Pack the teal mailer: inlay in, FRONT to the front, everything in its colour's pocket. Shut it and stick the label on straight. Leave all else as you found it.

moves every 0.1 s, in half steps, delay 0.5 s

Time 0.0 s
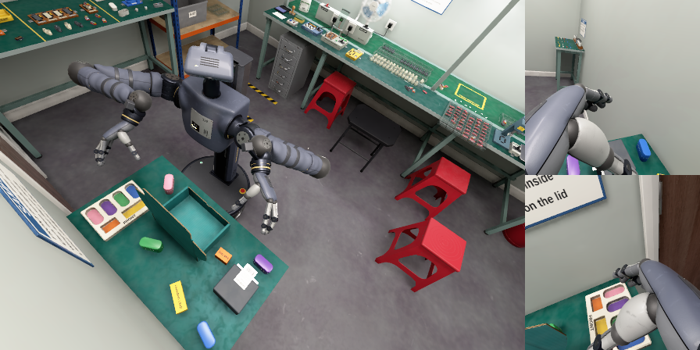C555 R409691375525564428404505472096t515488623i521606624m504606625r487607622l472604602e356673460 L522664318456557431426520564096t515512623i521394624m504394625r487393622l472396602e592682386

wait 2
Li501500500r500511501l500502501
Li502500500m501500500r500542494l502524507
Li502500500m502500500r502563467l506554496
Lr503550448l507561468
Ll505538455
Ll501511465
Ll500500486
Lr500500498l501500496
Lr500499496l501499497
Ri501500500r500489501l500498501 Lr500500498l501500498
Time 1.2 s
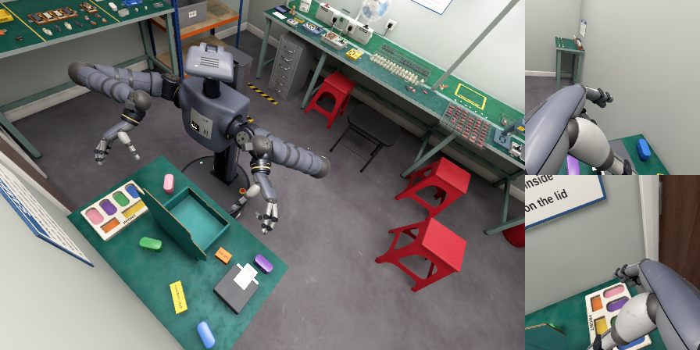C555 R409691375525564428404505472096t515488623i521606624m504606625r487607622l472604602e356673460 L522664318456557431426520564096t515512623i523394624m506394625r490460580l478459586e592682386

Ri502500500m501500500r500458494l502476507 Lr500500498l500499499
Ri502500500m502500500r502437467l506446496 Lr500500498l500499499
Rm502500500r503450448l507439468
Rl505462455
Rl501489465
Rl500500486
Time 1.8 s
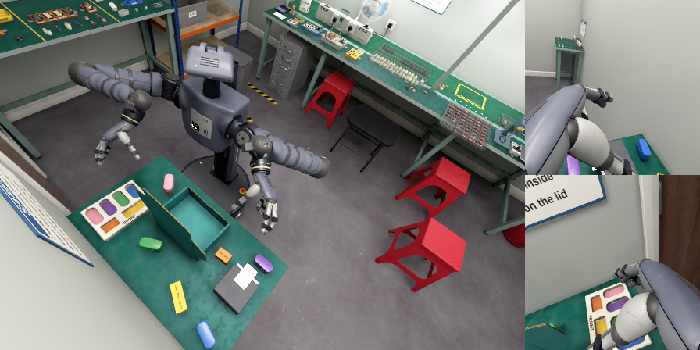C555 R409691375525564428404505472096t515488623i522605624m504606625r487599622l472602603e356673460 L522664318456557431426520564096t515512623i523394624m506394625r490460568l479462561e592682386

Rr500501495l501500495
R500496500l501501497 L500496500
R500488500r500500498l501500499e500488500 L500488500e500488500
R500476500r500500499l500501499e500476500 L500476500e499478498
R500464500e500466500 L501464502e500464500
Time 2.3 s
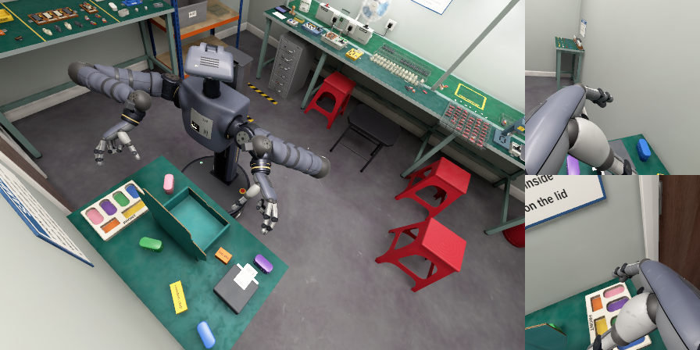C555 R409691375525564428404505472096t515488623i523606624m506606625r490539571l478538564e356673460 L522664318456557431426520564096t515512623i523394624m506394625r490460566l479461560e592682386

R501456502e500458500 L501456502e500452504
R501450502e500454500 L500448500e500446504
R500452500e500454500 L498452501e499450503
R498454501e501456502 L498454501e499454503
R500464500e500462500 L500462500e500464500
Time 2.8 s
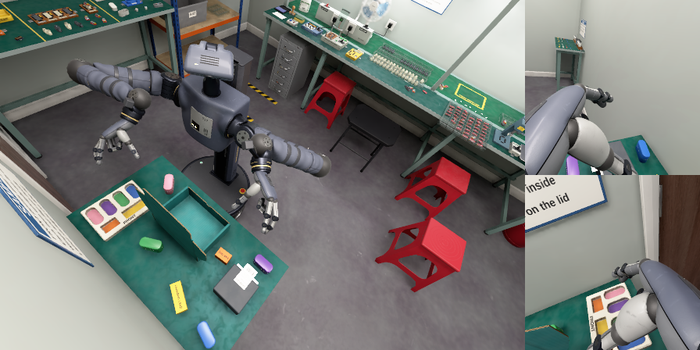C555 R409687375525564428404505472096t515488623i523606624m506606625r490540567l479538560e356668460 L522660318456558431426520564096t515512623i523394624m506394625r490460566l479461560e592677386

R500464500e500464500 L500464500e500466500
R500464500e500464500 L500464500e500464500
R500464500e500464500 L500464500e500464500
R498464501e500464500 L500464500e500466500
R500466500e500466500 L500466500e499466498
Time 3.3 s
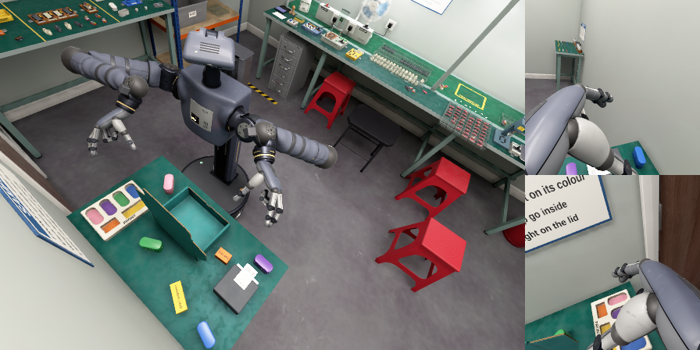C555 R409674375525564428404505472096t515488623i523606624m506606625r490540566l479539560e356656460 L522647318456557431426520564096t515512623i523394624m506394625r490460566l479461560e592664387

R500466500e499466498 L500466500e499468498
R500462500e500462500 L500462500e500462500
R500460500e500460500 L500460500e500460500
R500462500e500462500 L499460503e500462500
R500466500e500466500 L499466503e500466500
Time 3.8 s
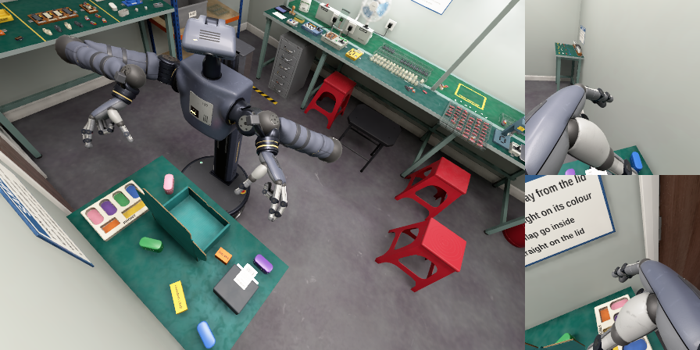C555 R409664375525564428404505472096t515488623i523606624m506606625r490540566l479539560e356646460 L522637318456557431426520564096t515512623i523394624m506394625r490460566l479461560e592654387

R500466500e500466500 L500468500e500466500
R500464500e500464500 L500466500e500466500
R500470500e498468501 L500470500e500472496
R499482503e497474499 L500480500e499486491
R498492501
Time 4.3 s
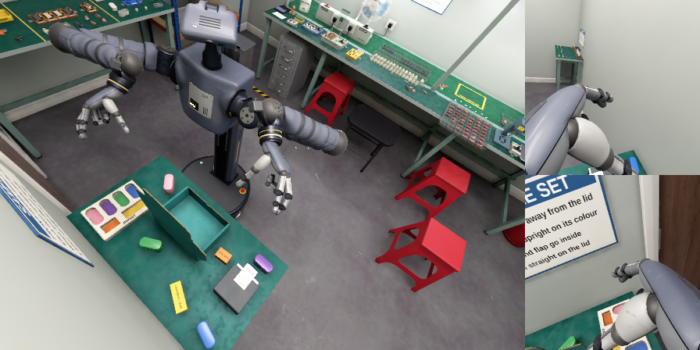C555 R409654375525564428404505472096t515488623i523606624m506606625r490540566l479539560e356636460 L522627318456557431426520564096t515512623i523394624m506394625r490460566l479461560e592644387

hold
hold
hold
R501498502
hold
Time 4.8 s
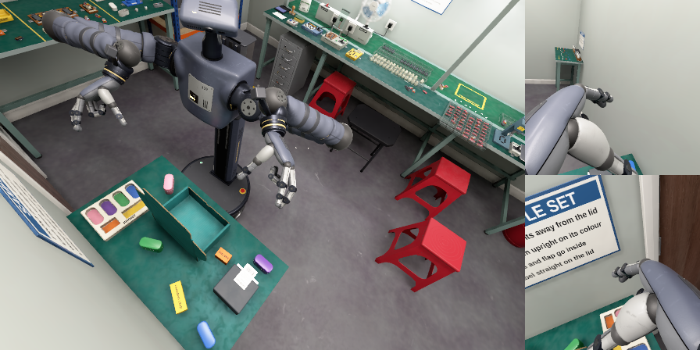C555 R409647375525564428404505472096t515488623i523606624m506606625r490540566l479539560e356629460 L522619318456557431426520564096t515512623i523394624m506394625r490460566l479461560e592638385

L499502498501502497500
L496512498505508492500
L491524496509514488500
L485536495510520482500e498528489
L475546494514528476500e496530486
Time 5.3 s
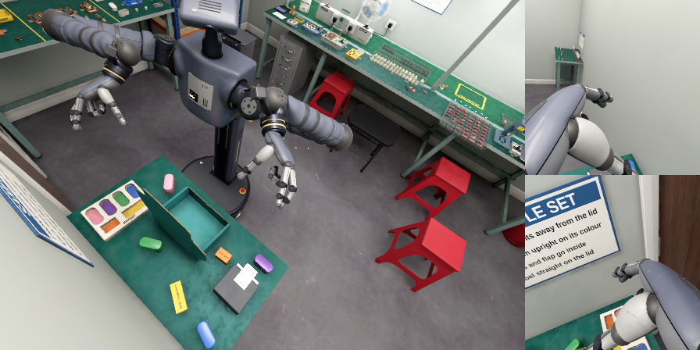C555 R409647375525564428404505472096t515488623i523606624m506606625r490540566l479539560e356629460 L522620318456557431426520564096t515512623i523394624m506394625r490460566l479461560e592638386

L465552495513538471500e492538479
L457556498513546467500e487548475
L445558502510552466500e481550472
Re500500500 L437556507506558464500e475548466
L429550514499562463500
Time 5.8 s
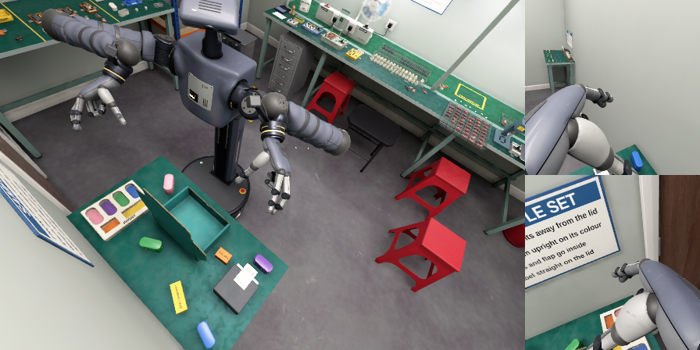C555 R409647375525564428404505472096t515488623i523606624m506606625r490540566l479539560e356629460 L519628317455569444440523577096t515512623i523394624m506394625r490460566l479461560e592644383

L424542517494564466500
L423536520492564467500e460534461
L425528523487560470500e464522466
L431520525485554474500e466514469
L442516523485548479500e469510474
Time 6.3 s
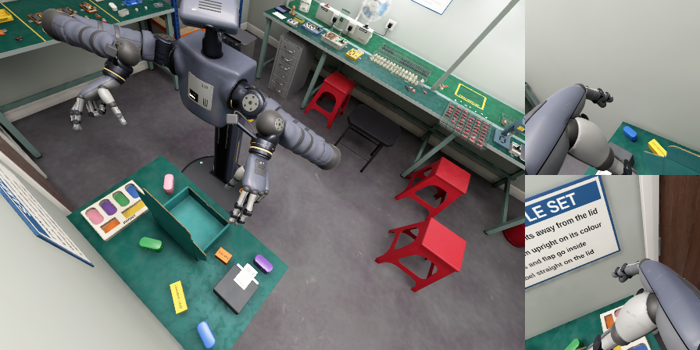C555 R409647375525564428404505472096t515488623i523606624m506606625r490540566l479539560e356629460 L504644320460587471494529596096t515512623i523394624m506394625r490460566l479461560e586657374

L453510519486540485500e474508480
L464506514489528490500e479508484
L480502509492516495500
L493502504
L499500503500502500500
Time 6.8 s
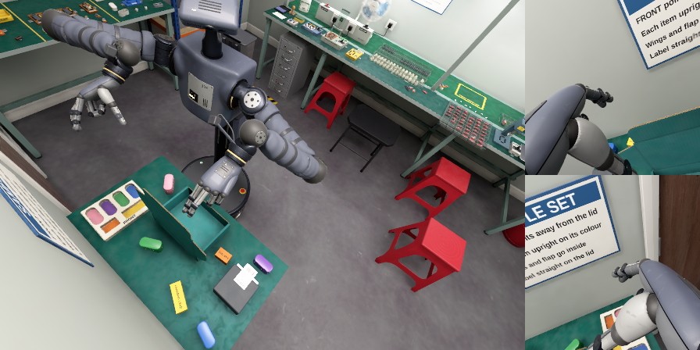C555 R409647375525564428404505472096t515488623i523606624m506606625r490540566l479539560e356629460 L485652326472594480551533579096t515512623i523394624m506394625r490460566l479461560e575663365

hold
R500500500
hold
hold
R501502502501500497500 L500500500
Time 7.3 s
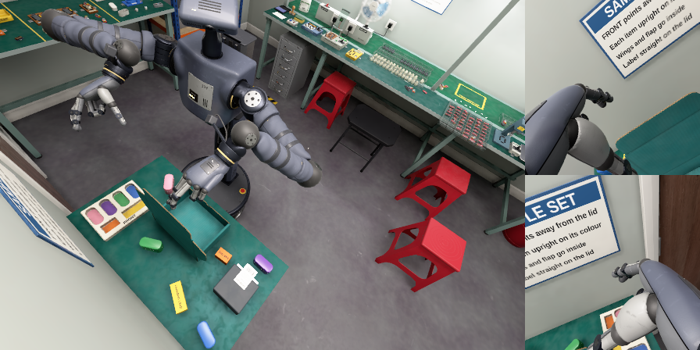C555 R409647375525564428404505472096t515488623i523606624m506606625r490540566l479539560e356629460 L480653328473594479564534569096t515512623i523394624m506394625r490460566l479461560e573664363

R505508504503498494500
R506512506506496490500
R508514509507496489500
R510518513510494485500e492506514 L500500500
R511520514511494479500e491506519
R515520517513494474500e491510519
R519522521513492471500e489516521
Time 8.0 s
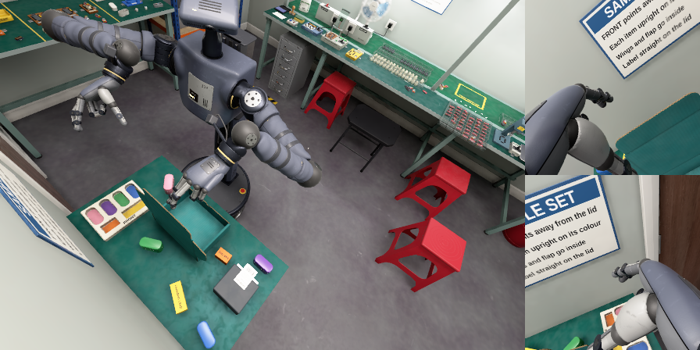C555 R410648376528565429405509471096t515488623i523606624m506606625r490540566l479539560e355630460 L480653328473594479564534569096t515512623i523394624m506394625r490460566l479461560e572664363

R522520526514492469500e488516523
R526518529516492465500e486516527
R530514531516492460500e487518529
R532508535516492456500e488522530
R535500540515492451500e488522535
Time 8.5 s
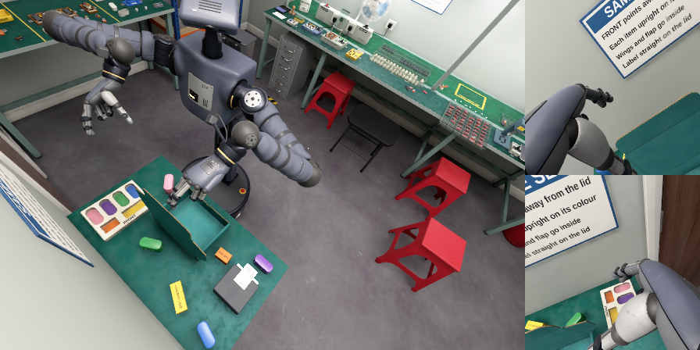C555 R414653380544565437410529468096t515488623i523606624m506606625r490540566l479539560e353633465 L480653328473594479564534569096t515512623i523394624m506394625r490460566l479461560e572664363

R536492541518492448500e487522538
R536482541516494444500e488526539
R535472540515496440500e489528541
R532460539516498437500e491520545
R525448539517500434500e494520545
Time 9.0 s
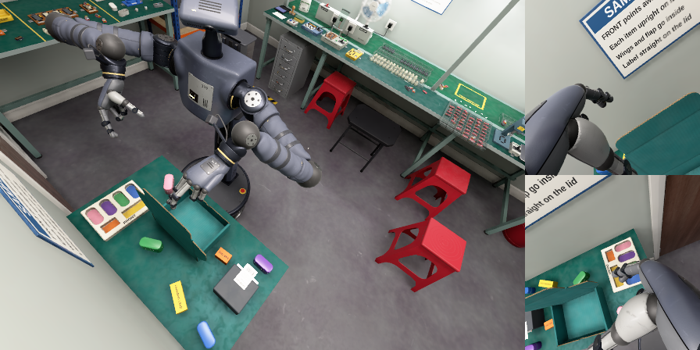C555 R423656389570551450430564469096t515488623i523606624m506606625r490540566l479539560e350638473 L480653328473594479564534569096t515512623i523394624m506394625r490460566l479461560e572664363

R517440536516502433500e495524550
R508430533517506430500e496526551
R496422525516510428500e498522555
R483416522516512425500e502520555
R468412517516514425500e502520559
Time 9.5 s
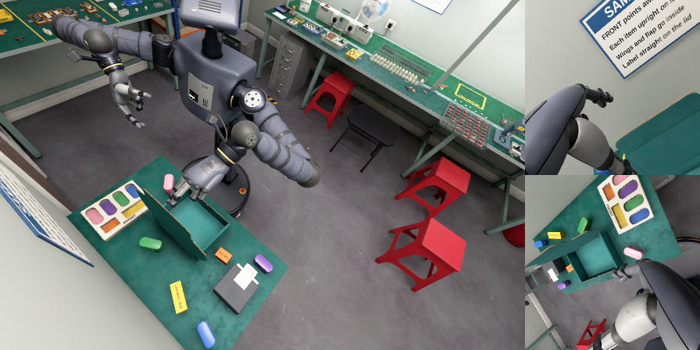C555 R434647400590512457477595479096t515488623i523606624m506606625r490540566l479539560e347644484 L480653328473594479564534569096t515512623i523394624m506394625r490460566l479461560e573664363

R453414511518516424500e507518554
R440420505518518424500e508518556
R426428500521522425500e511510558
R415438497523524426500e513508557
R407448499523526426500e515508556
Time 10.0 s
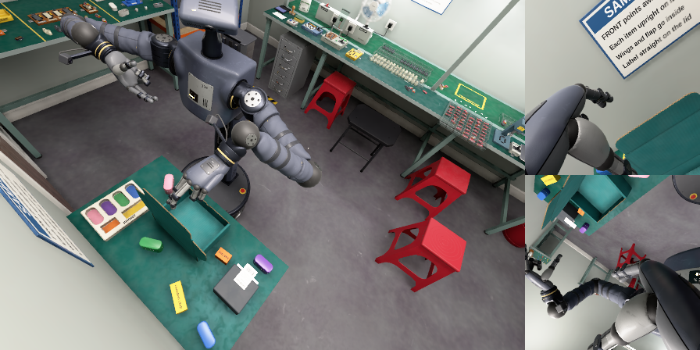C555 R432625407576461447542591493096t515488623i523606624m506606625r490540566l479539560e347649499 L480653328473594479564534569096t515512623i523394624m506394625r490460566l479461560e572664363

R400464499524526427500e517506557
R397480498527526431500
R395494499529526432500
R400508503530526433500
R405522508531526435500
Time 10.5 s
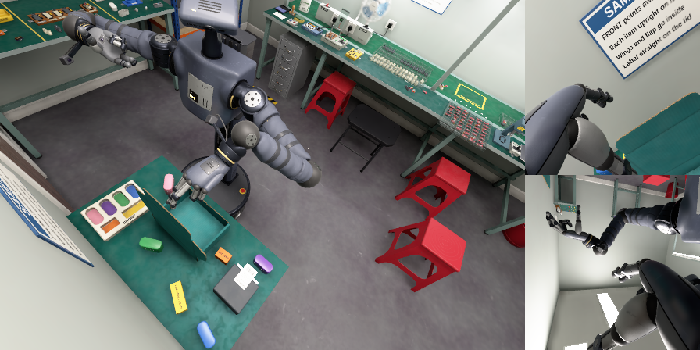C555 R411604407524438426590543493096t515488623i523606624m506606625r490540566l479539560e350652515 L480653328473594479564534569096t515512623i523394624m506394625r490460566l479461560e572664363

R414534511532526437500
R423544515533524441500
R433552521534522443500e527488542
R447558524535518445500e527488538
R462560530534516447500
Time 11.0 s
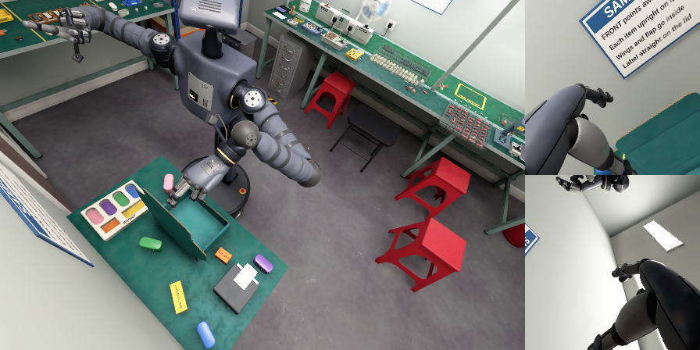C555 R381603407469463412595485473096t515488623i523606624m506606625r490540566l479539560e357651530 L480653328473594479564534569096t515512623i523394624m506394625r490460566l479461560e573664363

R473562532534516447500
R484562535533514450500
R494560536532512456500
R503556536531510458500e528476528
R510552536529508459500
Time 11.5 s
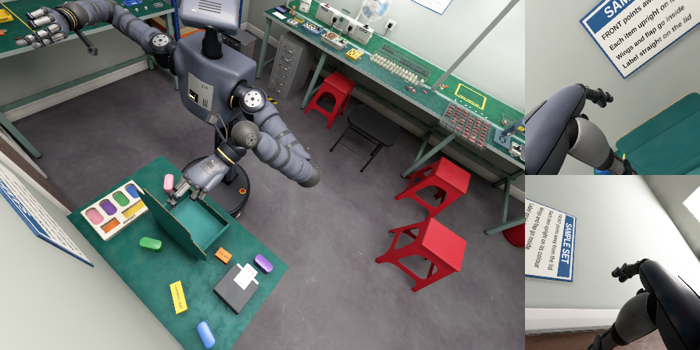C555 R361619412445516418569452445096t515488623i523606624m506606625r490540566l479539560e364647541 L480653328473594479564534569096t515512623i523394624m506394625r490460566l479461560e572664363

R517546536527506463500
R521540536526506466500e523482519
R523534535523504468500e525480518
R526530531522502471500e520482514
R526524529520502474500e519482512
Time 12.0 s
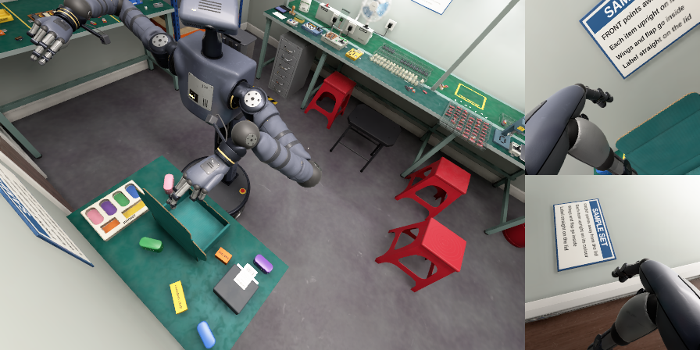C555 R359637423453561436538449423096t515488623i523606624m506606625r490540566l479539560e372642549 L480653328473594479564534569096t515512623i523394624m506394625r490460566l479461560e572664363

R526520524516502476500e516484507
R524516521514500480500e513488506
R521512520513500483500e510490506
R517510518511500487500e508492502
R514506512507500489500e508494505
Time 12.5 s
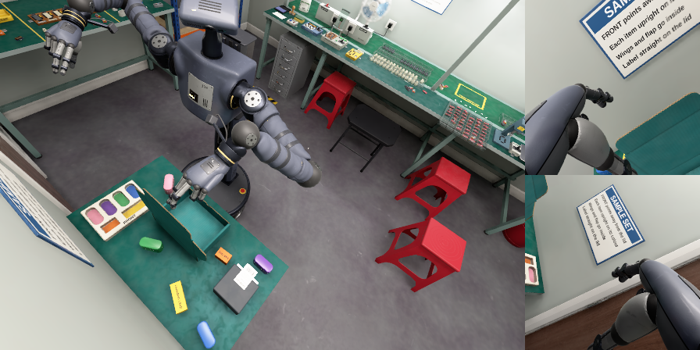C555 R366648433473585454521459411096t515488623i523606624m506606625r490540566l479539560e378637553 L480653328473594479564534569096t515512623i523394624m506394625r490460566l479461560e572664363

R510504508507500491500e504494502
R506502506504500495500
hold
hold
hold
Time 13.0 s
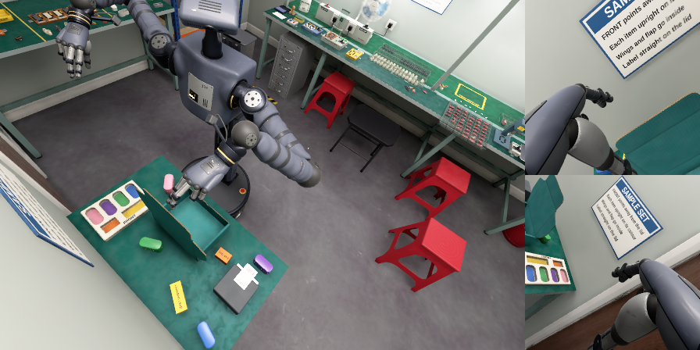C555 R372652439488593465514467407096t515488623i523606624m506606625r490540566l479539560e381634555 L480653328473594479564534569096t515512623i523394624m506394625r490460566l479461560e572664363

B500500503
B500500509
B500500517
B500500524
R501500497 B500500531
L503500501 B500500538
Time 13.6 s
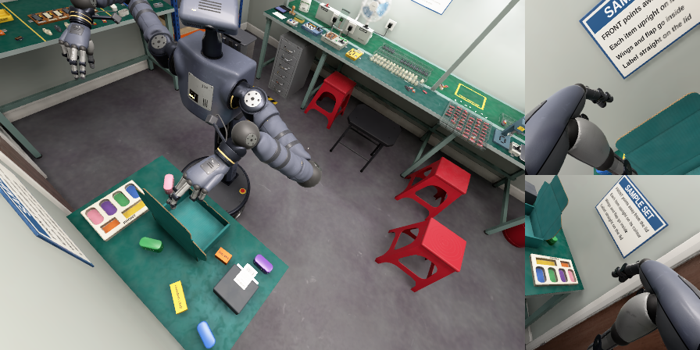C555 R374653440491594467513468406096t515488623i523606624m506606625r490540566l479539560e381634555 L480653328473594479564534569096t515512623i523394624m506394625r490460566l479461560e573664363

R502500499 B500500544
B500500550
L502500499 B500500556
B500500561
B500500566
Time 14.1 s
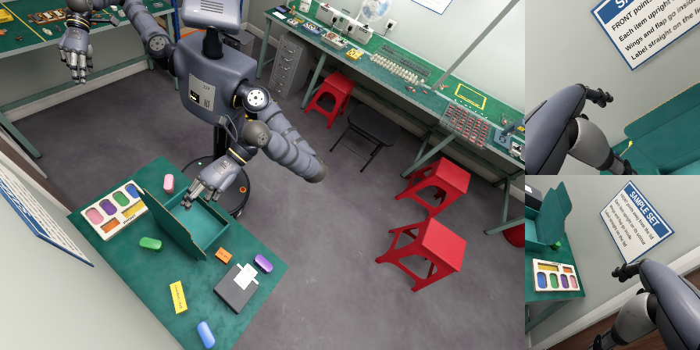C555 R377653430494594466521468407096t515488623i523606624m506606625r490540566l479539560e374634544 L492653328475594476558534574096t515512623i523394624m506394625r490460566l479461560e583664372

B500500570
R502500499 L501500502 B500500574
B500500577
B500500579
B500500581
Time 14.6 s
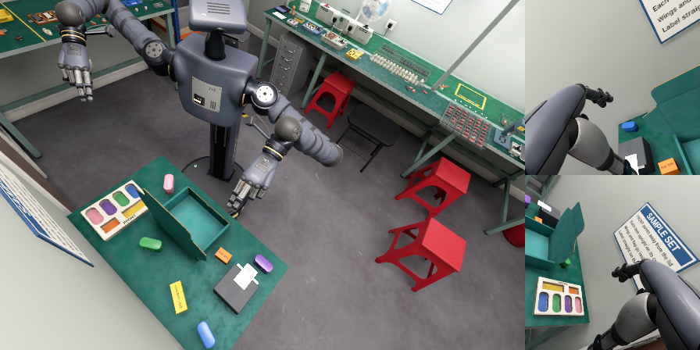C555 R388653409501594466540468414096t515488623i523606624m506606625r490540566l479539560e361634518 L522653333481594472541534585096t515512623i523394624m506394625r490460566l479461560e603664396

L501498502 B500500583
B500500584
B500500584
L500500500 B500500583
B500500581
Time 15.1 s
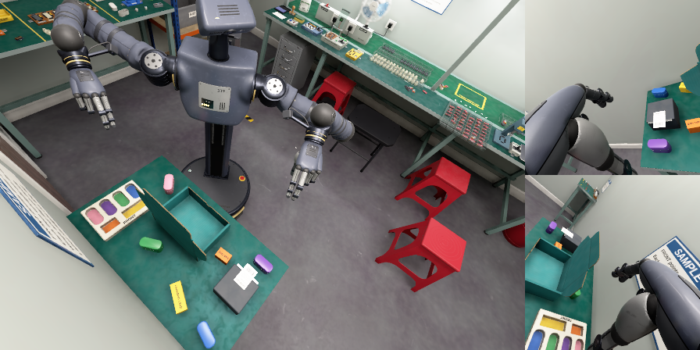C555 R411653383510594468563468429096t515488623i523606624m506606625r490540566l479539560e354634479 L561653349489594467515534593096t515512623i523394624m506394625r490460566l479461560e621664434

B500500579
B500500576
B500500573
B500500569
B500500565
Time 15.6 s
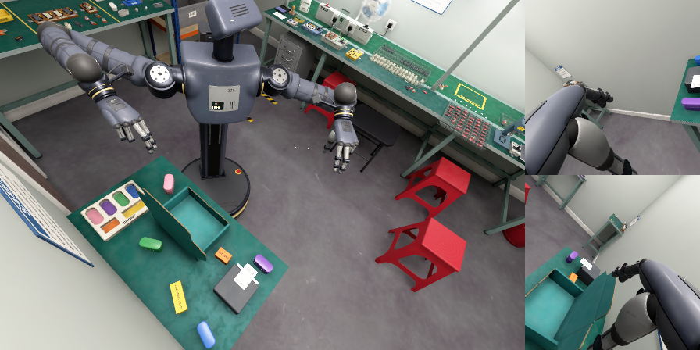C555 R443653365520594472582469452096t515488623i523606624m506606625r490540566l479539560e359634437 L597653379500594466485534593096t515512623i523394624m506394625r490460566l479461560e626664478

B500500560
B500500555
R497500499 L499500498 B500500549
B500500542
B500500535
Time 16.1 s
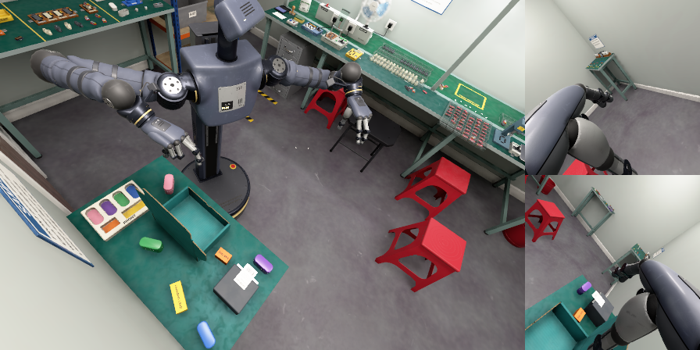C555 R475653357527594479592469477096t515488623i523606624m506606625r490540566l479539560e373634404 L619653414510594467460534585096t515512623i523394624m506394625r490460566l479461560e620664516

B500500529
B500500522
L499500498 B500500515
R497500499 B500500507
B503500502
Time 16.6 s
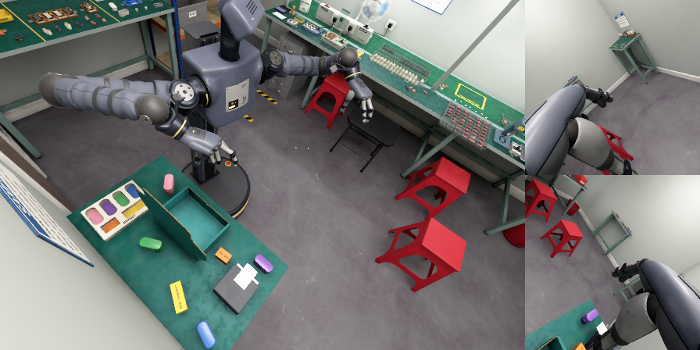C555 R497653357530594485595469494096t515488623i523606624m506606625r490540566l479539560e387634386 L628653440516594470445534576096t515512623i523394624m506394625r490460566l479461560e610664539

L499498498 B512500499
B524500499
B536500499
B546500499
B554500499
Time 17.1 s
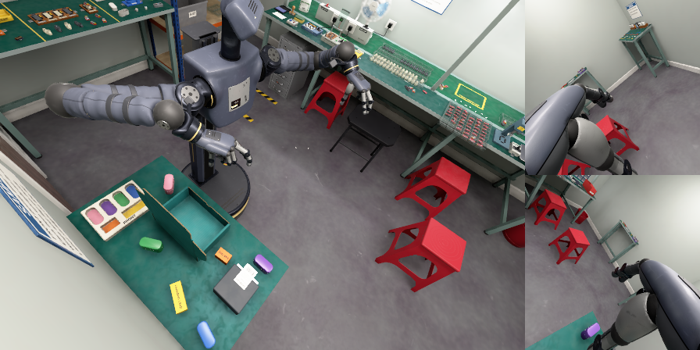C555 R504653358531594486595469500096t515488623i523606624m506606625r490540566l479539560e392634381 L629653448518594471440534573096t515512623i523394624m506394625r490460566l479461560e607664545

B560500499
B564500499
B565500499
R502500499 B563500500
B559500500
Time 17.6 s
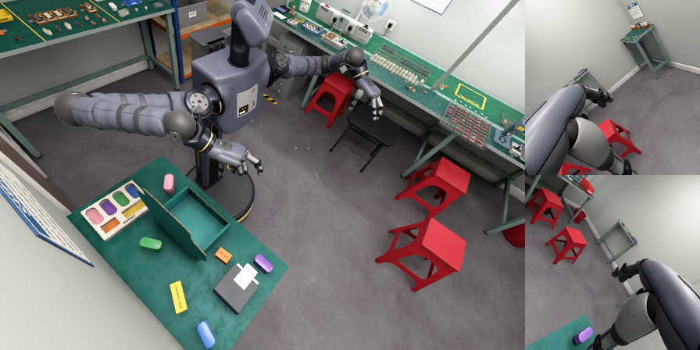C555 R517653346531594486595468500096t515488623i523606624m506606625r490540566l479539560e407634368 L643652436518594471440534573096t515512623i523394624m506394625r490460566l479461560e623664531

B553500500
B545500499
B536500499
B525500500
B512500500
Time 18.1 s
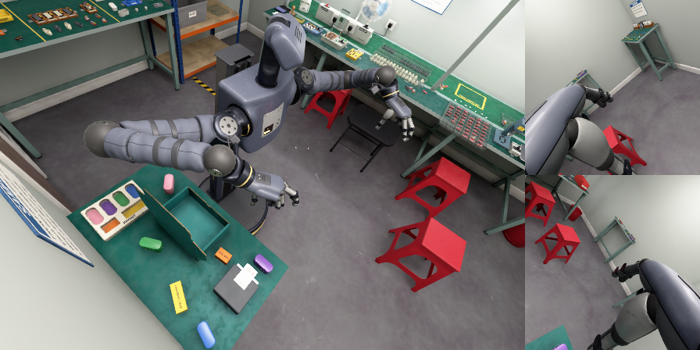C555 R543653323531594486595469500096t515488623i523606624m506606625r490540566l479539560e433634345 L669653413517594471441534573096t515512623i523394624m506394625r490460566l479461560e649664508

B503500498
L492496507 B499500493
B499500486
B500500479
L503502494 B501500473
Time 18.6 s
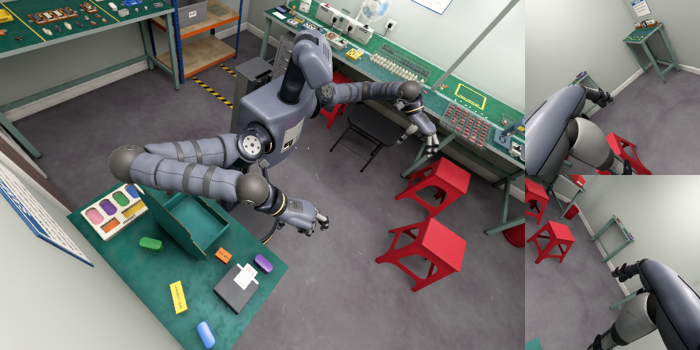C555 R559653310531594487595469500096t515488623i523606624m506606625r490540566l479539560e446634334 L684653399517594471441533573096t515512623i523394624m506394625r490460566l479461560e662664496

B500500466
B500500460
R495498503 B500500454
B500500448
B500500443
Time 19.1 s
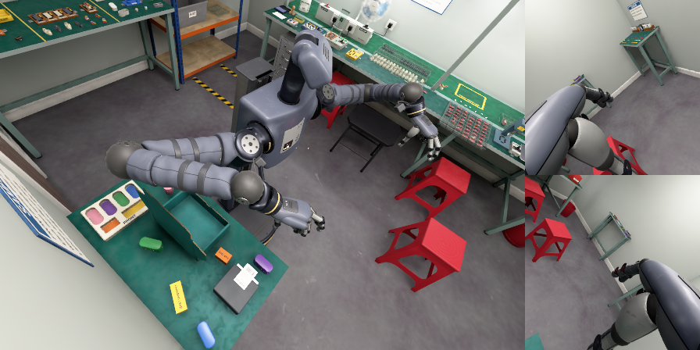C555 R552653310531594485595468495096t515488623i523606624m506606625r490540566l479539560e440634340 L682653393516594470444534576096t515512623i523394624m506394625r490460566l479461560e666664489

L499500498 B500500438
B500500434
R497500499 L497500499 B500500430
B500500426
B500500423
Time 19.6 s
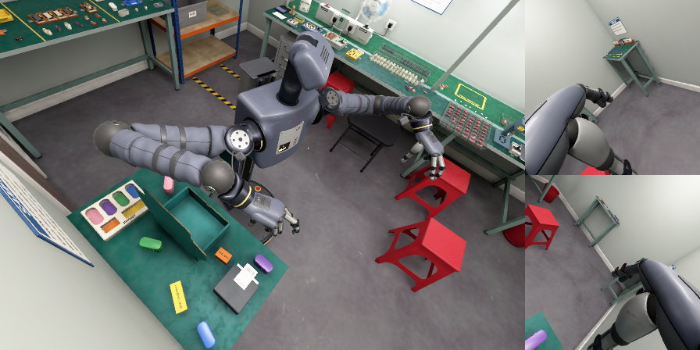C555 R532652309527594480593468479096t515488623i523606624m506606625r490540566l479539560e426634360 L674653369511594467458534584096t515512623i523394624m506394625r490460566l479461560e676664464

B500500421
B500500419
B500500417
B500500416
B500500415
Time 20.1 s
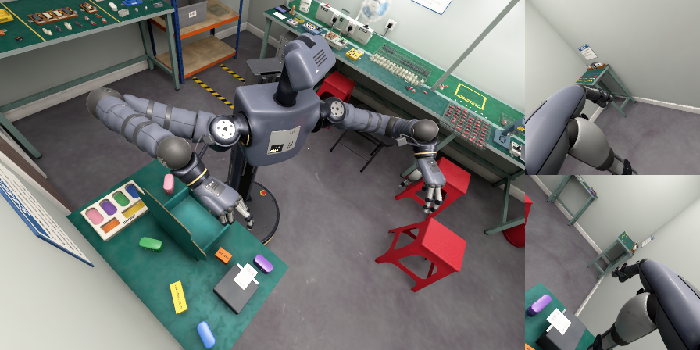C555 R501653315521594473584468456096t515488623i523606624m506606625r490540566l479539560e412634393 L654653335502594466482534592096t515512623i523394624m506394625r490460566l479461560e681664426

B500500416
B500500417
B500500418
R501500502 B500500420
B500500423
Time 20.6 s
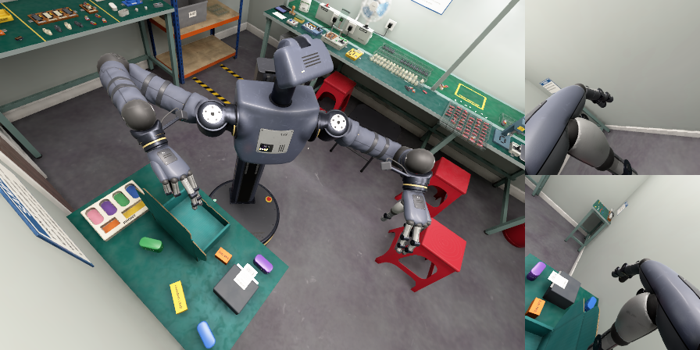C555 R469653333512594468566468432096t515488623i523606624m506606625r490540566l479539560e409634435 L621653304491594467511534593096t515512623i523394624m506394625r490460566l479461560e674664382

B500500426
B500500429
B500500433
B500500438
B500500443
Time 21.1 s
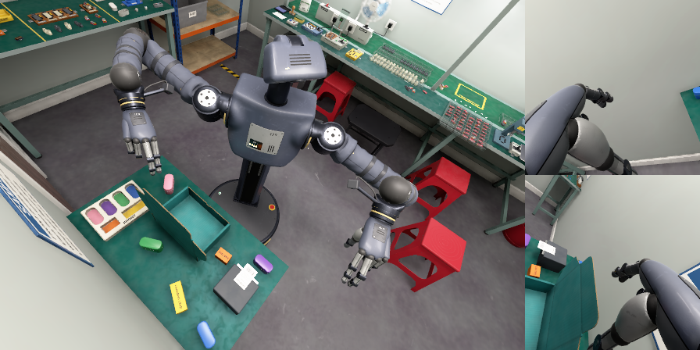C555 R444653359501594466542468415096t515488623i523606624m506606625r490540566l479539560e418634474 L579653285481594471539534585096t515512623i523394624m506394625r490460566l479461560e654664343

B500500448
L502500499 B500500454
B500500460
R501500497 B500500466
L503500501 B500500472
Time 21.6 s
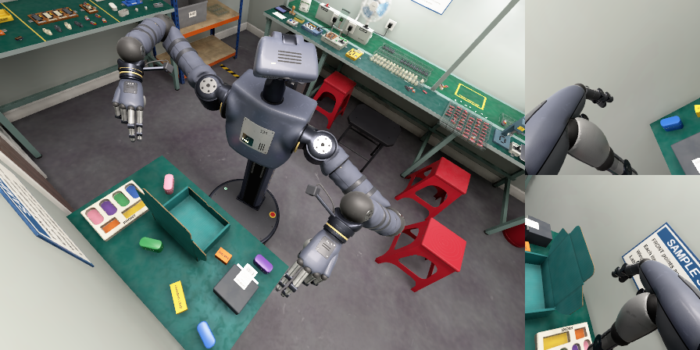C555 R430653386493594467519468407096t515488623i523606624m506606625r490540566l479539560e433634503 L542653280475594477560534573096t515512623i523394624m506394625r490460566l479461560e631664318

B500500479
B500500486
R502498499 L502500499 B500500492
hold
L502500499
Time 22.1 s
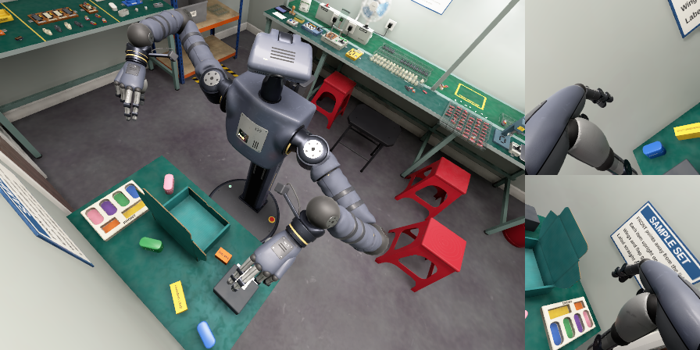C555 R425653404488594468504468405096t515488623i523606624m506606625r490540566l479539560e446634518 L519653282471594481571534562096t515512623i523394624m506394625r490460566l479461560e614664306

hold
hold
hold
R495506487502498499500t500508501i500489501m500492500
R488516472505496497500t500512501i500485501m500488500
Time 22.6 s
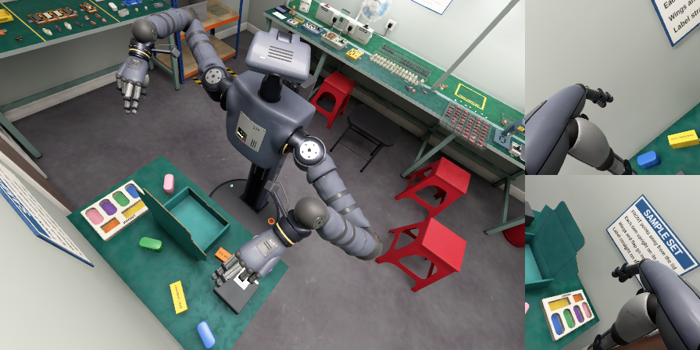C555 R425652408486594469500468405096t515488623i523606624m506606625r490540566l479539560e448634520 L514653282471594483573534559096t515512623i523394624m506394625r490460566l479461560e611664304

R481536460509496495500t500512501i501487500m500488500
R476554451511498496500t500512500i501489500m500488500
R474570444511500496500t500513500i500488500m500488500
R470582437510502494500t500512500i500488500m500488500
R466590434509506492500t500512500i500488500m500488500e408638411
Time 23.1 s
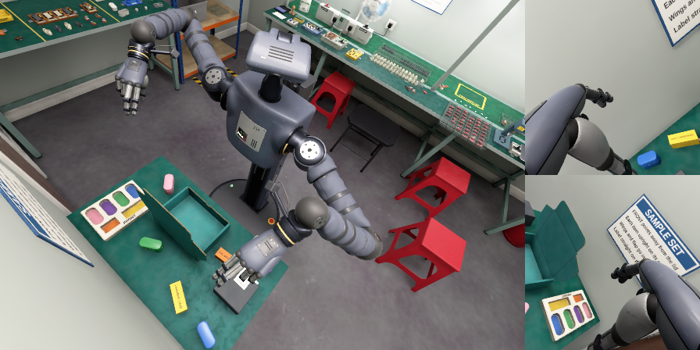C555 R424654405488595470501470405087t515495624i523595626m506599625r490540566l479539560e443634518 L515653283471594482573534560096t515512623i523394624m506394625r490460566l479461560e611664304

R465592433508514493500t500511500i500488500m500488500e430646402
R465592430507522496500t500510500i500495500m500488500e455618408
R466592432508528498500t500508500i500496500m500495500
R466594432507534500500t500503500m500496500
R465598433506540503500t500499500i500499500m500499500
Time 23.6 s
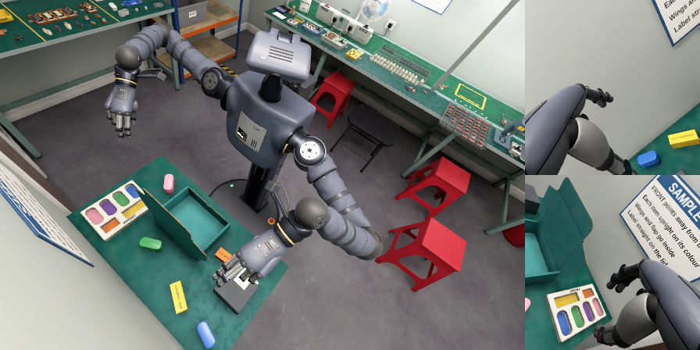C555 R416674390494598480499480402050t515514624i524577625m506580625r490540566l479539560e420653499 L515653282471594482573534560096t515512623i523394624m506394625r490460566l479461560e611664304

R464600435506544506500t500506499i499496499m500495499r500500499l500500499
R464600440508546509500t500502500i500499500m500499500r500500499
R470594446507542512500t500506499i500497499m500497499
R475584454505536513500t500499500i500501500m500502500r500500501
R481572467504526511500
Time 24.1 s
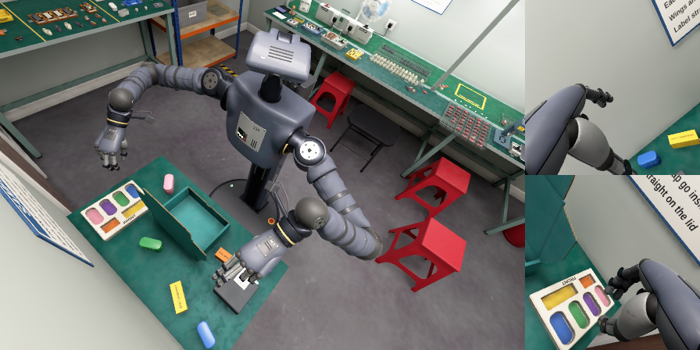C555 R406700371493599489471487405031t515523624i524569625m506569625r490540566l479539560e413680476 L515653282471594482573534560096t515512623i523394624m506394625r490460566l479461560e611664304

R487562478502518508500l500500501
R492546486501512506500
R496530493
R497514499
hold
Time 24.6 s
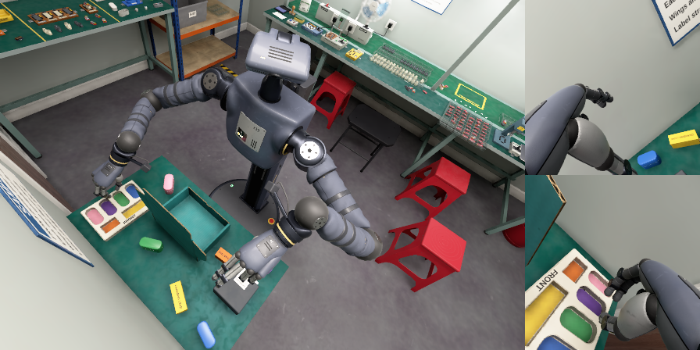C555 R399725358483599499441489420026t515527624i523567625m506568625r490540566l479539559e417697457 L515653282471594482573534560096t515512623i523394624m506394625r490460566l479461560e611664304

hold
R500500500
R500502500
R500514500
R501530502
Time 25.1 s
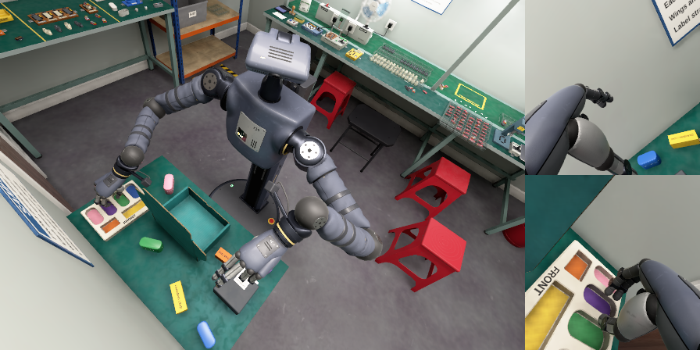C555 R397732357480598501437488424028t515526624i523568625m506569625r490540567l479539560e419701455 L514653282471594482573534560096t515512623i523394624m506394625r490460566l479461560e611664304

R503540501500502500500
R503542501
R501534502
R500524500
R500512500
hold
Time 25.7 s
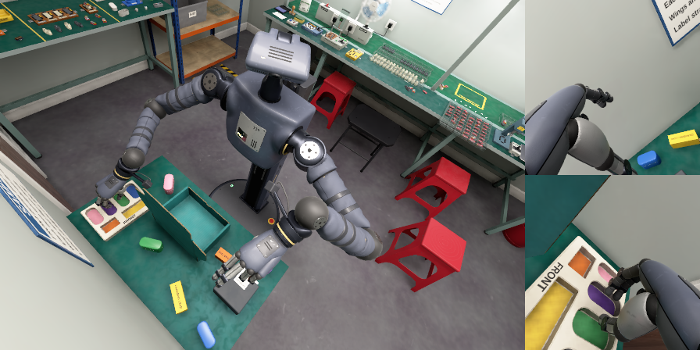C555 R397738357480598501436488424028t515526624i523568625m506569625r490540567l479539560e420702455 L514653282471594482573534560096t515512623i523394624m506394625r490460566l479461560e611664304

hold
Rt500502500i500498500m500497500 L489510497503502498500t500497501i500506501m500503500
Rt500509500i500491500m500490500 L475522494507506496500t500489501i500515501m500512500
Rt501504500i500499500m500499500r500500499l500500499 L464540491509508495500t500488501i501514501m500512500
Rt501508498i500497499m500497499r500500497l501500498 L458558488511508496500t500487500i501511500m500512500
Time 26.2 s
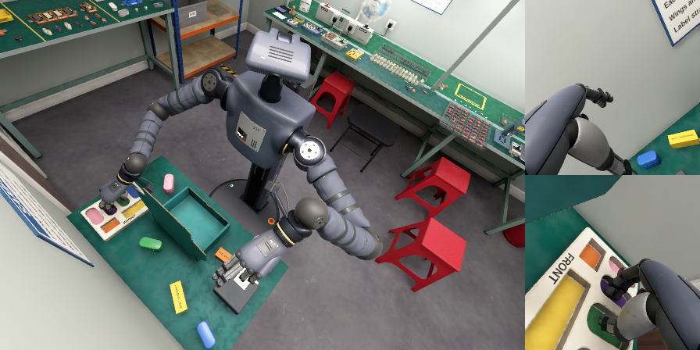C555 R398743357480598501436488424028t515526624i523568625m506569625r490540567l479539560e422704456 L515653282471594482573534560096t515512623i523394624m506394625r490460566l479461560e611664304

Rt501509498i500497499m500497499l501500497 L451578487515510494500t500489500i500511500m500512500
Rt501509497i500495499m500495498r500500497 L443590487517512493500t500488500i500504500m500512500
Rt501508498r500500497l501500497 L440598485517512493500t500493500i500504500m500505500
R500498500i499496499m500496498r500500497 L437602484518512494500t500496500i500503500m500504500
R500486500m500496499r500500497l501500498 L438602486518514494500i500502500
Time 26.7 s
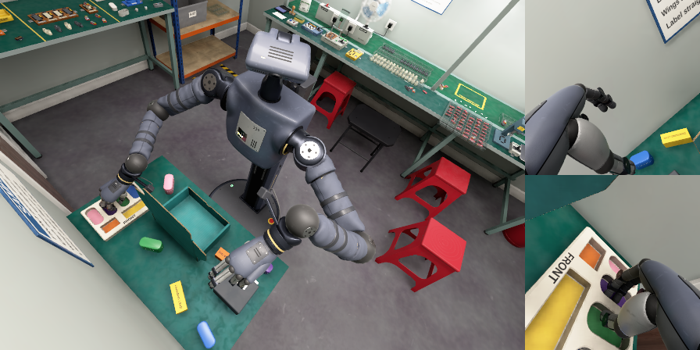C555 R397743357480598501436488424017t515532624i523564625m506564625r490540565l479539559e422704456 L508661281473596490577527558076t515499624i524410626m506407625r490460566l479461560e605668302

R501470502r500500497l500500498e488484500 L438602486518514494500t500494500i500503500m500504500r500500498l500500498
R505452509502496499500l500500498 L439602483516512495500t500499500i500501500m500501500r499500500l500501500
R512442521504490495500t500508498i499495499r500501497l500501498 L440604485516512495500t500495500i500504500m500503500r500500499l500500499
R520434542507482491500 L446596488514512496500t500502500i500500499m500499500r500500501l500500501
R527434561510474489500 L457584490513510499500i500499500
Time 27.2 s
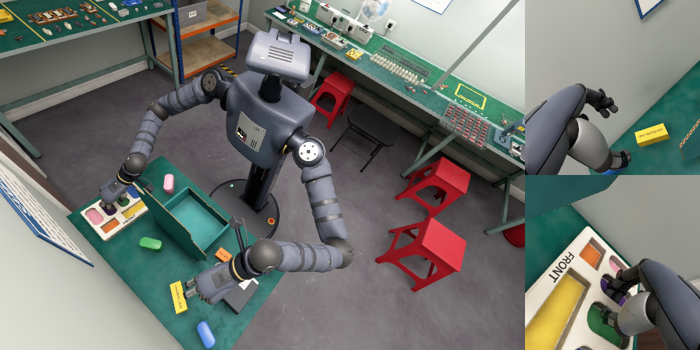C555 R397742357480598501436488424012t516535623i523562625m506562624r491540561l480539555e422704456 L491688277480597510585512551056t515489624i524418626m506418625r490460566l479461560e592680300

R522442573514466485500m500496499r499501499l500501499 L471572494509506499500
R518454573517460481500 L481560495504504500500t500501500
R520466565516456479500 L489544497502502499500
R534476557514456480500t501509498r500501499l500501499 L495528499
R563480548512458481500 L499514498
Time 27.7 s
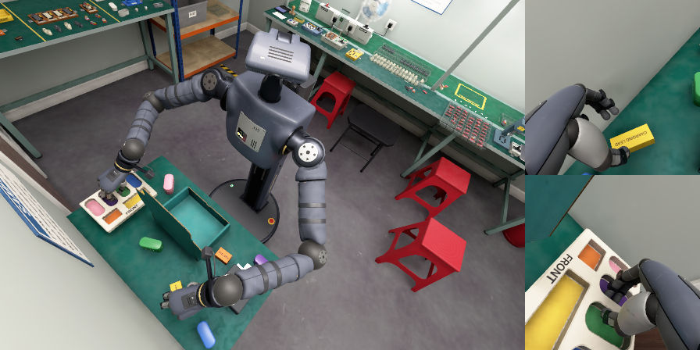C555 R402727365485599504446495416012t515535623i523562625m506562625r491541558l479540552e416694464 L476715274486595527591502542052t515486624i524420625m506419625r490460566l479461559e576690302

R593480540510460485500
R610482521505462488500
R617482501499462491500
R616482480496462493500
R611482464495464496500 L500500500
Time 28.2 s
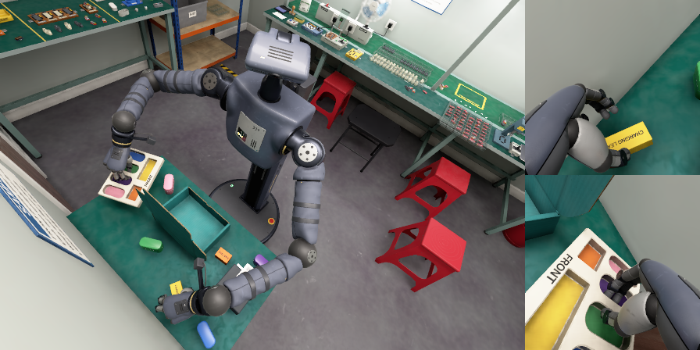C555 R412718382498599514483513402012t515535624i523562625m506562625r490542556l478542551e414681478 L473726274487595530592500540053t515487624i524419626m506419625r490460566l479461559e572694304

R606484451494464497500
R602486440490464499500
R594490431487462498500
R587494423486460499500
R573504415481458500500t500510497i500494499m499495499r500501499
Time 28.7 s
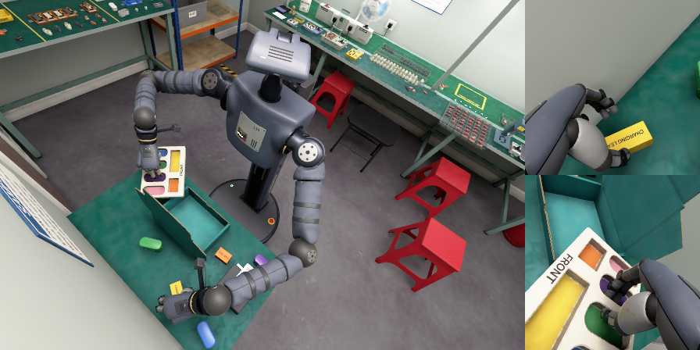C555 R442713381499599513519513403012t516535624i523562625m506562625r490542556l478542551e413685471 L474726274487595529592500540053t515487624i524419626m506419625r490460566l479461559e572694304

R558512410478458499500
R538522415478462499500
R521528425479466501500
R507534440482474501500
R500536453486480499500
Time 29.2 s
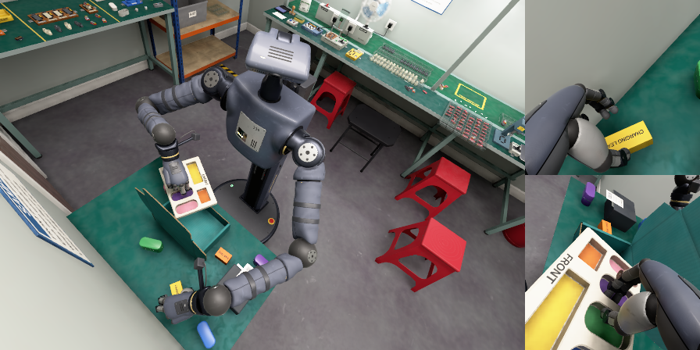C555 R467712361497600500554502416012t516535624i523562625m506562625r490542556l478542551e416696442 L474726274487595529592500540053t515487624i524419626m506419625r490460566l479461559e572694304

R497532472490488499500
R499524487493494500500
R500512496
hold
R498500501
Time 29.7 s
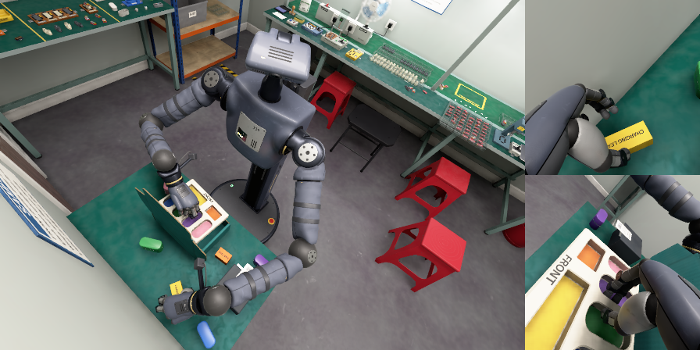C555 R473719342499599483576490436012t515535624i524561626m506562625r490543556l478542551e422701430 L474726274487595529592500540053t515487624i524419626m506419625r490460566l479461559e572694304

hold
hold
hold
hold
L498498501
hold
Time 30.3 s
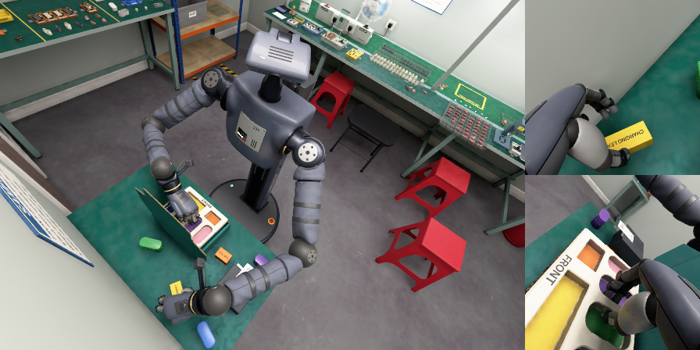C555 R473723340500598480578487438012t515535624i524561626m506562625r490543555l478542551e423703431 L474726274487595529592500540053t515487624i524419626m506419625r490460566l479461559e572694304

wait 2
R495504496506500499500 L500520500
R490512492510502497500 L500540500
R492524491509502495500 L500554500
R494534494 L501554497
R496540498 L500542500
R498540501 L500526500
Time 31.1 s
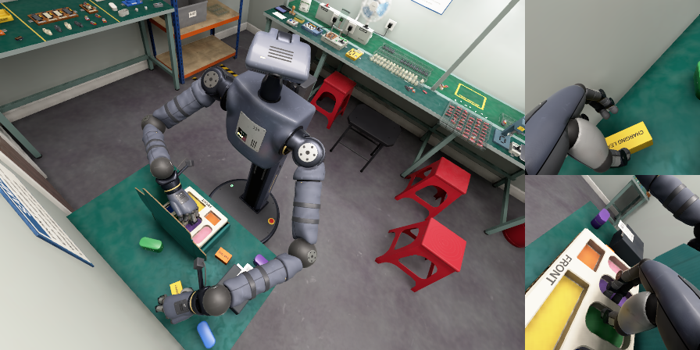C555 R472723340500598480578488438012t515535624i524561626m506562625r490543555l478542551e423702430 L473726274487595529592500540053t515487624i524419626m506419625r490460566l479461559e572695304

R500542500 L500512500
R500542500 L501504502
R500536500
R501530502
R500522500
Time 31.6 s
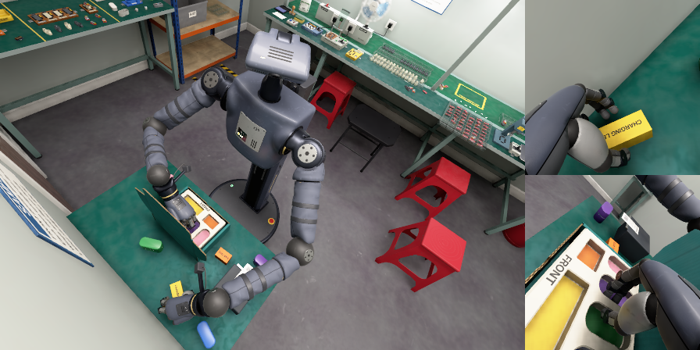C555 R471731338502599485577489437012t515535624i524561626m506562625r490543555l478542551e425705431 L473738273487595530592500540053t515487624i524419626m506419625r490460566l479461559e571699307

R500514500
hold
hold
R500500500
hold
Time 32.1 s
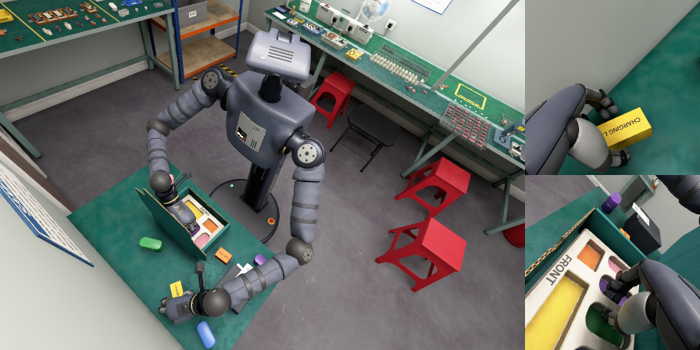C555 R471741338502599485577489437012t515535624i524561626m506562625r490543555l478542551e427708433 L473740274487595529592500540053t515487624i524419626m506419625r490460566l479461559e571699307

Rt501508498i499496499m500497499 Lt500496500i500504500m500504500
Rt500503499i500499499m500499499 Lt500488500i500512500m500512500
Rt500499500i500501500m500501500 Li500512500m500512500
Rt500498500i500502500m500502500 Lt500495499i500502499m500502499
Rt500497500i500503500m500503500 L500500500t500492499i499503499m500503499r500499498l500500498
Lt501488497i499505498m500504498r500500497l501500497
Rt500498500m500501500r500499502l500499501 Lt501490498r500500497
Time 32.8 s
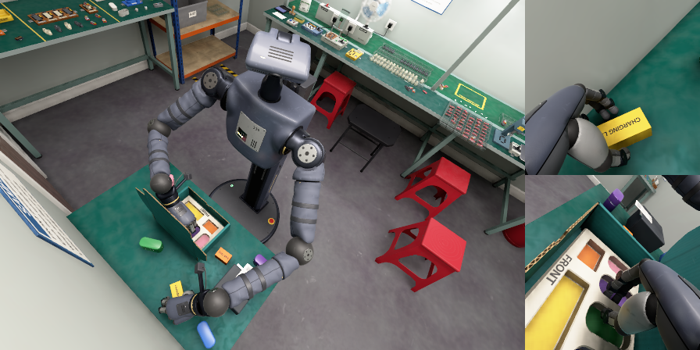C555 R471742338502599485577489437013t515534624i524562626m506562626r490543555l478542551e427708433 L473739274487595529592500540044t515483625i524424626m506424626r490460566l479461559e571699307

Rt500498500r500499504l500499504 Lt501490498i500506499m500506499r500500497l501499497
R500498500r500498507l500498506 L500496500r500500497
R500486500i500499500 L500484500m500505499r500500497l500500498
R501470502r500500502l500500502 L500470500r500500497l500500498
R499454503r500500502l501500502 L499452503502498499500
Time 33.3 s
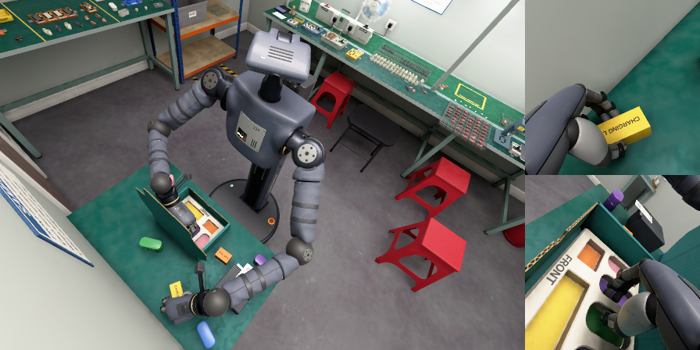C555 R471742338502599485577489437019t515531624i524565626m506565625r490542556l478541551e427708433 L473740273487595529592500540032t515476624i523429625m506429625r490460563l479461557e571699307

R496444505500504500500 L498434504r500499497l500499498e504472484
R483436519497514502500r500499503l500500502 L497414506
R469430537492524502500r500500502l500500502 L497402511502500499500
R454428553489532502500r500500502 L493390520502498499500r499499499l500499499
R442430560486536499500 L492384526502496496500
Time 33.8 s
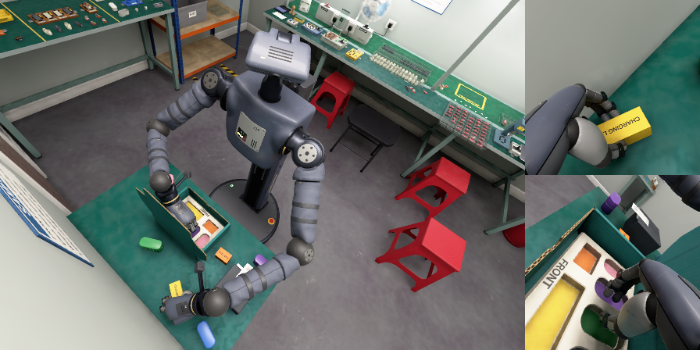C555 R471737338502599485577489437020t515530624i524564626m506565625r490541563l478540557e426707432 L473733274487595530591500541032t515476624i524429625m506429625r490460559l479460553e571697306

R436430561486534496500 L491384531502496496500
R432430559489530493500 L490386538502496496500r500498499
R432430554490526492500 L490388543502494496500
R433430551492522491500 L490390550501494495500
R437436547494518494500 L492396561503494494500
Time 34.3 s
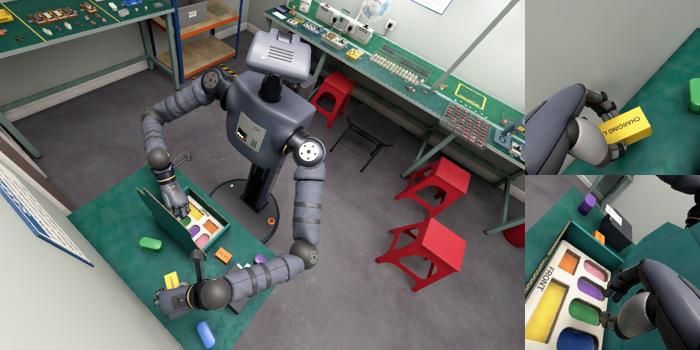C555 R461718348497597477560484422020t515530624i524564626m506565625r490540566l479539560e419701446 L472706278488594531591498542032t515476624i524429625m506429625r490459557l478459551e570687300

R443442541495518499500 L494402569502492492500
R455454534497516502500 L499410577500490493500e465444493
R465464528499512503500 L505422588498488492500
R474478520499510503500 L513448601496486493500e477452497
R482490513499508503500 L518476610494486494500e495452496
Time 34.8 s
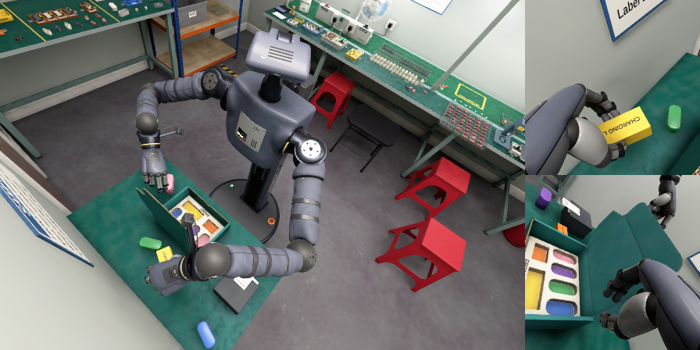C555 R442699363497595469538473412020t515530624i524564626m506565625r490540566l479539560e414688469 L470676291490594532588493547032t515476624i524429625m506429625r490457556l478458551e562674296

R491496508 L523512610494484494500e504458495
Re499494505 L523542605495484499500e503478498
L517570592496486500500e502496499
L512586579498486504500e495512503
L507598568499486505500e489540504
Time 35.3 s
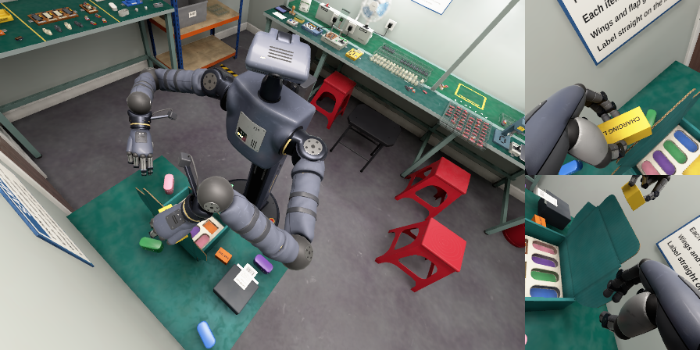C555 R433690369491594468528471408020t515530624i524564626m506565625r490540566l479539560e414680479 L472659316493596527581490558032t515476624i524429625m506429625r490457556l478458551e555660295

L502602562501488506500e482554508
L497608553501490506500
R500500500 L496610544500490507500
L496612540501490509500
L495612535502492508500
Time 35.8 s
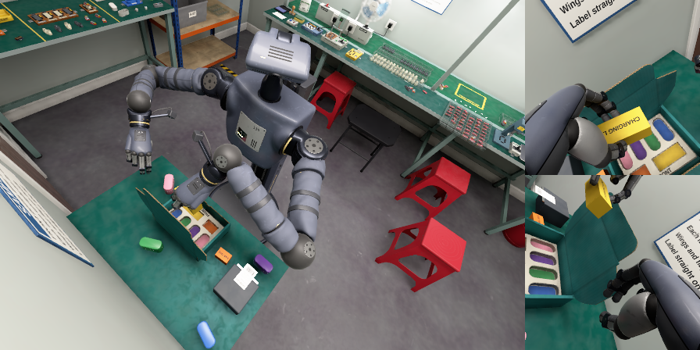C555 R433690370491594468528472408020t515530624i524564626m506565625r490540566l479539560e414679480 L476678340488597521572494569032t515476624i524429625m506429625r490457556l478458551e554661295

L494604529502494508500e505566525
L494594522501494506500
L496578514500496504500e514556524
L498562508
L498544504
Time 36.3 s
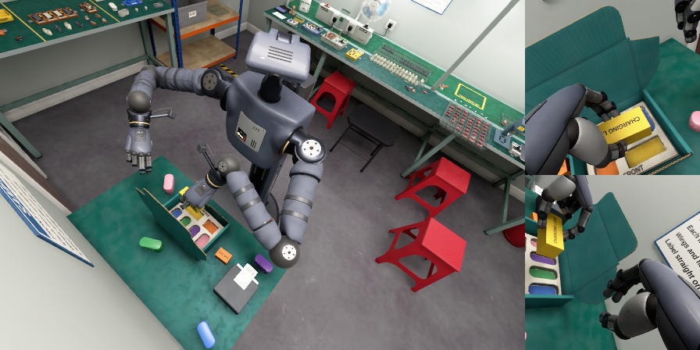C555 R433690370491594468528472408020t515530624i524564626m506565625r490540566l479539560e414679480 L474709352479595521566498575032t515476624i524429625m506429625r490457556l478458551e551681300

L499530503501498502500
L500516500
hold
hold
hold
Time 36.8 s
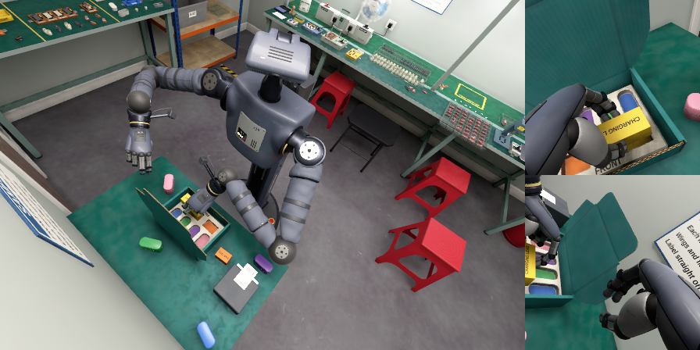C555 R433690370491594468528472408020t515530624i524564626m506565625r490540566l479539560e414679480 L473729356475595521564499577032t515476624i524429625m506429625r490457556l478458551e555693305

hold
L500506500499502498500
L498516501498504497500
L498520501
L500520500
L500522500t501491498m500506498
L500522500
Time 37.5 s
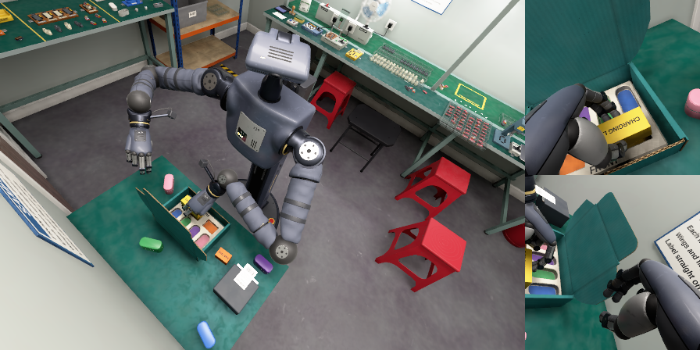C555 R433690370491594468528472408020t515530624i524564626m506565625r490540566l479539560e414679480 L473731356475595521563500577032t515476624i524429625m506429625r490457556l478458551e556695306

L500516500
hold
hold
L500500500500500500500
hold
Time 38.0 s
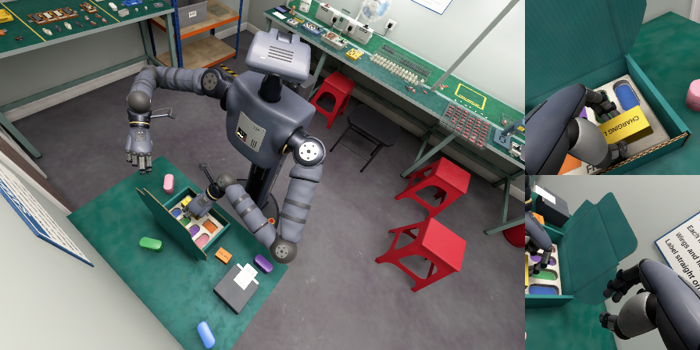C555 R433690370491594468528472408020t515530624i524564626m506565625r490540566l479539560e414679480 L473737356476595521564499577032t515476624i524430625m506430625r490457556l478458551e557697307

hold
hold
L500500500
hold
hold
hold
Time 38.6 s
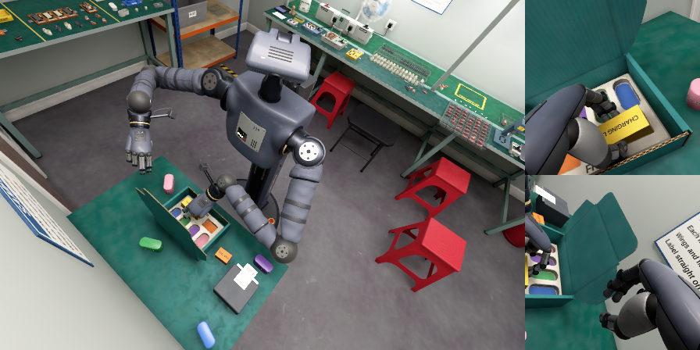C555 R433690370491594468528472408020t515530624i524564626m506565625r490540566l479539560e414679480 L473737356476595521564500577032t515476624i524430625m506430625r490457556l478458551e557697307

R502500499t500499500i500501500 Lm500504498
R513500490501502497500t500490500i500509500m501509500 L500504500t500495500i500502500m500502500
R522502482502504496500t500483500i500516500m501516500 L500506500t500501500i500499500m500500501
R517502485i500514500 Lt500502500i500498500m500498500
L500502500t500502500i500497500m500497500
L501488502i500498500
L501472502t500501500
L500456500t500501500m500499500r500501502l500502504
L501440497499500498500t500501500i500499500r500502506l500501503
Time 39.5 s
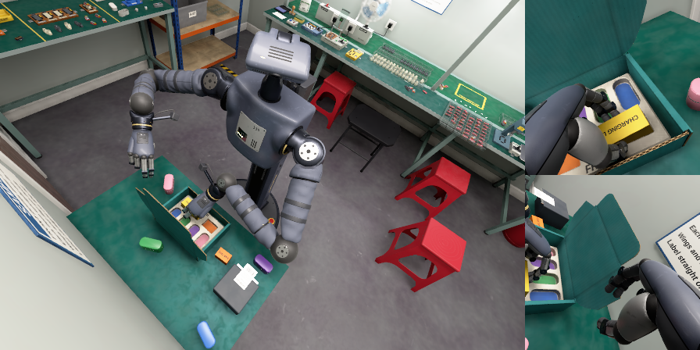C555 R436690367492595469526472408048t515516624i524578626m507579626r490540566l479539560e413682475 L473737356476595521564500577035t515478624i524429625m506429625r490457556l478458551e557697307

L501424490496504498500t500501500m500499500r500501504l501503504e477458481
L503410485494508497500t500501500r500503504l501501504e479444476
L506400475490510494500r500502504l501501504e484432472
L508394467487514494500e491424473
L509392460484518493500e502420471
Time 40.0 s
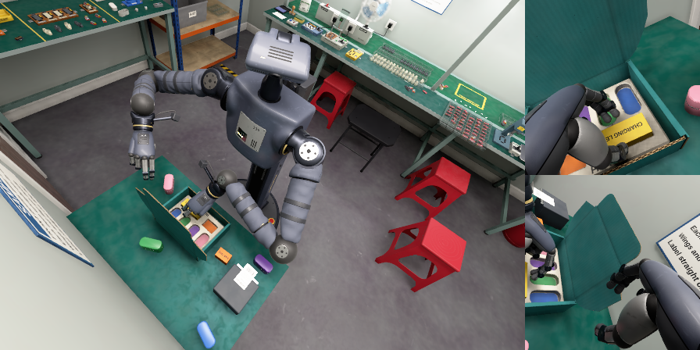C555 R436690367492595469526472408053t515512624i524580626m507581626r490540566l479539560e413682475 L473728356476595520564500577039t515480624i524426625m506426625r490458558l478460554e555695306

R505502497 L510394454484518493500r500500502l500500501e513420474
R525508483502504496500 L512396449484520493500
R547518465503508494500 L514398445482522492500r500499501
R566528450505510492500 L517404439481524495500r500499501
R578532443506512490500 L518410432480524498500
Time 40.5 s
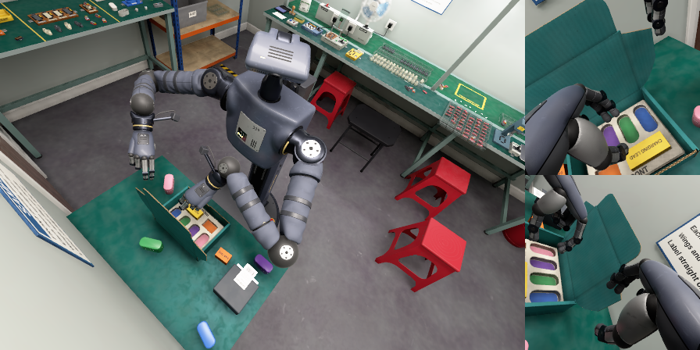C555 R436690367492595469526472408053t515512624i524580626m507581626r490540566l479539560e413682475 L475701348483598513573504569040t515480624i524426625m506426625r490461564l479461559e552676298

R586532442507514489500 L519424422478526502500
R592532443508516490500 L520442412476528507500
R594530442508518490500 L520478400479528512500
R594530442508518490500 L517514395482526513500
R594530442508520490500 L511544396486522511500
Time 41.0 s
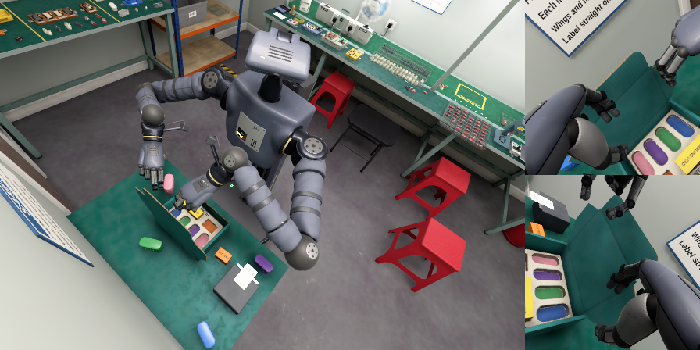C555 R449696357496596473518474405053t515512624i524580626m507581626r490540566l479539560e414692457 L479674332489599498585511551040t515481624i524426625m506426625r490460566l479461559e562658294

R591530442507524489500 L506560404489518509500
R586530437507528489500 L502566417491516508500
R584532434507530489500 L499564431494512506500e543520514
R579536430508532486500 L498556445496510505500
R573538427510536485500e588508429 L498544457
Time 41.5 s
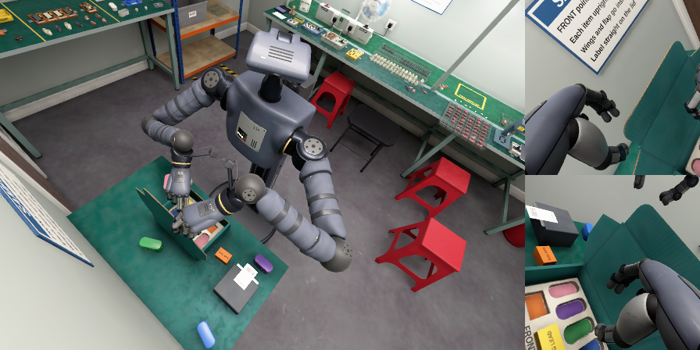C555 R475705342502598481499481402053t515512624i524580626m507581626r490540566l479539560e426704425 L483671304478596484593526526040t515481624i524426625m506426625r490460566l479461559e587662295

R563538430509534488500e563482433 L500532472498504501500
R552538439507530489500e535462437 L500522484
R538536450506526490500e521464453 L499512494
R527534463505520492500e520474467
R516528476502512496500e512484481
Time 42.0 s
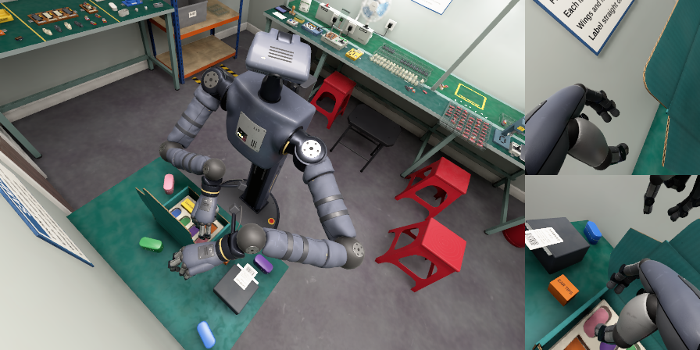C555 R498714323509599488468492406053t515512624i524581626m507581626r490540566l479539560e450710401 L483687286472594482594531514040t515481624i524426625m506426625r490460566l479461559e597667298

R509522488501506497500e502490492
R502512496e498496497
hold
hold
L500500500
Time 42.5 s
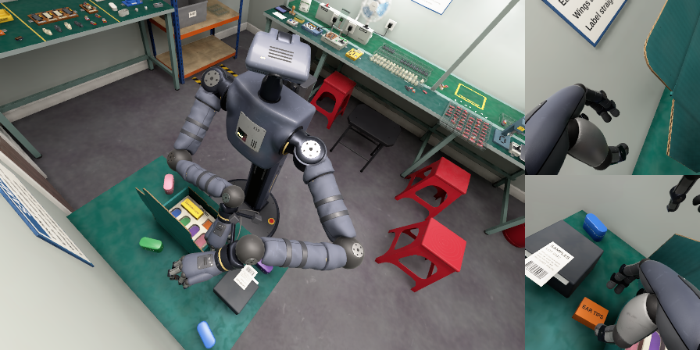C555 R508724311514599491448500415053t515512624i524581626m507581626r490540566l479539560e457702389 L483690284471594482594531513040t515481624i524426625m506426625r490460566l479461559e597668299

hold
hold
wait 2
L500500500
hold
hold
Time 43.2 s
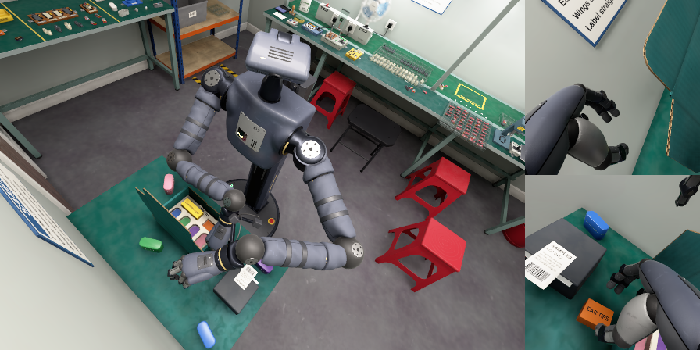C555 R508726310515598491447500415053t515512624i524580626m507581626r490540566l479539560e457701389 L483690284471594482594531513040t515481624i524426625m506426625r490460566l479461559e597668299

R501520502500502500500e493496500
R501540502e487492501
R500550500500502500500e487492501
R498550501500502500500e488492500
R498542501e490492499
R500526500e493492500
R500512500e497496499
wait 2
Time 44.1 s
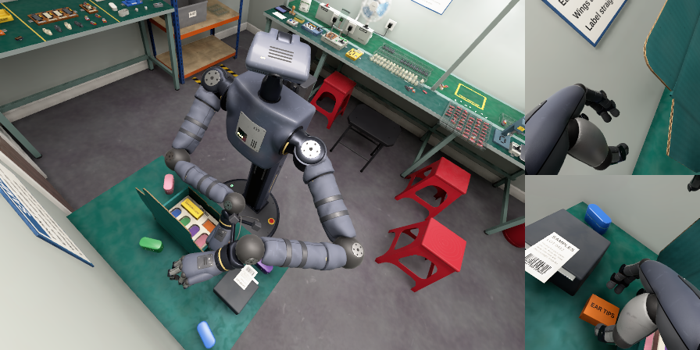C555 R508734311515599491446500416053t515512624i524580626m507581626r490540566l479539560e454700389 L483690284471594482594531513040t515481624i524426625m506426625r490460566l479461559e597668299

hold
Rt500509500i500492500m500491500 Lt500507500i500493500m500493500
Rt500513500i500488500m500488500
Rt500502500i500499500m499499500 Lm500495500
Rt501506499i499497499m499498499r500500499l500500499
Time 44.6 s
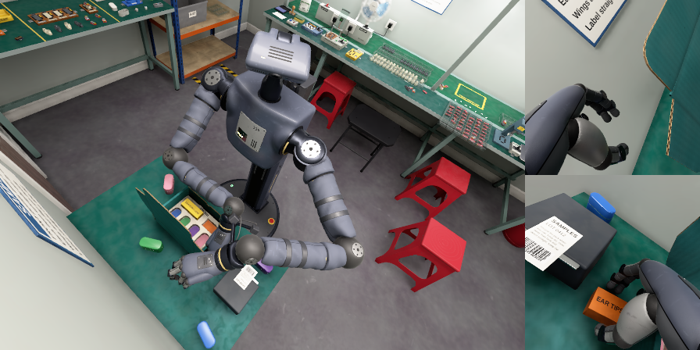C555 R508739311515598491446500416053t515512624i524581626m507581626r490540566l479539560e453699389 L483690284471594482594531513040t515481624i524426625m506426625r490460566l479461559e597668299

Rt500503500i500496500m500496500r499500500l500499500
Rt500503500i500495500m500495500
Rt500499500i500501500m500501500
Rt501504499i500500499m500500499r500500499l501500499
Rt501509498i499497499m500497498r500500497l501501497
Rt501510498i499495499m500495498
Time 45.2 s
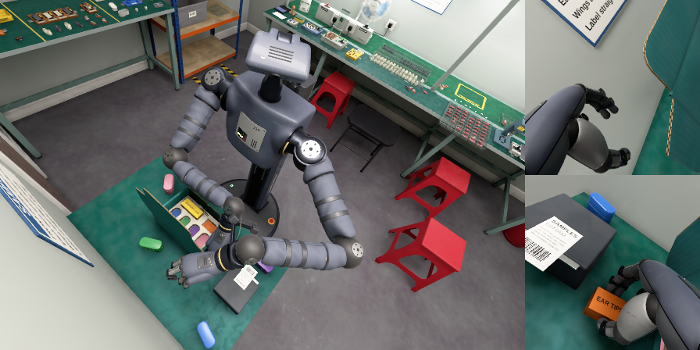C555 R508739311515598491446500416037t515522624i523573625m506574625r490540566l478539559e453699389 L483690284471594482594531513053t515487624i524419625m506419625r490460566l479461559e597668299

R500494500m500495499r500500497l501500497 L503500494500498500500
R500480500i500494499m500495499r500500497l501500498e495486491 L508500482499494498500
R501464502l501500498e485464483 L516510468497488495500
R500450504t500509498r500500497l500500498e484460481 L522526455497482490500
R501436513499502498500l500500498e480452482 L526544443496476489500
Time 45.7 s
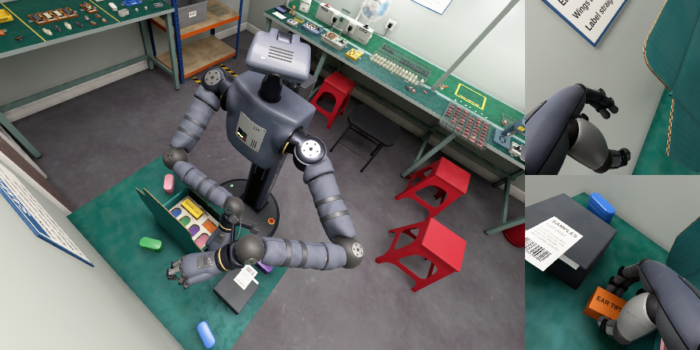C555 R508739311515598491446500416033t515524624i523571625m506571625r490540564l479539558e453699389 L483690284471594482594531513053t515487624i524419625m506419625r490460566l479461559e597668299

R502426527497504499500r500501497l500500498e474444483 L530556433494472490500
R490428546497504499500e458436492 L533562427491470489500
R471442566496504498500r500501498l500501498e444454515 L537566420488468488500
R450466576497506499500e436482538 L532566425488470488500
R432492577500508500500e435502555 L527562435489474490500
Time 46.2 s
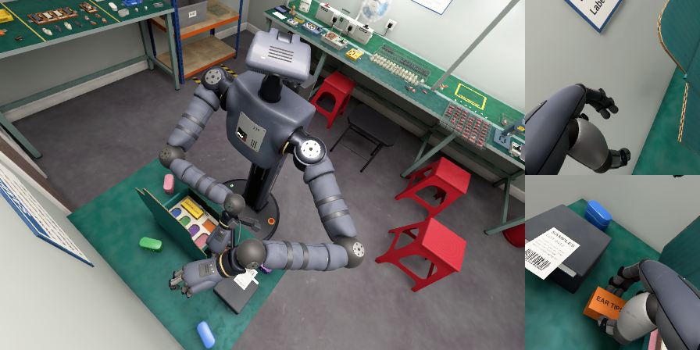C555 R509730311515598491446500416032t515524624i524570625m506571625r490540560l479539554e450690386 L487694275478595478594527523053t515487624i524419625m506419625r490460566l479461559e598669299

R435518571503508501500r500501499l500501499e442516560 L522560450491480493500
R452540561504508500500e461522551 L515556466494486497500
R474552543505506501500 L511546479495492499500
R491554528505504501500r500502499l500501500 L506534490
R500544516 L501520497
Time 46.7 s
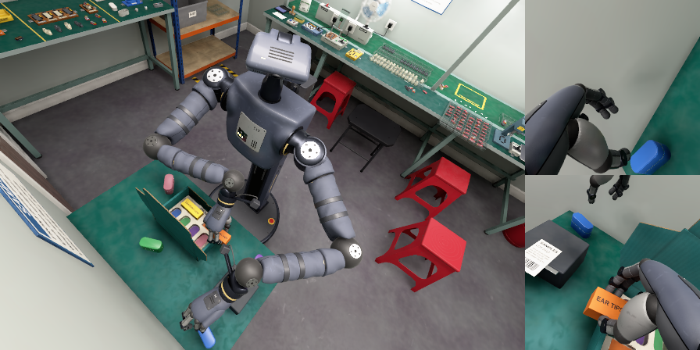C555 R501716327515598486442497419032t515524624i524570625m506571625r490541557l478540552e435681392 L497711255496594466586520546053t515487624i524419625m506419625r490460566l479461559e598673300

R502534508503502501500
R501520502
hold
R500500500
hold
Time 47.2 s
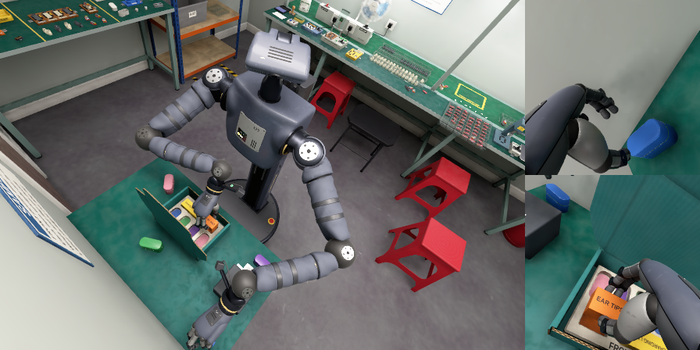C555 R492727339514598489437500422032t515524624i524570625m506571625r490543556l478542551e429688401 L500724247501593462582521553053t515487624i524419625m506419625r490460566l479461559e596678301

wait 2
R498508501 L500520500500498500500
R495516503 L500540500
R495520503 L501552502
R498520501e498502504 L501552502
R500522500 L500544500
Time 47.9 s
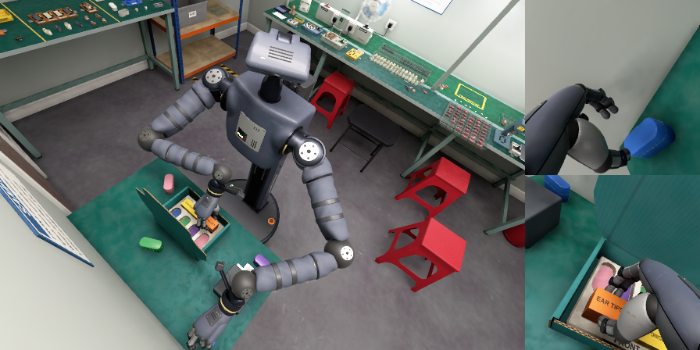C555 R493731340514599489437501423032t515524624i524570625m506571625r490543556l478542551e430689401 L500724247501592462582521553053t515487624i524419625m506419625r490460566l479461559e596678301

R500522500 L500528500
R501516502 L500514500
hold
L499498503500498500500
hold
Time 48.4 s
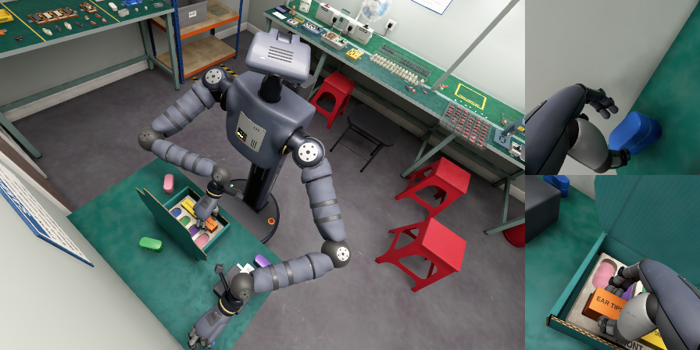C555 R492735340514599489437500423032t515524624i524570625m506571625r490543556l478542551e430691403 L500735247502592462582521553053t515487624i524419625m506419625r490460566l479461559e595683302

L500500500
Rt501507499i499496499m500497499 Lt500494500i500504500m500504500
Rt500502500i500499500m500499500 Lt500487500i500512500m500512500
Rt500499500i500501500m500501500 Li500512500m500512500
Rt500498500i500502500m500502500 Lt500496500i499501500m500501500r500500499
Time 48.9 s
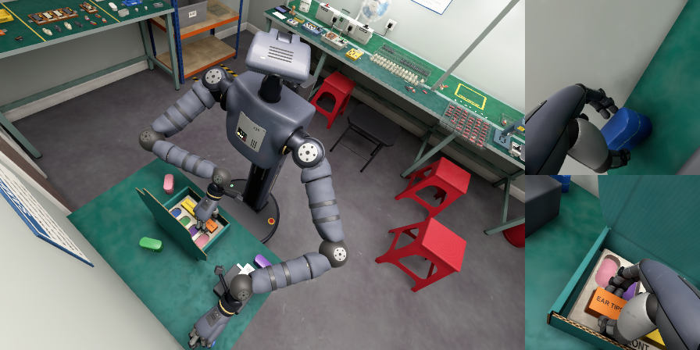C555 R492738340514599489436500423032t515524624i524570625m506571625r490543556l478542551e430692403 L500738248502592462581521554053t515487624i524419625m506419625r490460566l479461559e595684303

Ri500502500m500502500 Lt500493499i499500500m500500499r500500497l500499498
Lt501490497i499502499m500502498l501500497
R500498500 Lt501491498r500500497l501499497
R498486501t500499500i500501500m500501500r500499502l500500502 Lt501491498i500506499m500507499r500500497l501499497
R498470501t500498500r500498506l501498505 L500496500r500500497
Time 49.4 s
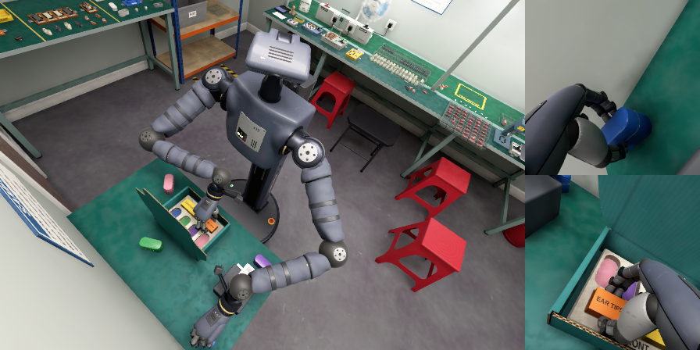C555 R492738340514599489437500423035t515522624i524572625m507572625r490543556l478542551e430692403 L500738247502592462581521554035t515478625i524428625m507428626r490460566l479461559e595684303

R496456500500496500500i500501500r500498504l501497506 L500484500t500491498r500500497l500500498
R491446501503492501500i500501500m500501500r500498506l501499503 L502468503500502500500t500490498r500500497l500500498
R475448505509482499500r500499505l500500502e467454510 L507450512499504498500
R461456509513468499500l500500502 L515438521501508497500m499505498r500499498l500499498
R449466512515460498500 L526430540504518495500
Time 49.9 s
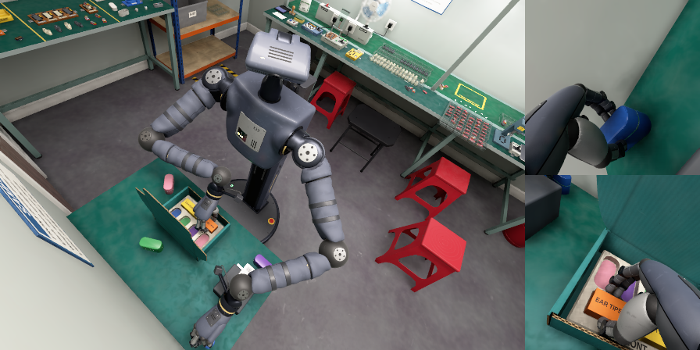C555 R492735340514599489437500423038t515521624i524573625m507574625r490542558l478541553e430691403 L500738247502592462582520554033t516476624i524428625m507428625r490460561l479460555e595684303

R446474515514456496500r500500501 L537428562505526492500
R448478519510452494500l501500501 L543432581505532492500m500504499r499499498l500499499
R451480520508452493500 L544438595508536493500
R455484522504452495500 L539446605509540495500
R458488527502450496500l500499501 L531456612510542497500r500498499
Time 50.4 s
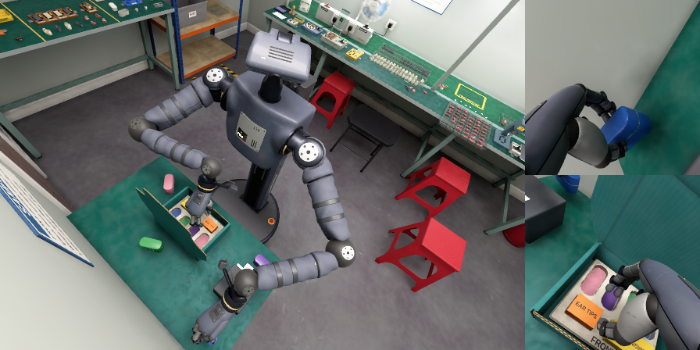C555 R484723342515599501455508411040t515520624i524574625m507575625r490540565l478540558e420679408 L503725252501593463586518548033t515476624i524429625m506428625r490459558l479459552e601676302

R463492531498450497500 L518468617509542499500
R465494532495452496500 L504478621510542501500
R468496535491452496500e484488563 L488490621509540504500
R471498538489452497500 L470500618509540507500
R474498539487452498500 L452510612508538509500e467522480
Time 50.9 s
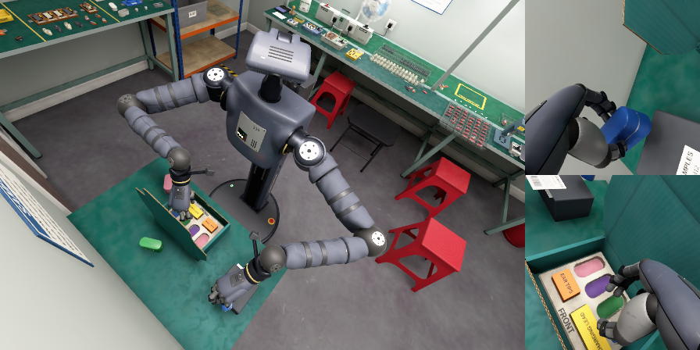C555 R471718349516598515500516401040t515520624i524574625m507575625r490540566l479539559e409672426 L514709279494595469598512517033t515476624i524429625m506428625r490458556l478458551e619663309

R474500539486452499500 L437518602506536510500e448534468
R474502539482454501500 L424524591504532511500
R477504539479456501500 L415530585504530511500
R478504541479456501500 L409534575503528512500
R477504539478456502500 L404536566501526513500
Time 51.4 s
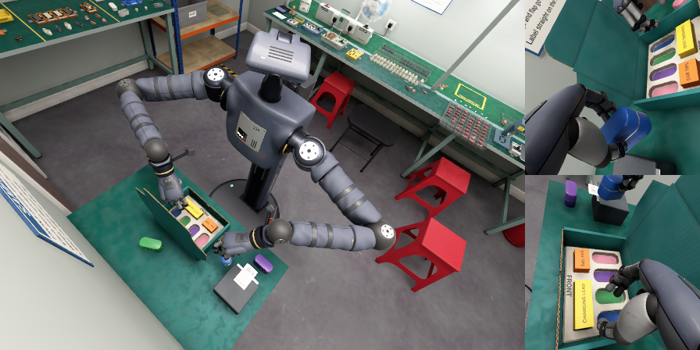C555 R463716358512598513543507410040t515520624i524574625m507575625r490540566l479539560e406669442 L508707311480596480597516481033t515476624i524429625m506428625r490457556l478458551e620662310

R476506538476456503500 L403538560500524512500
R474506539474456504500 L403540555498522513500
R474506539473458505500 L407538548498520513500
R476508538474460506500 L418538539499516510500e418534507
R475510536472460507500 L433534528498512508500e435524508
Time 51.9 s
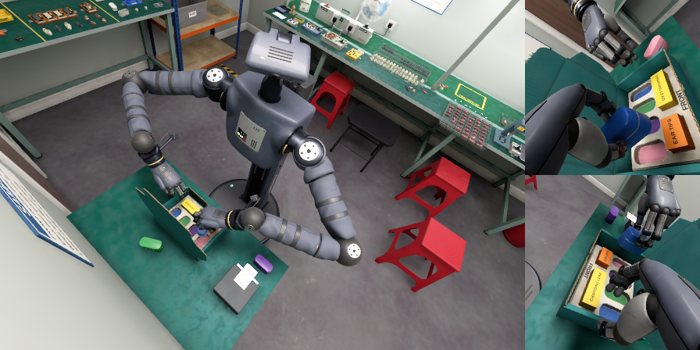C555 R456717368508600498576492436040t515520624i524574625m507575625r490540566l479539560e406671457 L484715333465593490585527455033t515476624i524429625m506428625r490457556l478458551e596679301

R474510534472460507500 L448530522498510508500e451520511
R474512531472466507500 L466524513499506505500e470516508
R480512528475470508500 L481520507499502503500e482510506
R484512524479474508500 L492512502
R485514518483480507500
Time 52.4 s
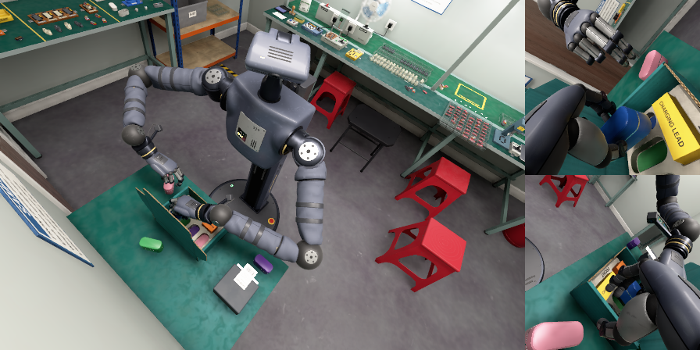C555 R449719378509597476595485473040t515520624i524574625m507575625r490540566l479539560e408671470 L460726346456590496573533441033t515476624i524429625m506428625r490457556l478458551e571691302

R488514512489488504500 L502500499501500502500
R493514509492492502500 L502498499
R498510504
hold
hold
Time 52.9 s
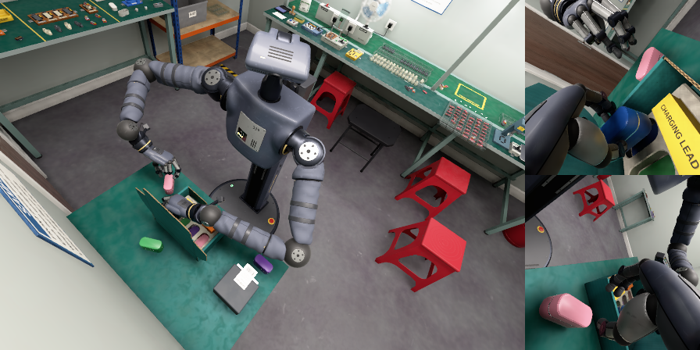C555 R444722384511590458599489502040t515520624i524574625m507575625r490540566l479539560e411671478 L454730348453588496571535439033t515476624i524429625m506428625r490457556l478458551e566693303

hold
R500510500500498500500t500493500i500506500m500506500 L501506497498502497500
R500520500500494500500 L500514496497502495500
R500526500500494500500i500505500 L498514497
R499526498501494502500 L499510498
R500526500501494502500 L501508502
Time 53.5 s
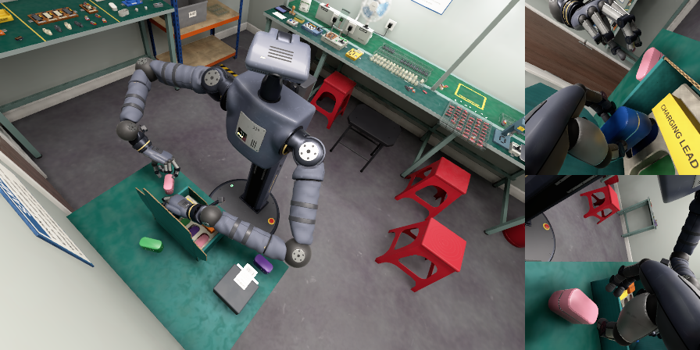C555 R443724385512588455599490506040t515520624i524574625m507575625r490540566l479539560e411671479 L455730348453588497570536439033t515476624i524429625m506428625r490457556l478458551e567693303

R500526500500494500500 L503508501
R500526500500496500500 L502506499
R500526500e499504494
R500524500 L500500500
R500518500
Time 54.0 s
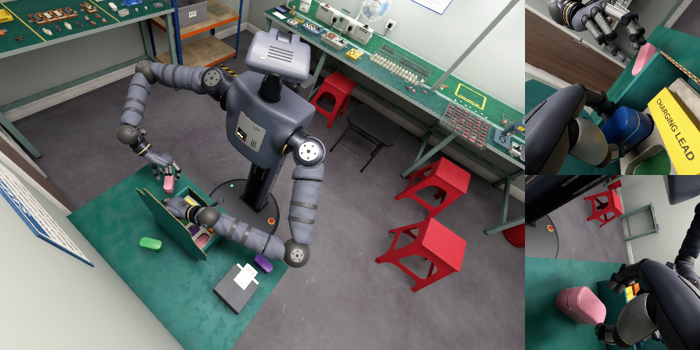C555 R443730385514589456599490511053t515513624i524580625m507581625r490540566l479539560e411674477 L454733347455589496571533438033t515476624i524429625m506428625r490457556l478458551e566693303

R500510500
R500504500
hold
hold
Rt500505500i500496500m500496500 Lt499493498i499503499m500503499
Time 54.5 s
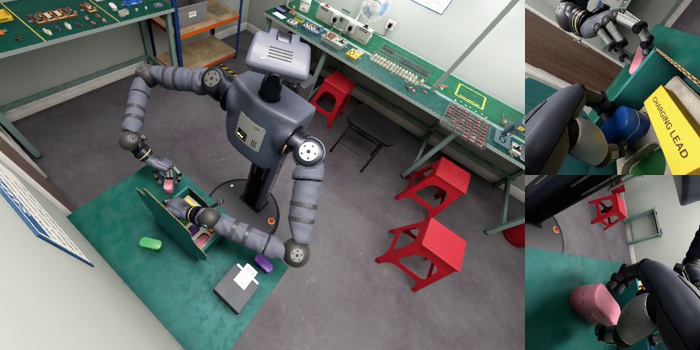C555 R442737385515589456599490514053t515513624i524580625m507581625r490540566l479539560e411676475 L455734347455589496571533438033t515476624i524429625m506428625r490457556l478458551e566694304

Rt500512500i500488500m500488500 Lt500498500i500501500m500501500
Rt500508500i500492500m500492500 Lt500501500i500499500m500499500
Ri500499500m500499500l500500499 Lt500502500i500498500m500498500
Rt501508499i499498499m500498499r500500497l501500498 Li500498500m500498500
Rt501511498i499496499m499496498l501500497 Lt500501500
Rm499495499r500500497 Lt500502500r500501502l500501501
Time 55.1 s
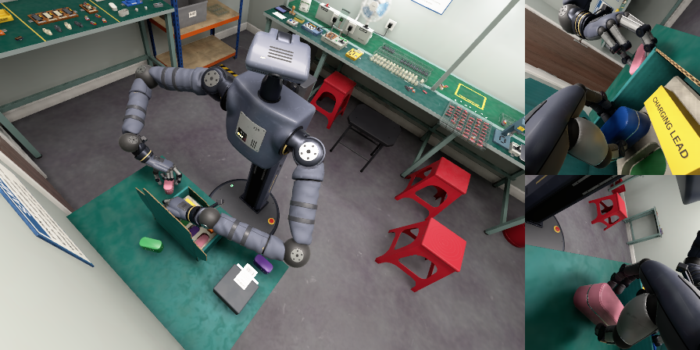C555 R443738385515589456599490514048t515515624i524578625m507578625r490540566l479539560e411676475 L455734347455589496571533438033t515476624i523428625m506428625r490457556l478458551e566694304

Ri500495499m500495499r500500497l501500497 Lt500502500r500504504l500500503
L500498500t500502500r500501505l500501504
Rr500500497l500500498 L500486500r500501503l501503504
R500496500t500509499r500500497l500500498 L500470500r500499504l501502505
R500484500 L502452499r500500504
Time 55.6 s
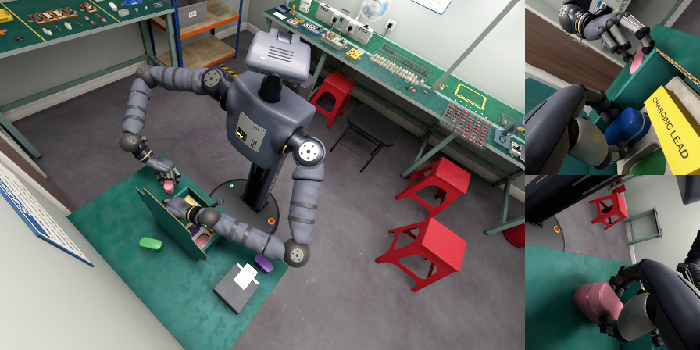C555 R442738385515589456599490514033t515525624i523572625m506572624r490540563l479539557e411676475 L455734347455589496571533438038t515478624i524426625m506426625r490457556l478458551e566694304

R502468499i499495500r499501498l500501498 L508440498499504498500
R508452493500502500500 L531434486494514497500r500500502l500500502
R514438485501504502500t500511498i499494500m499494499r499501498 L556436474491526496500
R527428468503508505500 L583456460488536495500r500501501
R543422451501512506500i500494499r500501499l500501499 L602478452485544495500r500501501
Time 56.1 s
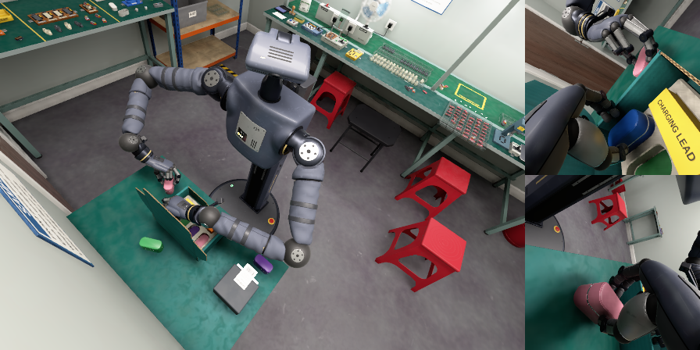C555 R442737385515589456599490513032t515524624i524571625m507572625r491540559l479539554e411676475 L455729347455589496571533438040t515480624i524426625m506426625r490459562l479461557e566691302

R563428442503518505500e484490449 L607492449483550494500
R579442437502522503500e484492433 L607498449484552496500
R591468434501526497500t501511497r500502499l500501499e488506425 L607502449485550495500
R596492431499532491500e495522421 L607504449485550495500
R589514422497536488500e503532415 L608504450485550495500
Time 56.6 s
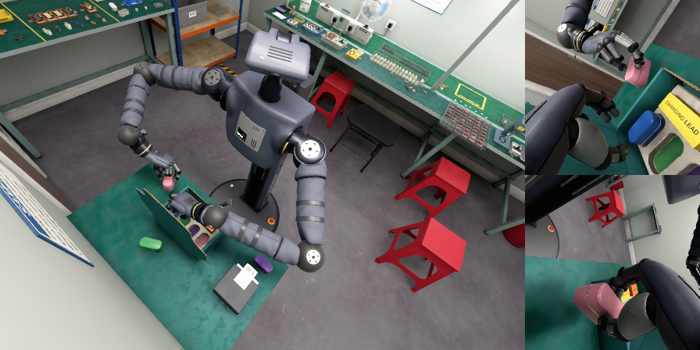C555 R446722380510589457599493509032t515524625i523571626m506571625r490541557l479540552e409673471 L469715341457590498557525421040t515481624i524426625m506426625r490459565l478461560e579676297

R576526413495538487500 L609504449485550495500
R559534403493542488500 L608502448485550495500
R544538397493542488500 L608504448486552496500
R530538401491538489500 L608506448487552498500
R522538411490534492500 L607506449487550498500
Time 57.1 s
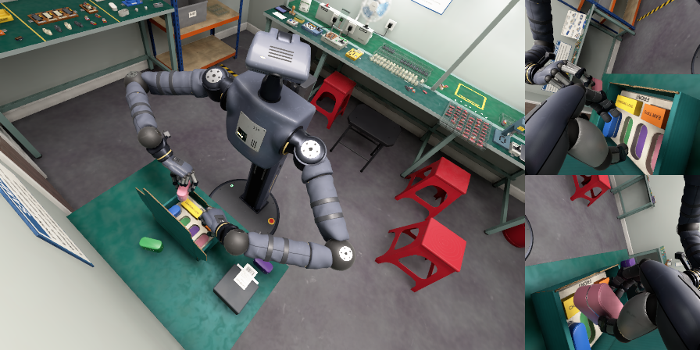C555 R469712362501590456598491484032t515524624i524571626m506571625r490543556l478542551e407676450 L498714327460592503515510402040t515481624i524426625m506426625r490460566l478461560e597670299

R514538429491528493500 L598510454487546498500
R509536448494522494500 L587514458489542497500
R502534468496514498500 L571522467492534498500
R500528484497508499500 L553528476495524499500
R499516494 L533530485496514498500
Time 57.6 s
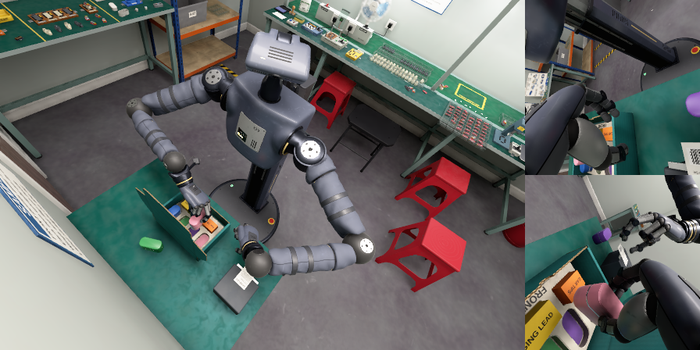C555 R482721335494588452585479452032t515524624i524570626m506571625r490543556l478542551e416691429 L527715313464593509468497405040t515481624i524426625m506426625r490460566l478461560e610665304

L517526493496508498500
L505516497
hold
hold
hold
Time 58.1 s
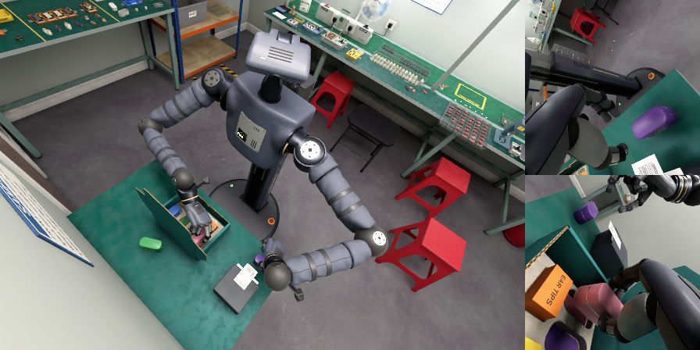C555 R484729325490586450577474441032t515524624i524570626m506571625r490543556l478542551e422700426 L547720304468594512441490420040t515481624i524426625m506426625r490460566l478461560e617663307

R498508501503500501500 L501510502t500507500i500493500m500494500
R497514499504500500500 L501522502
R497514499 L500526500m500495500e496500498
R499514498 L500526500
R500516500 L500526500
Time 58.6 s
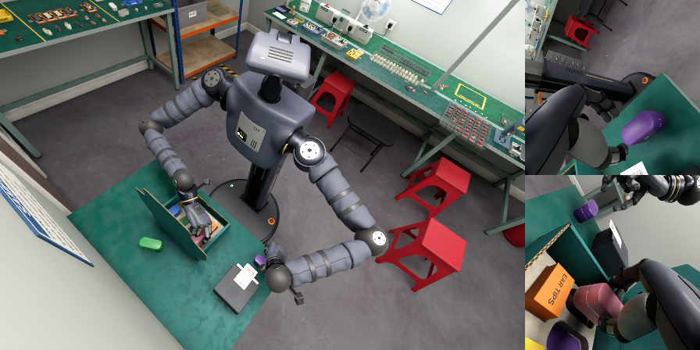C555 R484729325490586450577474441032t515524624i524570626m506571625r490543556l478542551e422700426 L548723304469594512439490421040t515481624i524426625m506426625r490460566l478461560e616664307

R501514502 L501526502
R501508502 L498524501
L500526500
L500524500
R500500500 L500520500
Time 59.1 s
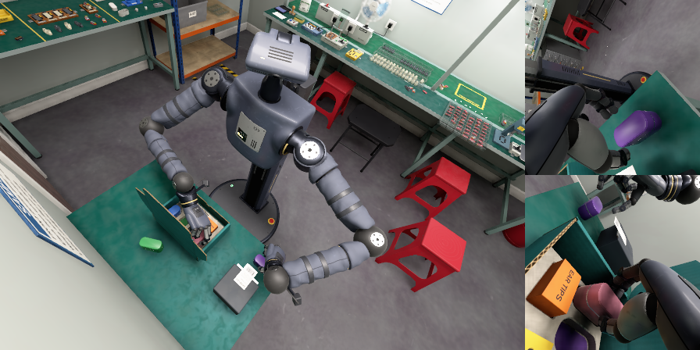C555 R483733324490587451577476440032t515524624i524570626m506571625r490543556l478542551e423701426 L548730304469594512439490422053t515487624i524419625m506419625r490460566l478461560e616665307

L501510502
hold
L500500500
L500500500
Rt500509498i499496499m500496499 Lt500495500i500504500m500504500
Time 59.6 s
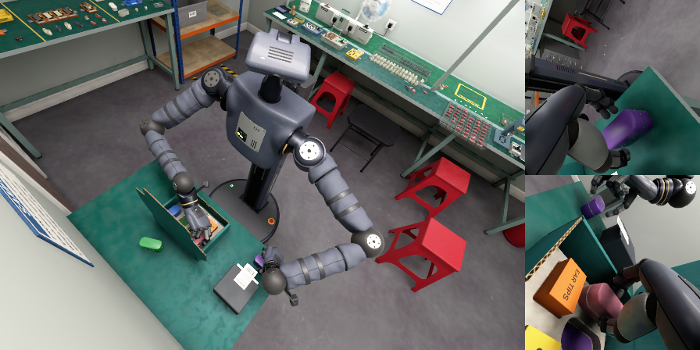C555 R483735325490587451577475440032t515524624i524570626m506571625r490543556l478542551e423701426 L548736304469594512439490421053t515487624i524419625m506419625r490460566l478461560e615667307

Rt500503500i500499500m500499500 Lt500487500i500512500m500512500
Rt500499500i500501500m500501500 Lt500492500i500509500m500508500
Rt500498500i500502500m500502500 Li500501500m500501500r500500499l501500499
Rt500497500i500503500m500503500 Lt501492499i500502500m500502499r500500497l501500497
Ri500503500 Lt501489498i499504499m500504499
Rm500501500 Lr500500497l501500497
Lt500491498i499506499m500506499r500500497l501500497
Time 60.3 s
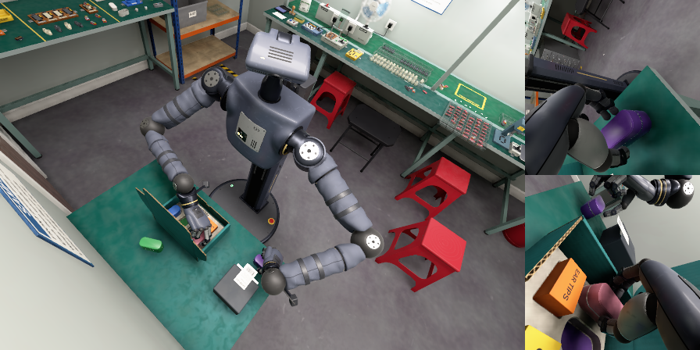C555 R483735324490587451577475440033t515523624i524571626m506571625r490543556l478542551e423701426 L548737304469594512439490421038t515480624i524427625m506427625r490460566l478461560e615667307

R498498501 L500498500
R498488501 L500484500r500500497l500500498
R500474500 L498468504l500500498
R500456500r500499502l500499501 L489456516503494498500t501490498i500505499r500499497l500500498
R498442504r500498504l500499503 L476448530509486495500
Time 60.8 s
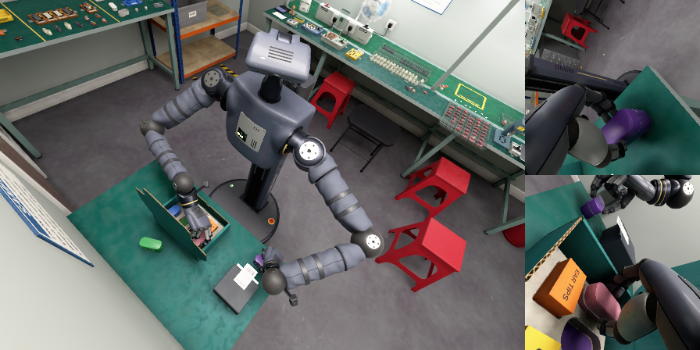C555 R483735324490587451577475441040t514520624i524575626m506574625r490543556l478542551e423701426 L548737304469594512439490421033t515475624i523428625m507428625r490460562l479461556e615667307

R487430513502502496500r500497505l501498506 L461446551513474490500l500499499
R474422522504508495500t500499500r500499506 L447448568515466486500
R453426539503514494500l501500502 L436452580514460485500r499499499l500499499
R436436557504518491500r500501503l500500502 L431456587514456485500e470506485
R424446568505522488500r500500502 L427460589513452483500e466500483
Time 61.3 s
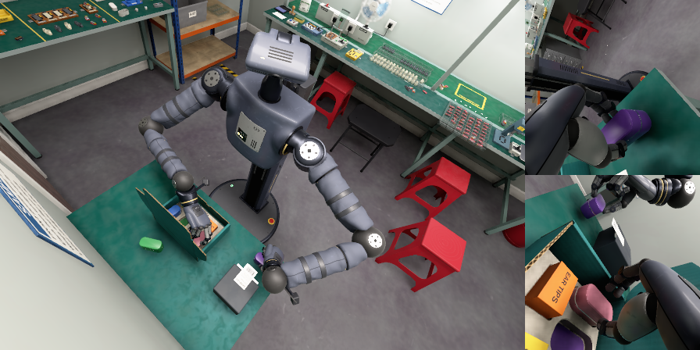C555 R483727325490587451577475441040t515520624i524575626m506574625r490542557l478541551e421697425 L546729306469594513442492419032t515476624i523429625m507429625r490460558l479461553e615665306

R421456570506524487500r500500502 L424462587510450485500r500499499l500499499e465506484
R421460570506524487500l500500502 L422468576505450488500e460510484
R421460567506524490500r500499501 L419474564500450493500e458506483
R422460569506524490500 L418486546494448494500
R422460569506522490500l501500501 L415496529489448497500
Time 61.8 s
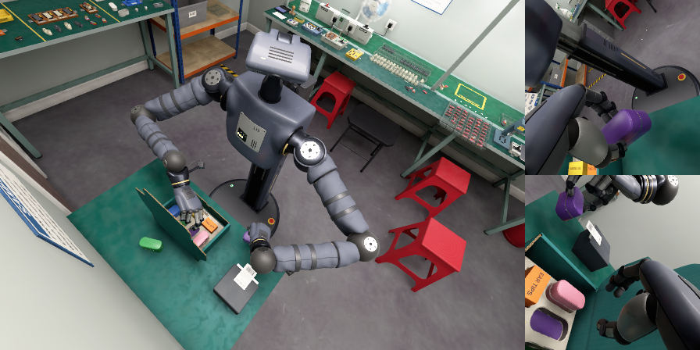C555 R471708335490589455567473431041t514519624i524575626m506574625r490541564l478540557e412688438 L531716326477596515473509404032t515476624i524429625m507429625r490459557l478460552e607666303

R428464563506522490500 L413508510486450499500
R435468555507520491500 L413518494484450500500
R448476545506516494500 L412526477482450501500
R458482534504514495500 L413534470480452502500
R469490526502510496500 L420540466480456505500
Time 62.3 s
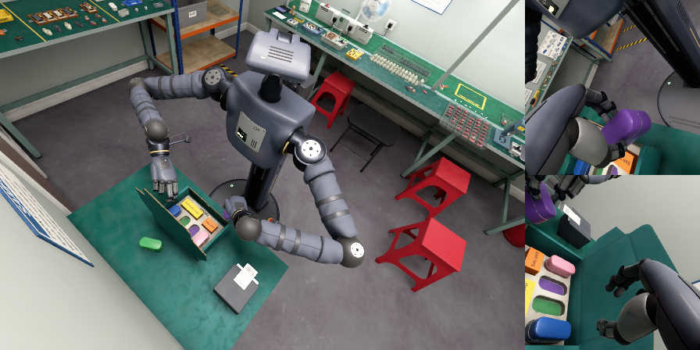C555 R450697355491592462547470417041t514519624i524575626m506574625r490540566l478539559e408675466 L509710343482598505521509403032t515476624i524429625m507429625r490458556l478459551e594668298

R478496518501506497500 L429544466481462507500
L443544471485470506500e455518503
R499500503 L456544477487478505500
L474538483490486503500
L488528491495492503500
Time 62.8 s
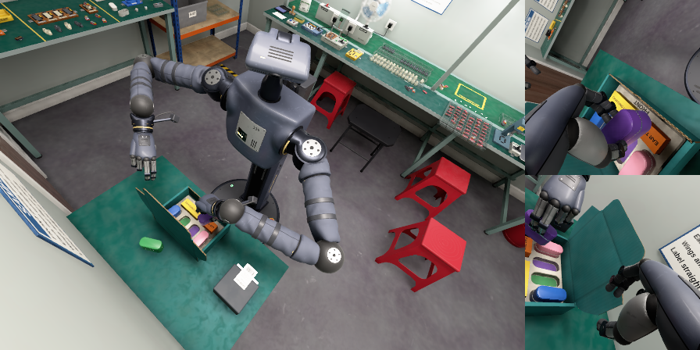C555 R435690368491594467530471409041t514519624i524575626m506574625r490540566l479539560e411666482 L486716339486597483562495422032t515476624i524429625m507429625r490458556l478459551e577671295

L495514496
hold
hold
L502508499498502501500
L503514501
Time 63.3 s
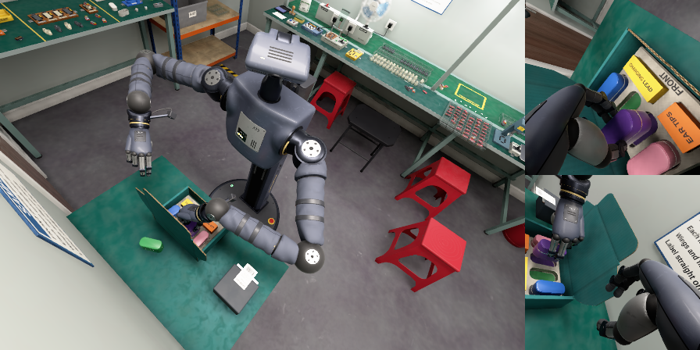C555 R433690369491594467529471409041t514519624i524575626m506574625r490540566l479539560e412665483 L474727332488594469578490438032t515476624i524429625m507429625r490458556l478459551e569676296

L503518501499502503500
L500520500
L500524500500500500500
L500522500
L508512498
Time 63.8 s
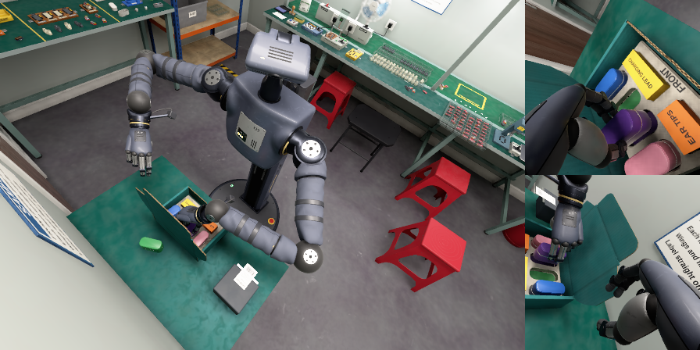C555 R433690370491594467529471409041t514519624i524575626m506574625r490540566l479539560e412665483 L474729332487594468578490438032t515476624i524429625m507429625r490458556l478459551e569678297

L512504497
L511500498
hold
L502500499
hold
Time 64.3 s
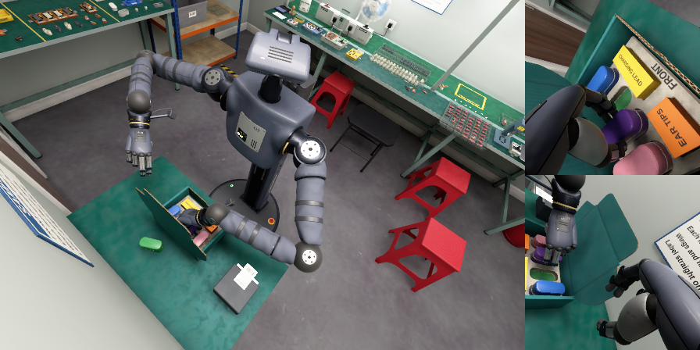C555 R433690369491594467529471409041t514519624i524575626m506574625r490540566l479539560e412665483 L474735332486594468578490438032t515476624i524429625m507429625r490458556l478459551e571680297

R499498498t501496500i500503500m500504500 Lt500493499i500504500m499504499r500499500
R501496490501494502500t501488500i500512500m500512500 Lt500498500i500501500m500501500
R503496482502488503500t500480500i500519500m500520500 Lt500501500i500499500m500499500r500501500
R503498485t500476499i500524499m500524499 Lt500502500i500498500m500498500r500501500
Rt500482499i500515500m500518500 L500496500t500502500i500498500m500498500
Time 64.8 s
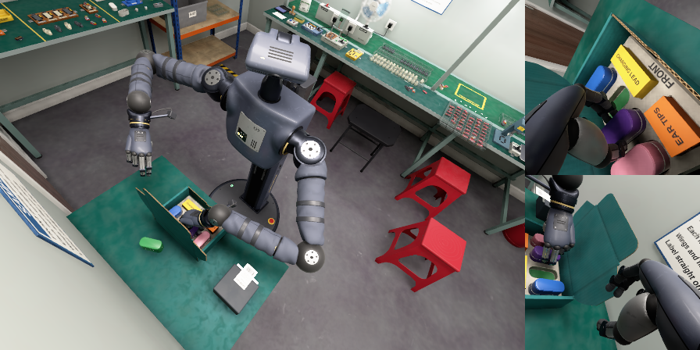C555 R433690369491594467529471409041t514519624i524575626m506574625r490540566l479539560e412665483 L476735332486594468578491438032t516476624i524428625m507429625r490458556l478459551e572680297

Rt500490499 L500486500
R501498502i500503500 L500472500
L502454499t500502500r500501502l500501501
L504440500504498500500r500501503l500501503
L513426499514488504500t500502500r500501507l501502506
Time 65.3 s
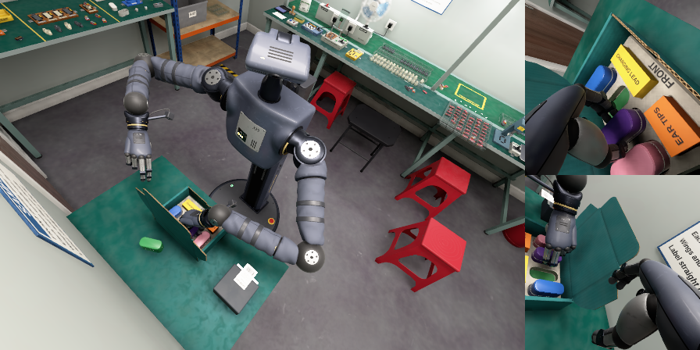C555 R433690367492594468534472410088t515496624i524599626m506598625r490540566l479539560e410667479 L476735331486594468578491438036t515478624i524426625m506427625r490458556l478459551e572680297

L524416497523480507500
L530414496532474507500r500500504e552466497
L532418495536470506500r500500502l500500502e558466500
L529422494538468505500r500500502l500500502
L524426493538468505500r500500502
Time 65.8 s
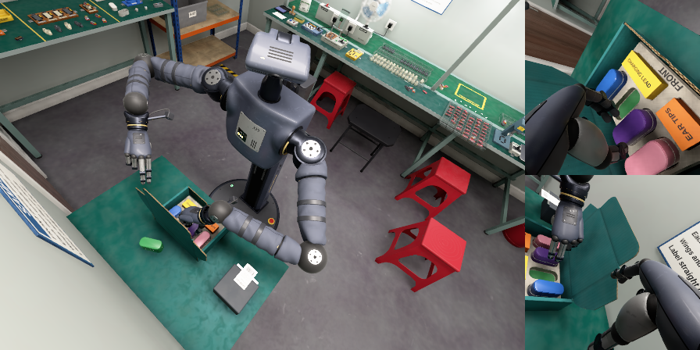C555 R433690367492594468534472410096t515490624i524603625m506604626r490540566l479539560e410667479 L477724331486594470579492439039t515480624i524426625m507426625r490459559l478460553e574674296

L518426492537468504500l500500502
L514424492538468501500r500500501
L506420490539468503500
L500420484537468504500
L492422479539470503500
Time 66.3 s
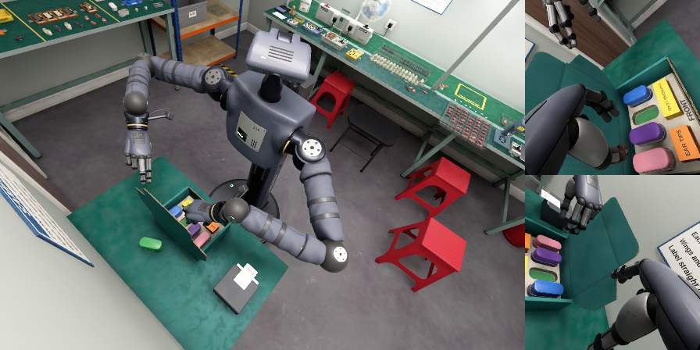C555 R433689367492594468534472410096t515490624i524603625m506604626r490540566l479539560e410666479 L484701331484599497592514463040t515480624i524426625m507426625r490460565l478461558e589667296

L489426474539470503500
L489438465539470503500
L491452457540472504500e514492504
L496468449540472504500e520496507
L502484441541472503500e527502510
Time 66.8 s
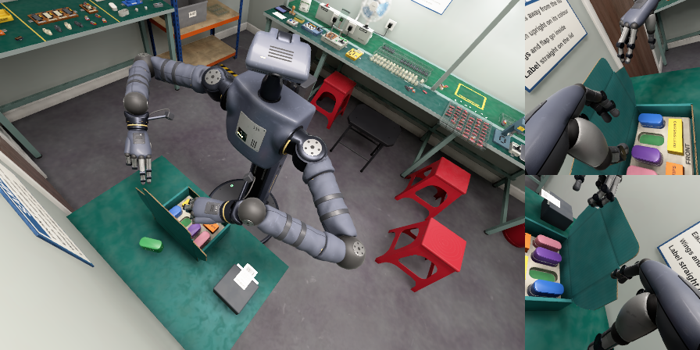C555 R433690367492594468534472410096t515490624i524603625m506604626r490540566l479539560e410666479 L486680329478594526597523500040t515481624i524426625m507426625r490460566l478461560e595661297

L507502433543474502500
L510518431542476501500
L507532440541480499500
L501544455537482499500
L489548490525488499500
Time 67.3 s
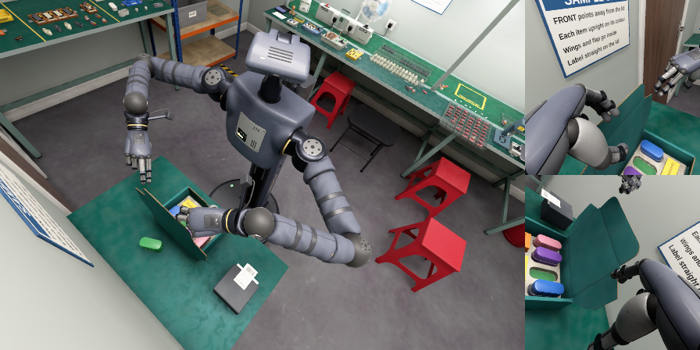C555 R433689367492594468534472410096t515490624i524603625m506604626r490540566l479539560e410667479 L483665319464578551592520534040t515481624i524426625m507426625r490460566l478461560e600660298

L476544521512496500500
L475532533
L483522531
L504512530493498504500
L524506537487498510500
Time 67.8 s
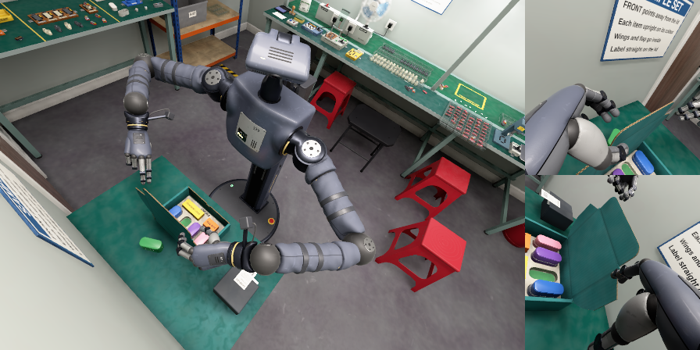C555 R433690367492594468534472410096t515490624i524603625m506604626r490540566l479539560e410667479 L484672304452555568583502556040t515481624i524426625m507426625r490460566l478461560e604665301

L539506547482500513500
L547512556480500517500
L547518556478500518500
L543520553480502517500
L533518543485502514500
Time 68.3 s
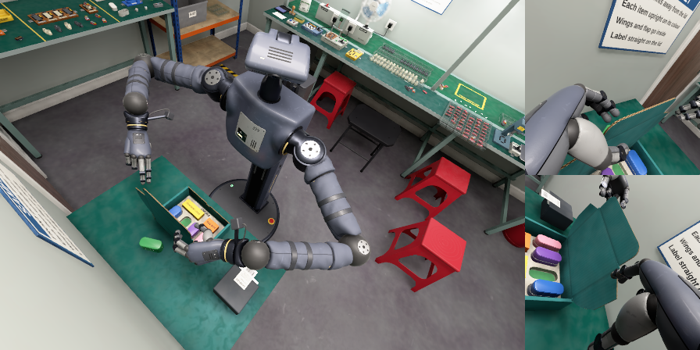C555 R433690367492594468534472410096t515490624i524603625m506604626r490540566l479539560e410667479 L481679312450554568582504557040t515481624i524426625m507426625r490460566l478461560e606666302

L524516532487500510500i500502500
L513510518
R501502497501498502500
R504510479500488504500
R505518458502476508500
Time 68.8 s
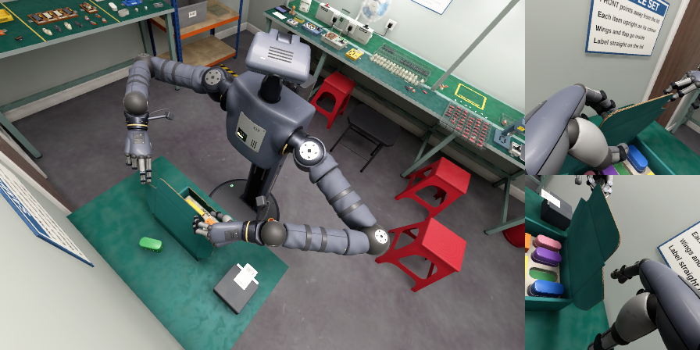C555 R433690367492594468534472410096t515490624i524603625m506604626r490540566l479539560e410667479 L493683326441558557580527554041t515481624i524424626m507426625r490460566l478461560e621662310

R509528441504466511500e484526421 Li499502499
R510536431503460512500
R512542426503458512500
R514544425504456514500 Li500502500
R514542425502454515500
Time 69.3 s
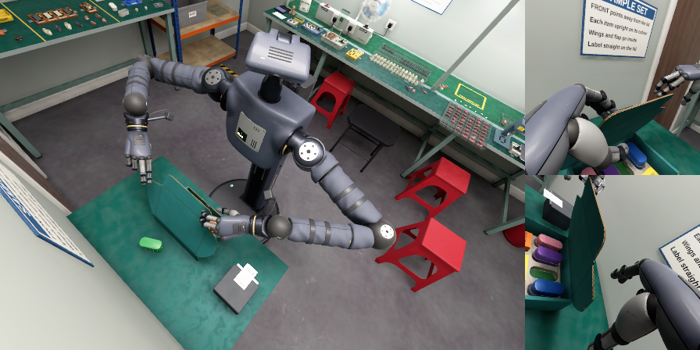C555 R434691364492594468540473412096t515490624i524603625m506604626r490540566l479539560e409670473 L495684329439558554578532553041t515481624i524425626m507425625r490460566l478461560e623661312

R513542423502456515500
R511542424504456514500 L501500502
R512544426504456514500
R512544430502460515500 Li500502500
R510546438501464513500
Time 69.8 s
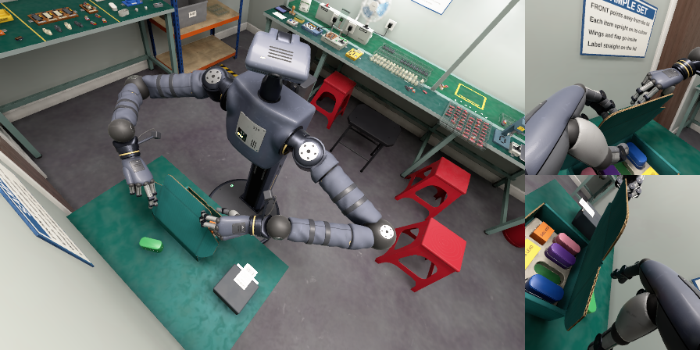C555 R437702344493595468573483434096t515490624i524603625m506604626r490540566l479539560e408678446 L495684329440558555579532553040t515481624i523425625m507426625r490460566l478461560e623661311

R506546455501472509500
R503546470501482506500
R501536483500490504500
R501526495
R500514500
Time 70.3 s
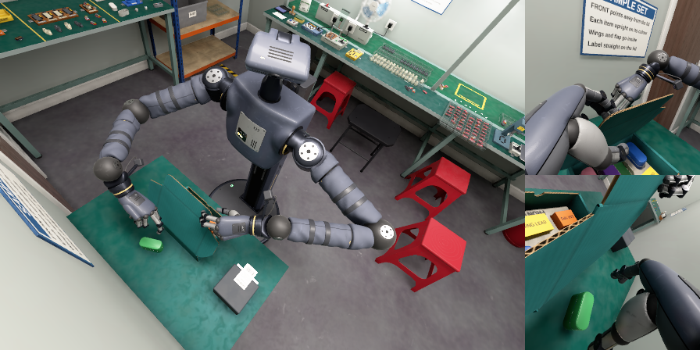C555 R440714324494595468595496468096t515490624i524603625m506604626r490540566l479539560e415681419 L495684329440558555579532553040t515481624i524425625m507426625r490460566l478461560e623661311

hold
hold
hold
hold
R500518500
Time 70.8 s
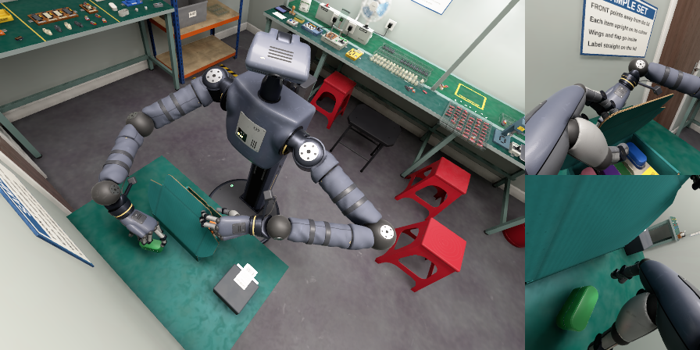C555 R441724318494595469598500481096t515490624i524603625m506604626r490540566l479539560e419683412 L495684329440558555579532553040t515481624i524426625m507426625r490460566l478461560e623661311

R500540500e504510502
R502552499
R500550500
R501542502
R500528500
R500514500
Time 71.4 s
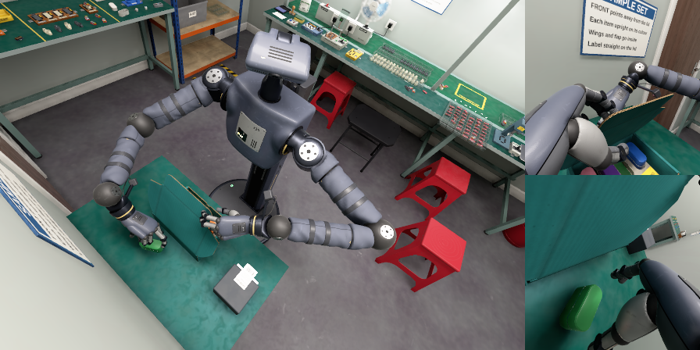C555 R441728318494595469598500481096t515490624i524603625m506604626r490540566l479539560e420684412 L495684329440558555579532553040t515481624i524426625m507426625r490460566l478461560e623661311

hold
hold
hold
hold
Rt500510501i500493500m500493500
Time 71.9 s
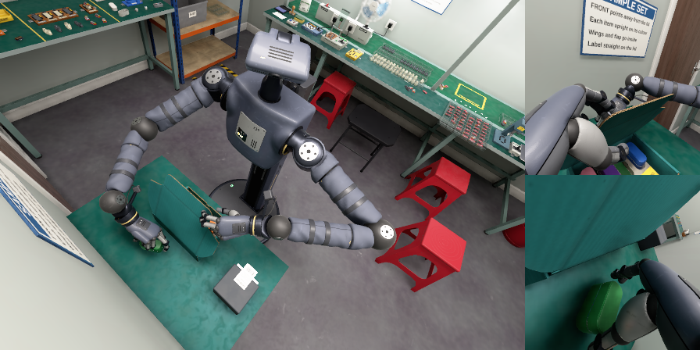C555 R441738318494595469598500481096t515490624i524603625m506604626r490540566l479539560e422688412 L495684329440558555579532553040t515481624i524426625m507426625r490460566l478461560e623661311

Rt500514501i500490500m500489500
Rt500512500i500490499m500489499
Rt500500499i500502500m500500499
Rt500501501i500501501m500502500r500500499l500500499
Rt500506501i500498501m500500501r500500497l500500497 Li499501500
Rt500514500i500490500m500491500
Rr500500497l501500497
Ri499492500r500500497l501501498 Li500501500
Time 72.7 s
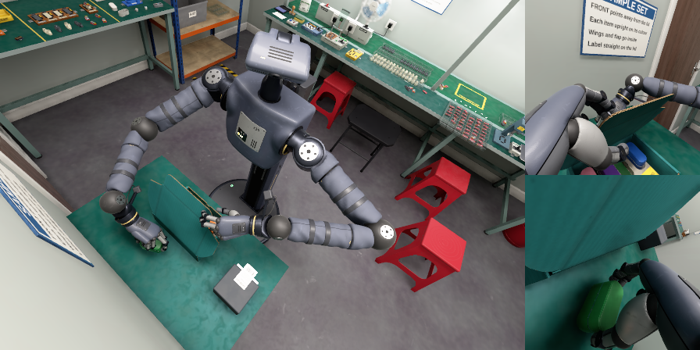C555 R441738318494595468598500481077t515501624i524593625m506593625r490540566l479539560e422688412 L495684329440558555579532553040t515481624i524426625m507426625r490460566l478461560e623661311

Rt501512500m500495500r500500497l501501498
Rm500496500r500500497l500500498
Rr500500497l500500498
R500492500
R500478500r500501498l500501498 Li501501500
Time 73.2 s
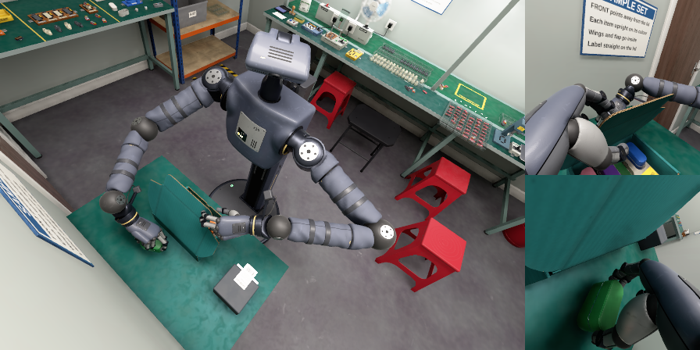C555 R441738318494595468598500481075t515503624i524593625m506592625r490540562l479540556e422688412 L495684329440558555579532553040t515481624i523425625m507426625r490460566l478461560e623661311

R496462505498498501500
R490450515
R478444529500496500500r499501499l500501499 Li500502500
R465438544502494499500
R451440559502492499500
R442444571500490500500r500502499l500500499e465470555
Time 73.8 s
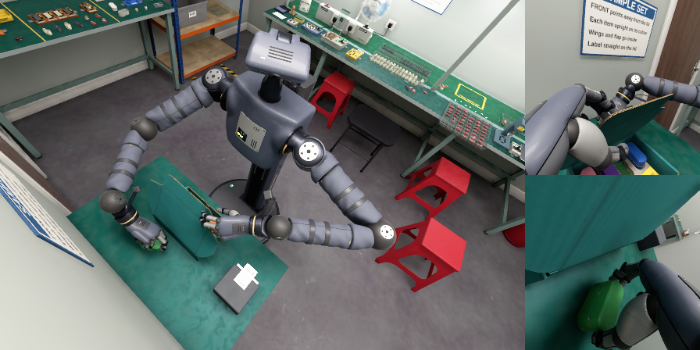C555 R441735318494595468598500481075t515503624i524593625m506592625r491540558l479541553e421687413 L495684329440558555579532553040t515481624i524425626m507426625r490460566l478461560e623661311

R439448578499488498500e468470563
R439454585500488496500
R441462588500488496500
R443470592497486495500 Li499501499
R459486596496482493500
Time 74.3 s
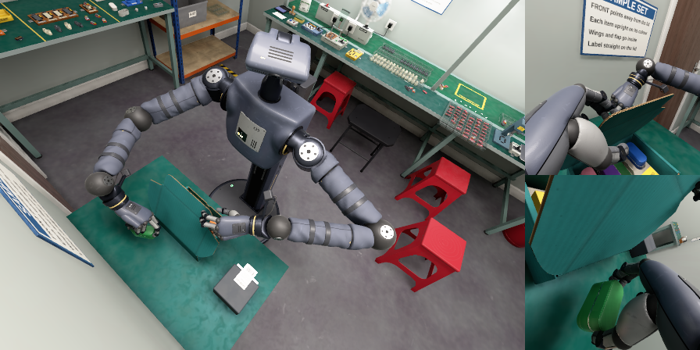C555 R432719329495595468599500486075t515503624i524593625m506592625r490541557l478542551e413680424 L495684329440558555579532553040t515481624i524426626m507426625r490460566l478461560e623661311

R486510601496476493500
R516534593498472497500e501510572
R545554576501468502500e503508556 Li500501500
R560564555503468505500e506514534
R558564540504474507500
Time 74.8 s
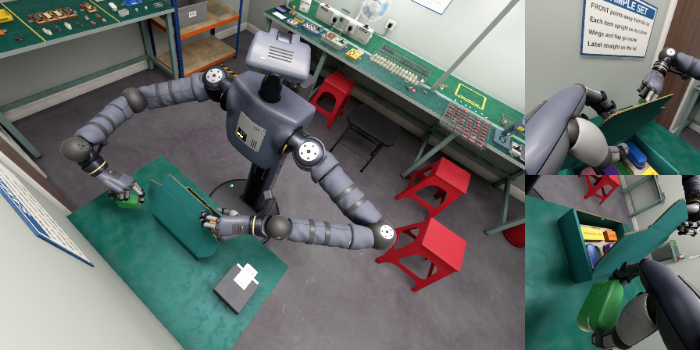C555 R416708353503594465600496499075t515503624i524593625m506592625r490543556l478542551e407677443 L495684329440558555579532553040t515481624i524426625m507426625r490460566l478461560e623661311

R550558529504480507500
R537552523503484505500
R524542514502490503500 Li500501501
R514530504501494502500
R505520501
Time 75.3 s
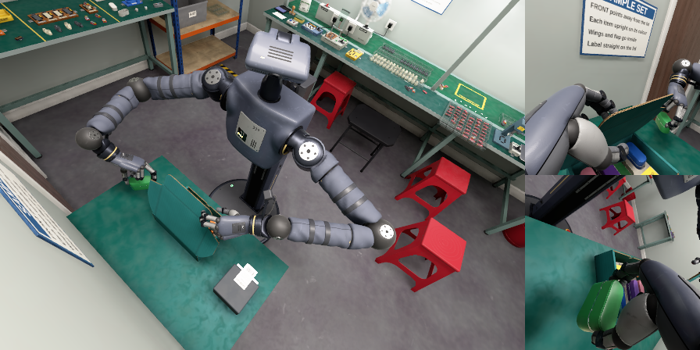C555 R425720374512594467597497526075t515503624i524593625m506592625r490543556l478542551e409680457 L495684329440558555579532553040t515481624i523425625m507426625r490460566l478461560e623661311

hold
Li500502499
hold
Li501502499
R500506500 L493496492503500498500t500498500i500503500m500502500l501500499
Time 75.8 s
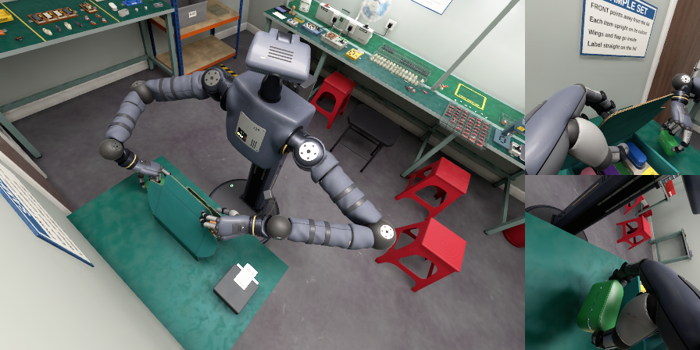C555 R433732378512595470593500536075t515503624i524593625m506592625r490543556l478542551e410684457 L495684329440558555579532553040t515481624i523425626m507426625r490460566l478461560e623661311

R500520500498502501500 L481488476509500492500t500493499i500504500m500504499r500500498l501500498
R502526499 L468480461514500489500t500489498i499506499m500505498r500500497l501500497
R500520500 L459478450519500484500t500501500i500501500m499500500r500500501l500500501
R500512500 L459480450519500484500t500504501m500498501e451510468
R500504500501500502500 L467486459516500488500
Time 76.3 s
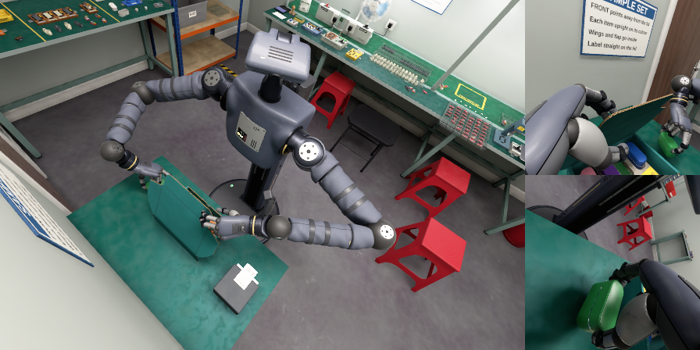C555 R432733378512595470593500536075t515503624i524593625m506592625r490543556l478542551e410684457 L494684328440558555579531553039t515480624i524426625m507426625r490460566l479461560e622661311

L483486468511500491500
L505482474
L524474470
L535468461497500499500
L532468460486500499500
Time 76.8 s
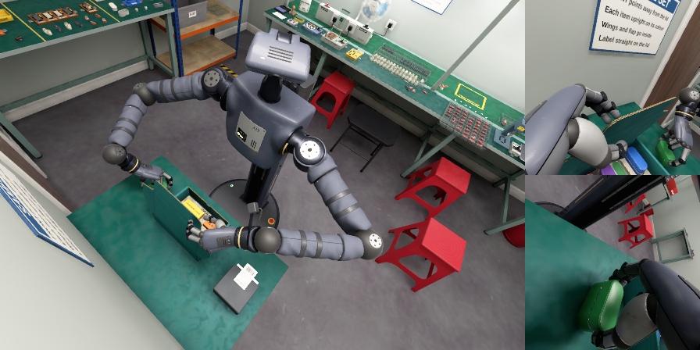C555 R432738378511595469594501535075t515503624i524593625m506592625r490543556l478542551e411686458 L485679317447555564582512556035t515478624i524428625m506428625r490460566l479461560e610665304

L523476468471502498500
L516486479460504496500
L509490488456504496500
L506494494455506494500
L505498497454506492500
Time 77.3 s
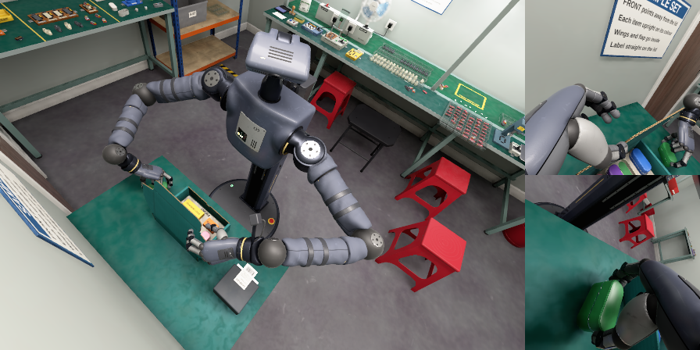C555 R433738378510595469594501535075t515503624i524593625m506592625r490543556l478542551e411686457 L490672308449558563582511556036t515478624i524428625m506428625r490460566l479461560e613662305

R500500500 L504500495455506491500
L504500495455508491500
L504498495455508491500
L503498498457508490500
L503500498459508489500
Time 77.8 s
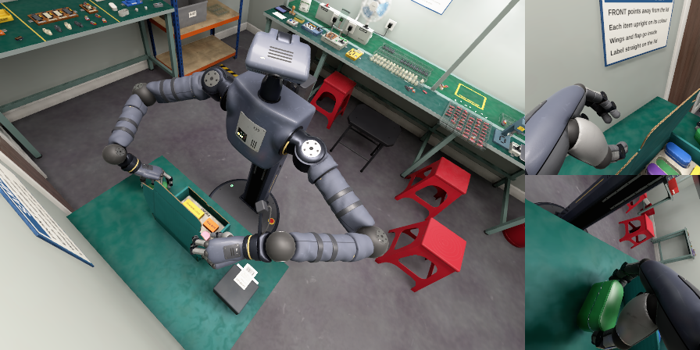C555 R433738378510595469594501535075t515503624i524593625m506592625r490543556l478542551e411686457 L493671303454581537585528544036t515478624i524428625m506428625r490460566l479461560e613660305

L502502496463506489500
L502502496469506491500
L503502498474506492500
L502506499480504493500
L502506499485502495500
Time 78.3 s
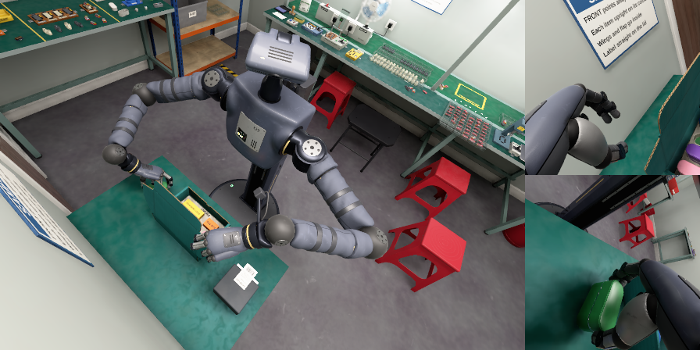C555 R432738378510595469594501535075t515503624i524593625m506592625r490543556l478542551e411686457 L495671301464593503591534524036t515478624i524428625m506428625r490460566l479461560e611658303

L502504499
L500502500497500499500
hold
hold
Rt500509501i499495501m500497500 L494492513499504498500t500504500i500496500m500496500e492490495
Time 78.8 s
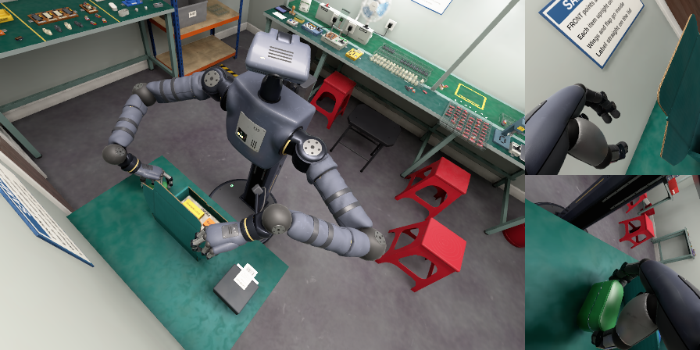C555 R433738378510595469594501535075t515503624i524593625m506592625r490543556l478542551e411686457 L496672299470594483594532513036t515478624i524428625m506428625r490460566l479461560e609658302

R500498500t500503500i500498500m500499500 L489484525499508498500t500509500i500491500m500492500
R500498500t500499500i500501500m500501500 L492486518
R500494500t500498500i500502500m500502500 L495494512500504500500
R500484500t500497500i500503500m500503500 L487492529499508498500m500498500
R500472500t500497500i500504500m500504500 L473488556497516495500
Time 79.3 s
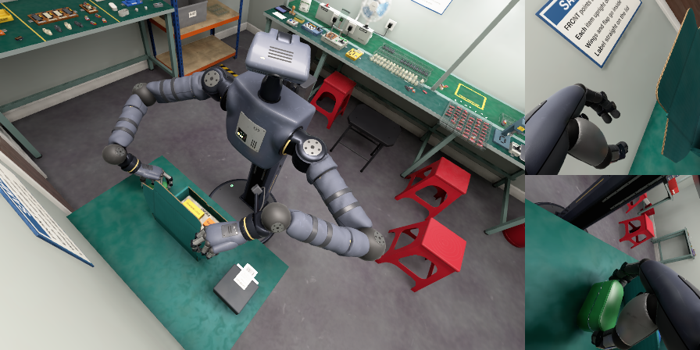C555 R433738378510595469594501535075t515503624i524593626m506592625r490543556l478542551e411686457 L495672300471594482594531511037t515479624i524427625m506427625r490460566l479461560e608657302

R500456500500502500500t500496500i500501500m500502500r500499501l500499501 L459488580494524494500
R496442500499504498500m500501500r500499502 L451494594491530493500
R488434500502516496500t500499500r500498506l501498505 L447508599491534493500
R481432495503528494500r500499504l501499504 L444520598491538493500
R472448491502538492500r500498504l501498504e494474522 L444536594491540496500e405508489
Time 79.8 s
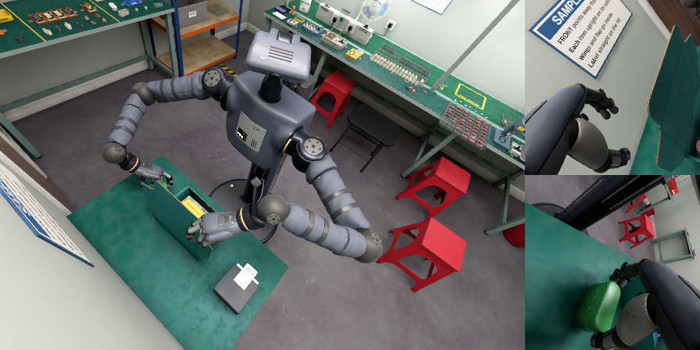C555 R433734378510595469594501535082t515499624i524597625m506596625r490543556l478542551e410685458 L491669308471594483596529503053t515487624i524419625m507419625r490460566l479461560e602656299

R466466490504546491500r500498503l500499504 L441548588491542496500e411512495
R465478493503548489500r500499503l500500504 L441558581491544496500e409524503
R464486491501548490500 L441576577490544494500
R462490490501548490500r500500502 L437576570491542496500
R464490491501548490500r500500502 L438574564491540496500
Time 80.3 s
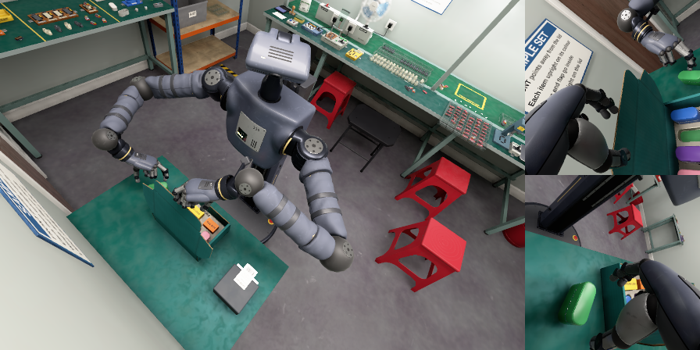C555 R428718377508595469599497516085t515497624i524597626m506597625r490541561l479539555e409678461 L477673334472595484592523469053t515487624i524419625m507419625r490460566l479461560e577657293

R467490492501548490500r500501501 L437574563489538497500
R467492492501548490500r500501501 L434574562489538497500
R465492493499546491500 L433574560489536497500
R464490491499546491500 L432572559491534496500
R467492492499548491500 L438566553491530496500
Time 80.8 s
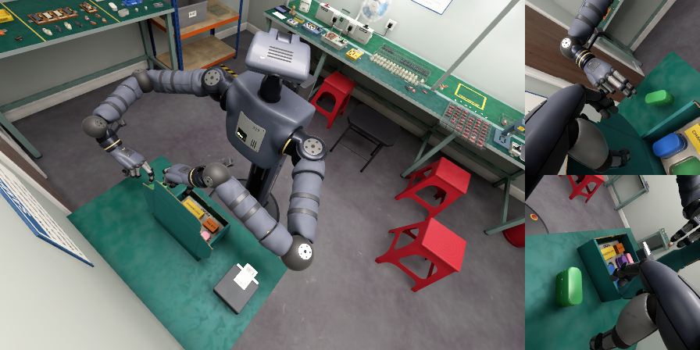C555 R418714374503595469595488470085t515497624i524597626m506597625r490539565l478539559e409676469 L460691355470595487573514433053t515487624i524419625m506419625r490460566l479461560e552666296

R465492493497548490500e505480527 L445560544492526498500
R467490492497548490500 L456552535495520499500
R466488490497548490500 L467544527497514499500
R466492490497548490500 L481534516497510499500
R466492490495548491500 L491524508e490504511
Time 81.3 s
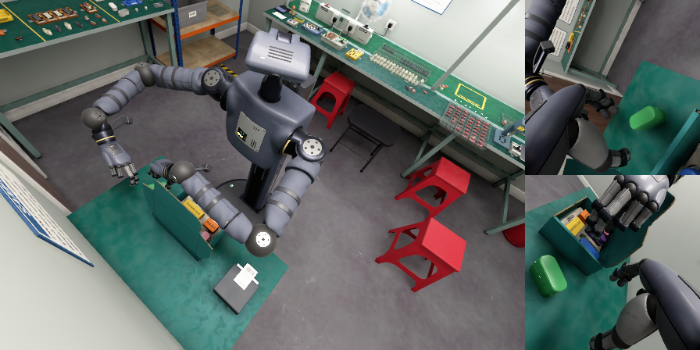C555 R409712372498595469571480432085t515497624i524597626m506597625r490540566l478539559e411673476 L442711371470595488547504412053t515487624i524419625m506419625r490460566l479461560e528673308

R467490492495548491500 L497512502
R467490492495546491500 L500502500
R470494492495542491500
R473494493495538491500
R477496493496532493500
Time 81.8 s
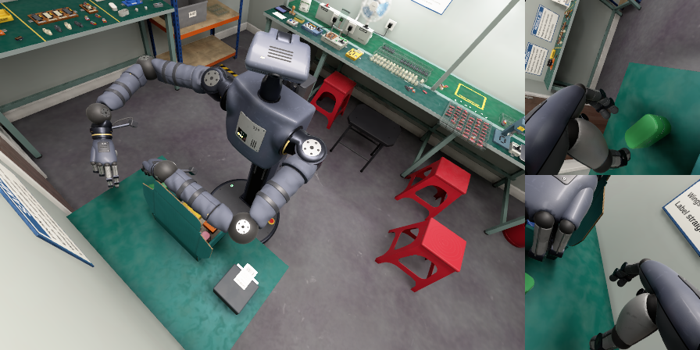C555 R399709369492595469531472409085t515497624i524597626m506597625r490540566l478539559e412669482 L433723378470595488536500407053t515487624i524419625m506419625r490460566l479461560e519677316

R481498495497526495500
R488500495498520497500
R494502497499514498500
R497502499499506498500
hold
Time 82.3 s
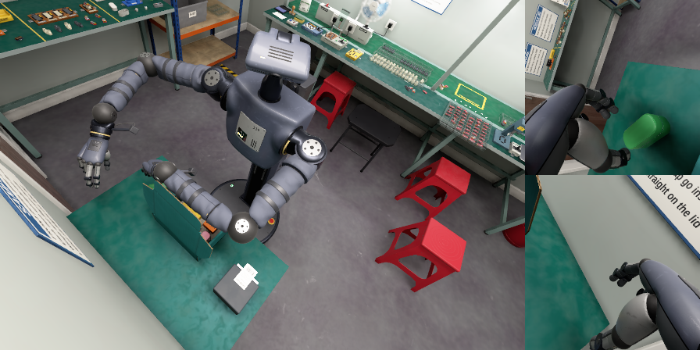C555 R390707367488594468493467406085t515497624i524597626m506597625r490540566l478539559e412668483 L433723378470595488536500407053t515487624i524419625m506419625r490460566l479461560e519677316

hold
hold
R514498504505498504500t500508500i500492500m500492500 L507484496500498500500
R529496506509494507500t500512500i500488500m500488500 L514466492498494501500
R547502509513490511500t500512500i500489500m500488500 L529454483497488502500
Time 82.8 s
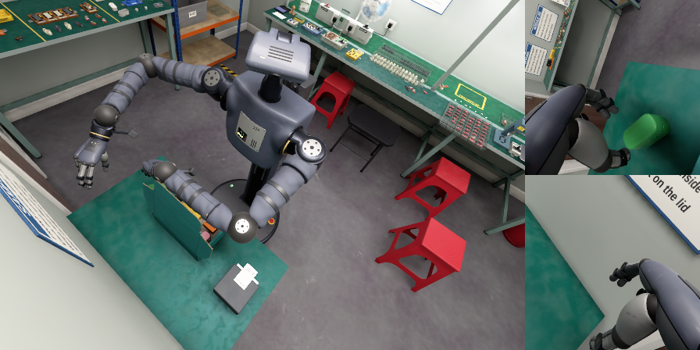C555 R388708366487594468483466407085t515497624i524597626m506597625r490540566l478539559e412668483 L433723378470595488536500407053t515487624i524419625m506419625r490460566l479461560e519677316

R562512514517486513500t500501500i500501500m500499500 L546448475495482503500
R576522518521480516500t500505500i500498500m500497500r500500499l501500499 L562442463493474504500
R587530521522476517500t500502500i500497500m500496500r499500500l501500500 L572438457494470506500
R592536522520470518500t500504500i500496500r499500500 L576432452497468506500
R595538523519468517500t500500499i500501500m500499500r500500501 L577426450500466507500
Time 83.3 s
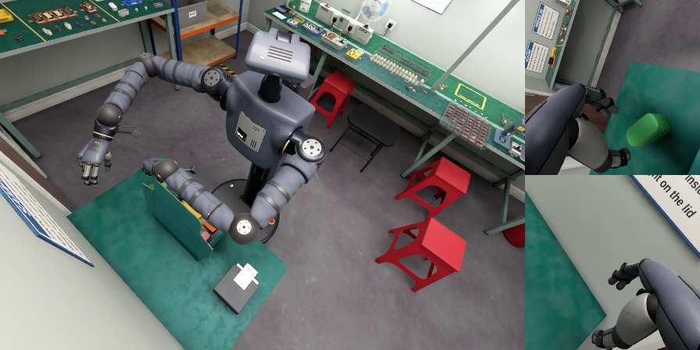C555 R394708368483595473488471405063t515508624i524586626m506586625r490540566l478539559e412668483 L437717376470594486541499409053t515487624i524419625m506419625r490460566l479461560e522674312

R588532523517468513500t500505500i500498500m500498500r500500499 L573422447502468508500
R579526520513470511500t500502500i500497500m500499500r501500500 L570420445505468509500e579458469
R566518514510476506500t500503500i500498499m500498499 L567420440508468509500e587458474
R552516509508482502500t500499500i500499500m501500500 L564422435510468508500
R532518502505488501500m500501500 L563430426512466509500
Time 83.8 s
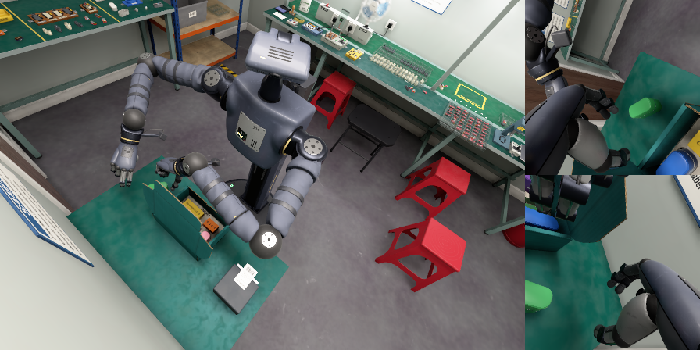C555 R417716374472595486515490402057t515511624i524584626m506582625r490540566l479539559e413669483 L456699364470592474564499423053t515487624i524419625m506419625r490460566l479461560e539665300

R514518501r499500500 L560438416515464510500
R504510500 L554450407518462510500
R503504501 L553462401519462509500
L552478395521460508500
L547488391521460508500
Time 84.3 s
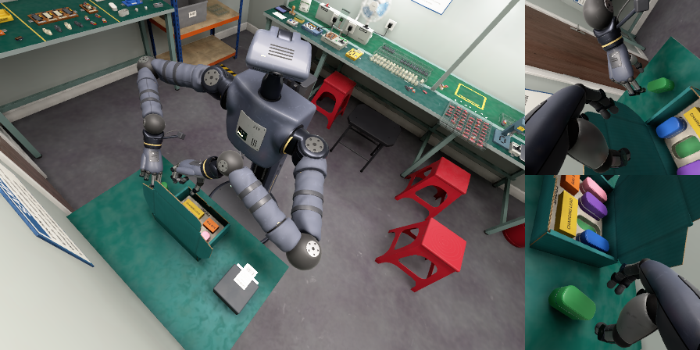C555 R433722378469594488535500406053t515513624i524581625m506580625r491540566l479539559e412671481 L474678346469591471584512447053t515487624i524419625m506419625r490460566l479461560e565656293

L539498398518464508500
L532506409516466507500
L525510425514472504500
L521512441511480503500
L514516461506486503500
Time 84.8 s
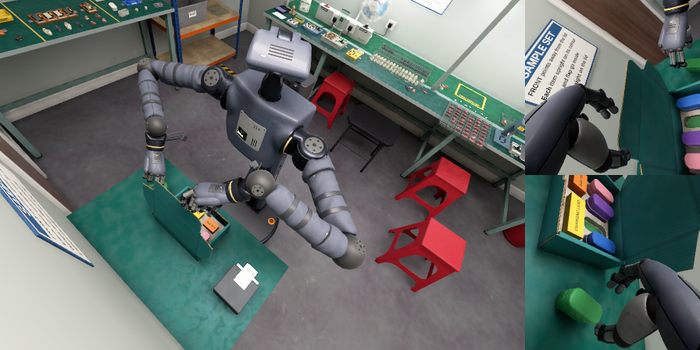C555 R433723378469594488535500406053t515513624i524581626m506581625r490540566l479539559e412672481 L488669319470593478595527485053t515487624i524419625m506419625r490460566l479461560e596656297

L509516476504490502500
L503510489
hold
hold
hold
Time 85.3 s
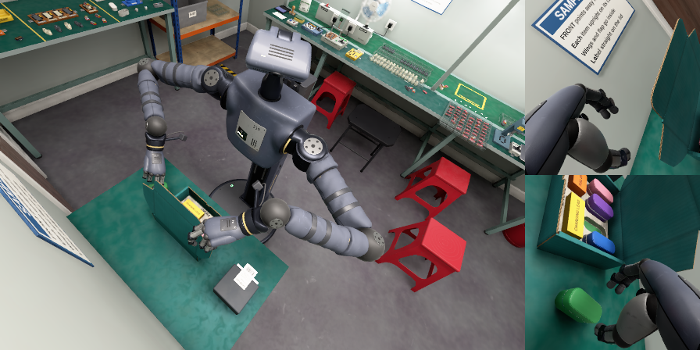C555 R433723378469594488535500406053t515513624i524581626m506581625r490540566l479539559e412672481 L495672300471594483594531510053t515487624i524419625m506419625r490460566l479461560e609657302

hold
R500518500
R500538500
R499552498
R500554500
R500542500
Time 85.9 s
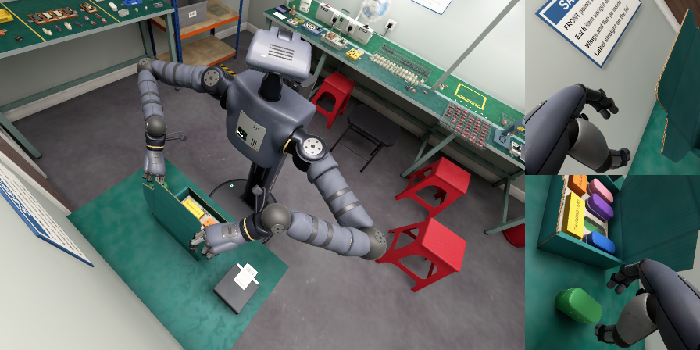C555 R433723378469594488535500406053t515513624i524581626m506581625r490540566l479539559e412672481 L496673299471594483594532512053t515487624i524419625m506419625r490460566l479461560e609657303

R502526499500498500500
R500512500
R501504502
hold
hold
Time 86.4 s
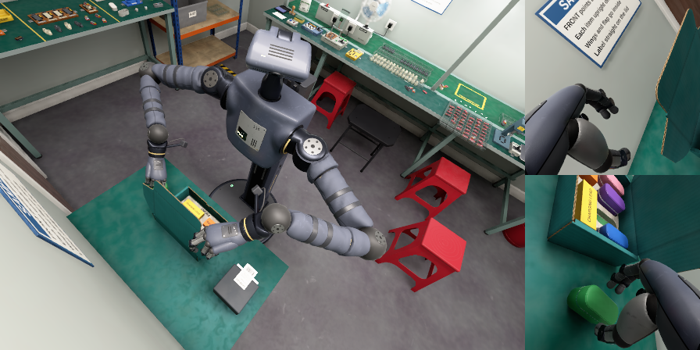C555 R433735378469594489535500406053t515513624i524581626m506581625r490540566l479539559e414677480 L496673299471594483594532512053t515487624i524419625m506419625r490460566l479461560e609657303

Rt500504500i500496500m500496500
Rt500512500i500488500m500488500
Rt500512500i500488500m500488500
Rt500504500i500498500m500499500
Rt500498500i500498500m500499500
Rt500503499i500496499m500497499
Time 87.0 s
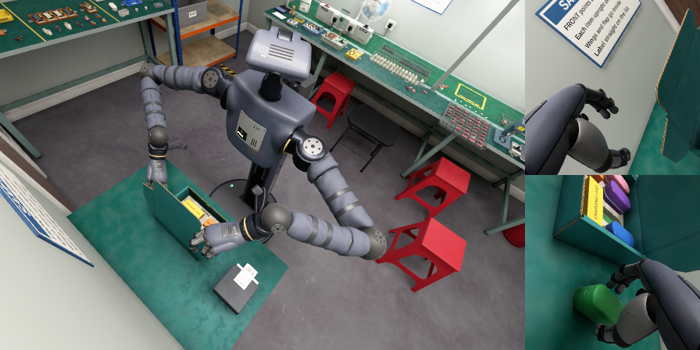C555 R433737378469594488536500407053t515513624i524581626m506581625r490540566l479539559e414677480 L496673299471594483594532512053t515487624i524419625m506419625r490460566l479461560e609657303

Rt500508499i499493499m500494499r500501498l500500498
Rt501511498i499493499m500494499r500500497
R500498500t501511498l501500497
R500486500t501512497i499493498m500494498r500500497
R500472500t501512498r500500497l501501498
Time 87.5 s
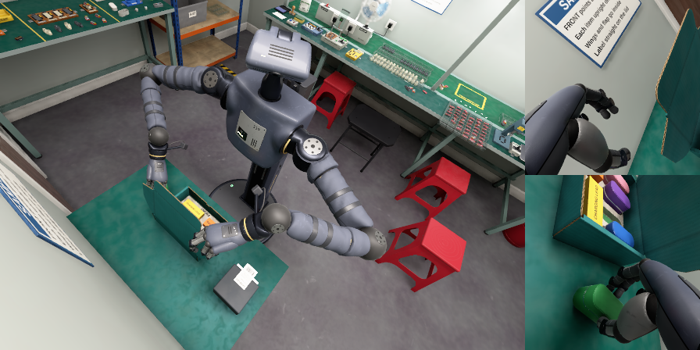C555 R433737378469594488536500407036t515521624i524571626m506572625r490540566l479539559e414677480 L496673299471594483594532512053t515487624i524419625m506419625r490460566l479461560e609657303

R502454496r500500497l500500498
R511442491500496500500r500500497l500500498
R528434481502490499500
R544432469503486498500i500494499r500501497l500501498
R561440454505480497500
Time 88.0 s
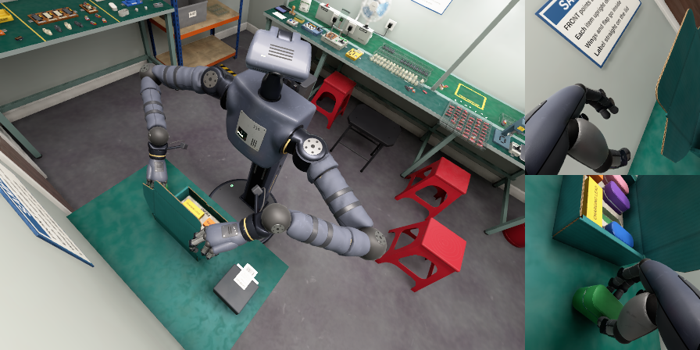C555 R433735378470595488536500407032t515523624i523569625m506569625r490540562l479539556e413676480 L496673299471594483594532512053t515487624i524419625m506419625r490460566l479461560e609657303

R577452445505472497500
R585468440503468498500r500501499l500501498e488518389
R587484439502468499500
R584506438499466498500
R574526437496466498500r500501499
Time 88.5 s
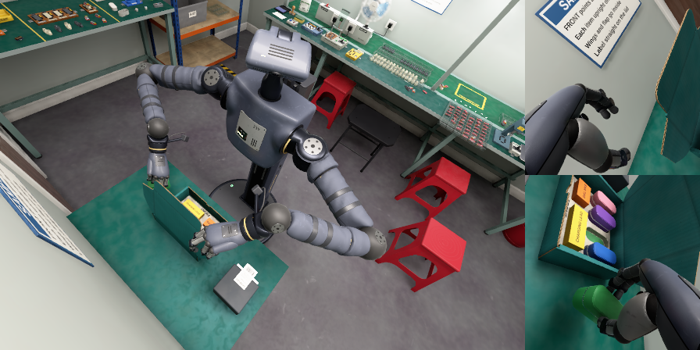C555 R441719372471595487543501410032t515522624i524569625m506569625r490540558l478540553e410676469 L496673299471594482594532512053t515487624i524419625m506419625r490460566l479461560e609657303

R541540436495472499500
R509546437494482501500
R489544446494492501500
R486538460496496500500
R488530477
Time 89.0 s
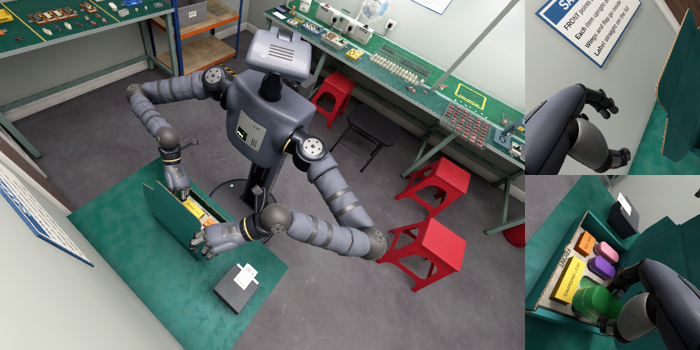C555 R464715355478596481569502428032t515522624i524569625m506569625r490541557l478542551e410683441 L496673299471594483594532512053t515487624i524419625m506419625r490460566l479461560e609657303

R494522490
R498512497
hold
hold
hold
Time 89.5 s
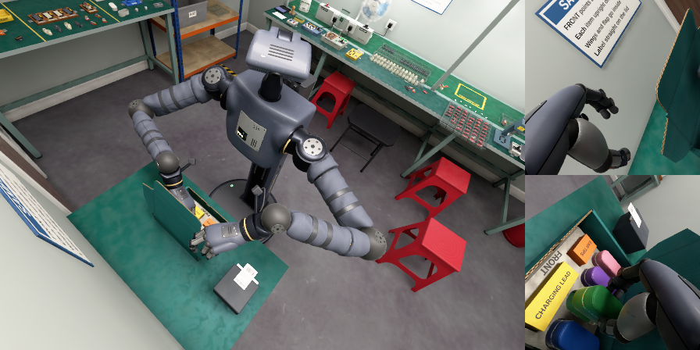C555 R465726341480595475577500437032t515522624i524569625m506569625r490542556l478542551e414688433 L496673299471594483594532512053t515487624i524419625m506419625r490460566l479461560e609657303

R500506500
R500514500502500499500
R500514500
R500508500
R502508499
R502508499
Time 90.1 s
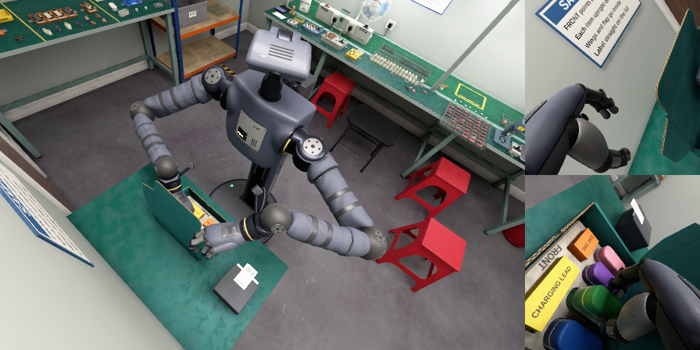C555 R465728340480595475577500437032t515522624i524569625m506569625r490542556l478542551e414689433 L496673299471594483594532512053t515487624i524419625m506419625r490460566l479461560e609657303

R501506502
hold
hold
hold
Rt501506499i499497500m500497500 L500484500
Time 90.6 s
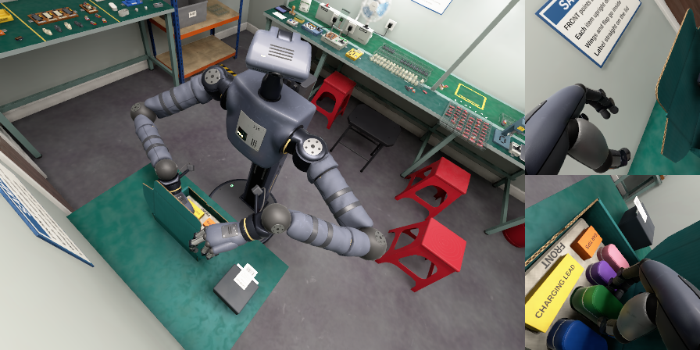C555 R465732340480595476577500437032t515522624i524569625m506569625r490542556l478542551e415690433 L496673299471594483594532512053t515487624i524419625m506419625r490460566l479461560e609657303

Rt500501500i500499500m500499500 L500468500
R500498500t500498500i500501500m500501500 L505456497
R500496500t500497500i500503500m500503500 L511458491
R500486500t500497500i500504500m500504500 L520496483
R501472502i500504500r500500501l500500501 L528538477
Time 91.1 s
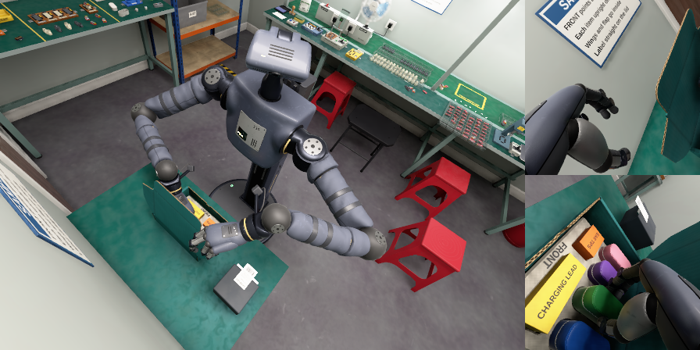C555 R465732340480595476577500437032t515522624i524569626m506569625r490542556l478542551e415691434 L496672299471594483594532512053t515487624i524419625m506419625r490460566l479461560e609657302

R498458508500502500500t500499500r500500503l500499504 L528552477
R494452522497504499500m500501500r500499503l500499503 L524544481
R483466554494512494500t500501500r500498507l501498505 L514532489
R471488585490520492500l500500503 L507520496
R460502605488526488500l500500503 L501510502
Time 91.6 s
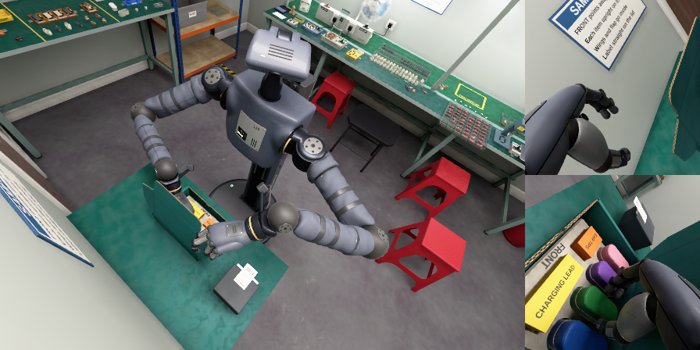C555 R465729340480595476577500437040t515518625i524573626m506573626r490542556l478542551e414689433 L500669295471594483594532512053t515487624i524419625m506419625r490460566l479461560e613656304

R452510612487530487500r500500502l500500502
R440516607486532485500r500500502l501499503
R427518592487536482500
R406516560489538481500
R390514526491540480500
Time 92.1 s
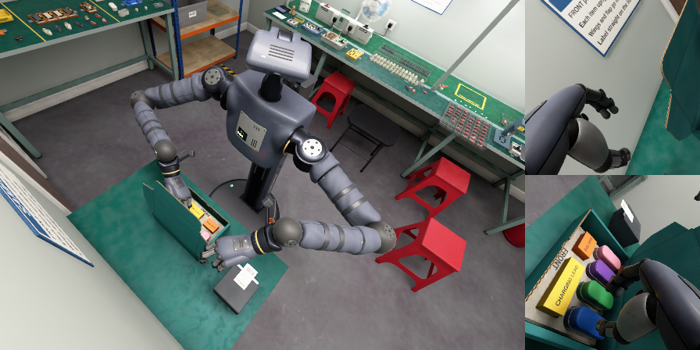C555 R459722357482594472567491427041t515519625i524574626m506574626r490540564l478540557e411686455 L503677292470594483594532512053t515487624i524419625m506419625r490460566l479461560e618656308

R384510485493536481500
R386506453497532483500
R393500433499528487500e482528450
R404498431500526488500e482530441
R429494458500526493500e489518462
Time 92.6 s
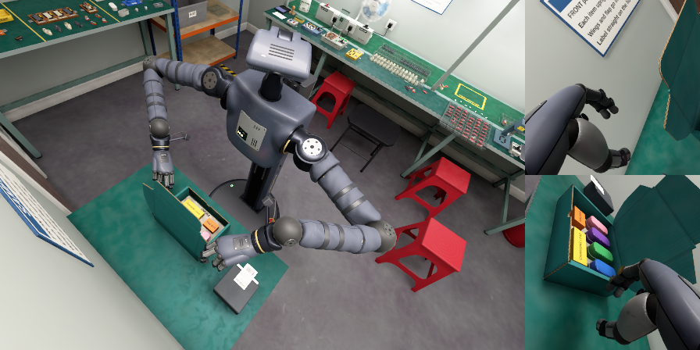C555 R437726377487593466536472411040t515519625i524574626m506574626r490540566l479539560e417671490 L503676293470594483594532512053t515487624i524419625m506419625r490460566l479461560e618656308

R458492492501524497500
R494494525501516502500
R521500543500508504500
R526502540
R518502527499500503500
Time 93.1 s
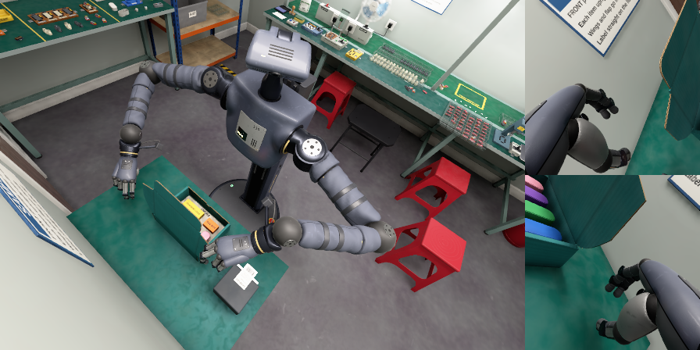C555 R410727363491594468507468405040t515519625i524574626m506574626r490540566l479539560e413676480 L503677292471594483594532512053t515487624i524419625m506419625r490460566l479461560e618656308

R508502514
R502502503
hold
hold
B499500500
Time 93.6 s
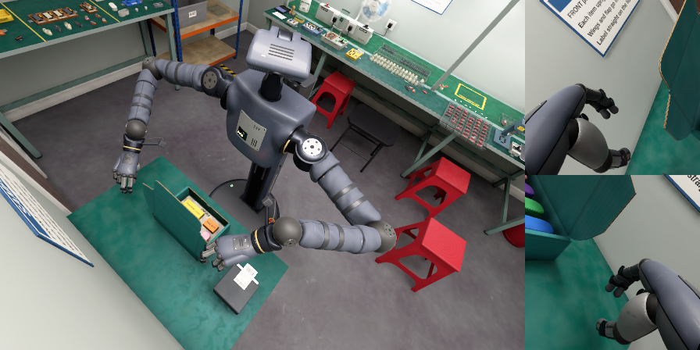C555 R413726371486594469500468405040t515519625i524574626m506574626r490540566l479539560e416673487 L503676293471594483594532512053t515487624i524419625m506419625r490460566l479461560e618656308

B492500497
B479500493
B464500488
B452501484
B445501480
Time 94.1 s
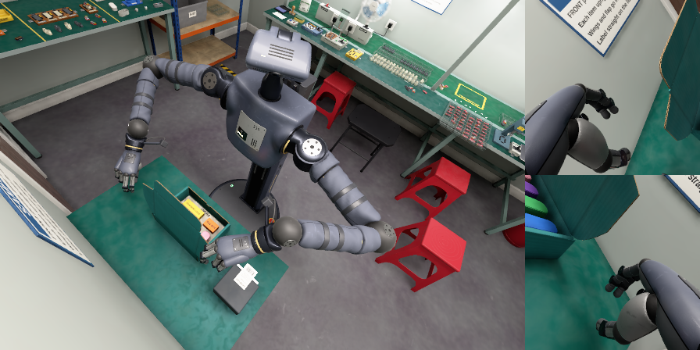C555 R413726371486594469500468405040t515519625i524574626m506574626r490540566l479539560e416673488 L503677292471594483594532512053t515487624i524419625m506419625r490460566l479461560e618656308

B442501480
B444501482
B450501484
B459501487
B472500491
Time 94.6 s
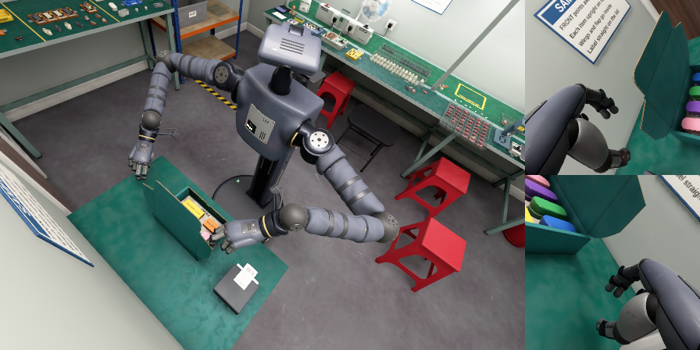C555 R424726393485594469495468405040t515519625i524574626m506574626r490540566l479539560e433673509 L511676310470594484595532508053t515487624i524419625m506419625r490460566l479461560e626656319

B487500497
hold
hold
hold
hold
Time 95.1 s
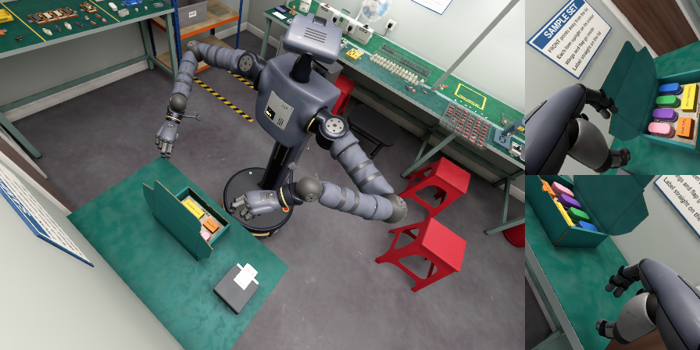C555 R440726418483594470490468406040t515519625i524574626m506574626r490540566l479539560e455673533 L522676330469594485595532502053t515487624i524419625m506419625r490460566l479461560e637656333

hold
hold
hold
hold
hold
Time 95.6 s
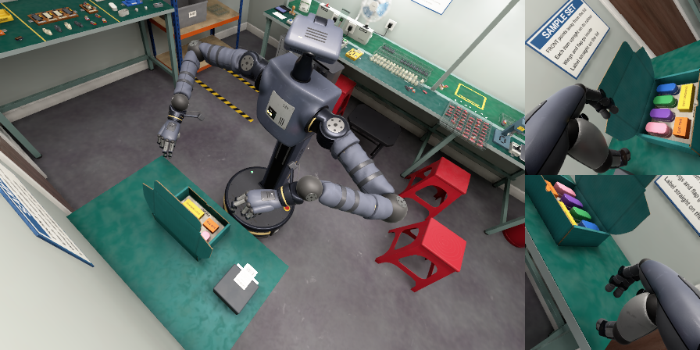C555 R440726418483594470490468406040t515519625i524574626m506574626r490540566l479539560e455673533 L521677330469594486595532502053t515487624i524419625m506419625r490460566l479461560e637656333

R506492490501494502500t500503500i500496500m500497500 L498492497505498504500t500497500i500503500m500503500
R511484475503486505500t500506500i500494500m500494500 L492488491511494510500t500488500i500511500m500511500
R517486462505478509500i500494500 L485492483518492515500t500488500i500512500m500512500
R522490450504472511500t500501500i500498500m500499500 L481494479525490518500t500499500i500501500m500501500
R526490438506466515500t500505499i499496499m500497499r500500499l500500499 L476496475531488521500t500495499i499503499m500503499r500500498l500500499
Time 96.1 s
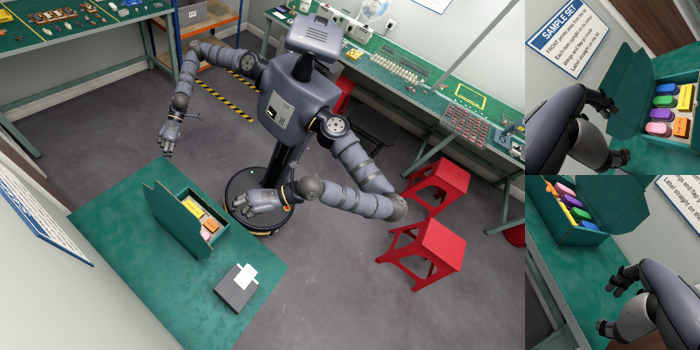C555 R440726418483594470490468406040t515519625i524574626m506574626r490540566l479539560e455673533 L521677330469594486595532502053t515487624i524419625m506419625r490460566l479461560e637656333

R530488429509460515500t500502500i500499500m500498500r499500500l500499500 L473498474536486525500t500497500i500504500m500504500r500500499
R533490422510456517500t500504499i500497499m500497499l500500499 L471500471540486528500i500505500m500505500
R535490421510454517500t499500500i500501500m500500501l500500501 L471502466541486527500t500500501i500499500m500501500r500500501
R536490419510452517500m500501500 L469502467543486526500t500494499i500502499m500503499r500500499
R534488420510454517500t500499500m500501500 L468500470544486523500t500498500i500502500m500501500r500500501
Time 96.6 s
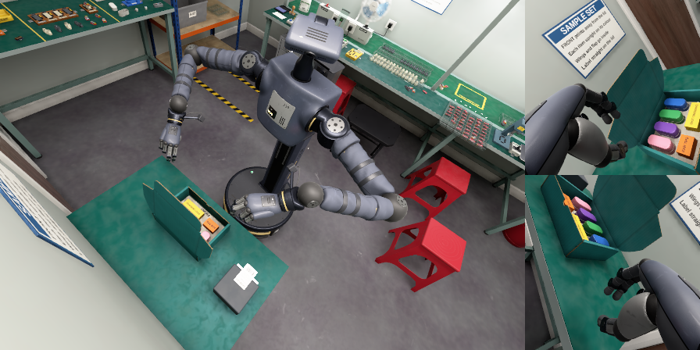C555 R445723406481594470514473405029t515525624i524568626m506569625r490540566l479539560e450676523 L516674326456590501589543517036t515478624i524428625m507427625r490460566l479461560e637657333

R532490428510458517500 L470502469544488523500t500495499i500504500m500503500r500500499l500500499
R528494437507462517500 L469502472544490523500t500502500i500500501m500499500r500500501l500500501
R524502446507470512500 L470502473542492519500i500499500m500499500
R519510458505476509500 L471504478538494517500
R511516475503484505500 L470506485531494514500
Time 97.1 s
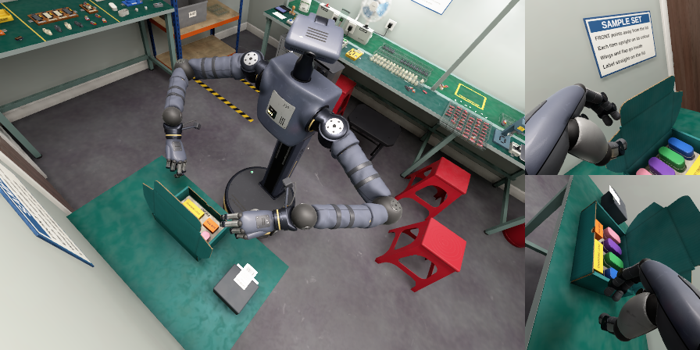C555 R454720385479593471556488418026t515527624i524567625m506567625r490540566l478539560e444680496 L507674319435571526573550547024t515472624i524433625m506434625r490460565l479461559e634662332

R505520488502492503500 L471508494524496509500
R502514496 L473508502515498505500
L476506507509500504500
L487504505
L497502502
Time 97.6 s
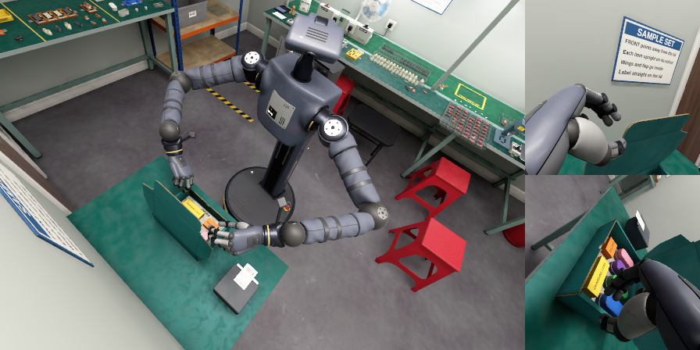C555 R460722371477593471577499436026t515527624i524567625m506568625r490540566l478539560e444680477 L499674312422545543561539569026t515473624i524433625m506433625r490460566l478461560e627671331

hold
hold
hold
R499514498t500503500i500496500m500496500 L491506508498498501500t500497500i500503500m500504500
R499530498t500507500i500492500m500493500e503506501 L482514517t500496500i500504500e490490494
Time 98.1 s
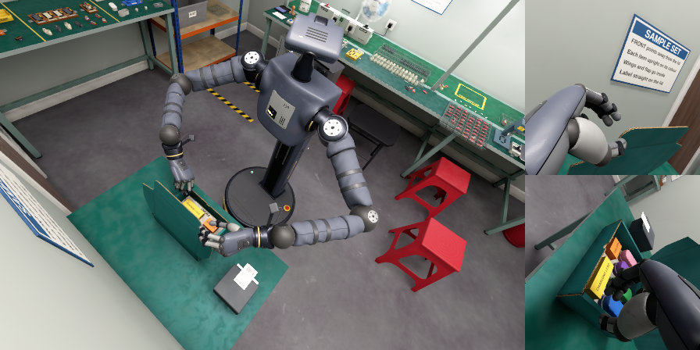C555 R460723371477593471577500437026t515527624i524567625m506568625r490540566l478539560e445681476 L494675313420539546559535572026t515474624i524433625m506433625r490460566l478461560e622674330

R500532500t500505499i500498499m500498499r501500499l501500499 L478514518498500501500t500496500i500504500m500505500e484492493
R498526501t500501500i500498500m500498500r501500500 L479510515t500496500i500504500m500505500
R500522500t500502500i500496500m500496500 L483508510i500504500m500505500
R500518500t500501501i500497501m500496501 L486506508t500497500i500504500m500505500
R500510500t500503501i500496500m500496500 Lt500497500i500505500m500505500
Rt500503500 L498500501t500496500i500505500m500505500
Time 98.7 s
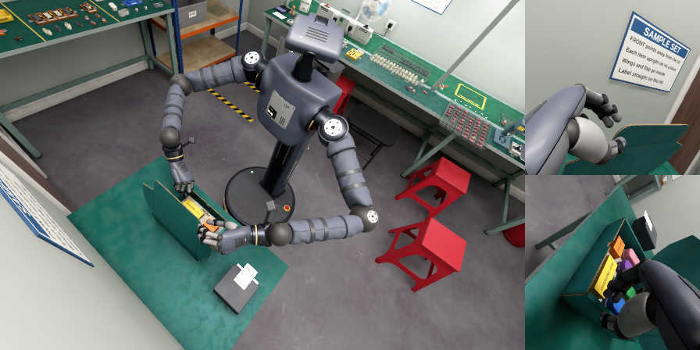C555 R460728371477593471577500437016t515532624i524562625m506563625r490540566l479539560e445682476 L491677316420539545559537572019t515470624i524437625m506437625r490460566l478461560e621673329

Rt500507498i499495499m500496499r499500499 L500500500i500505500m500505500
R503500501t500502500i500499500m500499500r499500500 Lt499496500i500505500m500505500
Rt500505499i500497499m500498499r500500499 Lt499496500i500505500
R500500500t501511497i499495498m500496498r500500497l500500498 L499502503t500499500i500501500m500501500
Rt501513496m500495498 L500502504494500506500t501492497i499504498m499504498r500500499l501500499
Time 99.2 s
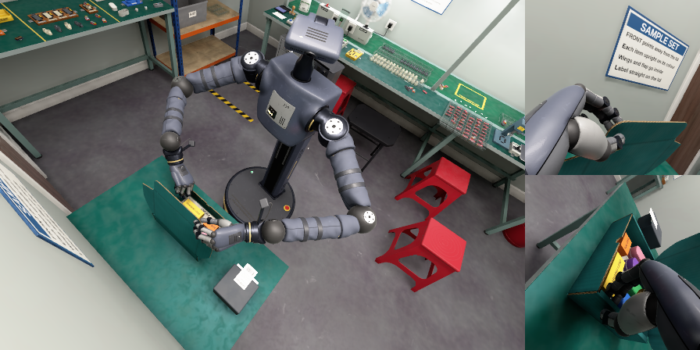C555 R459732371477593471577500437009t515534625i524558625m506558625r491540566l479539559e446684476 L487679317420539545559537572007t516465624i524443625m506445625r490460566l478461560e618672328

Rt501510497i499496499m500497499r500500497l501500497 L501504506486500511500t502484493i497508496m499507495r500500497l501500497
Rt501508497m499496499r500500497 L501504509478500518500t502478491i497511495m499510494
Rt501507498i500497499m499497499l501501498 L502504508474500522500t502480492i497512495r500500497l501500497
Rt500505498m500498499r500500497l500500498 L504508507470500525500r500500497l501500497
Rt500505499i500498499r500501498l500501498 L504510507470500525500m499508496
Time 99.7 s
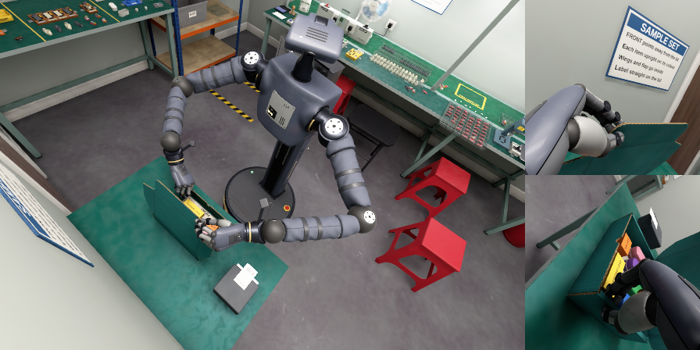C555 R460732371476593471577500437006t515536624i523557625m507557625r490540563l479539558e446684476 L487679318419539544558539572000t515463624i524446626m506449625r490460566l479461560e618673328

Rt500504499i500499500 L504512507470500525500t500480492r500500497l500500498
Rt501506499i499498500r500502500l500501500 L504514507470500525500i497514494m499507497r500500497l500500498
L503516505470500525500
Rt501504499 L500518504470500525500t497482492i496516493r499499498l500499498
Ri500498499m499499500r500500501l500500501 L498520501469500523500
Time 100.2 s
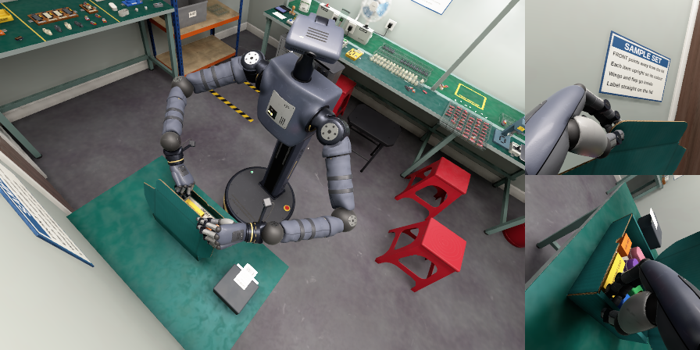C555 R460732371477593471577500437007t515535624i524557625m507557625r490540560l479540554e446684476 L489679319412532536548565559000t517461624i524445626m507451624r491460561l480461555e614702341

Rt500503499i500499499 L497524499469500523500t495484493i495519492m498505497r500499498e441532546
Rt500502499r500499502l500499502 L492532495470500525500t493486494i496521492r500499499l500499499e441520537
L488540488469500523500t491488495i498519492m499506496r500499499e437512528
Rr500500502l501499502 L484550484470500520500t489491496i499518493r500499499l500499499e437502516
Rt501504499i500498500 L481558479473500518500t494489495i498519493m499508495r500499499e443494506
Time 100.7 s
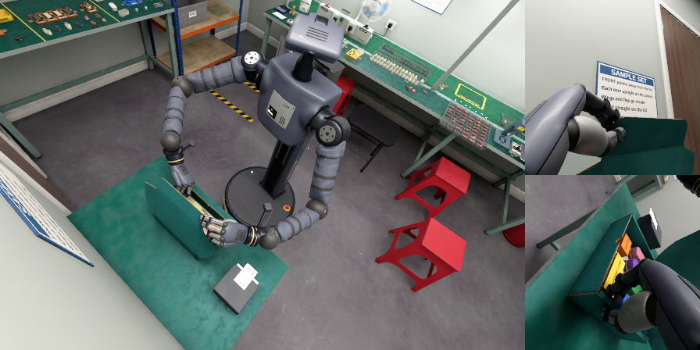C555 R460732371476593471577500437007t515535625i523557626m506557625r490541560l479541554e446684476 L490681320406520528530588537000t521458623i524442627m507452624r490459558l479460552e599721361

Rt501507498i500496499m500497498r499500499l500500499 L482556481482500513500e458490499
Rt501508498m500496498r499500497l500500498 L485548486490498506500e475492496
Rt501507498 L489536493
Rt501506499m500497499r500501498l501501498 L491532493498500497500
Rt501505499i499497499r500501498
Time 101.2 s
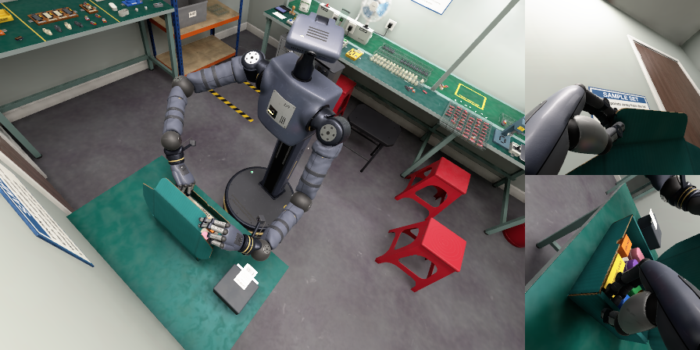C555 R460732371476593471577500437008t515535624i524557625m506558626r491541563l479539557e446684476 L489688319403506525509599512000t523452620i524439627m507448626r490458556l478459551e583723366

R498504497500498500500t501504499m500498499r500501499l500501499
Ri499498499 L492516495
R498502497t501503499m500499499r500500501l500500501
Rt501502499i500498499r500499502l501499502
Rr500499503l501499502
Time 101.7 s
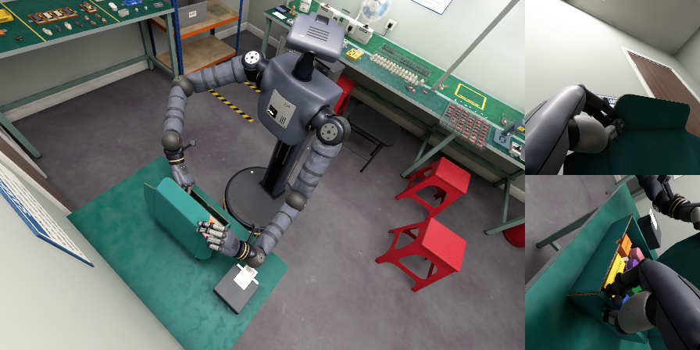C555 R460732371476593471577500437007t515536624i524557625m506557625r490541559l479540554e446684476 L488692317403503524504600506000t525448619i524436628m505452624r490458556l478459551e580722366

R497502495t501505498i500497499m500498499
R496504493t501509498i499495499m500496499r500501499l500500499
Rt501513496i498493498m500494498r500501497l500501498
Rt501515496
Rt501511497i499495498r500501497l501501498
Rt500508498i499496499m500497499l500501498
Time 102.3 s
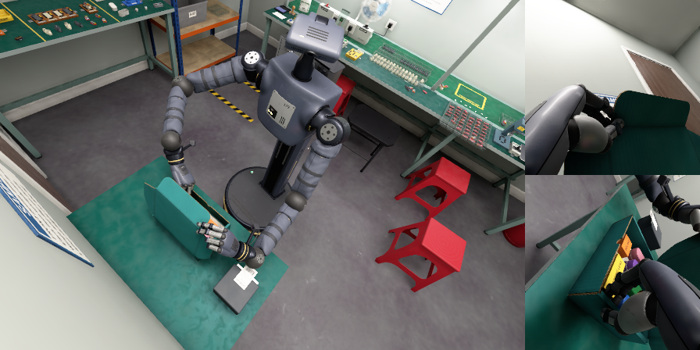C555 R460732371476593470578500437007t515535624i524557625m506557625r490541561l479540556e446684476 L487692317403503525504600506000t525448619i524436628m505453623r490458556l478459551e580722366

Rt500505498i500498499m500498499r500500499l500500499 L494516497502500496500t496497499i498514497m500504498
R495502496t500501500i500499500m500499500r500499501l500500501 L495514499504500495500t499499500i500502500m500501500
R495500496t500499500i500501500m500501500 L497510502508500493500t500501500i500499500m500499500
Rt500498500i500502500m500503500r500500501l500500501 L499504505510500489500t499503500i499499499m500497500
R498500497t500497500i500504500m500504500 L503496510512500488500t499504501i499500499m500496500
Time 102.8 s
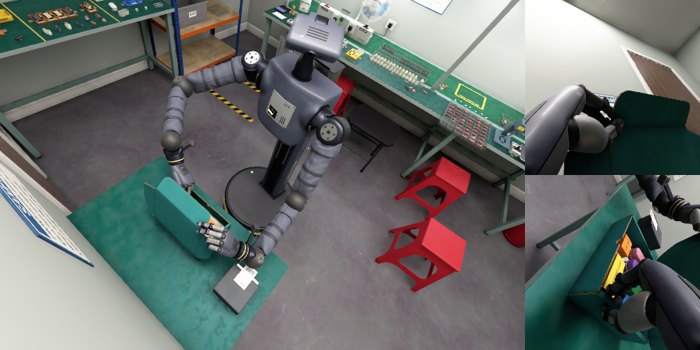C555 R460732371476593470578500437006t516536624i524557625m506557625r490542558l479541553e446684476 L488692317403503525504600506000t525448619i524436628m505453623r490458556l478459551e580722366

R499498498t500494500i500507500m500507500r500500501l500499501 L509488515516500488500t497509502i499498499m500490501r500501501l500501501
R500490500t500493500i500508500m500508500r500499503l501498503 L512480521520500486500t492521504i500496498m500485501r500500504l501502503
R501474502t499495500r500498503l501499504 L515476521519500484500t491522504i500498497m501486501r500501503l500502505
R499460503499504498500r500498503l501499504 L519480517515500486500t493514503i500501497r500501506
R493456504497512490500r500500502l500500502 L525488504i500503498l500500502
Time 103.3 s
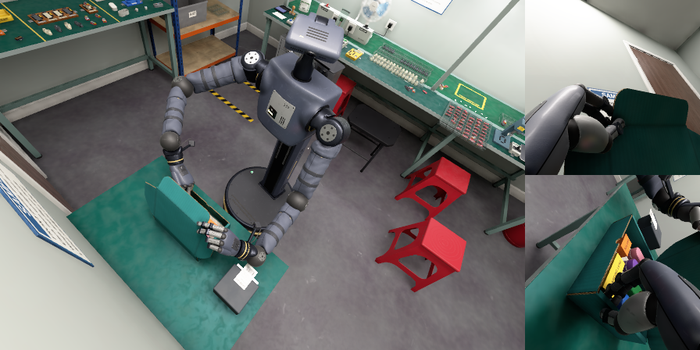C555 R459732370476593471578500437010t516534625i524558625m507559625r490541559l478541553e446684476 L488692318403507525510599512000t526450619i524431628m505451624r490458556l478459551e584724367

R482458506496520481500r500500502l500500502 L534492494l501500502
R474464506494528474500r500500502 L548492488502500499500i501503499m500499500r500500502e538498494
R472472507491534468500r500500502 L553492483506500494500t499500500i501503500r500500502l500500502e554492485
R471476510492538467500 L542494480512500481500i500502501l500500502
R470476508492538467500r500501501 L527494479519500470500r500500502
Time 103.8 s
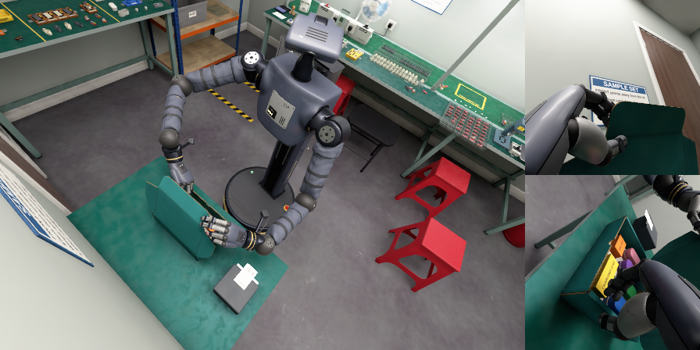C555 R459725370477593470576498435026t515527625i524567625m507567625r490539563l479539558e445681477 L492688322405516526523594527026t516473624i523430625m506434625r491459562l478461556e596726368

R469478507493538465500 L517498478524498465500l500500502
R470480508495538464500e499498531 L509500476526496461500l500500501
R469478507497536464500e499494526 L505500476526494461500
R469480507497536464500e499496522 L505500476527490463500
R471480506497536464500 L506504475531488466500
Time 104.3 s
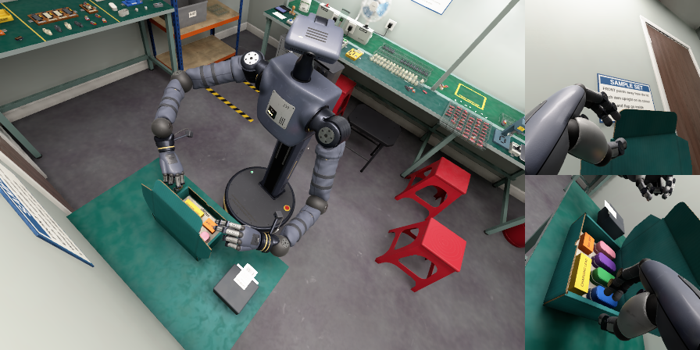C555 R452717372493595469550476417026t515526625i524567625m507567625r490540565l479539559e444682486 L504686318407523527532589534026t515473624i524433625m506433625r491459565l479461558e611721361

R470476504499536463500 L505506474533486469500
R470474501498536462500 L504508472534484471500
R472476500498534462500 L504510472535480472500
R474478499499532463500 L503512477534478475500
R474474495499534463500 L500514481532476479500
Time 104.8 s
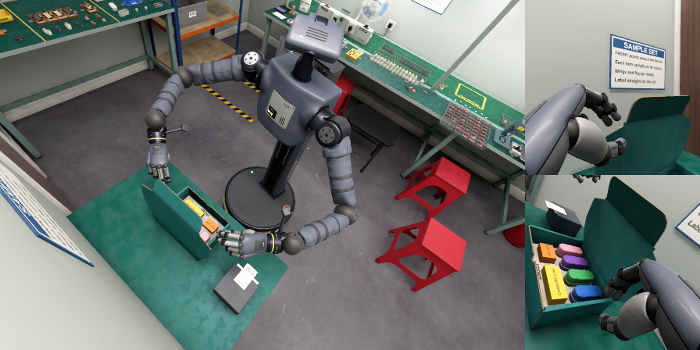C555 R445711374514592464508462408026t515526625i524567625m507567625r490540566l479539559e444682492 L506687312417547531556562555025t515473624i524433625m506433625r491459566l478461560e630694342

R474474492501534462500 L496514486531476482500
R475476489500534461500 L493514488526478485500
R476476484498534462500 L492512491521480488500
R477478481498532462500 L490512494518484492500
R482480481499530463500 L488512500512490493500
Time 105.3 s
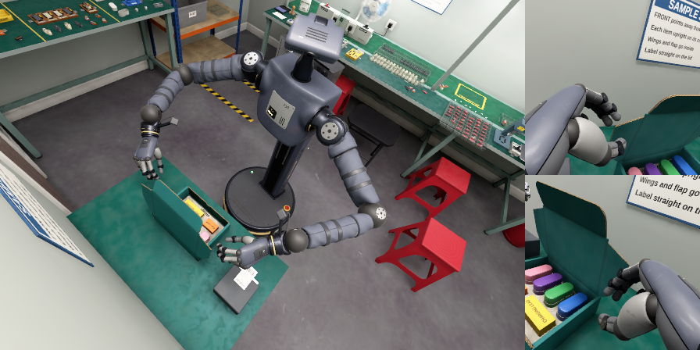C555 R438704374532583455465466413026t515526625i524567625m507567625r490540566l479539559e444680495 L507690305425557534556526579025t515473624i524433625m506433625r491459566l478461560e632674334

R485484479498526469500 L489510502507494496500
R490490478499522475500
R495498480499516479500e499498482
R500502481499510487500 L501500502e502492499
R504506484500506493500
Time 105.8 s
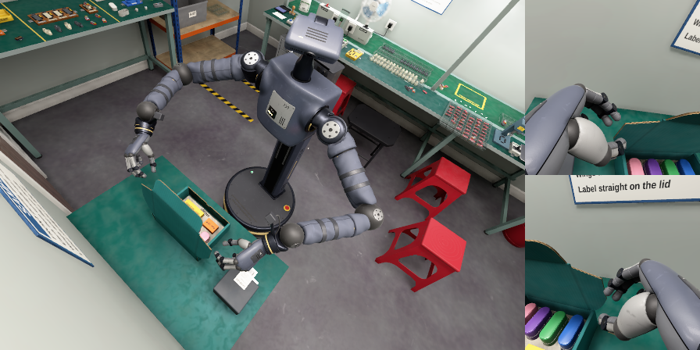C555 R432697369544569442431485429026t515526625i524567625m507567625r490540566l479539559e443680492 L505694303426558533542502591025t515473624i524433625m506433625r491459566l478461560e628677333

hold
R502502499
hold
hold
R500500500 L500500500
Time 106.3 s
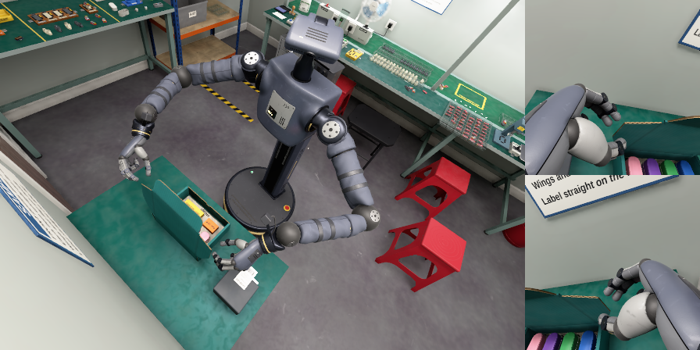C555 R430695363547559434419500441026t515526625i524567625m507567625r490540566l479539559e443680487 L504695303426559533540500592025t515473624i524433625m506433625r491459566l478461560e627676332

hold
R501500502
R502498503
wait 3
R507508489t500506500i500495500m500495500 L489508504t500496500i500503500m500504500e489518497
R514516480 L478518510
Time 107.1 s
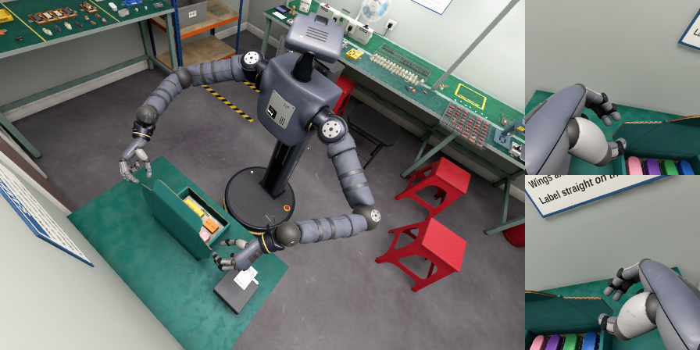C555 R431695363547559434419500442026t515526625i524567625m507567625r490540566l479539559e443680487 L504695303426559533540500592025t515473624i524433625m506433625r491459566l478461560e627677332

R515520477t500506500i500494500m500495500 L476520510i500503500m500504500
R514514480t500505500i500499500m500495500 L479514508t500497500i500503500m500504500
R512514486t500505500i500501500m500495500 L483514507t500497500i500503500m500504500
R512510488t500505500m500501500 L488510507t500497500i500504500m500499500
R505506492t500505500 Lt500497500i500504500
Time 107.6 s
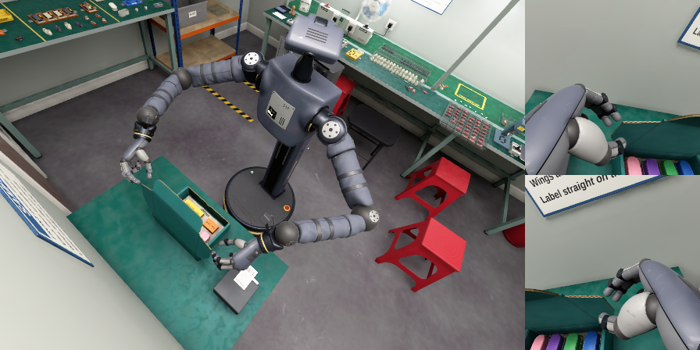C555 R432697361547559434419500442018t515530625i524563626m507564625r490540566l479539559e444682485 L502697304426559533540500591020t515470624i524435625m506436625r491459566l478461560e625680332

Rt500505500 L498502501t500497500i500504500
Rt500506500 Lt500497500i500504500
Rt500505498i499496499m500496499 Lt500497500i500504500
R500500500t500502499m500497500 L500500500t500497500i500504500
R500502500500502500500t500500499i500495500m499500500 L498500501t499497500i500499500
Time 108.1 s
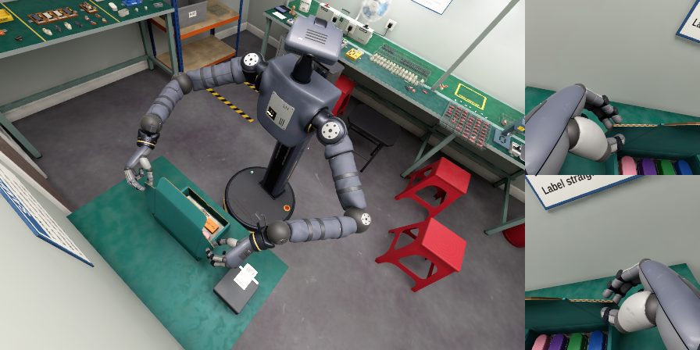C555 R435700357547559434419500442010t515538625i524563626m507561625r490540566l479539559e444684482 L498700306426559533540500591012t515466624i524440625m506437625r491459566l478461560e621683332

R504502502500508500500 L499502505500494500500t499497500
R509504504500516500500t500499500i500496500m500501500 L502504511500484500500t500497500
R514506508500524500500i500495500 L505504516500476500500t500497500
R519506509500528500500i500495500 L505506520500472500500t501500500i500501500
R525506511500532500500i500495500 L506508526500468500500t501494498i499504499m500504499r500500499l500500499
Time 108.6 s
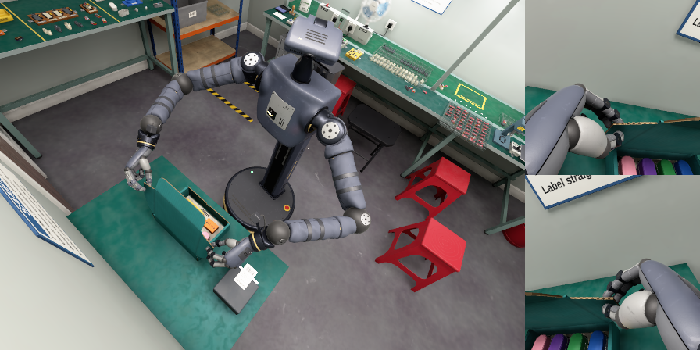C555 R435700357547559434418500442004t515541624i523559625m507561625r490540566l479539559e445684482 L498700306426559533540500592006t515462624i524445625m506437625r491459566l478461560e621683332

R529508510500532500500t501505499i499498499m500497499 L507510531500466500500t502487495i498508498m500508498r499500497l501500497
R535510512500532500500t502512495i499496497m499493497r500500497l500500498e522536490 L504508535500468500500t502483492i498509496m500511496e476538514
R538510510500532500500t503519492i498493496m499489495l501500497e524534481 L502510538500468500500t503484493i499508497r500500497l501499497e467538515
R541510506500532500500i498491496m499488495r500500497e528536472 L498510543500468500500t504486494m499512495r500500497l501499497
R546512503499532498500t504514495m499487495r500500497l501501497e531538463 L494512545502468499500t506488496i498508497
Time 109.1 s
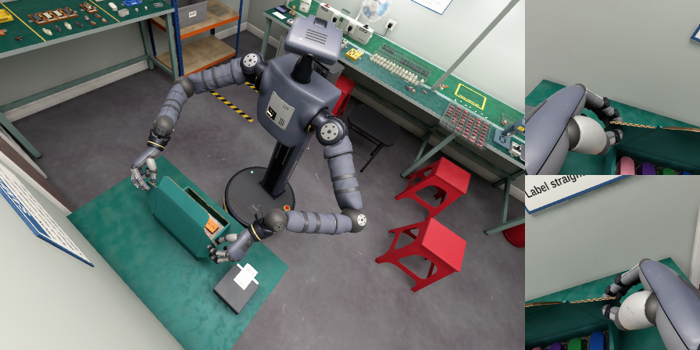C555 R438702359531559426407500462003t515540624i524554626m507563626r490540566l479539559e448691483 L499702309421559515519500598004t515458624i524444625m506436625r491459566l478461559e621690335

R548514499499532498500t505512495i498490496e534536455 L489514548502470499500i498510496m499513495r500500497l500500498
R551514496500530500500i497488495r500500497l500500498e536534446 L485514549500470500500t507490496m499512495l500500498
R549516492502528499500t504514494m500492496r499500497l500500498e536528444 L483516545502472499500t506488495i497513495m499509496r500499497l500500498
R546518491502524499500i497488496m500496498l500500498 L481518542502476499500t505486494i497512495m499505497l500499498
R541528499500512500500m500498499r500501498l500501498 L490526538500488500500m500502499r500499498
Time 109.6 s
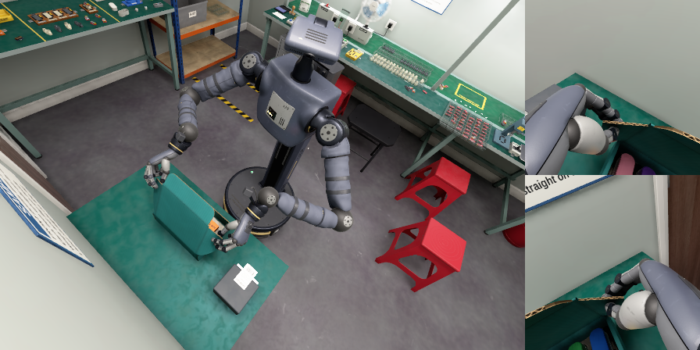C555 R446704362505559419400500493000t513546622i524555625m506562625r491540562l479540556e454701478 L500704317420559489487500599000t512453622i524444625m507437625r490459561l479460555e612701340

R537540508497502499500 L500538535499498503500
R533548513495494499500t500515494i497484494r500501498l500501498 L507546531499504505500m500501500r500499498l500499499
R526552513493490500500 L508550525499508505500
R519556512493490500500e507516543 L508554518499510505500e546506510
R515556510495490499500t499514494i496482494r499502499e503512540 L508554514500510507500e546502508
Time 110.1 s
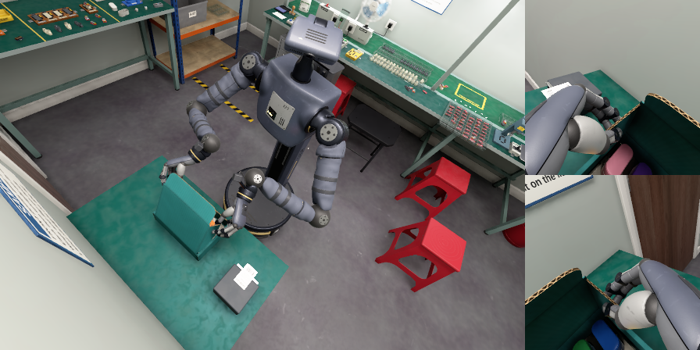C555 R454707362484557420402499519000t517544623i524560627m506557624r490540558l479540553e463708467 L499708326424557469462500593000t516457623i525440626m506443623r490459558l479459552e598711347

R509550507497490499500 L507548508499510505500
R503540505497492499500 L505538501499508503500
R501528502 L502526499502506499500t500484493i496516495m500501500r499499500
Rt500517493i496482494m500499500 Li495519493
Lt499483493i496517494m500499500
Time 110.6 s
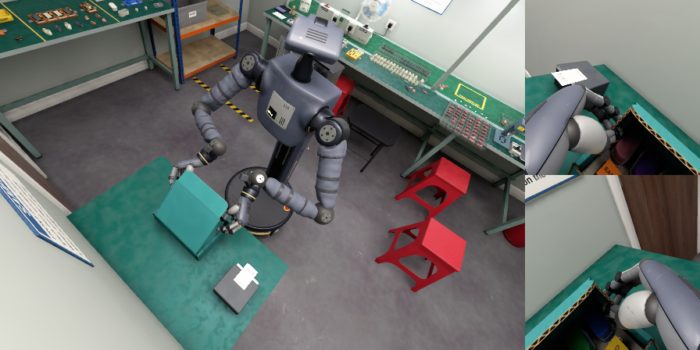C555 R459718368485549414401499517002t516543624i525561627m506558624r490542556l478541551e466714478 L503718332419549469464500593001t517457623i525439626m506442624r490458556l478458551e608715351

Lt499484494m500503498
Rt500513495i497487495 Li497515495
Rt500505499i499496499
Rt500499500i500501500m500501500 Lt499483493i496516494
R499510498t500498500i500502500m500503500
R499508498t499497500i499503500m500504500
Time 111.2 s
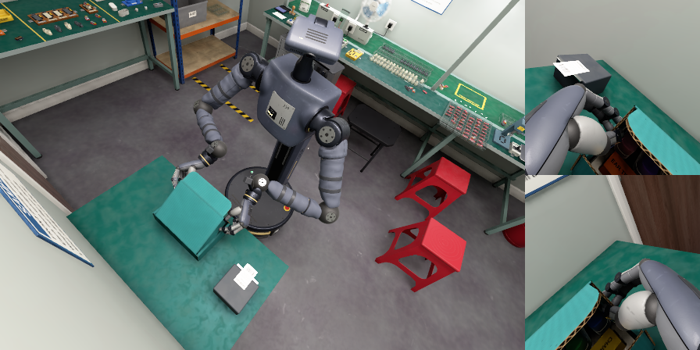C555 R460721369486547413401499515003t516541624i526560627m506557624r490543556l478541551e467715481 L504722333417547470466500594002t517459624i525441626m506444623r490457556l478458551e611715352

Rt499497499i499504499m500505500
R498502501t499485500i499511499m500512501r500498504l500500503 L498510497
R501496509t499478500i499516498m500520501r500499504l500499503
R502490520t499477500i499516499m500520501r500498507l501498506
R502482531m500511500l500499503
R498472540t500493500i500504500r500500504l500500503
R480456544r500500502l500500502e472472540
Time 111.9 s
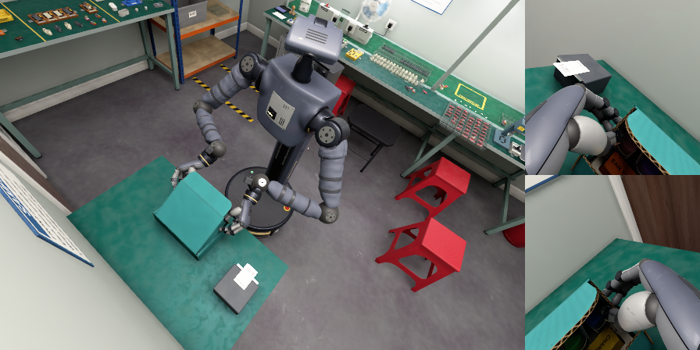C555 R460722369488548413401500513012t516537624i525565626m506562624r490543556l478541551e466715482 L504722333417547470466500594002t517459624i524441626m506444622r490457556l478458551e611715352

R462442539503496501500r500500502e460458538
R476434521515486505500i500499500e454450516 Lt498483493m500501500
R502432503528476512500r500500501l501500501e453446488
R523440484534470515500e460448463
R537456471534468515500e470454446
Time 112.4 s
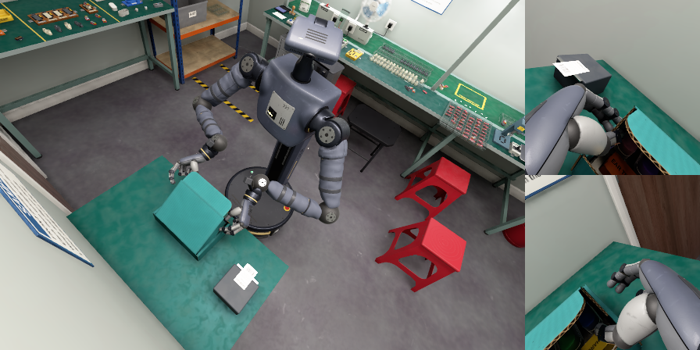C555 R460717377489548413401500513056t515512624i524583625m506583625r490541564l478540557e463712490 L504722333417547470466500594002t517459624i524441626m506444622r490457556l478458551e611715352

R545468462534468515500e478460432
R550476454534470515500l500499501e485462420
R555484444534470515500t507496501e494462408
R559492435534470515500t511495501e504462400 Lt498486495
R560496429533472513500t517496502e512462398
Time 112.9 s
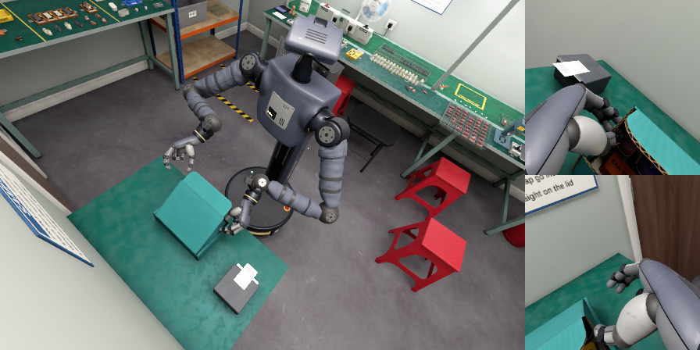C555 R460701380499564424401491494056t515511624i524582625m506583625r490540566l479540559e452699485 L504722333417547470466500594002t516459624i524441626m506444623r490457556l478458551e611715352

R560498429533472513500t521499502 Lt494489495i498520493m500501499
R560502429531472514500t525505503
R558504426530474515500t529509503 Lt490492496
R556506425529474513500t533513503 Lt495488494i498525493
R555508428528476512500t537518503
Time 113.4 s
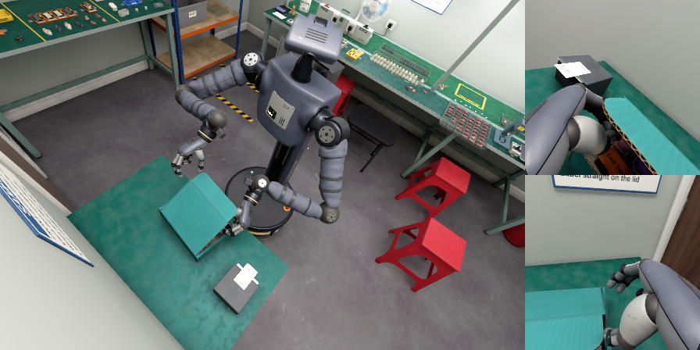C555 R473696370507587451410484460059t499508622i524582625m506583625r490540566l478539560e450687463 L505722331418547469465501594001t519456623i523435627m506445622r490457556l478458551e612715352

R549514434524480509500t540523502e545464427
R537520453521482508500t520518497 Lt498495498
R522528471513488506500t510512498
R511532484t508510498 Lt496509505i499507500m501498504r500503510l501503509
R503522489
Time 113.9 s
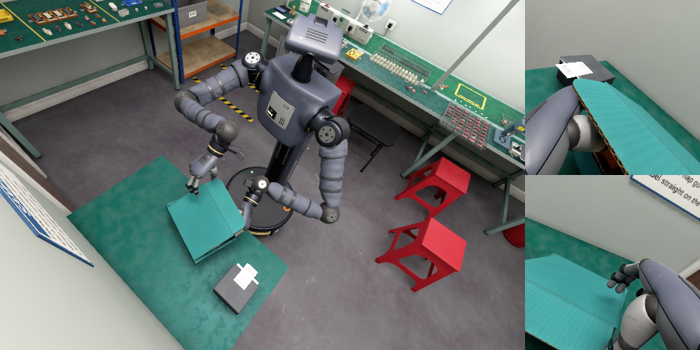C555 R488695355504599484428492431067t504500623i524582625m506583625r490540566l478539560e459676439 L505723331418548470465499594000t522446619i524435627m506446622r490457556l478458551e612715352

Rt506512499 Li499508499m500500503
Rt505513499 Lm500504500
R501502497500500500500t503515499 Lm500505500
Rt502515500 Lt501493498i499506498m500503499r500500499l500499499
Rt500513500 Lt502485494i498509496m499505496r500500497l500500497
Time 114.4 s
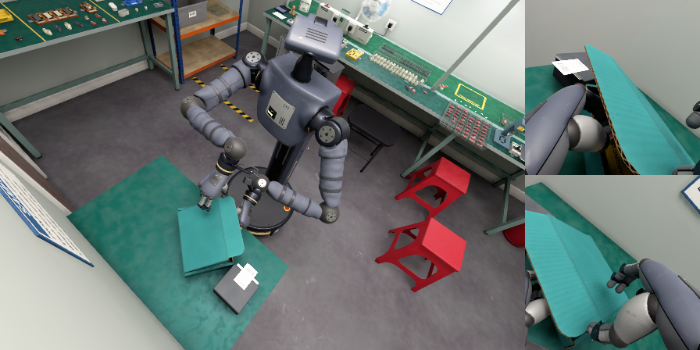C555 R495701348499600500438500421059t525509624i524582625m506583625r490540566l478539560e465673431 L504723333417548472468500595000t518451622i524443627m506445624r490459561l479461556e612715352

R497502495t500511500 Lt502482493i497510496m499506496l501500497
Rt501510499 Lt502481492i497510496m499508496r500500497l501499497
Rt502508499 Lt502484493m500507497r500500497l501499497
Rt503508499 Lt501494497i499505498m500502499
R498506492497504499500t503507499 Lt500500499i500502499m500499500r500499497l500500498
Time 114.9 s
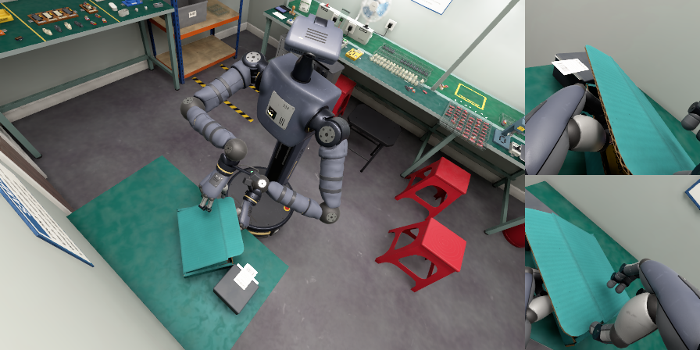C555 R495701348499600501439500420054t521513624i524582625m506583625r490540566l478539560e465673431 L504723333417549472468500595000t515456624i524449626m506447625r490460565l479461559e612714352

R496512489496506500500t503506499 Ll500499498
R496516489496506500500 Ll500499499
R499518491t506507500 Lr500499500
R499516494 Lm500501500l500500501
Rt507510500 Lr500500501
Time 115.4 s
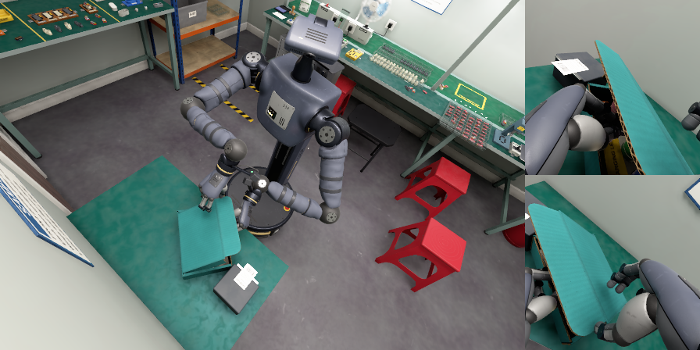C555 R495701348499600501439500421053t516514625i524582625m506583625r490540566l478539560e465673431 L504723333417549472468500595000t515455624i524449626m506447625r490460561l479460555e612714352

Lr500500501
Rt508512499
Lt501497499l501501501
Rt508513499 L513500502t501502500i500497500m501497500r500500501
L529500506t500517502i501485502m501485501r500500502l501501502
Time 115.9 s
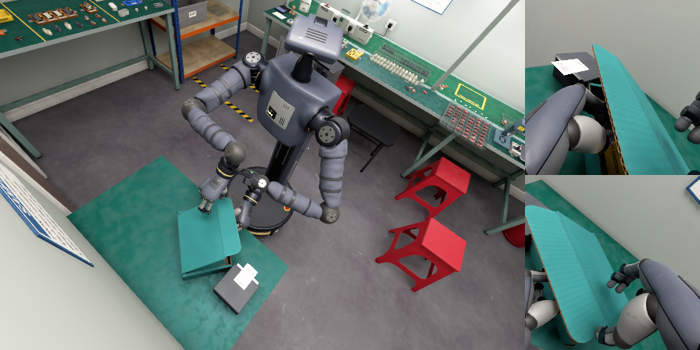C555 R495704347499600499438499422058t513509624i524582625m506583625r490540566l478539560e465675431 L504723333417548472468500595000t514456623i525449625m506447625r490459559l478459554e612714352

L550502510t500529502i501477501m501474501r500499503l500501504
Rt508511500 L566500514t500529501i499475500m500477500r500499503
L575486502500502496500t500518499i498482498m500485499r500500502l500500502e574452484
Rt509511500 L578470482497508488500r500500502l500500502e577422466
R499504494 L567458451493516476500r500501501e575390451
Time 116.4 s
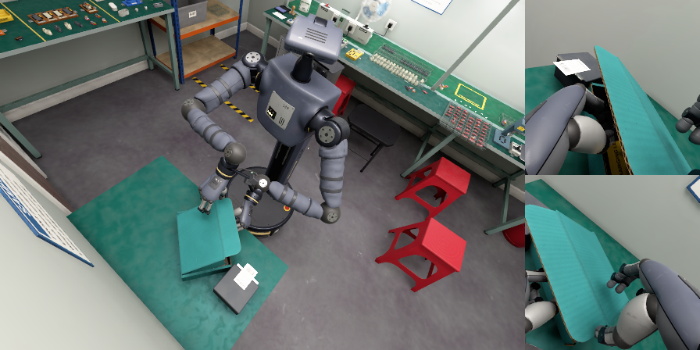C555 R495705347499600500438499422057t514511624i524582625m506583625r490540566l478539560e465675431 L507723334417549472468500595002t515460624i525444626m506442625r490459561l479460555e615714352

L550450424491522466500i500499500r500501501e567364444
Rt509511499 L536450411491528461500r500501501
L528454414492530463500
L521458425493532465500
L513462436495534464500
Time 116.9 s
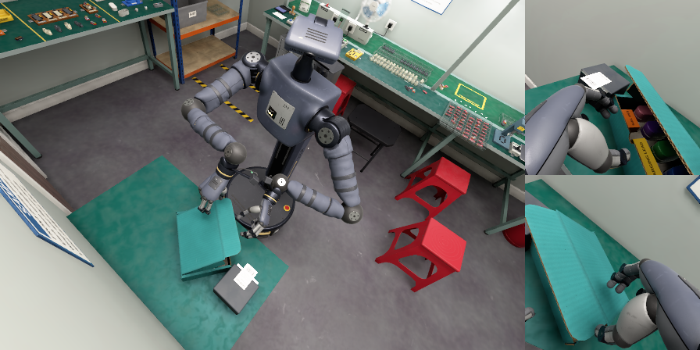C555 R495705347499600499438499422056t514511625i524582625m506583625r490540566l478539560e465675431 L526717331421556475474506596056t515488624i523418625m507418625r490459565l478461560e635697346

L505468450497536464500
L495470464500536468500
L485476479499538470500
L478480490501540469500
L472482503502540471500
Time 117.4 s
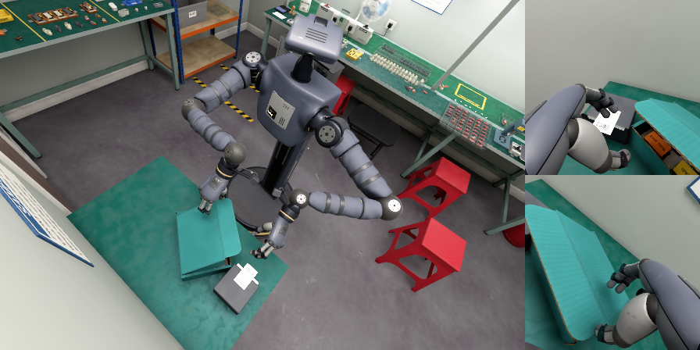C555 R495704347499600500438499422056t515512624i524582625m506583625r490540566l478539560e465675431 L534706311440579491507517598056t515489624i524418625m507418625r490460566l478461560e645665339

Rt509510499 L463486512503542473500
L457490521504544472500
L452490526505544474500
L450492530506544475500
L448494531507542477500
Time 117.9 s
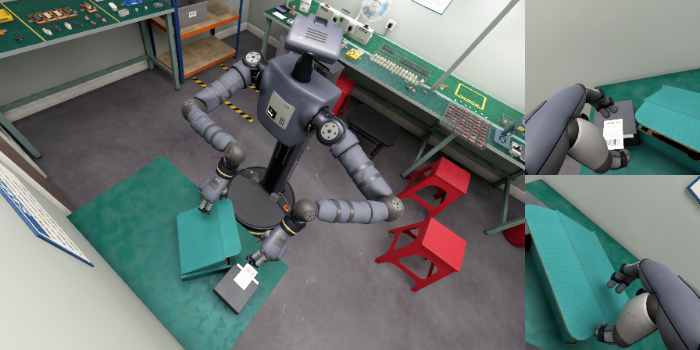C555 R495705347499600500438499422056t515512624i524582625m506583625r490540566l478539560e465675431 L531699307464593508545510589056t515489624i524418625m507418625r490460566l478461560e639667336

Rt509511499 L448496533510542478500
L448498533512542477500
L446502534513542478500
L444508535514542480500
L456528528512532486500
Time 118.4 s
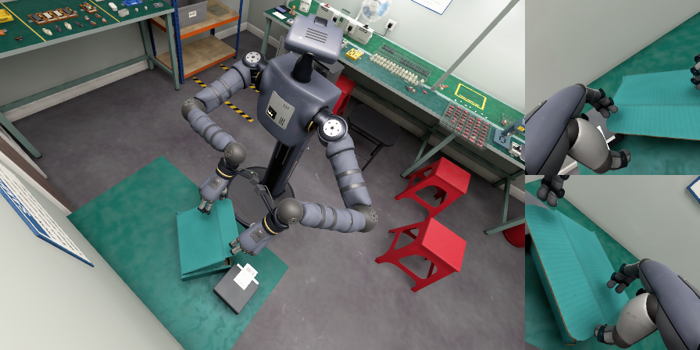C555 R495705347499600500438499422056t515511624i524582625m506583625r490540566l478539560e465675431 L519696315494597522577490563056t515489624i524418625m507418625r490460566l478461560e616675328

L472550516508520490500
L491550505504510500500
L502532499500502512500
L506514499496500514500
L504506500496500509500
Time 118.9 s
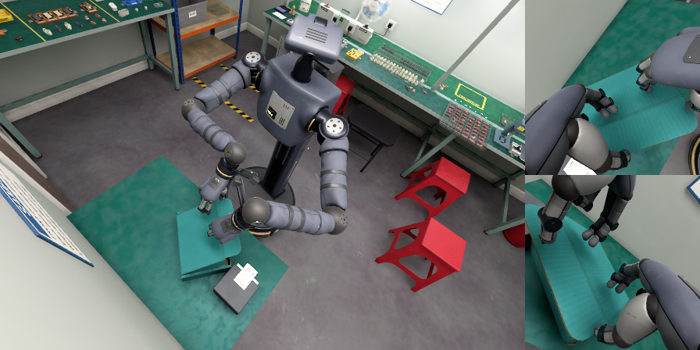C555 R495705347499600500438499422056t516511624i524582625m506583625r490540566l478539560e465675431 L506698325522593531591469528056t515489624i524418625m507418625r490460566l478461560e591676326

L502504499499500505500
hold
L501502497
Lt501500500
Rt506509499i500498500m500499500
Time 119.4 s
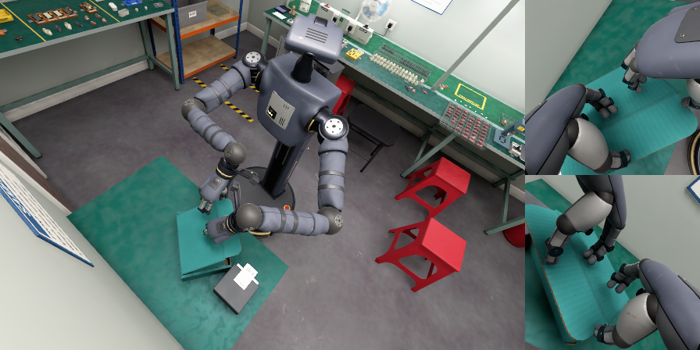C555 R495705347499600500438499422056t515511624i524582625m506583625r490540566l478539560e465675431 L505705326519594529594474524056t515489624i524418625m507417625r490460566l478461560e593680327

R497496499t501503500i500490500m500490500
R495490508t500502500i500488500m500488500
R488484523498504497500t500501500i500490500m500488500 Lm499500500
R484480540498504497500t500510499i499498499m500499499l501501499
R466488536494508490500t499501500i499500500m500502500l501500500
R446504523488514479500t499507500i500498500m500498500
R432520503483522471500m500497501
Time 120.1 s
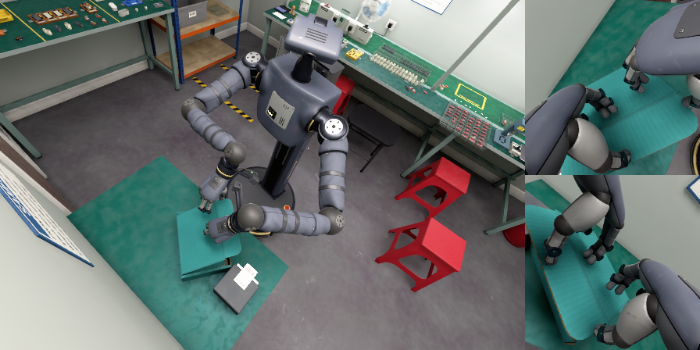C555 R495704347499600499437499422046t516513624i524574625m506574625r490540566l478539560e465674432 L505706326518594529594475524057t516489624i524418625m507417625r490460566l478461560e594680328

R426532485482528469500t500505500m500497500e482536548 Lt499500500
R429538470483532471500t500505500
R434542463483534471500t500503500i500499500m500499500 Lt499499500
R438544458485534471500t501517496i499491498m500491497r500500498l500501498
R438544458487536470500t500501500i499500500m501500500r500500501l500501500
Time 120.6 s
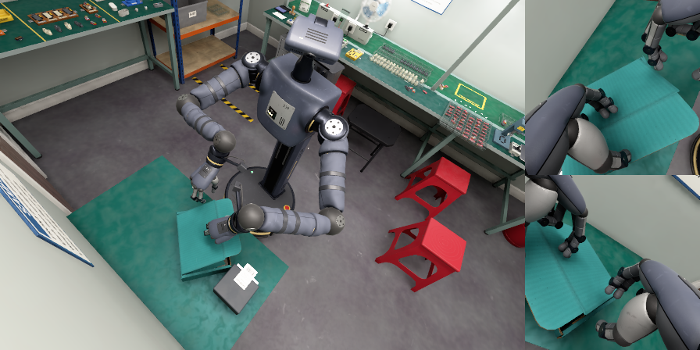C555 R484703353513599490429502429034t515520624i524569625m506570625r490540566l479539560e457680443 L505706326518594529594475524057t516489624i524418625m506417625r490460566l478461560e594680328

R442544457489536469500t500498501i500503501r500500501
R446546460489534469500l500500501
R451544460488532468500m500501501
R452544461490530467500e519506477
R464546466492524470500 Le503494498
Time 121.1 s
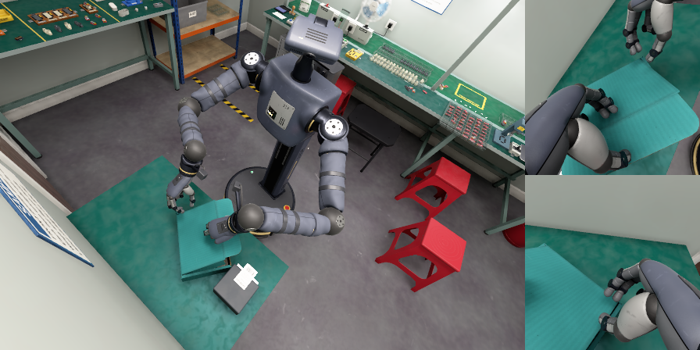C555 R466714343533589469413516454017t515532622i523563624m506564623r490540565l479539559e459689447 L505706326518594529594475524057t515489624i524418625m506417625r490460566l478461560e594680328

R477550472494516478500
R493550481497508488500
R509544488498504497500
R513530495
R512516500
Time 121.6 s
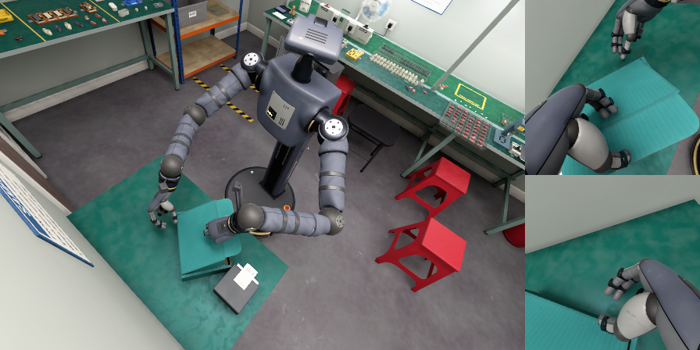C555 R454726332547573450412540476028t515525625i523568626m507568625r490540566l478539560e465692442 L505706326518594529594475524057t515489624i524418625m506417625r490460566l478461560e594680327

hold
R503502501
hold
hold
R500498500
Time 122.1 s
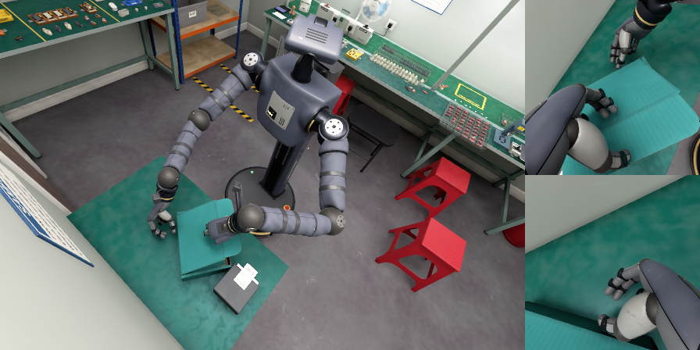C555 R455736329549569447413545479028t515525625i523568626m507568625r490540566l478539560e469695439 L505706326518594529594475524056t515488624i524418625m506417625r490460566l478461560e594679327

hold
hold
R501498502 Lt501500501
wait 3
L503500501t500508499i500493500m500494500
R501498502 L507500500t500510499
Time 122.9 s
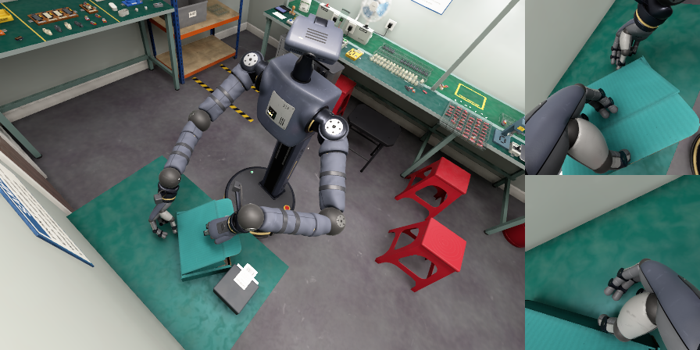C555 R455736329549569447413545479028t515525625i523568626m507568625r490540566l478539560e469695439 L505706326518594529594475524056t515488624i524418625m506417625r490460566l478461560e594679327

R503498501 L510500501497500506500t500510499m500495500
R504500502 L509498504493500511500t500503500
L506500503t500499500
L503504501499500503500
R500500500 L500504500499500505500t500498500
L503504501496500509500t500498500
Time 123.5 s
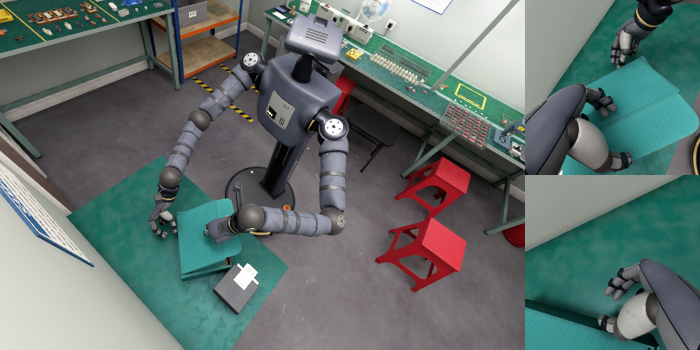C555 R455736329549569447413545479028t515525625i523568626m507568625r490540566l478539560e469695440 L506706326517594529594475524069t515496624i524412625m506412625r490460566l478461560e597680327

L505504501494500513500t500497500
L504506502492500514500t500496500
L504508502490500518500
L504510502487500522500t499496501
L504510502487500522500
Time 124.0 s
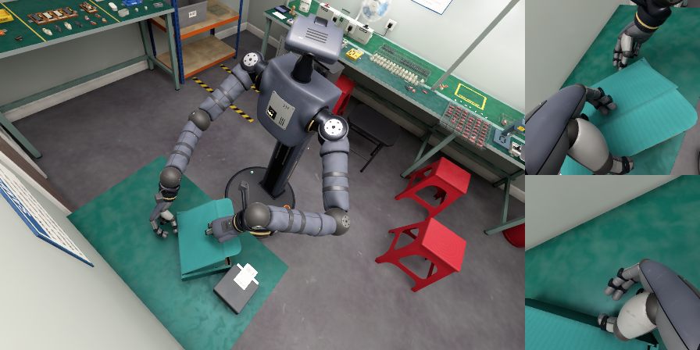C555 R455736329549569447413545479027t515526624i523568626m507568625r490540566l478539560e469695440 L507706326511596525595483525072t515498624i524411625m506411625r490460566l478461560e601681328

Rt499498500 L504510502487500522500m501500501
L502510503487500522500t500501500
L501510502489498521500
L501510502491498519500
L501508502490500515500
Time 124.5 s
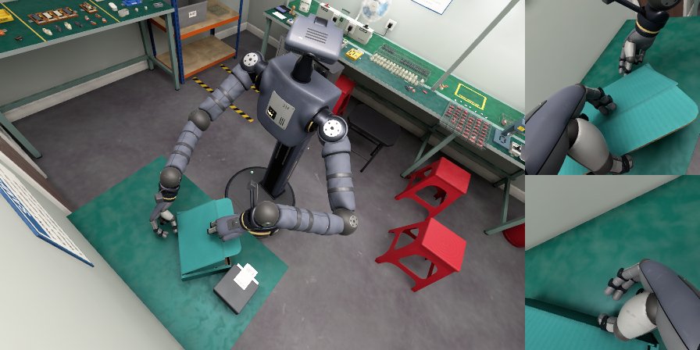C555 R456736329549569447413545479027t515526624i523568626m507568625r490540566l478539560e469695440 L508708327494599516597501525069t515495624i524411625m506411625r490460566l478461560e612683330

L501504502495500508500
Rt500498500 L500502500499500503500
Lm499500499
hold
hold
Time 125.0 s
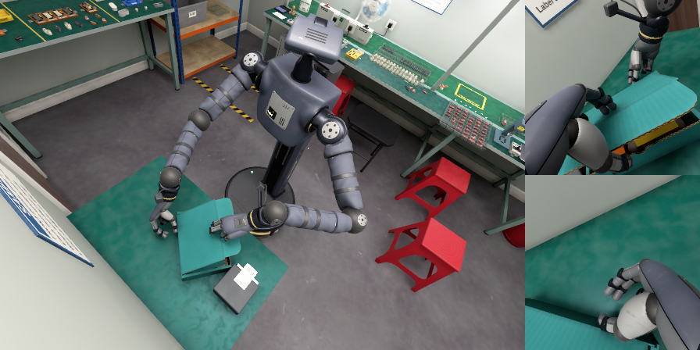C555 R456736329549569447413545479027t515526624i523568626m507568625r490540566l478539560e469695440 L507711327476597505594522525070t515495625i524411625m507410626r490460566l478461560e621685333

hold
R502500499t500497501 Lm500501500
hold
R503500501
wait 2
Lm500501501
Rt499497500 L498498501500500496500t500509500i500491500m500491501
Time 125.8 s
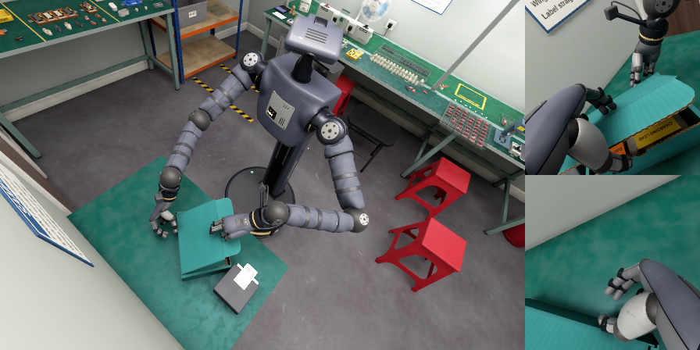C555 R456736329549569447413545479027t515526625i523568626m507568625r490540566l478539560e469695440 L507711327473596504594525525070t515495625i524411625m506410625r490460566l478461560e622685333

L494500501502498487500t501515499i500488501m500482500
Rt499496500 L491500501500498481500m500483499
L493498500501498478500i500494499m500489499
L497496499501500478500m500499500
L498494501499502479500m500503500
L498494501499500479500i500498499m500504500
L497496502501500478500
L496496500501500478500i500498499
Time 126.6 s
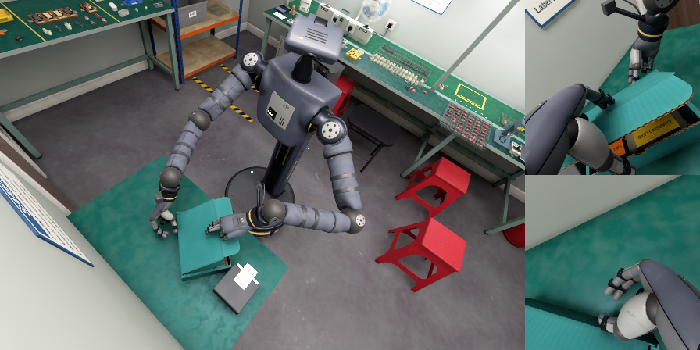C555 R456736329549569447413545479027t515526624i523568626m507568625r490540566l478539560e469695440 L506711327483599504595515526096t515509624i524399626m506393625r490460566l478461560e614685331

Rt499496501 L495496499499500479500
L495498499499500479500i500496499
L492500498499502479500
L492502498i500496498
L495506499499500498500t499499500
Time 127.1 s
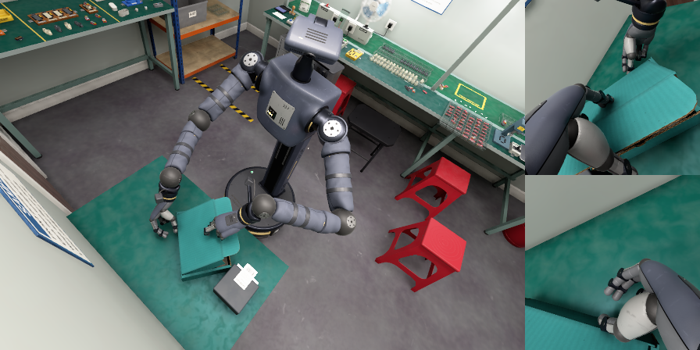C555 R456736329549569447413545479028t515526624i523568626m507568625r490540566l478539560e469695440 L506710327503600505597496525096t515510624i523398626m506395625r490460566l478461560e604683329

L497512499498500508500
Rt499495501 L500516500496500516500t499496502i501497499m500501501
L499518498494500522500t500495502
L496522498494500525500t500492503
Rt498494500 L495524499493500527500t500491503i500499500
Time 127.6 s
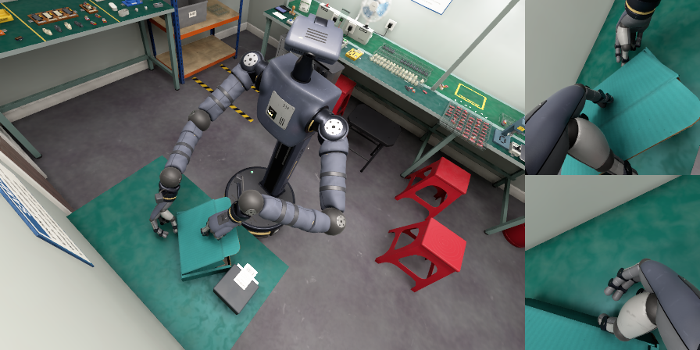C555 R456736329549569447413545479027t515526624i523568626m507568625r490540566l478539560e469695440 L505709326517598504595482525096t515513623i523396625m506395625r490460566l478461560e596681328

Rt498493500 L492524498493500527500t500486504i499504501m500503500r500500499l501500499
L489522497493500527500t500485505i499505501r500500497l501500497
R500502500t498492501 L486518496493500527500i500504501
Rt498491501 L485516497495500526500r500500497
Rt497490501 L487512498495500526500m500502501r500499498l500499498
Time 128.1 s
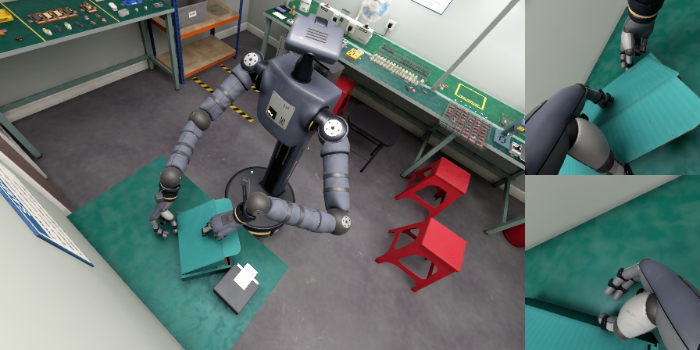C555 R456736329548569447413545479026t515527625i523568626m507568625r490540566l478539560e469695440 L504712326499600499597501525096t515519620i524395624m506395626r490460566l478461560e606686330

L489510497495500526500r500499498l500499498
Rt496489501 L490508499495500524500t500493502i500497499m500497499r500500503l500500502
L491506501497500515500t500491503m500497499l500501504
R503500498t496489501 L493506500t500490503r499501504
Rt496488501 Lt500489503i500499500r499500505
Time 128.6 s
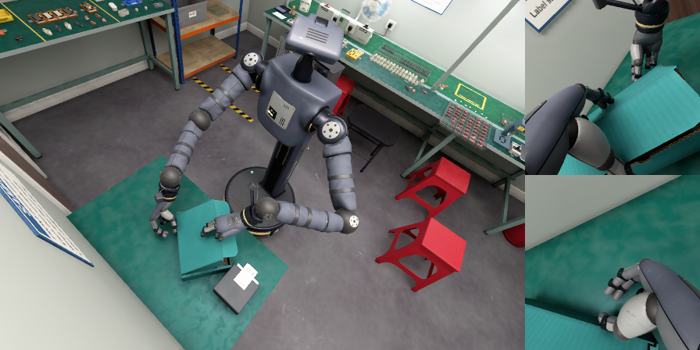C555 R455736329548569447413545479025t516528624i523568626m507568625r490540566l478539560e469695440 L502715325474596492593527524096t515517621i524399626m506398625r490459562l479461557e616690334

Lt500488504r500500505
Lt501489503r500500506
Rt497487501 Lt501487504i500502501m500502501r500500504
L493506500501502506500t501492502i500512500m500511500r500500501
L490508499499502514500t501487503i500504501m500504500r500499499
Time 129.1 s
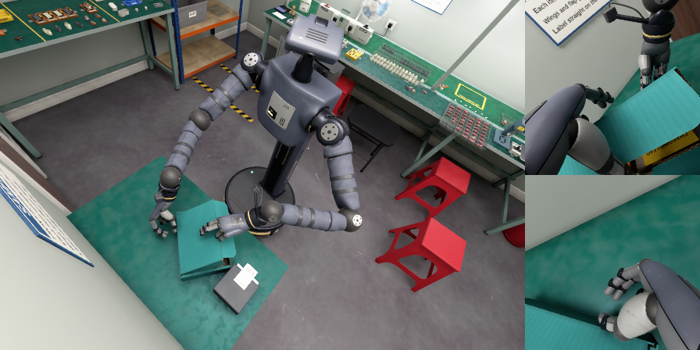C555 R455736329548569447413545479026t515527624i523568626m507568625r490540566l478539560e469695440 L500716325461591489588541523096t515516622i524396625m506396625r490460563l479461559e620692336

Rt498486501 L490508499497500518500t502472505i499508502m500508501r500500497l500499498
L491508501496500521500t502455503i499513503m500514500r500500497l501500497
L490506499497500523500t503446499i499521502m500519499r500500497l501500497
L488510500497500523500t503450497i499515501r500500497l501499497
R507502496t497485501 L487514498501500521500t503456491i499517497m499514497r500500497l501499497
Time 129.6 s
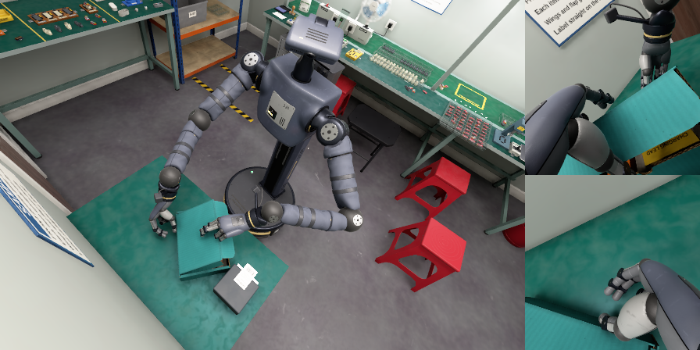C555 R455736329548569447413545479026t514527624i523568626m507568625r490540566l478539560e469695440 L500715325458590488587544522095t514513623i524404626m506402625r490460566l479461560e622693337

L490516499503500517500i499515498m499512498r500500497
Rt497485500 L498516501505500504500t502468493i499512498m500510498r500500497l500500498
L506514503509500488500t501480497i500506499m500505499r500500497l500500498
Rt498485500 L516510507513502474500t500492500i500502500m500501500l500500498e507444461
L526504508515502466500t500501501i500499500m500498500r500500497l500500498
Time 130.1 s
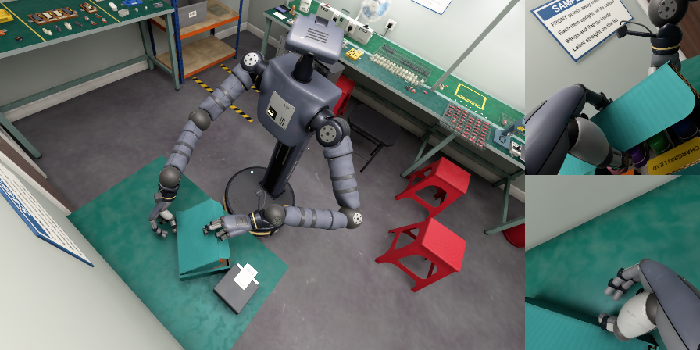C555 R455736329548569447413545479026t515527624i523568626m507568625r490540566l478539560e469695440 L499714325440578482576563518061t515490626i523414629m506414626r490457565l479460556e625700344

Rt498488501 L528494509515500463500t500505501i500498500m500497500r500500497l500499498
L526482508513500462500t500507501i500499500m500498500r500500497
Rt501493501 L518476508511500463500t501507500m500499500
Rt502496501 L511478503509500464500t502501500i500503500m500502500
Rt502499501 L503482501510500466500t500496500m500503500r500502499l500500502
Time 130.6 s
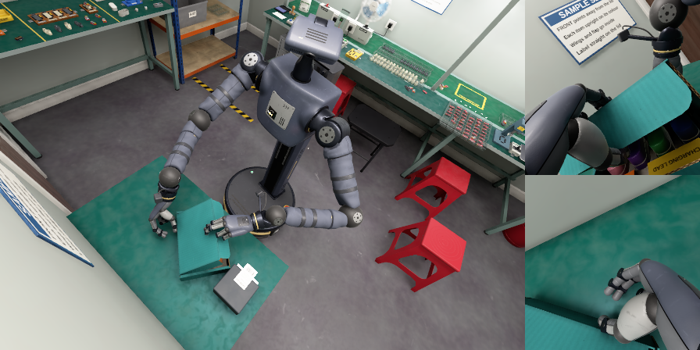C555 R455736329548569447413545479030t514523624i523568626m507568625r490540566l478539560e469695440 L501715325444581484579558519061t515485625i523409627m506410625r489455564l479460553e627693340

Rt502501501 L500484500510500466500t500499500i500501500m500501500r500503500l500500503
Rt502502500 L497484499509500464500t499498500i500503500m500503500l500501504
Rt502503500 L495486499509500464500i500504500m500504500r501502501
Rt502504500 L489490497508500467500t500498500l501501502
Rt500505499 L484496496508500467500r500501501
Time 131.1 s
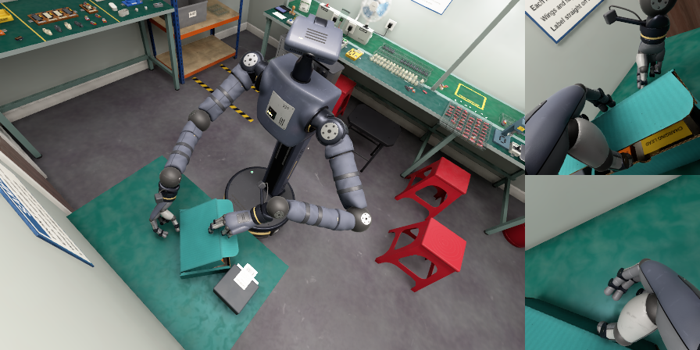C555 R455736329549569447413545479036t513517625i523568626m507568625r490540566l478539560e469695440 L507710327474596493593527524073t516494625i523406626m506405625r489455561l479459551e620684332

Rt500505499 L481502495508500470500t501495500i500502500m500503500
L475510494505500476500
R496502500 L478514494504500486500t500491500i500502500m500502500
Lt500488501m500502501r500500499
Lt500486501i500502500m500503501r500499498l500499499
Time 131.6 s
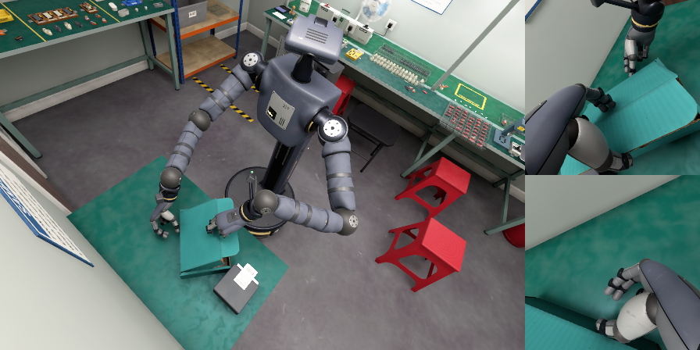C555 R456736329549569447413545479032t516521625i523568626m507568625r490540566l478539560e469695440 L506707327505600501597495525075t515496625i523407626m506406625r490459561l479460555e602680328

Lt500485501r500499497l500499498
Rt499500500 L495512499t500488501i500500501m500501501
Lt500490501i500499500m500500501l500500498
L497508499501500495500t500492501i500498500m500499501l500500499
R498502497 L503504498t500499502i500494500m501495501r500500502l500500502
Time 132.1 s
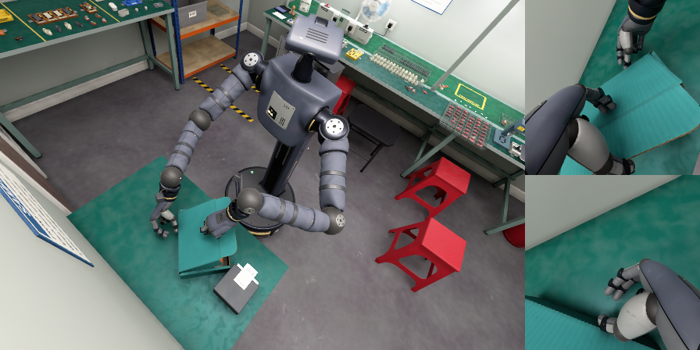C555 R456735329548569447413544479028t516525624i523568626m507568625r490540566l478539560e469695440 L504706326517598504595482524078t515501624i523410626m506408624r490459562l479461556e594679327

L504500500t500505501i500491500m501492501r500500504l500500504
L504500500502498496500t500506500i500492499m500492500r500500504l500501503
L504498500m500494500r500500503l500500502
L505498501501500497500t500502500i500498500r500500502l500500502
R501500502 L505496501501500495500t500501500m500498500r500500502
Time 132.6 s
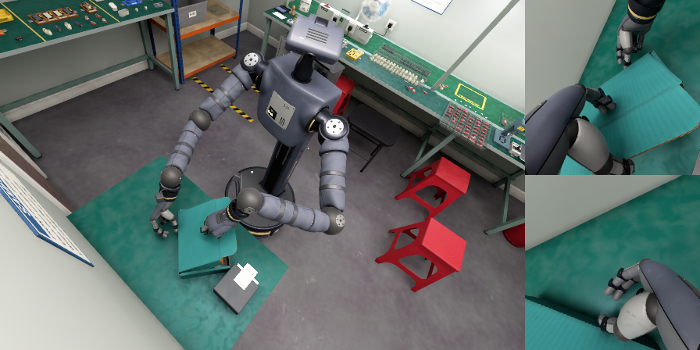C555 R456736329548569447413544479028t515526624i523568626m507568625r490540566l478539560e469695440 L504706326519598504595481524079t515501624i523408626m506407625r490458559l478460553e594679327

L503494501502500492500
L500494500504500486500t500499500m500501500r500501501l501500501
L497494499505500481500m500502500
L497494499505500481500r500501501l501501501
L498494501504500484500m500503500
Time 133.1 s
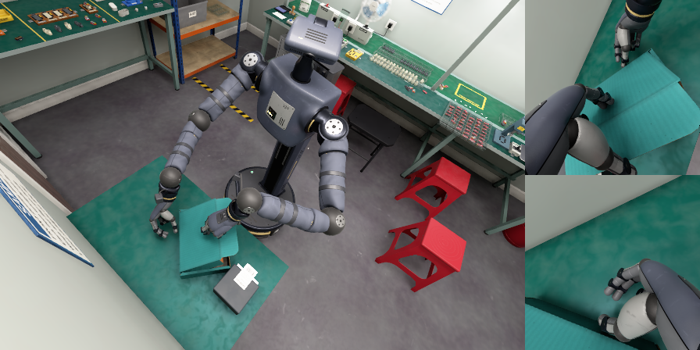C555 R456736329548569447413545479028t515526624i523568626m507568625r490540566l478539560e469695440 L505705327521598505595478524096t515509624i523398625m506397625r490458564l478460558e593678327

L500496500503500489500m500503501
Lm500504501
hold
hold
R503500501 L501500502500506500500t500494500i500505500m500507500
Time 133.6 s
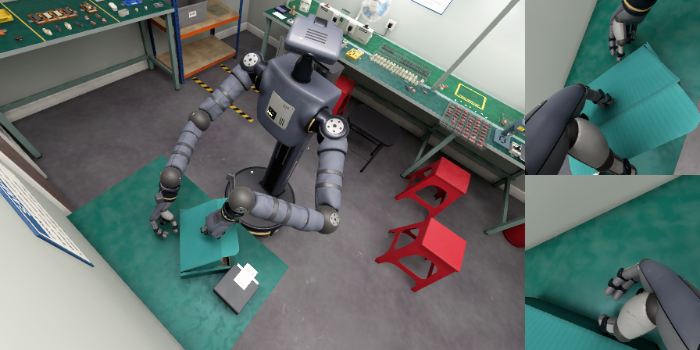C555 R456736329549569447413545479028t515526624i523568626m507568625r490540566l478539560e469695440 L505703327535593509590464523096t515508624i523398626m506396625r490460566l479461559e585675327

R507500500 L499500503499512498500i500510500m500511500
R508500502 L499500503498508501500t500495500m500505500
R505500501 L501500502499502503500t500495500i500503499m500505500
R504500502 L503502501499500505500t500494501i501500500
L503502501498500508500t501482501i500507501m500510500r500500498l500500498
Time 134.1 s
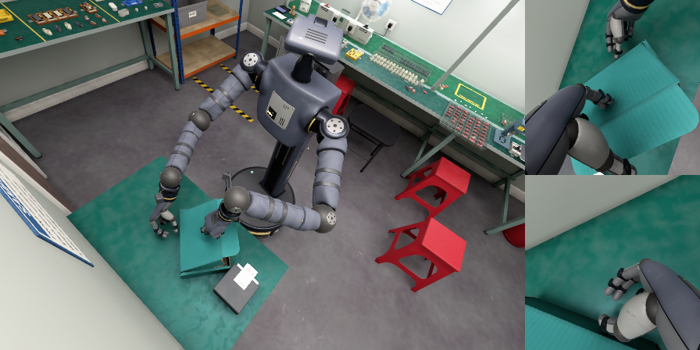C555 R456736329549569447413545479028t515526624i523568626m507568625r490540566l478539560e469696440 L506703327538592509590461521092t515506624i523400626m506399625r490460566l479461560e584675327

R503500501 L503502501499500510500t501471498i499514501m500515499r500500497
L504502502498500513500t501474497i499513500m500515499r500500497l501500497
L505504501498500513500t499514499i500494499m500496500r500500502l500500502
L503504501499500510500i501489499r500500502l500500502
L501504502499500510500m500488501r500500502
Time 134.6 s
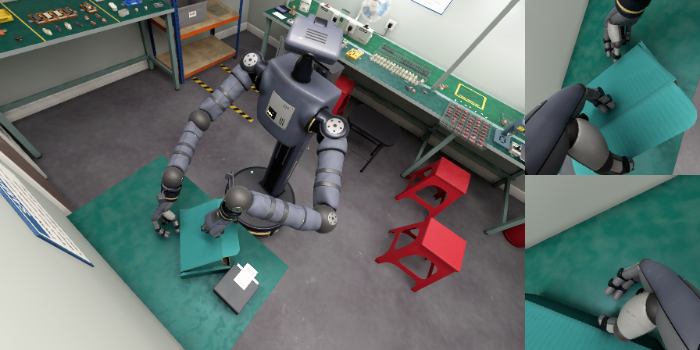C555 R457736329549569447413545479028t515526624i523568626m507568625r490540566l478539560e469696441 L505703327534594506592465518071t515494625i524409626m506407625r490460566l479461559e586675327

L501504502498500513500i500497500m500495501
L500506500496500516500i500501500m500499500
L502510499495500519500m500501500
L500512500495500524500
L500514500496500525500m500501500
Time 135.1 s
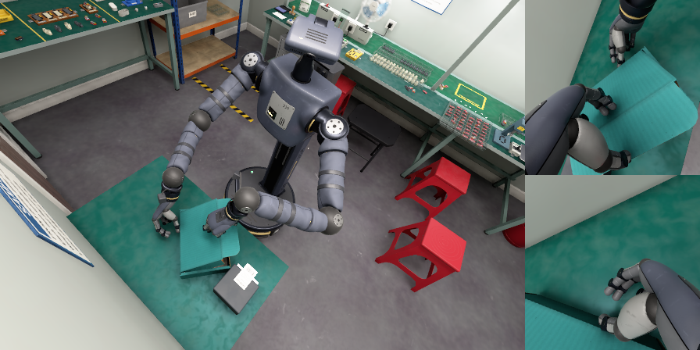C555 R458736329549569447413545479027t515526624i523568626m507568625r490540566l478539560e469696441 L506704327524597505595475519072t515495624i524408625m506409625r490460566l479461559e592678327

Rt501499500 L500516500496500528500
L500518500496500528500
L500516500495500524500t501498501
L500514500495500519500
L498510501498500513500
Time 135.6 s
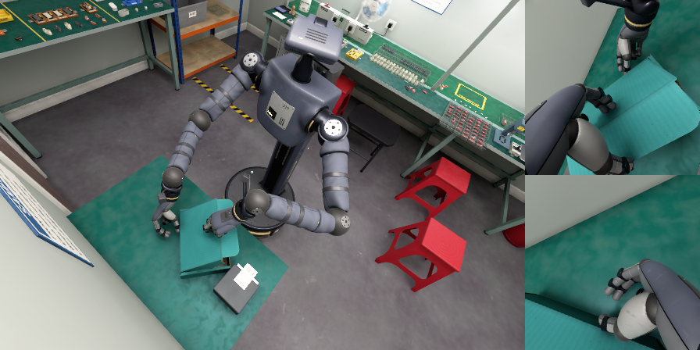C555 R458736329549569447413545479027t515526624i523568626m507568625r490540566l478539560e469696441 L505707327505600501598495519076t515499624i524409625m506408626r490460566l479461559e602682328

Lt500497501
Rt500498501
Lt501496500
L500500500
L500502500499500503500t501497500i500504500m500504500
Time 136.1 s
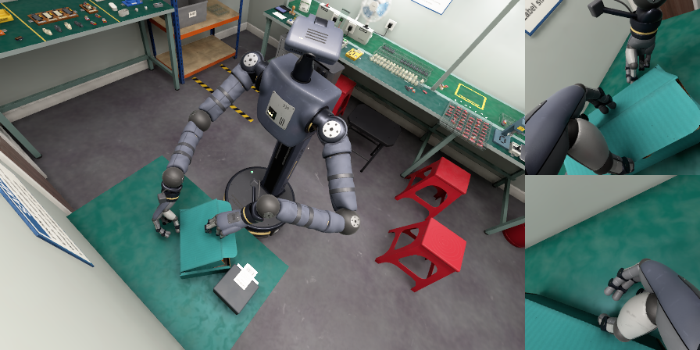C555 R458736329549569447413545479027t515526624i523568626m507568625r490540566l478539560e469696441 L504710327485599497597515519076t515500625i524409625m506408625r490460566l479461559e613685331

L500504500496500509500t500490500i500505500m500505500
Rt499498500 L501508502496500516500i500505500m500505500
L501510502495500524500t500495500i500505500m500505500
L501510502495500526500t500495500i500501500m500501500e542502512
Rt499498500 L503510501496500525500i500499500m500499500e540502513
L500510500495500524500
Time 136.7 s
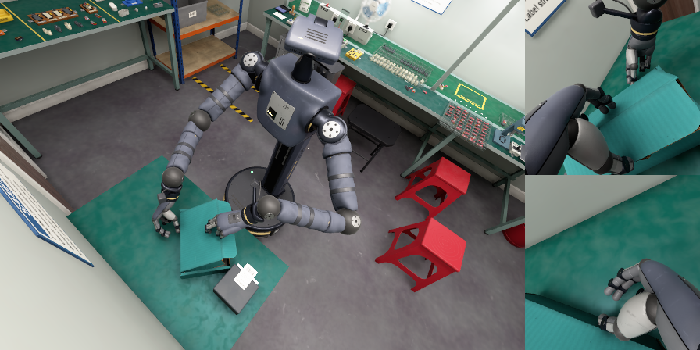C555 R458736329549569447413545479028t515526625i523568626m507568625r490540566l478539560e469696441 L504711327484599497597517519073t515499624i524411625m506411625r490460566l479461559e614686331

Rt499497500 L493512500497500518500t501495500i500499500
L486514496498500513500t501491500i500505500m500505499
L479518496501500502500t502473497i499514499m500514497r500500498l500500498
L477520497501500495500t502473497m500513498r500500497l501500497
L485526497t502480497i499511499m500509499r500500497
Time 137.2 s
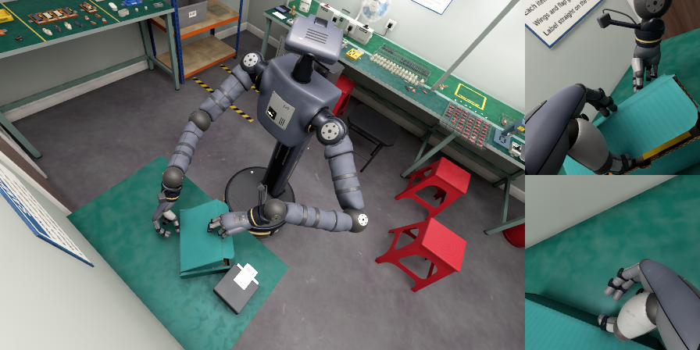C555 R458736329549569447413545479027t515526624i523568626m507568625r490540566l478539560e469696440 L504713327463593493591537518066t514494624i524414625m506414625r490460566l479461559e624687335

L495532499500500500500t501491499i500506500m500505501r500500497l501499498
Rt499496500 L503538501500500507500t500499500i501501500m500501501l500499498
L507536500497500511500t499499500m500500501r500499498
L507532500
L504522500501500495500r500499499
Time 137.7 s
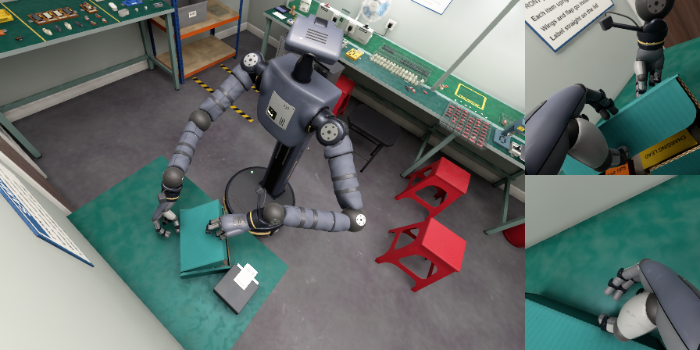C555 R458736329548569447413545479027t515526624i523568626m507568625r490540566l478539560e469696440 L500716326459591492589542517041t515479624i523424625m506424623r490460563l479461557e621691336

L502514499504500484500i500499501r500499498l500499499
Rt499496501 L500508500504500479500t500495500m500500501
L500506500503500485500t500496500i500498501r499500500
Rt499496501 Lt500497500m500500501l501501501
Lr500500502
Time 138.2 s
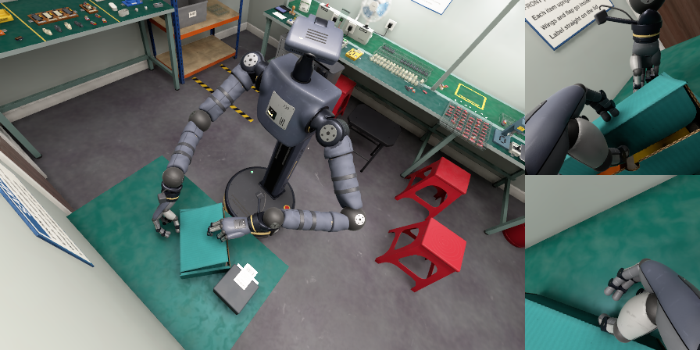C555 R458736329548569447413545479027t515526624i523568626m507568625r490540566l478539560e469696440 L502723327454588491587547516045t515484624i524425624m506424624r490459561l479460555e625693338

Lt500496500r500500502l500501502
L497504499501500497500t501496499r500500502l500500502
L500506500501500490500t501498500i500498500m500498501r500500502l500500502
L505508501503500485500t501501500i500494500m500495501r500501503
Rt499495501 L510514506503500485500t500504500i500492500m500493500r500501503l500500502
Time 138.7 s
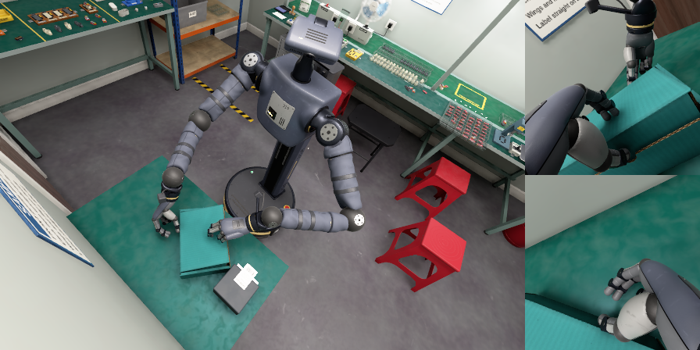C555 R458736329548569447413545479028t515526624i523568626m507568625r490540566l478539560e469696440 L503724327463593493591538517050t514488625i524423626m507422625r490459560l479460554e622691337

L513520511505500488500m500493500r500501503
L512524516505500488500
L507524517502500487500m500498500r500500501l501500501
Rt499496500 L505526516502500487500m500501501
Rt499496500 L502530515m501503501l500501501
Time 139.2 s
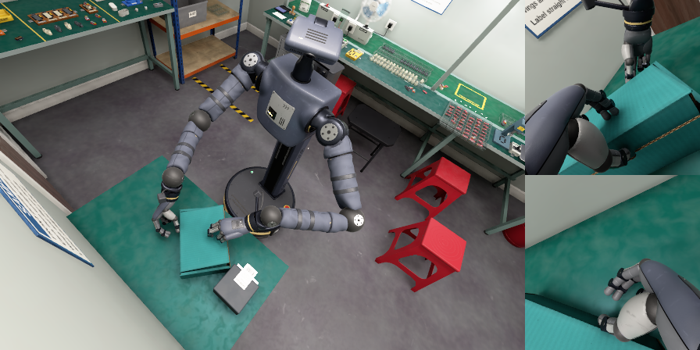C555 R457736329549569447413545479028t515525624i523568626m507568625r490540566l478539560e469696440 L504725327469595494593532517054t515488625i524419626m506419625r490459564l478460557e621690336

L501530513504502491500i501504500m502505501l500501501
L502530511i501505500m502507501
Li502506500m502508501
Li502506500m502509501
L504526507i502506500m502510501
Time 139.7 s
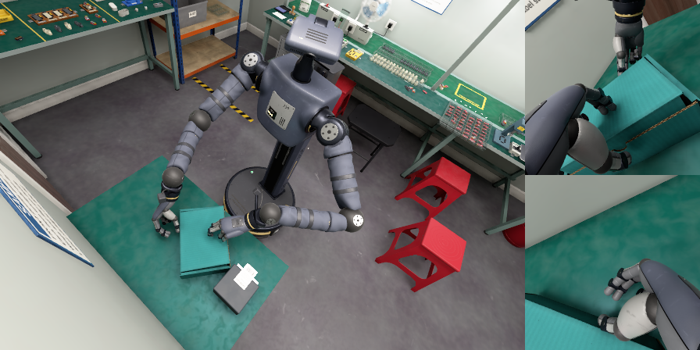C555 R458736330548569447413544479028t515526624i523568626m507568625r490540566l478539560e469696440 L505727330475597494595526519067t515492624i523411625m505409625r490460566l479460559e620691336

Rt499495501 L505514501503502494500i501507500m502511501
L506500494502502499500m502512501
L500492488500502504500i500506500
L494488485500502507500m501510500
L485492486500500504500i499497500m500504500
Rt499497500 L481496491m499496500
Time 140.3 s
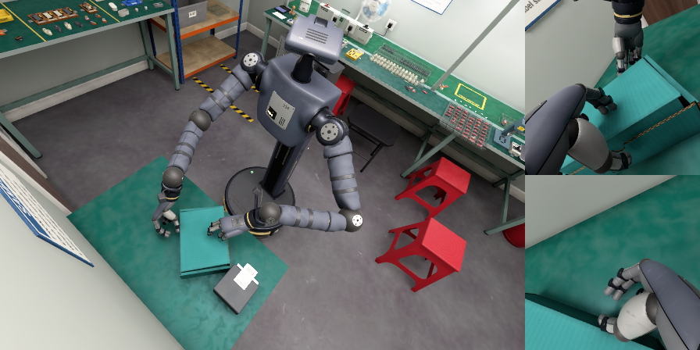C555 R457736330549569447413545479028t515525624i523568626m507568625r490540566l478539560e469696441 L505727330474596494595527519065t515492624i525414625m506410625r490460566l479461560e621691336

L484498496i499496500m499493499
L486496496
L492492498
L495486499t500496500
L495478499t500494500
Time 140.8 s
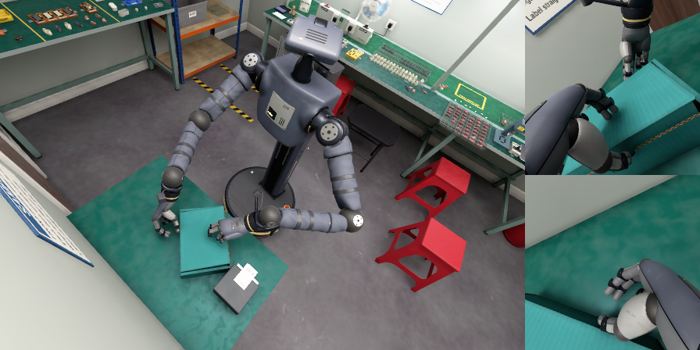C555 R457736329549569447413545479029t515525625i523568626m507568625r490540566l478539560e469696441 L502725327470595494593531518058t515492624i524416625m507421626r490460566l479461560e620691335

L493472500t500493500
L492468498t500492500
L492468498t500491500
L490464499t500491500
L496464500t499490500
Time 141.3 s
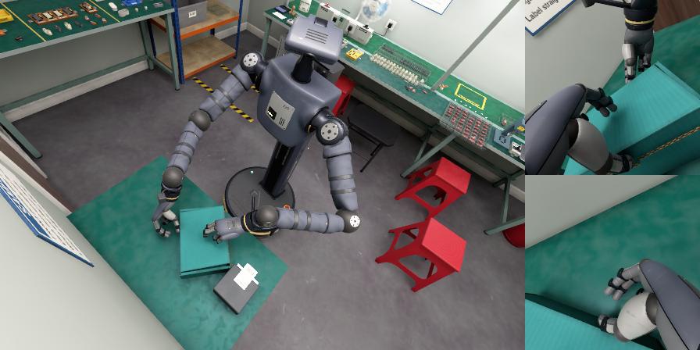C555 R458736329549569447413545479028t515525624i523568626m507568625r490540566l478539560e469696440 L500722326470595494594530518067t515496624i523415625m507415625r490460566l479461560e617691335

L505466501499500505500
L518474503t500490500
L529480506500500507500
L535486507498500508500
L537490508498500508500t500502500
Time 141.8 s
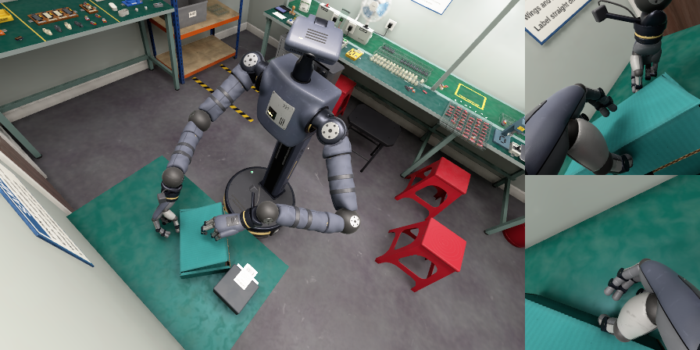C555 R457736329549569447413545479028t515525624i523568626m507568625r490540566l478539560e469696440 L499713326470595494594530518064t515494624i523415625m507415625r490460566l479461560e615688333

L536492506498500508500t500506500
L531494505500500507500t500506500
L526496505500500504500t500504500
L516498504499502503500
Rt500497501
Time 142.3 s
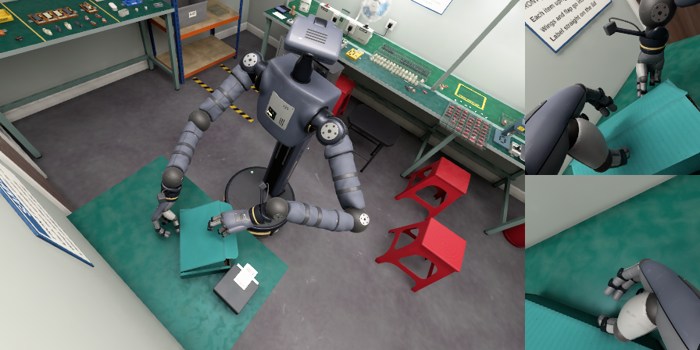C555 R457736329549569447413545479028t515525624i523568626m507568625r490540566l478539560e469696441 L506708327464593493591537518055t515485624i523415625m507415625r490460566l479461560e625684334

hold
hold
L506506499500498507500t500498500i500503500m500503500
L515510498499498517500t500493500i500504500r500500499l500500499
L522514498495500526500t500498500i500503500r500499500l501500500
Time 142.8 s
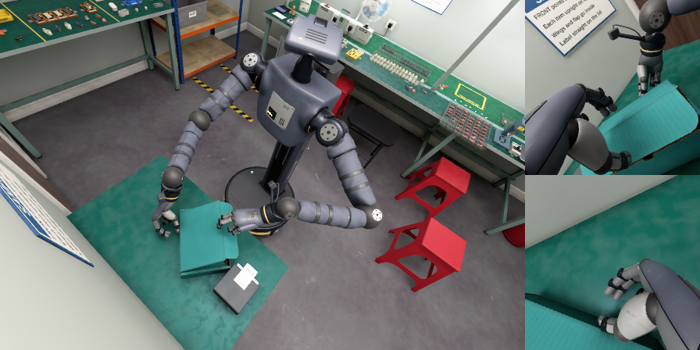C555 R457736329549569447413545479028t515525624i523568626m507568625r490540566l478539560e469696441 L511706328460591492590541516061t515491624i523415625m507415625r490460566l479461560e632680336

L524516502493500532500r500499500
L521520504494500534500r500500501
Rt500497500 L518522503494502534500
L514526501493500535500
L509526499493500535500
L496524498494500534500r500500499
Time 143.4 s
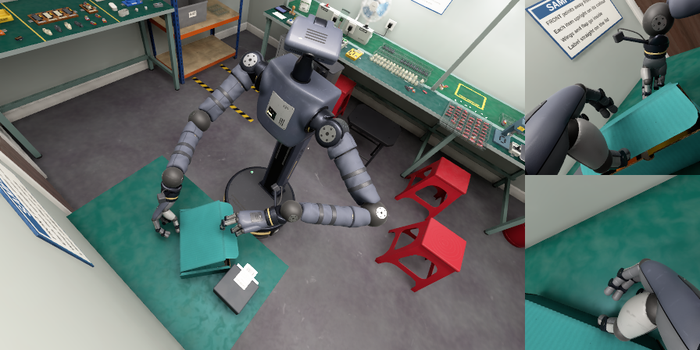C555 R457736329549569447413545479028t515525625i523568626m507568625r490540566l478539560e469696441 L514709328447584489583554516054t515487624i523418625m507418625r490460566l479461560e641680340

L482518497494500534500
L467506496495500524500
L464492494497500511500
L474474495
L485462497
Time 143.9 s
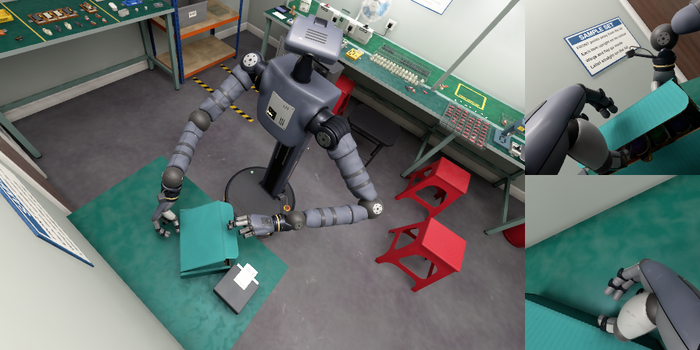C555 R458736329549569447413545479028t515525624i523568626m507568625r490540566l478539560e469696441 L517714328423562485561578511056t515489624i523418625m507418625r490460567l479461560e645698355

L487454498
L486456499
Rt499498500 L485462497
L486468496
L490476499
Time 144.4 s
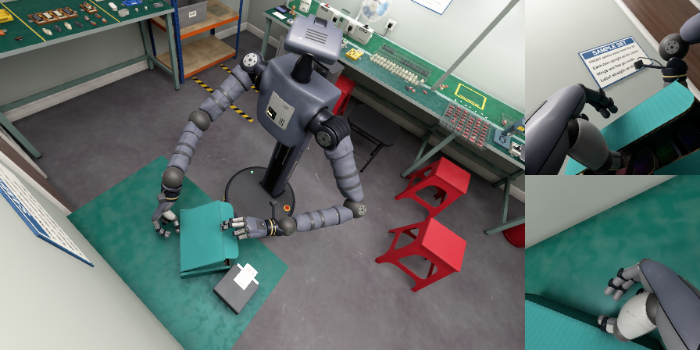C555 R457736329549569447413545479028t515525624i523568626m507568625r490540566l478539560e469696441 L509711327415550484549587509056t515489624i523418625m507418625r490460566l479461560e638705356

L495484499
L504492502
R500500500 L516498504
L526504505
L534508506502500499500
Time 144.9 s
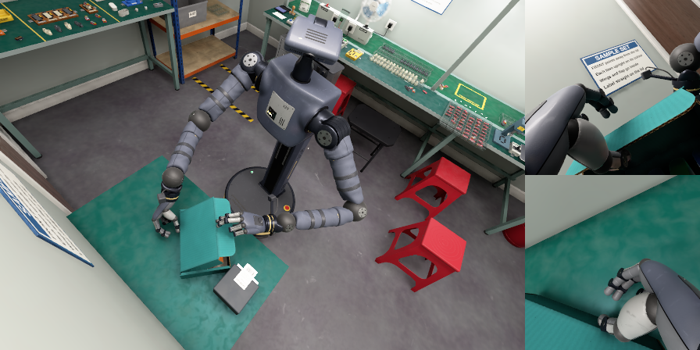C555 R458736329549569447413545479028t515525624i523568626m507568625r490540566l478539560e469696440 L505701326415550484549587509056t515489624i523418625m507418625r490460566l479461560e635703352

L540510509502500496500
L543512510500500493500
Rt500498501 L540516509500500493500
L535518507502500492500
L526518505502500492500
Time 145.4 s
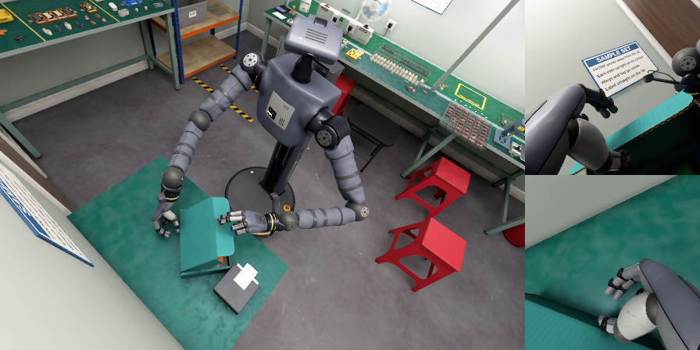C555 R457736329549569447413545479028t515525624i523568626m507568625r490540566l478539560e469696440 L509700327415550484549587509056t515489624i523418625m507418625r490460566l479461560e640701353

Rt500498500 L518514503501500495500
L510508501
hold
hold
hold
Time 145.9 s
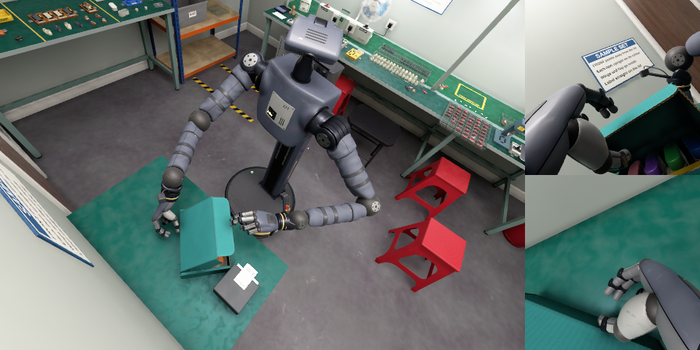C555 R457736329549569447413545479028t515525625i523568626m507568625r490540566l478539560e469696440 L520704329418556485555583510056t515489624i523418625m507418625r490460566l479461560e649695357

L500508500t500491500i500508500m500508500
L498518501t500488500i500512500m500512500
L497524502t500488500i500512500m500512500
L497526502t500490500i500511500m500511500
L498528501t500492500i500504500m500504500
L497530502t500498500i500504500m500504500
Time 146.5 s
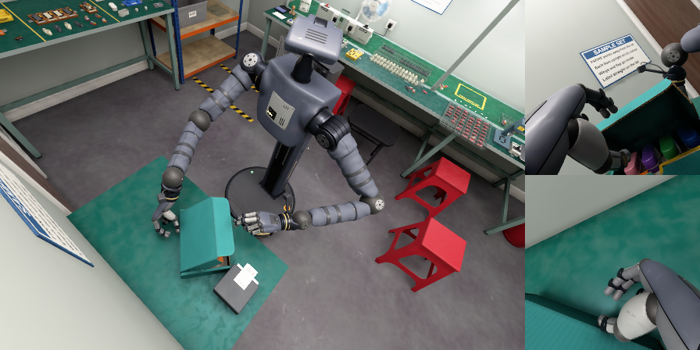C555 R457736329549569447413545479028t515525624i523568626m507568625r490540566l478539560e469696440 L521706329419557485556582511056t515489624i523418625m507418625r490460566l479461560e650695357

L496528500t500497500
Rt501499500 L496528500t501493498i500505499m499504499r500500499l500500499
L497528502t500498500i500501500m500501500r499500500l499500500
L495528503t500493498i500504499m500504499r500500499l500500499
Rt500499500 L494526501t499503501i500498501m500499501r500500501l500500501
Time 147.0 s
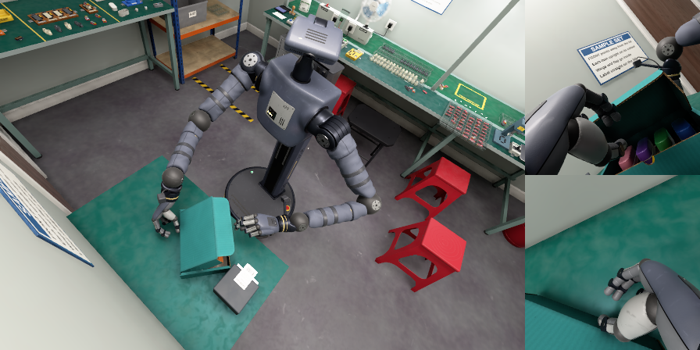C555 R457736329549569447413545479028t515525624i523568626m507568625r490540566l478539560e469696440 L521713329419557485556582511024t515472624i523434625m507434625r490460566l479461560e649698359

L493524500
L486516499
L477508497
L471502494
L465498493
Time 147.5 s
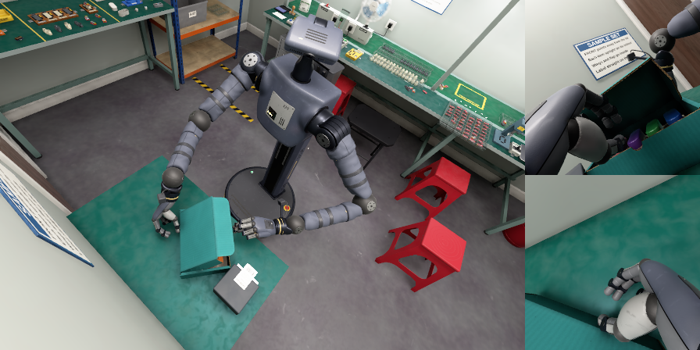C555 R458736329549569447413545479028t515525624i523568626m507568625r490540566l478539560e469696440 L519721329419557485556582511014t515467623i523438625m506438624r490460565l479461559e646702360

L464498494l500500499
Rt499499501 L464500494
L466504494
L466508494499500498500
L466510494500500493500
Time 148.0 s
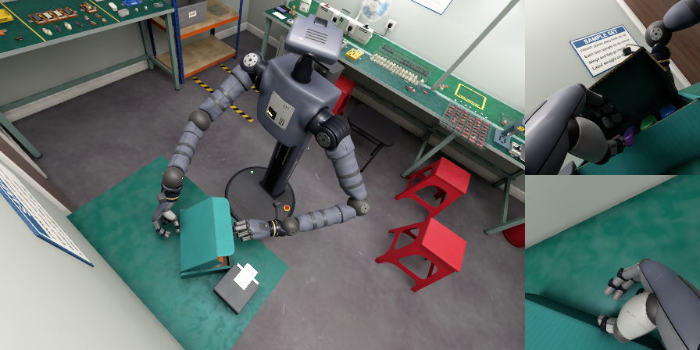C555 R458736329549569447413545479028t515525624i523568626m507568625r490540566l478539560e469696440 L514724328419557485556582511020t515471624i523436626m506436625r490460566l479461560e640706358

L465510493503500489500
Rt499499500 L465512493504500484500
L466514494503500477500
L469514495504500475500
L474514495505500476500
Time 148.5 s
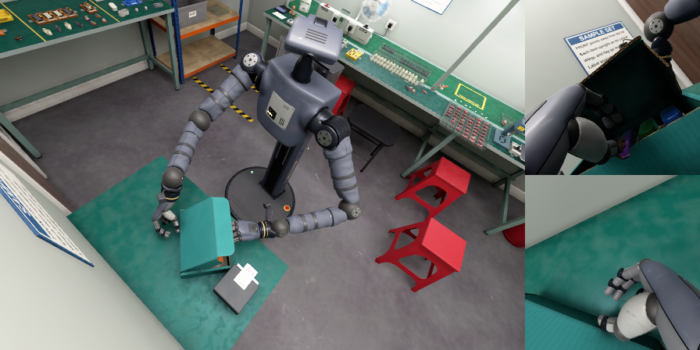C555 R457736329549569447413545479028t515525625i523568626m507568625r490540566l478539560e469696440 L504725327420558485557581510020t514471624i523436626m506436625r490460566l478461559e631709355

Rt500499499 L476514495503500482500
L482514497502500487500
L487512498502500492500
L490508499501500495500
hold
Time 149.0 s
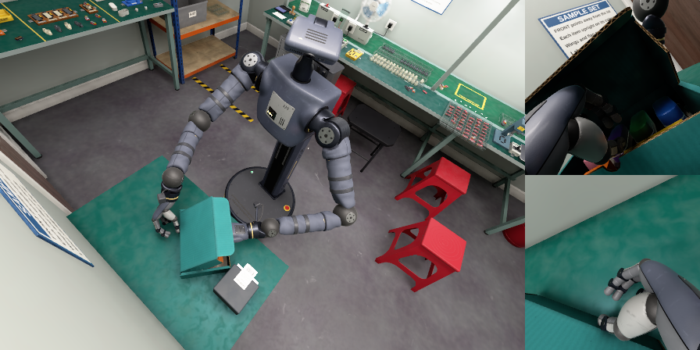C555 R457736329549569447413545479028t515525625i523568626m507568625r490540566l478539560e469696440 L495730325432572487571569513020t514471624i523436626m506436625r490460566l478461559e622703344

Lt501502501
Rt500499501 Lt501503501
hold
L498502501t501504501
L495504503t501505501
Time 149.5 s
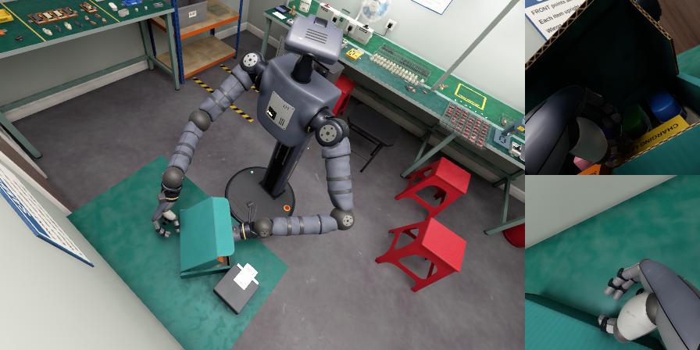C555 R458736329549569447413545479028t515525624i523568626m507568625r490540566l478539560e469696440 L491733324439579488577562514018t515469624i523436626m506436625r490460566l478461559e618700341

L493504504
L491504505
L491502505t501505501
L493500504499500503500
L493500504
L492502507500500504500
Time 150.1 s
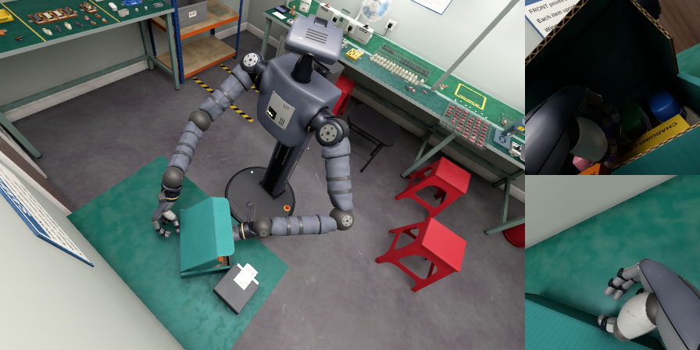C555 R458736329549569447413545479028t515525625i523568626m507568625r490540566l478539560e469696440 L490733325440579488577562514018t515469624i523436626m506436625r490460566l478461559e617701341

L491502505
L491502505499500503500
L490502506t502501500
Rt500499500 Lt503500500
Lt503499500
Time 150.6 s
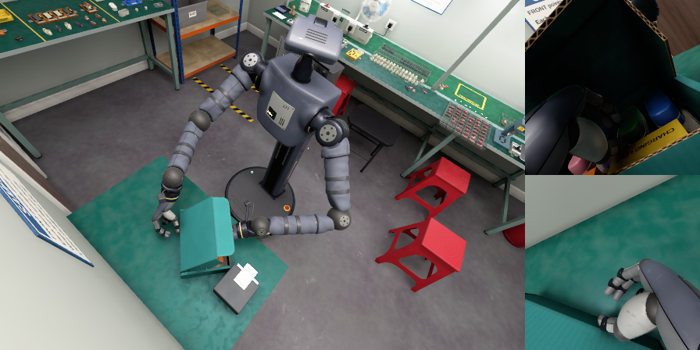C555 R458736329549569447413545479028t515525625i523568626m507568625r490540566l478539560e469696440 L488733326439578488577563514021t515472625i523436626m506436625r490460566l478461559e615703342

hold
Rt500498500 L498502501501500502500t503498500
Lt503498500
L497502502t503498500
L495500503t503499500
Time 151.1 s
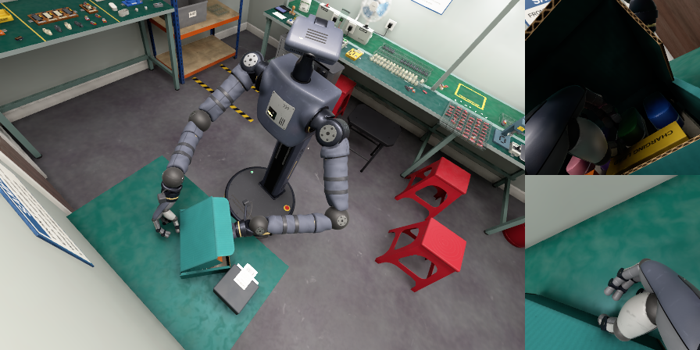C555 R458736329549569447413545479027t515526624i523568626m507568625r490540566l478539560e469696440 L487733326437577488576564514022t514473625i523436626m506436625r490460566l478461559e614704343

L494500506t503499500
L493500504499500503500t503499500
L495500503
hold
hold
L500498500t503498500
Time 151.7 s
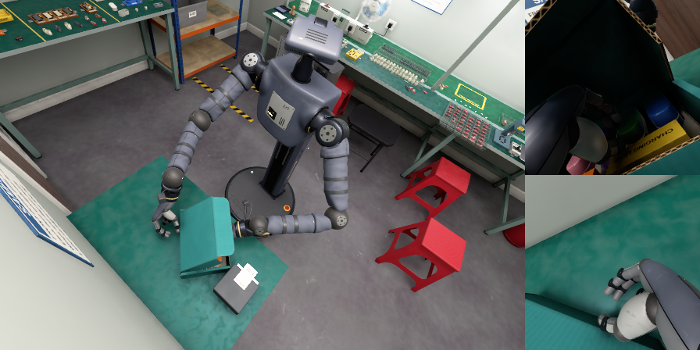C555 R458736329549569447413545479028t515525624i523568626m507568625r490540566l478539560e469696440 L487733327437577488575564514021t515471624i523436626m506436625r490460566l478461559e614705343

L508496498499500503500
L513494495t502498500
L518492492
L525490492499500503500t498500500
L532490495499500505500t498501500
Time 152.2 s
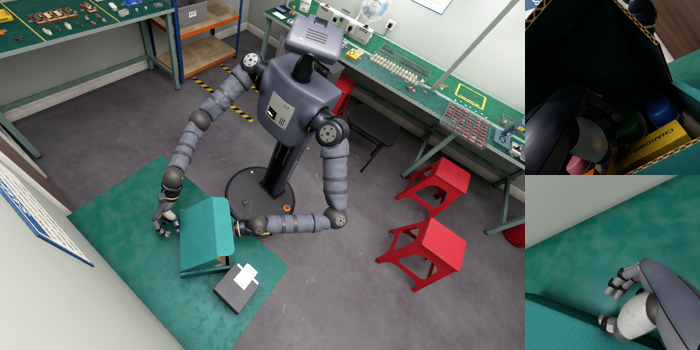C555 R458736329549569447413545479028t515526624i523568626m507568625r490540566l478539560e469696440 L486733327436576488575565514021t515471625i523436626m506436625r490460566l478461559e614705343

L537488499498500513500t498501500
L537486504497500518500
Rt499499500 L535486505496500521500
L535484507497500523500
L536486506495500519500
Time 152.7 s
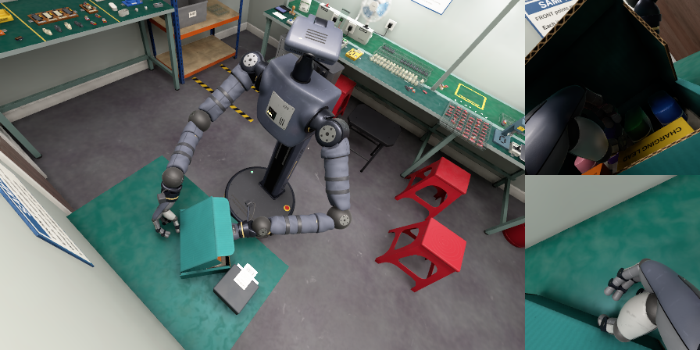C555 R457736329549569447413545479028t515525624i523568626m507568625r490540566l478539560e469696440 L491731325435575487573567514019t516470625i523436626m506436625r490460566l478461559e620704344

L536486506496500514500
L537486508498500508500
L537488508
L539494507
L539496507
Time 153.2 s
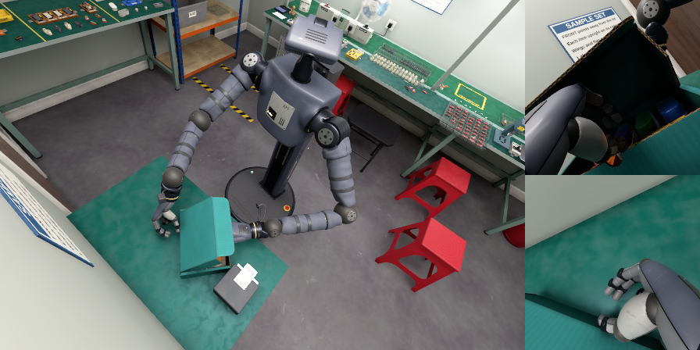C555 R457736329549569447413545479028t515525624i523568626m507568625r490540566l478539560e469696440 L501727326423562486561579512020t515470625i523436626m506436625r490460566l478461559e630709354

L540494509501500497500
L537492508501500495500
L532488507503500494500
L526484505501500495500
L516488504
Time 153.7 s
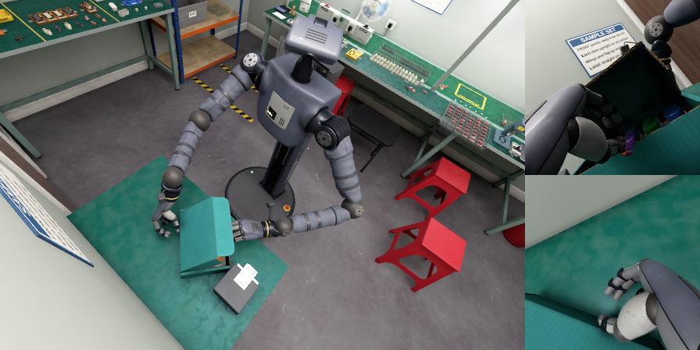C555 R457736329549569447413545479028t515525624i523568626m507568625r490540566l478539560e469696440 L511724328420557485557582510020t515470625i523436626m506436625r490460566l478461559e640706358

hold
Rt500499501 L500500500502500499500
hold
hold
Rt500499500 L504484502500500496500t500504500i500497500m500496500
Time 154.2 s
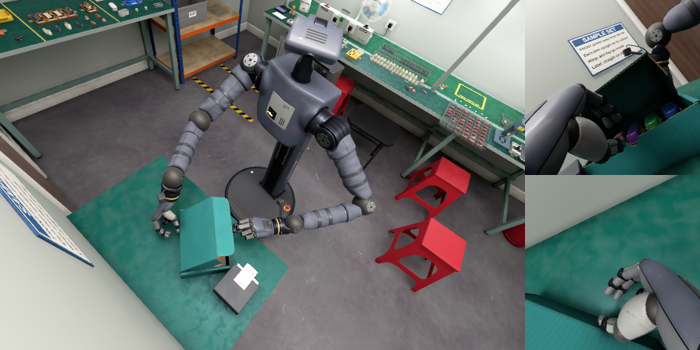C555 R458736329549569447413545479028t515525624i523568626m507568625r490540566l478539560e469696440 L520721330422561485560579511020t515470625i523436626m506436625r490460566l478461559e648700359

L508466505500500488500t500512500i500488500m500488500
L509452507503500482500t500517500i500483500m500483500
L506444506504500479500t500514500
L500440507505502474500m500493500
L493444509507500468500
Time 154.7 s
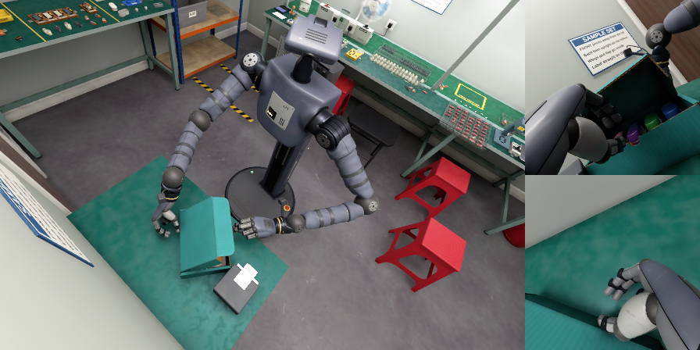C555 R457736329549569447413545479028t515525625i523568626m507568625r490540566l478539560e469696440 L520721330423562486561579512020t515471625i523436626m506436625r490460566l478461559e648698358

L490452506505498469500
Rt500499500 L490462503504498472500
L487466501506500471500
L479466503507500468500
L471468506506502466500
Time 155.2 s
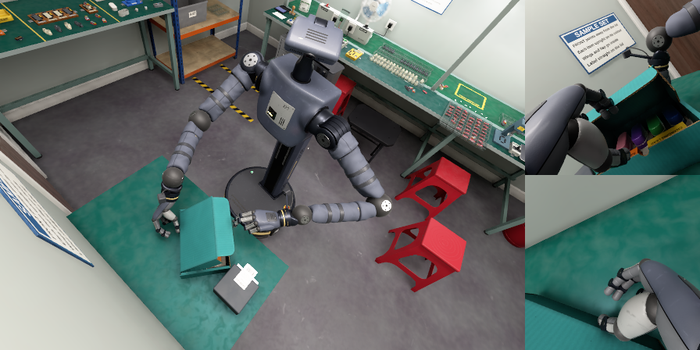C555 R458736329548569447413545479028t515526625i523568626m507568625r490540566l478539560e469696440 L522707332437577488575564514055t515488625i523418626m506418626r490460566l478461559e649676345

Rt500499500 L465474504506502466500
L462480502507500465500
L457484502507500465500
Rt500499500 L454490501506500466500
L453500500505500469500
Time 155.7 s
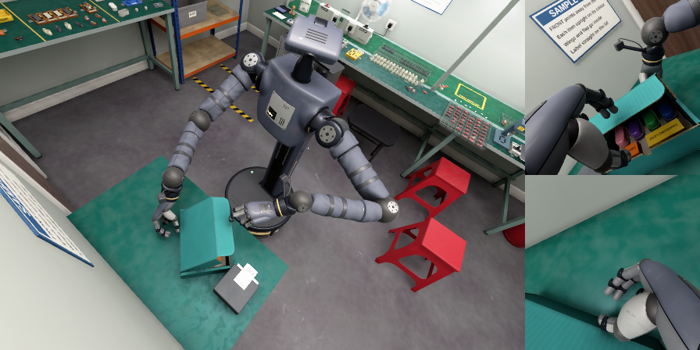C555 R458736329548569447413545479028t515526624i523568626m507568625r490540566l478539560e469696440 L519698333462592492590539518056t515489625i523418626m506418626r490460566l478461559e636675336

L457508498503500473500
L461512497503500477500
L468512498503500485500
L478510499501500490500
L486504499500498493500
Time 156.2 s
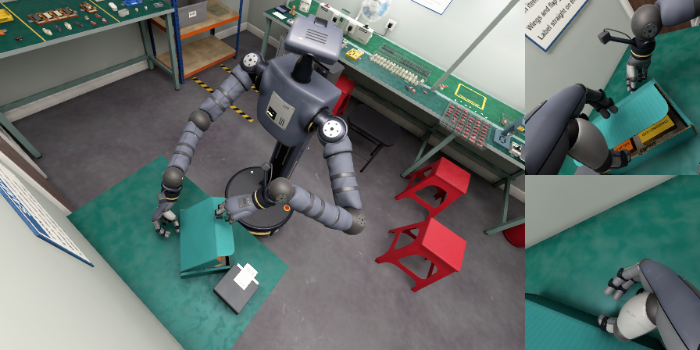C555 R458736329548569447413545479028t515525624i523568626m507568625r490540566l478539560e469696440 L508694334493600499598507518056t515489625i523418626m506418626r490460566l478461559e605680328

Rt500501500
hold
L502500499
hold
Rt500499500 L500504500
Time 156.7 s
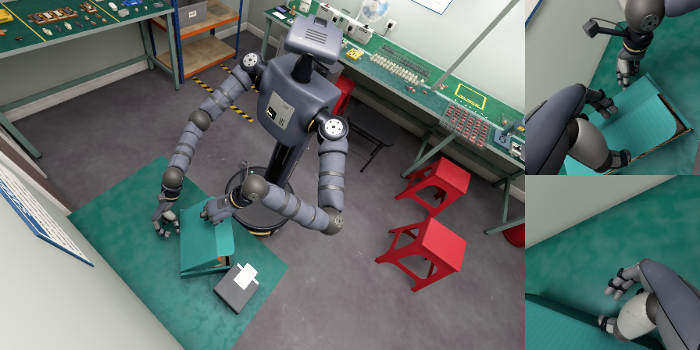C555 R457736329549569447413545479028t515525624i523568626m507568625r490540566l478539560e469696440 L500697333510600502598490518056t515489625i523418626m506418626r490460566l478461559e591679327

L500510500
L501516502499500503500
L503518501498500508500
L503520501497500515500
L503518501496500525500
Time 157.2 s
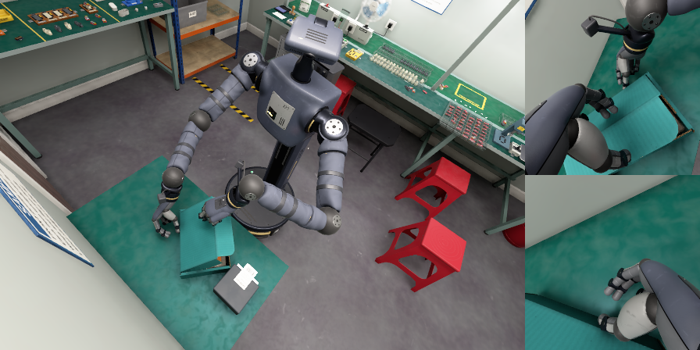C555 R458736329549569447413545479027t515526624i523568626m507568625r490540566l478539560e469696440 L500697333510599502598489519056t515489625i523418626m506418626r490460566l478461559e591680327

L505516501494500529500
L507518500495500531500
L504522500495500531500
L498524501495500526500
L493526500496500521500
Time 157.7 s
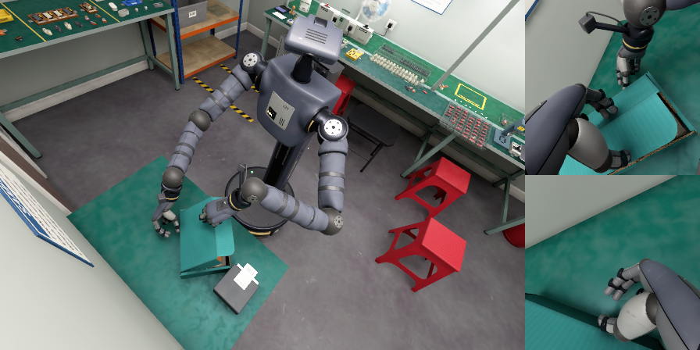C555 R457736329549569447413545479028t515525624i523568626m507568625r490540566l478539560e469696440 L500702333502600500598498519056t515489625i523418626m506418626r490460566l478461559e598684329

L489528497497500515500t500498500
L487528498499500510500
L486528499
L490528499498500504500t500497500
L500530500498500508500
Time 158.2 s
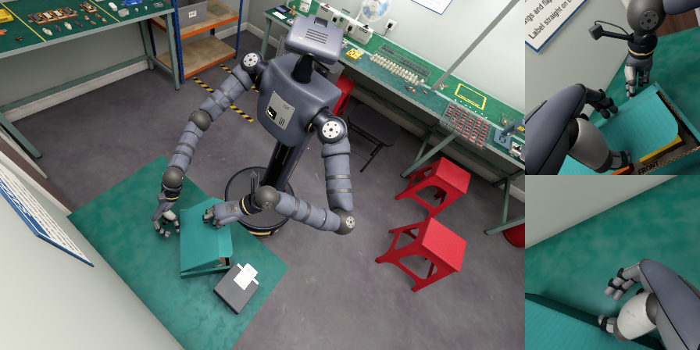C555 R458736329548569447413545479028t515526624i523568626m507568625r490540566l478539560e469696440 L500707333476597495595525518057t515490625i523418626m506418626r490460566l478461559e612690333

L507530500497500515500t500495500
L510530501497500518500
L510530501497500518500t500494499
L508530502497500518500t500493499
L508528502
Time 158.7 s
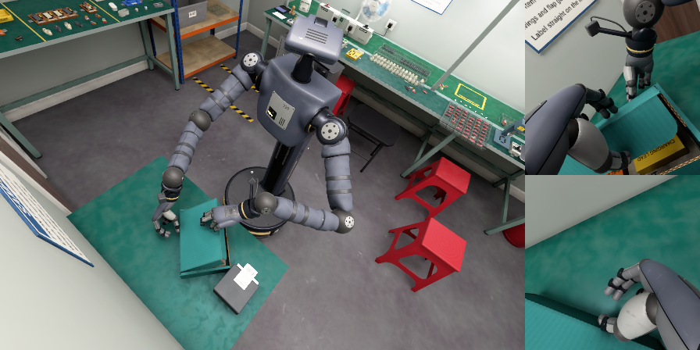C555 R458736329549569447413545479028t515526624i523568626m507568625r490540566l478539560e469696440 L497714333468595494593532518058t515491625i523418626m506418626r490460566l478461559e614694336

L508522502500500500500
L507514500502500492500t500493500
Rt500498501 L505508501504500484500
L503506501503500482500
Lm500503499
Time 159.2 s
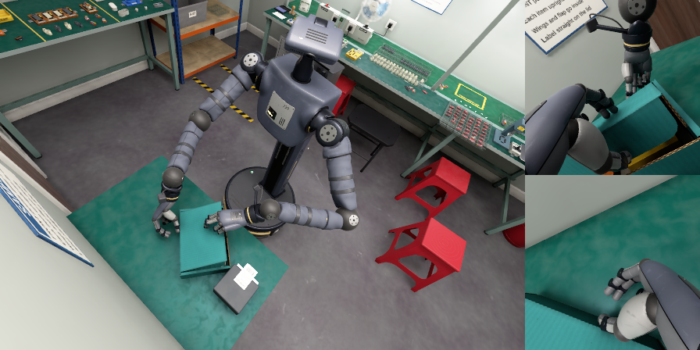C555 R458736329549569447413545479027t515526624i523568626m507568625r490540566l478539560e469696440 L499722333455589491587546516058t515490624i523418626m506418626r490460566l478461559e622698341

L500502500i500502499m500504499
Li500501499m500502499r500500499
Rt499499500 Lt501491500i500503500m500504500r500500498l501499499
L502502499501500495500t500495500i500501500m500502500r500500499l500500499
L504502500503500489500t500500499i500500501m500501500r500500501l500501500
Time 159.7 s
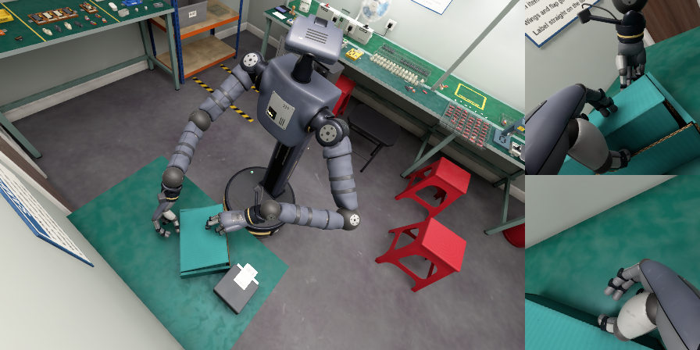C555 R457736329549569447413545479028t515525625i523568626m507568625r490540566l478539560e469696440 L501724334463593493591538517058t515489624i524416626m506415626r490460566l478461559e621696339

L509506499503500485500t500503500i500499500m500499500l500501501
L513512499504500486500t500504500i500499500l500500501
L517518497503500489500
Rt500500499 L516522495503500489500
L510522494503500489500
Rt501500500 L502518496502500492500
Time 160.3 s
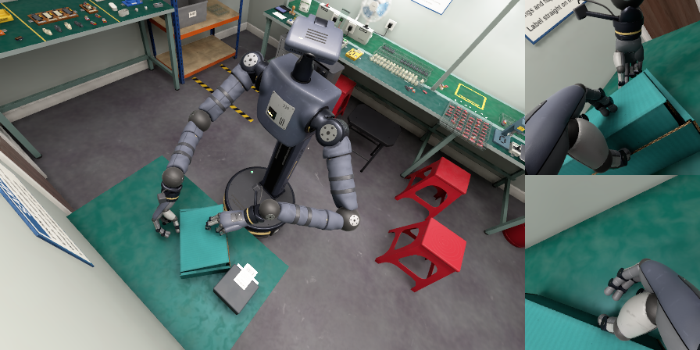C555 R457736329549569447413545479028t515525625i523568626m507568625r490540566l478539560e469696440 L502725334468595494593533517058t515487624i524415626m506413625r490460566l478462559e620695338

L499512498m499504500
L500508500
Lm499504500
hold
Lm499505500
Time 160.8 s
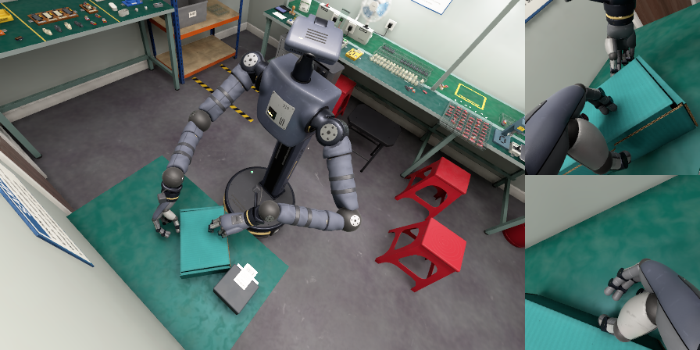C555 R458736329549569447413545479028t515525624i523568626m507568625r490540566l478539560e469696440 L506729333477597496596523518063t515491624i524414625m507410625r490460566l478461560e619694337

L500502500
L501496502
L500494507498500501500m500505500
L497496515497500511500
L494500525497500518500t500501500m501500500
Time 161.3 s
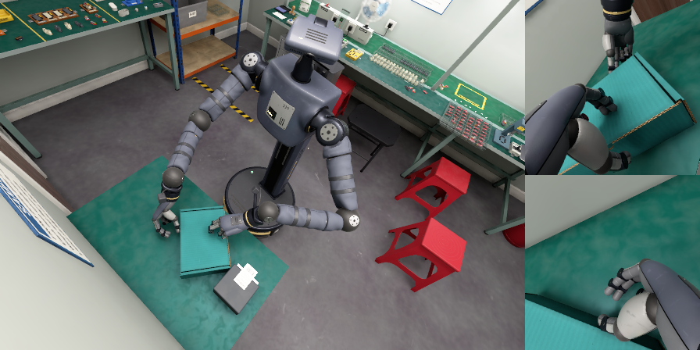C555 R458736329549569447413545479028t515525625i523568626m507568625r490540566l478539560e469696440 L505730333478597496596522518063t515491624i524414625m506411625r490460566l478461560e619694337

L492502526496500521500
L488504523497500518500m500499500
R503500501 L486504515498500513500m500499500l501500500
R505500501 L483504507500500507500
R505500501 L485502502
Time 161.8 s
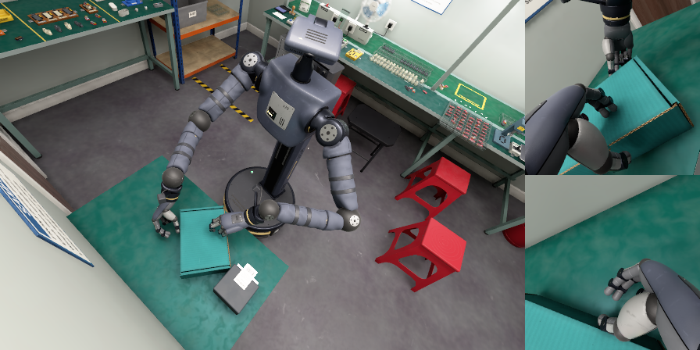C555 R458736329549569447413545479028t515525625i523568626m507568625r490540566l478539560e469696440 L505730336472596495594529517061t515491624i524414625m506416625r490460566l478461560e621696339

R505500501t499499500 L490502503500498500500
R503500501500498500500t499498500 L494500506500496500500
R500502500500494500500t498497500 L491500512500494500500
R497502499500492500500t498496501 L488500519500490500500t502496501
R494500501499490498500t498496501 L485500523498486501500
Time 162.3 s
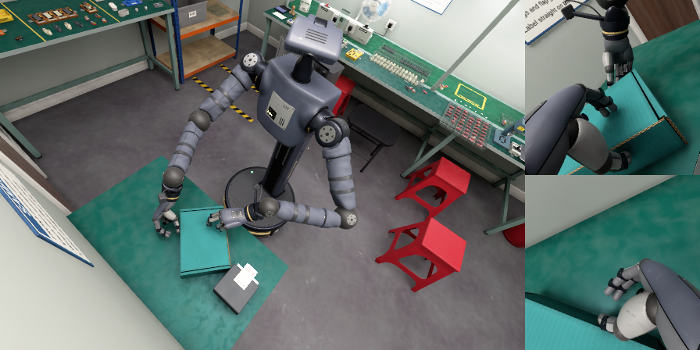C555 R458736330548569447413545479026t516527624i523568626m507568625r490540566l478539560e469697441 L501730339462592493591539517064t514493624i524414625m506415625r490460566l479461560e621701342

R491498501500488500500t498495501 L483498526498482501500t503493501
R491500501500486500500t498495500 L480498528500480500500t504491501
R491500501500486500500t498494500 L477498528501480502500
R491500501500486500500 L477500528501480502500t505490500
R492500498500484500500t498493501 L475498529498480501500t505490500
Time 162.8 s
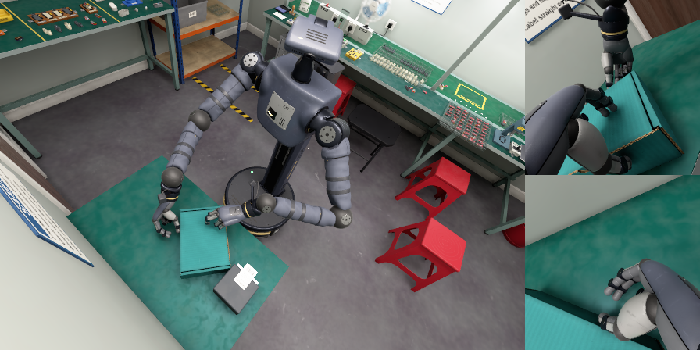C555 R458736330552569450415545474025t516528624i523568626m507568625r490540566l478539560e469696440 L499731342463592490589538524067t513497624i524414625m506415625r490460566l479461560e618707346

R494500497500486500500t498492501 L474498527498480501500t505490500
R495500499500486500500 L473498525500480500500t504489500
R495500499500486500500t498492501 L474498522500480500500e452524533
R494500497500486500500t498491501 L473496521499480503500t502489500
R495500496500486500500 L470496520499480503500t502488500
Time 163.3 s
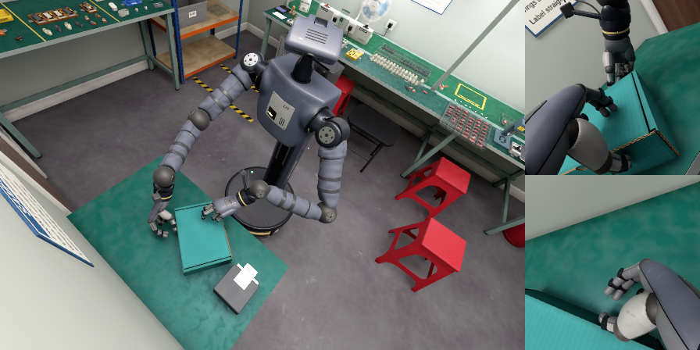C555 R455736330558569457419545463025t515528624i523568626m507568625r490540566l478539560e468693438 L494731349466592483584538539065t514495624i524414625m506415625r490460567l479461560e607718356

R495500496500484500500 L470498520498480501500
R495500496498484501500t498490501e503470477 L469496518498480501500t502487499
R495500496498486501500 L470496516498480501500
R494500497501488502500t498489502 L470498513498482501500t502486499e451504527
R496500498501488502500 L474498511498484501500t501486500e457498514
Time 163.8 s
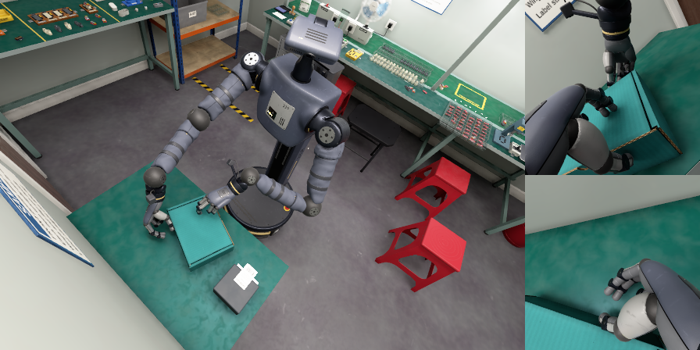C555 R452736329563569465424545453026t515527624i523568626m507568625r490540566l478539560e470688434 L487731355469592478575538554065t516494624i524414625m506415625r490460567l479461560e595725366

R502500499500492500500t498489501e530454461 L477496509498486501500t502485500e463494504
R503502501500496500500t498488501e519474477 L482496506498490501500e470492497
R503502501t498487501 L487496501499492503500e483492494
Rt498486501 Lt502484500
Lt502483500
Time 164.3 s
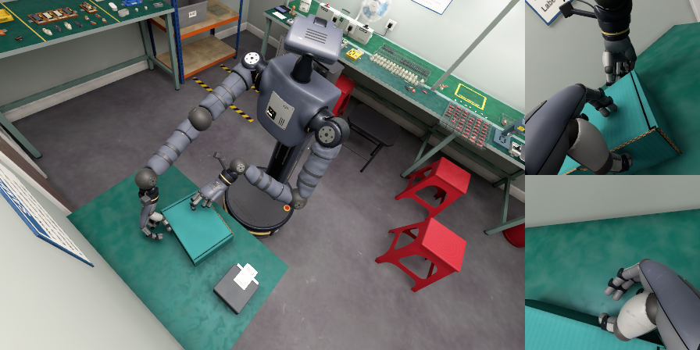C555 R450736329567569473431545443026t515528625i523568626m507568625r490540566l478539560e474677425 L480731360474592473565538566064t515494624i524414625m506415625r490460567l479461560e582728373

Rt496485501 L499498494498500501500t502482499
Rt496485500 Lt502481499
R501500497499500503500t498499501i500494500m500495500e493512509 L500498496t501494500i500508500m500507500
R496496493495500508500t498502500e482526520 L502496499t500498500i500512500m500512500
R489494490490500511500t499503499i500497499m500498499e477530528 L506496503t500499500i500512500m500512500
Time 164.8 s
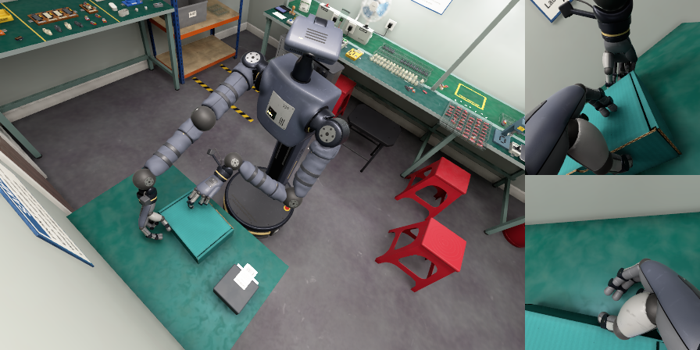C555 R450736329568569474432545442025t516528625i523568626m507568625r490540566l478539560e476673422 L478731361475592472562538569065t515495624i524414625m506415625r490460567l479461560e578726373

R487492489488500512500t501516495i499493497m499493497r500500498l501500498e480524526 L511498510t499495500i499500500m500499500
R489486493488500512500t503524492i499489496m499489496r500500497e473524532 L512494509t500479498i499505499m500504498r500500498l500499499
R494472501490498511500t500497501i500501501m500500501r500500501l500500501 L516484504t502463493i499513497m499512496r500500497l500500497
R495458515491496512500t500496502i500502501m500501501r500500501l500500501 L524478497t500497500i501504500m500504500r500499500l500500501
R491450528491490519500t499487504i501506502m500506502 L536474490498500501500t499504501i501498501r500500501l500500501
R494452534487482526500m500503501 L552478478495500503500t499502502i500499501m500499502r500500501l500500501
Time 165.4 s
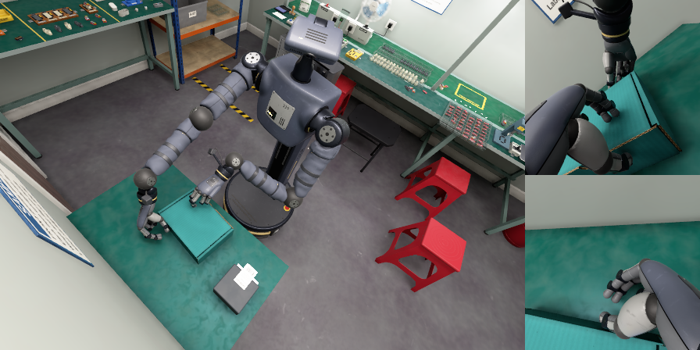C555 R448735327563572471429537440014t515533623i523562625m506563624r490540566l479539559e472678426 L479730362474592471561539569052t515493624i523426625m506426625r490460567l479461560e579727373

R504458530486474531500 L571486463491498508500t500493499i500504500m500503500r500500498l500500498
R513468525487470533500 L584496450486498511500t500498500i500501500m500500501r500500501l501500500e608490466
R517474518487466533500 L592502439481498516500t500503501m500499501r500500501e632478464
R522480513488464530500 L592506432479498519500e645466470
R522484513488464530500 L591508430479498519500i500499500l500500501e645452477
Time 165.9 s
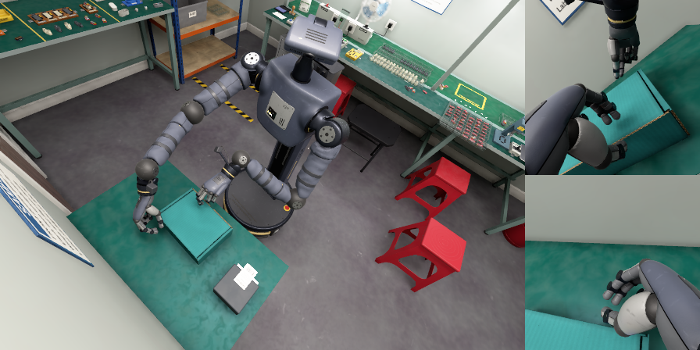C555 R446724331552579468430518431014t515533624i524562625m506562625r490540566l479539559e460684441 L488725361473591469561541568032t515477624i524430625m506430625r490460566l479461559e585727371

R521484516489464532500e493510523 L589508426479498519500e635440481
R521484516489466532500e492508521 L585508424479498519500e619432485
R522484513490464529500 L583508421481496518500e602430491
R521488511491462528500 L580510415482496517500e584430492
R521492508494462529500 L572510418481498516500e563438493
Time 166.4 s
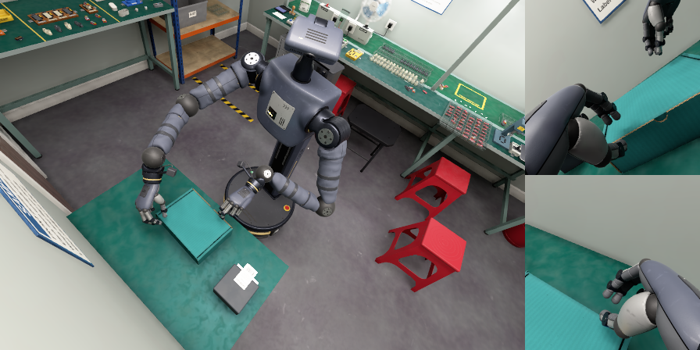C555 R450718336536589471454490412016t515531624i524563625m506563625r490540566l479539559e455685451 L511725343461580454552560561030t515476624i524431625m506431626r490460566l479461559e621720363

R522496506497460527500 L561510422484498512500e543450493
R521500504501458525500 L549510429487498510500e525466495
R520502502504458526500 L536510439488498507500e511480496
R523504503504458526500 L521508453491498505500
R521502504504458526500 L506506466
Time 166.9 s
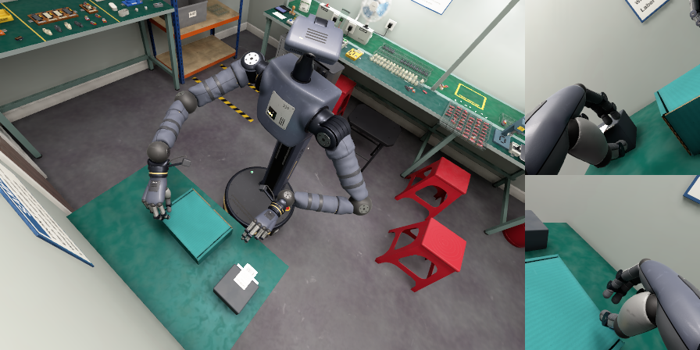C555 R455715340518594473492474404016t515531624i524563625m506563625r490540566l479539559e453686455 L533726321450562440539578548030t515476625i524431625m506431626r490460566l479461560e647701360

R521504504505458525500 L498504478
R523504503505460525500
R521502504504462523500
R518502503502468520500
R513502502502474515500e502482487
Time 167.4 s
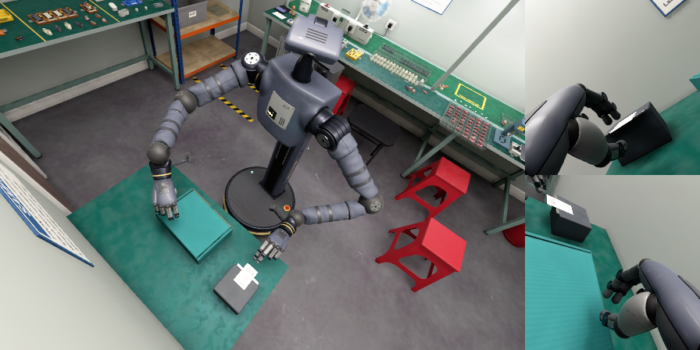C555 R460715341504598479535479409016t515531624i524563625m506563625r490540566l479539559e454682450 L541728305447554435534584541030t515476625i524431625m506431626r490460566l479461560e650696358

R508500502502482511500e499484491
R505500501501490506500 L500500500
L500500500498500501500
R500500500500498500500
R498498501
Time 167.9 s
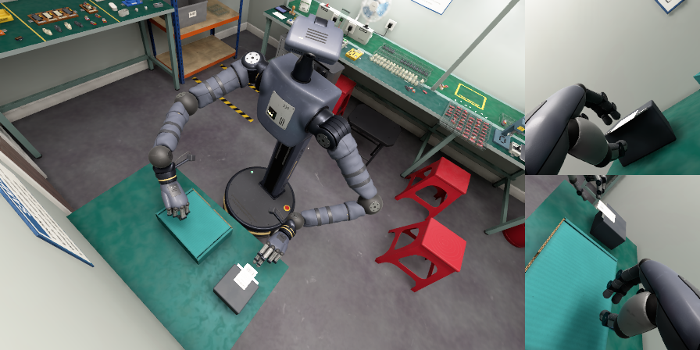C555 R465716342491598482566492425016t515531624i524563625m506563625r490540566l479539559e455678445 L541729304447554434534584542030t515476625i524431625m506431626r490460566l479461560e650696358

hold
hold
R500500500 L488500488t500496500i500502500m500504500
L480498477t500494500i500504500m500505500
L478498474m500506500
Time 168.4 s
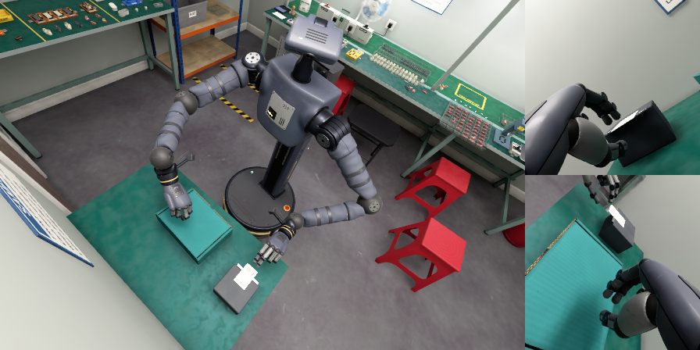C555 R465716342489598482570495429016t515531624i524563625m506563625r490540566l479539559e456677444 L541729304447553434534585541030t515476625i524431625m506431626r490460566l479461560e650696358

L480500477t500495500i500504500m500506500
L485500483t500496500i500504500m500506500
L488500488t500495500i500504501m500506500
L493500492t500495500i500504500m500506500
Lt500495500i500505500m500506500
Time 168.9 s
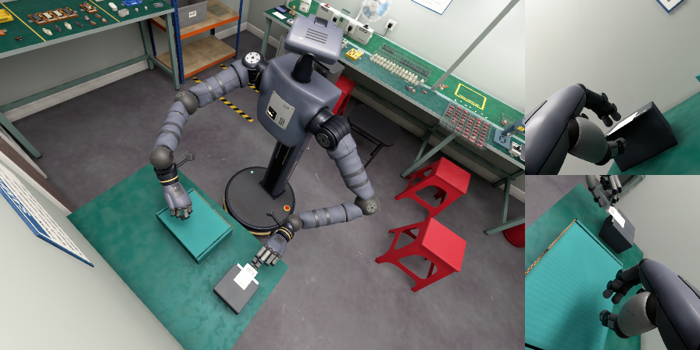C555 R465716342489598482570495429016t515531624i524563625m506563625r490540566l479539559e456677444 L538728300447553434534585541021t515471625i524434625m506435626r490460566l479461560e646699357

Lt500495500i500506500m500506500
Lt500495500i500505500
L500500500t500500499i500506500m500501499
Lt500497499i500502499m500504498
Lt500493498i499502499m500506497r500500498l500500499
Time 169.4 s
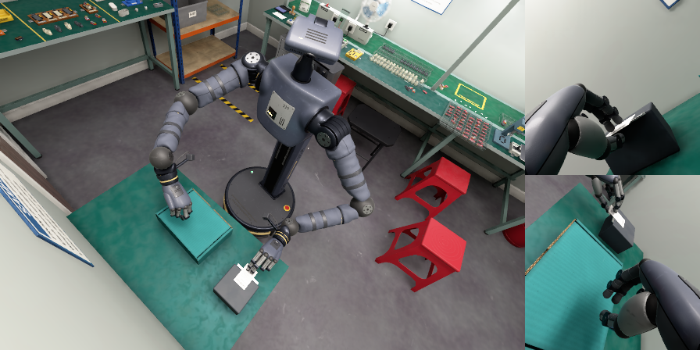C555 R465716342489598482570495429016t515531624i524563625m506563625r490540566l479539559e456677444 L535729297447553434534585541007t515464625i524441625m506445626r490460566l479461560e644701357

L499500498t501489497i499502498m500507497r500500497l500500497
Li499503499l501500497
Lt501493498r500500497
Li499504499m499507497r500500497l501499497
hold
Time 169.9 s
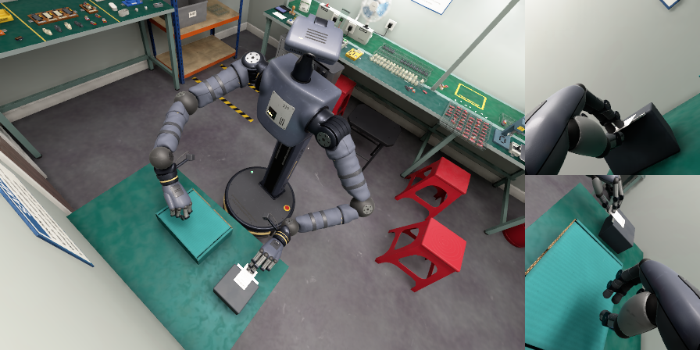C555 R465716342489598482570495429016t515531624i524563625m506563625r490540566l479539559e456677444 L535728297447553434534585541001t515462624i524446625m507446626r490460566l479461560e644701357

Lr500500497l500500498
Li500503499r500500497l500500498
Ll500500498
L498498497
L495492496r500499498l500499498
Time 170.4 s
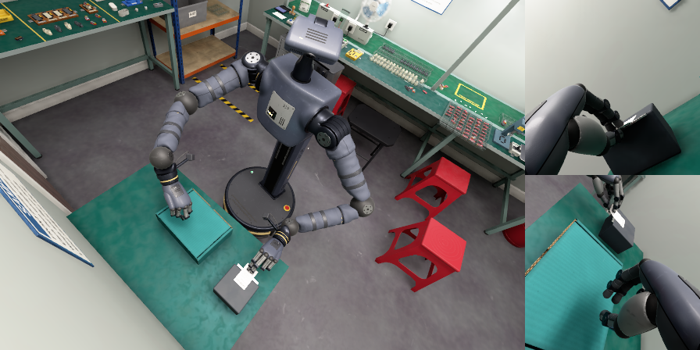C555 R465716342489598482570495429016t515531624i524563625m506563625r490540566l479539559e456677444 L535728297447553434533585541000t515460624i523446625m507446626r490460561l479460555e644701357

L494486494
L493482492
L492476491r499499499l500499499
L493470492
L493468492
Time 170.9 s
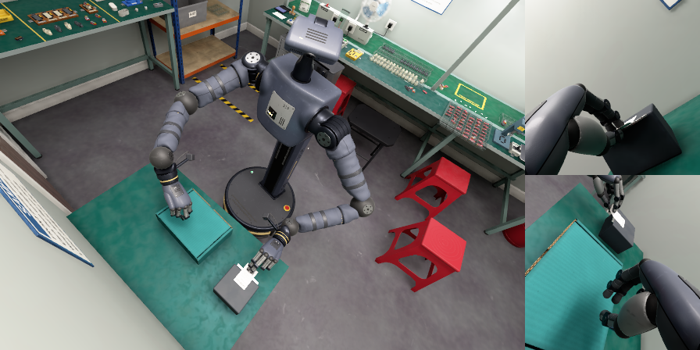C555 R466716342489598482570495429016t515531624i524563625m506563625r490540566l479539559e456677444 L535727297447553434534585541000t515459624i524447625m507447626r491460558l479460552e644701356

L492470491r500498499
L494470490e497484483
L491470493e497484483
L485470509
L474468527498500501500
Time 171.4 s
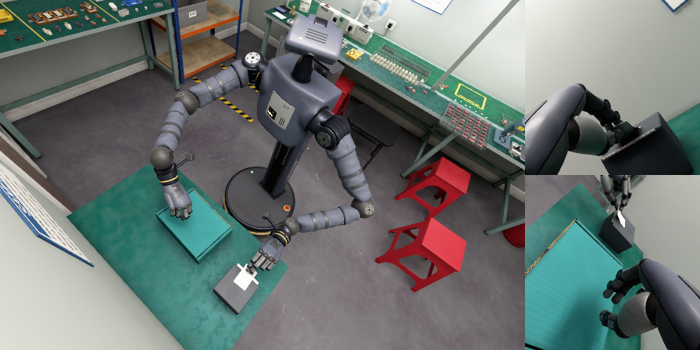C555 R465716342489598482570495429016t515531624i524563625m506563625r490540566l479539559e456677444 L533721295447553434534585541000t515459624i524447625m507449625r490458556l478458551e643699354

L460472547496500500500
L446478562494500501500
L434486576494502501500e447556513
L425494586495502503500e434562518
L425506589498504504500e428566528
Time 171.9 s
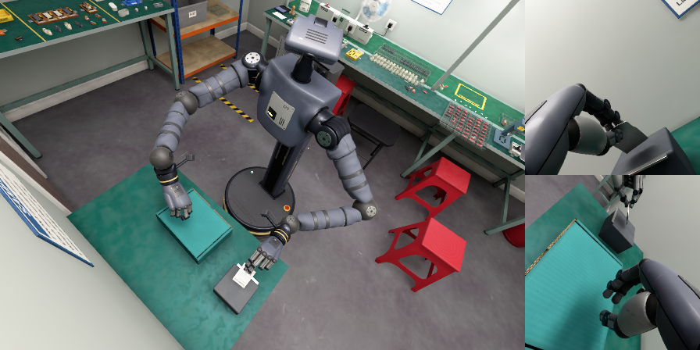C555 R465716342489598482570495429016t515531624i524563625m506563625r490540566l479539559e456677444 L529712296447553434533585541000t515459624i524447625m507449625r490457555l478458550e642697351

L424518587499504503500e427566538
L422528584499506503500e424560540
L419530578502506503500e422550541
L420524566504504500500e421540535
L424512552505504497500e423528527
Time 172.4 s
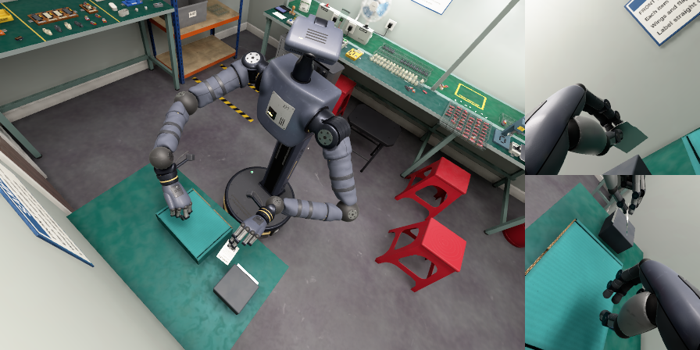C555 R465716342489598482570495429016t515531624i524563625m506563625r490540566l479539559e456677444 L511710317445549432532587536000t515459624i524447625m507449625r490457555l478458550e626712356

L433504540505504497500e431518520
L443500529504502495500e441510514
L460500519
L475502513503500498500
hold
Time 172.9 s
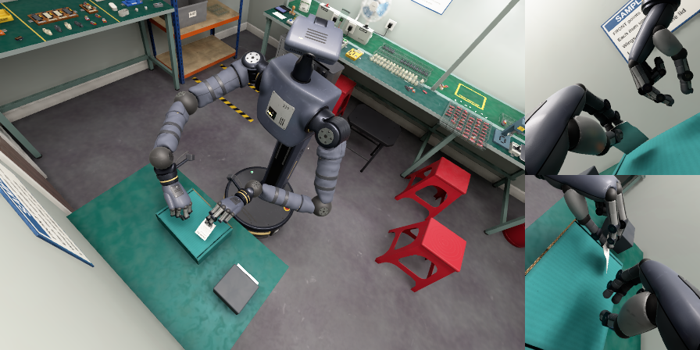C555 R465716342489598482570495429016t515531624i524563625m506563625r490540566l479539559e456677444 L489716336442550435533587537000t515459624i524447625m507449625r490457555l478458550e605725366

L498500501
hold
hold
L501504502495506496500
L503510505493510492500m499503499
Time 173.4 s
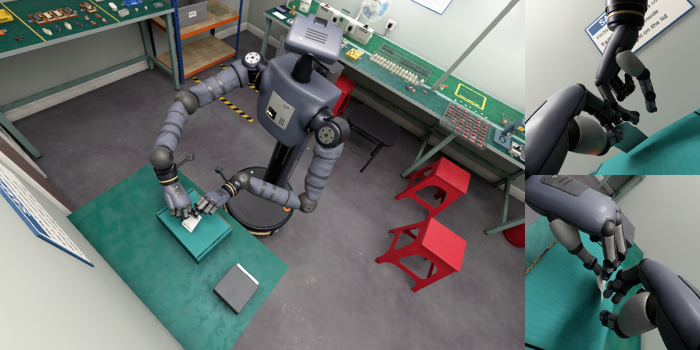C555 R465716342489598482570495429016t515531624i524563625m506563625r490540566l479539559e456677444 L479716341443553437536585540000t515459624i524447625m507449625r490457555l478458550e594727369

L507516508494510494500
L508522509495508496500
L508526509
L508528509
L507524508
L506518506
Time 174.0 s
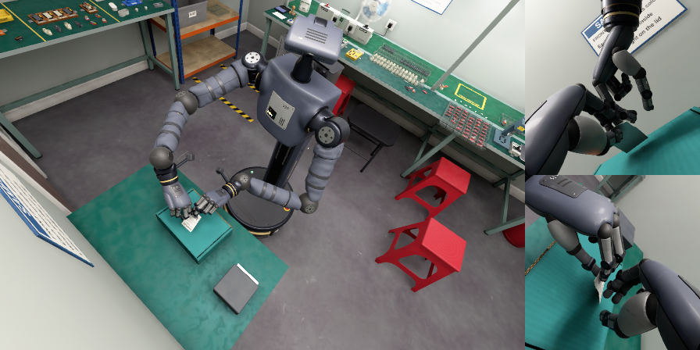C555 R465716342489598482570495429016t515531624i524563625m506563625r490540566l479539559e456677444 L480718342442553438540584535000t515459624i524447625m506448626r490457555l478458550e597726367

hold
L501502502
hold
hold
R508506490
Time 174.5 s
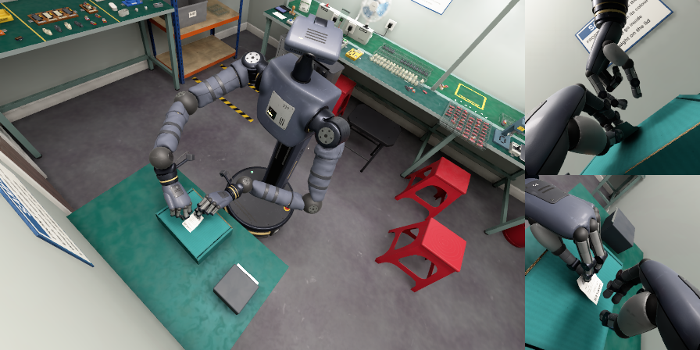C555 R465716342489598482570495429016t515531624i524563625m506563625r490540566l479539559e456677444 L481724344441553439542585533000t515459624i524447625m506448626r490457555l478458550e601727369

R517514481500498500500 L502500499500502500500
R524520474500496500500
R527524468500496500500
R527532470500496500500
R521536476
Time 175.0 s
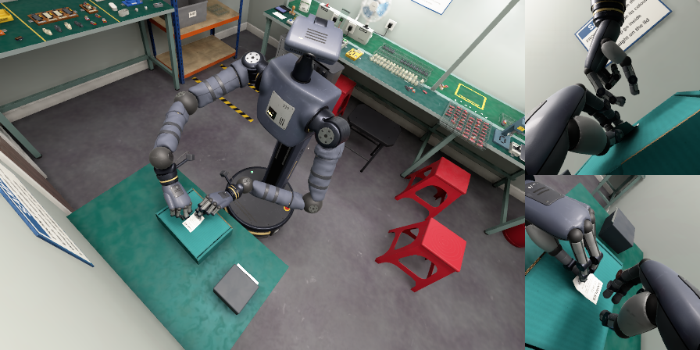C555 R466717341489598482570494429016t515531624i524563625m506563625r490540566l479539559e456678443 L482725345441553439542585533000t515459624i524447625m506448626r490457555l478458550e601727369

R511530487498498501500
R502520496
R500512500
R501508502
hold
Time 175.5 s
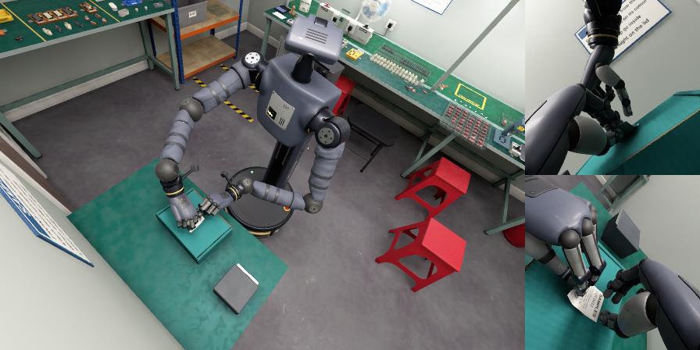C555 R472724334490598482572495431016t515531624i524563625m506563625r490540566l479539559e463680435 L482725344441553439543584532000t515459624i524447625m506448626r490457555l478458550e601727369

hold
Lt501496499m500503499
R500506500 Lt500499500i500501500m500501500
Lt500501500i500499500m500499500
Lt500502500i500497500m500497500
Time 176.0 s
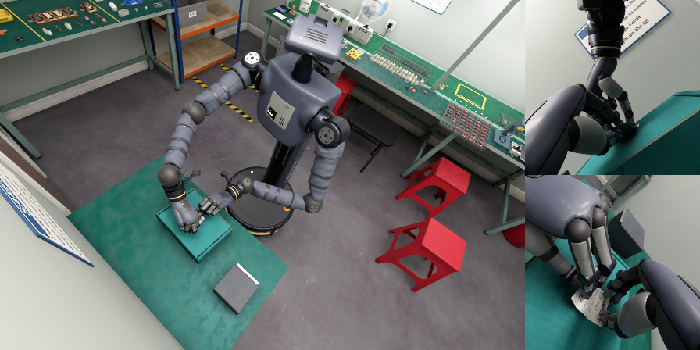C555 R473727333489598481573494431016t515531624i524562625m506563625r490540566l479539559e464681435 L482725344441553439543585532000t515459624i524447625m506448626r490457555l478458550e601727369

Rt500500501 Lt500503500i500496500m500496500
Lt500505500i500495500m500495500
R498508501 Lt500508500i500495500m500492499r500502504l501502502
L499500498t500508500m500494499r500501503l500502505
R498508501502500499500 Lt499506500r500502507l500501504
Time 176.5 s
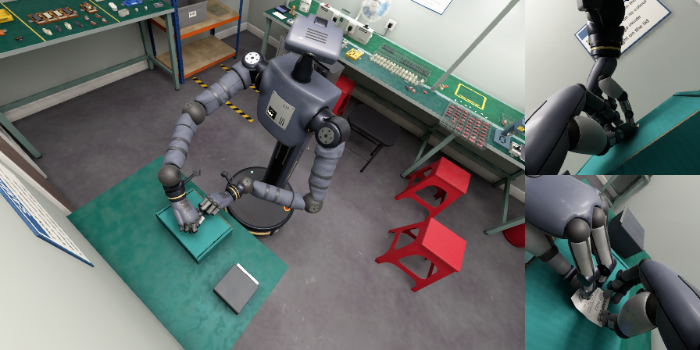C555 R473727333489598481573494431016t515531624i524562625m506563625r490540566l479539559e465681435 L482725344441553439543585532000t515461624i524446625m506447626r490457555l478458550e601727369

Lt499504500i500499500r500501504l500501506
hold
Rt501498500 Lr500500502l501500504
Lt498502500r500500502
Lr500500502
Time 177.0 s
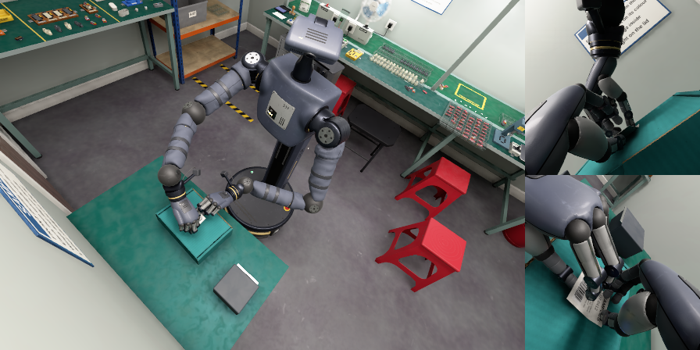C555 R473727333489598481573495431015t515532625i524563625m506563625r490540566l479539559e465681435 L482725344441553439543585532015t516469624i524439625m506439625r490459560l478460554e601727369

R500506500 Lt498501500r500500502
Lt498500500
hold
L502498499
Lt499499500
L502500503t501498500
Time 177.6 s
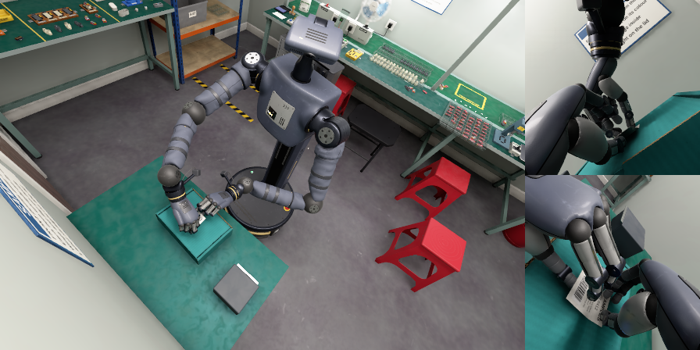C555 R473727333489598481573495432016t515532624i524563625m506563625r490540566l479539559e465681435 L482725344441553439543585532017t515471624i524439625m506438625r490459565l479461560e601727369

L506500506
L509498511t501498500
L514498515e512498497
R502506503 L517500518e516498500
R504506507 L519498521
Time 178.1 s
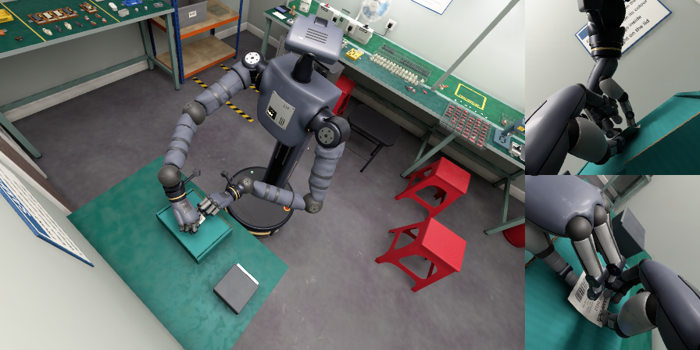C555 R473727333489598481573495432017t515531624i524563625m506563625r490540566l479539559e465681435 L482725345441553439543585532016t514470624i524439625m506438625r490459566l479461560e601727369

R510506513 L523492523
R516506519 L528486523
R519506521t503499500e484506524 L538478517
R521506524t503499500 L547472509
R522508526 L550470498
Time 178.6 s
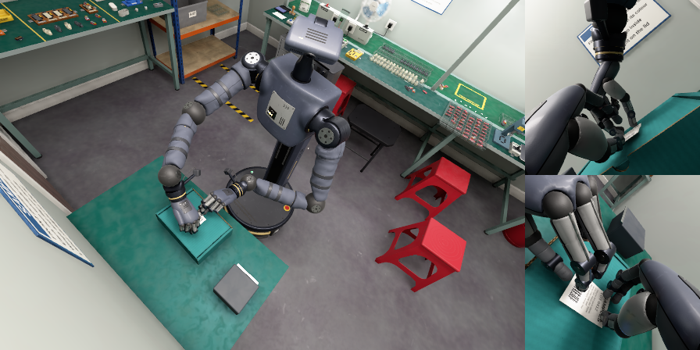C555 R473727333489598481573495431016t514531624i524563625m506563625r490540566l479539559e464681435 L486724349441553439543584532014t515468624i524439625m506438625r490459566l479461560e605727370

R525506527 L548470490
R524506525 L541476487
R521506524 L531482486e532480479
R517506520 L517490493
R512506516
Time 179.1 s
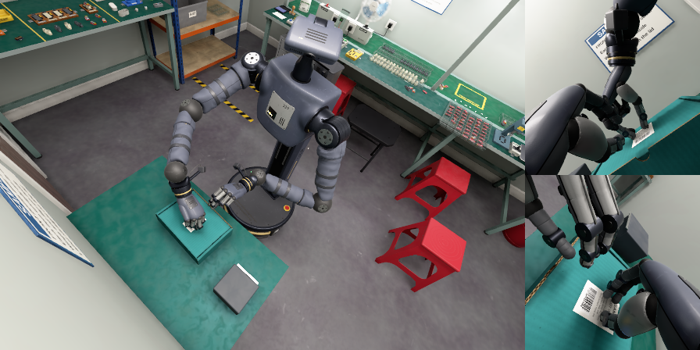C555 R478727339489598481573495431017t515531624i524562625m506563625r490540566l479539559e460683441 L497718353441553439543584532014t515468624i524439625m506438625r490459566l479461560e614725369

hold
hold
Rt503499501
hold
R501502502t503494501i500505500m500505500 L501498497t500505500i500495500m500495500
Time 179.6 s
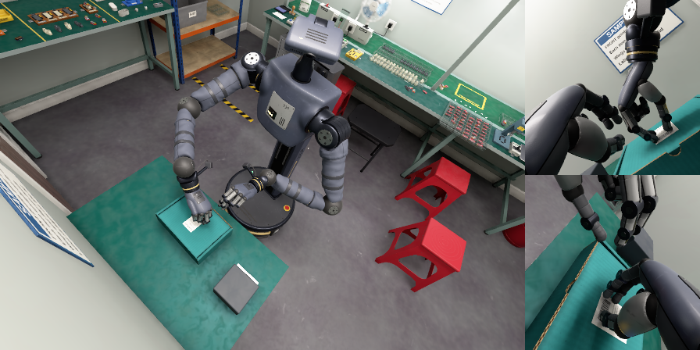C555 R483728344489598481573495431017t515531624i524562625m506563625r490540566l479539559e458685446 L504714350441553439543585532014t515468624i524439625m506438625r490459566l479461560e621722366

R499488505500502500500t503483500i500513500m500513500 L510490485501502497500t500514500i500486500m500487500
R492472510499506498500t503472499i500521500m500521500 L519482470503504494500t500521500i500479500m500480500
R476462521495516496500t500481499 L524478454505508485500t500518500i500482500m500483500
R464464537492526495500t498492500 L522480438509512476500i500490500
R448470554491536493500t498501500 L519482426514518469500e536394407
R439472562490542492500 L517486418516522465500e535372405
R437470567489542493500 L517488415518524464500e531366423
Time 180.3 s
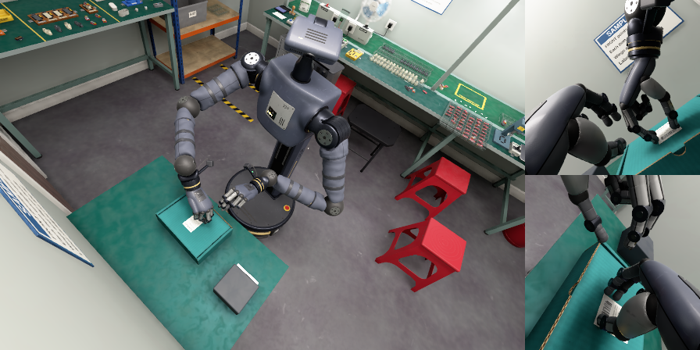C555 R483725345489598481571494430045t517516625i524575626m506575625r490540566l479539559e456684447 L506712347441555441545583533039t515480624i524426625m506426625r490459566l479461560e624719363

R440468571488542495500 L516490416519524465500e525376444
R445468568488538495500 L515490424519522470500e513394460
R448474561491534496500 L514492434518520475500e506412471
R450476553492530495500 L511494440517520478500e499436479
R455482545492526495500 L510496446517518481500
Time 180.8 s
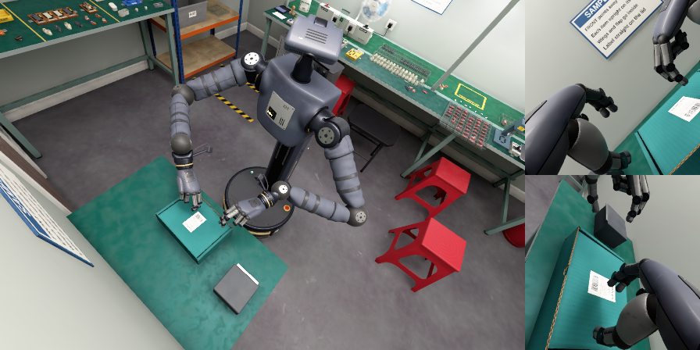C555 R469716359488596476544484412061t515509624i524584625m506585625r490540566l479539559e447684468 L512709327452577458572562531060t515491624i524416625m506416625r490459566l479461560e633690341

R463488536494522497500 L509498455512516486500
R473494525496516498500 L505502469508512490500
R484498516499510498500 L503504482506508494500
R492500507499504498500
hold
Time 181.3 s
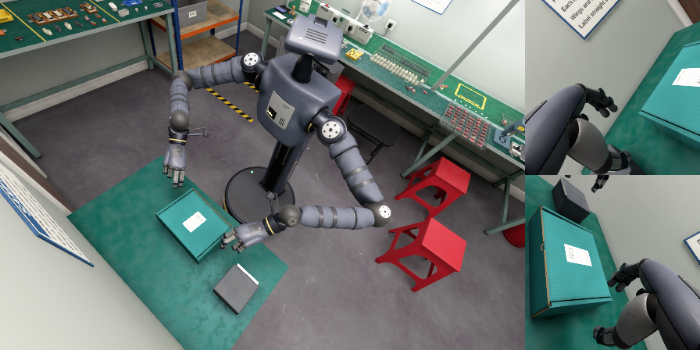C555 R455709375484594471514473405061t515509624i524584625m506585625r490540566l479539559e444684489 L516707309466592479589539523060t515491624i524416625m506416625r490459566l479461560e634669333

hold
hold
hold
hold
hold
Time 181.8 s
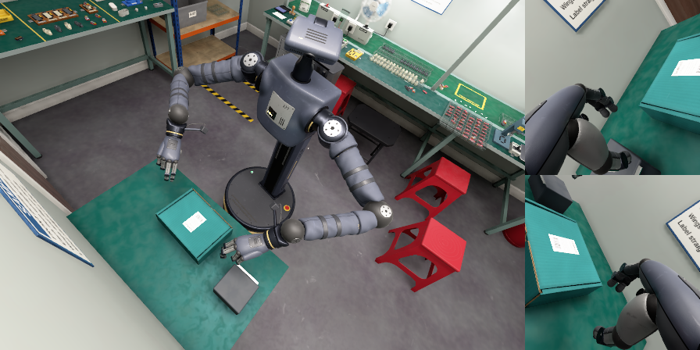C555 R450708379483594471505471404061t515509624i524584625m506585625r490540566l479539559e445684494 L517708305469594486592533519060t515491624i524416625m506416625r490459566l479461560e632668332

hold
hold
hold
hold
hold
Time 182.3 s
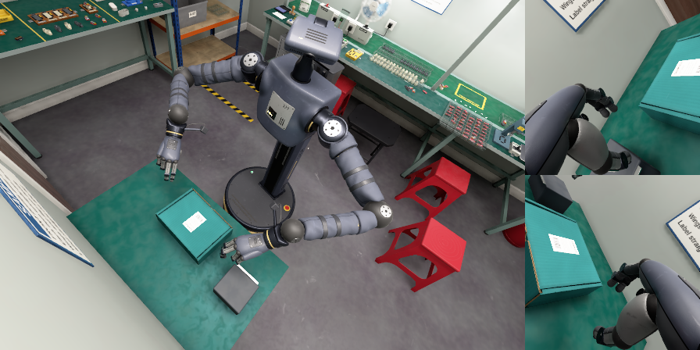C555 R450708379483594471505471404061t515509624i524584625m506585625r490540566l479539559e445684494 L517708305469594486592534519060t515491624i524416625m506416625r490459566l479461560e632668332

hold
hold
hold
hold
hold
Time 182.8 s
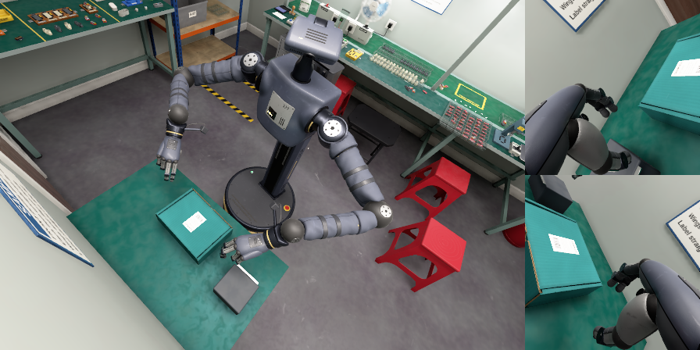C555 R450708379483594471505471404061t515509624i524584625m506585625r490540566l479539559e445684494 L517708305469594486592534519060t515491624i524416625m506416625r490459566l479461560e632668332

done
